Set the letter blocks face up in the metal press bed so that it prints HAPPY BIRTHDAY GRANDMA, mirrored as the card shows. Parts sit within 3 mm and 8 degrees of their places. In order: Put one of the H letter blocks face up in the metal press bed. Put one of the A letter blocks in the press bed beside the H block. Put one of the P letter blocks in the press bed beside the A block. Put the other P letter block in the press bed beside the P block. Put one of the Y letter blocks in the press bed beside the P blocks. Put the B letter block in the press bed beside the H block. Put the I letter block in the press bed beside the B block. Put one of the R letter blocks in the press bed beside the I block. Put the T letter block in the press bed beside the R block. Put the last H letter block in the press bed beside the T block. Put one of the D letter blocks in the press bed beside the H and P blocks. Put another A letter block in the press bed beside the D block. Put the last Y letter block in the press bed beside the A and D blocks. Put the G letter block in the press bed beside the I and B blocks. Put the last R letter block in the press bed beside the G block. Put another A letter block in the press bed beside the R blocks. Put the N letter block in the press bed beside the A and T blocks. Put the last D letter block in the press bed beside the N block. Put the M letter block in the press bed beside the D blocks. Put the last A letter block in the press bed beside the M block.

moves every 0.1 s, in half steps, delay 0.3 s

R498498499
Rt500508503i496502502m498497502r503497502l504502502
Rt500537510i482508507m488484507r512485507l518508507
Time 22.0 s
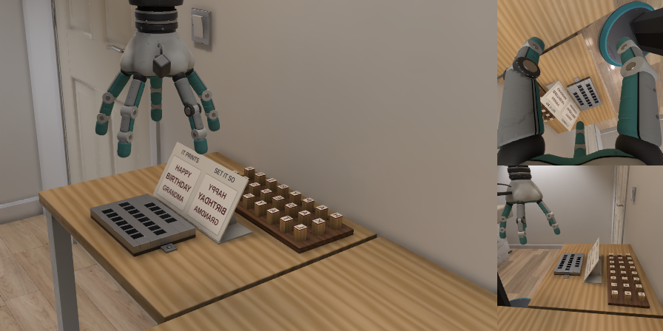C521 R469569464500600500427500568158t500410647i585472647m553573647r447573647l415472647e385450449

Rt500569507i461516510m475466510r526467510l539517510
Rt500591490i450520508m467456508r533458508l549522507
Rt500579476i455518503m470460502r531461502l545520502
Rt500547478m481475499r520475499
Rt500519488i489504499m494491499r506493499l506503500
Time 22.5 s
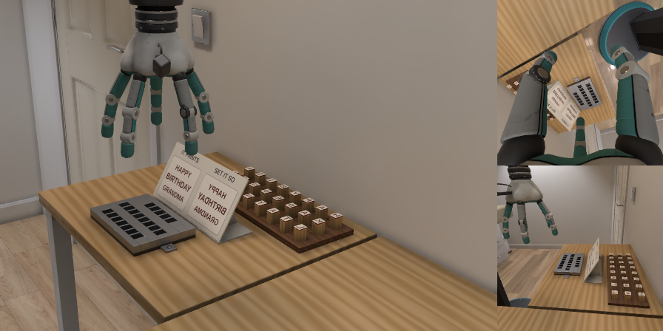C521 R469569465500600500427500568121t500444656i571479653m543560653r457560653l429479653e385450449

Rt500506496i497500499m499498499r502498499l503500499
Rt500496503i493501491m498496492r502496492l506499492
Rt500489507i493499474m497495475r502493475l510498475
Rt500483511i496498458m500499458r498498458l504496459
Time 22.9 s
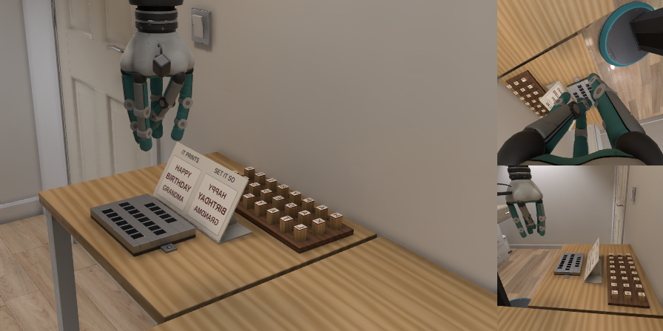C521 R469569465500600500427500568035t500520635i529496656m516523656r486524656l471498656e385450449

Rt500482510i506495462m503504464r496503462l497495464
Rt500486508m503506475r497505475l492495476
Rm503504493r498504493
Ri503498497m502503497r498502497l497499496
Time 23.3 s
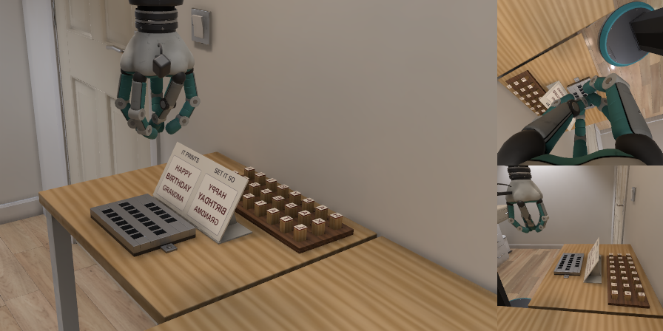C521 R469569465500600500427500568021t500514638i517496633m513515634r487517635l482496633e385450449

Rt500498501m500500499r500499499
Rt500489504m497496502r503496502l499500499
Rt500489504m497496502r503496502
Rt500489503m497496502r503496502
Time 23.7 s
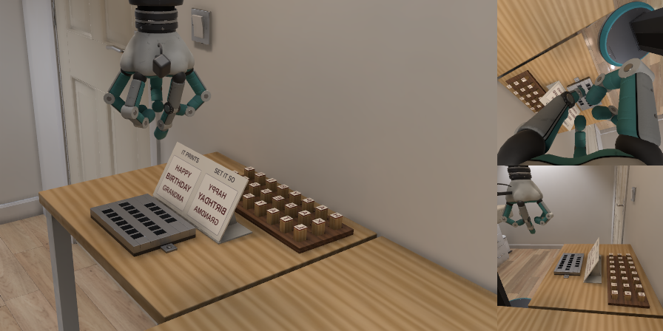C521 R469569465500600500427500568020t500500646i525492609m516521611r484521610l475492609e385450449

Rt500489503m497496502r503496502
Rt500489502m497496501r503496501
Rt500489502m496496501r503495501
Rt500489502m496496501r503495501
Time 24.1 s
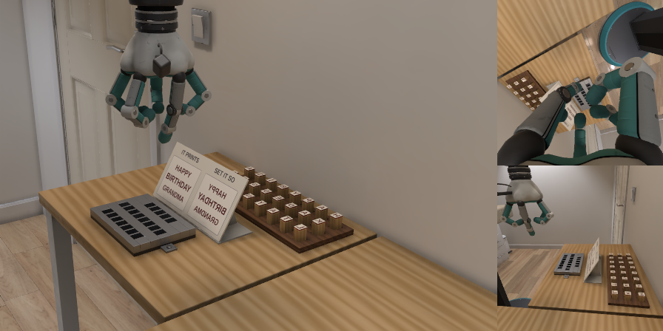C521 R469569465500600500427500568021t500489650i525491608m513517612r487517612l474492608e385450449

Rt500489501m497495501r503495501
Rt500489501m497495501r504496501
Rt500489500m497495501r504496501
Rt500489500m496495501r504496501
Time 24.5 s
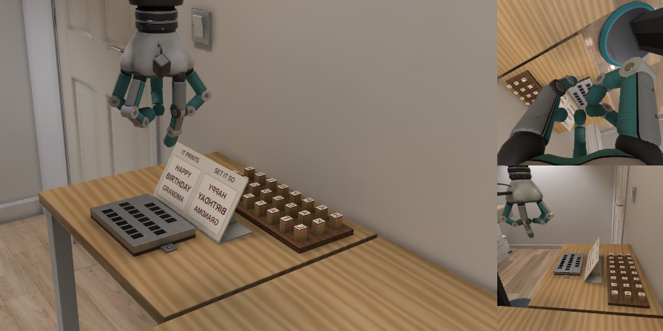C521 R469569465500600500427500568022t500475653i525491608m509513614r491512614l474492608e385450449

Rr504495500
Rt500498499m496497501r504497501
Rt500502498m496498502r503498502
Rm497499502r503499503
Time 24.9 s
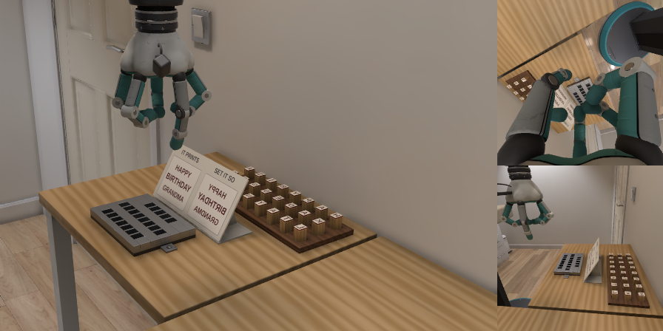C521 R469569465500600500427500568024t500461653i525491608m507508617r493507616l474492608e385450449

R498498496t500504498m497500503r502500503
Rt500505498m498500503r502501503
Rt500505498m498501503r502501504
R498498499t500505497m499501503r502501504
Rt500504497m499501503r501501504
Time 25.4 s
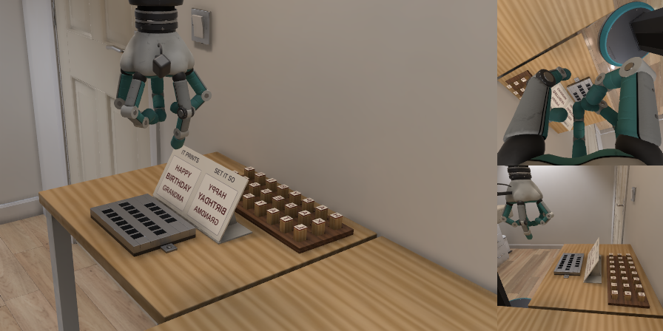C521 R469569464500600500427500568020t500463651i525491608m507506622r494505621l474492608e385450449

R498500499t500504497m499501503r500502504
R498510499t500505497m499501503r500502504e500510500
R498526499t500505497m499501503r500502504e500528500
R498540499t500503498m500501503r500502504e500540500
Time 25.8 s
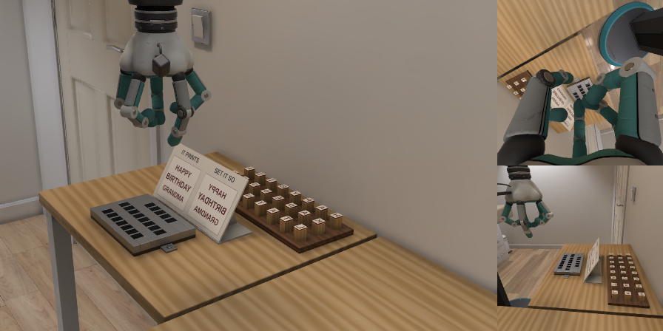C521 R469568464500600500427500568017t500470648i525491608m507508628r494507627l474492608e385450449

R498548499m500501503r500502504e503544499
R498548499m500502504r499502504e504544500
R498544499m501502504r499502504e502542501
R498536499m501502504r499502504e498540499
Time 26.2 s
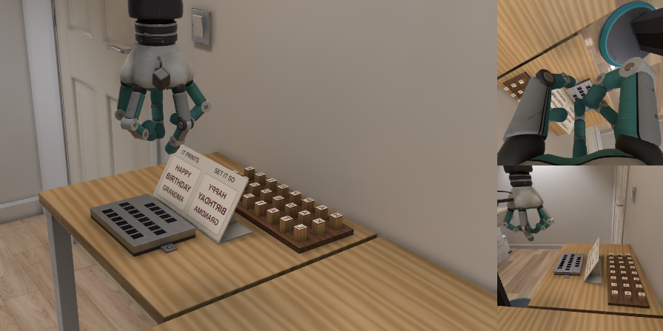C521 R469574464500600500427500568016t500475645i525491608m507509631r493509631l474492608e385455449

R498522499m502502504r498502504e492536498
Rm502502504r498503504
Rm502502503r498503504
Rm502503503r498503504
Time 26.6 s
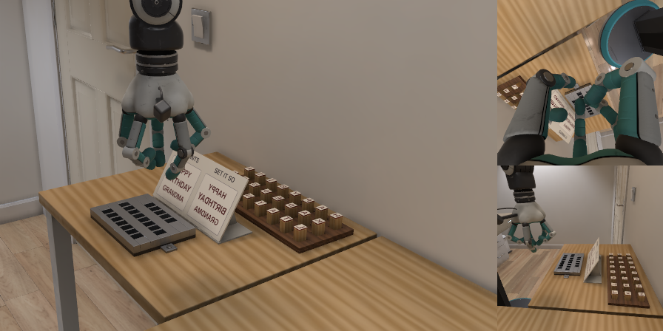C521 R469584464500600500427500568020t500475644i525491608m508512636r492511636l474492608e386464449

R499502497m502503503r498503503
Rm502503503r498503503
R498500499m501502503r498503503 B502500498
Rm501502503r498503503 B509501490
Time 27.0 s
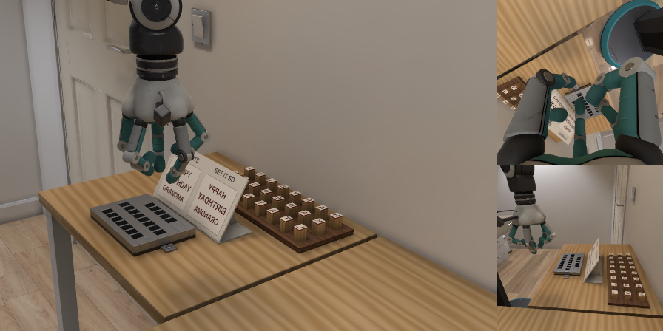C521 R469585464500600500427500568026t500475644i525491608m511515641r489515642l474492608e385467449

Rm501502503r498503503 B521501478
Rt500498501m502502502 B532502467
Rt500497502 B538502459
B539502458
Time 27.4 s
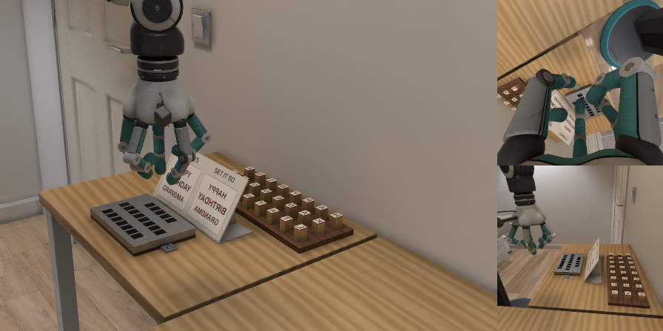C521 R470585463500600500428500570031t500475644i525491608m513518645r487518645l474492608e388467451

B535502462
B526501471
B514501484
hold
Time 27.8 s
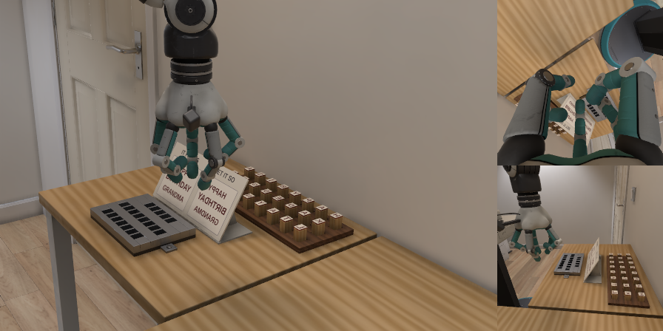C521 R485586461500600500437500578035t500472646i525491608m514519646r485520647l474492608e401467458

hold
hold
hold
hold
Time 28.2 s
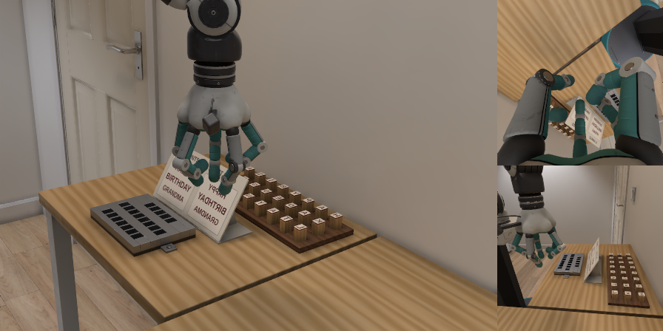C521 R489586459500600500441500580036t500472646i525491608m514519646r485520647l474492608e404467459

hold
hold
R500498500500502500500
R512500513500512500500
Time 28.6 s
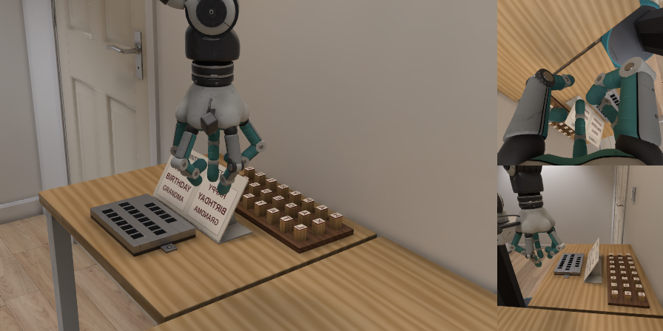C521 R489586459500600500441500580036t500472646i525491608m514519646r485520647l474492608e404467459

R528502529500526500500
R548502548500542500500
R561504561500554500500
R565504567501558498500
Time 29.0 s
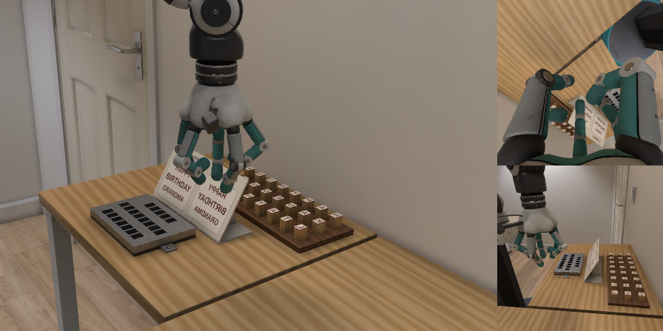C521 R491586461500600500446500584036t500472646i525491608m515519646r485520647l474492608e405467459

R565504567501558498500
R566504565501560498500
R566504565503560499500
R566504565503560499500
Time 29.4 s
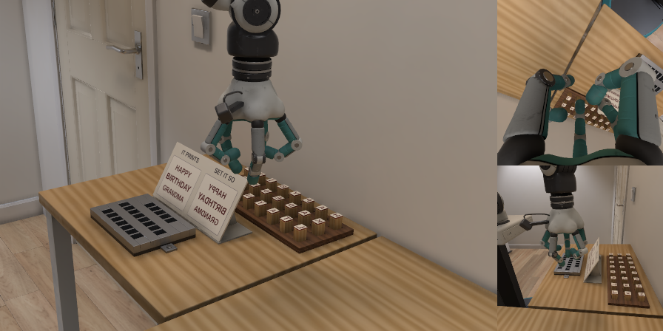C521 R507587476500600500489500599036t500472646i525491608m515519646r485520647l474492608e418474465

R565504567500558500500
R565504567500558500500
R566504565501560498500
R566504565501560498500
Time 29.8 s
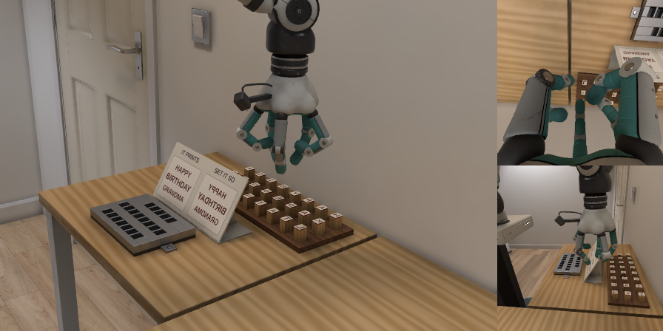C521 R522588491499600500534501594036t500472646i525491608m515519646r485520647l474492608e431484471

R562502563501556498500
R551502553501546498500
R536502535501534498500
R517500517503518499500
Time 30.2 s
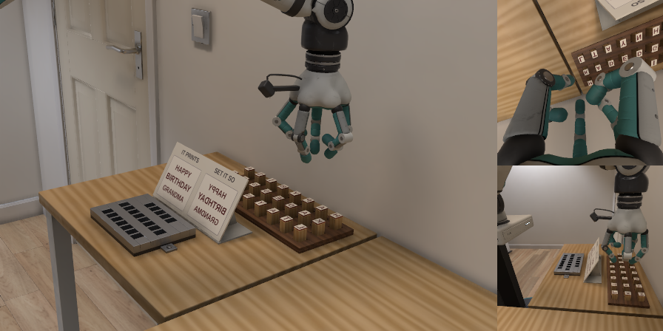C521 R535589504499600499568501573036t500472646i525491608m515519646r485520647l474492608e440495477

hold
R496498499501500498500
hold
R498498499
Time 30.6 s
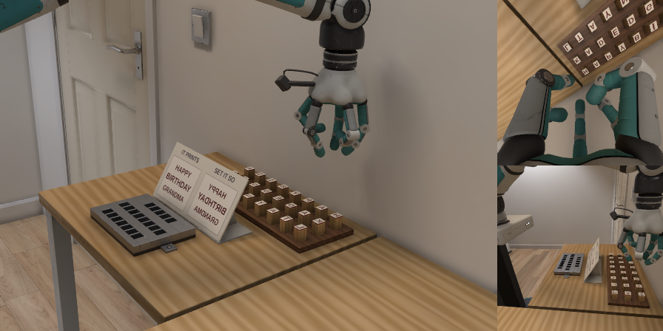C521 R542590510499600500582500557036t500472646i525491608m515519646r485520647l474492608e446507481

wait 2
Rt500502500m496495500r504495500
hold
Rr504495500
Rm497497500r503496499
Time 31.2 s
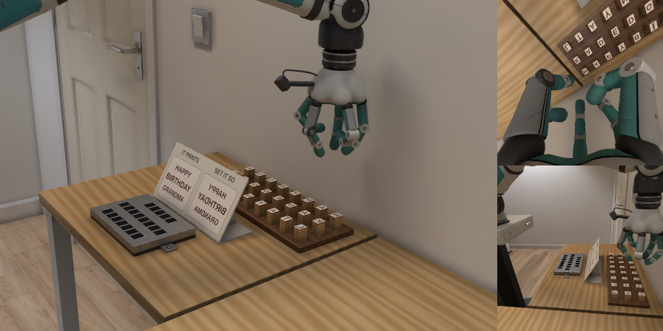C521 R542590510500600500582500557036t500472646i525491608m515519646r485520647l474492608e446506481

hold
hold
hold
hold
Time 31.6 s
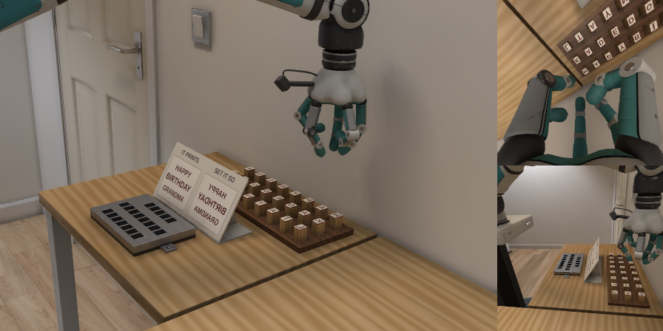C521 R542590510500600500582500558024t500474646i525491608m510514647r490514646l474492608e446506481

hold
R498478510
R497464525
R494474545
R494502557
R495540549
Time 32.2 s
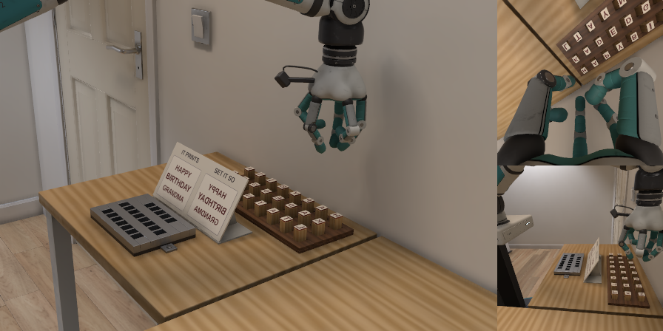C521 R542586513500600500582500557024t500474646i525491608m510514646r490514646l474492608e446506482

R500570528
R508584501
R518588481
R524588469500498500500
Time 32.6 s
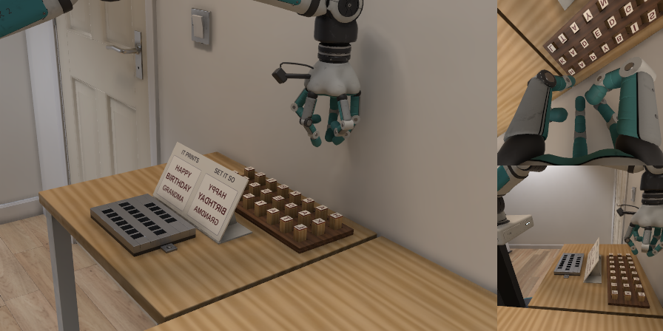C521 R541594523500600500582500557024t500474646i525491608m510514646r490514646l474492608e447513487

R528584465
R522572474
R512556485
R505530493
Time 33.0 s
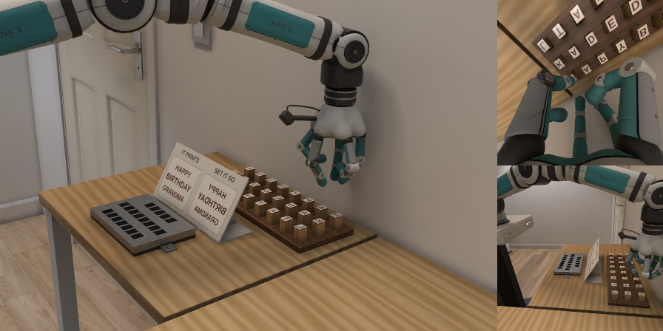C521 R546611519499600500581501558024t500474646i525491608m510514646r490514646l474492608e451522487

R499508497501500498500
hold
hold
R498510499
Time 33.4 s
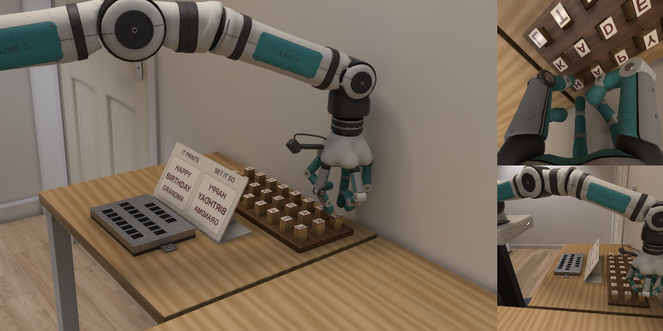C521 R549621516500600500581500558024t500474646i525491608m510514646r490514646l474492608e455532486

R498520499
R497524497
R497520497
R496510499
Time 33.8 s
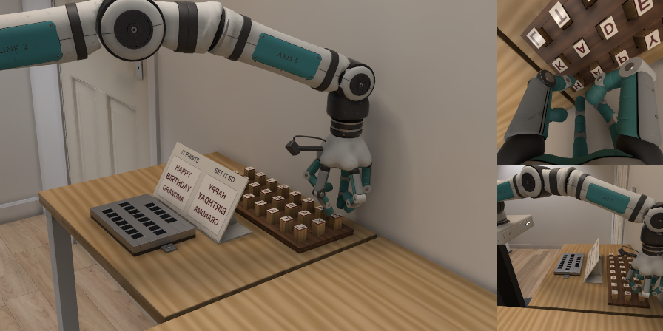C521 R549624516500600500581500558024t500474646i525491608m510514646r490514646l474492608e455533486

hold
hold
hold
Rt500506500m498496500r503496500
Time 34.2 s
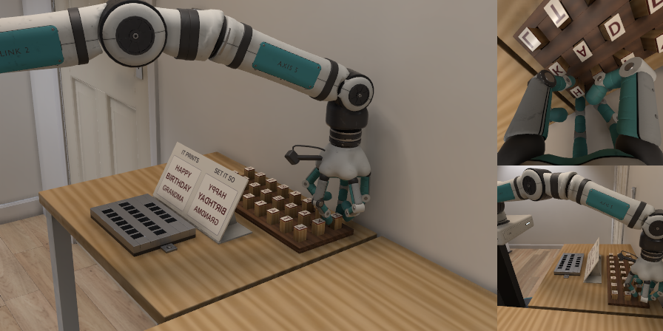C521 R548627516500600500581500558024t500474646i525491608m510514646r490514646l474492608e455535486

hold
Rr502497500
Rt500503500m498498500r501498500
Rt500505500m497497499r501497499
Rt500507499m496496498r502496499
Rt500508498m496494497r503495498
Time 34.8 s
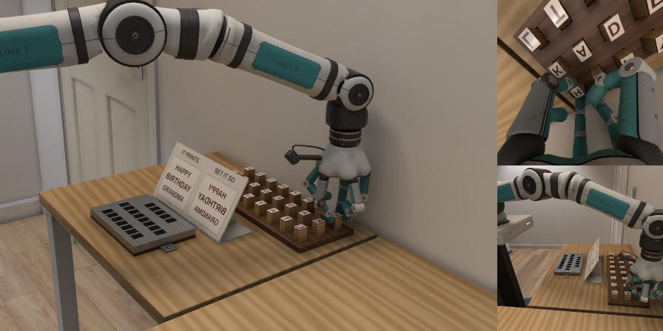C521 R548627516500600500581500558017t500478647i525491608m508511647r492511647l474492608e455535486

R499500497t500509496m496493496r503494497
Rt500509494m496492495r504493496
Rt500509493m496491494r504492495
hold
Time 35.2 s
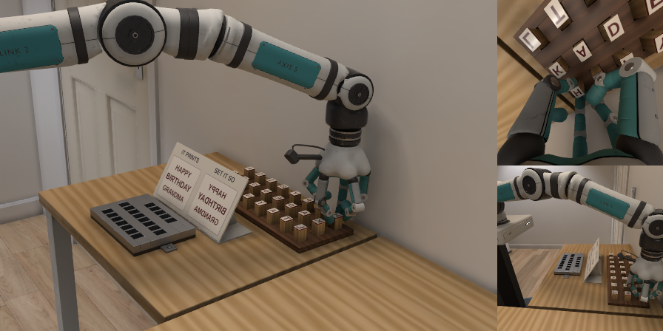C521 R548627516500600500581500558016t500479648i525491608m507511648r492511648l474492608e455535486

hold
R496470499
R494442498
R481422499
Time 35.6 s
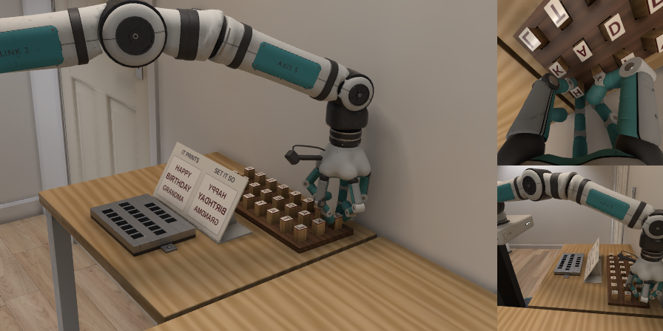C521 R549627516500600500581500558015t500478646i525491608m507510646r493509647l474492608e455535486

R463420497
R441418497
R425424496500498500500
R412434495
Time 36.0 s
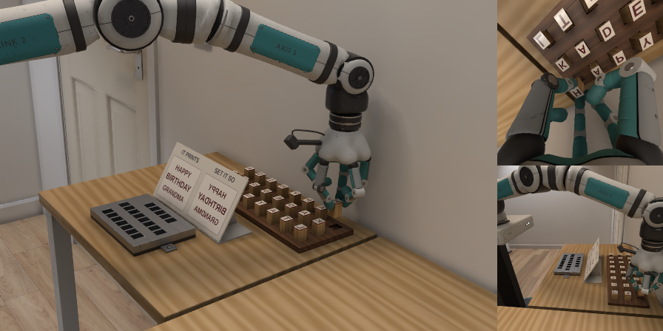C521 R547617516500600500581500558015t500478646i525491608m507510646r493509647l474492608e453526485

R404444494
R399456497500498500500
R394468497
R393482496499498502500
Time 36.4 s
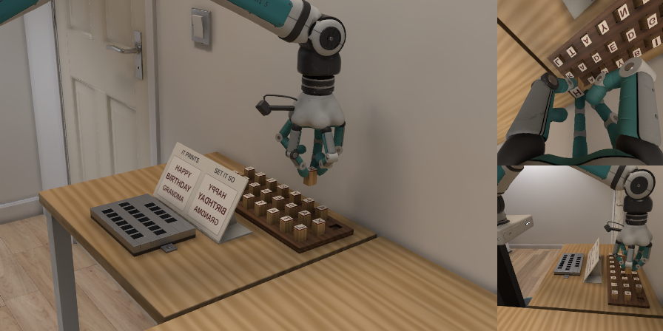C521 R529599515501600500581499559015t500478646i525491608m507510646r493509647l474492608e437494483

R393494495499498502500
R393508496
R395520495499498502500
R399534497498498499500
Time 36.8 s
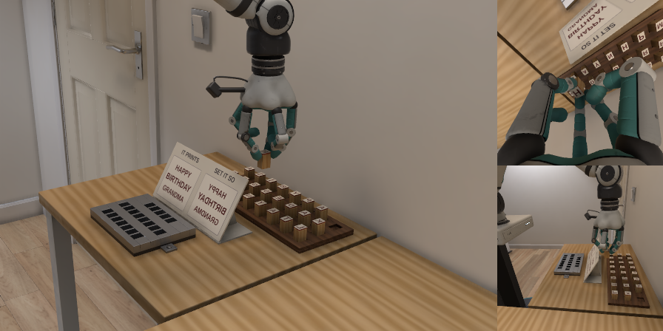C521 R506594515502600500580498560015t500478646i525491608m507510646r493509647l474492608e421479480

R405546497500498500500
R412558497500498500500
R422568497500498500500
R441568497
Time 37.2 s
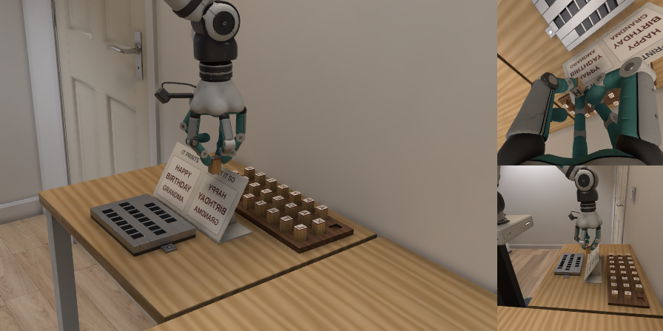C521 R483600514503600499579498561015t500478646i525491608m507510646r493509647l474492608e410472479

R462558499
R481532499
hold
R499498497500498500500
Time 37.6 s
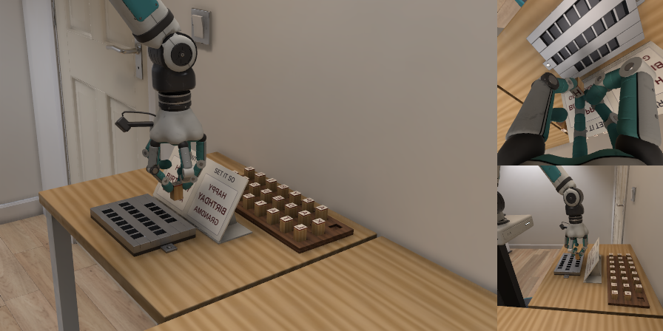C521 R468614514503600499578498562015t500478646i525491608m507510646r493509647l474492608e411473482

hold
R501502498
R500514500502500501500
R500524500501498503500
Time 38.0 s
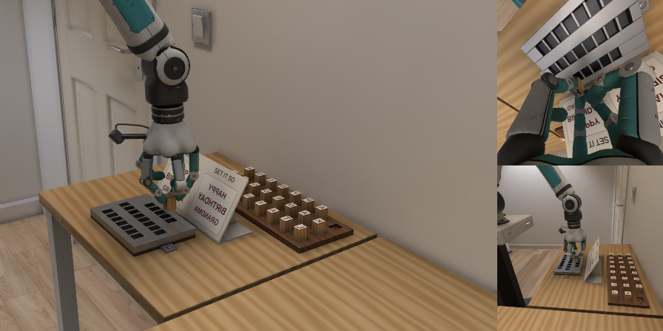C521 R467617514502600499578499563015t500478646i525491608m507510646r493509647l474492608e412474483

R500524500
R501516498
R499512497
R499512497
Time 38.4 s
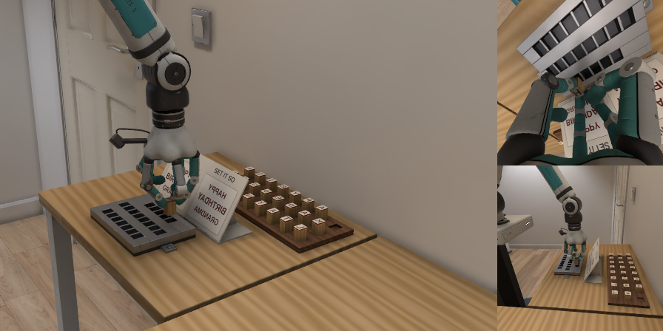C521 R467621515501600500577499563015t500478646i525491608m507510646r493509647l474492608e415476484

R501516498
R501518498
R499512497
hold
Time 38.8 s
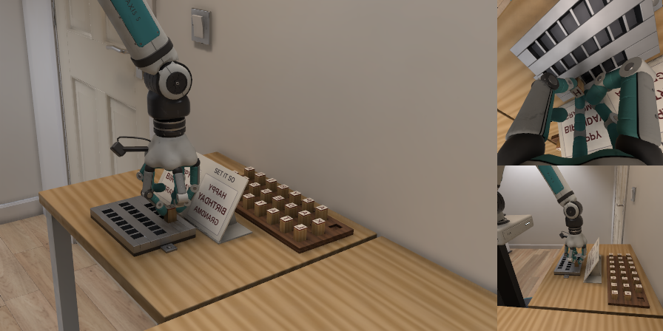C521 R467624515501600500577499564015t500478646i525491608m507510646r493509647l474492608e416477485

hold
Rt500493500m504505500r496505500
Rt500489500
Rt500490499
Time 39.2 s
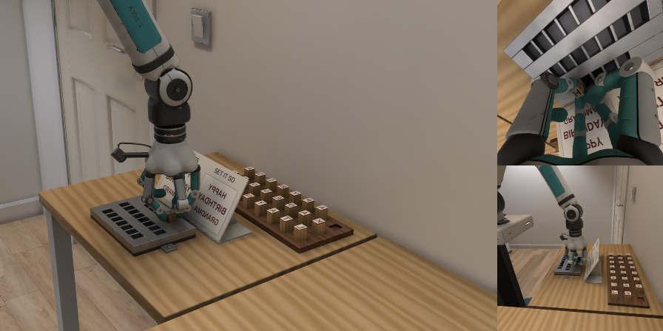C521 R467626515501600500577499564014t500478646i525491608m507510646r493509646l474492608e418479486

Rt500495500m502503501r498504501
Rt500503500m500500501r500501500
Rt500505501r501499500
Rm499499500
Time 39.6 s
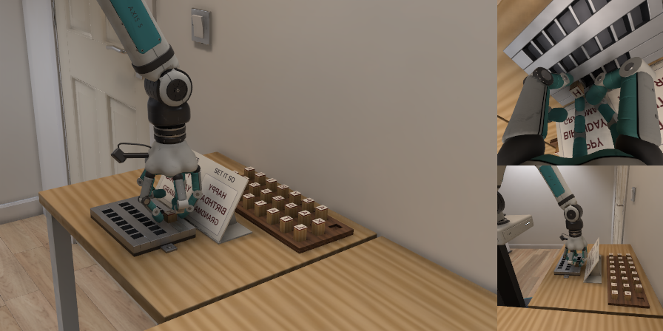C521 R467627515501600500577499564028t500468646i525491608m510514646r489514646l474492608e418479486

hold
Rt500501500
hold
hold
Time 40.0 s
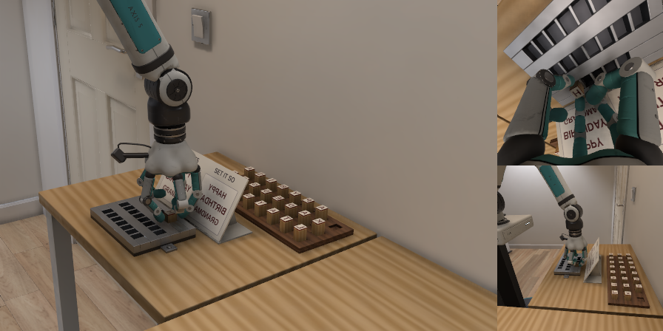C521 R467627515501600500577499564024t500473646i525491608m510514647r490513646l474492608e418479486

hold
R501476498
R504450500
R521430501
R541422505499502502500
R559424509499502504500
R571432511499502504500
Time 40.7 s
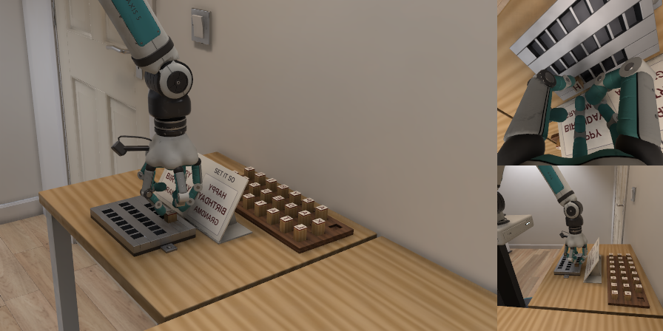C521 R468620515501600500577499564024t500473646i525491608m510514647r490513646l474492608e413475483

R581444511499504504500
R588456511497504503500
R594476511497502503500
R596496510499502504500
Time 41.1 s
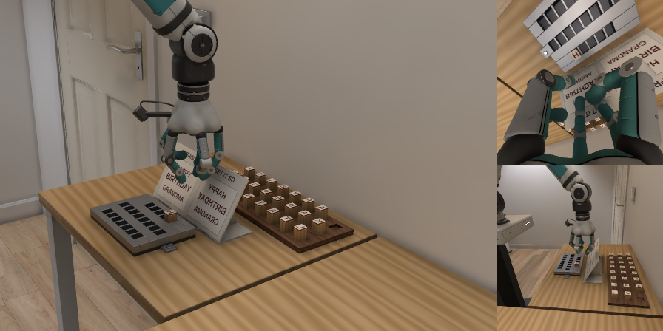C521 R479605517500600499578501563024t500473646i525491608m510514647r490513646l474492608e413474481

R593522507499504504500
R584544503497504503500
R568564500497504503500
R552576498
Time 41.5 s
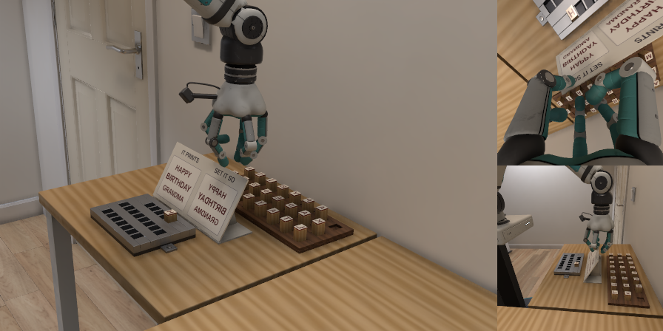C521 R500600520496600497579505561024t500473646i525491608m510514647r490513646l474492608e425483484

R530574498500502500500
R512560496
R503534497
hold
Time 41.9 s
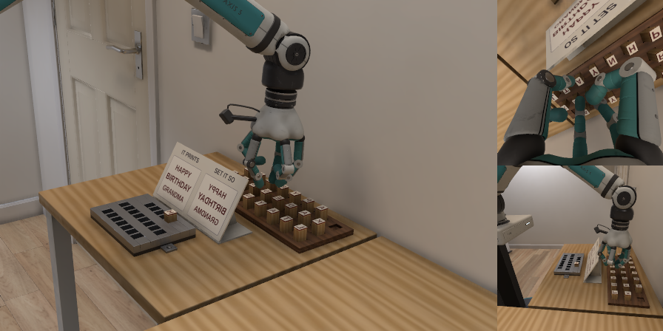C521 R517615520492600495581509558024t500473646i525491608m510514647r490513646l474492608e441502488

hold
hold
R498510499501500498500
R498522499501500496500
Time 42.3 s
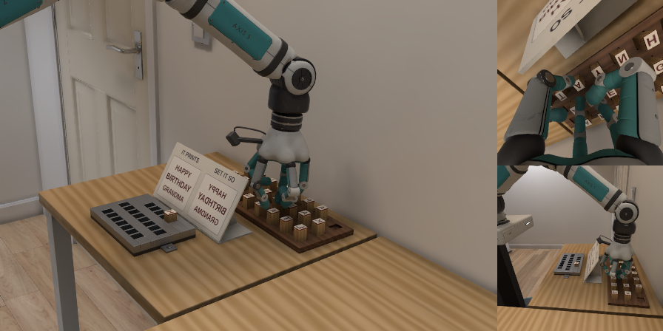C521 R518622520492600495581509558024t500473646i525491608m510514647r490513646l474492608e443505489

R497524497
R497518497
R499510497
hold
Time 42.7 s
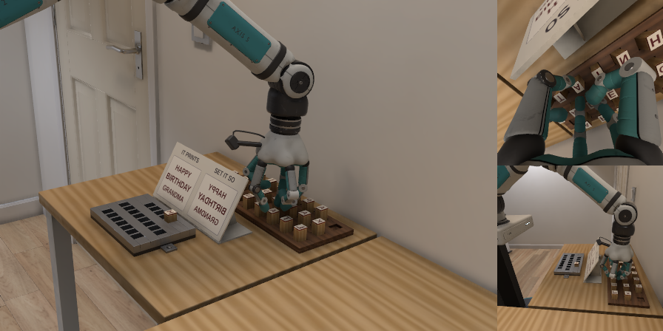C521 R518624520494600496581507558024t500473646i525491608m510514647r490513646l474492608e443506489

R498498499
hold
Rt500506500m497496500r503497500
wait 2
Rt500504500r501498500
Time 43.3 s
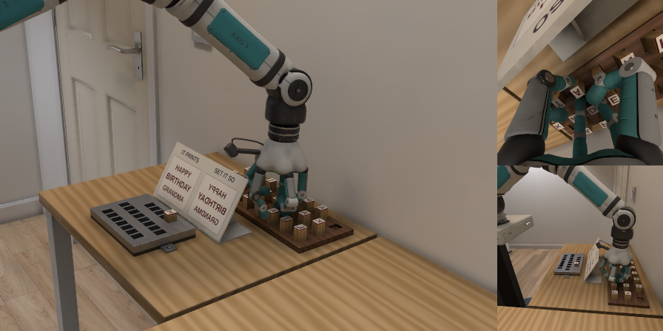C521 R518627520494600496581507558024t500473646i525491608m510514647r490513646l474492608e443507489

Rt500505499m498497499r501497499
Rt500507499m497496498r502495499
Rt500508498m496494497r502494498
Rt500509497m495493496r503493497
Rt500509495m495492495r503493496
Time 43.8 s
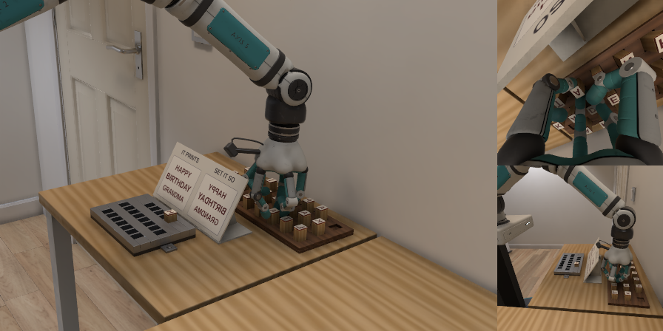C521 R518627520494600496581507558017t500479648i525491608m508511648r492511647l474492608e443507489

Rt500509493r503493495
hold
hold
hold
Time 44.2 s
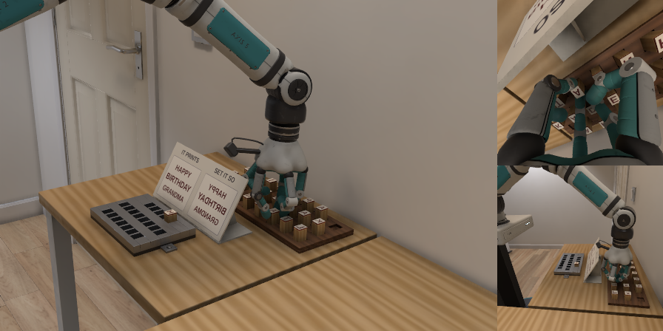C521 R518627520494600496581507558015t500479647i525491608m507511647r492510647l474492608e443507489

R499470497
R496440499
R489414500
R476404502
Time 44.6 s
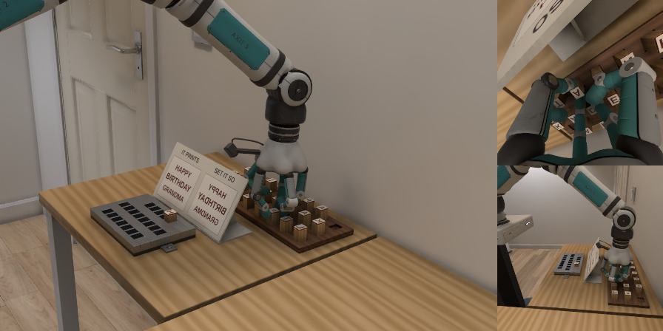C521 R518627520494600496581507558015t500479646i525491608m507511647r492510647l474492608e443507489

R456404503500498500500
R437414502
R420432502500498500500
R406454499499496502500
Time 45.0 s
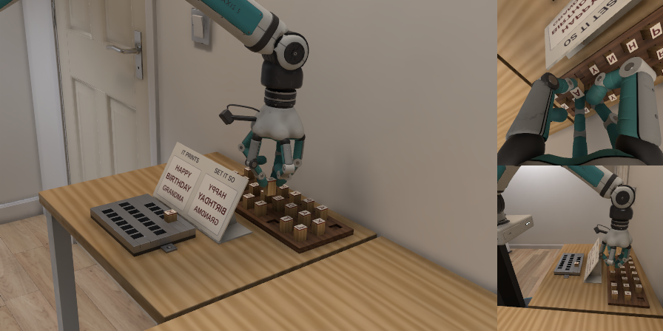C521 R512605520495600496581506558015t500479646i525491608m507511647r492510647l474492608e434493486

R399480497501496503500
R395504495
R398528494500498500500
R407546493500496500500
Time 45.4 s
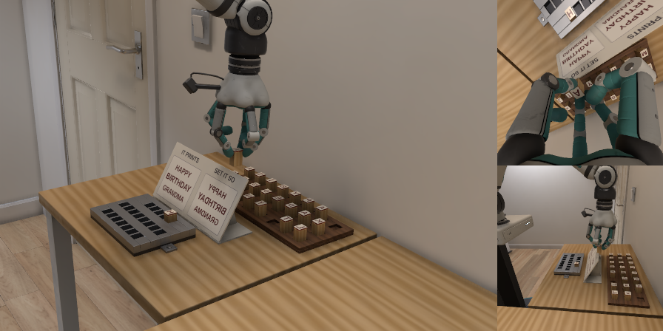C521 R493595521495600496580506560015t500479646i525491608m507511647r492510647l474492608e419478483

R417564493
R429572491499498502500
R445570493
R464558493
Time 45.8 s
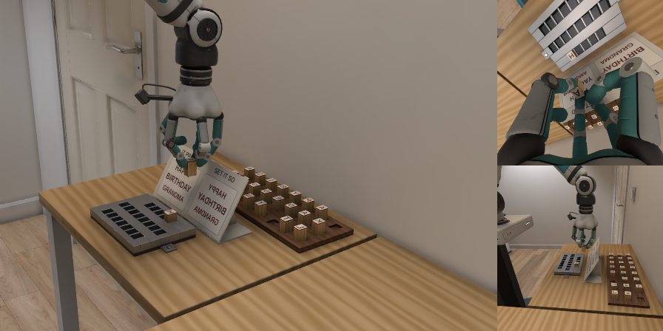C521 R474603520496600496579506562015t500479646i525491608m507511647r492510647l474492608e411474482

R482532496502498501500
R494508498
hold
hold
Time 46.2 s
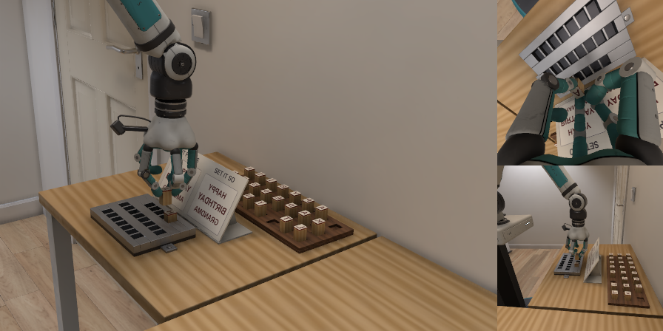C521 R464617519495600496578507562015t500479646i525491608m507511647r492510647l474492608e413475486

hold
hold
R501498496
hold
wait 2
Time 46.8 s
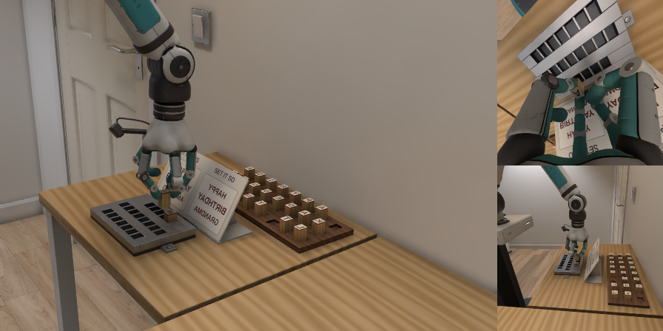C521 R464617519495600496578506563015t500479646i525491608m507511647r492510647l474492608e413476486

R499512497505498498500
R499524497508494495500
R499524497508496496500
R499518497
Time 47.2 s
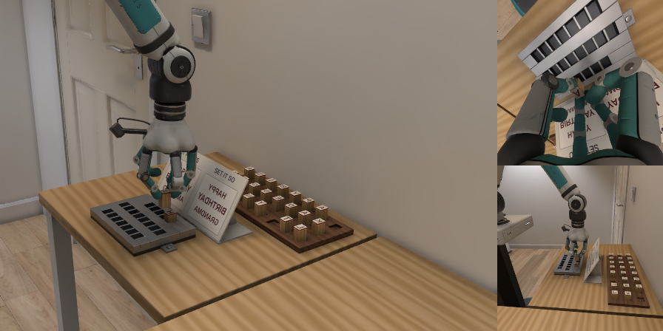C521 R464619519496600498577505563015t500479646i525491608m507511647r492510647l474492608e413476486

R499514497
R499512497
R499516497
R499518497
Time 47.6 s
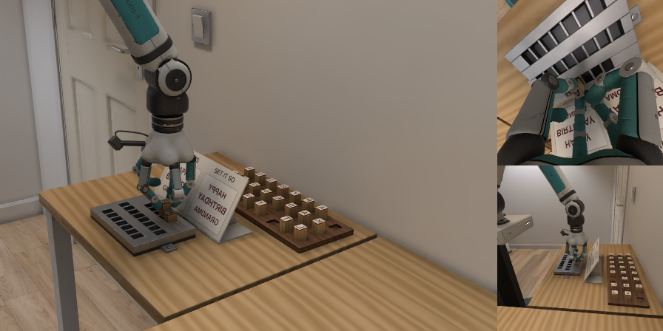C521 R464623519497600501576502565015t500479646i525491608m507511647r492510647l474492608e416478487

R498510499
hold
hold
R501500498
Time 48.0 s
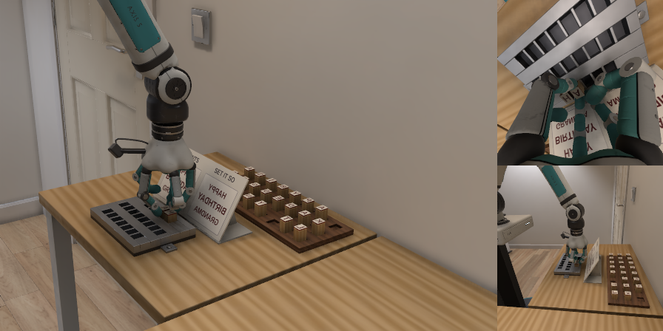C521 R464627519497600501576502565015t500479646i525491608m507511647r492510647l474492608e417479488

Rt500494500m502502500r498502500
Rt500491500m503504500r497504500
Rt500489499m503505500r496505500
Rt500494500r498503500
R499498497t500501501m501500500r500501500
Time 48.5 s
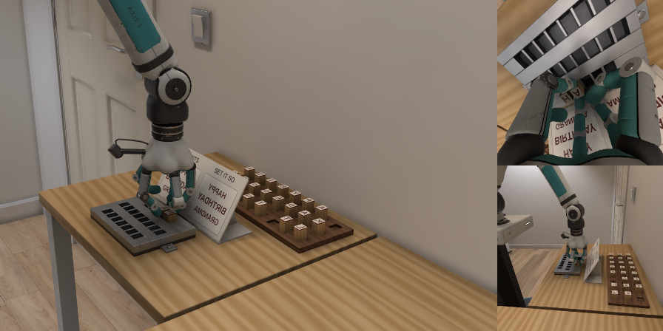C521 R464627519497600501576502565018t500476646i525491608m507511647r491510646l474492608e418479488

Rt500505501r501499500
hold
Rr501499500
hold
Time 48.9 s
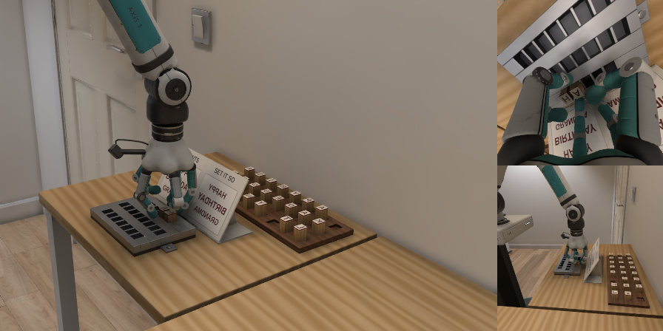C521 R464627519497600501576502565026t500471646i525491608m510514647r489514646l474492608e418479488

hold
R501476498
R507452498
R525438501
R546430502
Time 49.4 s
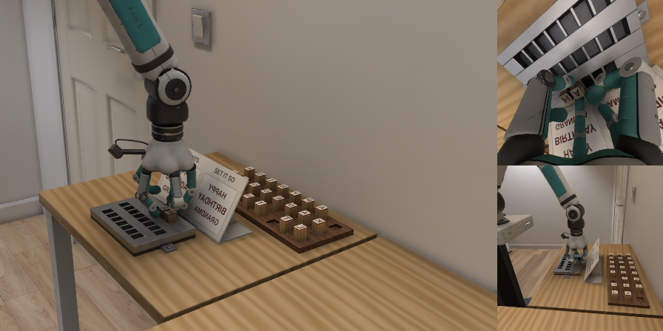C521 R464626519497600501576502565024t500474646i525491608m509513647r490513646l474492608e418479488

R564424505499502497500
R574424508499504497500
R581434511500504500500
R589446512500504500500
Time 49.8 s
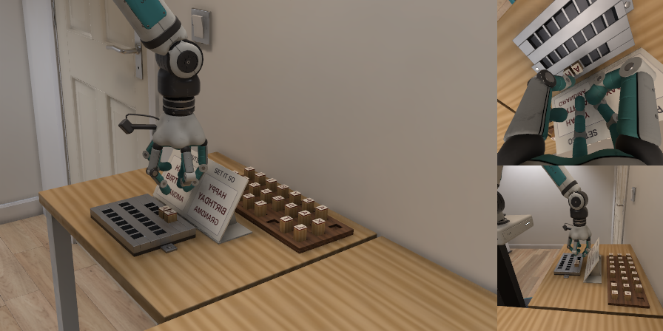C521 R473610520498600501577501564023t500474646i525491608m509513647r490513646l474492608e413475483

R596468516499506497500
R599492520
R601516520501504498500
R599532522501504498500
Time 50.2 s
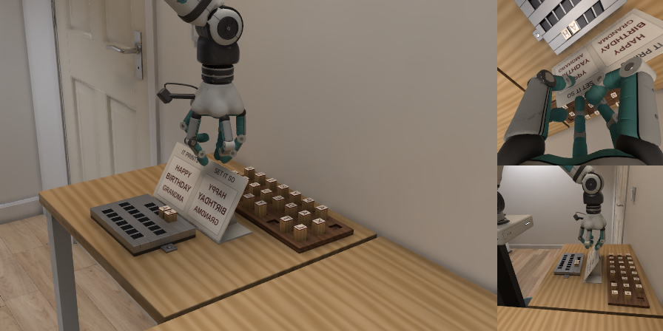C521 R493599523499600500579501561023t500474646i525491608m509513647r490513646l474492608e419479484

R593546519501504498500
R589552520
R586558521501502498500
R582560520
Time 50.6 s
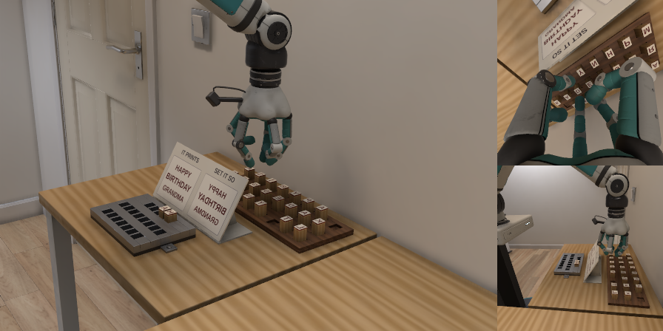C521 R512604527499600500580501559023t500474646i525491608m509513647r490513646l474492608e431489488

R569556515501502496500
R552546511
R526524505
R506506500
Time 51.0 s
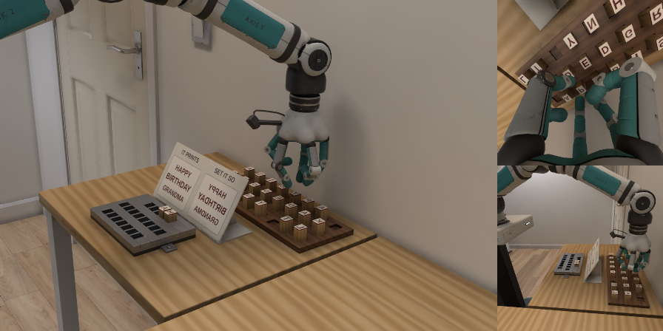C521 R533618532499600500581501558023t500474646i525491608m509513647r490513646l474492608e447517493

hold
R498498499
R500502500
R500510500
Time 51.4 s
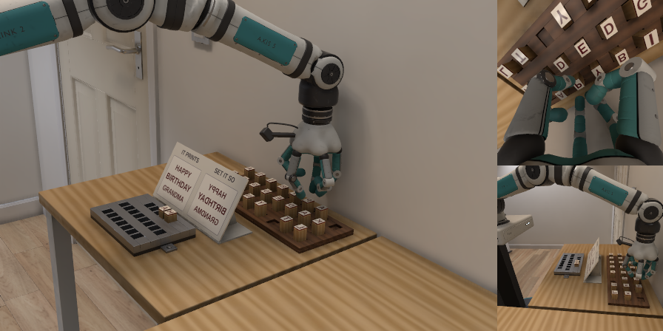C521 R536621533500600500582500558023t500474646i525491608m509513647r490513646l474492608e449523493

R498520499
R496524499
R497520497
R497510497
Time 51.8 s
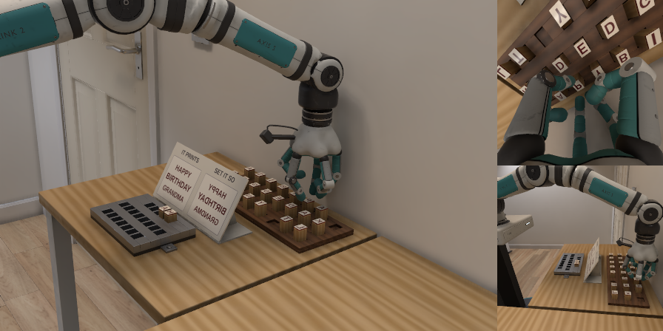C521 R537624533500600500582500558023t500474646i525491608m509513647r490513646l474492608e450524494

hold
R498498499
hold
R498498499498500499500
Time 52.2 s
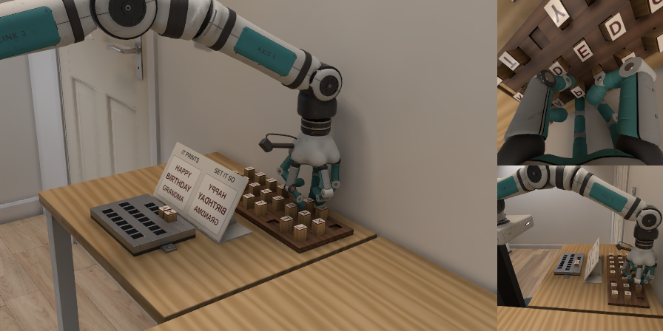C521 R536627533500600500582500558023t500474646i525491608m510513647r490513646l474492608e450526494

hold
Rt500506500m498496500r503497500
R499498497
Rm498497500
Rt500504500m498498500
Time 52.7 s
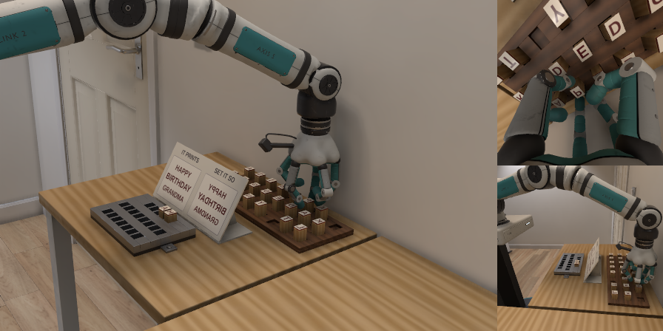C521 R536627533500600500582500558023t500474646i525491608m509513647r490513646l474492608e450526494

Rt500505500m497497499r502497500
Rt500507499m496496498r502496499
Rt500508498m496494497r503494498
Rt500509496m496493496r503493497
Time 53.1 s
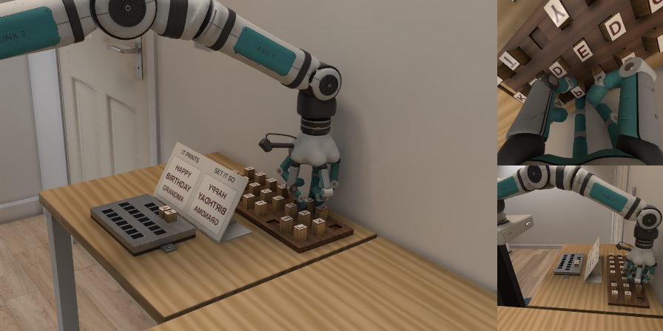C521 R536627533500600500582500558017t500478648i525491608m508511648r492511647l474492608e450526494

Rt500509494m497493495r503493496
Rt500509493m498493496
hold
hold
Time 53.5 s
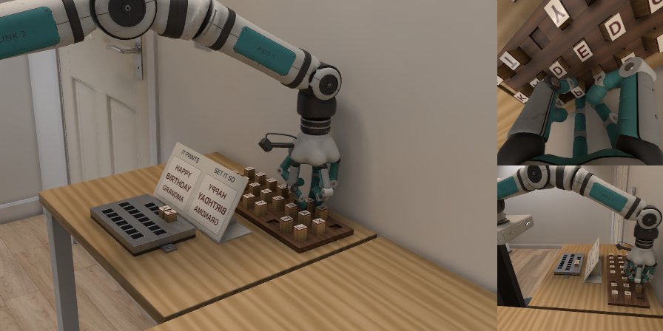C521 R536627533500600500582500558015t500479648i525491608m507511648r493511648l474492608e450526494

hold
hold
hold
hold
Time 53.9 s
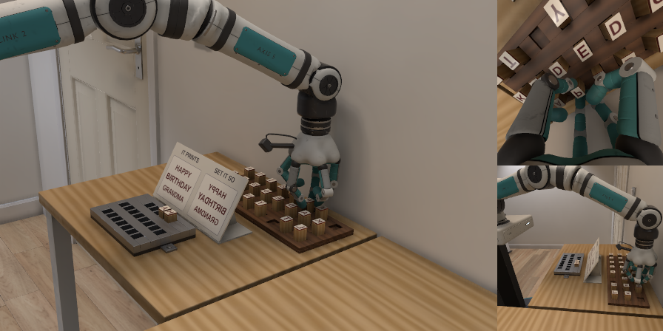C521 R537627533500600500582500558015t500479646i525491608m507510647r493510647l474492608e450526494

R496496499
hold
R498498499
hold
R499494497
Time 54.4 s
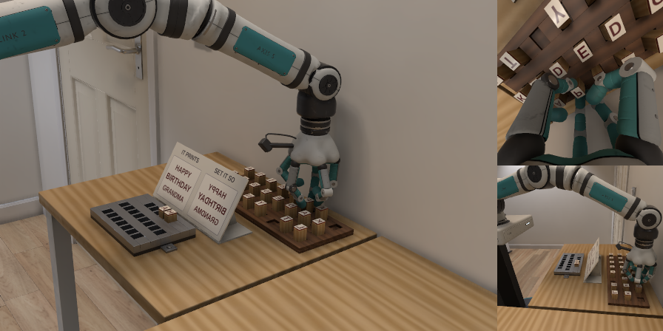C521 R536627533500600500582500558015t500479646i525491608m507510647r493510647l474492608e450525494

R499472497
R496450499
R484444496
R468444495
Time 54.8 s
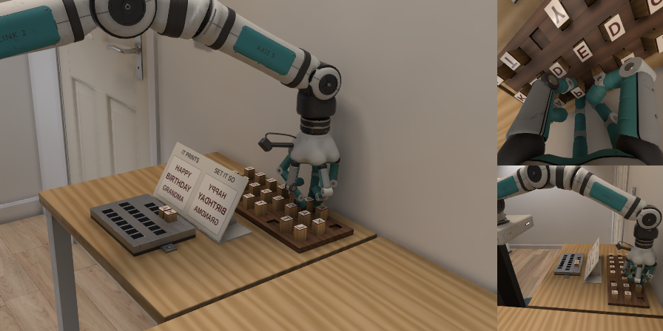C521 R536626533500600500582500558015t500479646i525491608m507510647r493510647l474492608e450525494

R446442491
R426438487
R416438484
R412440484502500501500
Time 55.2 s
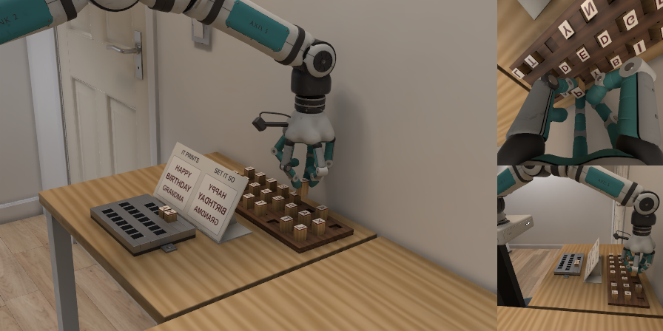C521 R530613532501600500582500558015t500479646i525491608m507510647r493510647l474492608e444510492

R409444486
R407450485500498500500
R404460484
R402474483
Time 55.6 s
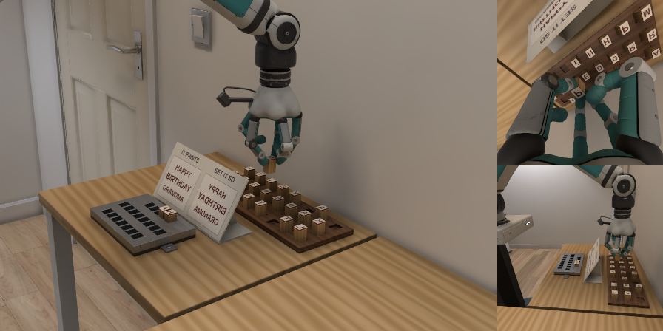C521 R513601529501600501582499558015t500479646i525491608m507510647r493510647l474492608e433493489

R401496485500500500500
R401518485
R407538487500498500500
R415554488
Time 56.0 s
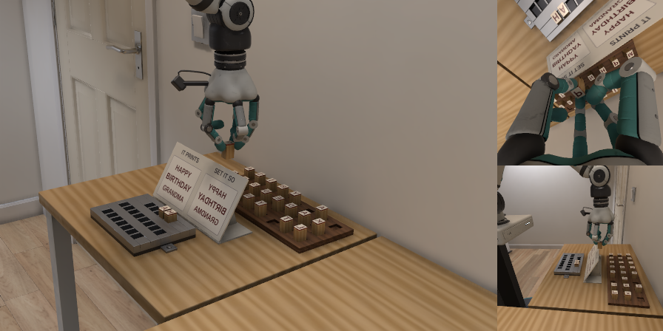C521 R489595526502600501581498559015t500479646i525491608m507510647r493510647l474492608e414475483

R422566491502500501500
R429570491
R441562491
R455550494500498500500
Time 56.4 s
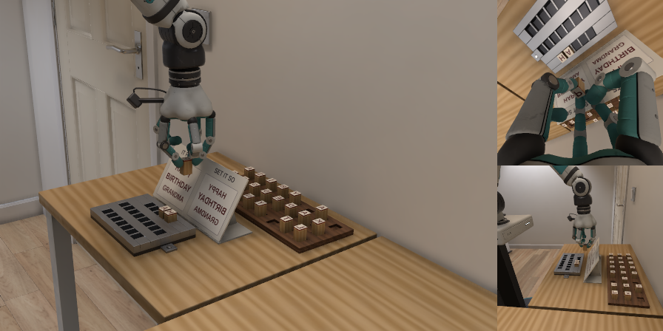C521 R472604524503600501580497559015t500479646i525491608m507510647r493510647l474492608e408472482

R476528495
hold
hold
hold
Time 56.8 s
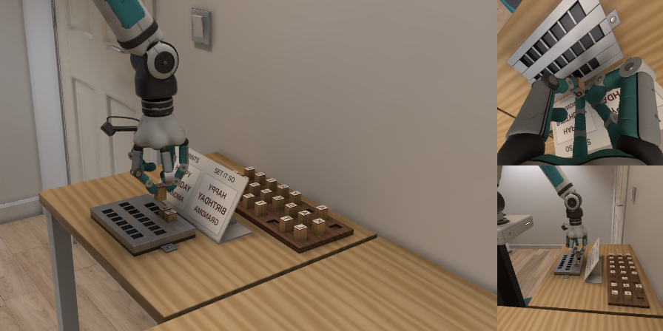C521 R460617523503600501580497560015t500479646i525491608m507510647r493510647l474492608e409473486

hold
hold
hold
R501498498
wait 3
R499512497501500496500
R500526496502498494500
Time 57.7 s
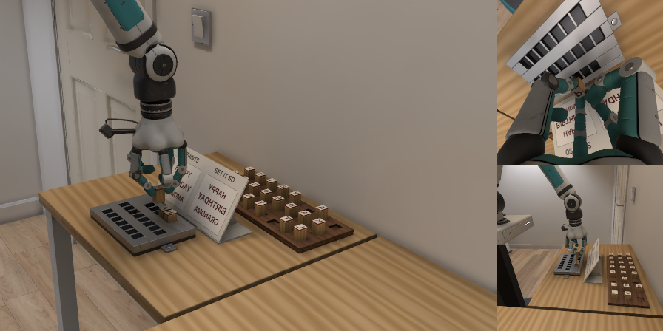C521 R460617523503600501580497560015t500479646i525491608m507510647r493510647l474492608e409473486

R499524497
R501516498
R501514498
R499514497
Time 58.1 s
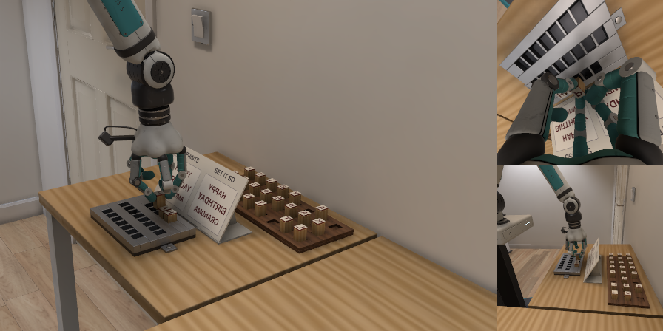C521 R461621523505600502579495560015t500479646i525491608m507510647r493510647l474492608e410474487

R499516497
R499518497
R499510497
R499502497
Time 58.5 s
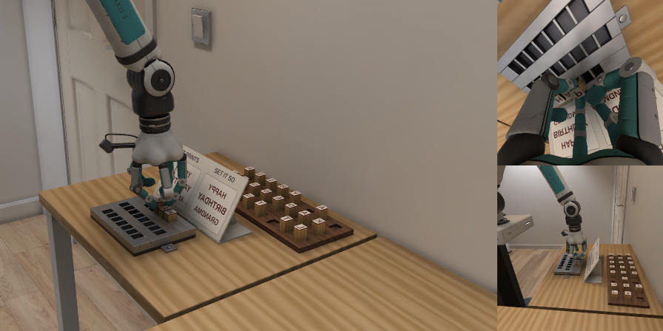C521 R461625523505600502579495560015t500479646i525491608m507510647r493510647l474492608e413477489

hold
hold
Rt500494500m502502500r498502500
Rt500491500m503504500r497504500
Rt500489499m504505500r496505500
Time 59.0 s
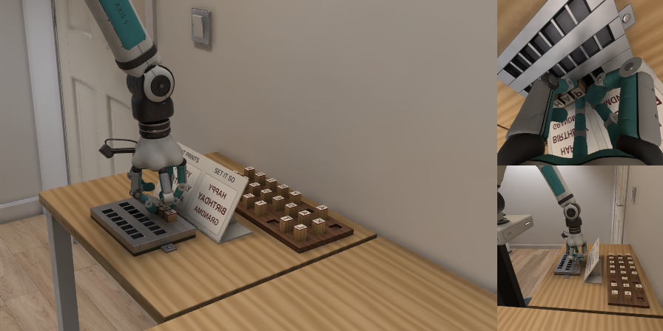C521 R461627523505600502579494560015t500479646i525491608m507510647r493510647l474492608e414477490

Rt500494500m502503500r498503500
Rt500501501m500501500r500501500
Rt500504501m499499500r501499500
Rt500504501
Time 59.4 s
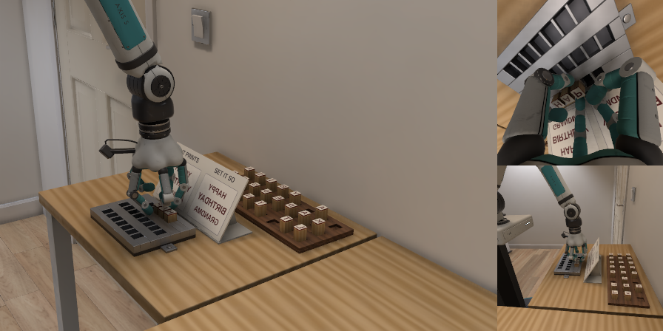C521 R460627523505600502579495560027t500470645i525491608m510514647r490514647l474492608e414478490

hold
hold
R503470499t500501500
R505440504
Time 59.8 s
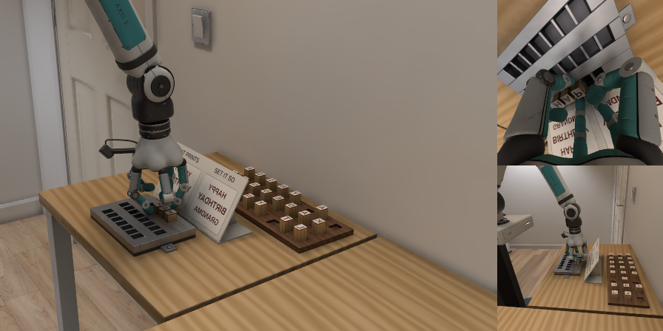C521 R460627523505600502579495560025t500473647i525491608m510514647r491514647l474492608e414478490

R518420515
R534414530499500502500
R552418545499502502500
R561432555499502502500
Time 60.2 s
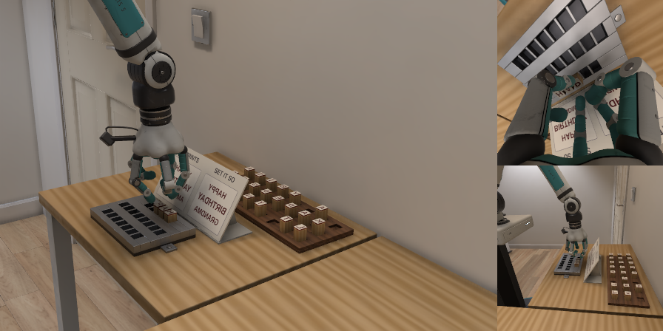C521 R462616525505600502579494560024t500474647i525491608m509513647r491513647l474492608e408473486

R568452564499502504500
R573472568499502504500
R575500568499502504500
R570528564
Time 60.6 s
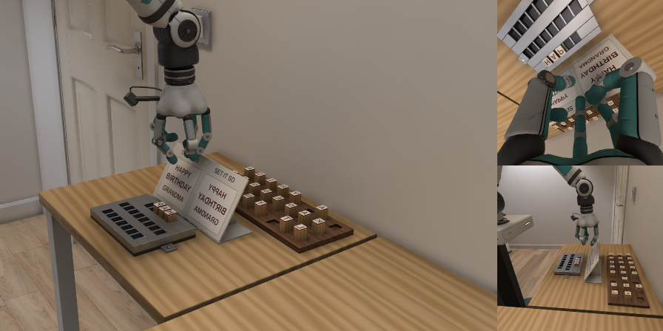C521 R475601537503600501580497559023t500474647i525491608m509513647r491513647l474492608e410475488

R555560552499502502500
R539580538
R520582520
R506568507503500499500
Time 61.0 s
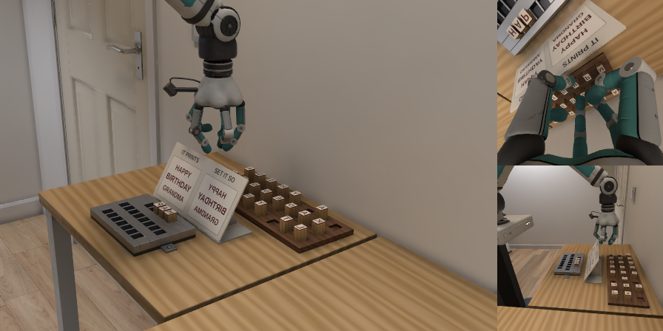C521 R490607551500600499581500558023t500474647i525491608m509513647r491513647l474492608e423488498

R501538498
hold
hold
hold
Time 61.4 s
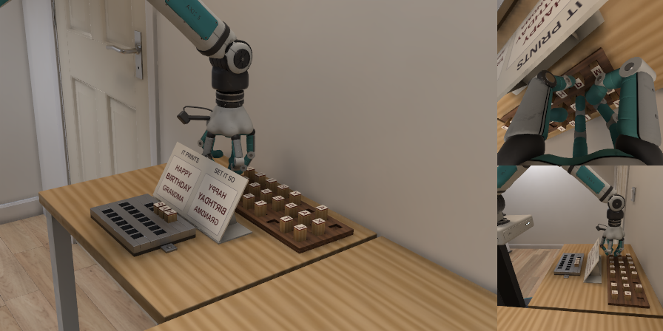C521 R493621554500600500581500558023t500474647i525491608m509513647r491513647l474492608e428497503

R500510500
R500522500
R501524498
R499518497
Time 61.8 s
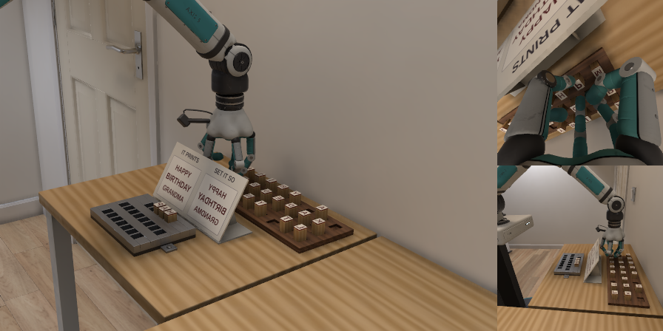C521 R493622554500600500581500558023t500474647i525491608m509513647r491513647l474492608e429498503

R497512497
hold
hold
hold
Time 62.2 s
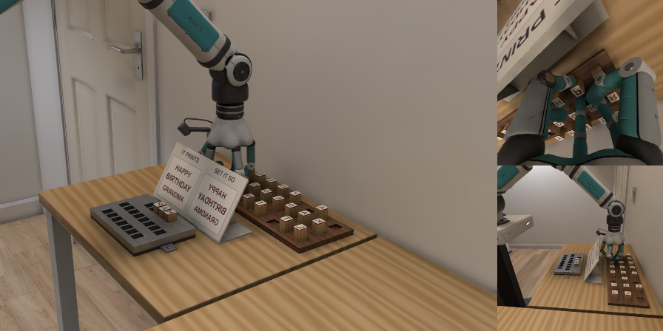C521 R493627554500600500581500558023t500474647i525491608m509513647r491513647l474492608e430501505

Rt500506500m498496500r502496500
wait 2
Rt500503500m498498499
Rt500505499m497497498r502497498
Rt500507498m496495498r502496497
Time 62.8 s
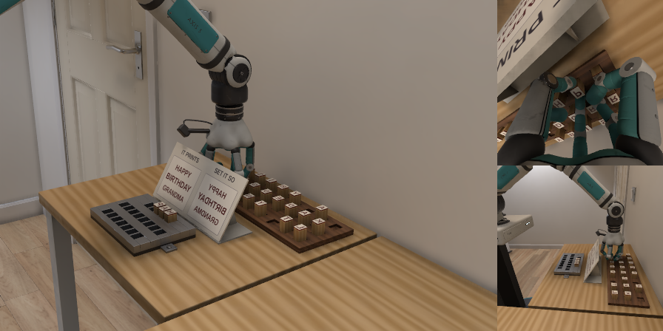C521 R493627554500600500581500558018t500478647i525491608m508511647r492511647l474492608e430501505

Rt500508497m496494497r503495496
Rt500508496m496493496r503494496
Rt500509495m496492495r504494496
Rt500509494m496491495r504493496
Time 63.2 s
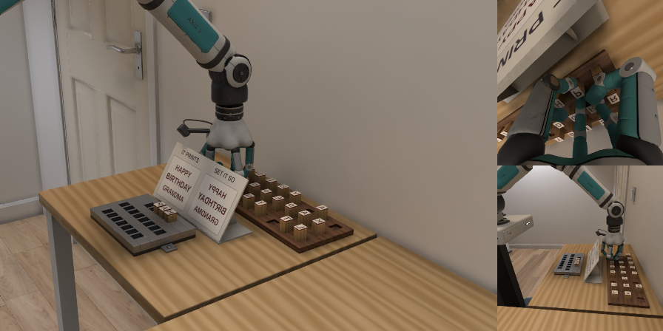C521 R493627554500600500581500558016t500479648i525491608m507511647r492511647l474492608e430501505

hold
hold
R501472498
R499444497
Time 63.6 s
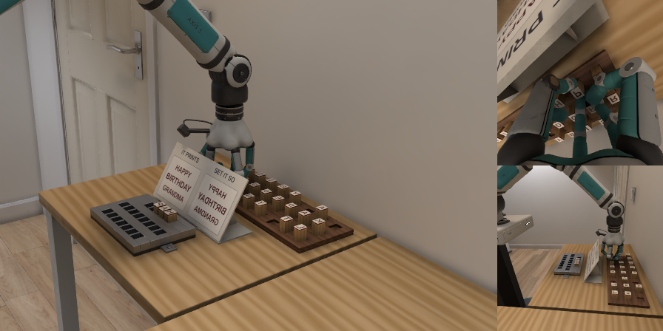C521 R493627554500600500581500558015t500479647i525491608m507511647r493510646l474492608e430501505

R494422493
R489410490
R477406481499498502500
R464412470
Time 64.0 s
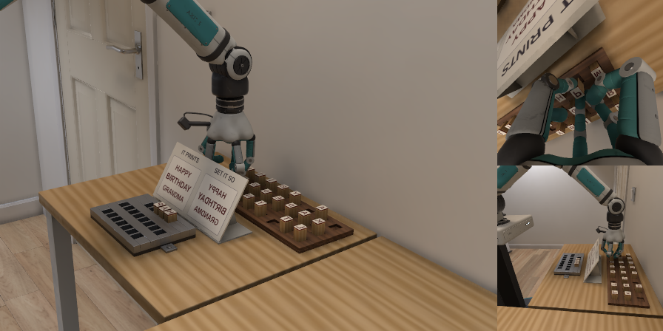C521 R493619554501600500581499558015t500479646i525491608m507510647r493510646l474492608e427495502

R449428460500496500500
R437446451
R427474443501496503500
R424504440501496503500
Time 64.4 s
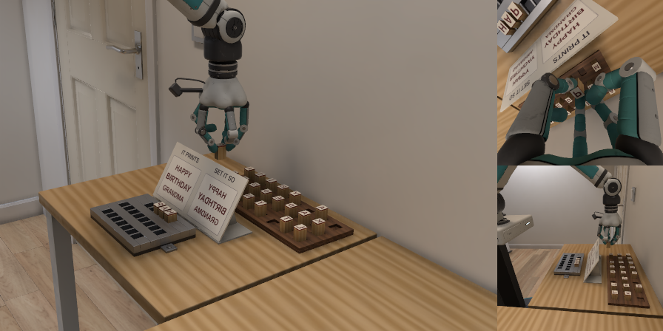C521 R489602550500600500581500559015t500479646i525491608m507510647r493510646l474492608e420485497

R429530444499496502500
R435550450
R444566456500498500500
R453572461500496500500
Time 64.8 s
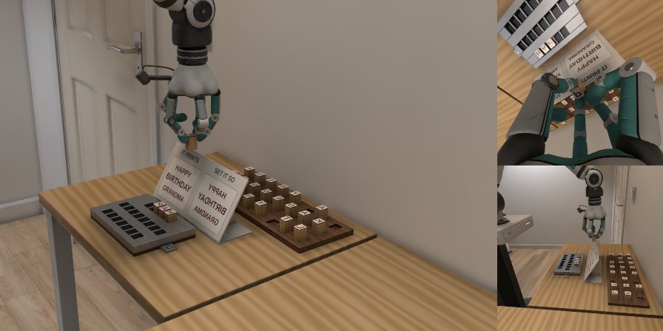C521 R471597537500600501579499562015t500479646i525491608m507510647r493510646l474492608e406472486

R464568470
R477556481
R489530490
R497506497502500501500
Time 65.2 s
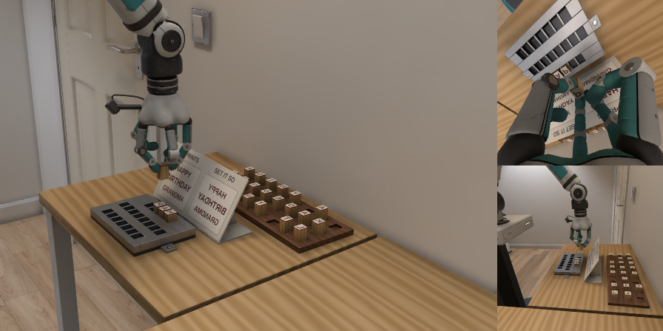C521 R461610530500600501577499563015t500479646i525491608m507510647r493510646l474492608e406472486

R499498497
hold
R499500497
R501512498503500499500
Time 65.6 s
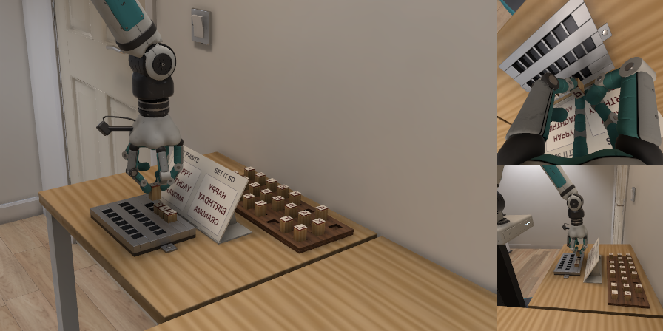C521 R457618528500600501577499564015t500479646i525491608m507510647r493510646l474492608e409474488

R499522497
R499522497502498501500
R499516497
R501514498
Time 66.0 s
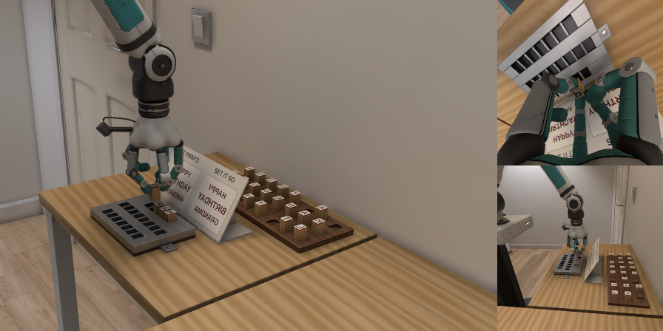C521 R457620528500600502577498564015t500479646i525491608m507510647r493510646l474492608e410475489

R499514497
R499516497
R499516497
R501510498
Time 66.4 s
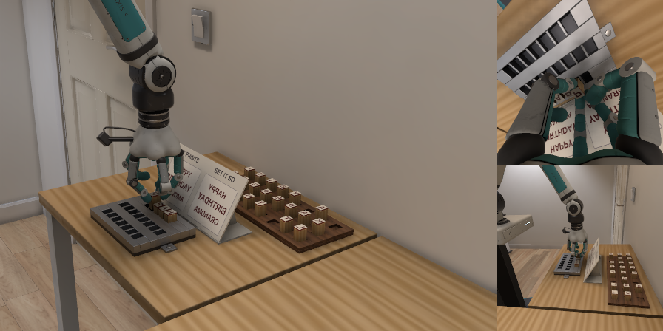C521 R457624528499600503577499564015t500479646i525491608m507510647r493510646l474492608e412477490

hold
hold
R499500497t500494500m502502500r497505500
Rt500491500m503504500r496505500
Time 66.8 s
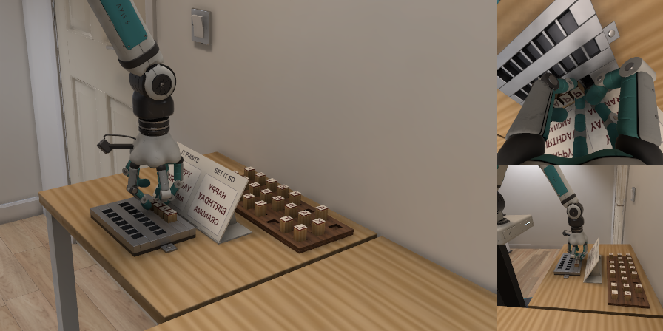C521 R457627527500600503577499564015t500479646i525491608m507510647r493510646l474492608e414478492

Rt500489499m504505500
Rt500494500m503504500r497504501
Rt500501500m500501500r500500501
Rt500505501m499499500
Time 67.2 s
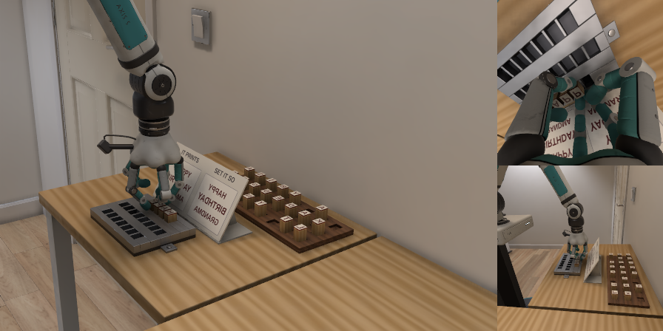C521 R457627527500600503577498564023t500472646i525491608m509512647r491513646l474492608e414479492

hold
hold
hold
R501472498
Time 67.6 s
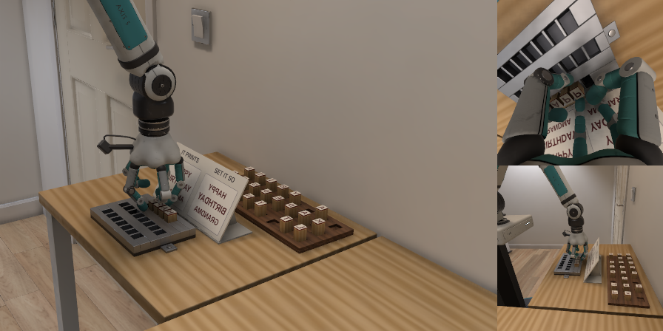C521 R457627527500600503577498564027t500471646i525491608m510514647r489515647l474492608e414479492

R505444498
R523424500500502500500
R544418501
R564422505497502501500
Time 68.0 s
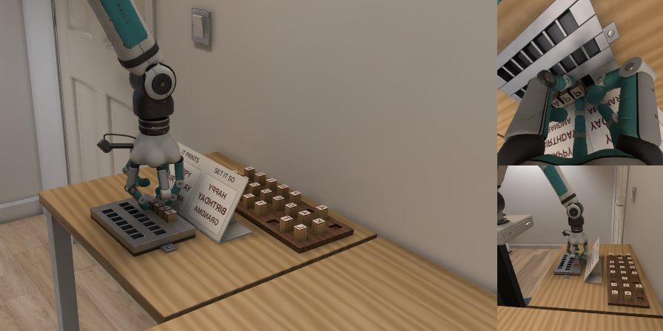C521 R458623528500600503577498564024t500473647i525491608m509513647r490514647l474492608e411476489

R577432505497504501500
R587448507497504501500
R594462505497504501500
R599480504497504501500
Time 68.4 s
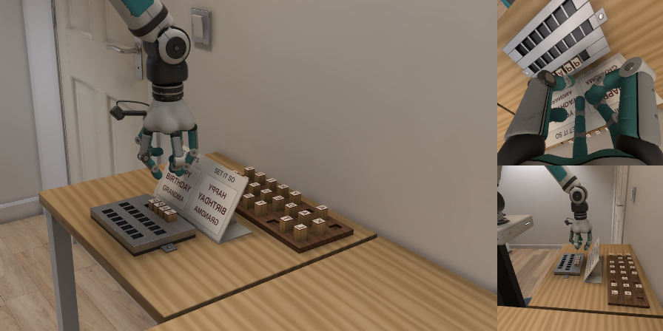C521 R466608528500600502577499563024t500473647i525491608m509513647r490514647l474492608e408473485

R601498503497504501500
R598520500498504499500
R591540497498504499500
R574562495498504499500
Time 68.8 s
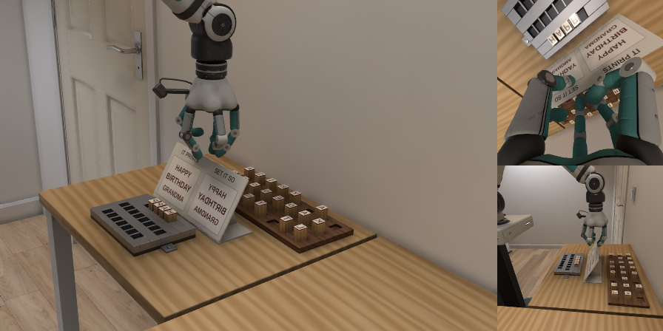C521 R490600530498600500580502560024t500473647i525491608m509513647r490514647l474492608e421481487

R556576493498502499500
R533574491
R515562493501502498500
R504536495
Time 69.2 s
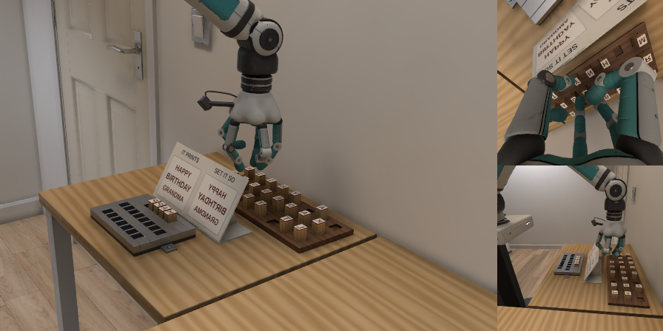C521 R508610529497600498581504558024t500473647i525491608m509513647r490514647l474492608e435496491

hold
hold
hold
hold
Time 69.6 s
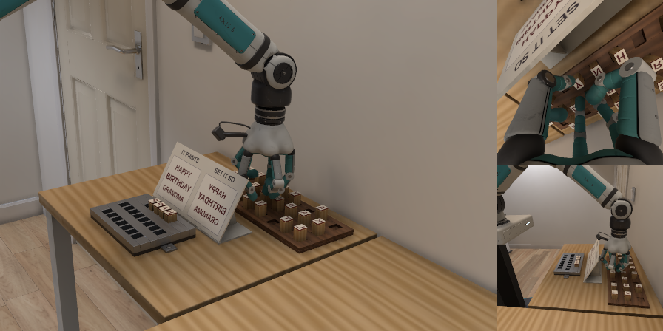C521 R512622528497600498582504557024t500473647i525491608m509513647r490514647l474492608e438501492

hold
R499510497497498501500
R499522497497498503500
R499526497
R499520497
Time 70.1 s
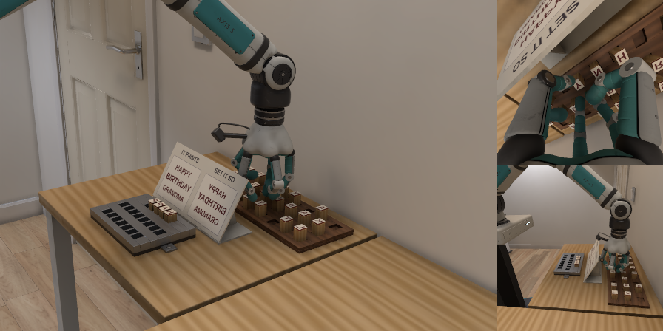C521 R512622528497600498582504557024t500473647i525491608m509513647r490514647l474492608e439502492

R497510497
hold
hold
hold
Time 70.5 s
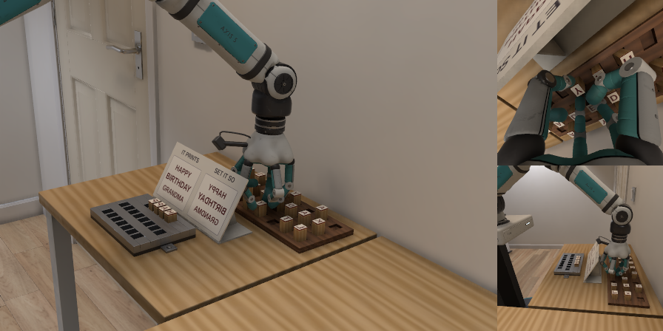C521 R512627528496600497581505558024t500473647i525491608m509513647r490514647l474492608e440504493

Rt500506500m498497500r503496500
hold
Rm498497500
Rt500503500
Rt500505499m498497499r502497498
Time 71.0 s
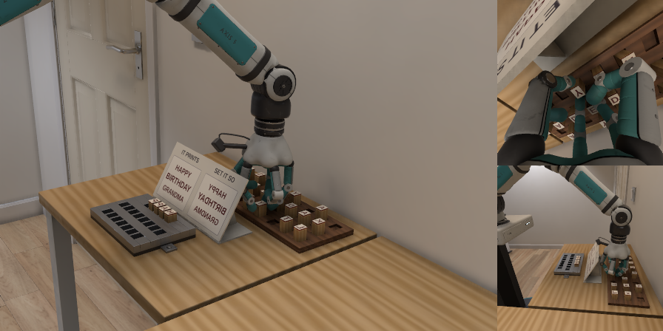C521 R512627528496600497581505558019t500477647i525491608m508512647r491512647l474492608e440504493

Rt500507498m498495498r503495497
Rt500508497m497494497r504494496
Rt500509496m497493497r504493495
Rt500509495m496493496r505492495
Rt500510494m496492495r505491495
hold
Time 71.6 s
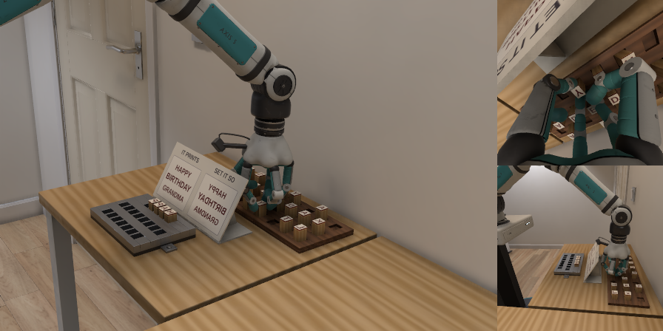C521 R512627528496600497581505558016t500479648i525491608m508511647r493511647l474492608e440504493

hold
R499468497
R498438499
R487412501
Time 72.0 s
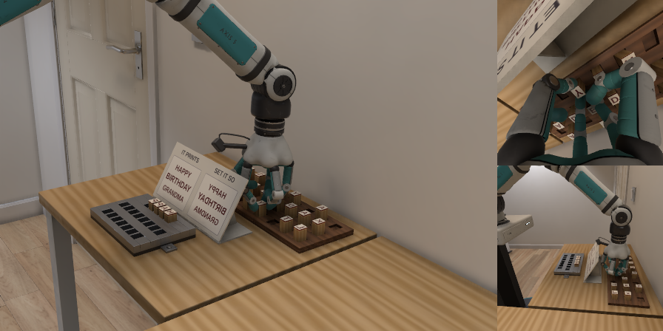C521 R512627528496600497581505558015t500479647i525491608m507510647r493510647l474492608e440504493

R471402504
R451402505
R431416507
R416434507502500501500
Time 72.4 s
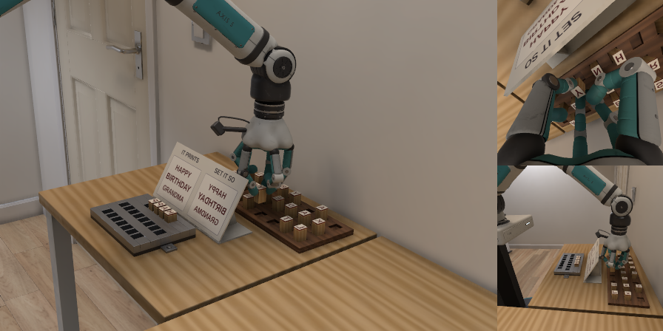C521 R511616528496600497581505558015t500479647i525491608m507510647r493510647l474492608e436498491

R404454505
R394480504501500503500
R392504503
R397528500
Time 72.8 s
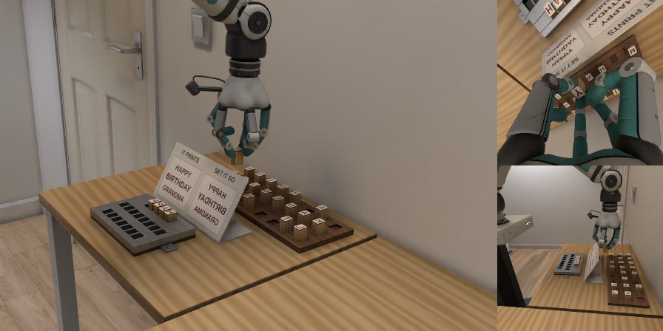C521 R494596530497600498581504558015t500479647i525491608m507510647r493510647l474492608e418479487

R402546500501498503500
R411562499
R424572498
R444572496502500501500
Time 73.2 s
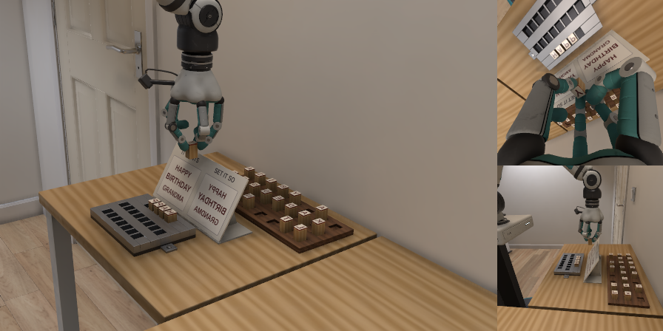C521 R471599531496600498581505558015t500479647i525491608m507510647r493510647l474492608e408473486

R463562495
R481534495
hold
hold
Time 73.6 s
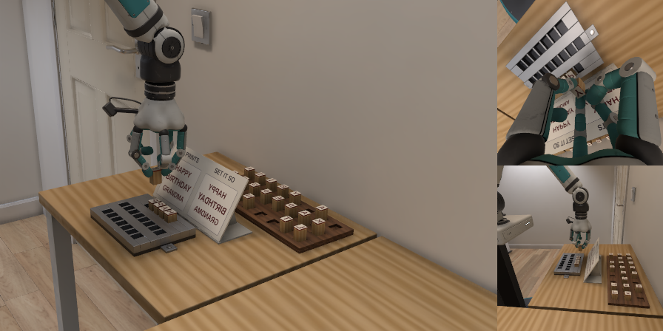C521 R457613532495600498581505559015t500479647i525491608m507510647r493510647l474492608e408474489

hold
R501510498
R501524498499500497500
R501524498
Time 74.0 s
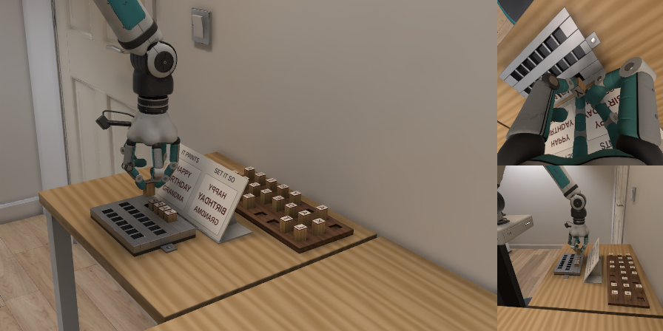C521 R454618531495600499581505559015t500479647i525491608m507510647r493510647l474492608e409475490

R499516497
R499512497
R499514497
R501516498
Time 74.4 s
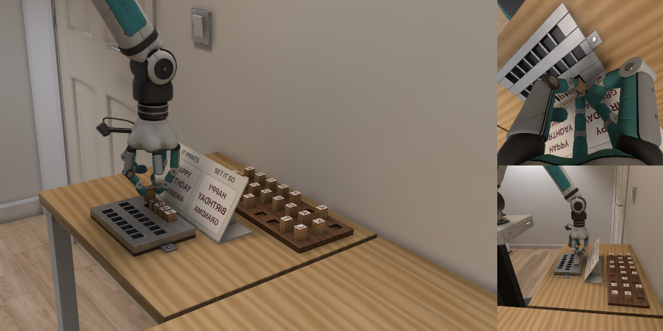C521 R455622531496600498581504559015t500479647i525491608m507510647r493510647l474492608e411478493

R499518497
R499512497
hold
hold
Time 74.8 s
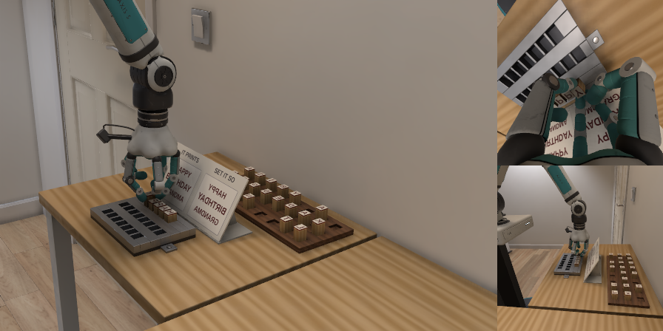C521 R455626531496600498581504559015t500479647i525491608m507510647r493510647l474492608e413480495

Rt500492500m502502500r497505500
Rt500491499m503504500r496505500
Rt500492498m504505500
Rt500495499m502503500r497504501
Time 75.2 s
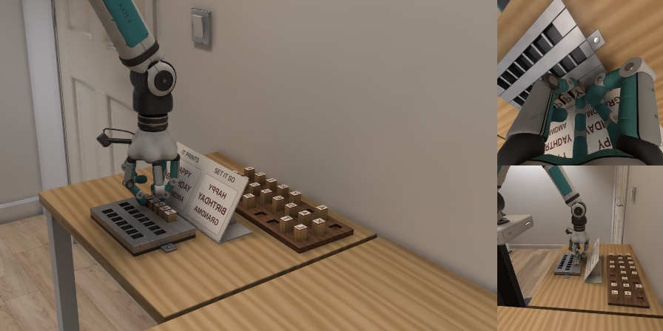C521 R455627531496600498581504559016t500478647i525491608m508510647r493510646l474492608e413480495

Rt500501501m500501500r499500500
Rt500503501m499499500r501499500
Rt500504501
hold
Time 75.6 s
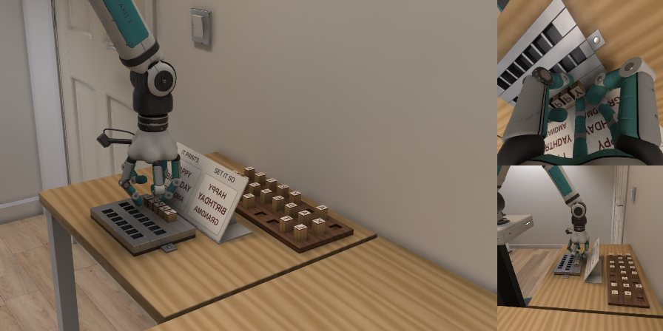C521 R455627531496600498581504559028t500469645i525491608m511514646r490515647l474492608e413480495

Rr500499500
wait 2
R501474496
R505448498
R523428502
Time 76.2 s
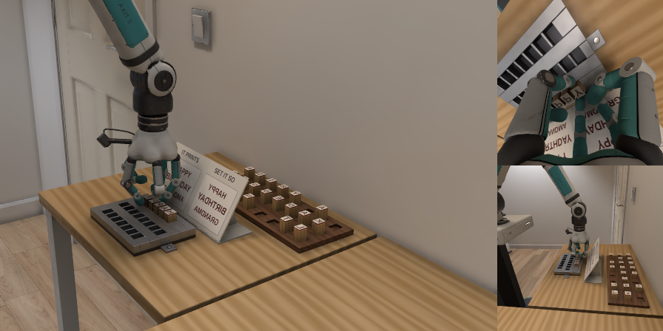C521 R455627531496600498581504559024t500473646i525491608m509513646r490513647l474492608e413480495

R543420505
R560420510500502500500
R572426514501502498500
R583440518
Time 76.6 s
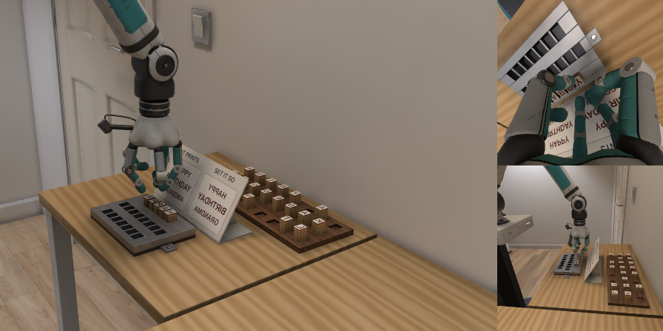C521 R458615532497600498581504559023t500473646i525491608m509513646r490513647l474492608e409475489

R590456521501500498500
R598478523
R599494526501500498500
R599512526
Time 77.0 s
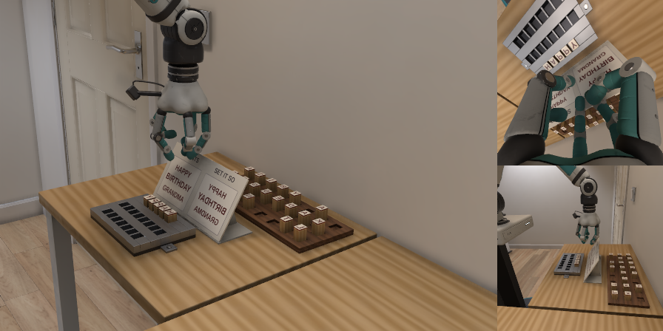C521 R475600536497600499581503558023t500473646i525491608m509513646r490513647l474492608e413477489

R595526527501500496500
R591540525
R586550526
R582558526
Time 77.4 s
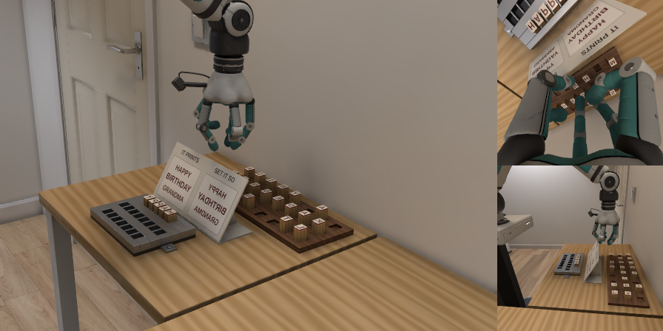C521 R495600541498600499581503558023t500473646i525491608m509513646r490513647l474492608e423485493

R576562524503500497500
R560560518
R543550512
R523528506
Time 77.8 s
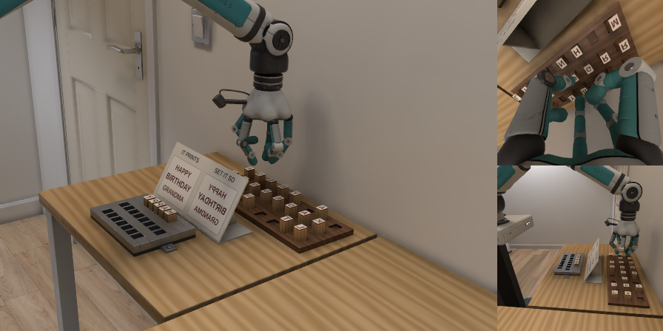C521 R516612548498600499581502558023t500473646i525491608m509513646r490513647l474492608e440509500

R506508502
hold
hold
R499512497
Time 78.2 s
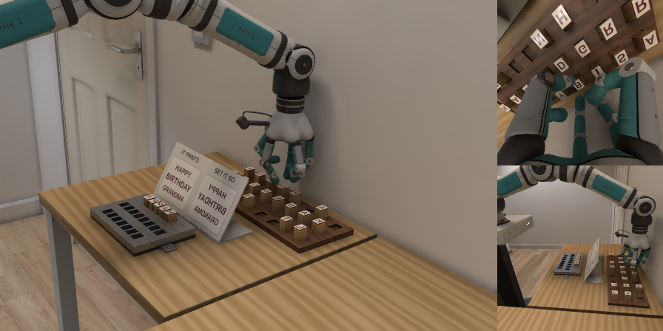C521 R525621550499600500581501558023t500473646i525491608m509513646r490513647l474492608e444520502

R499522497501502498500
R499524497
R497518497
R497510497
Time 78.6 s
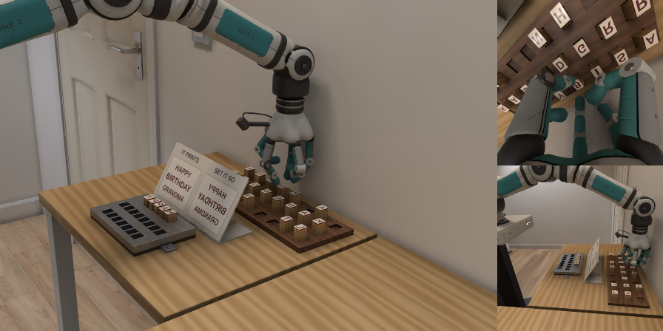C521 R524623550500600500582500558023t500473646i525491608m509513646r490513647l474492608e444521502

R499502497
hold
hold
Rt500506500m498497500r503497500
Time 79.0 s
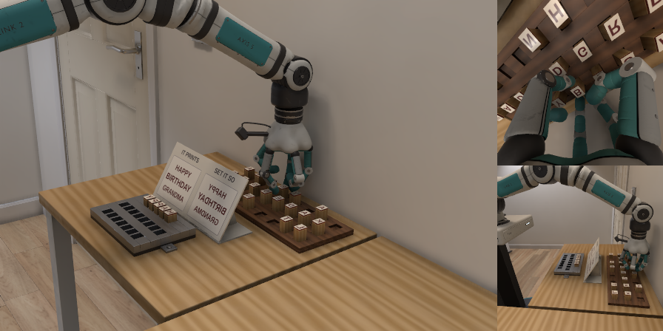C521 R524627550500600500582500557023t500473646i525491608m509513646r490513647l474492608e444522502

hold
hold
Rt500503500m498498500r501498500
Rt500505499m497497499r501497499
Rt500507499m496496499r502495498
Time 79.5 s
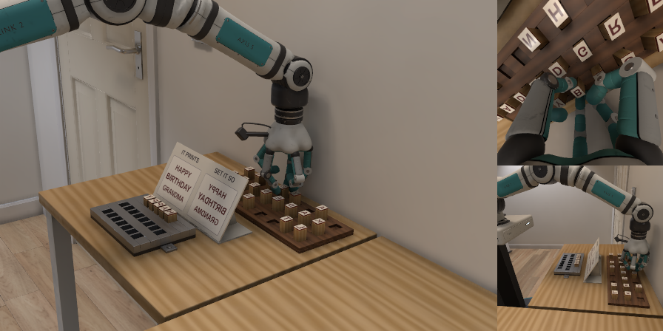C521 R524627550500600500582500557018t500477647i525491608m508511647r492512647l474492608e444522502

Rt500508498m496495498r502494498
Rt500509496m497494497r503493497
Rt500509495m497493495r504492496
Rt500510493m499494496r504492495
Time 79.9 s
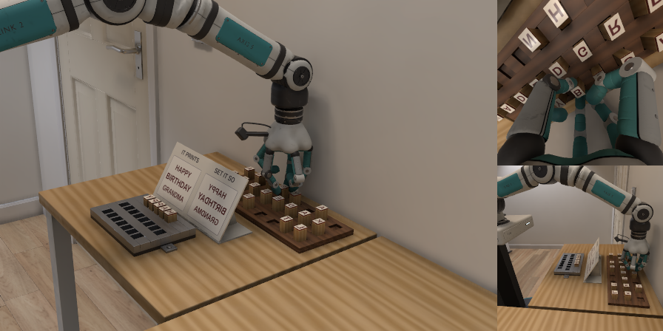C521 R524627550500600500582500557016t500479648i525491608m507511648r492511648l474492608e444522502

hold
hold
hold
hold
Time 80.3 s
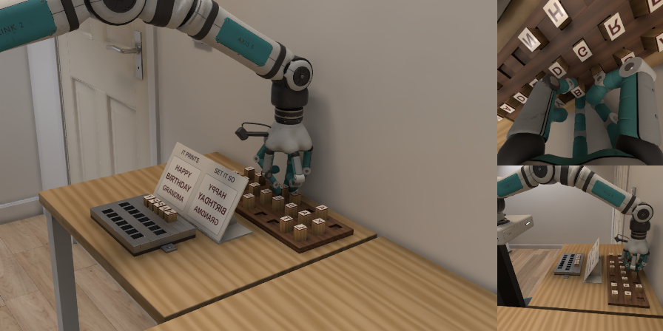C521 R524627550500600500582500557015t500479647i525491608m507511647r493510647l474492608e444522502

hold
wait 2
R496472499
R495446496
R487432489
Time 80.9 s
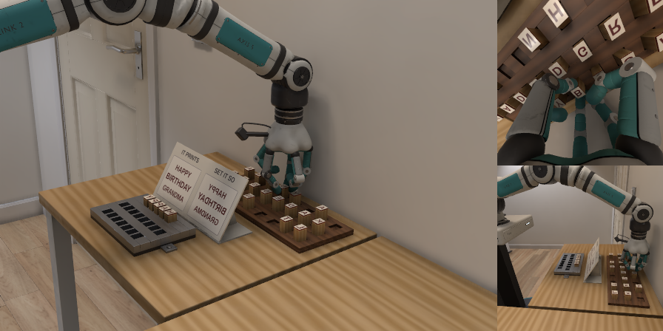C521 R524627550500600500582500557015t500479646i525491608m507511647r493510647l474492608e444522502

R476434478
R461428466
R448424457500498500500
R440426450
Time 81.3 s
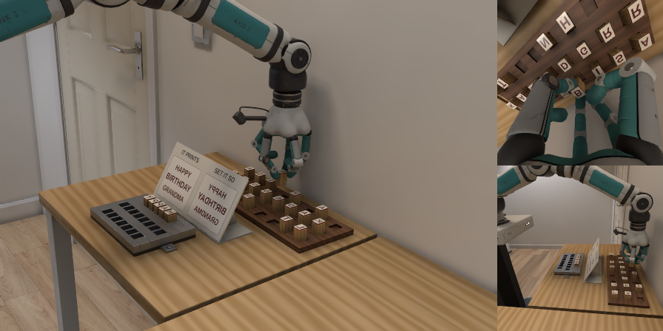C521 R522616549501600501582499557015t500479646i525491608m507511647r493511647l474492608e442514501

R437434447500500500500
R432446443500500500500
R426460436
R422480435498500499500
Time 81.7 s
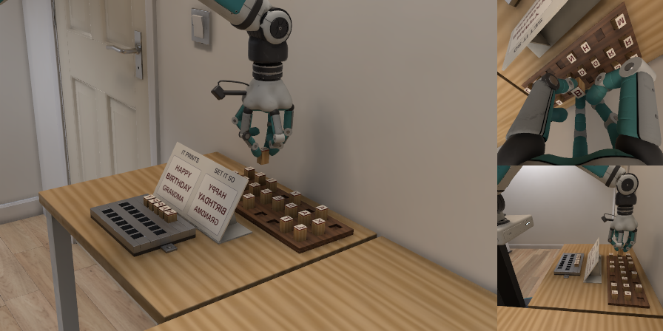C521 R509599538502600501581498558015t500479646i525491608m507511647r493511647l474492608e429490492

R420500434499498497500
R422520435
R424534436500500500500
R427546439
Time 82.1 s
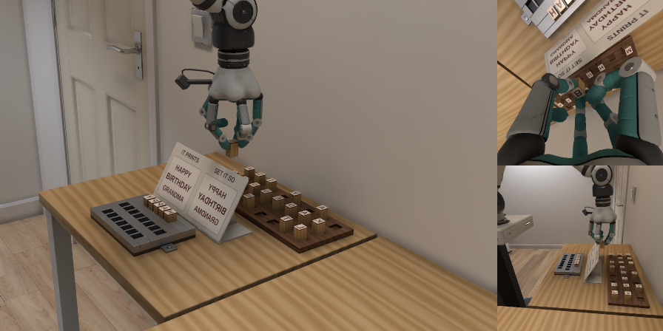C521 R492594524503600501581497559015t500479646i525491608m507511647r493511647l474492608e415476483

R430552442500500500500
R433558445
R438560449
R448556457500500500500
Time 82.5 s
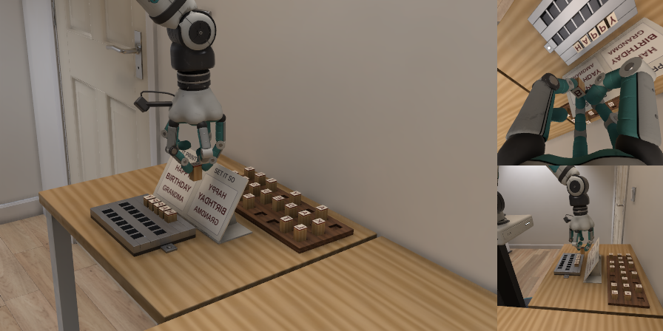C521 R477603513504600501581496559015t500479646i525491608m507511647r493511647l474492608e409471478

R459544466
R477524481
hold
hold
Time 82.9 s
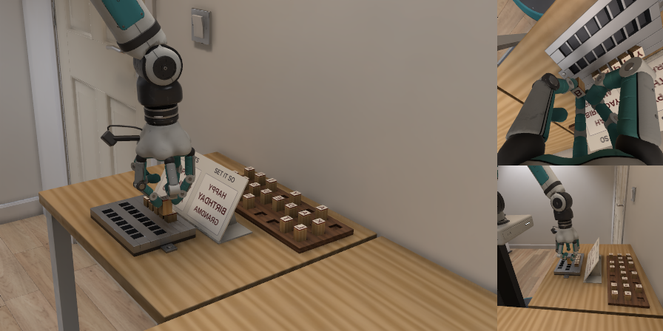C521 R465615503504600502581496559015t500479646i525491608m507511647r493511647l474492608e408470476

hold
R499512497502498501500
R499524497
R499522497
R498516499
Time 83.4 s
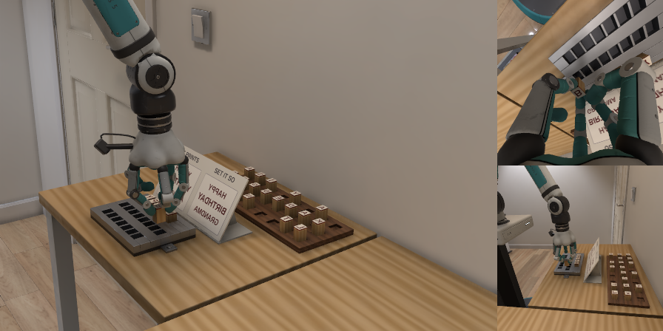C521 R463618502504600502581496559015t500479646i525491608m507511647r493511647l474492608e409471476

R498514499
R499512497
R499516497
R499520497
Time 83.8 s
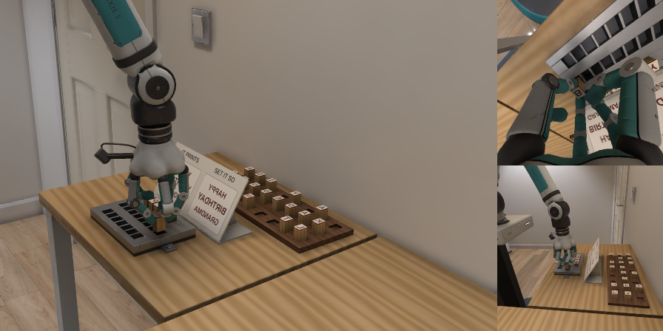C521 R463623502504600502580496559015t500479646i525491608m507511647r493511647l474492608e413473478

R499512497
R499502497
hold
hold
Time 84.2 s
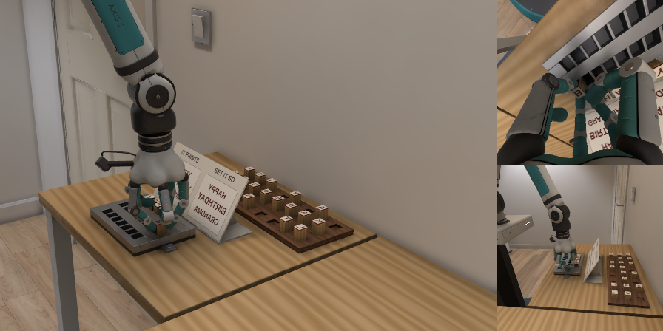C521 R463627502504600502580496559015t500479646i525491608m507511647r493511647l474492608e415475479

Rt500493500m502503500r498503500
Rt500489500m503504500r497504500
Rt500490499m504505500r496505500
Rt500495500m502503500r497503501
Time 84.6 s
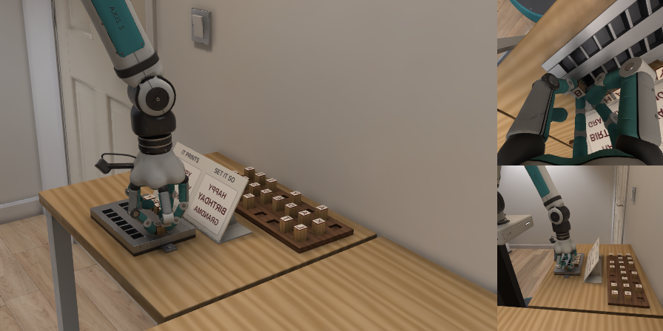C521 R463627502504600502580496559015t500479646i525491608m508511647r493511647l474492608e415475479

Rt500502501m500500501r499500500
Rt500504501m499498500r501499500
Rr501498499
Rt500502500
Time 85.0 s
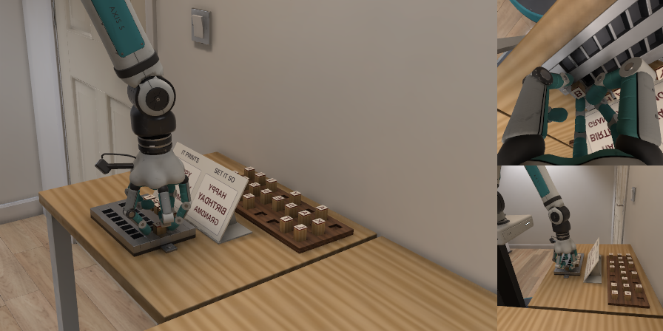C521 R463627502504600502580496559029t500470646i525491608m511515647r489515647l474492608e415475479

hold
hold
R500476500
R503452503
R515436516
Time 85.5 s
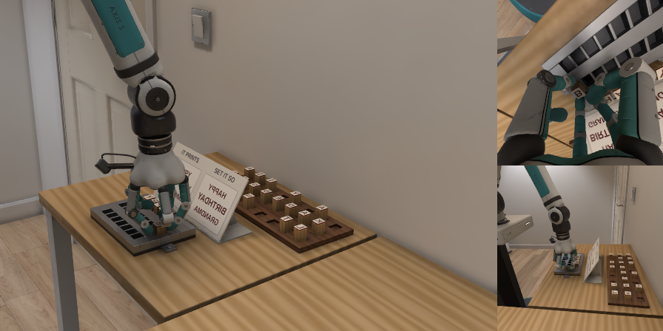C521 R463627502504600502580496559024t500473646i525491608m510513647r490513646l474492608e415475479

R529428530
R543428544499500502500
R553436554
R559446560
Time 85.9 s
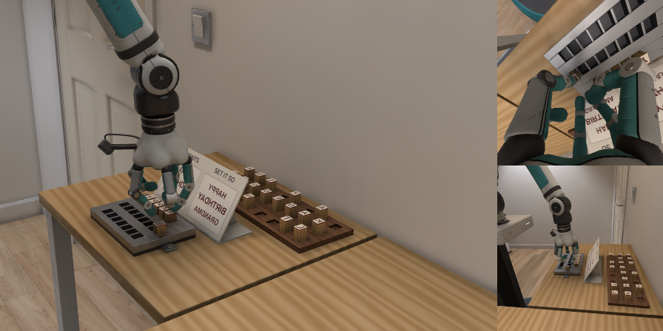C521 R467614505504600502580495559024t500473646i525491608m510513647r490513646l474492608e408470477

R561456565499500502500
R564468569
R566478569500502500500
R568488570500502500500
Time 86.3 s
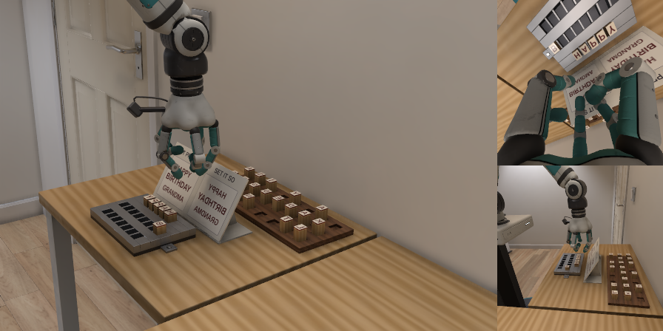C521 R478603517503600502580497559024t500473646i525491608m510513647r490513646l474492608e409471479

R568500570
R568512570500500500500
R567522567
R563534566502500501500
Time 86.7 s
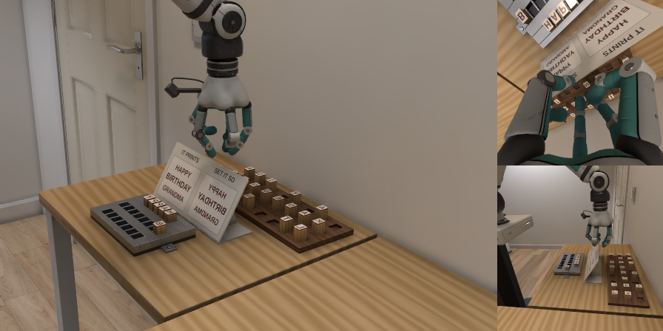C521 R495599535502600500581498559024t500473646i525491608m510513647r490513646l474492608e420482489

R560546563502500501500
R556556557500500500500
R548564550
R536562537
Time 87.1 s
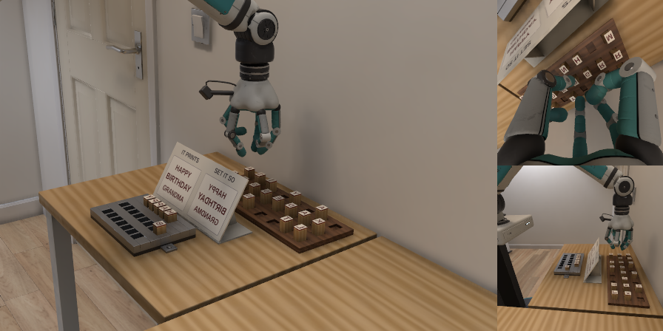C521 R508605548500600500581500559024t500473646i525491608m510513647r490513646l474492608e430494496

R524552522
R512528509
R502508501
hold
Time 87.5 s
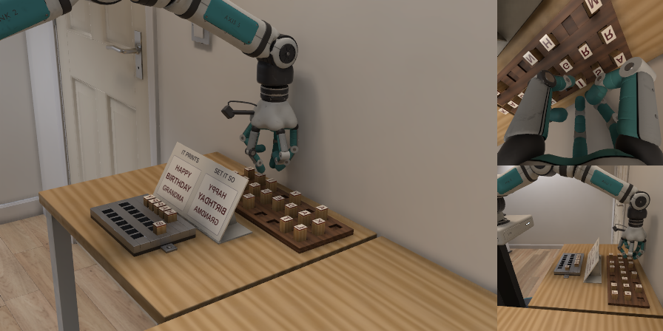C521 R518620558500600499581500559024t500473646i525491608m510513647r490513646l474492608e440517505

hold
R501510498500502500500
R501522498
R499524497
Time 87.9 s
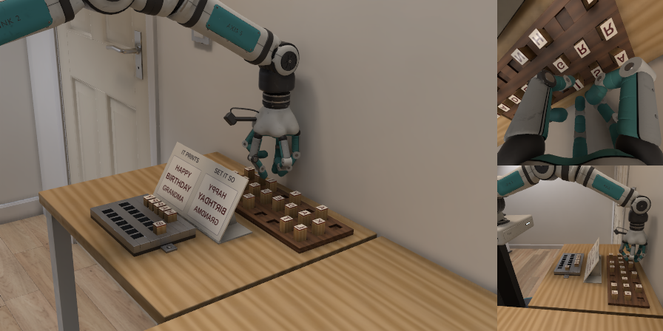C521 R518621559501600500581500559024t500473646i525491608m510513647r490513646l474492608e440518506

R497518497
R497510497
R499502497
hold
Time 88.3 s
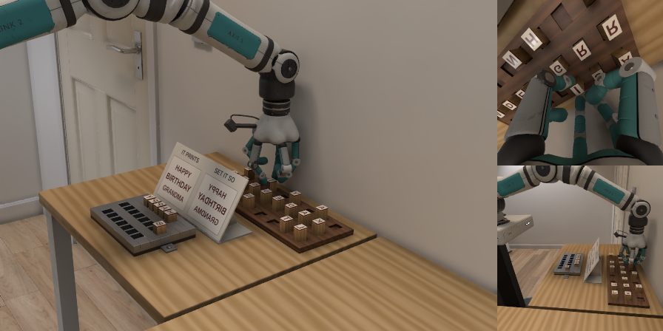C521 R518626559500600500582500558024t500473646i525491608m510513647r490513646l474492608e441521506

hold
Rt500506500m497497500r503497500
hold
Rm498497500r502497500
Rt500503500
Rt500505499m498496499r501497499
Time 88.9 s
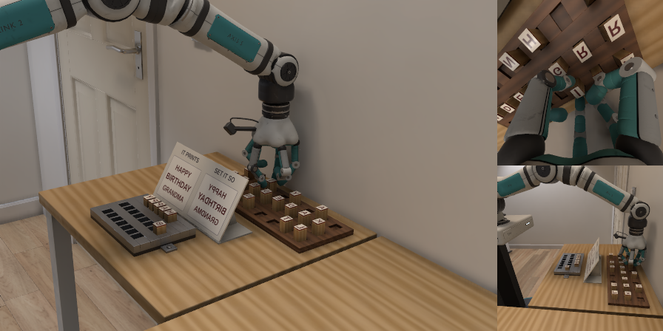C521 R518627559500600500582500558020t500476647i525491608m509512647r491512647l474492608e441521506

Rt500507499m498495498r502495499
Rt500508498m497494497r503494498
Rt500508497m497493495r503493498
Rt500509495r503492496
Rt500509493r504492495
hold
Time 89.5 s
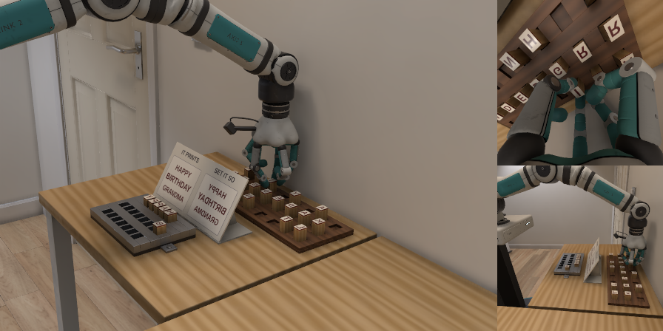C521 R518627559500600500582500558016t500479648i525491608m508511648r493511648l474492608e441521506

hold
R499472497
R498444495
R488424487
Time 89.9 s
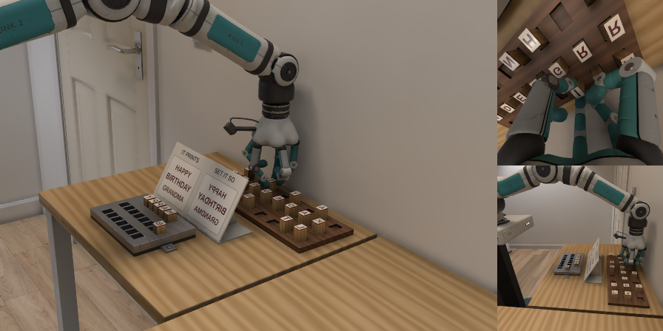C521 R518627559500600500582500558015t500479646i525491608m508510646r493510647l474492608e441521506

R477420476
R463418463
R448424451499498502500
R438434443
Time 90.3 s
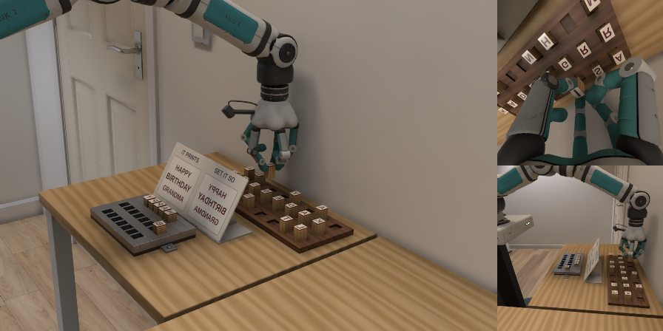C521 R516615557501600500582499558015t500479646i525491608m508510646r493510647l474492608e439514505

R434446437498498499500
R431458434
R426468430
R425482427499498502500
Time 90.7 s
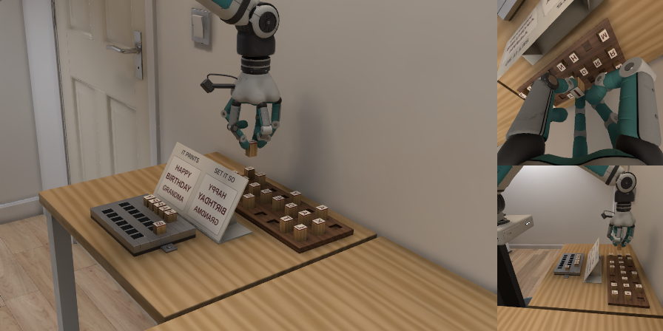C521 R505599547501600500581499559015t500479646i525491608m508510646r493510647l474492608e429494497

R423496427
R424510429497498501500
R426522430
R427534432
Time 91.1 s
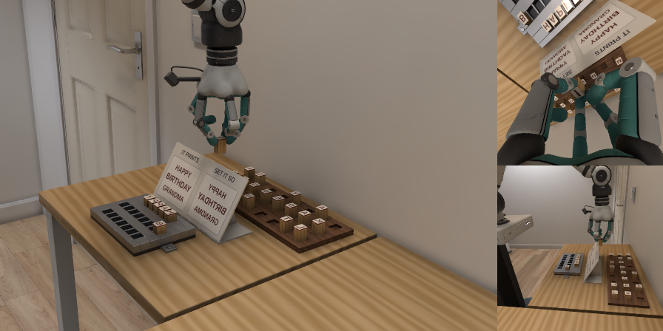C521 R486594530502600500580499560015t500479646i525491608m508510646r493510647l474492608e413475485

R430546436500498500500
R439558441
R445566448498498499500
R459564461
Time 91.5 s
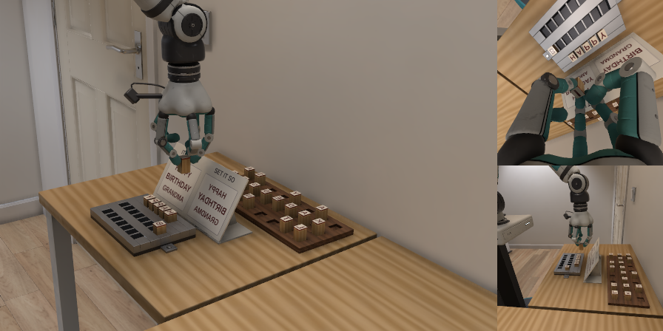C521 R470602515502600499579499561015t500479646i525491608m508510646r493510647l474492608e405469478

R471554474
R486532486
R496510494
hold
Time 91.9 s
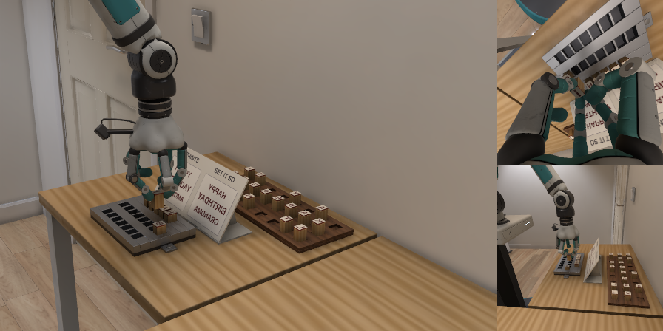C521 R461616507502600498579499562015t500479646i525491608m508510646r493510647l474492608e407470479

hold
R499512497503500499500
R499524497503500497500
R499524497
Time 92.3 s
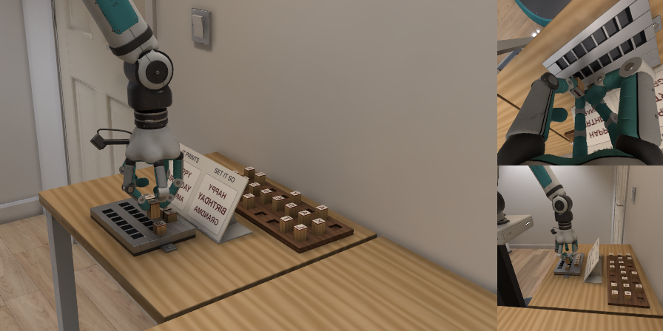C521 R460617506502600498579499562015t500479646i525491608m508510646r493510647l474492608e408471479

R499518497
R499514497
R499512497
R499516497
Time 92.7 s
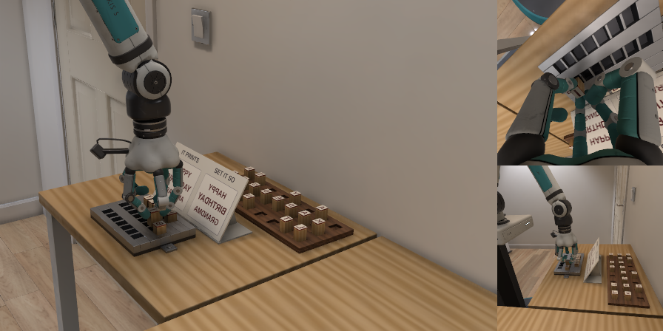C521 R460622506503600500579498562015t500479646i525491608m508510646r493510647l474492608e411473481

R499518497
R499512497
hold
hold
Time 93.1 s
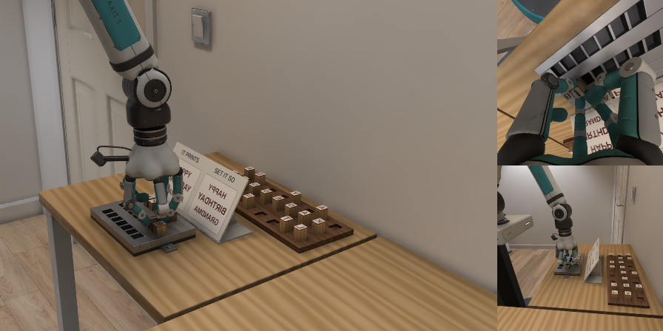C521 R460626506503600500579498562015t500479646i525491608m508510646r493510647l474492608e413474482

Rt500494500m503505500r498502500
Rt500491500m504505500r497504500
Rt500489499r497505500
Rt500494500m504505501r498503500
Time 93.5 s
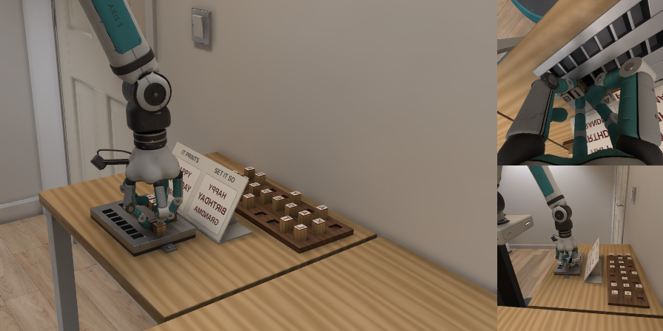C521 R460627506504600500579497562015t500479646i525491608m508510646r493510647l474492608e414475482

Rt500502500m503505501r500500501
Rt500505501m502505502r501498500
Rt500505500m501505503
Rt500503500m499502502r501498500
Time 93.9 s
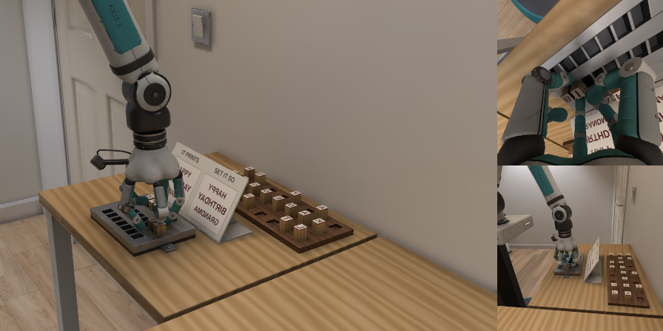C521 R460627506503600500579497562028t500469646i525491608m511513645r490514647l474492608e414475482

Rm497501501
Rm496500501
R500500500m496500501
Rm498501501
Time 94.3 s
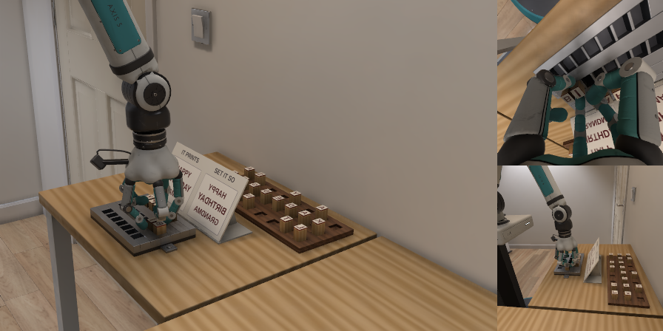C521 R460626506504600500579497562023t500474646i525491608m511514646r491512647l474492608e414475482

Rm501502501
R501498498m504503500
R501480498m506503500
R502458501m507503500
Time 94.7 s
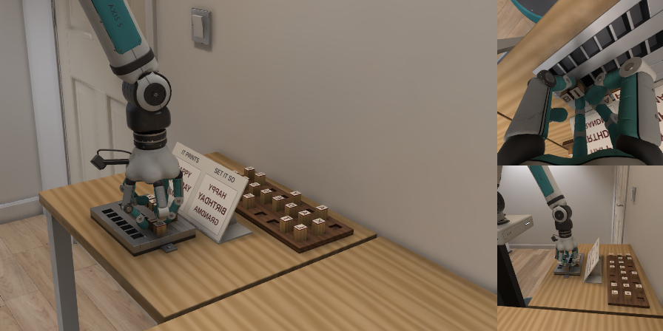C521 R460627506504600500579497562020t500474646i525491608m507512647r492512647l474492608e414475482

R510438512m503501500
R525428531m499499500r499501499
R540426549501500503500t500499501m497499500
R547430558501502503500m497499500
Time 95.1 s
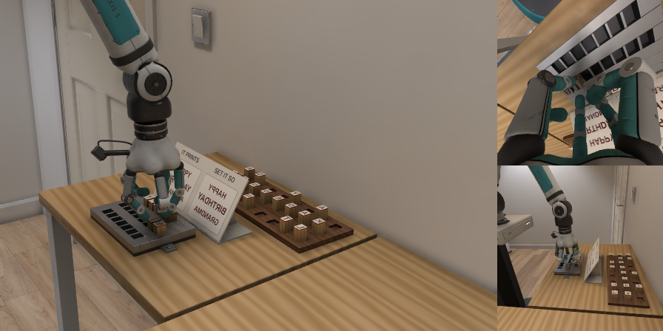C521 R461621507504600500579497562024t500474646i525491608m513514646r492511647l474492608e411473481

R553440564m498499500r499501500
R555448570499502502500
R560462573
R563476577502502501500
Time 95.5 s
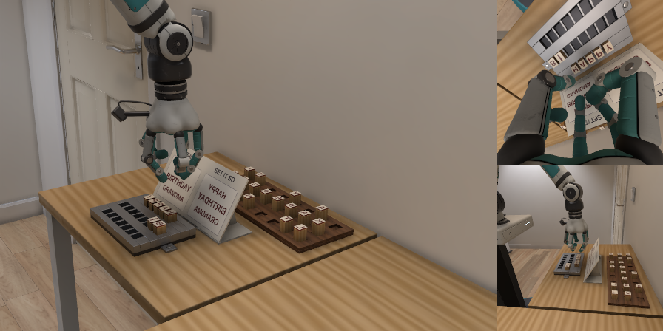C521 R470605518503600500579498561024t500473647i525491608m511514646r491512646l474492608e406470480

R563494579502502501500
R563510579502502501500
R560528575502502501500
R555544571
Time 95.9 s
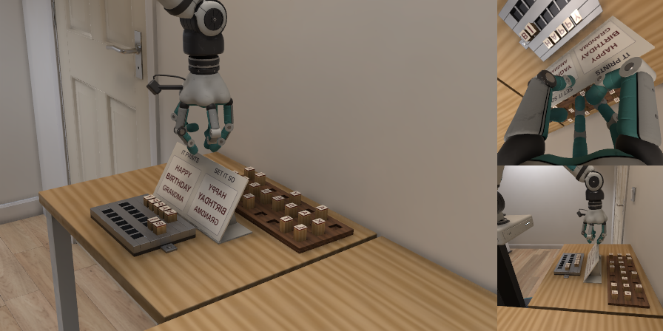C521 R485598537501600500580499560024t500473647i525491608m510513646r490513647l474492608e415478489

R549560565500502500500
R541572556
R530572539503502499500
R519562524
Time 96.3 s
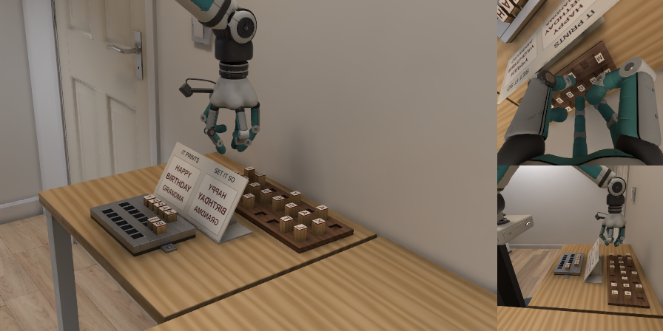C521 R497606552500600500581500559024t500473647i525491608m510513646r490513647l474492608e424489498

R509538510
R504514501
hold
R499498497
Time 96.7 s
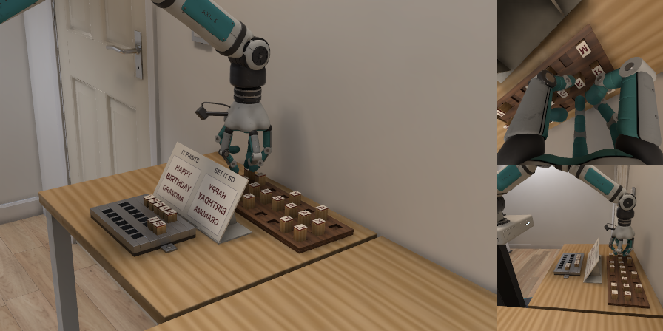C521 R503621560500600500582501558024t500473647i525491608m510513646r490513647l474492608e433506506

hold
R499508497
R499520497
R499524497
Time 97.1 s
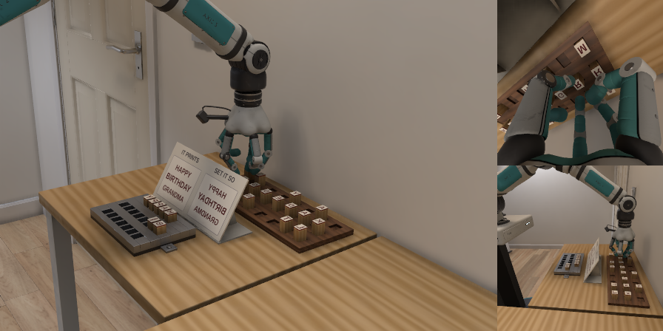C521 R503621561500600500582500558024t500473647i525491608m510513646r490513647l474492608e433506506

R499520497
R499512497
hold
hold
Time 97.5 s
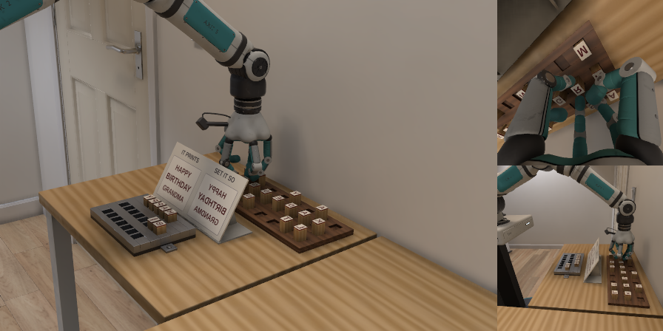C521 R503626561500600500582500558024t500473647i525491608m510513646r490513647l474492608e434509507

Rt500506500m497497500r502497500
hold
hold
Rt500504499m498498500r502498500
Rt500505499m498496499r503497499
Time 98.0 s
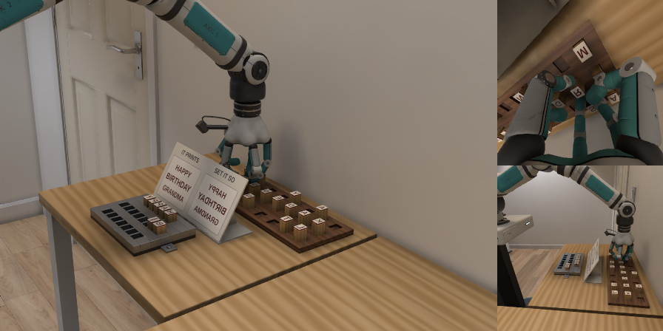C521 R503627561500600500582500558020t500476647i525491608m509512647r491512647l474492608e434509507

Rt500507498m497495498r504496498
Rt500508497m497493497r504495497
Rt500509496m497493496r504494496
Rt500509495m496492495r503493496
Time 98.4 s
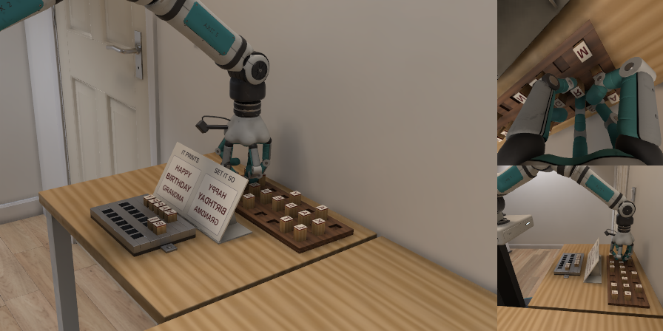C521 R503627561500600500582500558017t500478648i525491608m508511648r492511648l474492608e434509507

Rt500509494m496491494r503493495
hold
hold
R499470497
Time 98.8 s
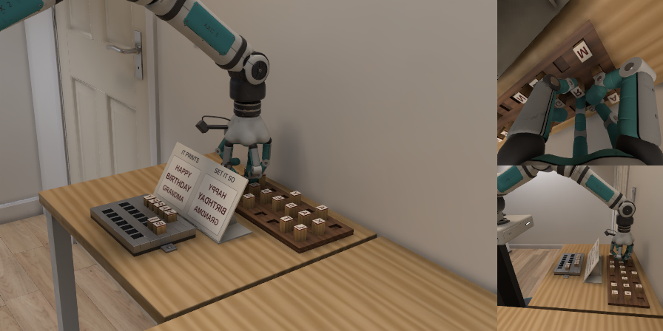C521 R503627561500600500582500558015t500479647i525491608m508511647r493511647l474492608e434509507

R498440495
R490418486
R480410473
R468410460499498502500
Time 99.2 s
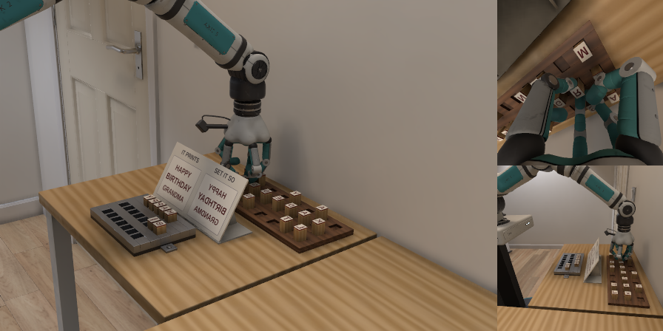C521 R503623560500600500582500558015t500478646i525491608m507510646r493510646l474492608e433506506

R456418447
R445432435
R439444428500498500500
R434464424
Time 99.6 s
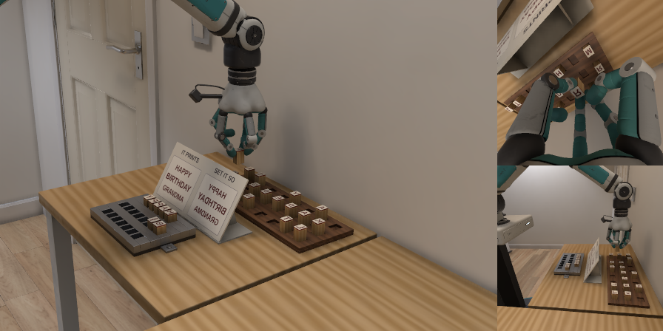C521 R498606556500600500581500558015t500478646i525491608m507510646r493510646l474492608e427494501

R429482420499498502500
R430500419499498502500
R432516419
R434536424499498502500
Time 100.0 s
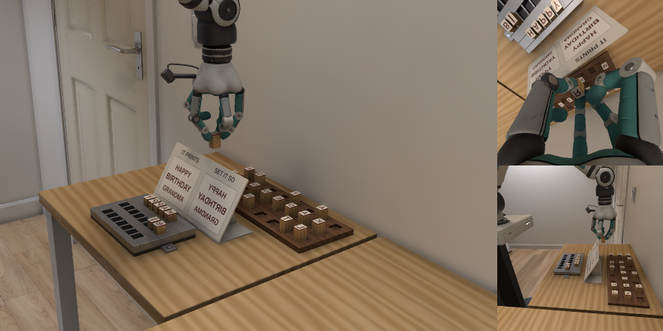C521 R483594539501600501580499560015t500478646i525491608m507510646r493510646l474492608e411475487

R436550430
R441562435
R449568443500498500500
R461566456
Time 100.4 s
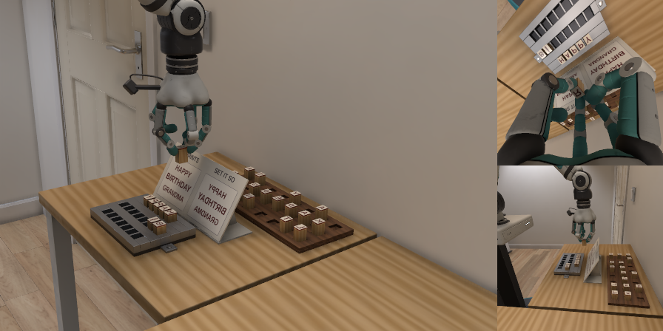C521 R468600522500600501579500561015t500478646i525491608m507510646r493510646l474492608e404469479

R473556469
R487532484
R496510494
hold
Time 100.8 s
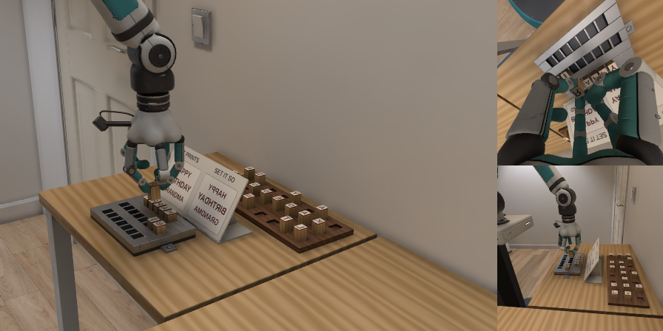C521 R458614511500600501579500561015t500478646i525491608m507510646r493510646l474492608e406470479

hold
R500512500500498504500
R500526500500498506500
R501526498500498504500
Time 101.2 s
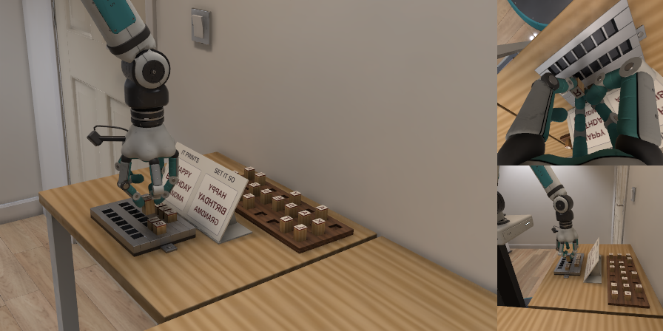C521 R457617510500600501579500561015t500478646i525491608m507510646r493510646l474492608e407471480

R501516498
R499512497
R499512497
R499516497
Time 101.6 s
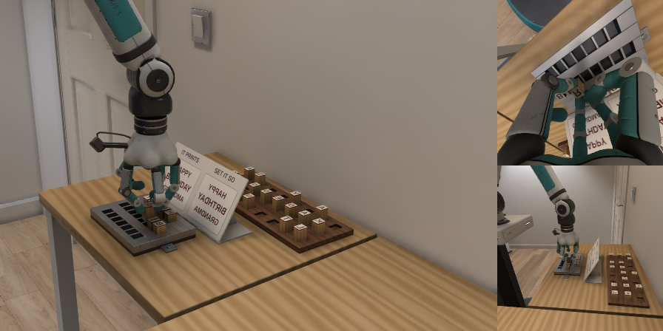C521 R457622511496600501578502563015t500478646i525491608m507510646r493510646l474492608e411473482

R499520497
hold
R498502499
Rt500503500m500501501r500501502
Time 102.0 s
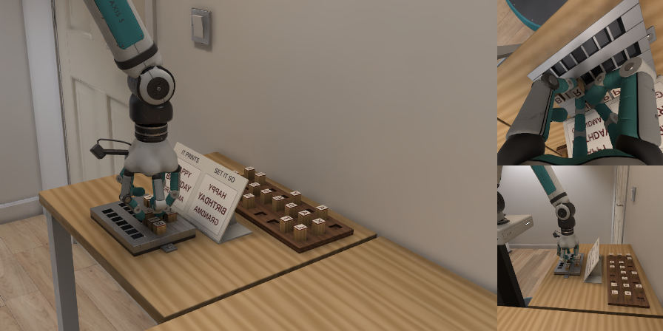C521 R457626510496600501578502563015t500478646i525491608m507510646r493510646l474492608e414476484

Rt500504500
Rt500498500m503505501r497505501
Rt500494499m504505500r496505500
R501502498t500492498m505504500
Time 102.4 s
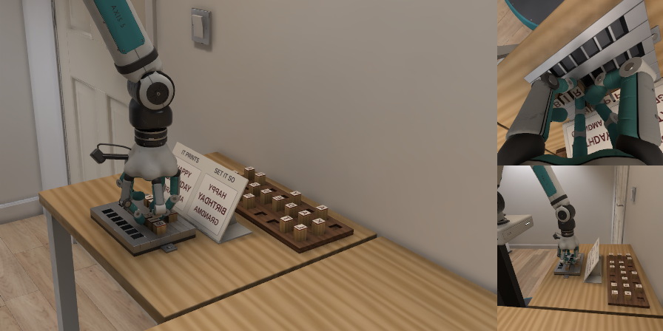C521 R457626511497600501578502563016t500478647i525491608m507511647r493510647l474492608e415476484

Rt500493498m505504500r496505500
Rt500499500m504504500r497505500
Rt500503501m502504500r497506500
Rm500504501r496508502
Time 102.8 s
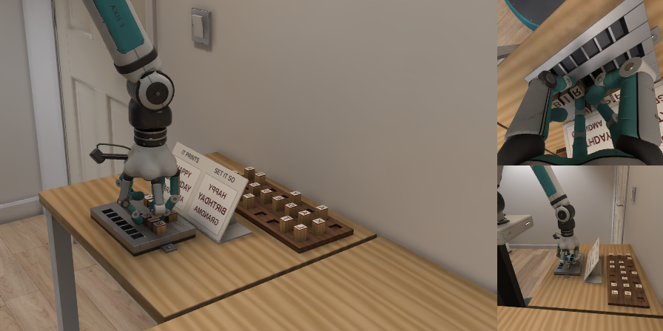C521 R457627510497600501578502563023t500472646i525491608m510513646r492511645l474492608e415476484

Rm497503502r496509505
Rm493499500r499506504
Rm492498500r501503503
Rm494497500r502503502
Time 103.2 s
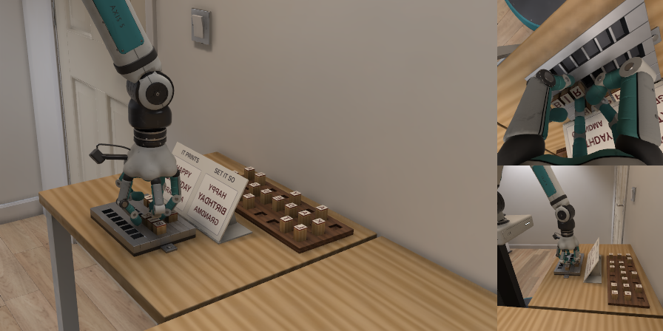C521 R457627510497600501578502563024t500473647i525491608m512514645r491511643l474492608e415476484

Rm498497500r502503502
R501500498499500502500m502499500r501504503
Rm503500500r499506503
Rm503501500r498508503
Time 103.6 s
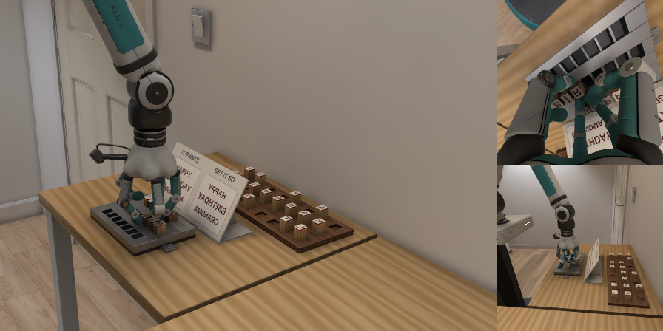C521 R457627510497600501578502563020t500474647i525491608m505512646r492511645l474492608e415476484

R500498500r496509503
R502480501r496508502
R506460500m501501500r496507501
R525450496r497502500
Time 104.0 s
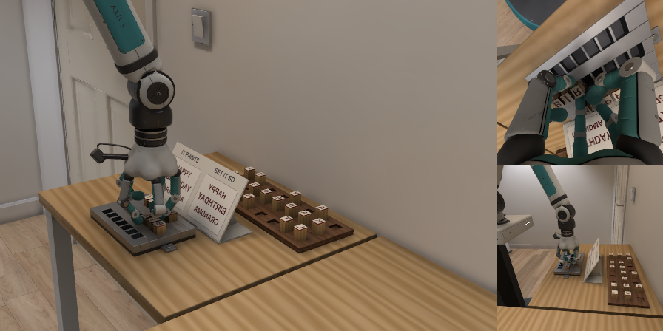C521 R457626510496600501578503563020t500474647i525491608m508512646r492511646l474492608e415476484

R547446494r500497499
R568444495500502500500r502495499
R581442496
R588442494r502497500
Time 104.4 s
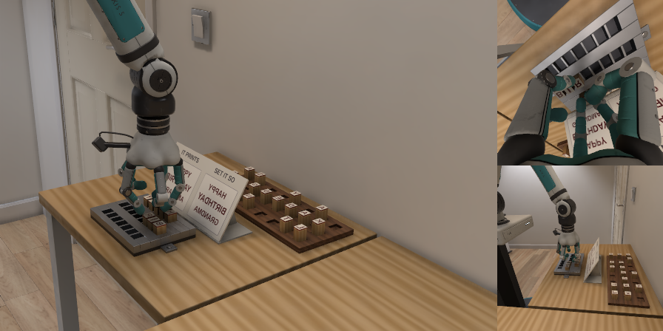C521 R461618510496600501578503562027t500474647i525491608m509513646r488518647l474492608e411473480

R590448493499502497500
R592456494
R596464495
R599478496501502498500
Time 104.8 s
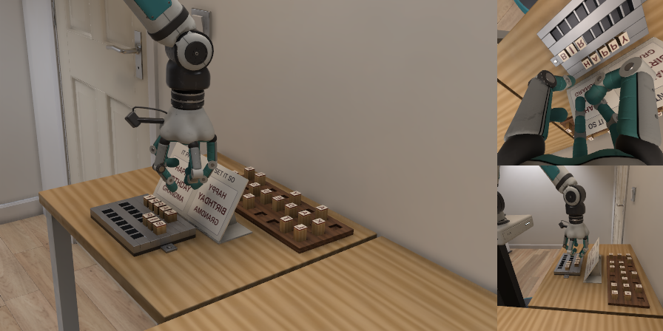C521 R479606509496600501579502562024t500474647i525491608m510513646r490514647l474492608e414474478

R599494498500504496500
R594520501
R587544502499502497500
R574566506
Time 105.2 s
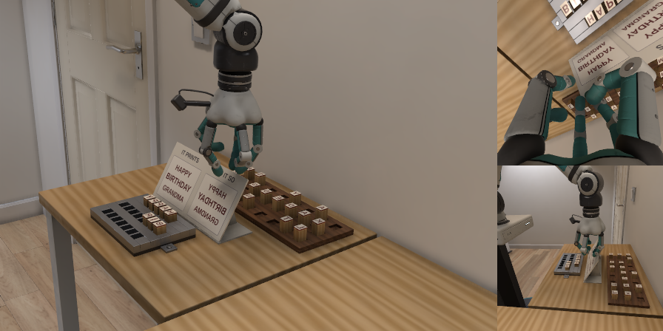C521 R498599509497600501579502561023t500474647i525491608m510513646r491513647l474492608e421479478

R559576509501502496500
R541574511
R524560509500502496500
R511534504
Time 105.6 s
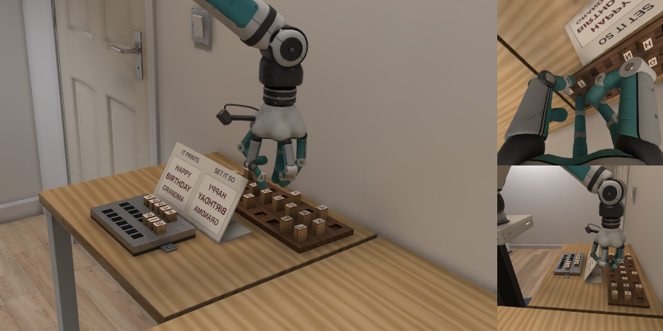C521 R517608509498600500581502559023t500474647i525491608m510513646r491513647l474492608e436492481

hold
hold
hold
R498510499
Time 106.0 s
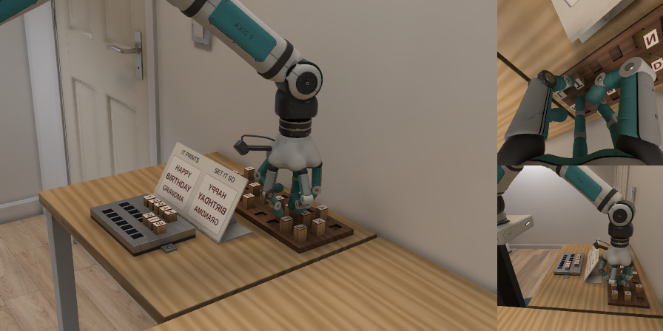C521 R524621511500600499581501558023t500474647i525491608m510513646r491513647l474492608e443503483

R496522499
R496524499
R496520499
R496512499
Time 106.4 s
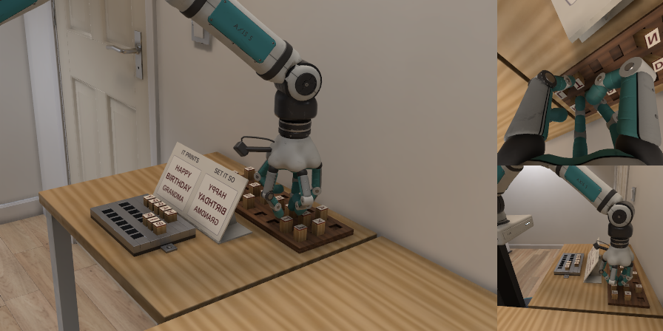C521 R524622511500600500581500558023t500474647i525491608m510513646r491513647l474492608e443503483

hold
hold
Rt500506500m498497500r502497500
hold
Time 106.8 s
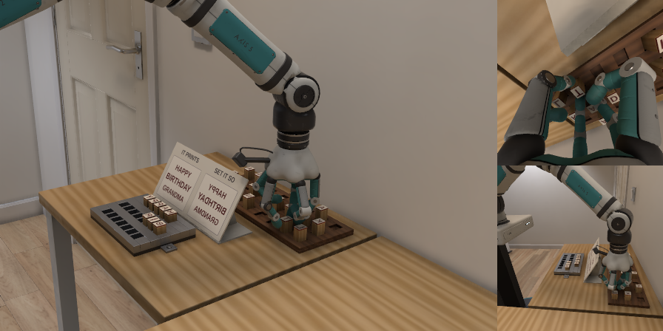C521 R524627511500600500581500558023t500474647i525491608m510513646r491513647l474492608e445505484

Rm498497500
Rt500503499m498498500
Rt500505499m497496499r502496499
Rt500506498m496495499r503495498
Rt500508497m496494498r504494497
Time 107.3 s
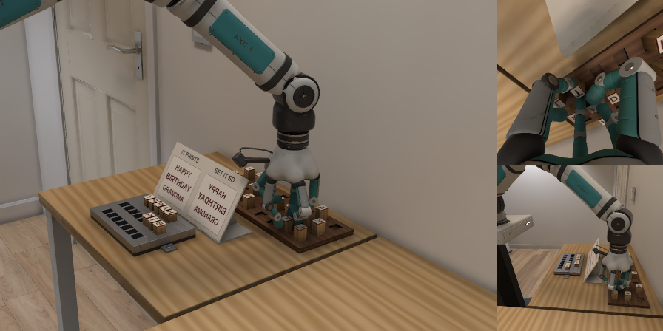C521 R524627511500600500581500558017t500478648i525491608m508511647r492511648l474492608e444505484

Rt500508496m496493497r504493496
Rt500509495m497492495r505493495
Rt500510494m499494496
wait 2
R499470497
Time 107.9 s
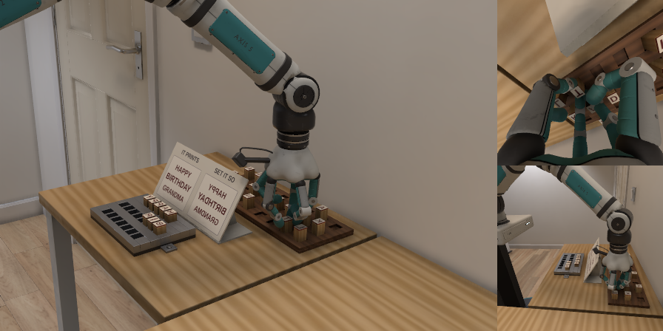C521 R524627511500600500581500558015t500479647i525491608m507510647r493510647l474492608e445505484

R496438499
R487416501502500501500
R475406505
R459402508
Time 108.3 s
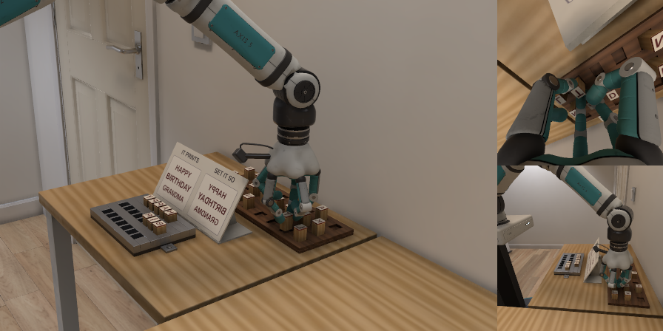C521 R524623511500600500581500558015t500479646i525491608m508510647r494511647l474492608e444504484

R443408509
R426428511
R409450511501498503500
R398478509
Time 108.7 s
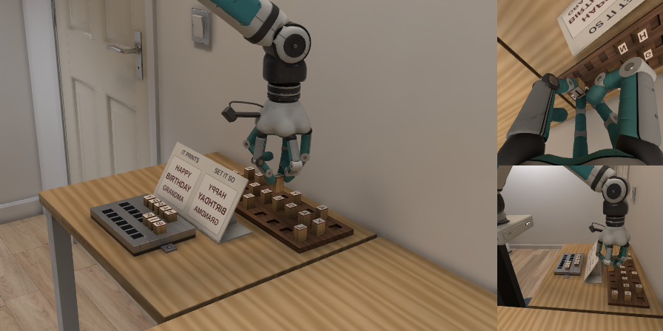C521 R517603512500600501581499558015t500479646i525491608m508510647r494511647l474492608e435491482

R394502505
R395524502
R396536500
R399544497
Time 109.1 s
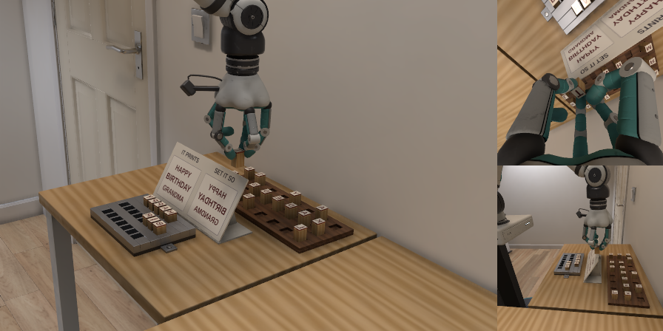C521 R497594515500600501581499559015t500479646i525491608m508510647r494511647l474492608e420478480

R403548496
R406554495502498501500
R410556495
R426552494
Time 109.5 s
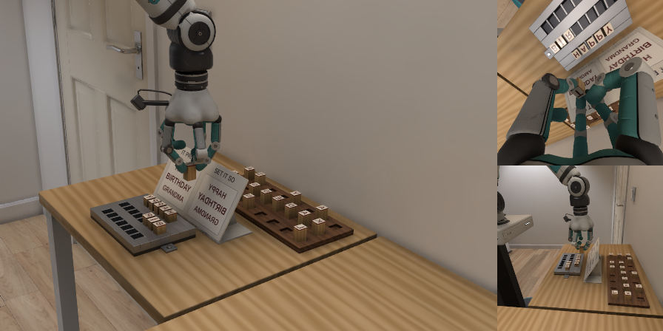C521 R471604515500600501581500559015t500479646i525491608m508510647r494511647l474492608e407471479

R444544494
R470524495
R489506496
hold
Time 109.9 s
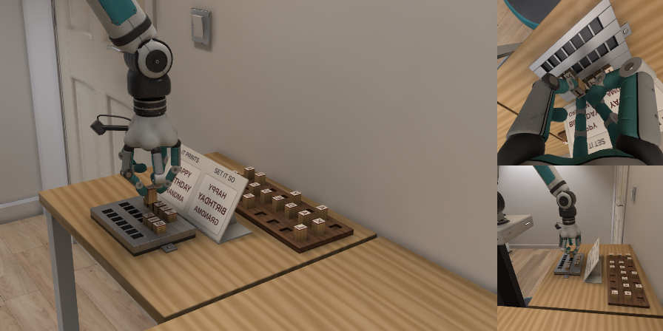C521 R455616515500600501580499559015t500479646i525491608m508510647r494511647l474492608e406470481

hold
R499512497501504498500
R500524496501506496500
R500524496503504497500
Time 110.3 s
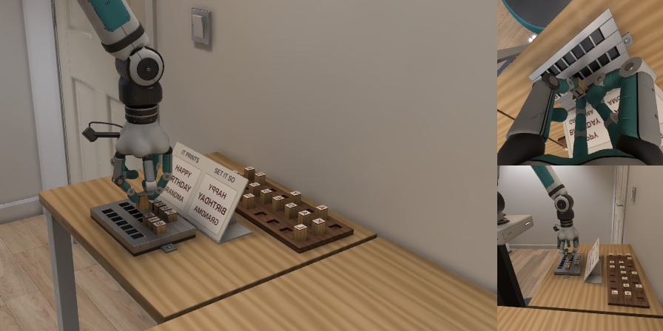C521 R454617515500600502580499559015t500479646i525491608m508510647r494511647l474492608e405471481

R499516497503502499500
R499512497
R501512498
R501516498
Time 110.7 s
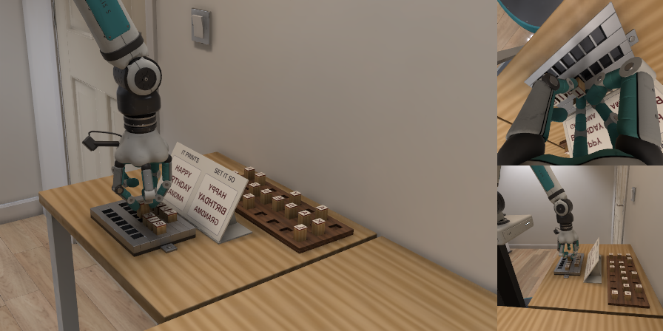C521 R454622514501600503582497557015t500479646i525491608m508510647r494511647l474492608e408472483

R499520497
R499512497
hold
hold
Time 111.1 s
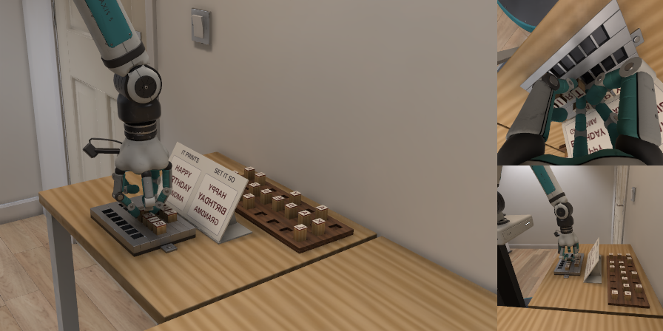C521 R454626514501600503582497557015t500479646i525491608m508510647r494511647l474492608e411474485

Rt500494500m502502500r498502500
Rt500491500m503504500r497504500
Rt500489499m504505500r496505500
Rt500495500m502503500r498503500
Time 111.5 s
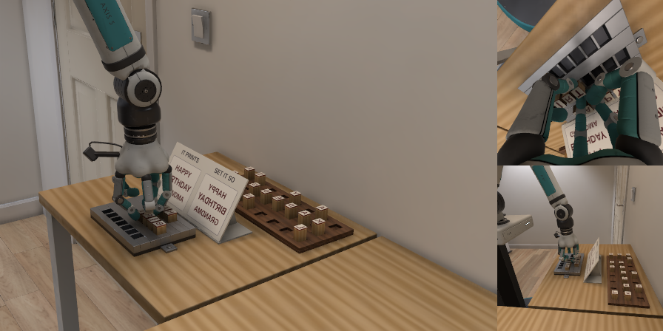C521 R454626514501600503582497557016t500478646i525491608m508511647r494511647l474492608e411475485

Rt500501500m500501500r499500500
Rt500505501m498499501r501498501
Rm496497500
Rm495496500
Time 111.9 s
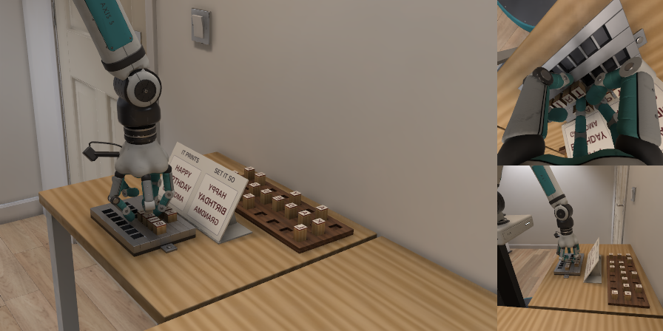C521 R454626514501600503582497557027t500470646i525491608m511514647r491515646l474492608e411474485

Rm497497500
Rm501500500r500500499
Rm503503500
Rm505504500
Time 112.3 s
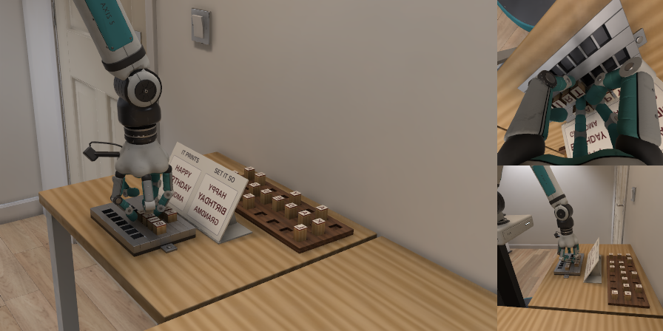C521 R454626514501600503582497557020t500474647i525491608m507511647r492513647l474492608e411475485

Rr499500500
R501496498m501501500
R500474500m499500500
R506450502m498499499
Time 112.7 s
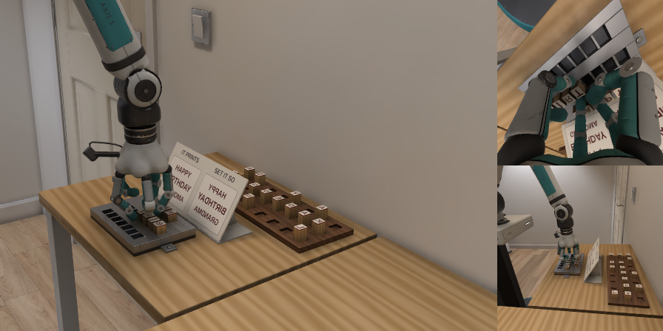C521 R454626514501600503582497557023t500474647i525491608m511513647r492513646l474492608e411475485

R521430512
R542422526497500501500t500499500m499500500
R556426538
R566434546
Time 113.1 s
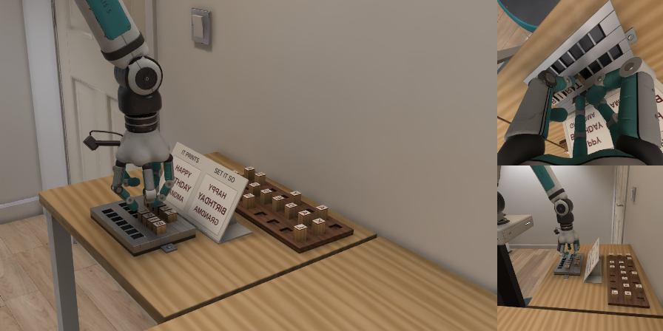C521 R456617516502600503582497557022t500474647i525491608m510513646r491512647l474492608e406471481

R573446550499500502500
R579458553
R584474557499498502500
R585492557497498501500
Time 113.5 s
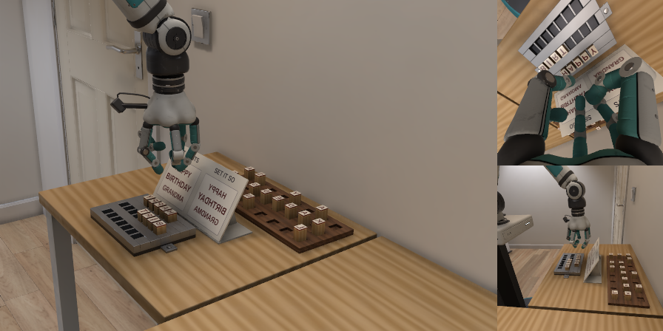C521 R470602526500600501582499557023t500473647i525491608m509513647r491512647l474492608e407471482

R582516554
R576536549500500500500
R560560539500500500500
R543580529
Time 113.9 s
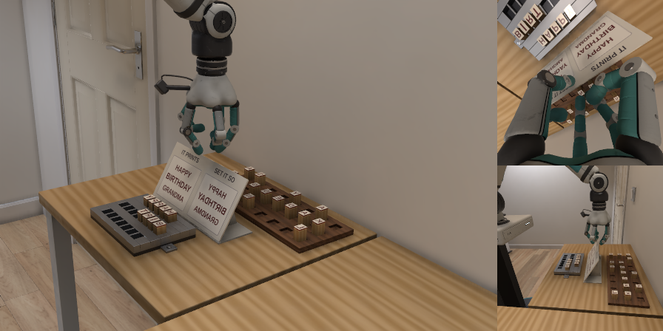C521 R489601538499600499582501558023t500473647i525491608m509513647r491512647l474492608e419482491

R524580515
R509566505
R501538498
hold
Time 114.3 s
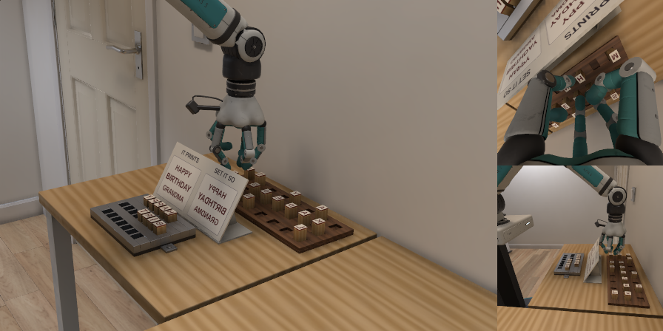C521 R499614545498600499582502558023t500473647i525491608m509513647r491512647l474492608e429493497

R499498497500500500500
hold
hold
R499510497501500498500
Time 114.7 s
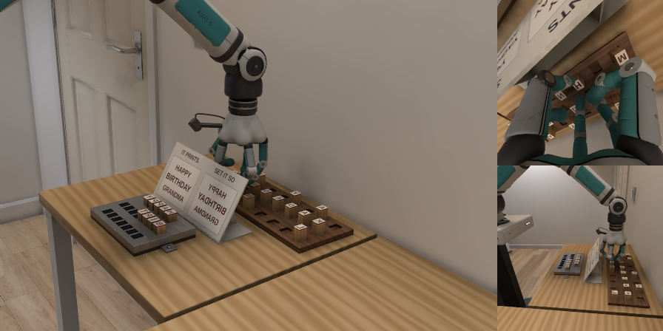C521 R500621545498600499582502558023t500473647i525491608m509513647r491512647l474492608e432499500

R499520497503500497500
R499524497
R499520497
R499512497
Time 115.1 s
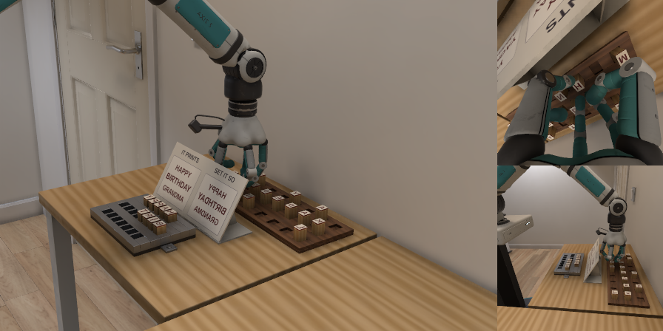C521 R500623545499600499582501558023t500473647i525491608m509513647r491512647l474492608e432499500

hold
hold
hold
Rt500506500m498496500r502497500
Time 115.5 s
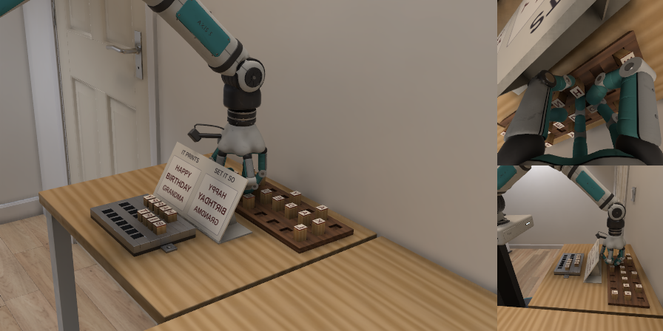C521 R500627545499600500582500558023t500473647i525491608m509513647r491512647l474492608e433501500

hold
hold
Rt500504500
Rt500506499m498497498r501498499
Rt500507498m497496497r502497499
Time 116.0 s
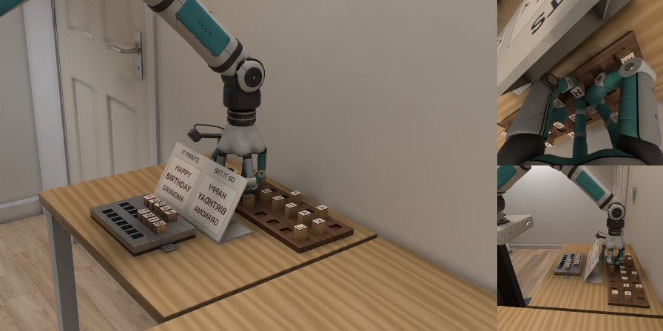C521 R499627545500600500582500558018t500477647i525491608m508511647r492511647l474492608e433501500

Rt500508496m497495496r502496498
Rt500509495m496493495r503494497
Rt500509494m496492495r503493496
Rt500509494m496491495r503492496
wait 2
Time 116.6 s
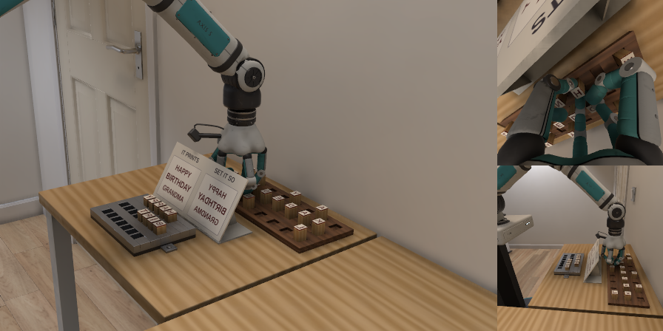C521 R500627545500600500582500558016t500479647i525491608m507511647r492511647l474492608e433501500

R499468497
R497438497
R489412494501498498500
R481400489
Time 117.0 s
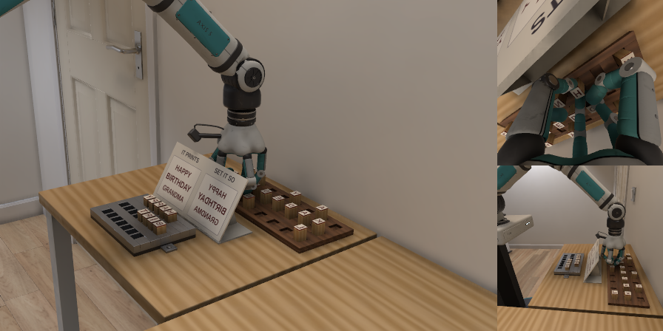C521 R499627545499600500582501558015t500479646i525491608m507511646r492510647l474492608e433499500

R463400480
R443412468498498499500
R428432458498496499500
R416454452500496500500
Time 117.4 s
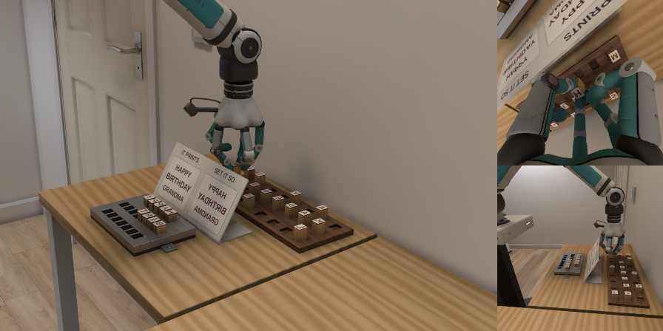C521 R497610544501600501581499558015t500479646i525491608m507510646r492510647l474492608e426490496

R408482449500496500500
R405508446
R409532447498498499500
R416548450
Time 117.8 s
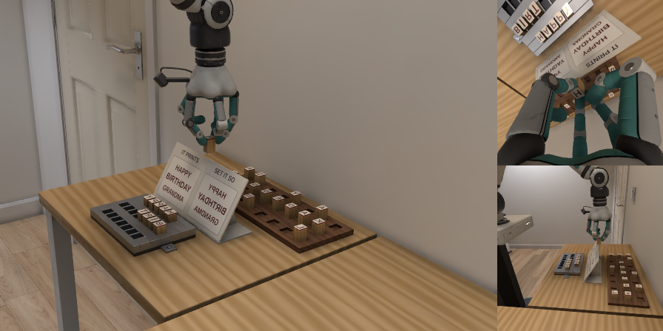C521 R482595536502600500580498560015t500479646i525491608m507510646r492510647l474492608e411475487

R425564455500496500500
R434572460
R450570469500498500500
R467560479
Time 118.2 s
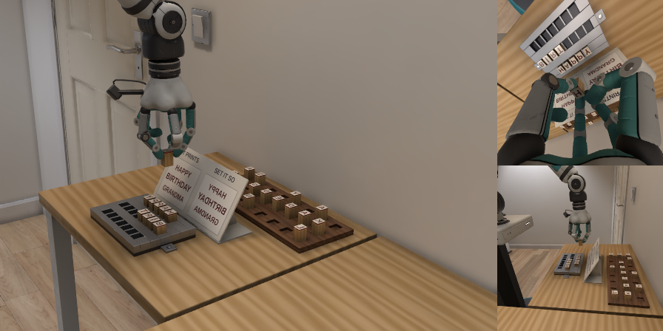C521 R462601525503600500579498561015t500479646i525491608m507510646r492510647l474492608e401468481

R485534490
R495510496
hold
R499498497
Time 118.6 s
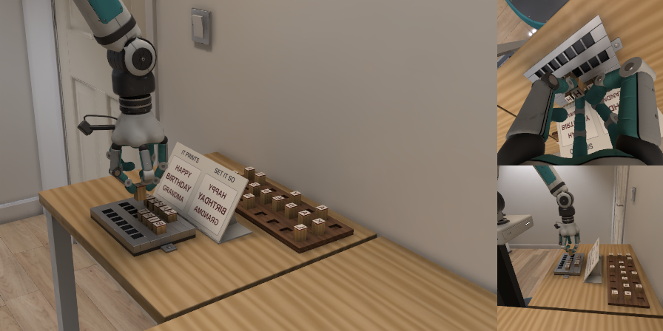C521 R450617519503600500578498563015t500479646i525491608m507510646r492510647l474492608e403470483

R499500497
R499512497500498500500
R499522497
R501522498501498498500
R501516498
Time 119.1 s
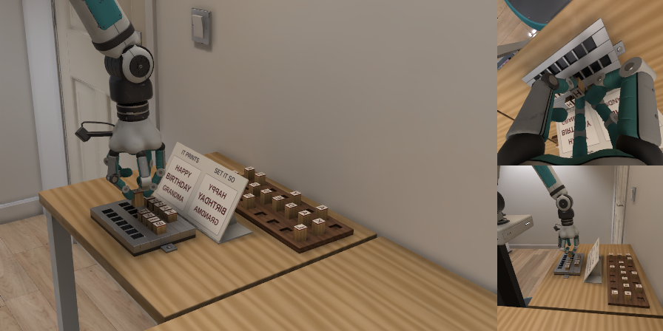C521 R450618519503600500578498563015t500479646i525491608m507510646r492510647l474492608e403470484

R499512497
R499512497
R499516497
R499520497
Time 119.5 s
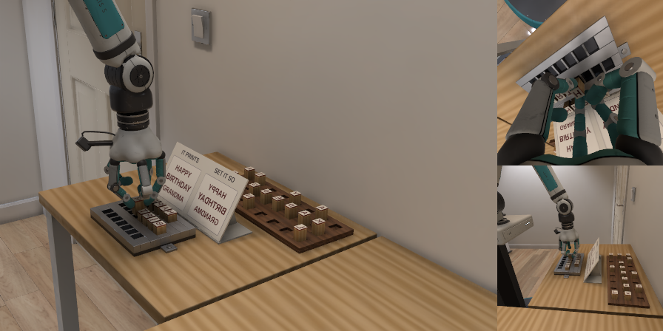C521 R450622519504600500577497564015t500479646i525491608m507510646r492510647l474492608e406472486

hold
R499502497
hold
hold
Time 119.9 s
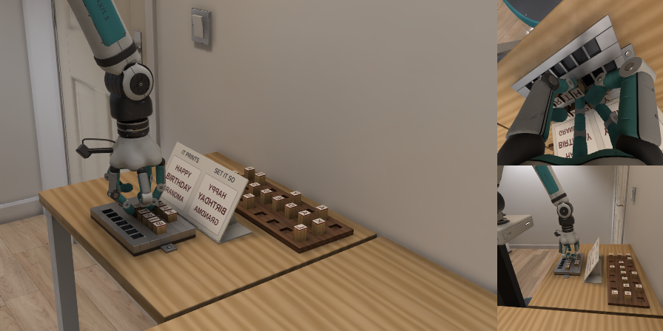C521 R450627519504600500577497564015t500479646i525491608m507511646r492510647l474492608e409475488

Rt500493500m502503500r498503500
Rt500489500m503504500r497504500
Rt500490499m504505500r496505500
Rt500496500m502503501r498503501
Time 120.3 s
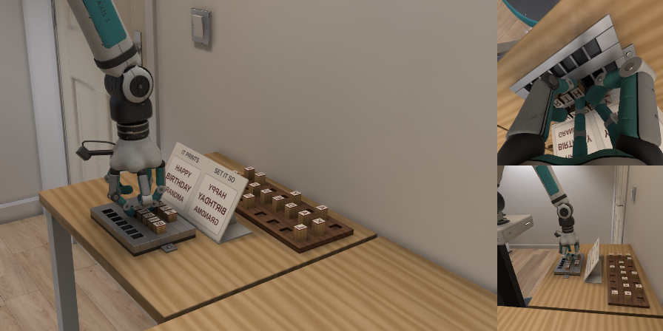C521 R450627519504600500577497564015t500479646i525491608m507511646r492510647l474492608e409475488

Rt500503500m500500501r500501501
Rt500505501m498497501r502498501
Rt500505500m496495500r504496500
Rt500503500m497496499r504495499
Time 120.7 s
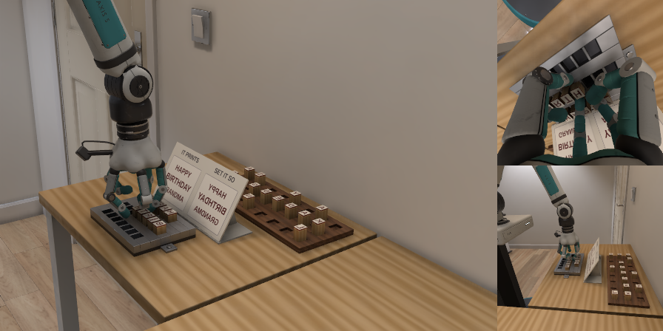C521 R450627519504600500577497564027t500469646i525491608m510514646r490513647l474492608e409475488

Rm499499499r502498499
Rm501501499r499501500
Rm501502500r497504500
Rr496505500
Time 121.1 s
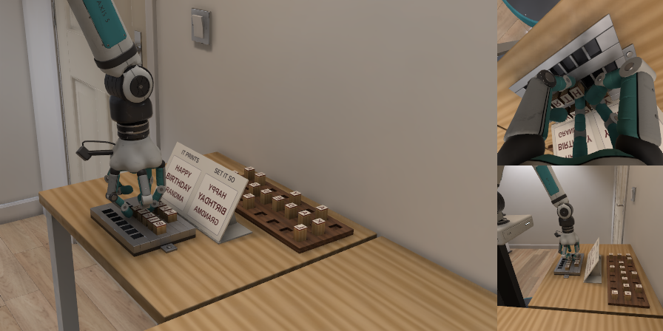C521 R450627519504600500577497564018t500475646i525491608m507511647r493510647l474492608e409475488

R501494498t500499500r497504500
R501474498m501501500r499502500
R506452500r500500501
R523434508500502500500r501499500
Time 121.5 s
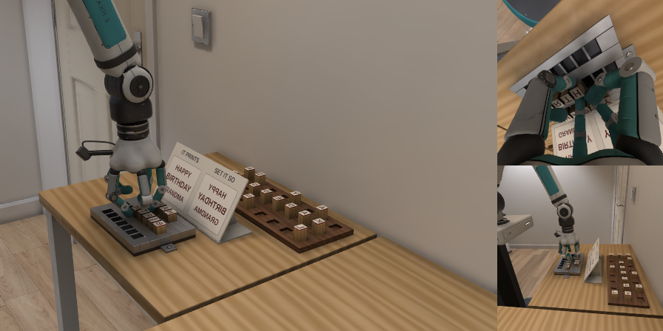C521 R450626519504600500577497564022t500475646i525491608m508512647r490513647l474492608e409474488

R543424516t500500501
R560426522499502502500
R571432526
R583442531499502502500
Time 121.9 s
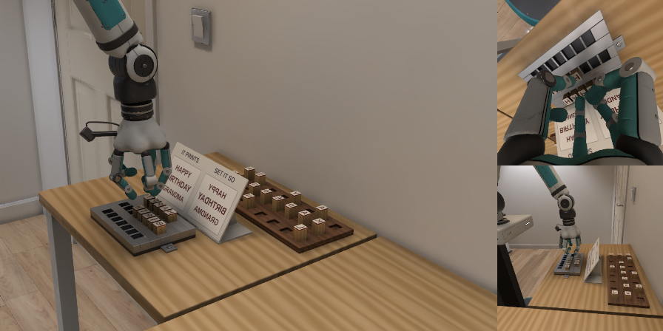C521 R454615520504600500577497563023t500474646i525491608m509513646r490514647l474492608e404471484

R587452534499502502500
R592466534499504502500
R594480535502504501500
R596500535
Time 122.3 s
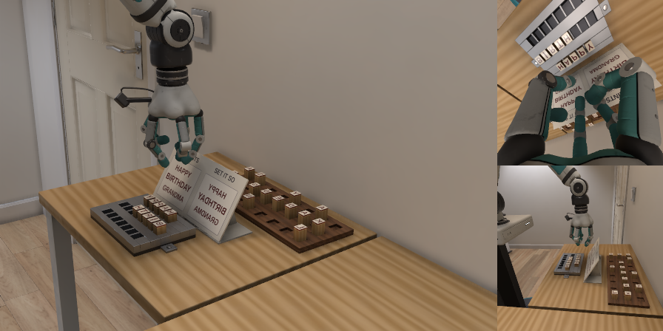C521 R473600528502600499578499562023t500474647i525491608m509513647r490513647l474492608e407472484

R594514533500502500500
R590532533500504500500
R584548531
R576564526502502501500
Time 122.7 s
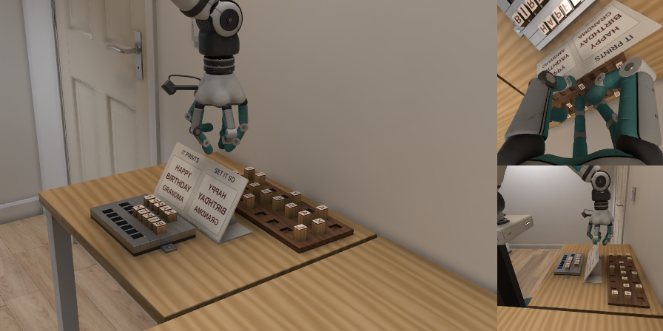C521 R494599536501600500580500560023t500474647i525491608m509513647r490513647l474492608e421482490

R563572519502502501500
R544570514501502498500
R527560508501502498500
R511534504
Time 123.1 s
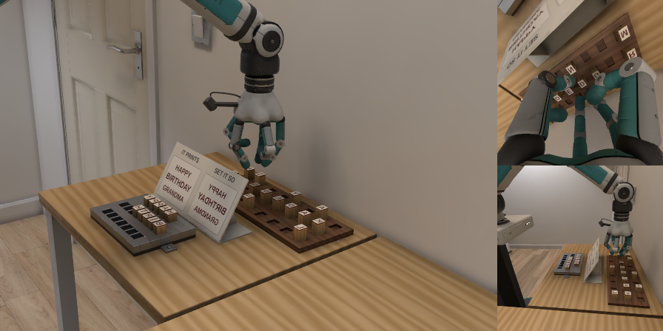C521 R511613542499600500581501559023t500474647i525491608m509513647r490513647l474492608e435500497

R503510499
hold
hold
R499510497
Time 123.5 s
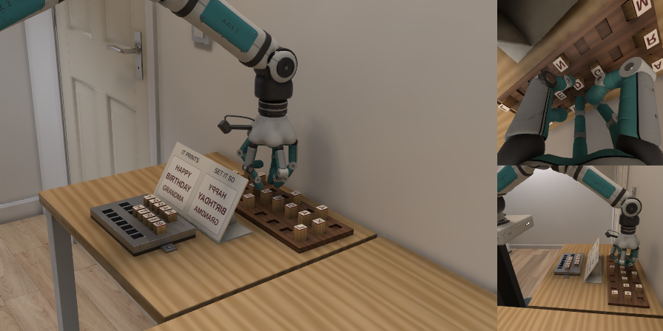C521 R515622544499600500581501558023t500474647i525491608m509513647r490513647l474492608e439507499

R499522497
R499524497
R499518497
R497510497
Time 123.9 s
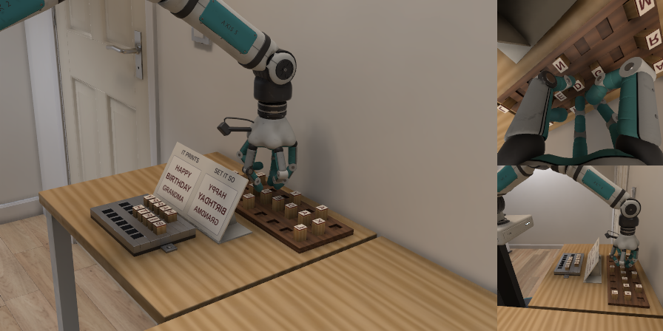C521 R515624543500600500581500558023t500474647i525491608m509513647r490513647l474492608e440509499

hold
hold
Rt500506500m498497500r503496500
hold
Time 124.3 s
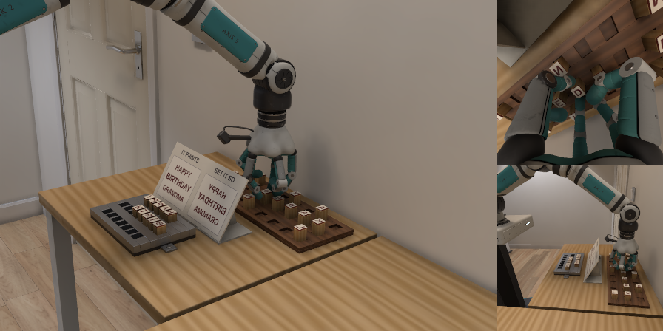C521 R515627543500600500581500558023t500474647i525491608m509513647r490513647l474492608e440510499

hold
Rt500503499m499498500r502498499
Rt500505498m498496499r502496498
Rt500506497m497495498r503495496
Rt500507496m497494497
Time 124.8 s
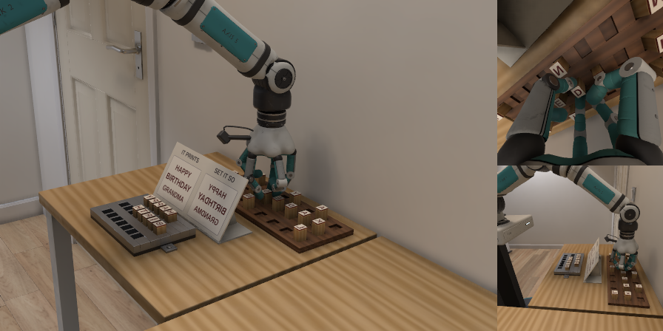C521 R515627543500600500581500558018t500478648i525491608m508511647r492511648l474492608e440510499

Rt500508495m496493497r503494496
Rt500509495m496493496r503494496
hold
hold
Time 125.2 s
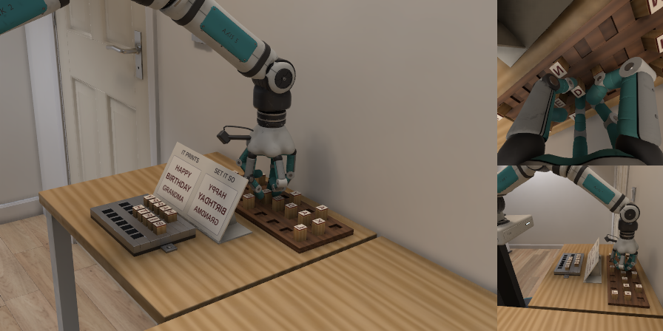C521 R515627543500600500581500558016t500479647i525491608m507510647r493511647l474492608e440510499

R499470497
R497440497
R483418494
R466410489502500501500
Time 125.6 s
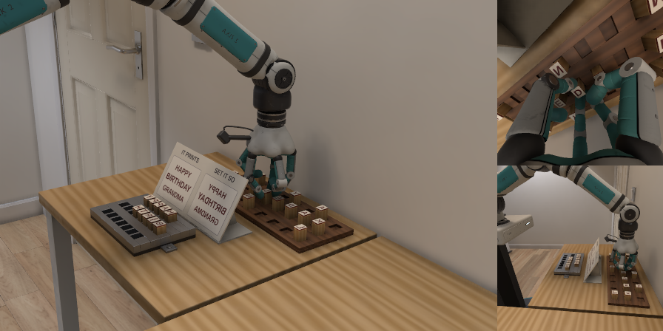C521 R515627543500600500581500558015t500479646i525491608m507510647r493510646l474492608e440510499

R446410484
R431418479502500501500
R418432474
R409446470
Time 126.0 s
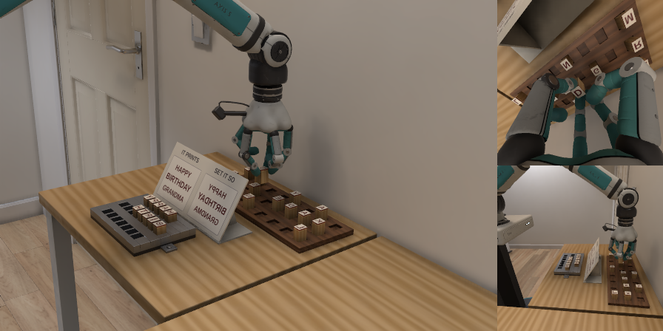C521 R511611542500600501581499558015t500479646i525491608m507510647r493510646l474492608e434498496

R402464466501500503500
R398480464
R395500466501498503500
R397516466503498503500
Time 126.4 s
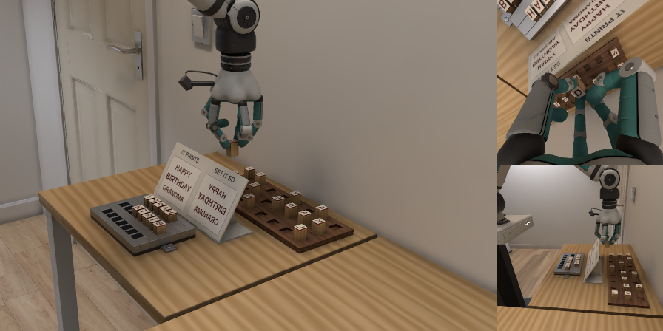C521 R491595536501600502581498558015t500479646i525491608m507510647r493510646l474492608e415477487

R402534466
R407548468
R417564471502500501500
R427572473
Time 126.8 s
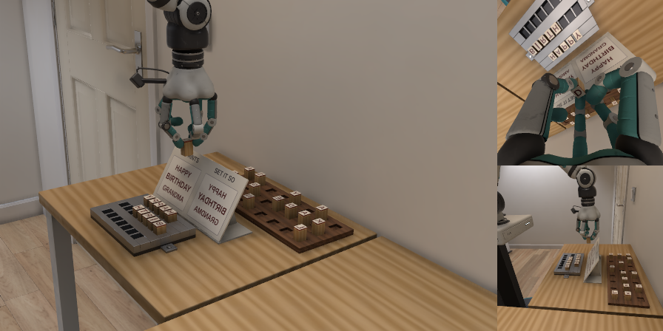C521 R471595530500600504581498559015t500479646i525491608m507510647r493510646l474492608e405470482

R444570479
R463558484
R482534491
hold
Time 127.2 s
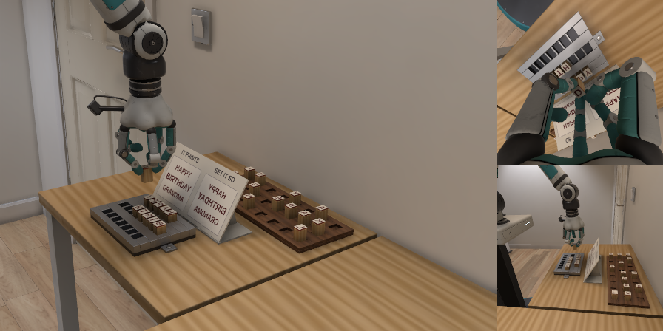C521 R452609524500600505581498559015t500479646i525491608m507510647r493510646l474492608e401469481

R499498497502500501500
hold
hold
hold
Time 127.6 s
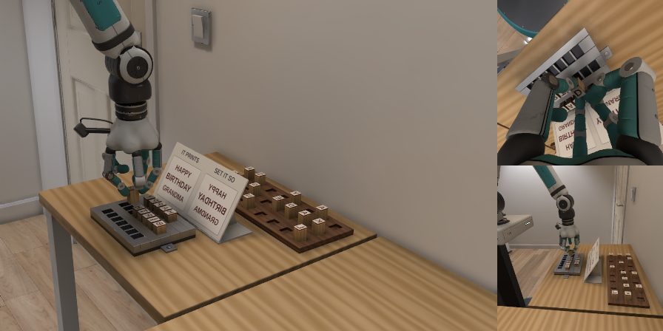C521 R447618523499600505581498559015t500479646i525491608m507510647r493510646l474492608e403470484

hold
R501512498501498503500
R501524498502496505500
R501522498
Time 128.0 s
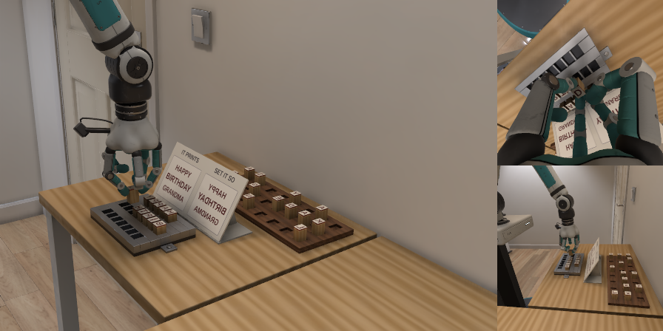C521 R447617523499600505581498559015t500479646i525491608m507510647r493510646l474492608e403470484

R499516497
R499512497
R499512497
R499516497
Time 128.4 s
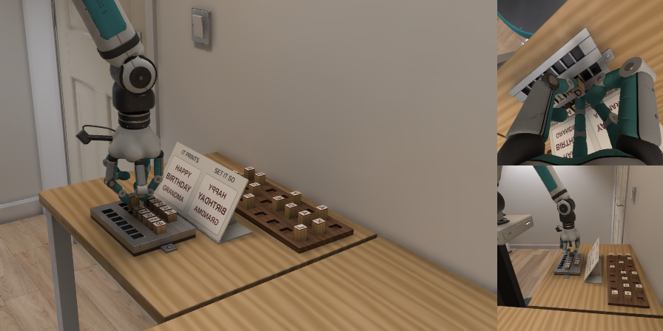C521 R448622523496600506580499560015t500479646i525491608m507510647r493510646l474492608e407473486

R499520497
R501512498
hold
Rt500501500m501500499r500500501
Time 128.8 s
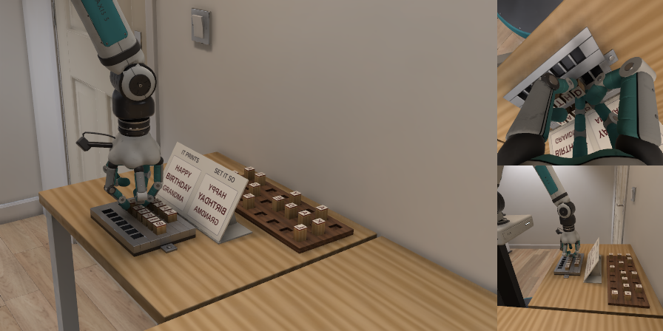C521 R447625523496600506580499560015t500479646i525491608m507510647r493510646l474492608e409474488

Rt500502501r501499501
Rt500504501m501499498r502498501
R499500497t500506500m501497498
Rt500498500m502500499
Rt500492498m503501499
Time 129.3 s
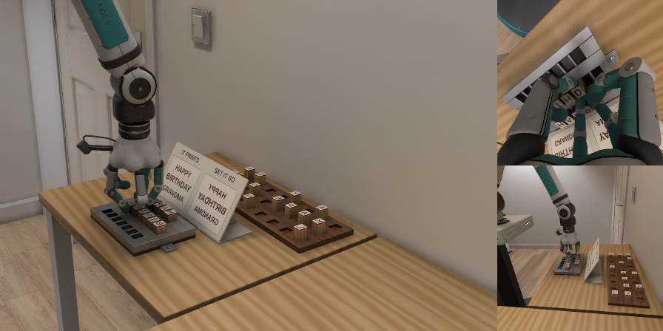C521 R448626523497600506580499560017t500478648i525491608m508511647r492511647l474492608e410475488

Rm503502500r500497498
Rt500493497m501503501r498499498
Rt500497500m499502501r496502500
Rt500500501m497502502r496503500
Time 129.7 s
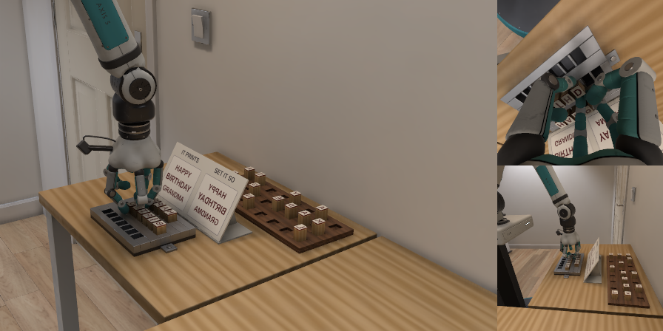C521 R448627523497600506580499560020t500473647i525491608m510512645r494510648l474492608e410475489

Rt500502502m496501501r496503501
Rm495500501r497504502
Rr499503503
Rm499500500r503501501
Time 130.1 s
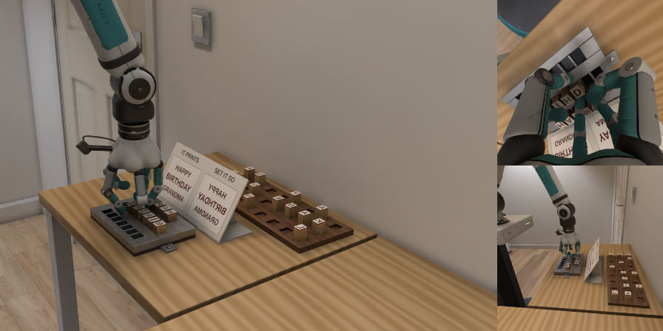C521 R447627523497600506580499560023t500470647i525491608m508513647r491510646l474492608e410475488

Rm503500500r505500500
Rm504500499r506500500
Rr505501500
hold
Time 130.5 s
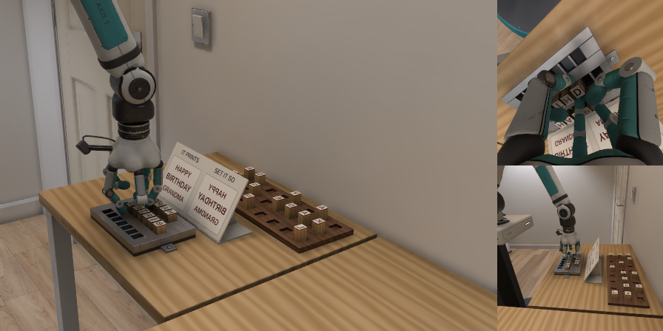C521 R447627523497600506580499560021t500472648i525491608m507513647r492511648l474492608e410475488

R499498497m500501500r500501500
R501480498m499501500r497501499
R502458501r496501500
R513440511t500501499r496501500
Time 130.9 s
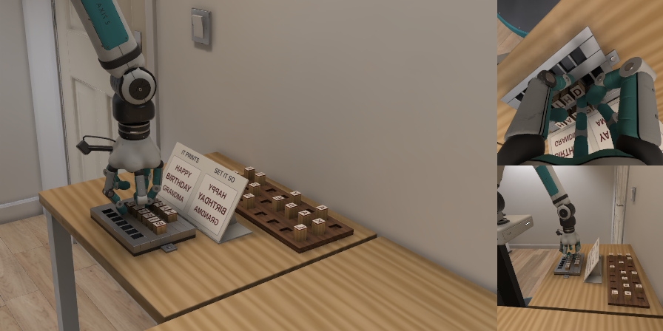C521 R448627523497600506580499560022t500472648i525491608m510512646r496511648l474492608e410475488

R529428526r497501500
R546428538498500499500t500501499
R553434547r499501499
R559444554498500499500t500501500
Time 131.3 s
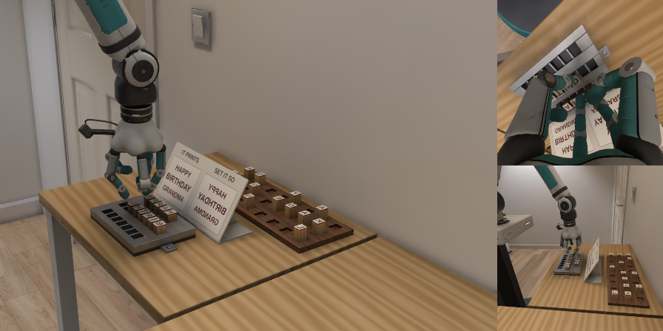C521 R450617525497600506580499560023t500472648i525491608m509513647r492512648l474492608e406472485

R564452558498502499500
R569464562498502499500
R572476565499500497500
R572488565499500497500
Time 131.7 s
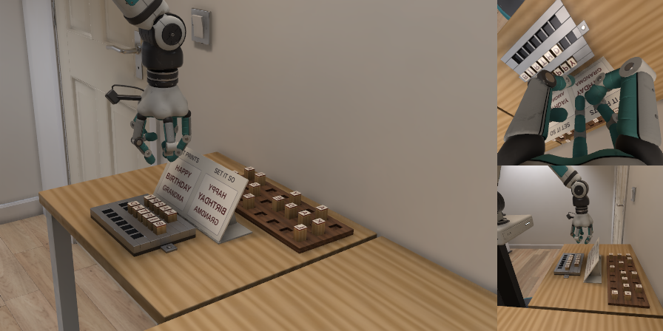C521 R464602538497600504580500560023t500473647i525491608m509513647r491513647l474492608e406472487

R572496565499502497500
R572510565
R570520564499500497500
R569532562
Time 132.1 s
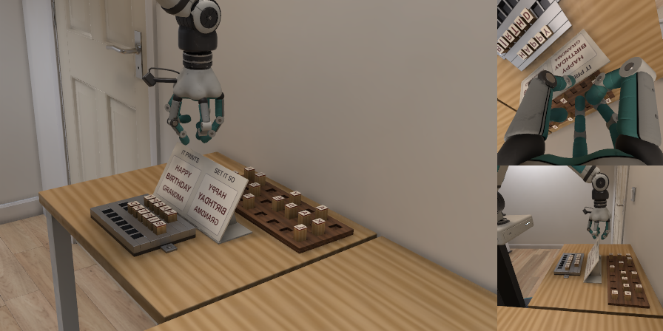C521 R478599551498600503581500559023t500474647i525491608m509513647r491513647l474492608e413478493

R566542558499502497500
R560556552
R553564547
R543562535501500498500
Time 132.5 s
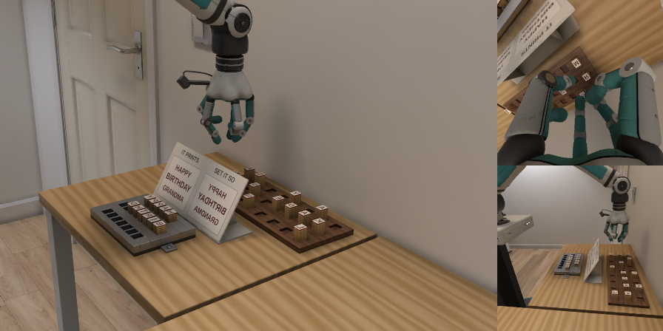C521 R494605565499600501581500559023t500474647i525491608m509513647r491513647l474492608e424493504

R528556521
R515534510
R504512501
hold
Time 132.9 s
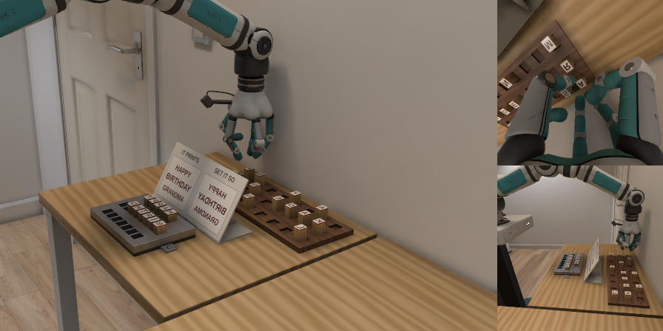C521 R505618575499600500581501558023t500474647i525491608m509513647r491513647l474492608e433514512

R499498497501500498500
hold
hold
R500506496501500498500
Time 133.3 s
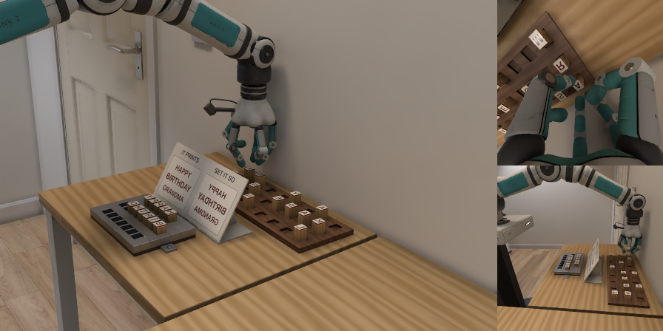C521 R506621576500600500581500558023t500474647i525491608m509513647r491513647l474492608e435519514

R501518496501502496500
R499524497
R499522497
R499512497
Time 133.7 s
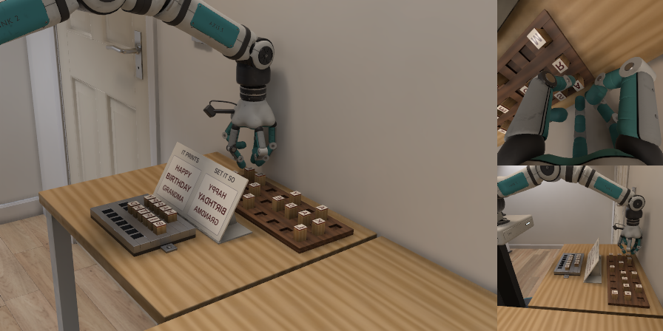C521 R506624576501600500582499558023t500474647i525491608m509513647r491513647l474492608e435520514

hold
hold
Rt500506500m498496500r502497500
hold
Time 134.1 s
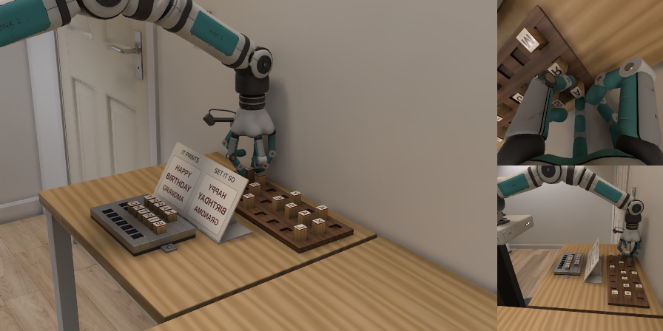C521 R506627576502600501582498558023t500474647i525491608m509513647r491513647l474492608e435521514

hold
Rt500504499r502498500
Rt500505498m498497499r503497499
Rt500507497m497496498r503496498
Rt500508496m497494497r504495497
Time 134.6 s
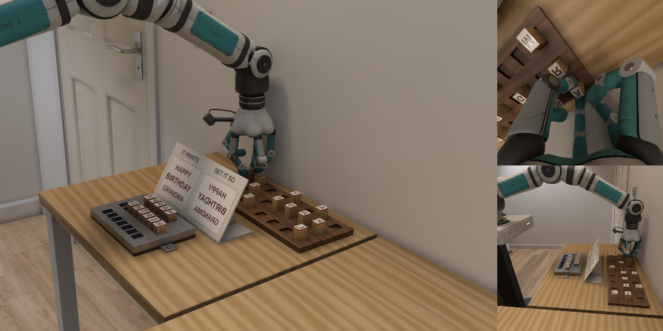C521 R506627576502600501582498558017t500478648i525491608m508511647r492511647l474492608e435521514

Rt500509495m496493496r504494497
Rt500509494r504493496
Rt500510494m496492495r503492495
hold
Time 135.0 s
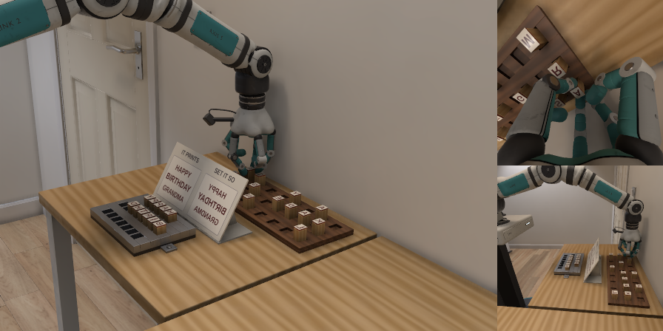C521 R506627576502600501582498558016t500479647i525491608m508511647r493511647l474492608e435521514

hold
R500470496
R498442495
R488422487
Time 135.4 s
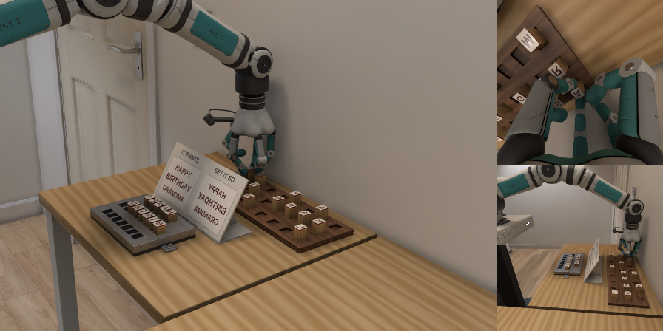C521 R506627576502600501582498558015t500479646i525491608m507510647r493510647l474492608e435521514

R474416478502498501500
R457416465503498499500
R443424453
R433436445500500500500
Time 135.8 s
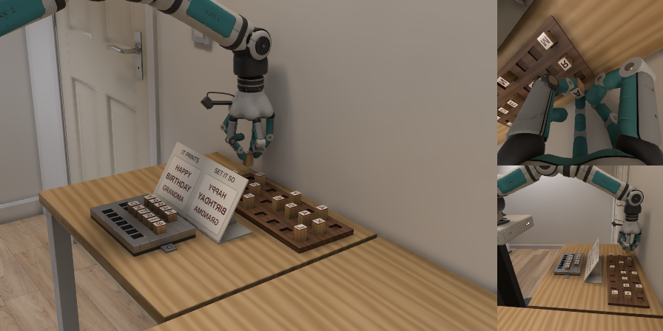C521 R503612574502600501581497558015t500479646i525491608m507510647r493510647l474492608e431509511

R429448439500498500500
R424460435500498500500
R420472434501498498500
R418486433
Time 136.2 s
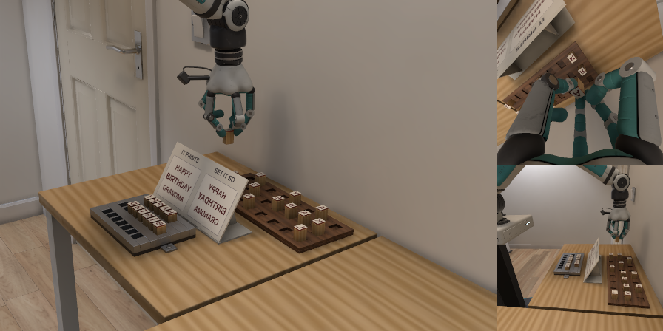C521 R491599564503600502581496558015t500479646i525491608m507510647r493510647l474492608e423492504

R418496433502500501500
R420508434502500501500
R420520434500498500500
R421534437500498500500
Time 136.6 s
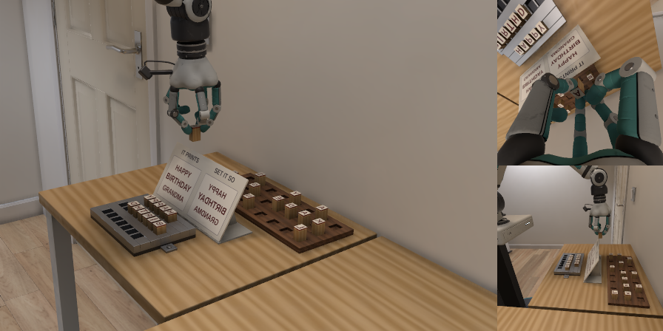C521 R471594549505600504580494559015t500479646i525491608m507510647r493510647l474492608e406474490

R427546439
R434558443503500499500
R441566451503498499500
R458564463
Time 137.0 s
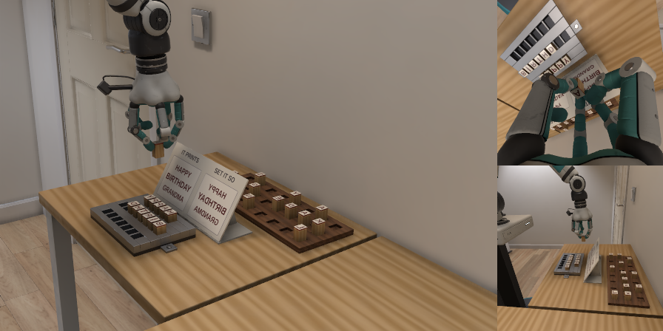C521 R456600537506600505580493560015t500479646i525491608m507510647r493510647l474492608e399469484

R474556478
R487534489500500500500
hold
hold
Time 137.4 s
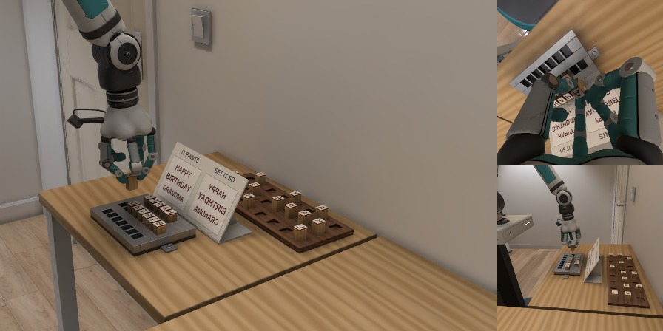C521 R444616528506600506579492561015t500479646i525491608m507510647r493510647l474492608e399469485

hold
R499512497499498504500
R499524497498496506500
R501524498
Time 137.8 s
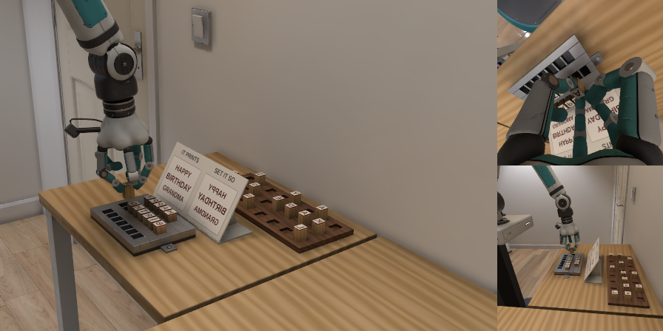C521 R444617527507600506579491561015t500479646i525491608m507510647r493510647l474492608e400469485

R501516498
R499512497
R499512497
R501516498
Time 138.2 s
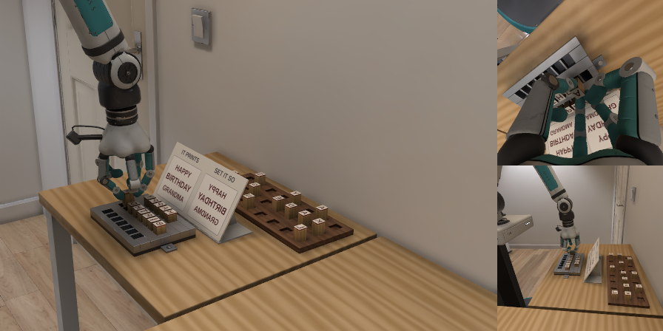C521 R444622527504600505578494562015t500479646i525491608m507510647r493510647l474492608e403472489

R500520496
R500512496
hold
R499498497t500501501m500499500r500499500
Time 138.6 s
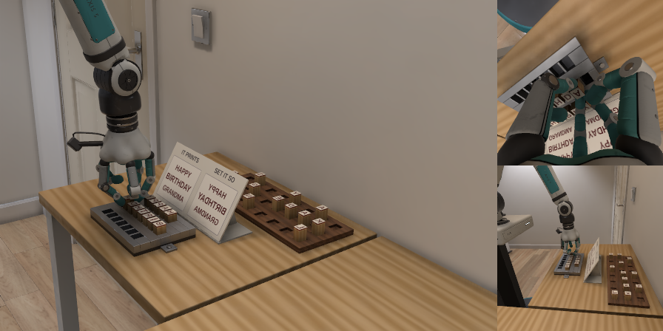C521 R444626527504600505578494562015t500479646i525491608m507510647r493510647l474492608e406474491

hold
Rt500496501m501501500r499502500
Rt500493499m502502499r498502499
Rt500492498m504504500r497504500
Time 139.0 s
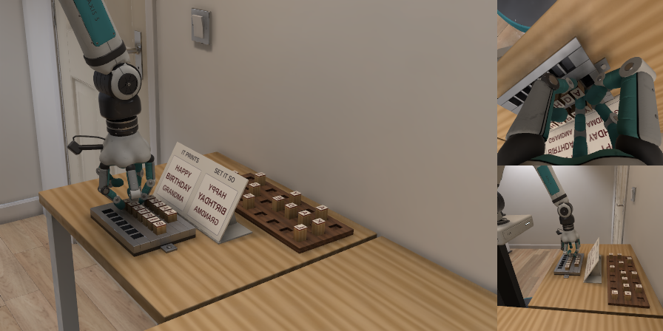C521 R444627527504600505578494562016t500478647i525491608m507511647r492511647l474492608e406474491

Rt500496498m502502500r498502500
Rt500501499
Rt500503500m499499500r500499500
Rt500503501r501499501
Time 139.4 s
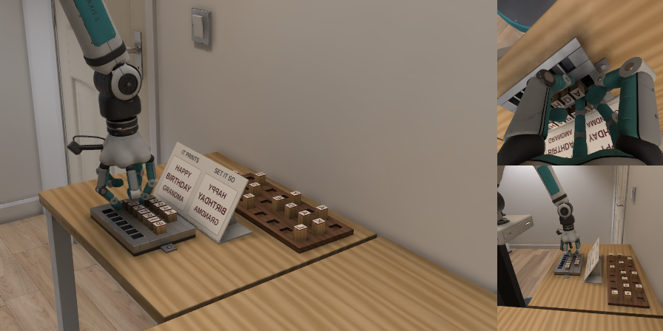C521 R444627527504600505578494562026t500471646i525491608m510514647r491513646l474492608e406474491

Rm499499500r502498501
Rr501499500
Rr500500499
hold
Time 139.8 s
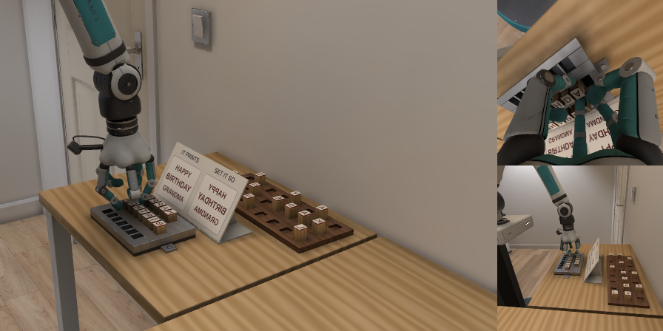C521 R444627527504600505578494562023t500474646i525491608m510513647r491512647l474492608e406474491

hold
hold
hold
R501474498t500499500r499501500
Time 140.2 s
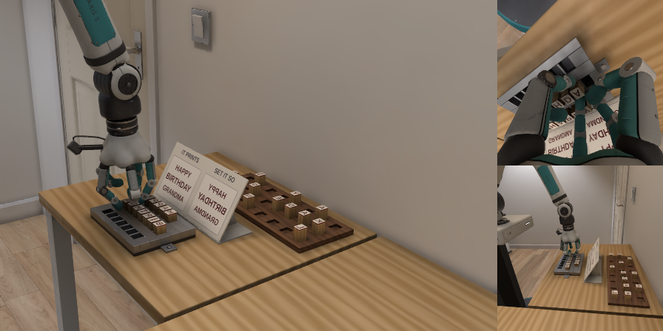C521 R444627527504600505578494562022t500474646i525491608m509513647r491512646l474492608e406474491

R507448498
R529432502
R553426507499500502500
R573430510
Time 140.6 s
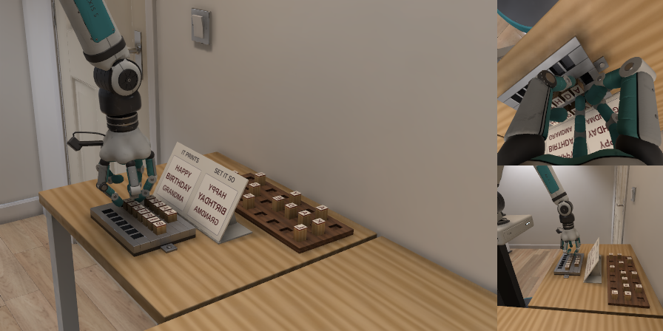C521 R445621527504600505578494562023t500474647i525491608m509513647r491513646l474492608e403472488

R585436512497502501500
R593446515497502501500
R599458515
R601470516497502501500
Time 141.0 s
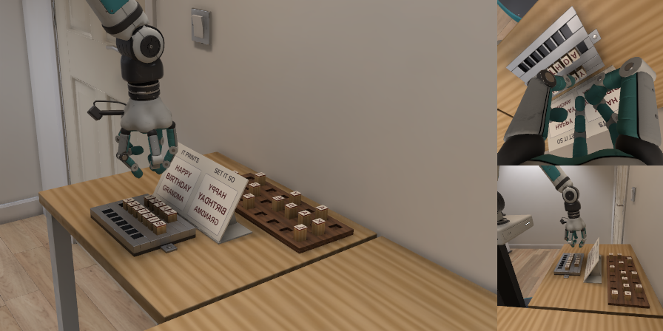C521 R457608529503600505578495562023t500473647i525491608m509513647r490513646l474492608e401470483

R603478517
R605490515500502500500
R605500515500502500500
R605512515498502499500
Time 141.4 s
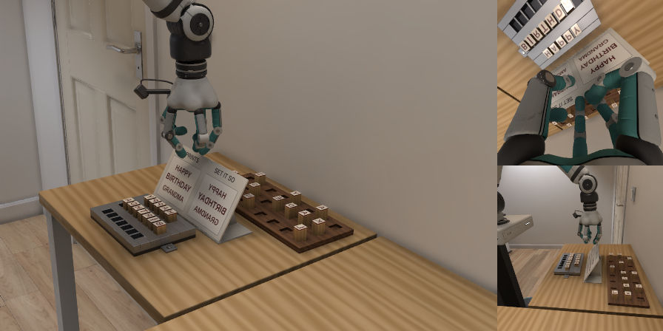C521 R479599533502600503579497561023t500473647i525491608m509513647r490513646l474492608e409474485

R603522517498502499500
R599534515
R595544514500502500500
R589554514
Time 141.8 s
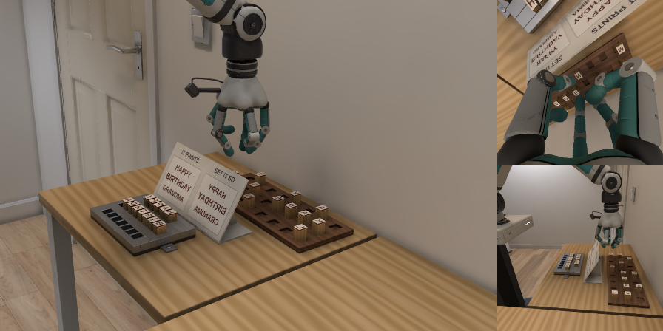C521 R503601537501600501580499560023t500473647i525491608m509513647r490513646l474492608e424485490

R578562514499502497500
R560564510
R540556506
R518532502501500498500
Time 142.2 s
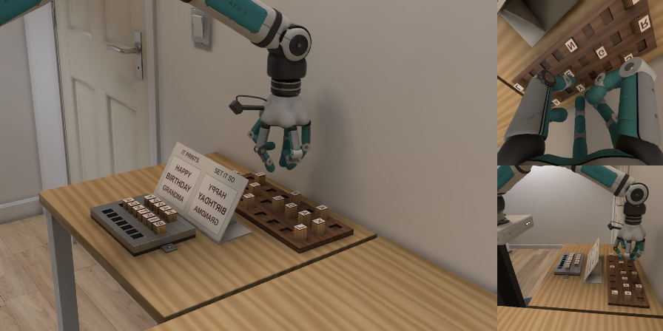C521 R525613541500600500581500559023t500473647i525491608m509513647r490513646l474492608e442510496

hold
R498498499
hold
hold
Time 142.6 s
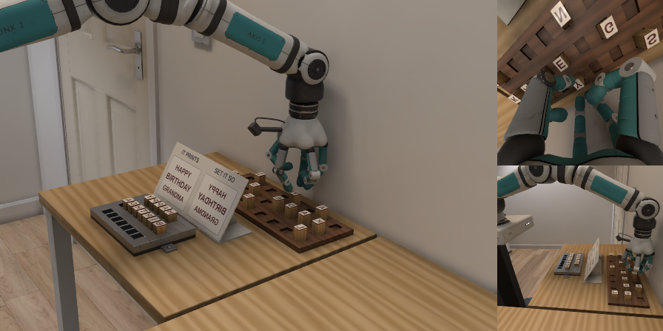C521 R531622541500600500581500558023t500473647i525491608m509513647r490513646l474492608e446521498

R499510497
R497520497500502500500
R497524497
R496520499
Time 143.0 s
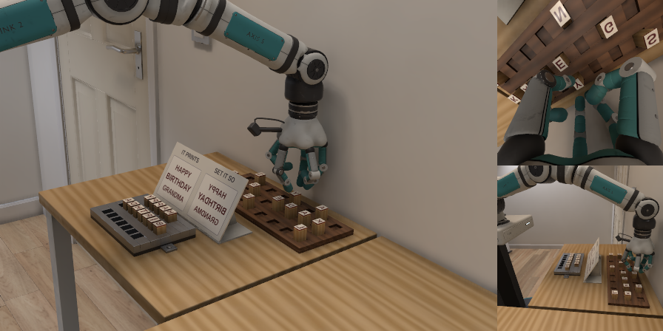C521 R531622542500600500581500558023t500473647i525491608m509513647r490513646l474492608e446521498

R496510499
hold
R499498497
hold
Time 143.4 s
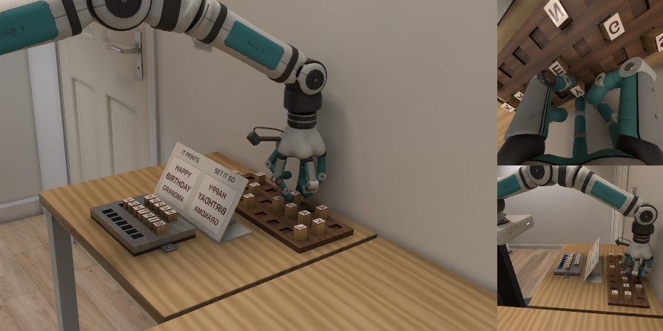C521 R530627541500600500582500558023t500473647i525491608m509513647r490513646l474492608e447523498

hold
hold
Rt500506500m498497500r503497500
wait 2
Rt500504500r501498500
Rt500505499m498497498r501497500
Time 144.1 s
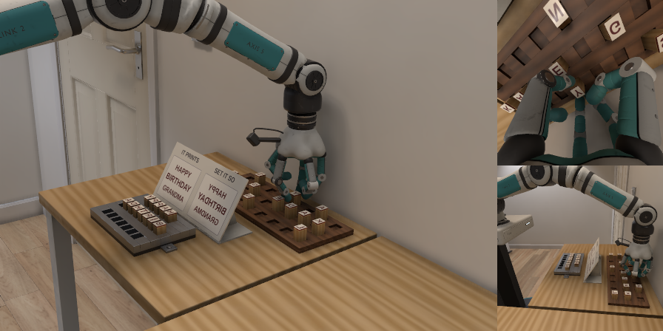C521 R530627541500600500582500558020t500476647i525491608m509512647r491512647l474492608e447523498

Rt500507499m497496497r502495499
Rt500508497m497495496r502494498
Rt500509496m496494496r503493497
Rt500509495m497493496r503492496
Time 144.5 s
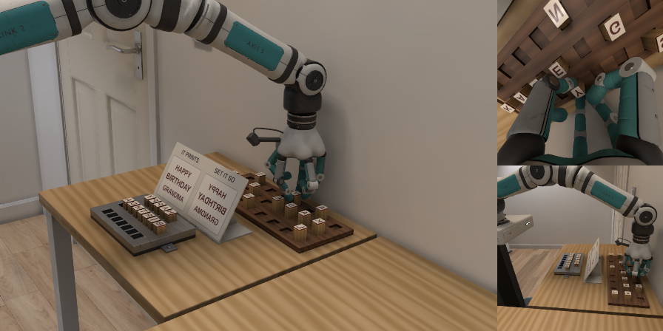C521 R530627541500600500582500558016t500479648i525491608m508511647r492511648l474492608e447523498

Rt500509494m497491496r503492495
hold
hold
R499472497
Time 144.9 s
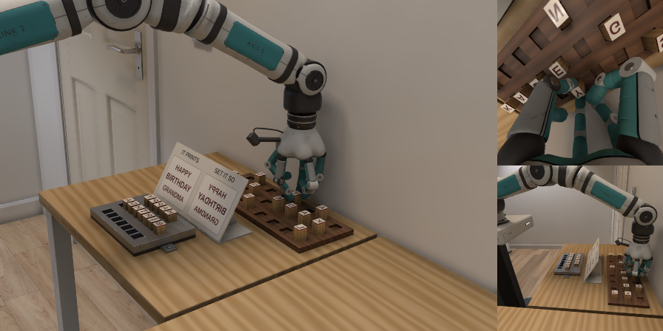C521 R530627541500600500582500558015t500479647i525491608m507511647r493510648l474492608e447523498

R496442499
R484424496
R468420495
R446420491
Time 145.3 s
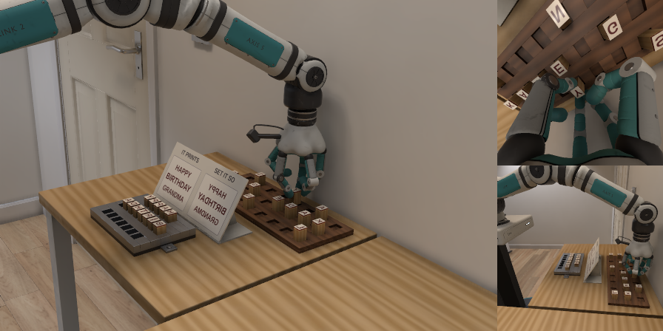C521 R530623541500600500582500558015t500478647i525491608m507510647r493510647l474492608e447522498

R429426489500498500500
R417438488
R409448488
R404458488
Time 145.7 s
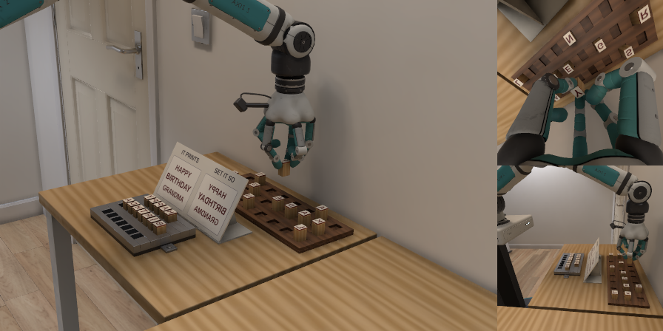C521 R522606540501600500582499558015t500478647i525491608m507510647r493510647l474492608e440506496

R400468487499498502500
R399478486
R397486485
R397496485500498500500
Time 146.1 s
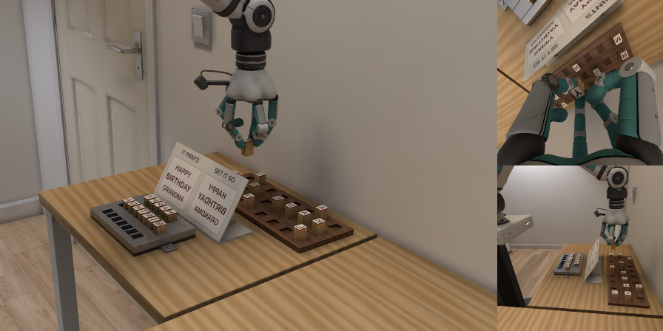C521 R499595538501600500581499559015t500478647i525491608m507510647r493510647l474492608e422483490

R397506485
R399516486
R401524485
R405534486
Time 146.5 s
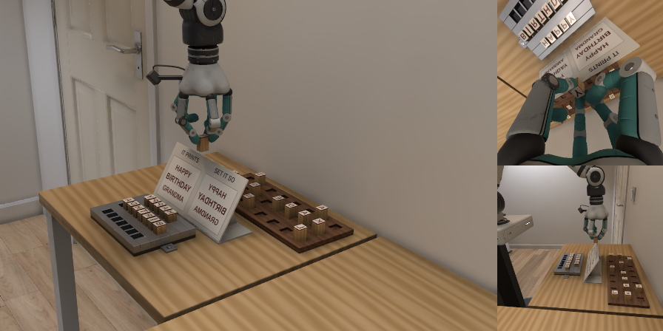C521 R476595535502600500580498560015t500478647i525491608m507510647r493510647l474492608e408473485

R409544488500498500500
R415556488
R423562489
R444562490
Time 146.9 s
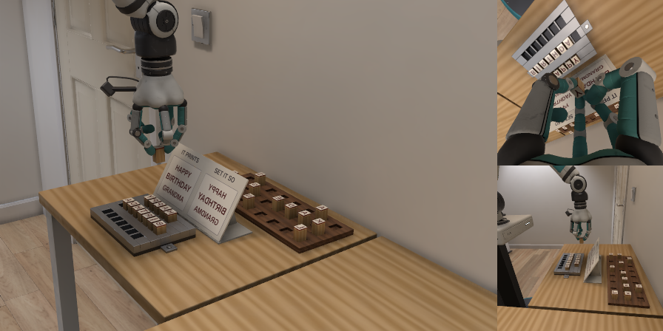C521 R457601533502600500580498560015t500478647i525491608m507510647r493510647l474492608e400469484

R464554493
R482530496
R495508496
hold
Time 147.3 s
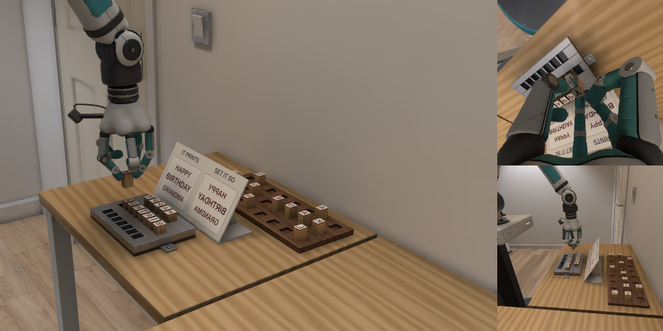C521 R442616532502600500580498560015t500478647i525491608m507510647r493510647l474492608e399470488

hold
R501510498503498503500
R501522498504498506500
R501522498503500503500
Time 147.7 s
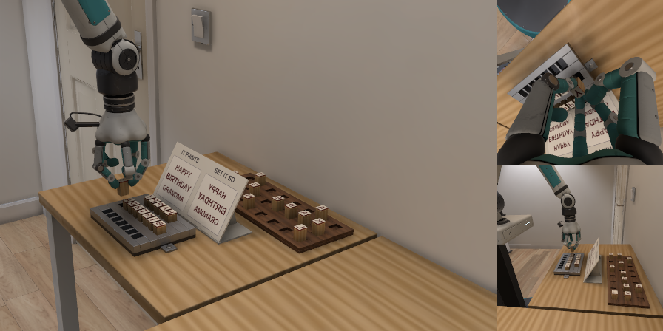C521 R441617531502600500580498560015t500478647i525491608m507510647r493510647l474492608e400471489

R501516498
R499512497
R499512497
R501518498
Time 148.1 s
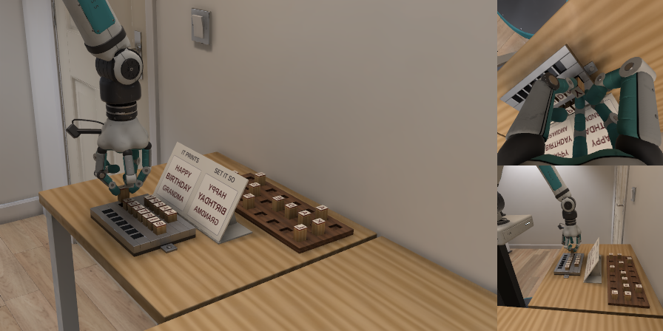C521 R441622532499600502579499561015t500478647i525491608m507510647r493510647l474492608e403473491

R501520498
Rt500502500m501500500r500501500
R500502496t500503500
Rt500505500
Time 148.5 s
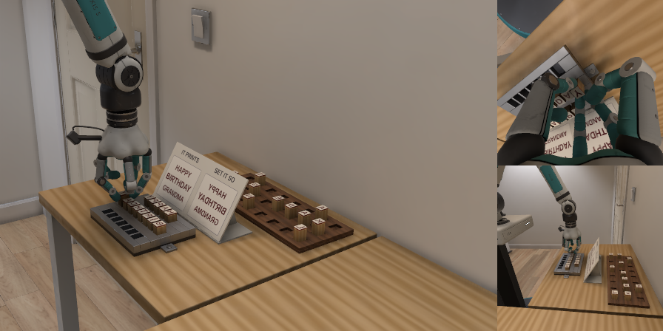C521 R441625532500600502579499561015t500478647i525491608m507510647r493510647l474492608e405474493

Rt500507499r501498499
Rt500497499m502501500r501499499
Rt500493498m503502500r501498499
Rm505503500r500497499
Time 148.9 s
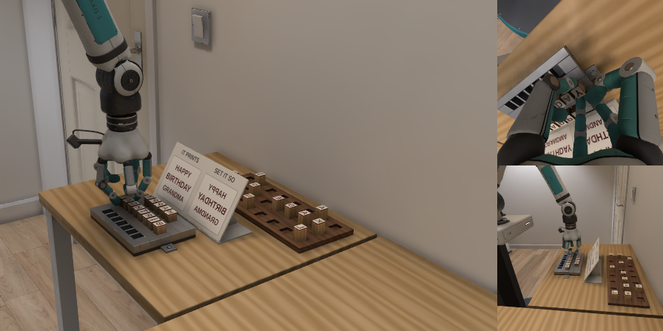C521 R441626531500600502579499561017t500479648i525491608m508512647r493512647l474492608e406475494

Rt500491498m502502500
Rt500497501m499500500r499500500
Rr500501501
Rt500502502r499503501
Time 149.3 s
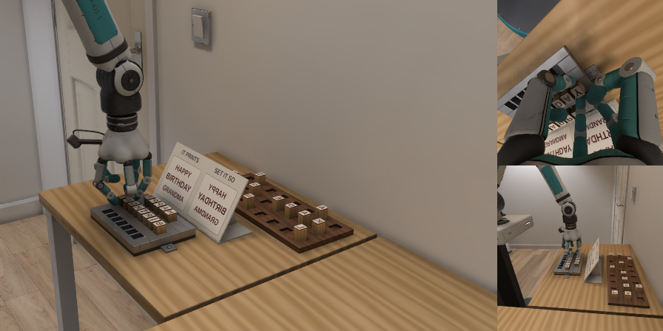C521 R441626531500600502579499561022t500473646i525491608m511514647r493511647l474492608e406475494

Rr500502501
Rt500502500r499501500
hold
Rt500502499r498500499
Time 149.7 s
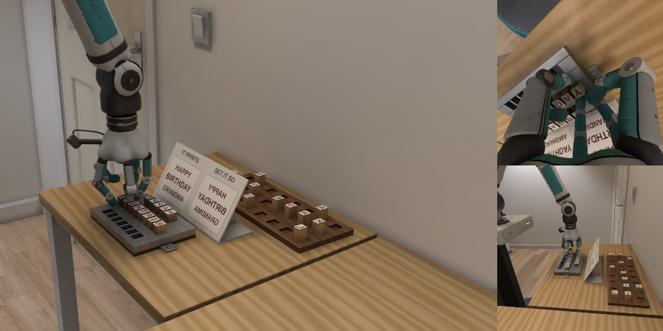C521 R441626531500600502579499561024t500471647i525491608m510513647r493512647l474492608e406475494

hold
Rr499501500
R501494498
R501476498
R506456500
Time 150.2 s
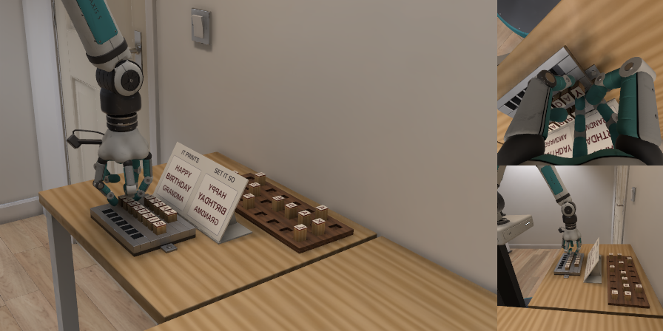C521 R441626531500600502579499561023t500473647i525491608m509513647r491512647l474492608e406475494

R525440507
R548432515
R565432520500502500500
R576434524
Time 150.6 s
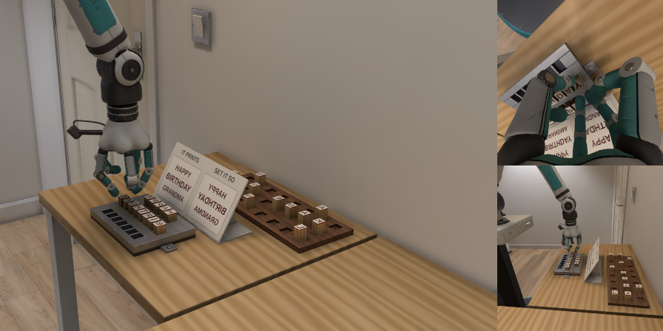C521 R442620532500600502579499561023t500473647i525491608m509513647r491513647l474492608e403473491

R584440527
R588450528498502499500
R594464528
R598478530
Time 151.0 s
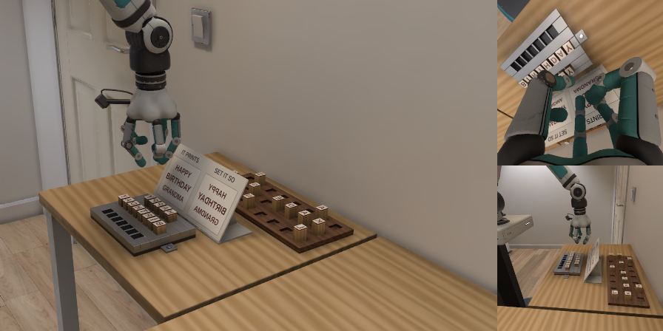C521 R460604538500600502580499560023t500473647i525491608m509513647r491513647l474492608e404472487

R598494528
R597510527498502499500
R593528526
R589546524
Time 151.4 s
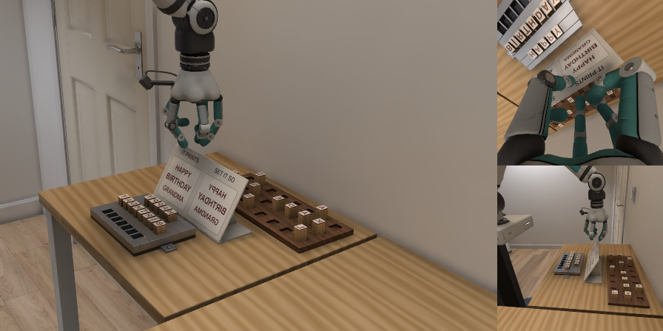C521 R479599544500600501580500560023t500473647i525491608m509513647r491513647l474492608e411477490

R579562518501502498500
R567572514
R548570509
R530560507
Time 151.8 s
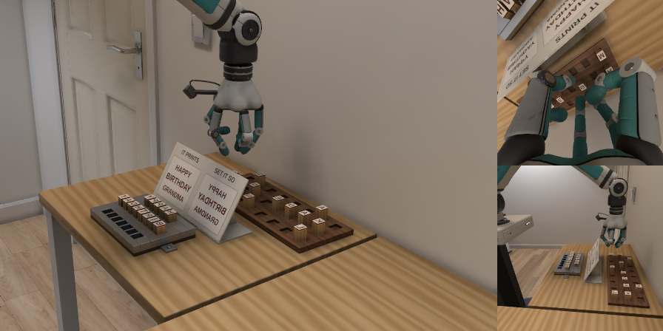C521 R501609550499600500581501559023t500473647i525491608m509513647r491513647l474492608e429495499

R512534502
R503510499
hold
hold
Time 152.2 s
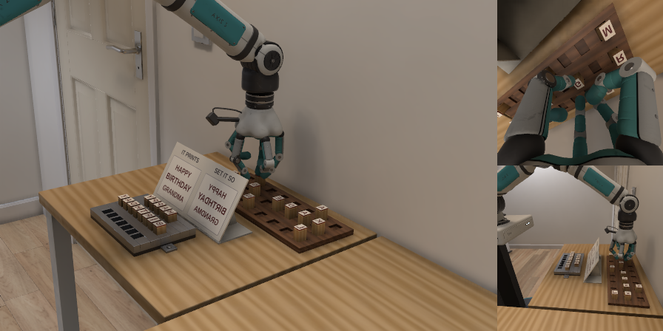C521 R509621552499600500581501558023t500473647i525491608m509513647r491513647l474492608e436507502

R499510497
R499522497
R499524497
R499518497
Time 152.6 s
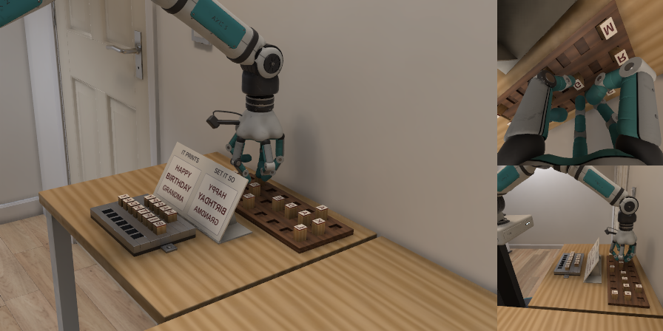C521 R509622552500600500581500558023t500473647i525491608m509513647r491513647l474492608e436507503

R499510497
hold
hold
hold
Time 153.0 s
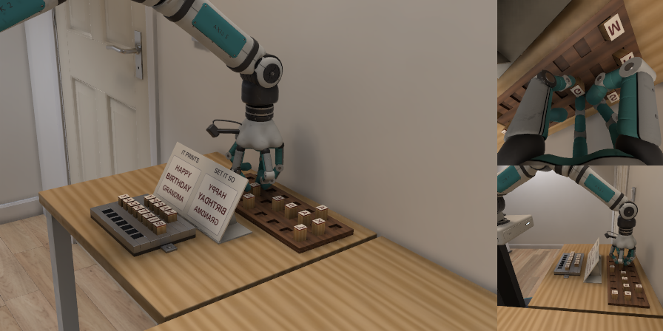C521 R509627552500600500581500558023t500473647i525491608m509513647r491513647l474492608e437509503

Rt500506500m498497499r502497500
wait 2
Rt500503500m499498500r501498499
Rt500505499m498496500r502497498
Rt500507498m497495499r502495497
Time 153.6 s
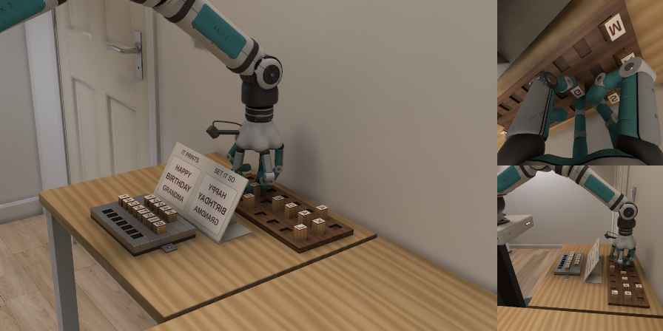C521 R509627552500600500581500558018t500478647i525491608m508511647r492511647l474492608e437509503

Rt500508497m496494498r503494497
R499500497t500509496m496493497r503493496
Rt500509494m496492495r504493496
Rt500510493m497494496r504492496
hold
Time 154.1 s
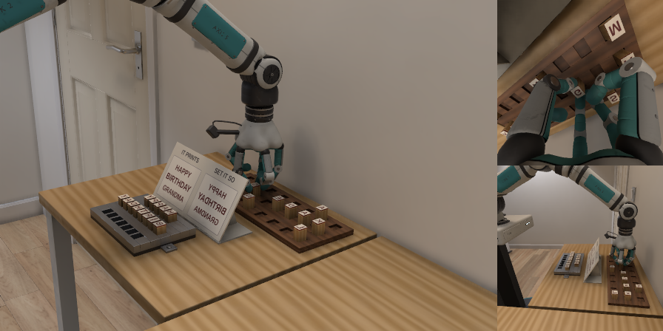C521 R509627552500600500581500558015t500479648i525491608m507510648r492511647l474492608e437509503

R499498497
R499494497
R499470497
R497444497
R490420488
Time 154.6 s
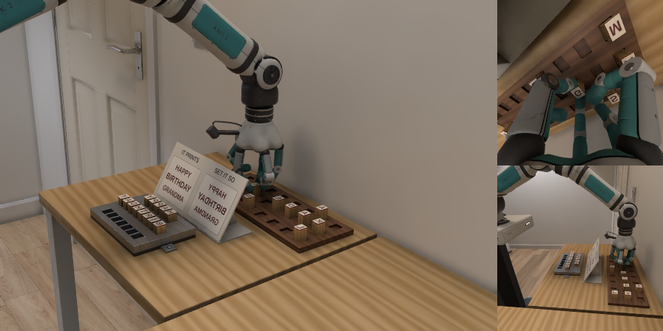C521 R509627552500600500581500558015t500479646i525491608m507511647r493510647l474492608e437509503

R479410477
R464410463
R452420450500500500500
R443432441
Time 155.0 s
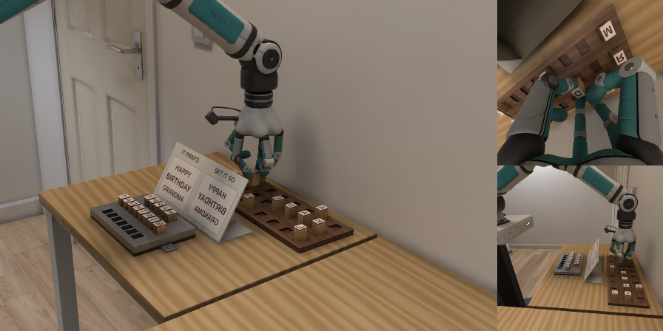C521 R507614550500600500581500558015t500479646i525491608m507511648r493510647l474492608e432498499

R437444434
R430458429500498500500
R426472428
R425488425
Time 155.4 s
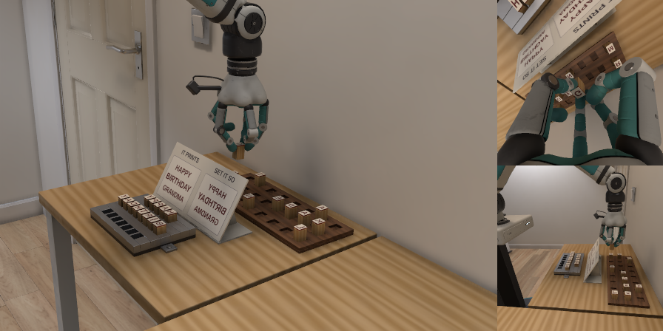C521 R496598539501600501581499558015t500479646i525491608m507511648r493510647l474492608e420481490

R426500424
R428514424
R427526426500498500500
R430538429
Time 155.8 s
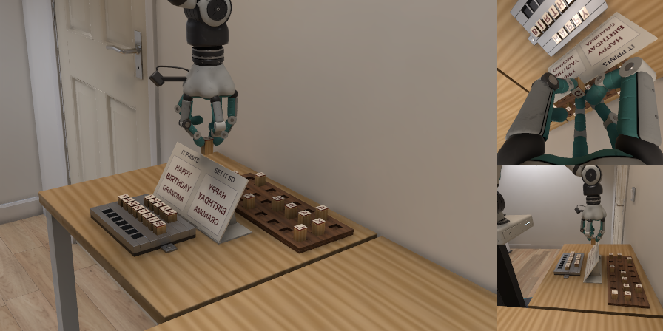C521 R480593524502600501581498559015t500479646i525491608m507511648r493510647l474492608e406470479

R434548435
R441560440500500500500
R447568446
R460568459
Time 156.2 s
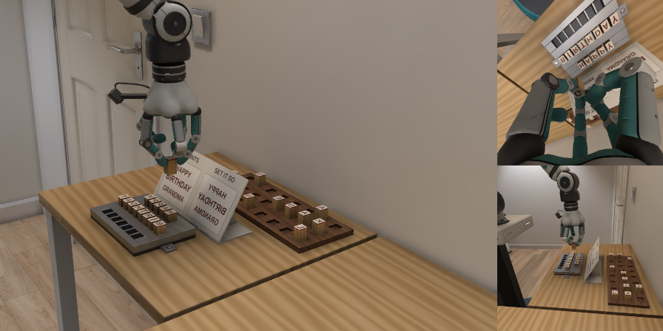C521 R464600508502600502580498560015t500479646i525491608m507511648r493510647l474492608e398466473

R474558473500498500500
R488532487
R496508494
hold
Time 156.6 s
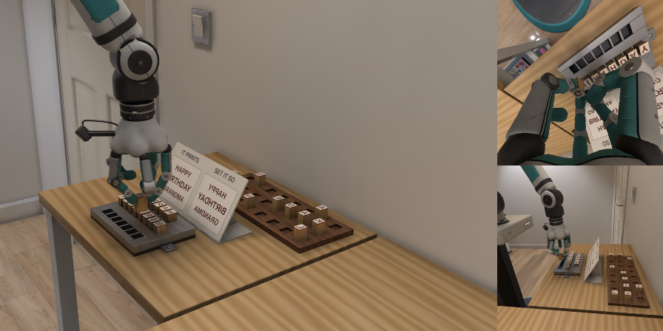C521 R454615499502600502580498560015t500479646i525491608m507511648r493511647l474492608e403468473

hold
R499512497504500495500
R497524497507498492500
R497522497505498493500
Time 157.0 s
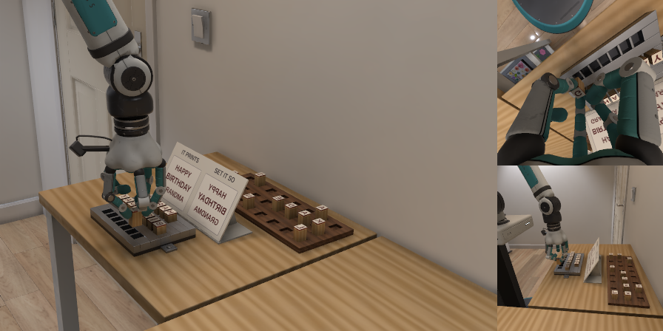C521 R453617498502600502580497561015t500479646i525491608m507511648r493511647l474492608e403468474

R499516497
R500514500
R500514500
R499516497
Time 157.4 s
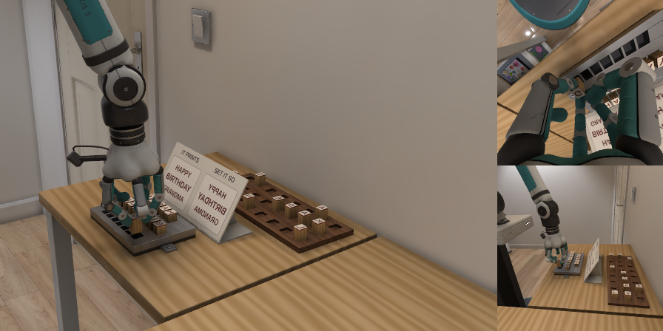C521 R453621497506600505579492561015t500479646i525491608m507511648r493511647l474492608e405469474

R499518497
hold
R499502497t500500501m500498499r500499499
Rt500501502m500498498r500498499
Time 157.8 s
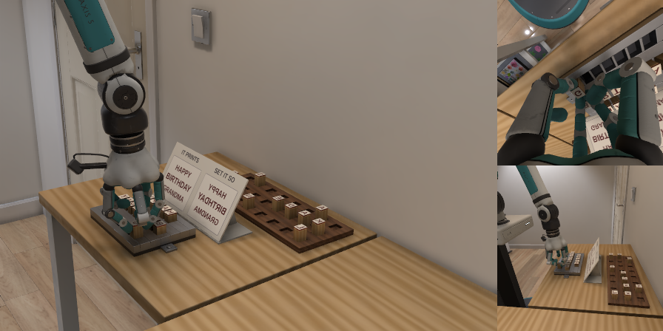C521 R453625497506600505579492561015t500479646i525491608m507511648r493511647l474492608e410471476

Rt500501503m501497498r501498498
Rt500496502m501498498r499501499
Rt500493499m500498499r497503500
Rt500493498m500499500r496505500
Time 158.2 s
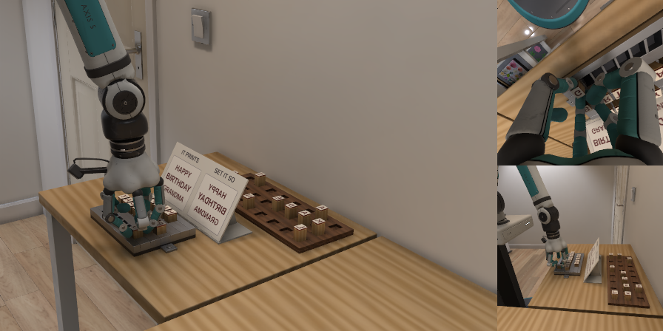C521 R453626497506600505579492561017t500478647i525491608m507511648r492511647l474492608e410471476

Rt500493497m498498501r497503501
Rt500499498m496497500r500500501
Rt500503499
Rm497498499r502498500
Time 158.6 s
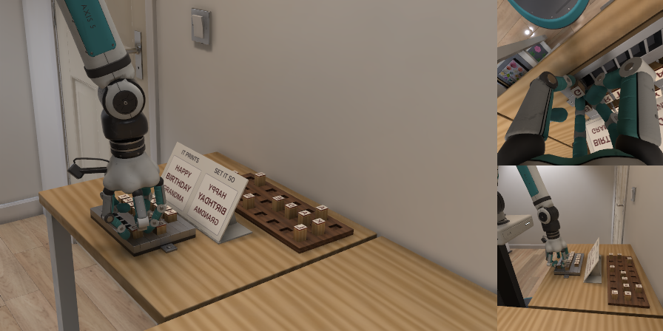C521 R453626497506600505579492561023t500471647i525491608m508511647r490514646l474492608e410471476

Rt500503501m499499499
Rm501500499
Rm503501499
Rm504501500
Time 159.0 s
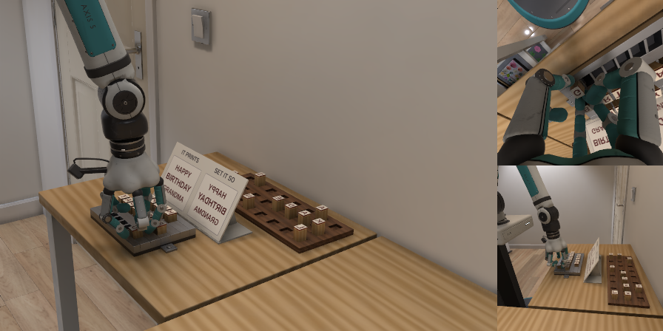C521 R453626498506600505579492561021t500473646i525491608m505510648r490513648l474492608e410471476

Rm505501500
hold
R498496499m500500501
R500480500m498500500
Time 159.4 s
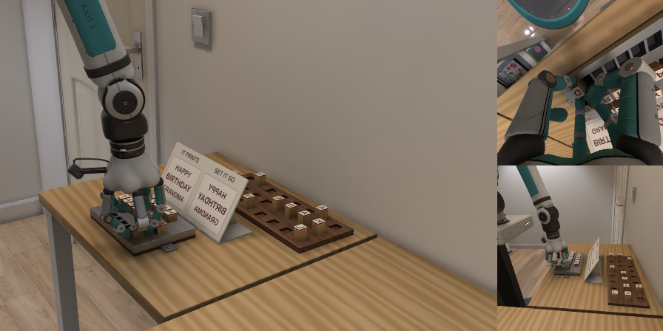C521 R453626497506600505579492561022t500474647i525491608m509512647r491513647l474492608e410471476

R502462505m498500500
R514456525m499501499
R528456546m500501499
R538454565499500502500r500501499
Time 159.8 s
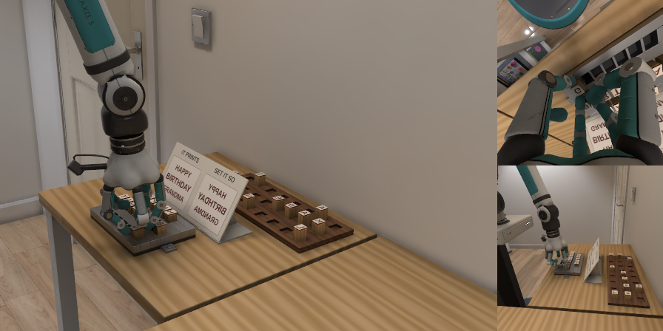C521 R453624498506600505579492561022t500474647i525491608m509512648r491513647l474492608e408470476

R544452576m501501500
R549450580
R549452580499502502500r499500500
R549454580
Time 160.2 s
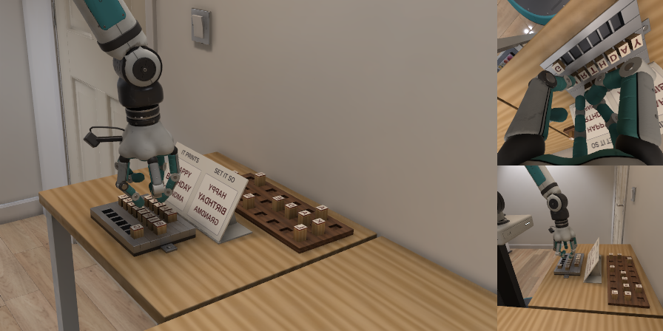C521 R460614509506600504579493561022t500474647i525491608m509513647r491513647l474492608e404469476

R551456581
R553462581499500502500
R555472582499502504500
R557488583
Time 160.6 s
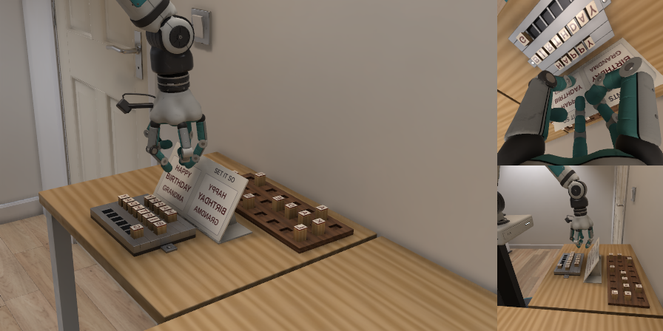C521 R471603528505600503580494560023t500474647i525491608m509513647r490513646l474492608e406471482

R555508582499502502500
R552532579499502502500
R546554572499502502500
R540568566499502502500
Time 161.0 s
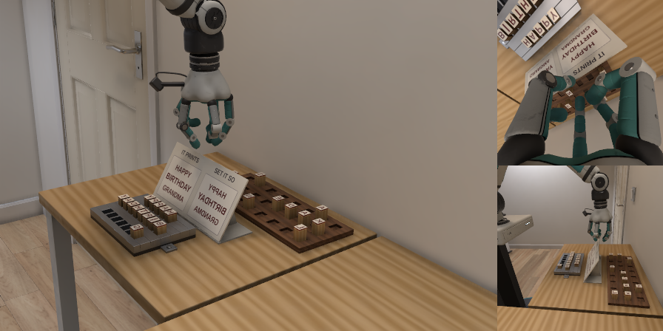C521 R485600549502600501580497559023t500474647i525491608m509513647r490513646l474492608e417481494

R534572559
R525566548500500500500
R517554534
R511530517
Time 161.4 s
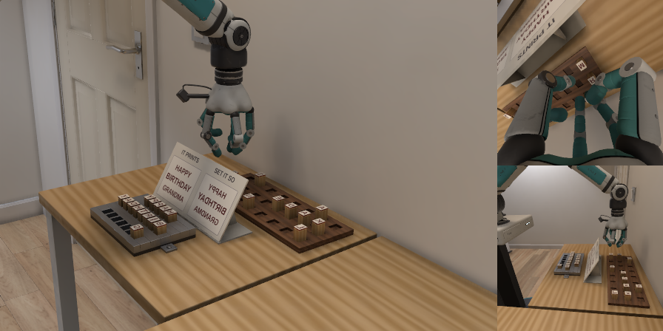C521 R493612562500600500581500558023t500474647i525491608m509513647r490513646l474492608e425495504

hold
hold
R499496497
R499500497
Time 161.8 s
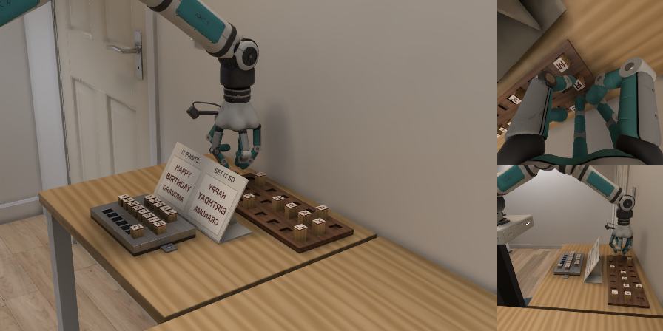C521 R497622569500600499581501558023t500474647i525491608m509513647r490513646l474492608e431508511

R499510497
R501520498502502501500
R501522498
R500520496500500500500
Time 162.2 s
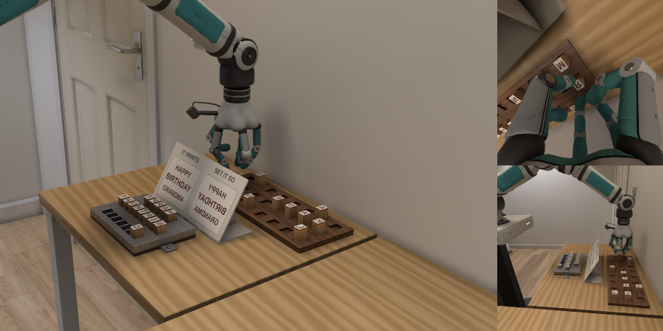C521 R497622569500600500581500558023t500474647i525491608m509513647r490513646l474492608e430507511

R497510497
R499502497
hold
hold
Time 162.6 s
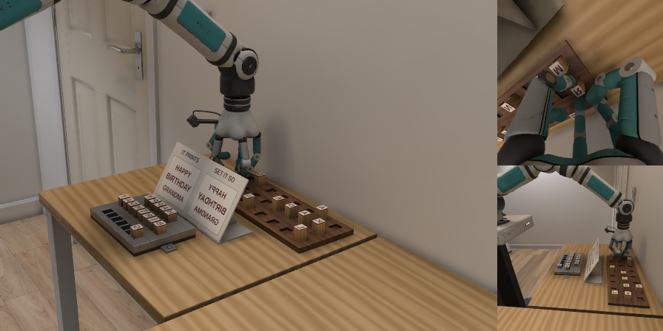C521 R497627569500600500582500558023t500474647i525491608m509513647r490513646l474492608e432510511

Rt500506500m498497500r503497500
hold
hold
Rt500503499m498497499r502498500
Rt500505498m498496498r502496499
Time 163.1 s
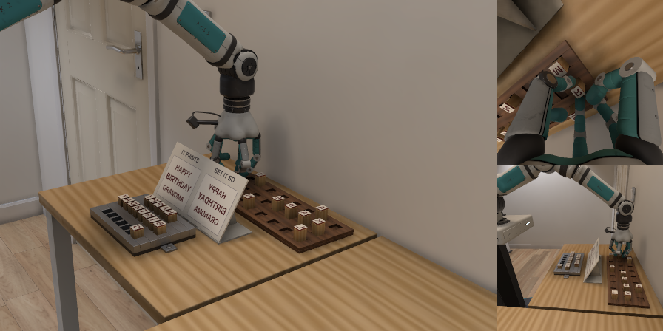C521 R497627569500600500582500558020t500477647i525491608m509512647r491512647l474492608e432510511

Rt500506497m497495497r502495499
Rt500507496m496494497r502494498
Rt500509496m496493496r502493497
Rt500509495m496492496r503493496
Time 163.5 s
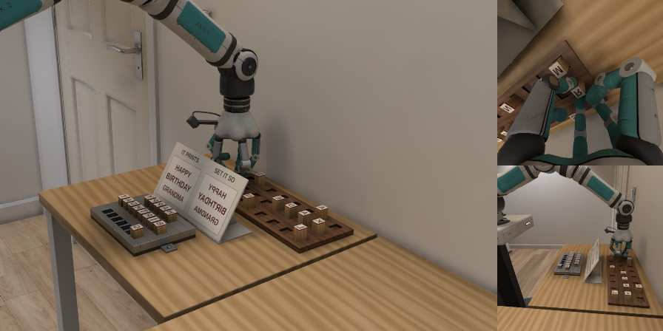C521 R497627569500600500582500558017t500478647i525491608m508511647r493511647l474492608e432510511

hold
hold
R499468497
R498438495
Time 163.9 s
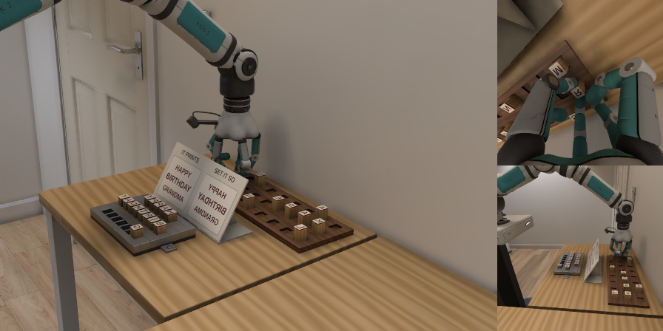C521 R497627569500600500582500558015t500479647i525491608m507510647r493510648l474492608e432510511

R489418483
R479410469
R471410453
R459420438500498500500
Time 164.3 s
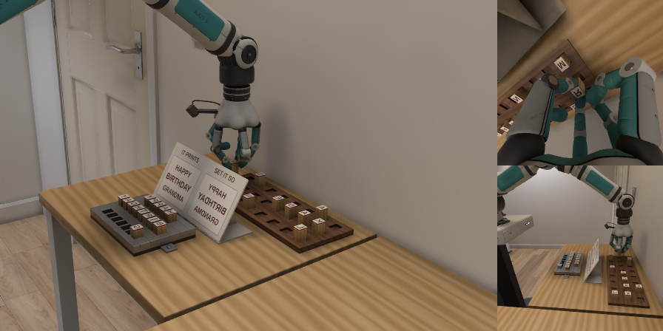C521 R496616568500600500582500558015t500478647i525491608m507510647r493510647l474492608e429503509

R452434427
R447446419498498499500
R443460413
R442474410500498500500
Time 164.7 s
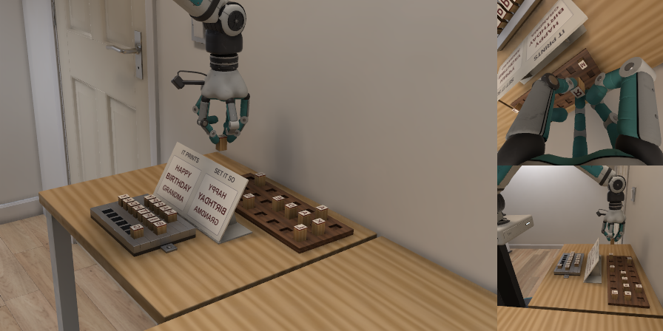C521 R489600558501600501581499559015t500479647i525491608m507510647r493510647l474492608e422489501

R440488409
R438500409
R440514409497498501500
R441526412
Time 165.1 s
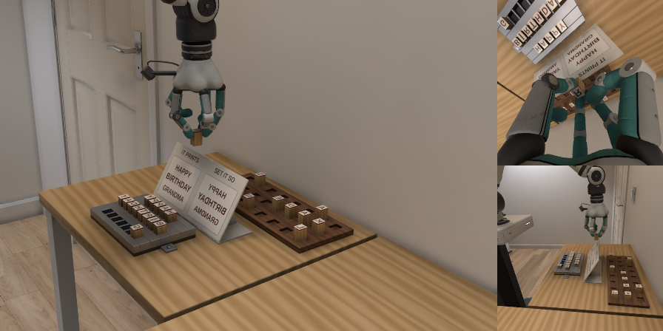C521 R474593537502600501580498560015t500479647i525491608m507510647r493510647l474492608e406472485

R442538415498498499500
R444548420
R449560426500498500500
R456568435
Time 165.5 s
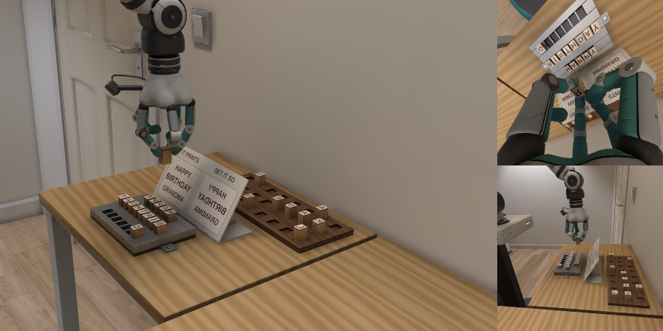C521 R461598518502600500579498561015t500479647i525491608m507510647r493510647l474492608e398466476

R467568450
R476558466
R487532482
R496508494
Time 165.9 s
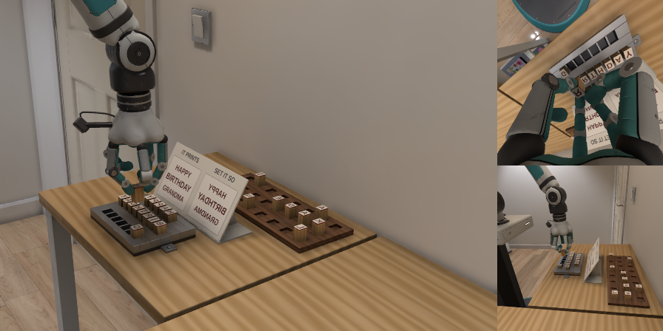C521 R452611505502600501579498562015t500479647i525491608m507510647r493510647l474492608e398466474

hold
hold
R501512498501498498500
R501524498503496499500
R499524497
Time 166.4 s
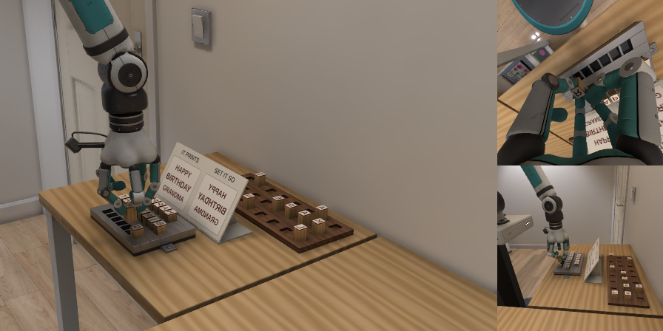C521 R450617502502600500579498561015t500479647i525491608m507510647r493510647l474492608e402468476

R499518497
R499514497
R501512498
R501516498
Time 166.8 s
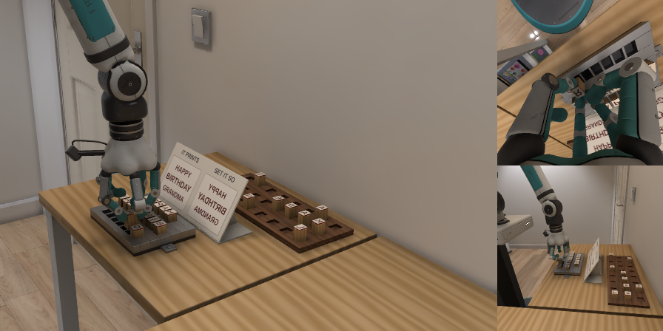C521 R450622502503600501578497563015t500479647i525491608m507510647r493510647l474492608e406470478

R498518499
R498510499
R499502497
hold
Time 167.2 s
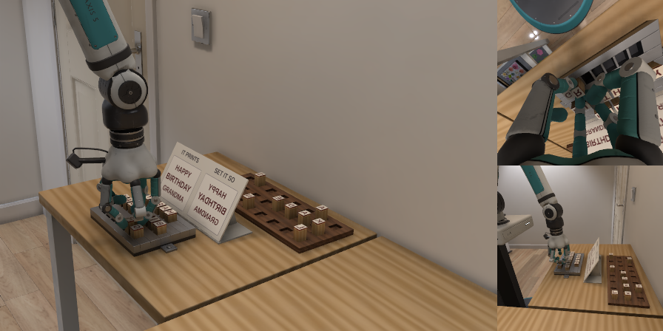C521 R450625502503600501578497563015t500479647i525491608m507510647r493510647l474492608e408471479

hold
Rt500494500m502502500r498502500
Rt500491500m503504500r497504500
Rt500489499m504505500r496505500
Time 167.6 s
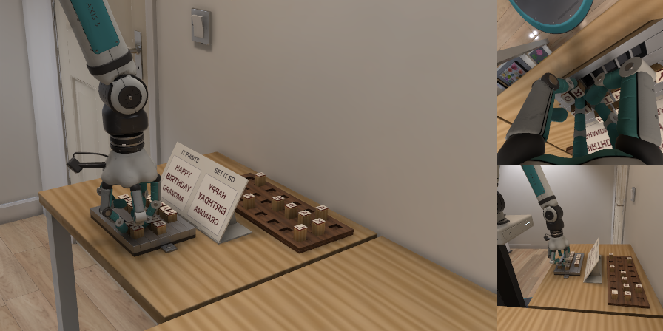C521 R450626502503600501578497563015t500479647i525491608m507510647r493510647l474492608e410472480

Rt500495500r498503501
Rt500502500m500500501r499502501
Rt500505501m498498501r501501502
Rt500505500m496495500r502499501
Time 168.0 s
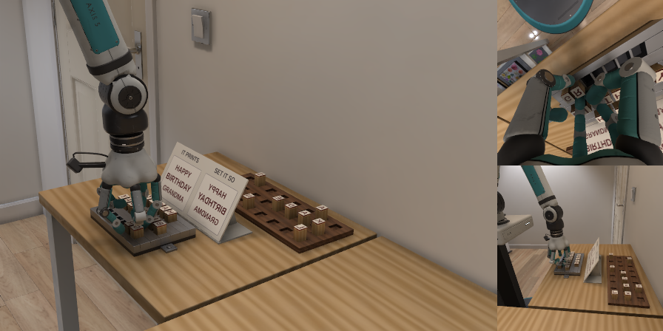C521 R450626502503600501578497563026t500469646i525491608m510513647r490512647l474492608e410472480

Rm497497499r503498500
Rm499499499r503498500
Rm501501500r502499499
Rm501502500r499501499
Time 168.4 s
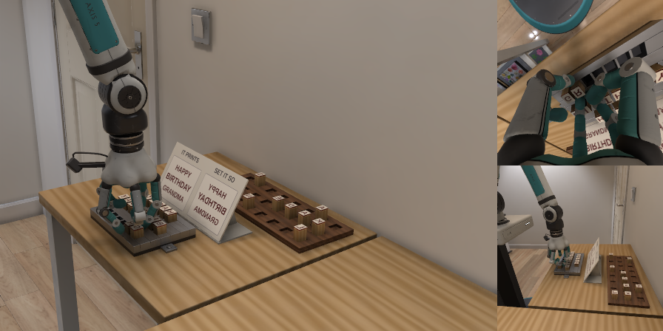C521 R450626502503600501578497563021t500473647i525491608m508511648r491512648l474492608e410472480

Rm501502500r498502499
hold
Rt500499500m501501500
Rr498502500
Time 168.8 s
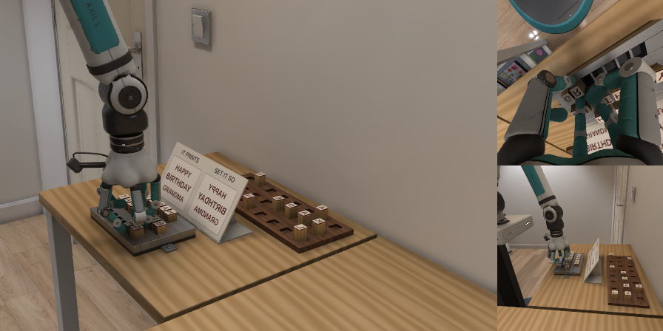C521 R450626502503600501578497563020t500474646i525491608m508512647r493511647l474492608e410472480

Rr497503500
Rr496504500
Rr497504501
R501482498r497505502
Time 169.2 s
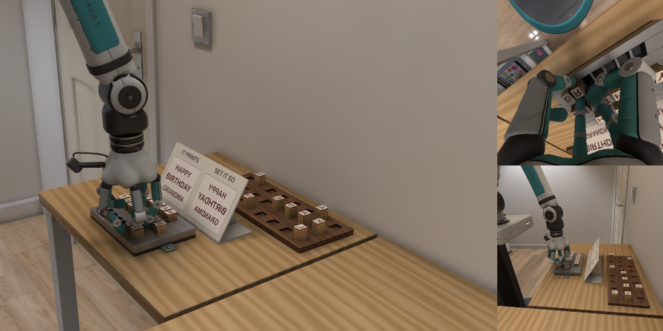C521 R450626502503600501578497563022t500473646i525491608m509513647r491512646l474492608e410472480

R504458500r499503503
R521438501r501500502
R543426505r502497500
R564424511499502502500r502497499
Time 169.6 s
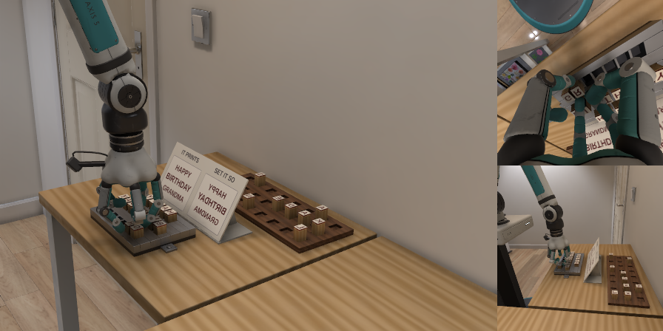C521 R450625502503600501578497563025t500473646i525491608m509513647r489515646l474492608e408471479

R576430513
R586440515500502500500r501499499
R594450516500502500500
R598460517499502502500
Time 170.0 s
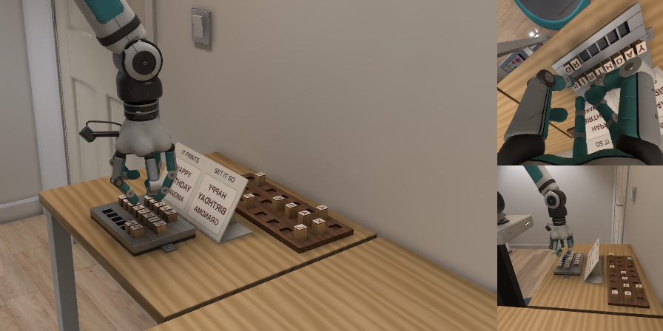C521 R461608504502600501578497562024t500473646i525491608m509513647r490514648l474492608e402467474

R602470519
R604484519500502500500
R604496519
R604508519500502500500
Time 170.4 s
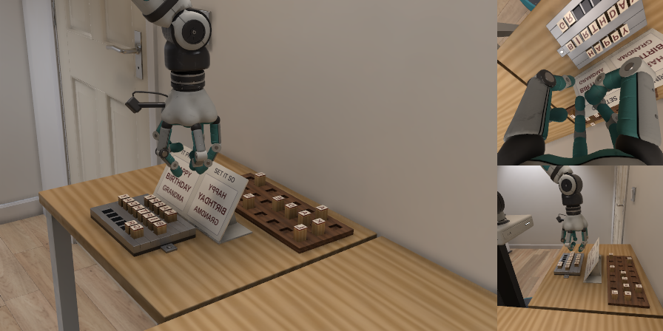C521 R482598508501600501579499561023t500473646i525491608m509513647r490513647l474492608e411472476

R602518519500504500500
R597532519
R592546517499502497500
R586560517
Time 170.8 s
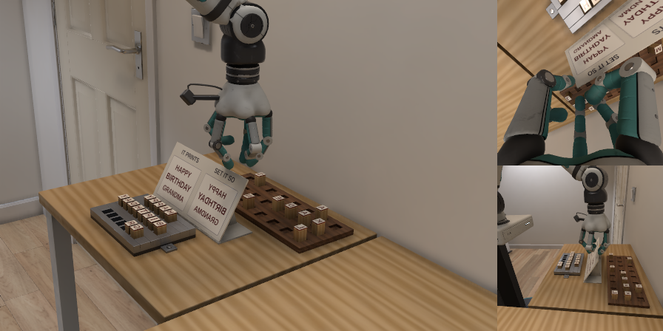C521 R506598512500600501580500560023t500473646i525491608m509513647r490513647l474492608e427484481

R575570515501502498500
R558570511
R540564508
R519542505
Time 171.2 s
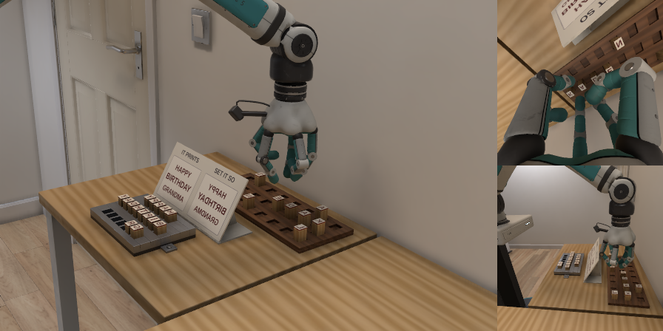C521 R526610516500600500581501559023t500473646i525491608m509513647r490513647l474492608e443503485

R504516501
R498500499
hold
hold
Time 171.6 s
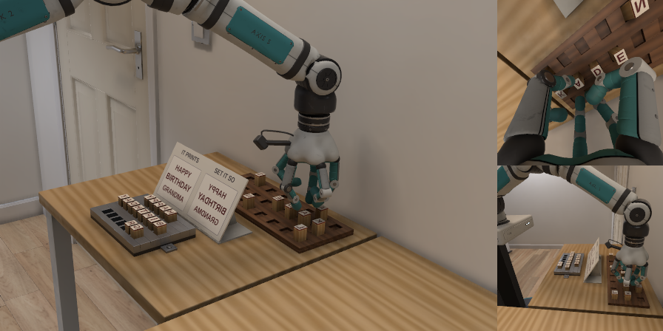C521 R533621518499600500581500558023t500473646i525491608m509513647r490513647l474492608e448512486

hold
R498510499
R496522499
R496524499
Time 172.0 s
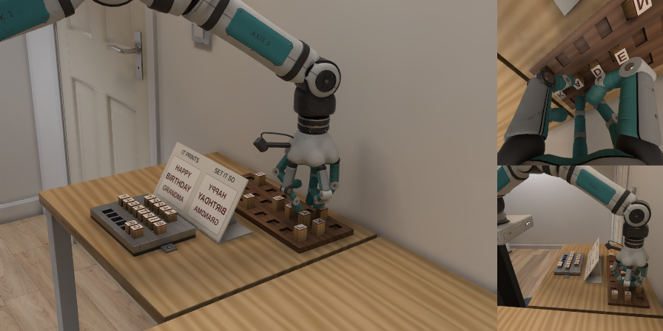C521 R534621518500600500581500558023t500473646i525491608m509513647r490513647l474492608e448512486

R496520499500502500500
R497512497
R499502497500500500500
hold
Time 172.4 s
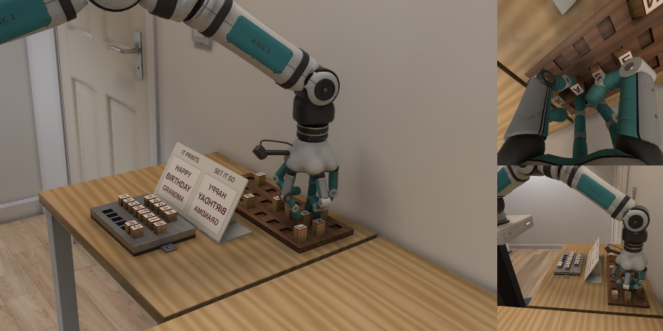C521 R533626518500600500582500558023t500473646i525491608m509513647r490513647l474492608e449515487

hold
Rt500507500m498497500r502497500
hold
Rr502497500
Rt500503500
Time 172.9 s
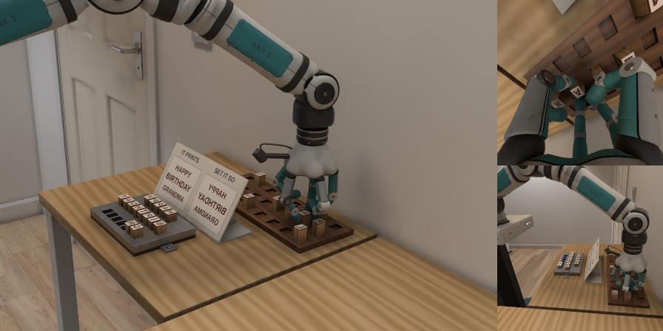C521 R533627518500600500582500558022t500474646i525491608m509513647r491513647l474492608e449515487

Rt500504499m498496498r503496498
Rt500506499m497495497r504495497
Rt500507498m496494496r505493497
Rt500508497m496493496r505493496
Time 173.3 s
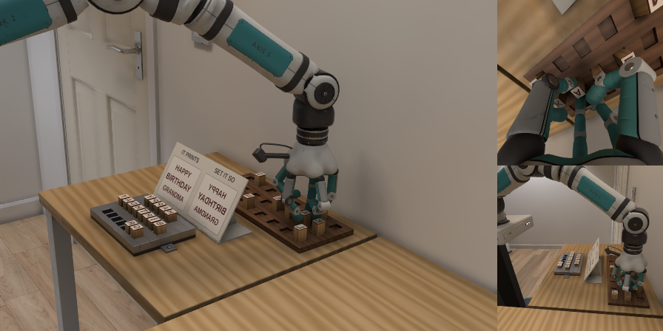C521 R533627518500600500582500558018t500478647i525491608m508511648r492511648l474492608e449515487

Rt500509495m496493495r504492495
Rt500510494m495492495r504492495
hold
hold
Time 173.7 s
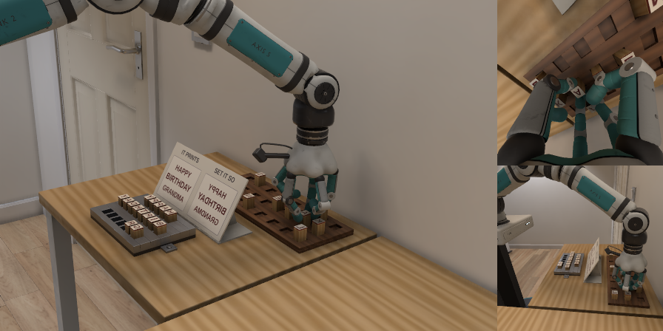C521 R533627518500600500582500558015t500479648i525491608m507510647r493510647l474492608e449515487

R496472499
R496444499
R486422497
R472414496
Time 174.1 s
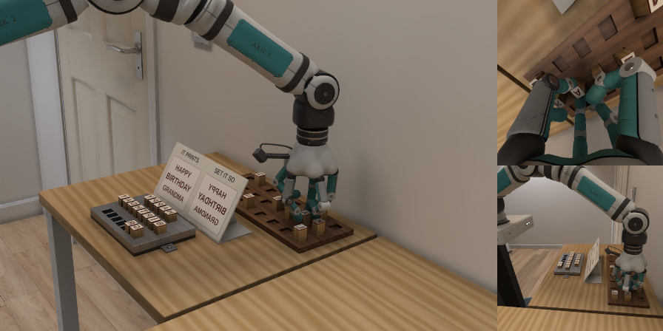C521 R533625518500600500582500558015t500479647i525491608m507510646r493510647l474492608e448514487

R451414495
R433422492
R421432490
R413444487499498502500
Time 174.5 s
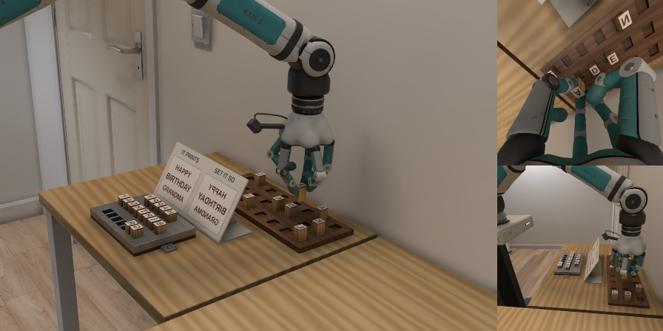C521 R527608517501600500582499558015t500479647i525491608m507510646r493510647l474492608e441500485

R407458485
R403468485
R400480487
R399490484
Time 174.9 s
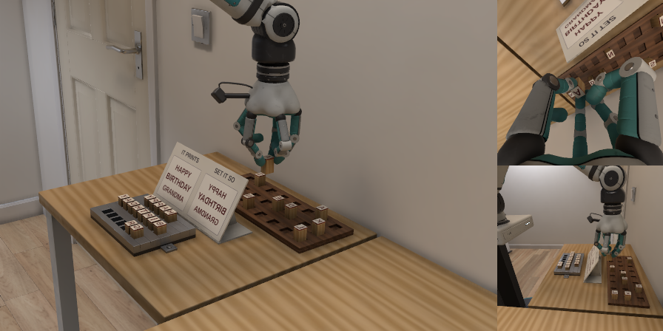C521 R508595515501600500581499558015t500479647i525491608m507510646r493510647l474492608e425482481

R397500483
R399510484
R402520483499500504500
R404530484
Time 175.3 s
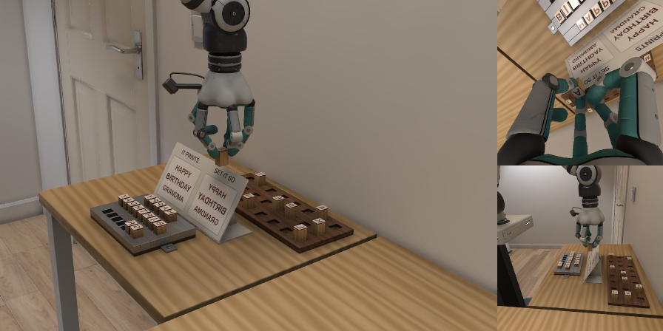C521 R489593512501600500581499558015t500479647i525491608m507510646r493510647l474492608e414474478

R408540483
R412548484
R418558485500498500500
R426564486
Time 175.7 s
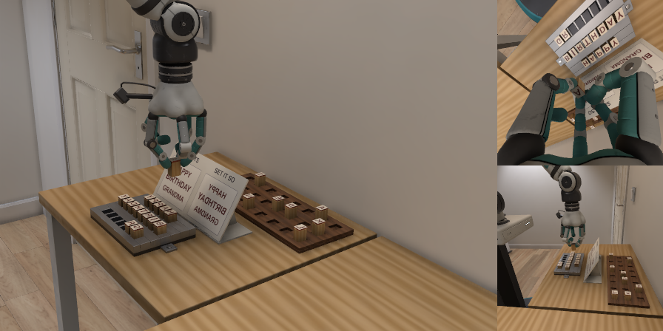C521 R465600509499600499581501558015t500479647i525491608m507510646r493510647l474492608e400467474

R445562488
R464552493
R482530496
hold
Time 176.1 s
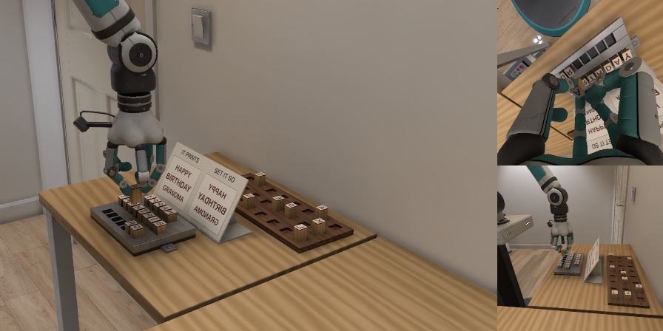C521 R450612507500600499581501559015t500479647i525491608m507510646r493510647l474492608e399467475

R499498497
hold
R499500497
R499512497
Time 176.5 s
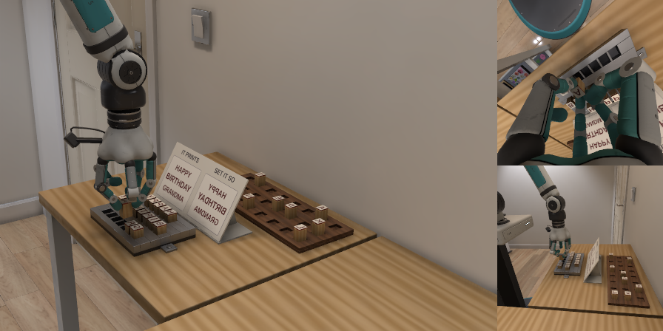C521 R447617506500600499581501559015t500479647i525491608m507510646r493510647l474492608e402468478

R499524497502498501500
R501524498
R501518498500500500500
R499512497
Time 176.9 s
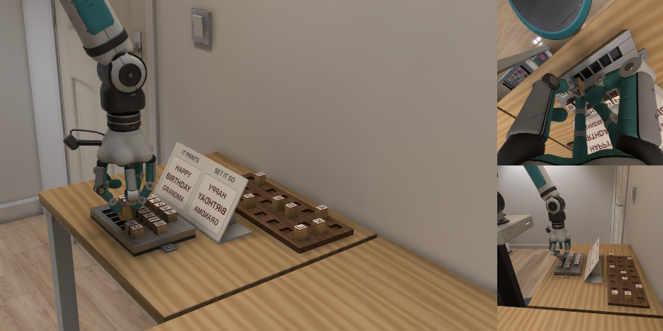C521 R447619506499600499580501559015t500479647i525491608m507510646r493510647l474492608e403469478

R499512497
R499516497
R501518498
hold
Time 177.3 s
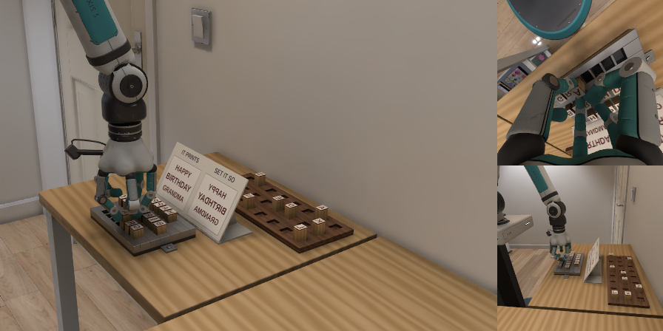C521 R447624506499600499580501560015t500479647i525491608m507510646r493510647l474492608e407471481

R499502497
hold
hold
Rt500492500m503505500r498502500
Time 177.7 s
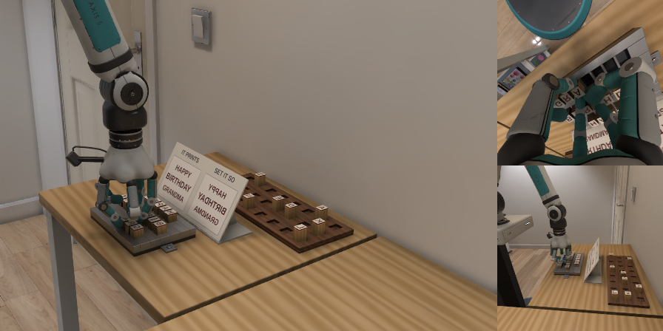C521 R447626506499600499580501560015t500479647i525491608m507510646r493510647l474492608e409473482

Rt500491499m504505500r497504500
Rt500492498r497505500
Rt500495499m504506501r497505501
Rt500500501m504507502r498505502
Rt500502501m503507503r499504503
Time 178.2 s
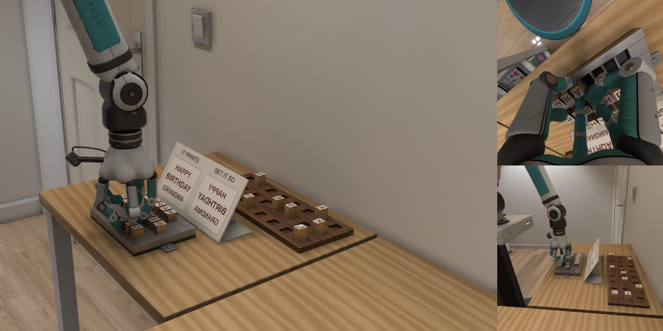C521 R447627506499600499580501560022t500472646i525491608m509511645r492511646l474492608e409472482

Rt500503501m502506503r501500501
R502500501m499503502r503497500
Rm497501501r504495499
Rm495499500r503496499
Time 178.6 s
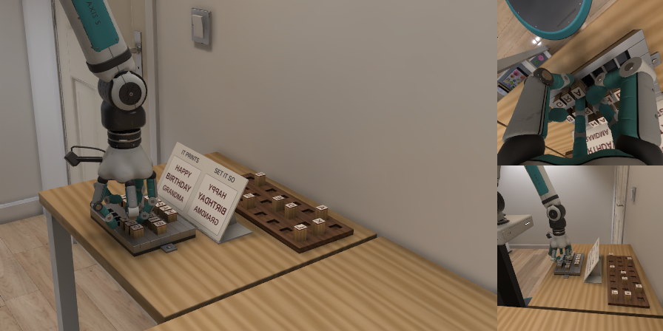C521 R447626506499600500580501560027t500470646i525491608m511514645r491514647l474492608e409472482

Rm495499500r500499500
Rm497500501r498501500
Rm500501501
Rm503503502r500501500
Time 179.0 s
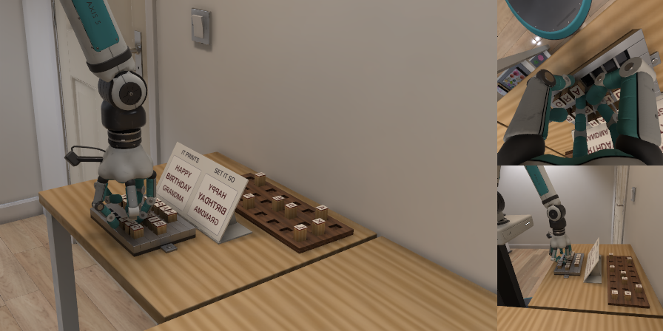C521 R447626506499600500580501560020t500472647i525491608m508512646r493510647l474492608e409472482

Rm506504501
R501500498m506503500
Rm506504500
Rm504505500
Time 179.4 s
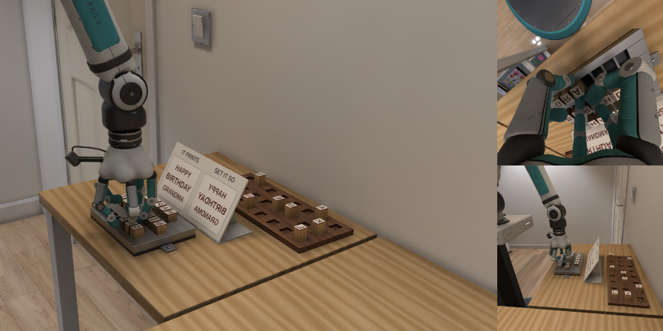C521 R447626506499600500580501560021t500472647i525491608m507512647r492511647l474492608e409472482

Rm502507502r500501500
Rm500508503
Rm495506502
Rm491504501
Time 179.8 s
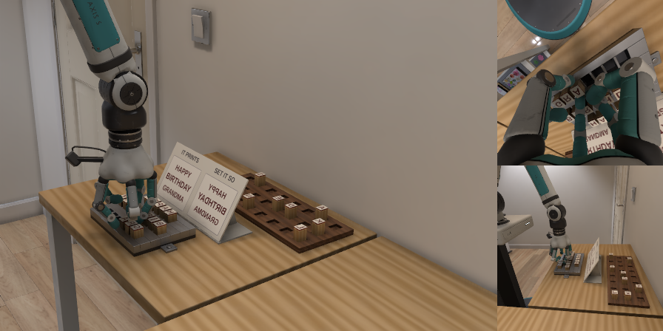C521 R447626506499600500580501560023t500472647i525491608m512512645r492511647l474492608e409472482

R503494499m490502500
R503476499m492501500
R511460504m498500501
R531452514t500501500m503498501r501500499
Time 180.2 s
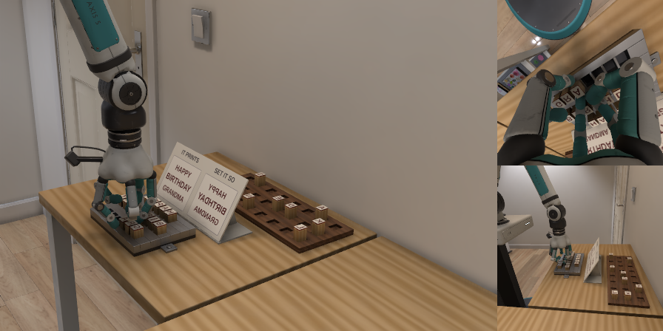C521 R447626506499600500580501560022t500472647i525491608m508513645r492512647l474492608e409472482

R552448526m505498500r501500499
R567446533m505499500r500501499
R575446539
R581448541
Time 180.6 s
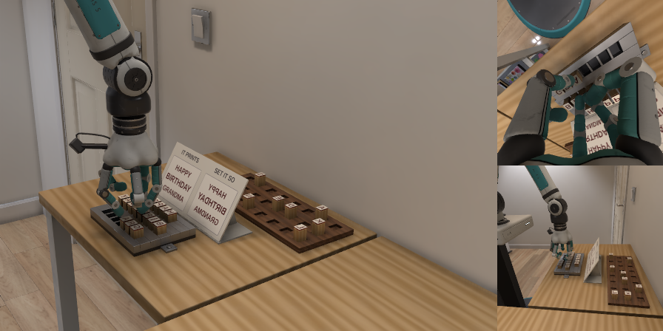C521 R452618509499600500580501560022t500473647i525491608m505514647r491512647l474492608e405470479

R583452541
R585458542500502500500
R586468545
R587478547500500500500
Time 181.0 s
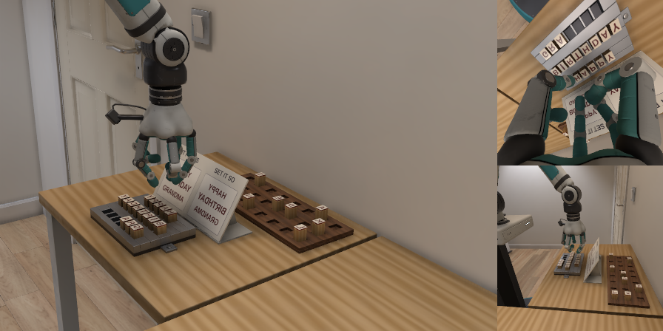C521 R467607516499600499580501560023t500473647i525491608m509513647r491513646l474492608e407471480

R587494547499500502500
R583518546
R575544540500502500500
R559568530
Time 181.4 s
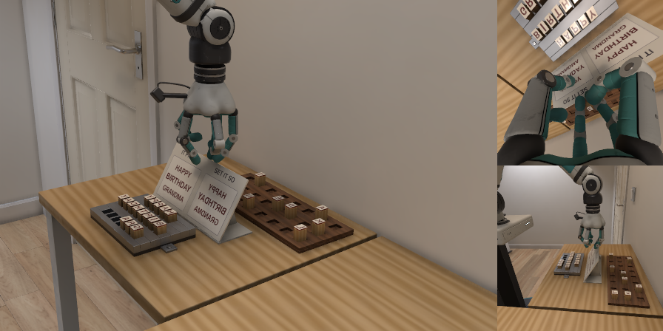C521 R486600527498600499581502559024t500473647i525491608m509513647r490513647l474492608e416477485

R541580517500502500500
R519576507
R506558500
R501528498
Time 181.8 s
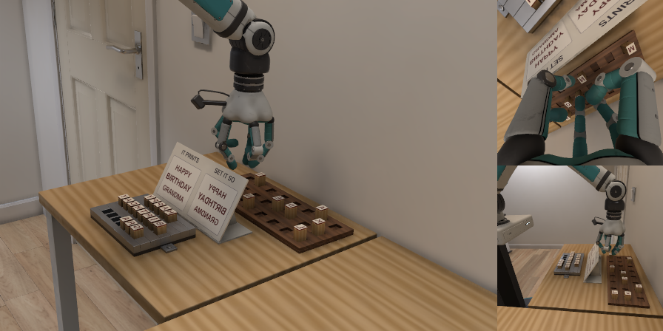C521 R503609536497600498581504558024t500473647i525491608m509513647r490513647l474492608e430492493

hold
hold
hold
R498510499501500496500
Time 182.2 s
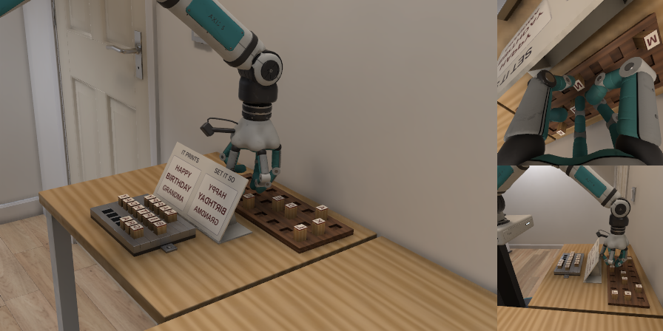C521 R506622537496600498581504558024t500473647i525491608m509513647r490513647l474492608e436500496

R498520499
R497522497501500498500
R499520497
hold
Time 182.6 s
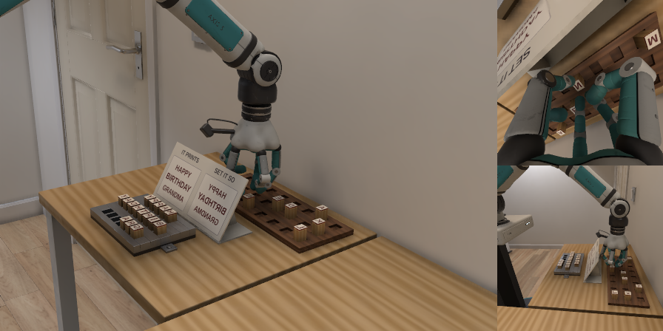C521 R506623537498600498582503558024t500473647i525491608m509513647r490513647l474492608e436500496

R499502497
hold
hold
Rt500506500m498496500r502497500
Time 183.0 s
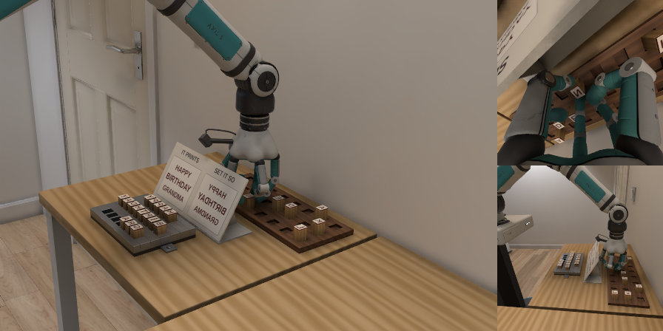C521 R505627537498600499582502558024t500473647i525491608m509513647r490513647l474492608e437502497

hold
Rm498497500r502497500
Rt500504500m498498499r502498500
Rt500505499m497497498r503497499
Rt500507498m497495497r503495498
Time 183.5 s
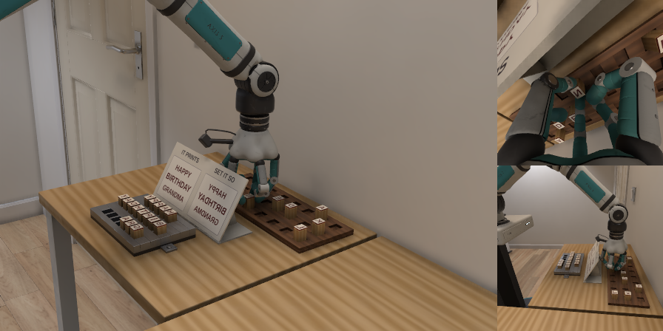C521 R505627537498600499582502558018t500478647i525491608m508511648r492511647l474492608e437502497

Rt500508497m496494497r504494497
Rt500509496m496493496r504493497
Rt500509495m496492496r504492496
Rt500509494m496491495r504492495
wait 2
R498470499
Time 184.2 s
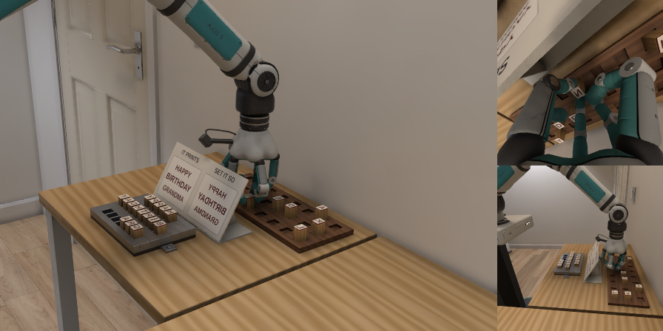C521 R506627537498600499582502558015t500479647i525491608m507510647r493510648l474492608e437502497

R496438499
R491412495
R480402490
R461402484
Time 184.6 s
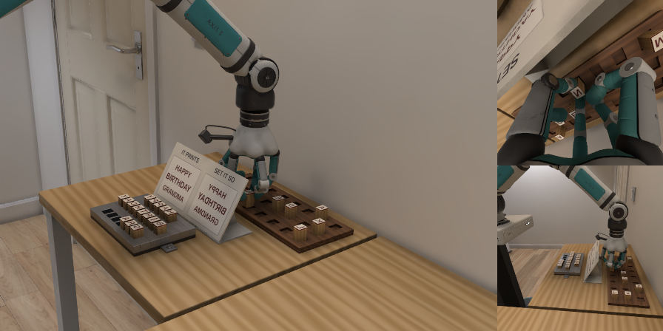C521 R505621537499600499582502558015t500478646i525491608m507510647r493510647l474492608e434498496

R443412477500498500500
R426430468
R413450464
R405472458
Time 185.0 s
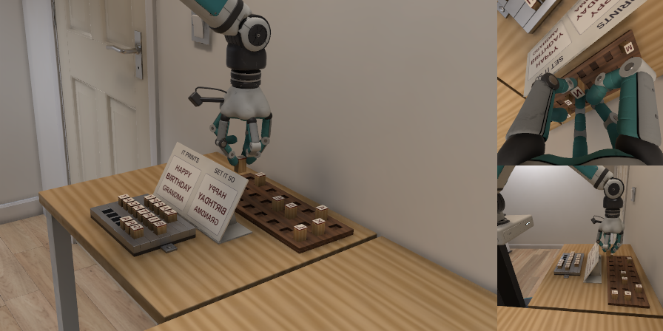C521 R499603534499600499581501558015t500478646i525491608m507510647r493510647l474492608e427488491

R401490455502498501500
R402508453
R404524454
R409540458
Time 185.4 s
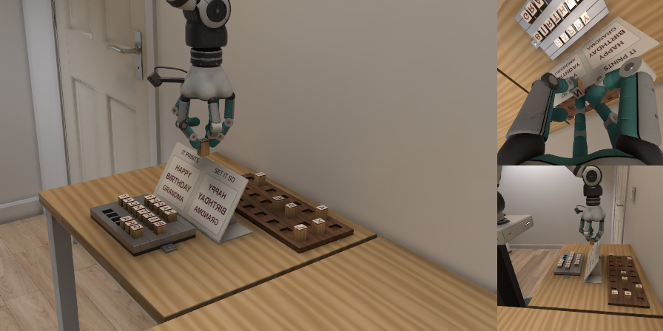C521 R480594527500600499581501559015t500478646i525491608m507510647r493510647l474492608e411474483

R415550460499498502500
R420562462
R430568465
R447566472
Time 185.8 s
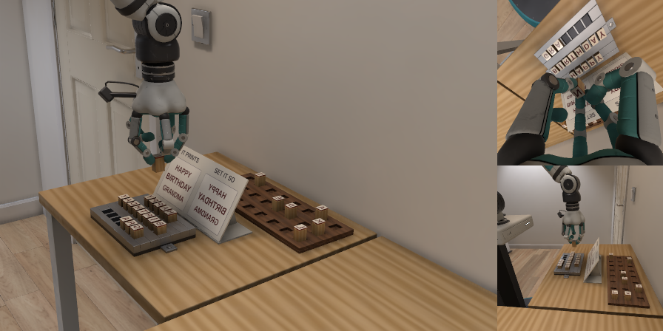C521 R457602516500600500580500560015t500478646i525491608m507510647r493510647l474492608e398466476

R465558480
R481534489
hold
hold
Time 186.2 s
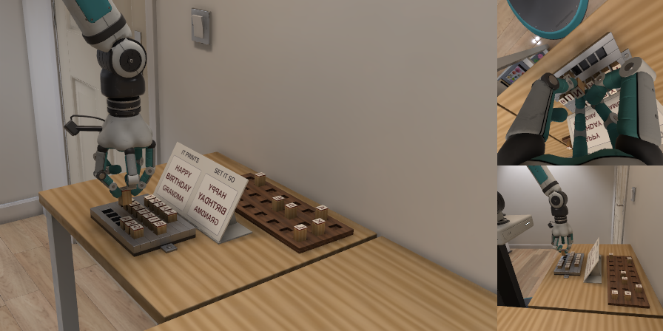C521 R445616511499600500580501560015t500478646i525491608m507510647r493510647l474492608e400468479

hold
R501512498
R503526499503500499500
R503524499
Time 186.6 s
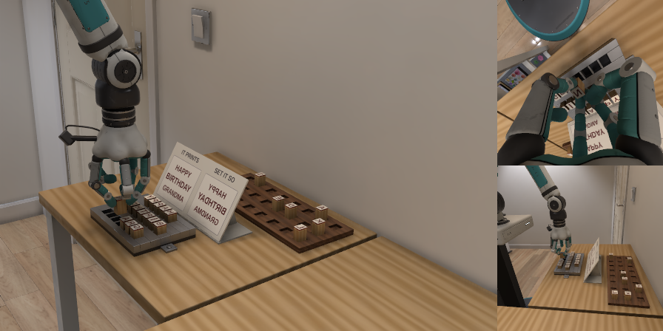C521 R444618510499600500580501560015t500478646i525491608m507510647r493510647l474492608e401468480

R499516497
R499512497
R499514497
R501516498
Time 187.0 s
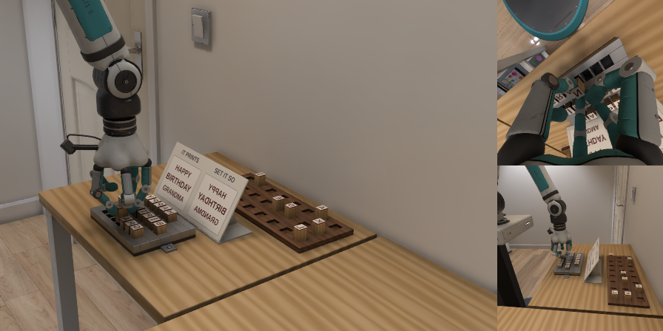C521 R444623511500600501580500560015t500478646i525491608m507510647r493510647l474492608e405470482

R501516498
R499510497
hold
Rt500503500m500501500r499501500
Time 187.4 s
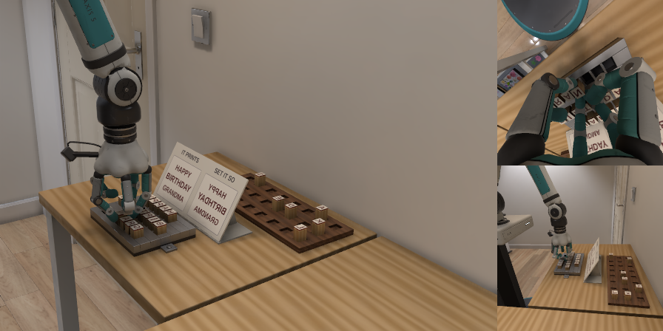C521 R444626511500600501580500560015t500478646i525491608m507510647r493510647l474492608e407472484

Rt500504500m499501500
Rt500498500m503505500r496505500
Rt500494499m504505500r496505500
Rt500492498
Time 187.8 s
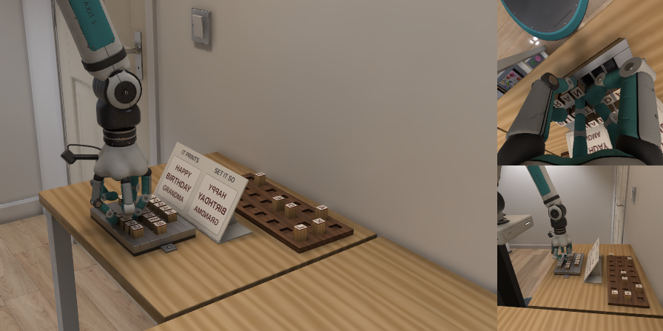C521 R444627510500600501580500560016t500478647i525491608m507510647r493510647l474492608e408472484

Rt500492497m505505501r495507501
Rt500499499m505506502r495508503
Rt500503501m505507503r496508504
Rm502505503r499505503
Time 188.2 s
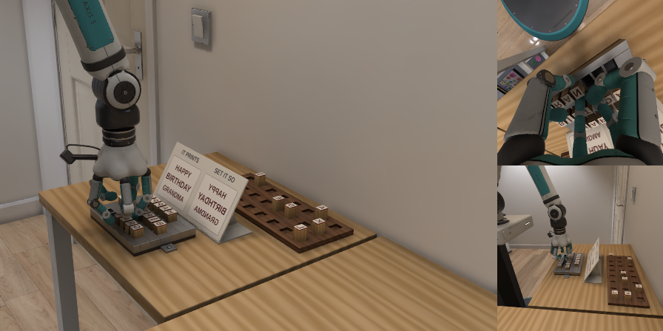C521 R444627510500600501580500560024t500471646i525491608m510512645r491512645l474492608e408472484

Rt500503501m498503502r502502502
Rm494500501r504500501
Rm492499500r506499500
Rm492500500r504500501
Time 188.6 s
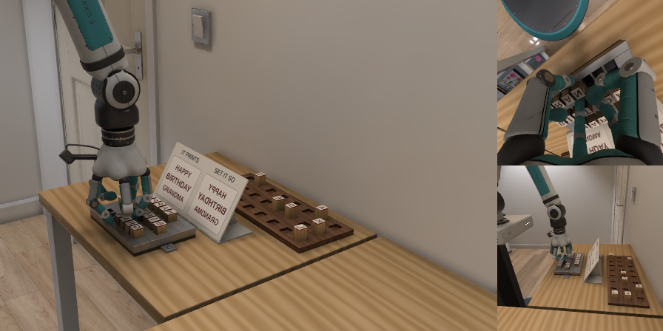C521 R443627510500600501580500560025t500473647i525491608m512513647r490513646l474492608e407472484

Rm495501500r502502501
Rm499503500r499504502
Rm502505500r497506501
Rm505504500r497506500
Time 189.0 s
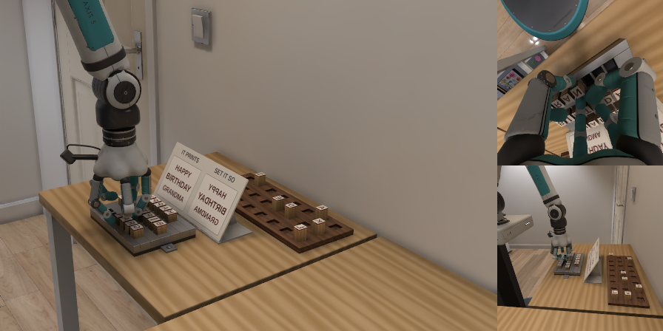C521 R444627510500600501580500560019t500474647i525491608m506511647r493511647l474492608e408472484

Rm506503500r497505500
Rm508503501r496506501
Rm507504502r495506502
Rm506505504r494507504
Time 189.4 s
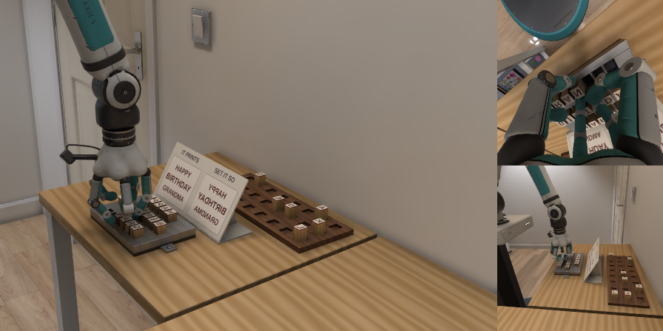C521 R444627510500600501580500560021t500474647i525491608m508512646r492512646l474492608e408472484

Rm500504503r496506504
R504490501m495503502r499504503
R506472500m490503501r501503502
R518458502m488501499r503501501
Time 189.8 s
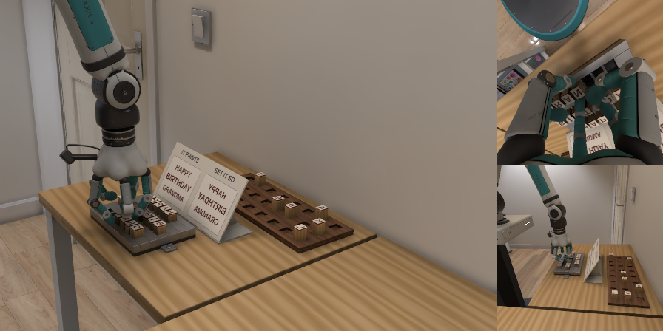C521 R444627510500600501580500560025t500474647i525491608m514513647r490512645l474492608e408472484

R540450506m496498498r502498500
R563448513m502497498r501498499
R582446515m505497499r500498499
R590448516m504499500r500499499
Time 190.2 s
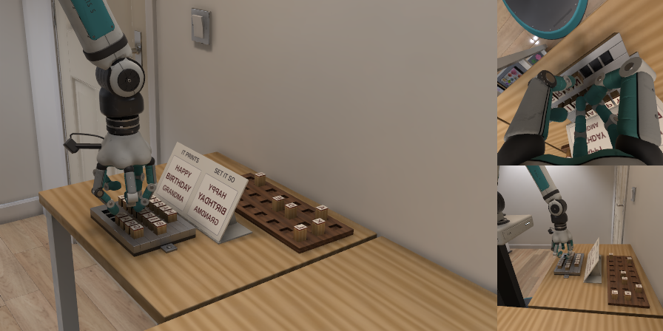C521 R448619511500600501580500560025t500474647i525491608m504516648r490515648l474492608e404470480

R593450519
R595452520
R596458518
R597464519500502500500
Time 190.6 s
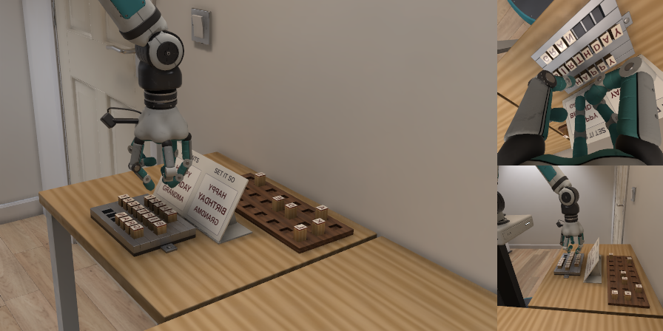C521 R465609515499600501580500560023t500474647i525491608m509513647r491513647l474492608e406470479

R599470520
R601482520
R603498521
R600518518499502497500
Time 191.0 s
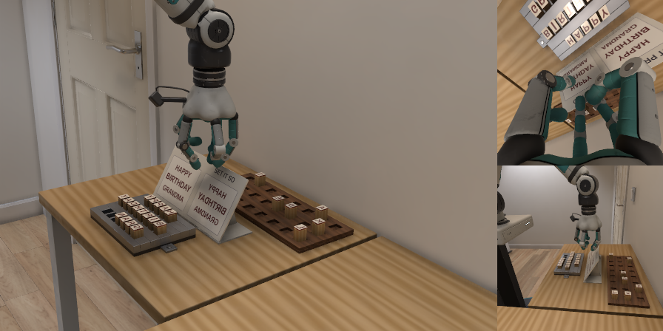C521 R490599520499600501581501559023t500474647i525491608m509513647r491513647l474492608e417477482

R594538516
R584556514
R573572510
R559574507501502496500
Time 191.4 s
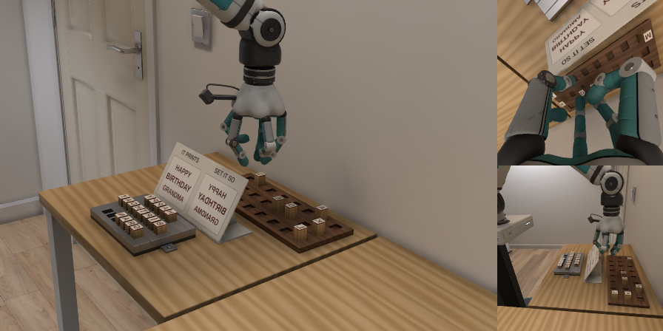C521 R510602524499600500581501559023t500474647i525491608m509513647r491513647l474492608e428486486

R542568503
R523546500
R508520501
hold
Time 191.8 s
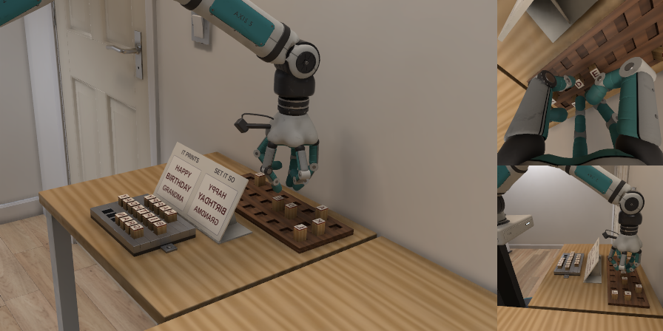C521 R525617526499600500581501558023t500474647i525491608m509513647r491513647l474492608e442504490

hold
hold
hold
hold
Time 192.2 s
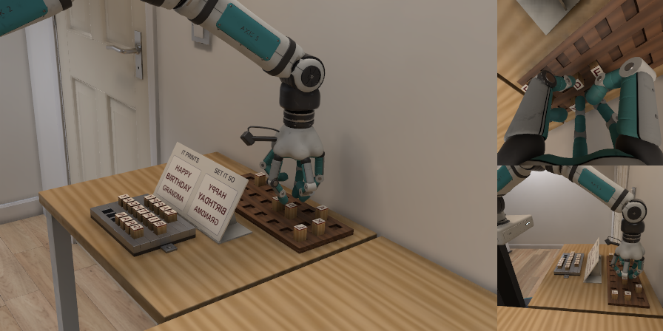C521 R527621526500600500581500558023t500474647i525491608m509513647r491513647l474492608e445510490

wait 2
R498510499
R498522499
R496524499
R497518497
R499510497
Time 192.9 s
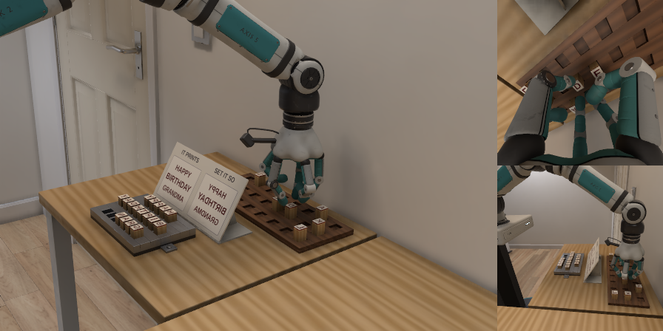C521 R527624526500600500581500558023t500474647i525491608m509513647r491513647l474492608e445511491

hold
R498498499
hold
Rt500506500m498497500r502496500
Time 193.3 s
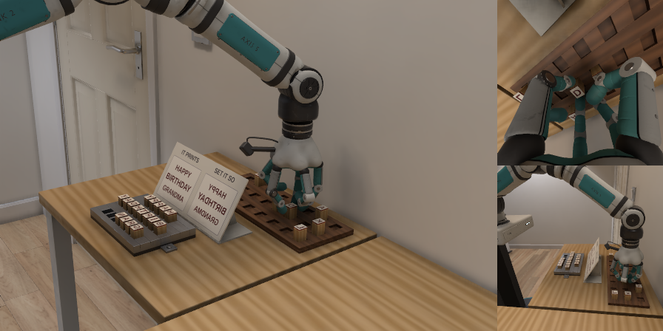C521 R527627526500600500581500558023t500474647i525491608m509513647r491513647l474492608e446512491

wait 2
Rt500503500m498498499r502498499
Rt500505499m497496498r503497498
Rt500506498m496495498r504496497
Rt500507497m496494497r504495496
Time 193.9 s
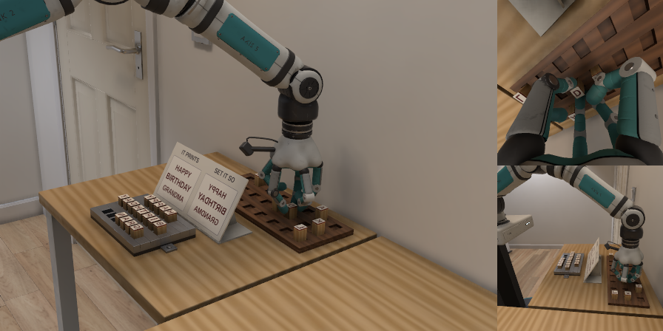C521 R527627526500600500581500558018t500478647i525491608m508511647r492511648l474492608e446512491

Rt500508496m496492496r504494496
Rt500508495m496492495r504493496
Rt500509494r503492496
hold
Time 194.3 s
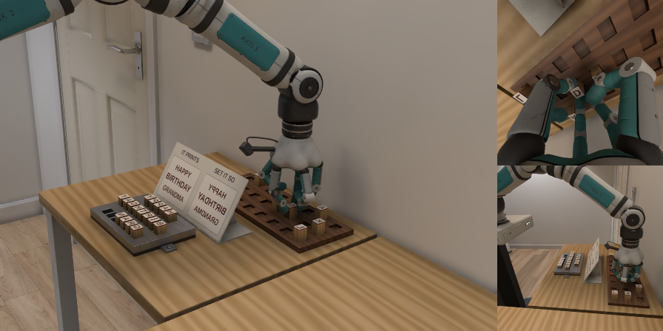C521 R527627526500600500581500558015t500479648i525491608m507511648r493511647l474492608e446512491

hold
R499472497
R496444499
R486422497
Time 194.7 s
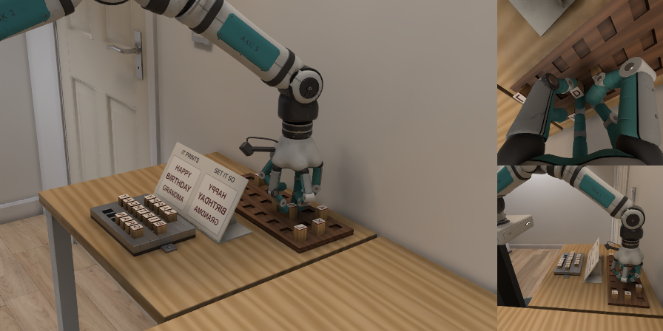C521 R527627526500600500581500558015t500479646i525491608m507510647r493510646l474492608e446512491

R470414495500498500500
R451414495
R434422493499498502500
R421434488499498502500
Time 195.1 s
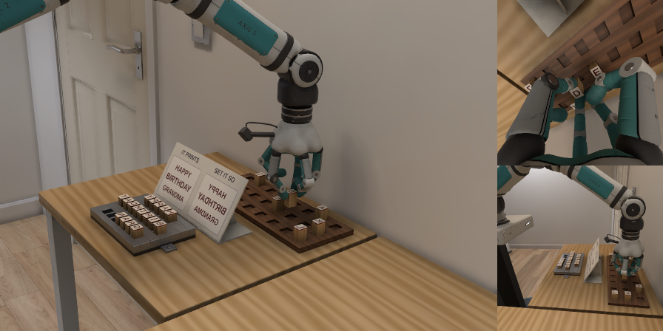C521 R525614526501600500581499558015t500478646i525491608m507510647r493509646l474492608e440502489

R413446487
R407458487499498502500
R401468485501496503500
R399480484
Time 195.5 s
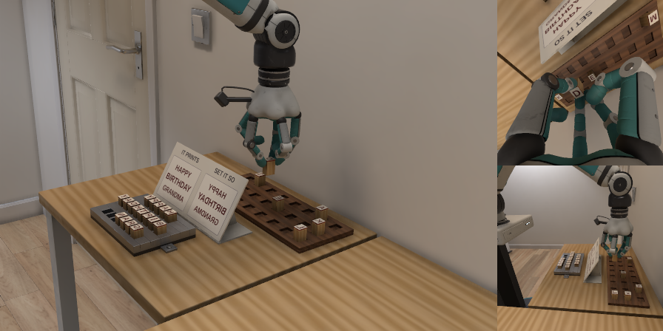C521 R512600525501600500580499559015t500479646i525491608m507510647r493509646l474492608e430489486

R399490484499498502500
R399500484499498502500
R399510484500498500500
R399520484500496500500
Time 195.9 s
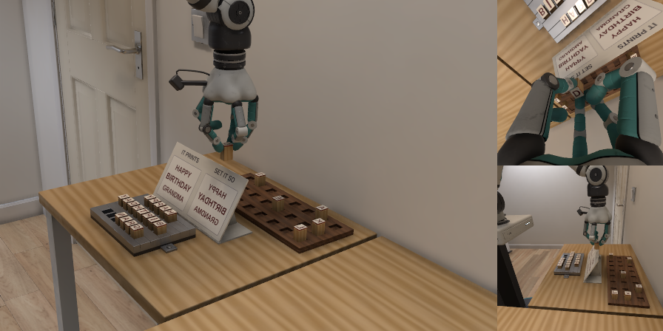C521 R488593522500600501579499561015t500479646i525491608m507510647r493509646l474492608e411473480

R402528483
R408540483501498503500
R412550484501498503500
R420558485
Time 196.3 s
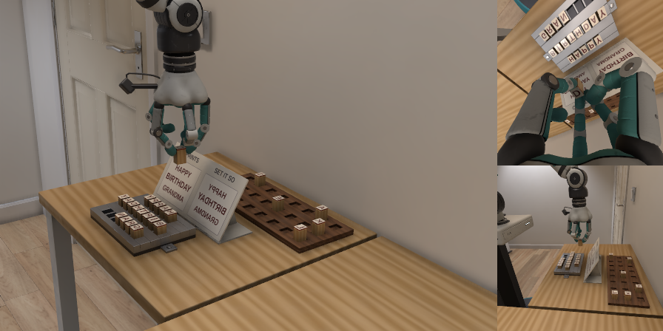C521 R466596519501600501578499563015t500479646i525491608m507510647r493509646l474492608e399467476

R428564486499498502500
R445562488
R462552492502498501500
R481530495
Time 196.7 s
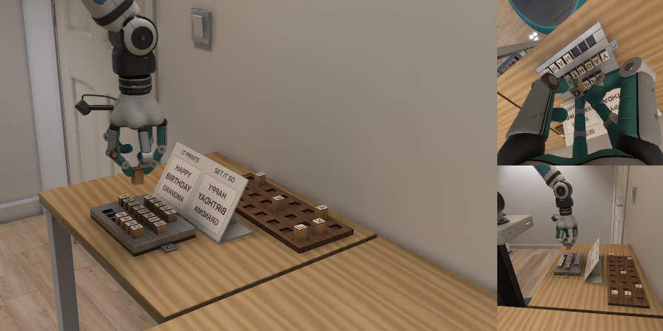C521 R447608516500600501577499564015t500479646i525491608m507510647r493509646l474492608e396466478

hold
hold
hold
hold
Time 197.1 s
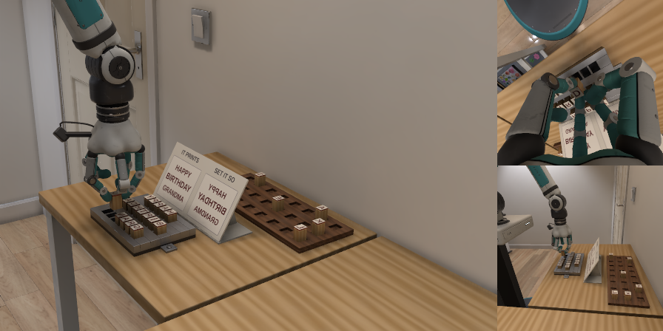C521 R440617515500600501576500565015t500479646i525491608m507510647r493509646l474492608e399468481

R501500498
hold
R501498496
hold
R501498498
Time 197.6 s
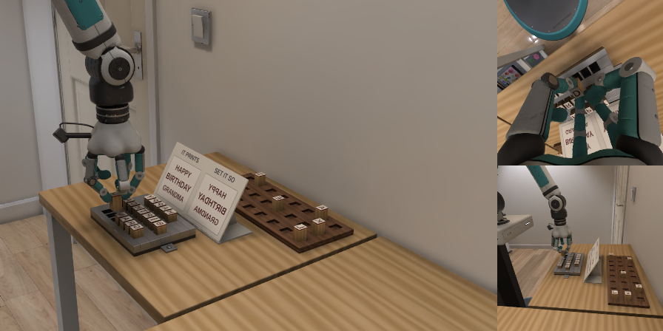C521 R440618515500600501576500564015t500479646i525491608m507510647r493509646l474492608e399468481

hold
R499502497
R499514497500496500500
R500526500501492498500
R500524500
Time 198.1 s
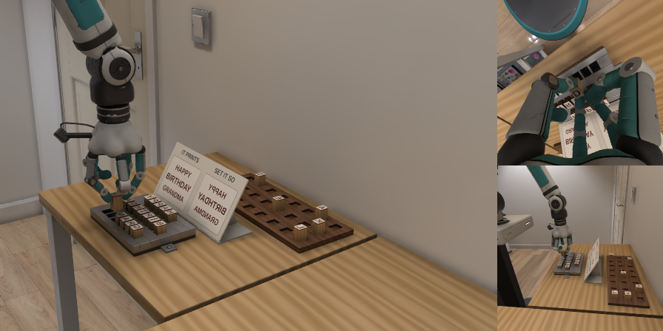C521 R441617515500600501576499564015t500479646i525491608m507510647r493509646l474492608e399468481

R501518498
R499512497502500501500
R499512497
R501516498
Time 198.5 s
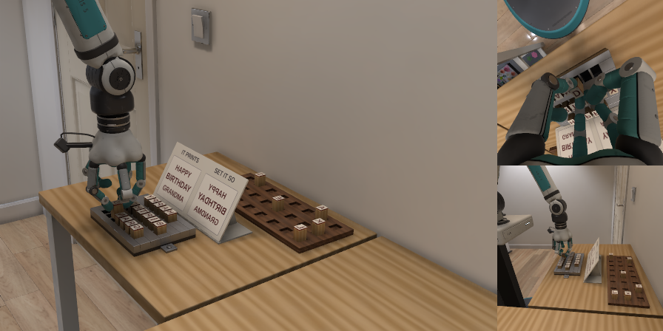C521 R441623515500600501574499567015t500479646i525491608m507510647r493509646l474492608e403470484

R501518498t500503501m501500500r500501501
R501510498t500504501r500502501
Rt500506501
Rt500508498r500503501
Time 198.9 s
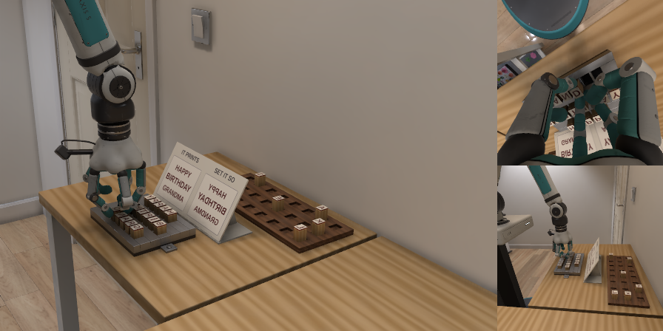C521 R441626515500600502574499567015t500478647i525491608m507510647r493509647l474492608e406472486

Rt500509496m499498499
Rt500494498r499504501
Rt500493498m499498499r497505500
Rt500493498
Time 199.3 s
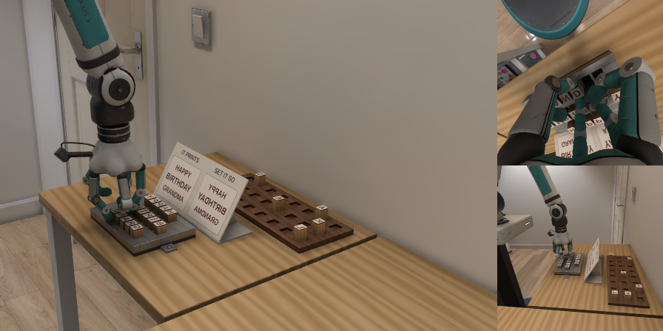C521 R440627515500600502574499567016t500479649i525491608m508511647r493510647l474492608e406472486

Rt500490499
Rt500493501m500501500r495509504
Rt500497502r495510505
Rr496509505
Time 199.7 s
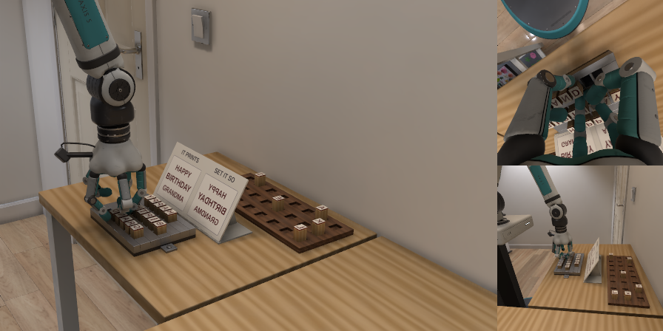C521 R441627515500600502574499567019t500472647i525491608m508510647r493509644l474492608e406472486

Rt500502501r497508504
Rr498507504
Rr499507504
hold
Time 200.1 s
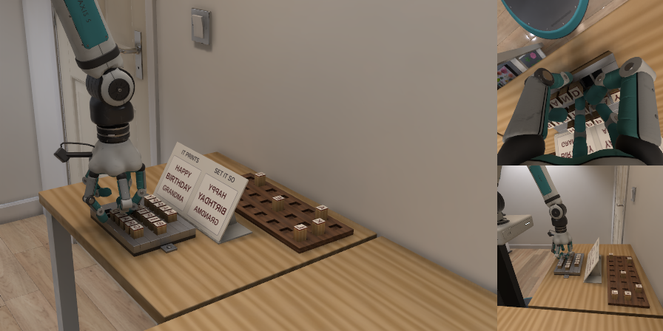C521 R440627515500600502574499567023t500468648i525491608m508511647r492510646l474492608e406472486

Rr498508504
Rr497510504
R503498499r496511504
R502478501
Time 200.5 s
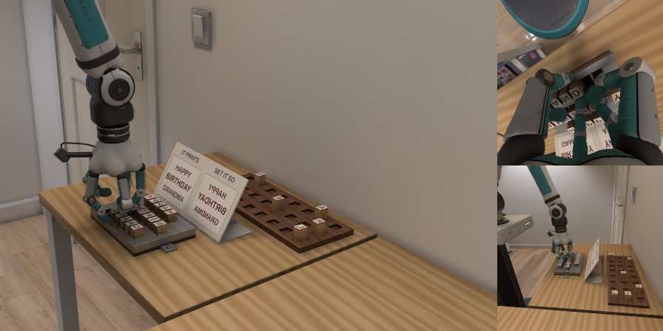C521 R440627515500600502574498567023t500468649i525491608m508511647r493510647l474492608e406472486

R507454505r496510503
R521434518r496505501
R536424535500502500500t500501500r499497498
R548426548497504501500t500503499m501501500r501494497
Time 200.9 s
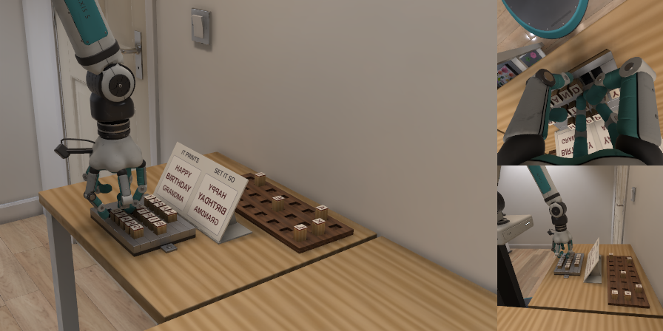C521 R441622516500600502574499567028t500468649i525491608m508511647r490518650l474492608e402470483

R556434555497504501500t500504499m501502500
R563444560500504500500t500504499
R566454565500504500500t500503499r501498499
R571466569500504500500
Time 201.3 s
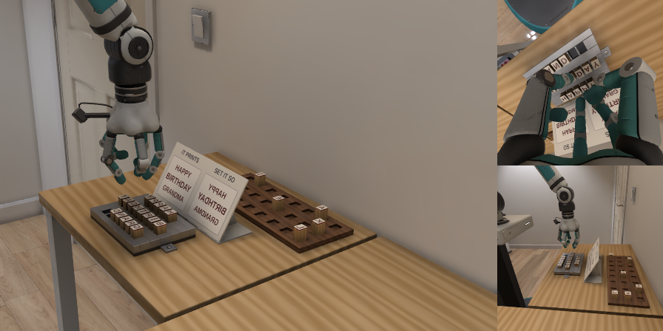C521 R451606526500600501576499565025t500471648i525491608m508511647r490515647l474492608e399468481

R572476571500504500500
R572490571500504500500
R572504571501506498500
R569522568501506498500
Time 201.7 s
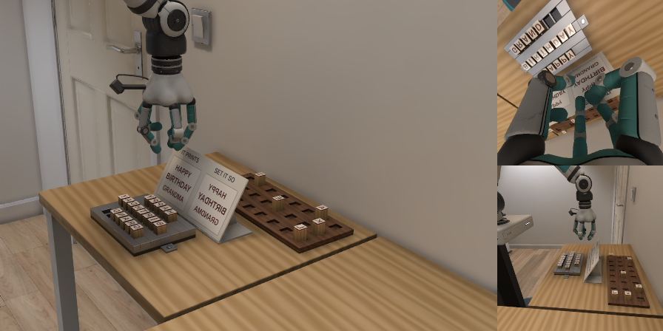C521 R465599539500600501577500563023t500473647i525491608m509513647r490513647l474492608e404471486

R562540563500504500500
R549564552501504498500
R534582536501504498500
R516580519
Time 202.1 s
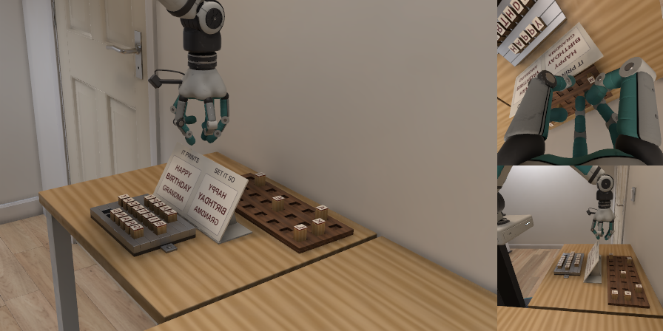C521 R481602555500600500580501560023t500473647i525491608m509513647r490513647l474492608e415482497

R506566507
R500536500
hold
hold
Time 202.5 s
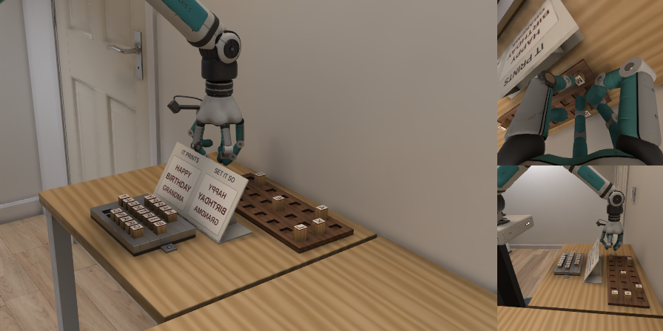C521 R487620563500600499581501559023t500473647i525491608m509513647r490513647l474492608e426498507

hold
hold
R501510498502502501500
R501522496
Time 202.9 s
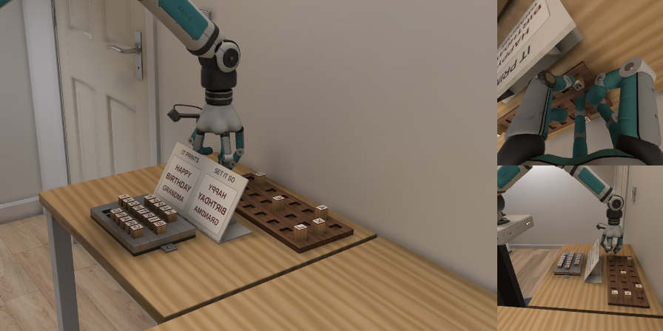C521 R487621563500600500581500559023t500473647i525491608m509513647r490513647l474492608e426498507

R501524496
R499520497
R499510497
R499502497
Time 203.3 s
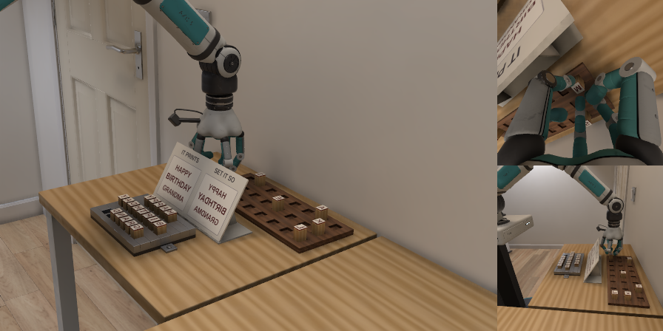C521 R487625562500600500582500558023t500473647i525491608m509513647r490513647l474492608e427500508

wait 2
Rt500506500m498497500r502497500
hold
Rr502497500
Rt500503499
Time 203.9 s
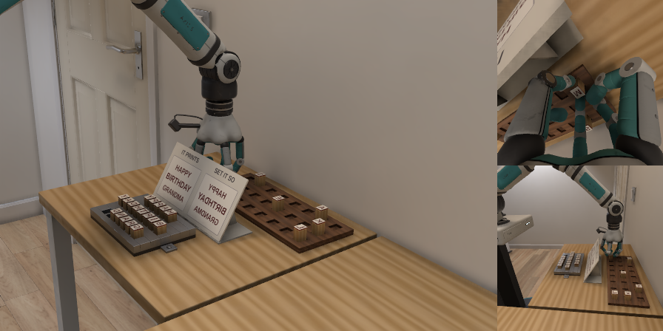C521 R487627562500600500582500558023t500473647i525491608m509513647r490513647l474492608e427501509

Rt500505498m498497498r502497499
R499498497t500507497m497496498r503495499
Rt500508497m497494497r504494498
Rt500509496m497493496r504493497
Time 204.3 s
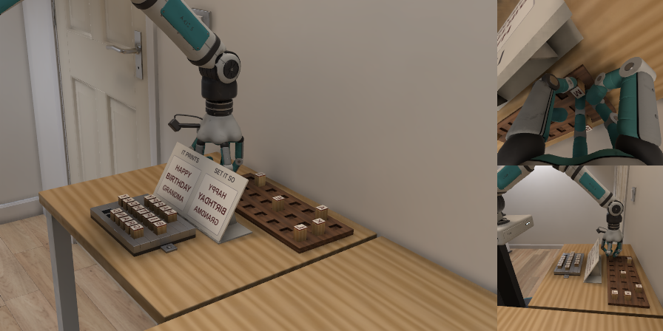C521 R487627562500600500582500558018t500478648i525491608m508511647r492511647l474492608e427501509

Rt500510496r504492496
Rt500510495m496492495r503493495
hold
hold
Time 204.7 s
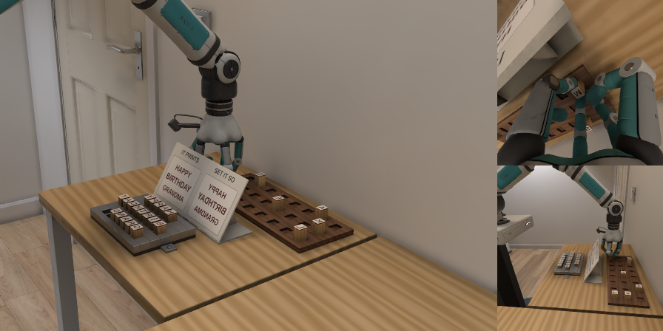C521 R487627562500600500582500558015t500479647i525491608m507511647r493511648l474492608e427501509

R499470497
R500438496
R493412491
R485400484
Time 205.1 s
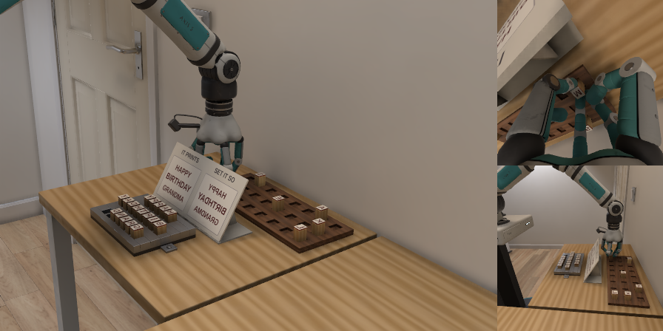C521 R487627562500600500582500558015t500479647i525491608m507510647r493510647l474492608e427501509

R472400473
R456410458498498499500
R442428444
R432446436
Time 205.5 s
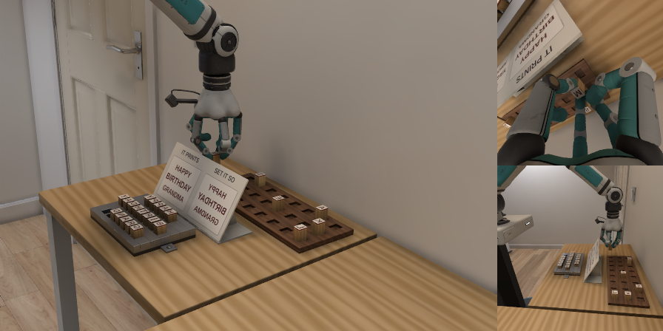C521 R485607560500600501582500558015t500479647i525491608m507510647r493510647l474492608e419487501

R424468429
R420488428
R420510428499498502500
R422526428
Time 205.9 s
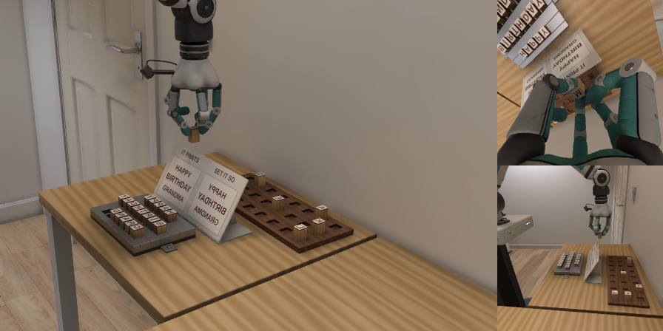C521 R471593548501600500581499559015t500479647i525491608m507510647r493510647l474492608e405473489

R426542430
R430554436
R436566442500498500500
R444572449
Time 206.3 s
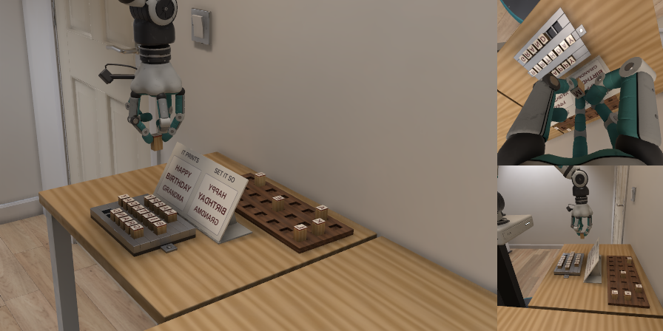C521 R454597533501600500580499559015t500479647i525491608m507510647r493510647l474492608e395467480

R458568459
R472558473
R485534484
hold
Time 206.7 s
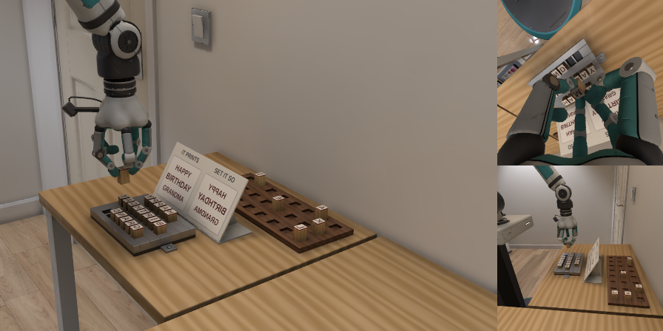C521 R441610522501600500580499560015t500479647i525491608m507510647r493510647l474492608e395467480

hold
R501498498
R501502498
R501512498499500504500
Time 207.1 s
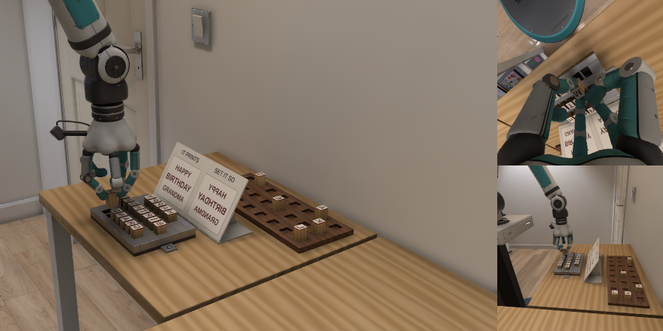C521 R438618519501600500580500560015t500479647i525491608m507510647r493510647l474492608e398468483

R501522498500498506500
R501522498
R501518498
R499514497
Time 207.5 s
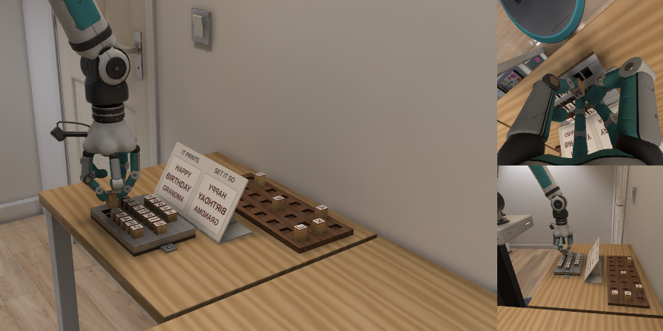C521 R438619519499600499580501560015t500479647i525491608m507510647r493510647l474492608e399469484

R499512497
R499514497
R499516497
R501510498
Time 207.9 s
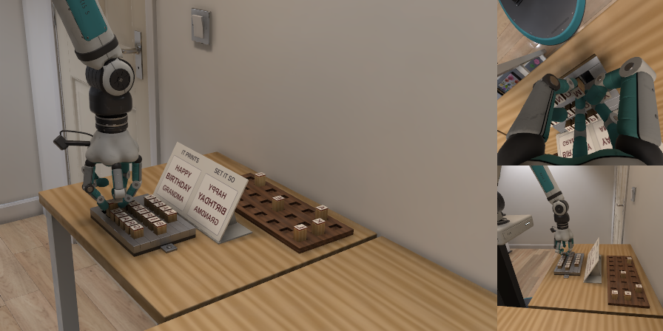C521 R438624519498600500579502561015t500479647i525491608m507510647r493510647l474492608e403471487

R501502498
Rt500502499m500500501r501500500
Rt500503499
Rt500494499m503504500r497505500
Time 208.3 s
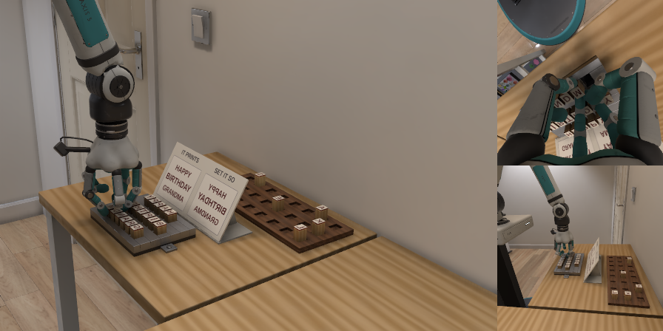C521 R438627519498600500579502561015t500479647i525491608m507510646r493510647l474492608e405473489

Rt500492498m504505500r496505500
hold
Rt500495499m503505500r496506501
Rt500500501m503507501r496508502
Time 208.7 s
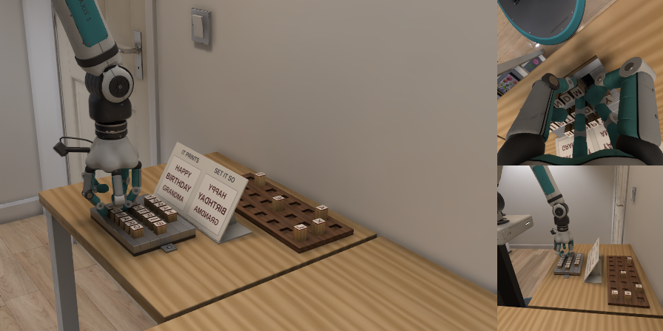C521 R438627519498600500579502561018t500475647i525491608m508511647r493510646l474492608e405473489

R503502499499500502500t500502501m503508502r496510503
Rt500503501m503509504r497511505
Rm502507504r499508504
R504502501m500505503r501506503
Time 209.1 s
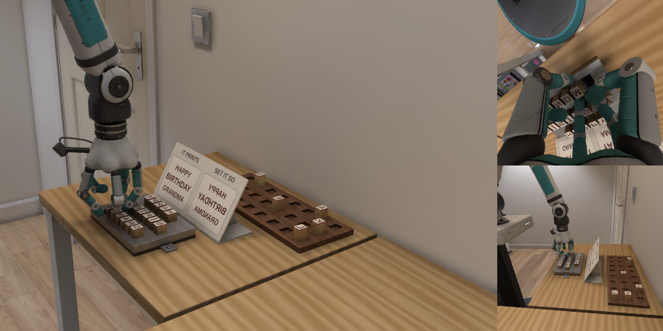C521 R437627519498600500579502561025t500470646i525491608m509512645r490511644l474492608e405473489

Rm498502502r502505502
Rm498501502r502504502
Rr501503502
Rr499504503
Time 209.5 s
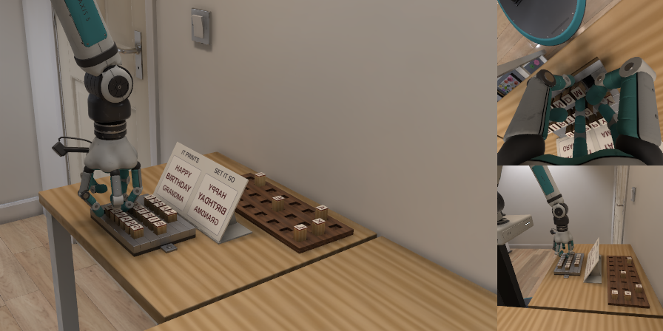C521 R437627518498600500579502561024t500472647i525491608m510514646r491513646l474492608e405473488

Rm501503500r497505503
R502502501m502503500r495506503
R502488501m504505500r493507503
R504466500m504504500r494506501
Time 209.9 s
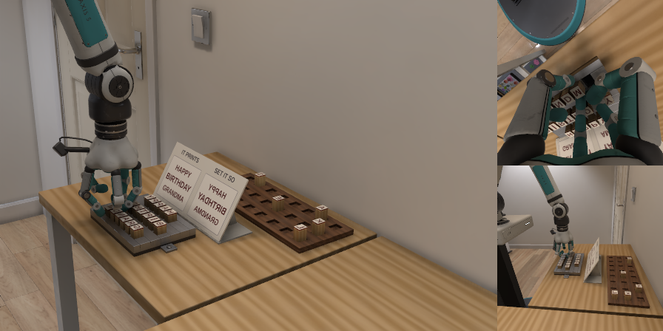C521 R437627519498600500579502561022t500472647i525491608m508512647r493512646l474492608e405473489

R522446499r496505500
R542434501m500498500r501499498
R561434501t500501500m498498500r503497499
R577438501500502500500r504496499
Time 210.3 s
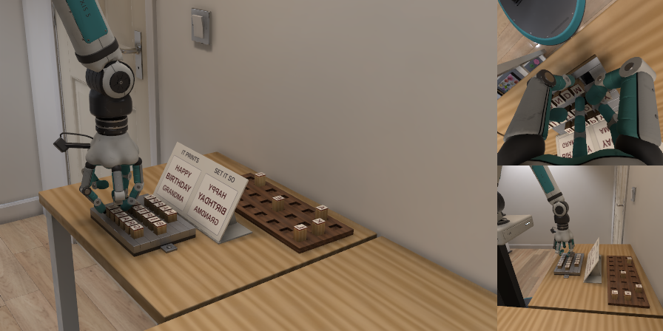C521 R438622519497600500579502561030t500472647i525491608m511516647r487517648l474492608e401470485

R587444502m499498500
R590452504
R595462503501500498500m500499500
R597470504
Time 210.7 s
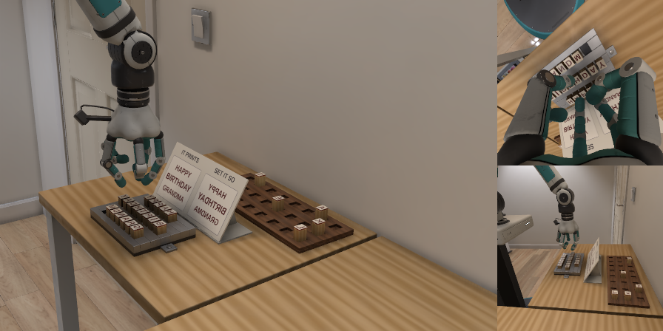C521 R451609520497600500580502560026t500473647i525491608m510514647r489515647l474492608e400468480

R599476504
R600482505499502497500
R601490503
R599496503
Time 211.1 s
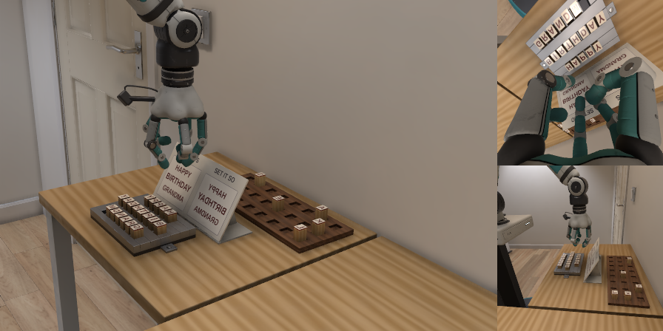C521 R474600521498600500580502560024t500473647i525491608m510513647r490514647l474492608e410473481

R599504503
R599510504
R599518504
R599524504501502496500
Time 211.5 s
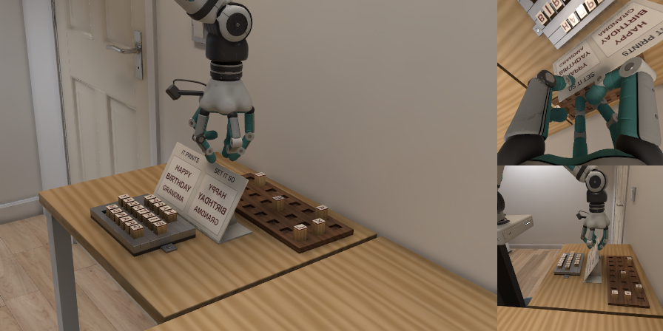C521 R497598522498600500580502559024t500473647i525491608m510513647r490513647l474492608e423482484

R595534503
R590540504
R586550504
R581558505
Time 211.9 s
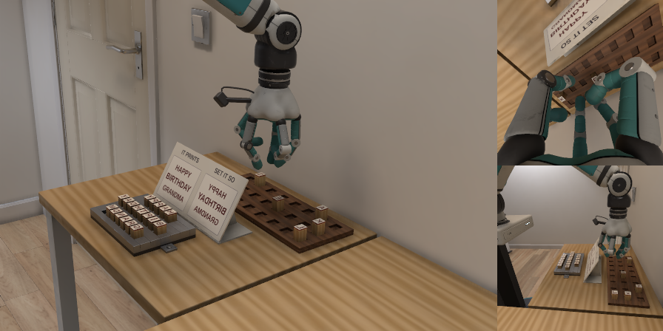C521 R519603523499600500581501559024t500473647i525491608m510513647r490513647l474492608e438497487

R565558503
R544552501500502496500
R523534500
R506512500501500498500
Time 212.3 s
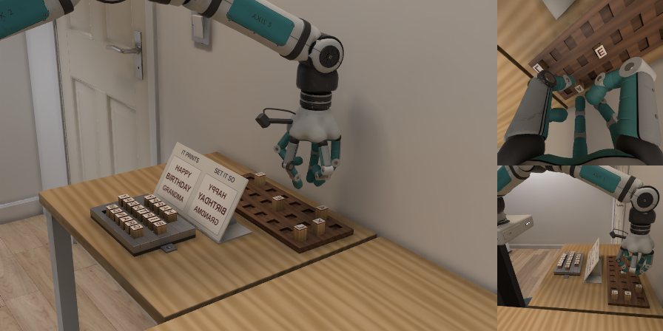C521 R538615524498600500581501559024t500473647i525491608m510513647r490513647l474492608e450520489

hold
R498498499
hold
R498508499
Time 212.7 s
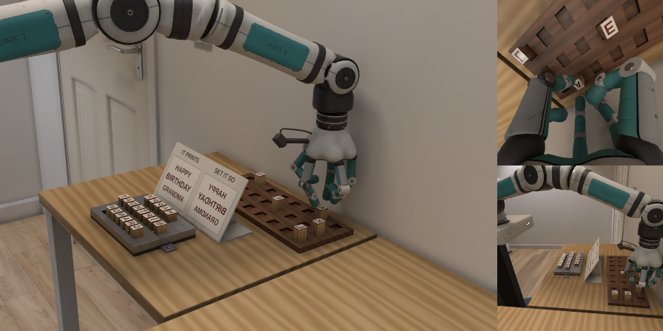C521 R543621524500600500581501558024t500473647i525491608m510513647r490513647l474492608e452527490

R498518499500502500500
R498522499
R497522497
R497514497
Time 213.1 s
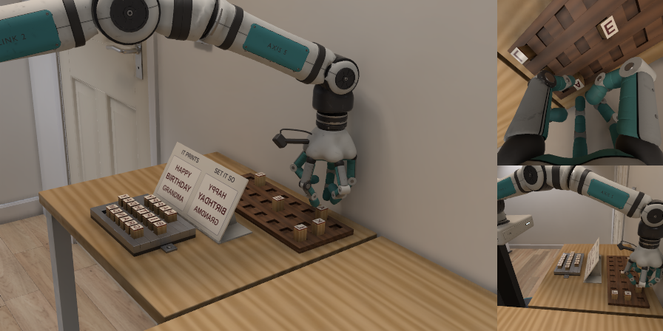C521 R543623524500600500581500558024t500473647i525491608m510513647r490513647l474492608e452528490

hold
hold
hold
hold
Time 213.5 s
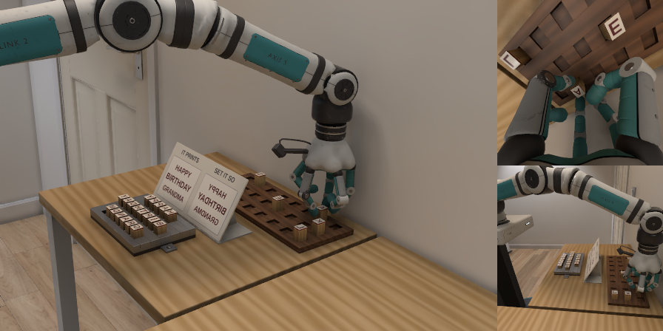C521 R543627524500600500582500558024t500473647i525491608m510513647r490513647l474492608e453530490

hold
R496498499
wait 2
Rt500504500m497497500r503496500
Rt500506500
hold
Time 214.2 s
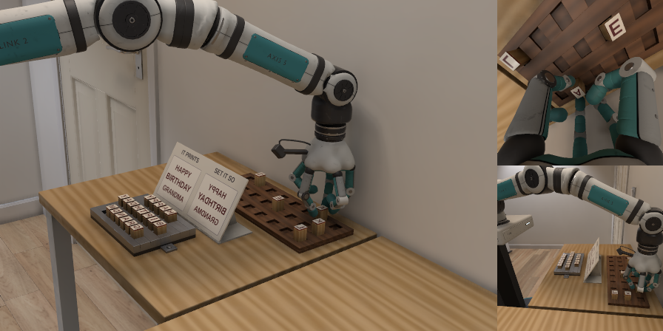C521 R542627524500600500582500558024t500473647i525491608m510513647r490513647l474492608e453530490

Rt500504500
Rt500505499m498497499r501498499
Rt500507498m498496498r502496498
R498498499t500508497m497494498r502495498
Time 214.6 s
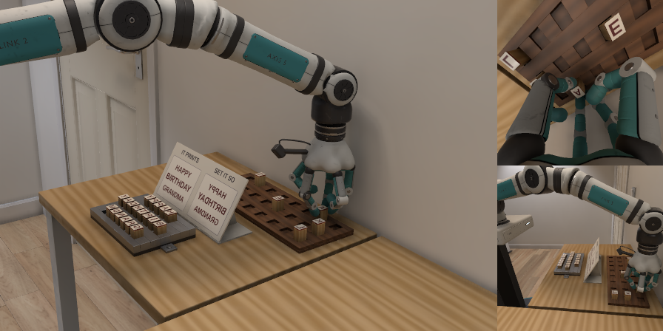C521 R542627524500600500582500558017t500478647i525491608m508511647r492511647l474492608e453530490

Rt500508496m497493497r503494497
Rt500509495m497492496r503493496
Rm496491495r504492495
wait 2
R498472499
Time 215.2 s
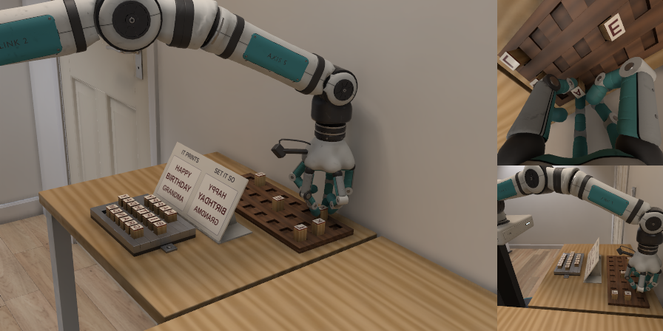C521 R542627524500600500582500558015t500479647i525491608m507511648r493511647l474492608e453530490

R494448498
R481442499
R464450499
R440448501
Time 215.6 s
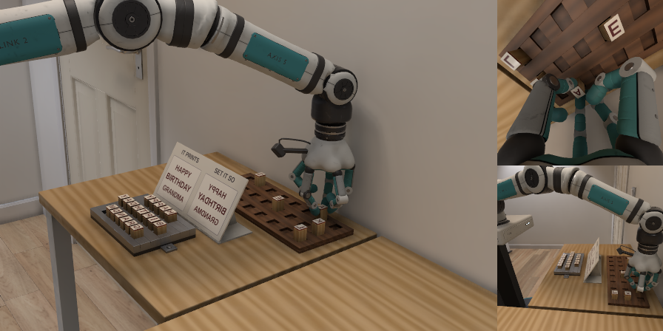C521 R542625524500600500582500558015t500479647i525491608m507510647r493510647l474492608e452528490

R418446504
R407444504
R405444503
R406444501502498501500
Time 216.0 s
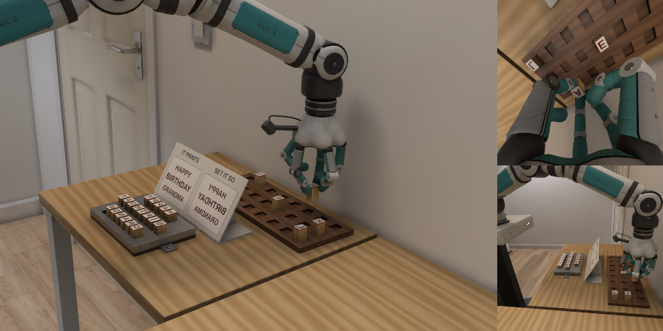C521 R535614524500600500582500558015t500479647i525491608m507510647r493510647l474492608e447512489

R404448501
R402454500
R399462501
R396484498501498503500
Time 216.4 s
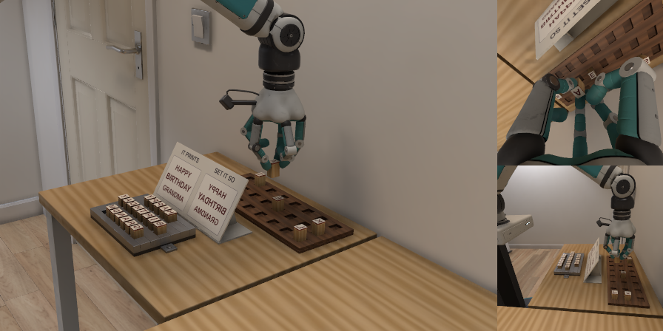C521 R512600526501600501581499558015t500479647i525491608m507510647r493510647l474492608e428486486

R395506495
R398524492499498502500
R403536492
R403542492501498503500
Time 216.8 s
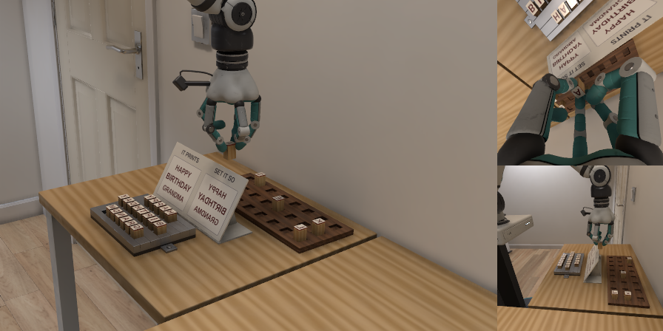C521 R492594526501600501581498559015t500479647i525491608m507510647r493510647l474492608e416477484

R403544492
R401544491
R401542491
R403540492
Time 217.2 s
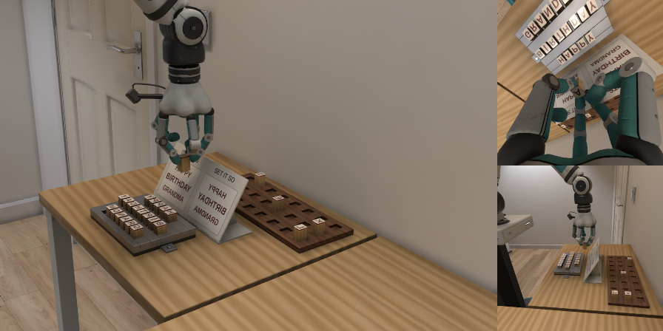C521 R470602525500600501580499560015t500479647i525491608m507510647r493510647l474492608e407471482

R405538492
R417534493
R436526495502498501500
R465514496
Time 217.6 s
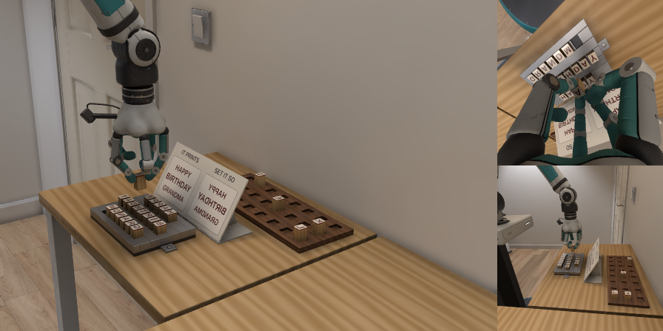C521 R446613524500600501580499560015t500479647i525491608m507510647r493510647l474492608e399468483

R489504496
hold
hold
hold
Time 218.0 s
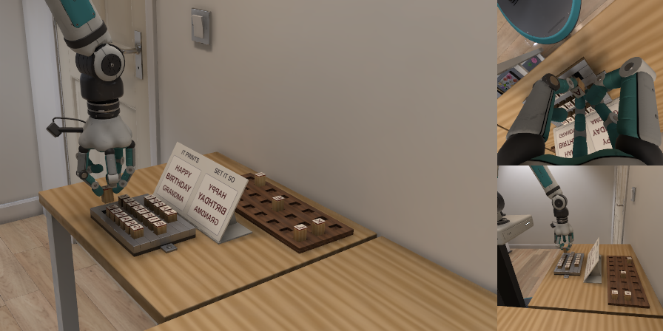C521 R434618523500600502579499561015t500479647i525491608m507510647r493510647l474492608e397468484

hold
hold
R501498496
hold
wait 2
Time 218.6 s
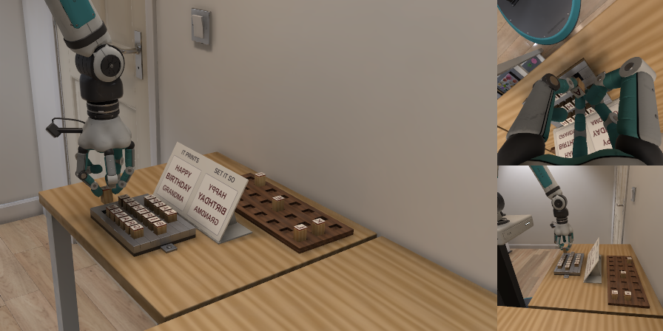C521 R434618523500600502579499561015t500479647i525491608m507510647r493510647l474492608e397468484

R501512498499500502500
R501524498500500504500
R503522499500500504500
R501516498
R499514497
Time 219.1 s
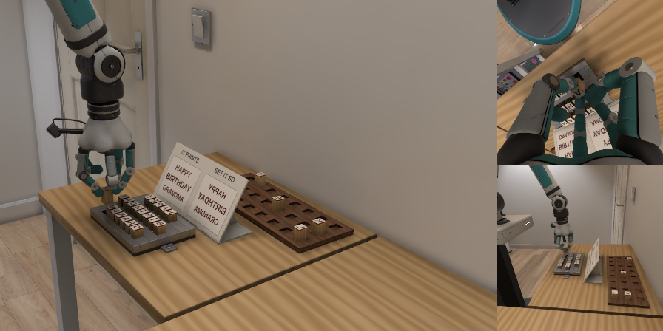C521 R434619523499600502579500561015t500479647i525491608m507510647r493510647l474492608e398469485

R499512497
R501514498
R501518498
R501512498
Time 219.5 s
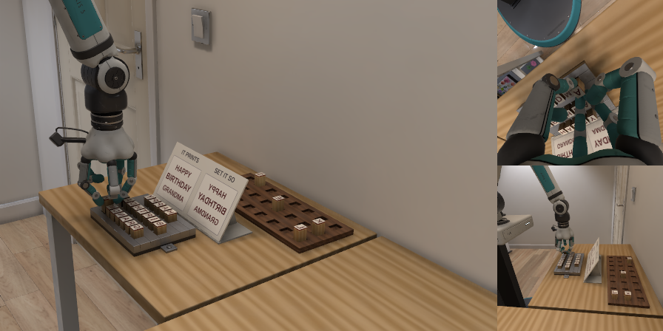C521 R435624523497600502579501561015t500479647i525491608m507510647r493510647l474492608e402472489

hold
Rt500503499m500501499r500501501
Rt500504498r500502501
Rt500495499m501503499r497506501
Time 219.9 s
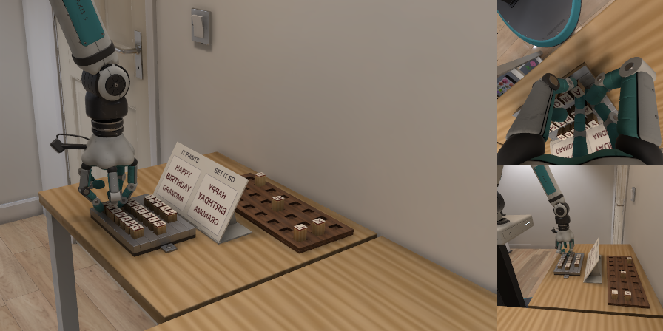C521 R435627523497600502579501561014t500478647i525491608m507509647r493509646l474492608e404473490

Rt500492498m502503500
R501502498t500492497r496505500
Rt500493499m503504503r496505500
Rt500499501m502502503r496506501
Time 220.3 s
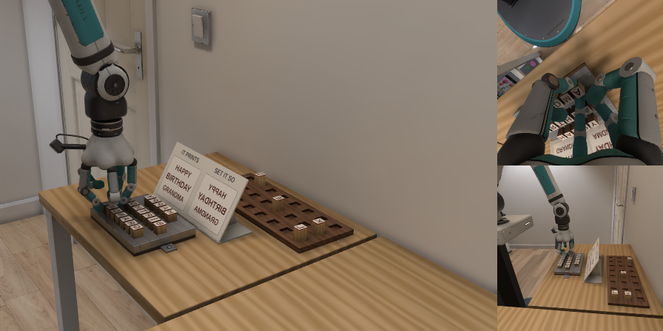C521 R435627523498600502579501561016t500477647i525491608m508511646r493510647l474492608e404473490

Rt500502502m500500502r495508503
Rm499500501r495510505
Rm498500501r497509505
Rm497500500r498508504
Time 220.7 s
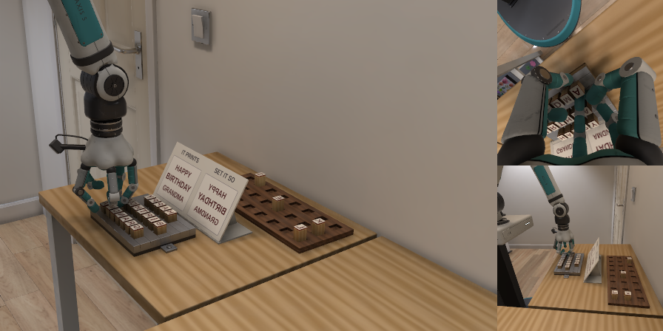C521 R434627523498600502579501561024t500469646i525491608m509511647r491510644l474492608e404473490

Rm499500499r499507504
Rm500500499r500508504
hold
Rm501500500r499509504
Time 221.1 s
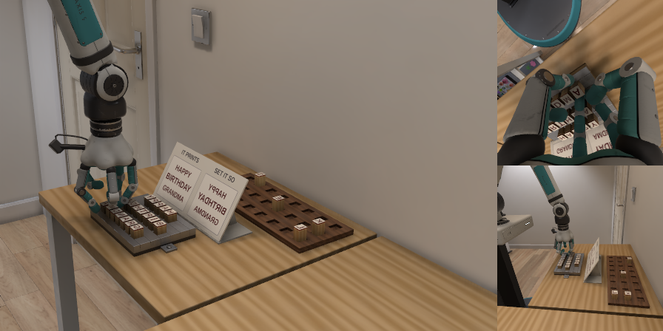C521 R434627523498600502579501561022t500471647i525491608m507511648r491511645l474492608e404473490

Rm501500500r497511504
R503498499t500501500r496512505
R503484499r495513505
R502466501r495512504
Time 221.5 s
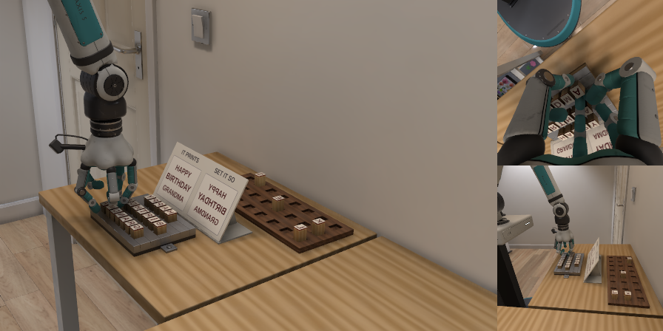C521 R434627523498600502580501561021t500471647i525491608m508511647r492511646l474492608e404473490

R500440500r496507502
R499420497r498498498
R500406496m501501500r502492497
R500402496t500501500r503492497
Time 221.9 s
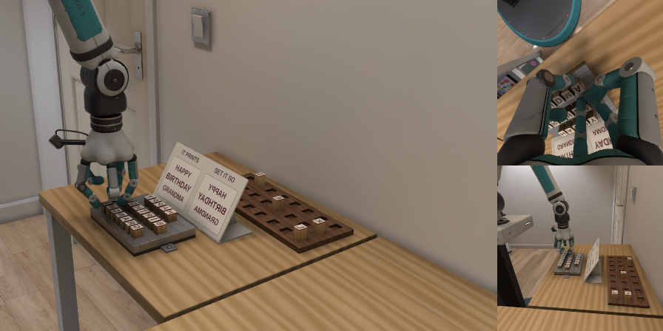C521 R435622523497600502579501561028t500472647i525491608m508511647r488521650l474492608e399469485

R501408498m501502500
R501420498r502497499
R501440498
R501460498
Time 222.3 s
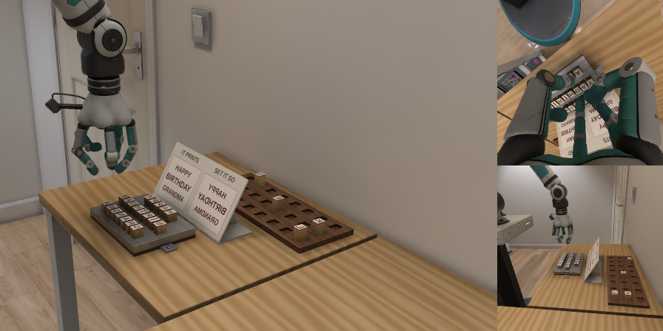C521 R434604523498600502579501561025t500472647i525491608m509511647r488516647l474492608e388464475

R501480498
hold
hold
hold
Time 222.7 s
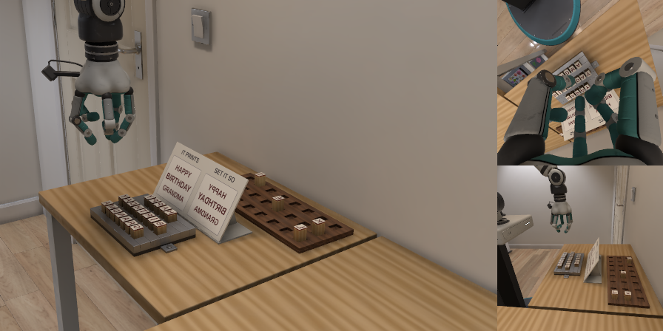C521 R435590523498600502579501561024t500473647i525491608m509513647r490513646l474492608e380462467

hold
hold
hold
hold
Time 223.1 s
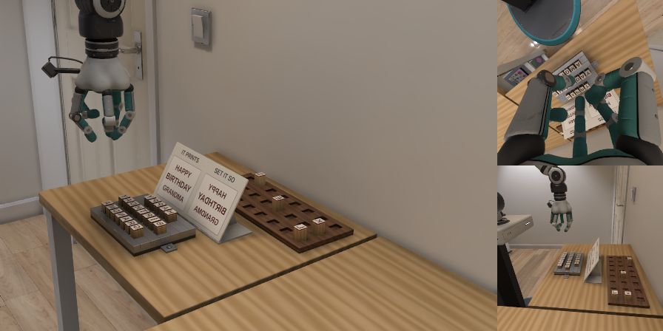C521 R435589523497600502579501561024t500473647i525491608m509513647r490513646l474492608e380462467

hold
hold
hold
hold
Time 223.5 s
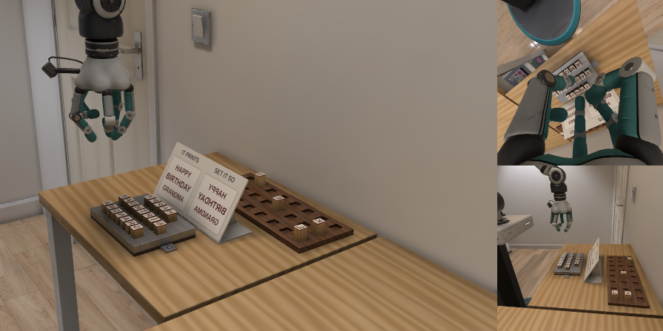C521 R435589523497600502579501561024t500473647i525491608m509513647r490513646l474492608e380462467

hold
hold
hold
hold
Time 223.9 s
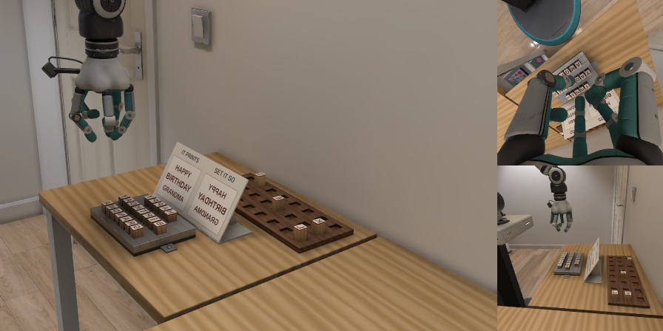C521 R435589523497600502579501561024t500473647i525491608m509513647r490513646l474492608e380462467

done
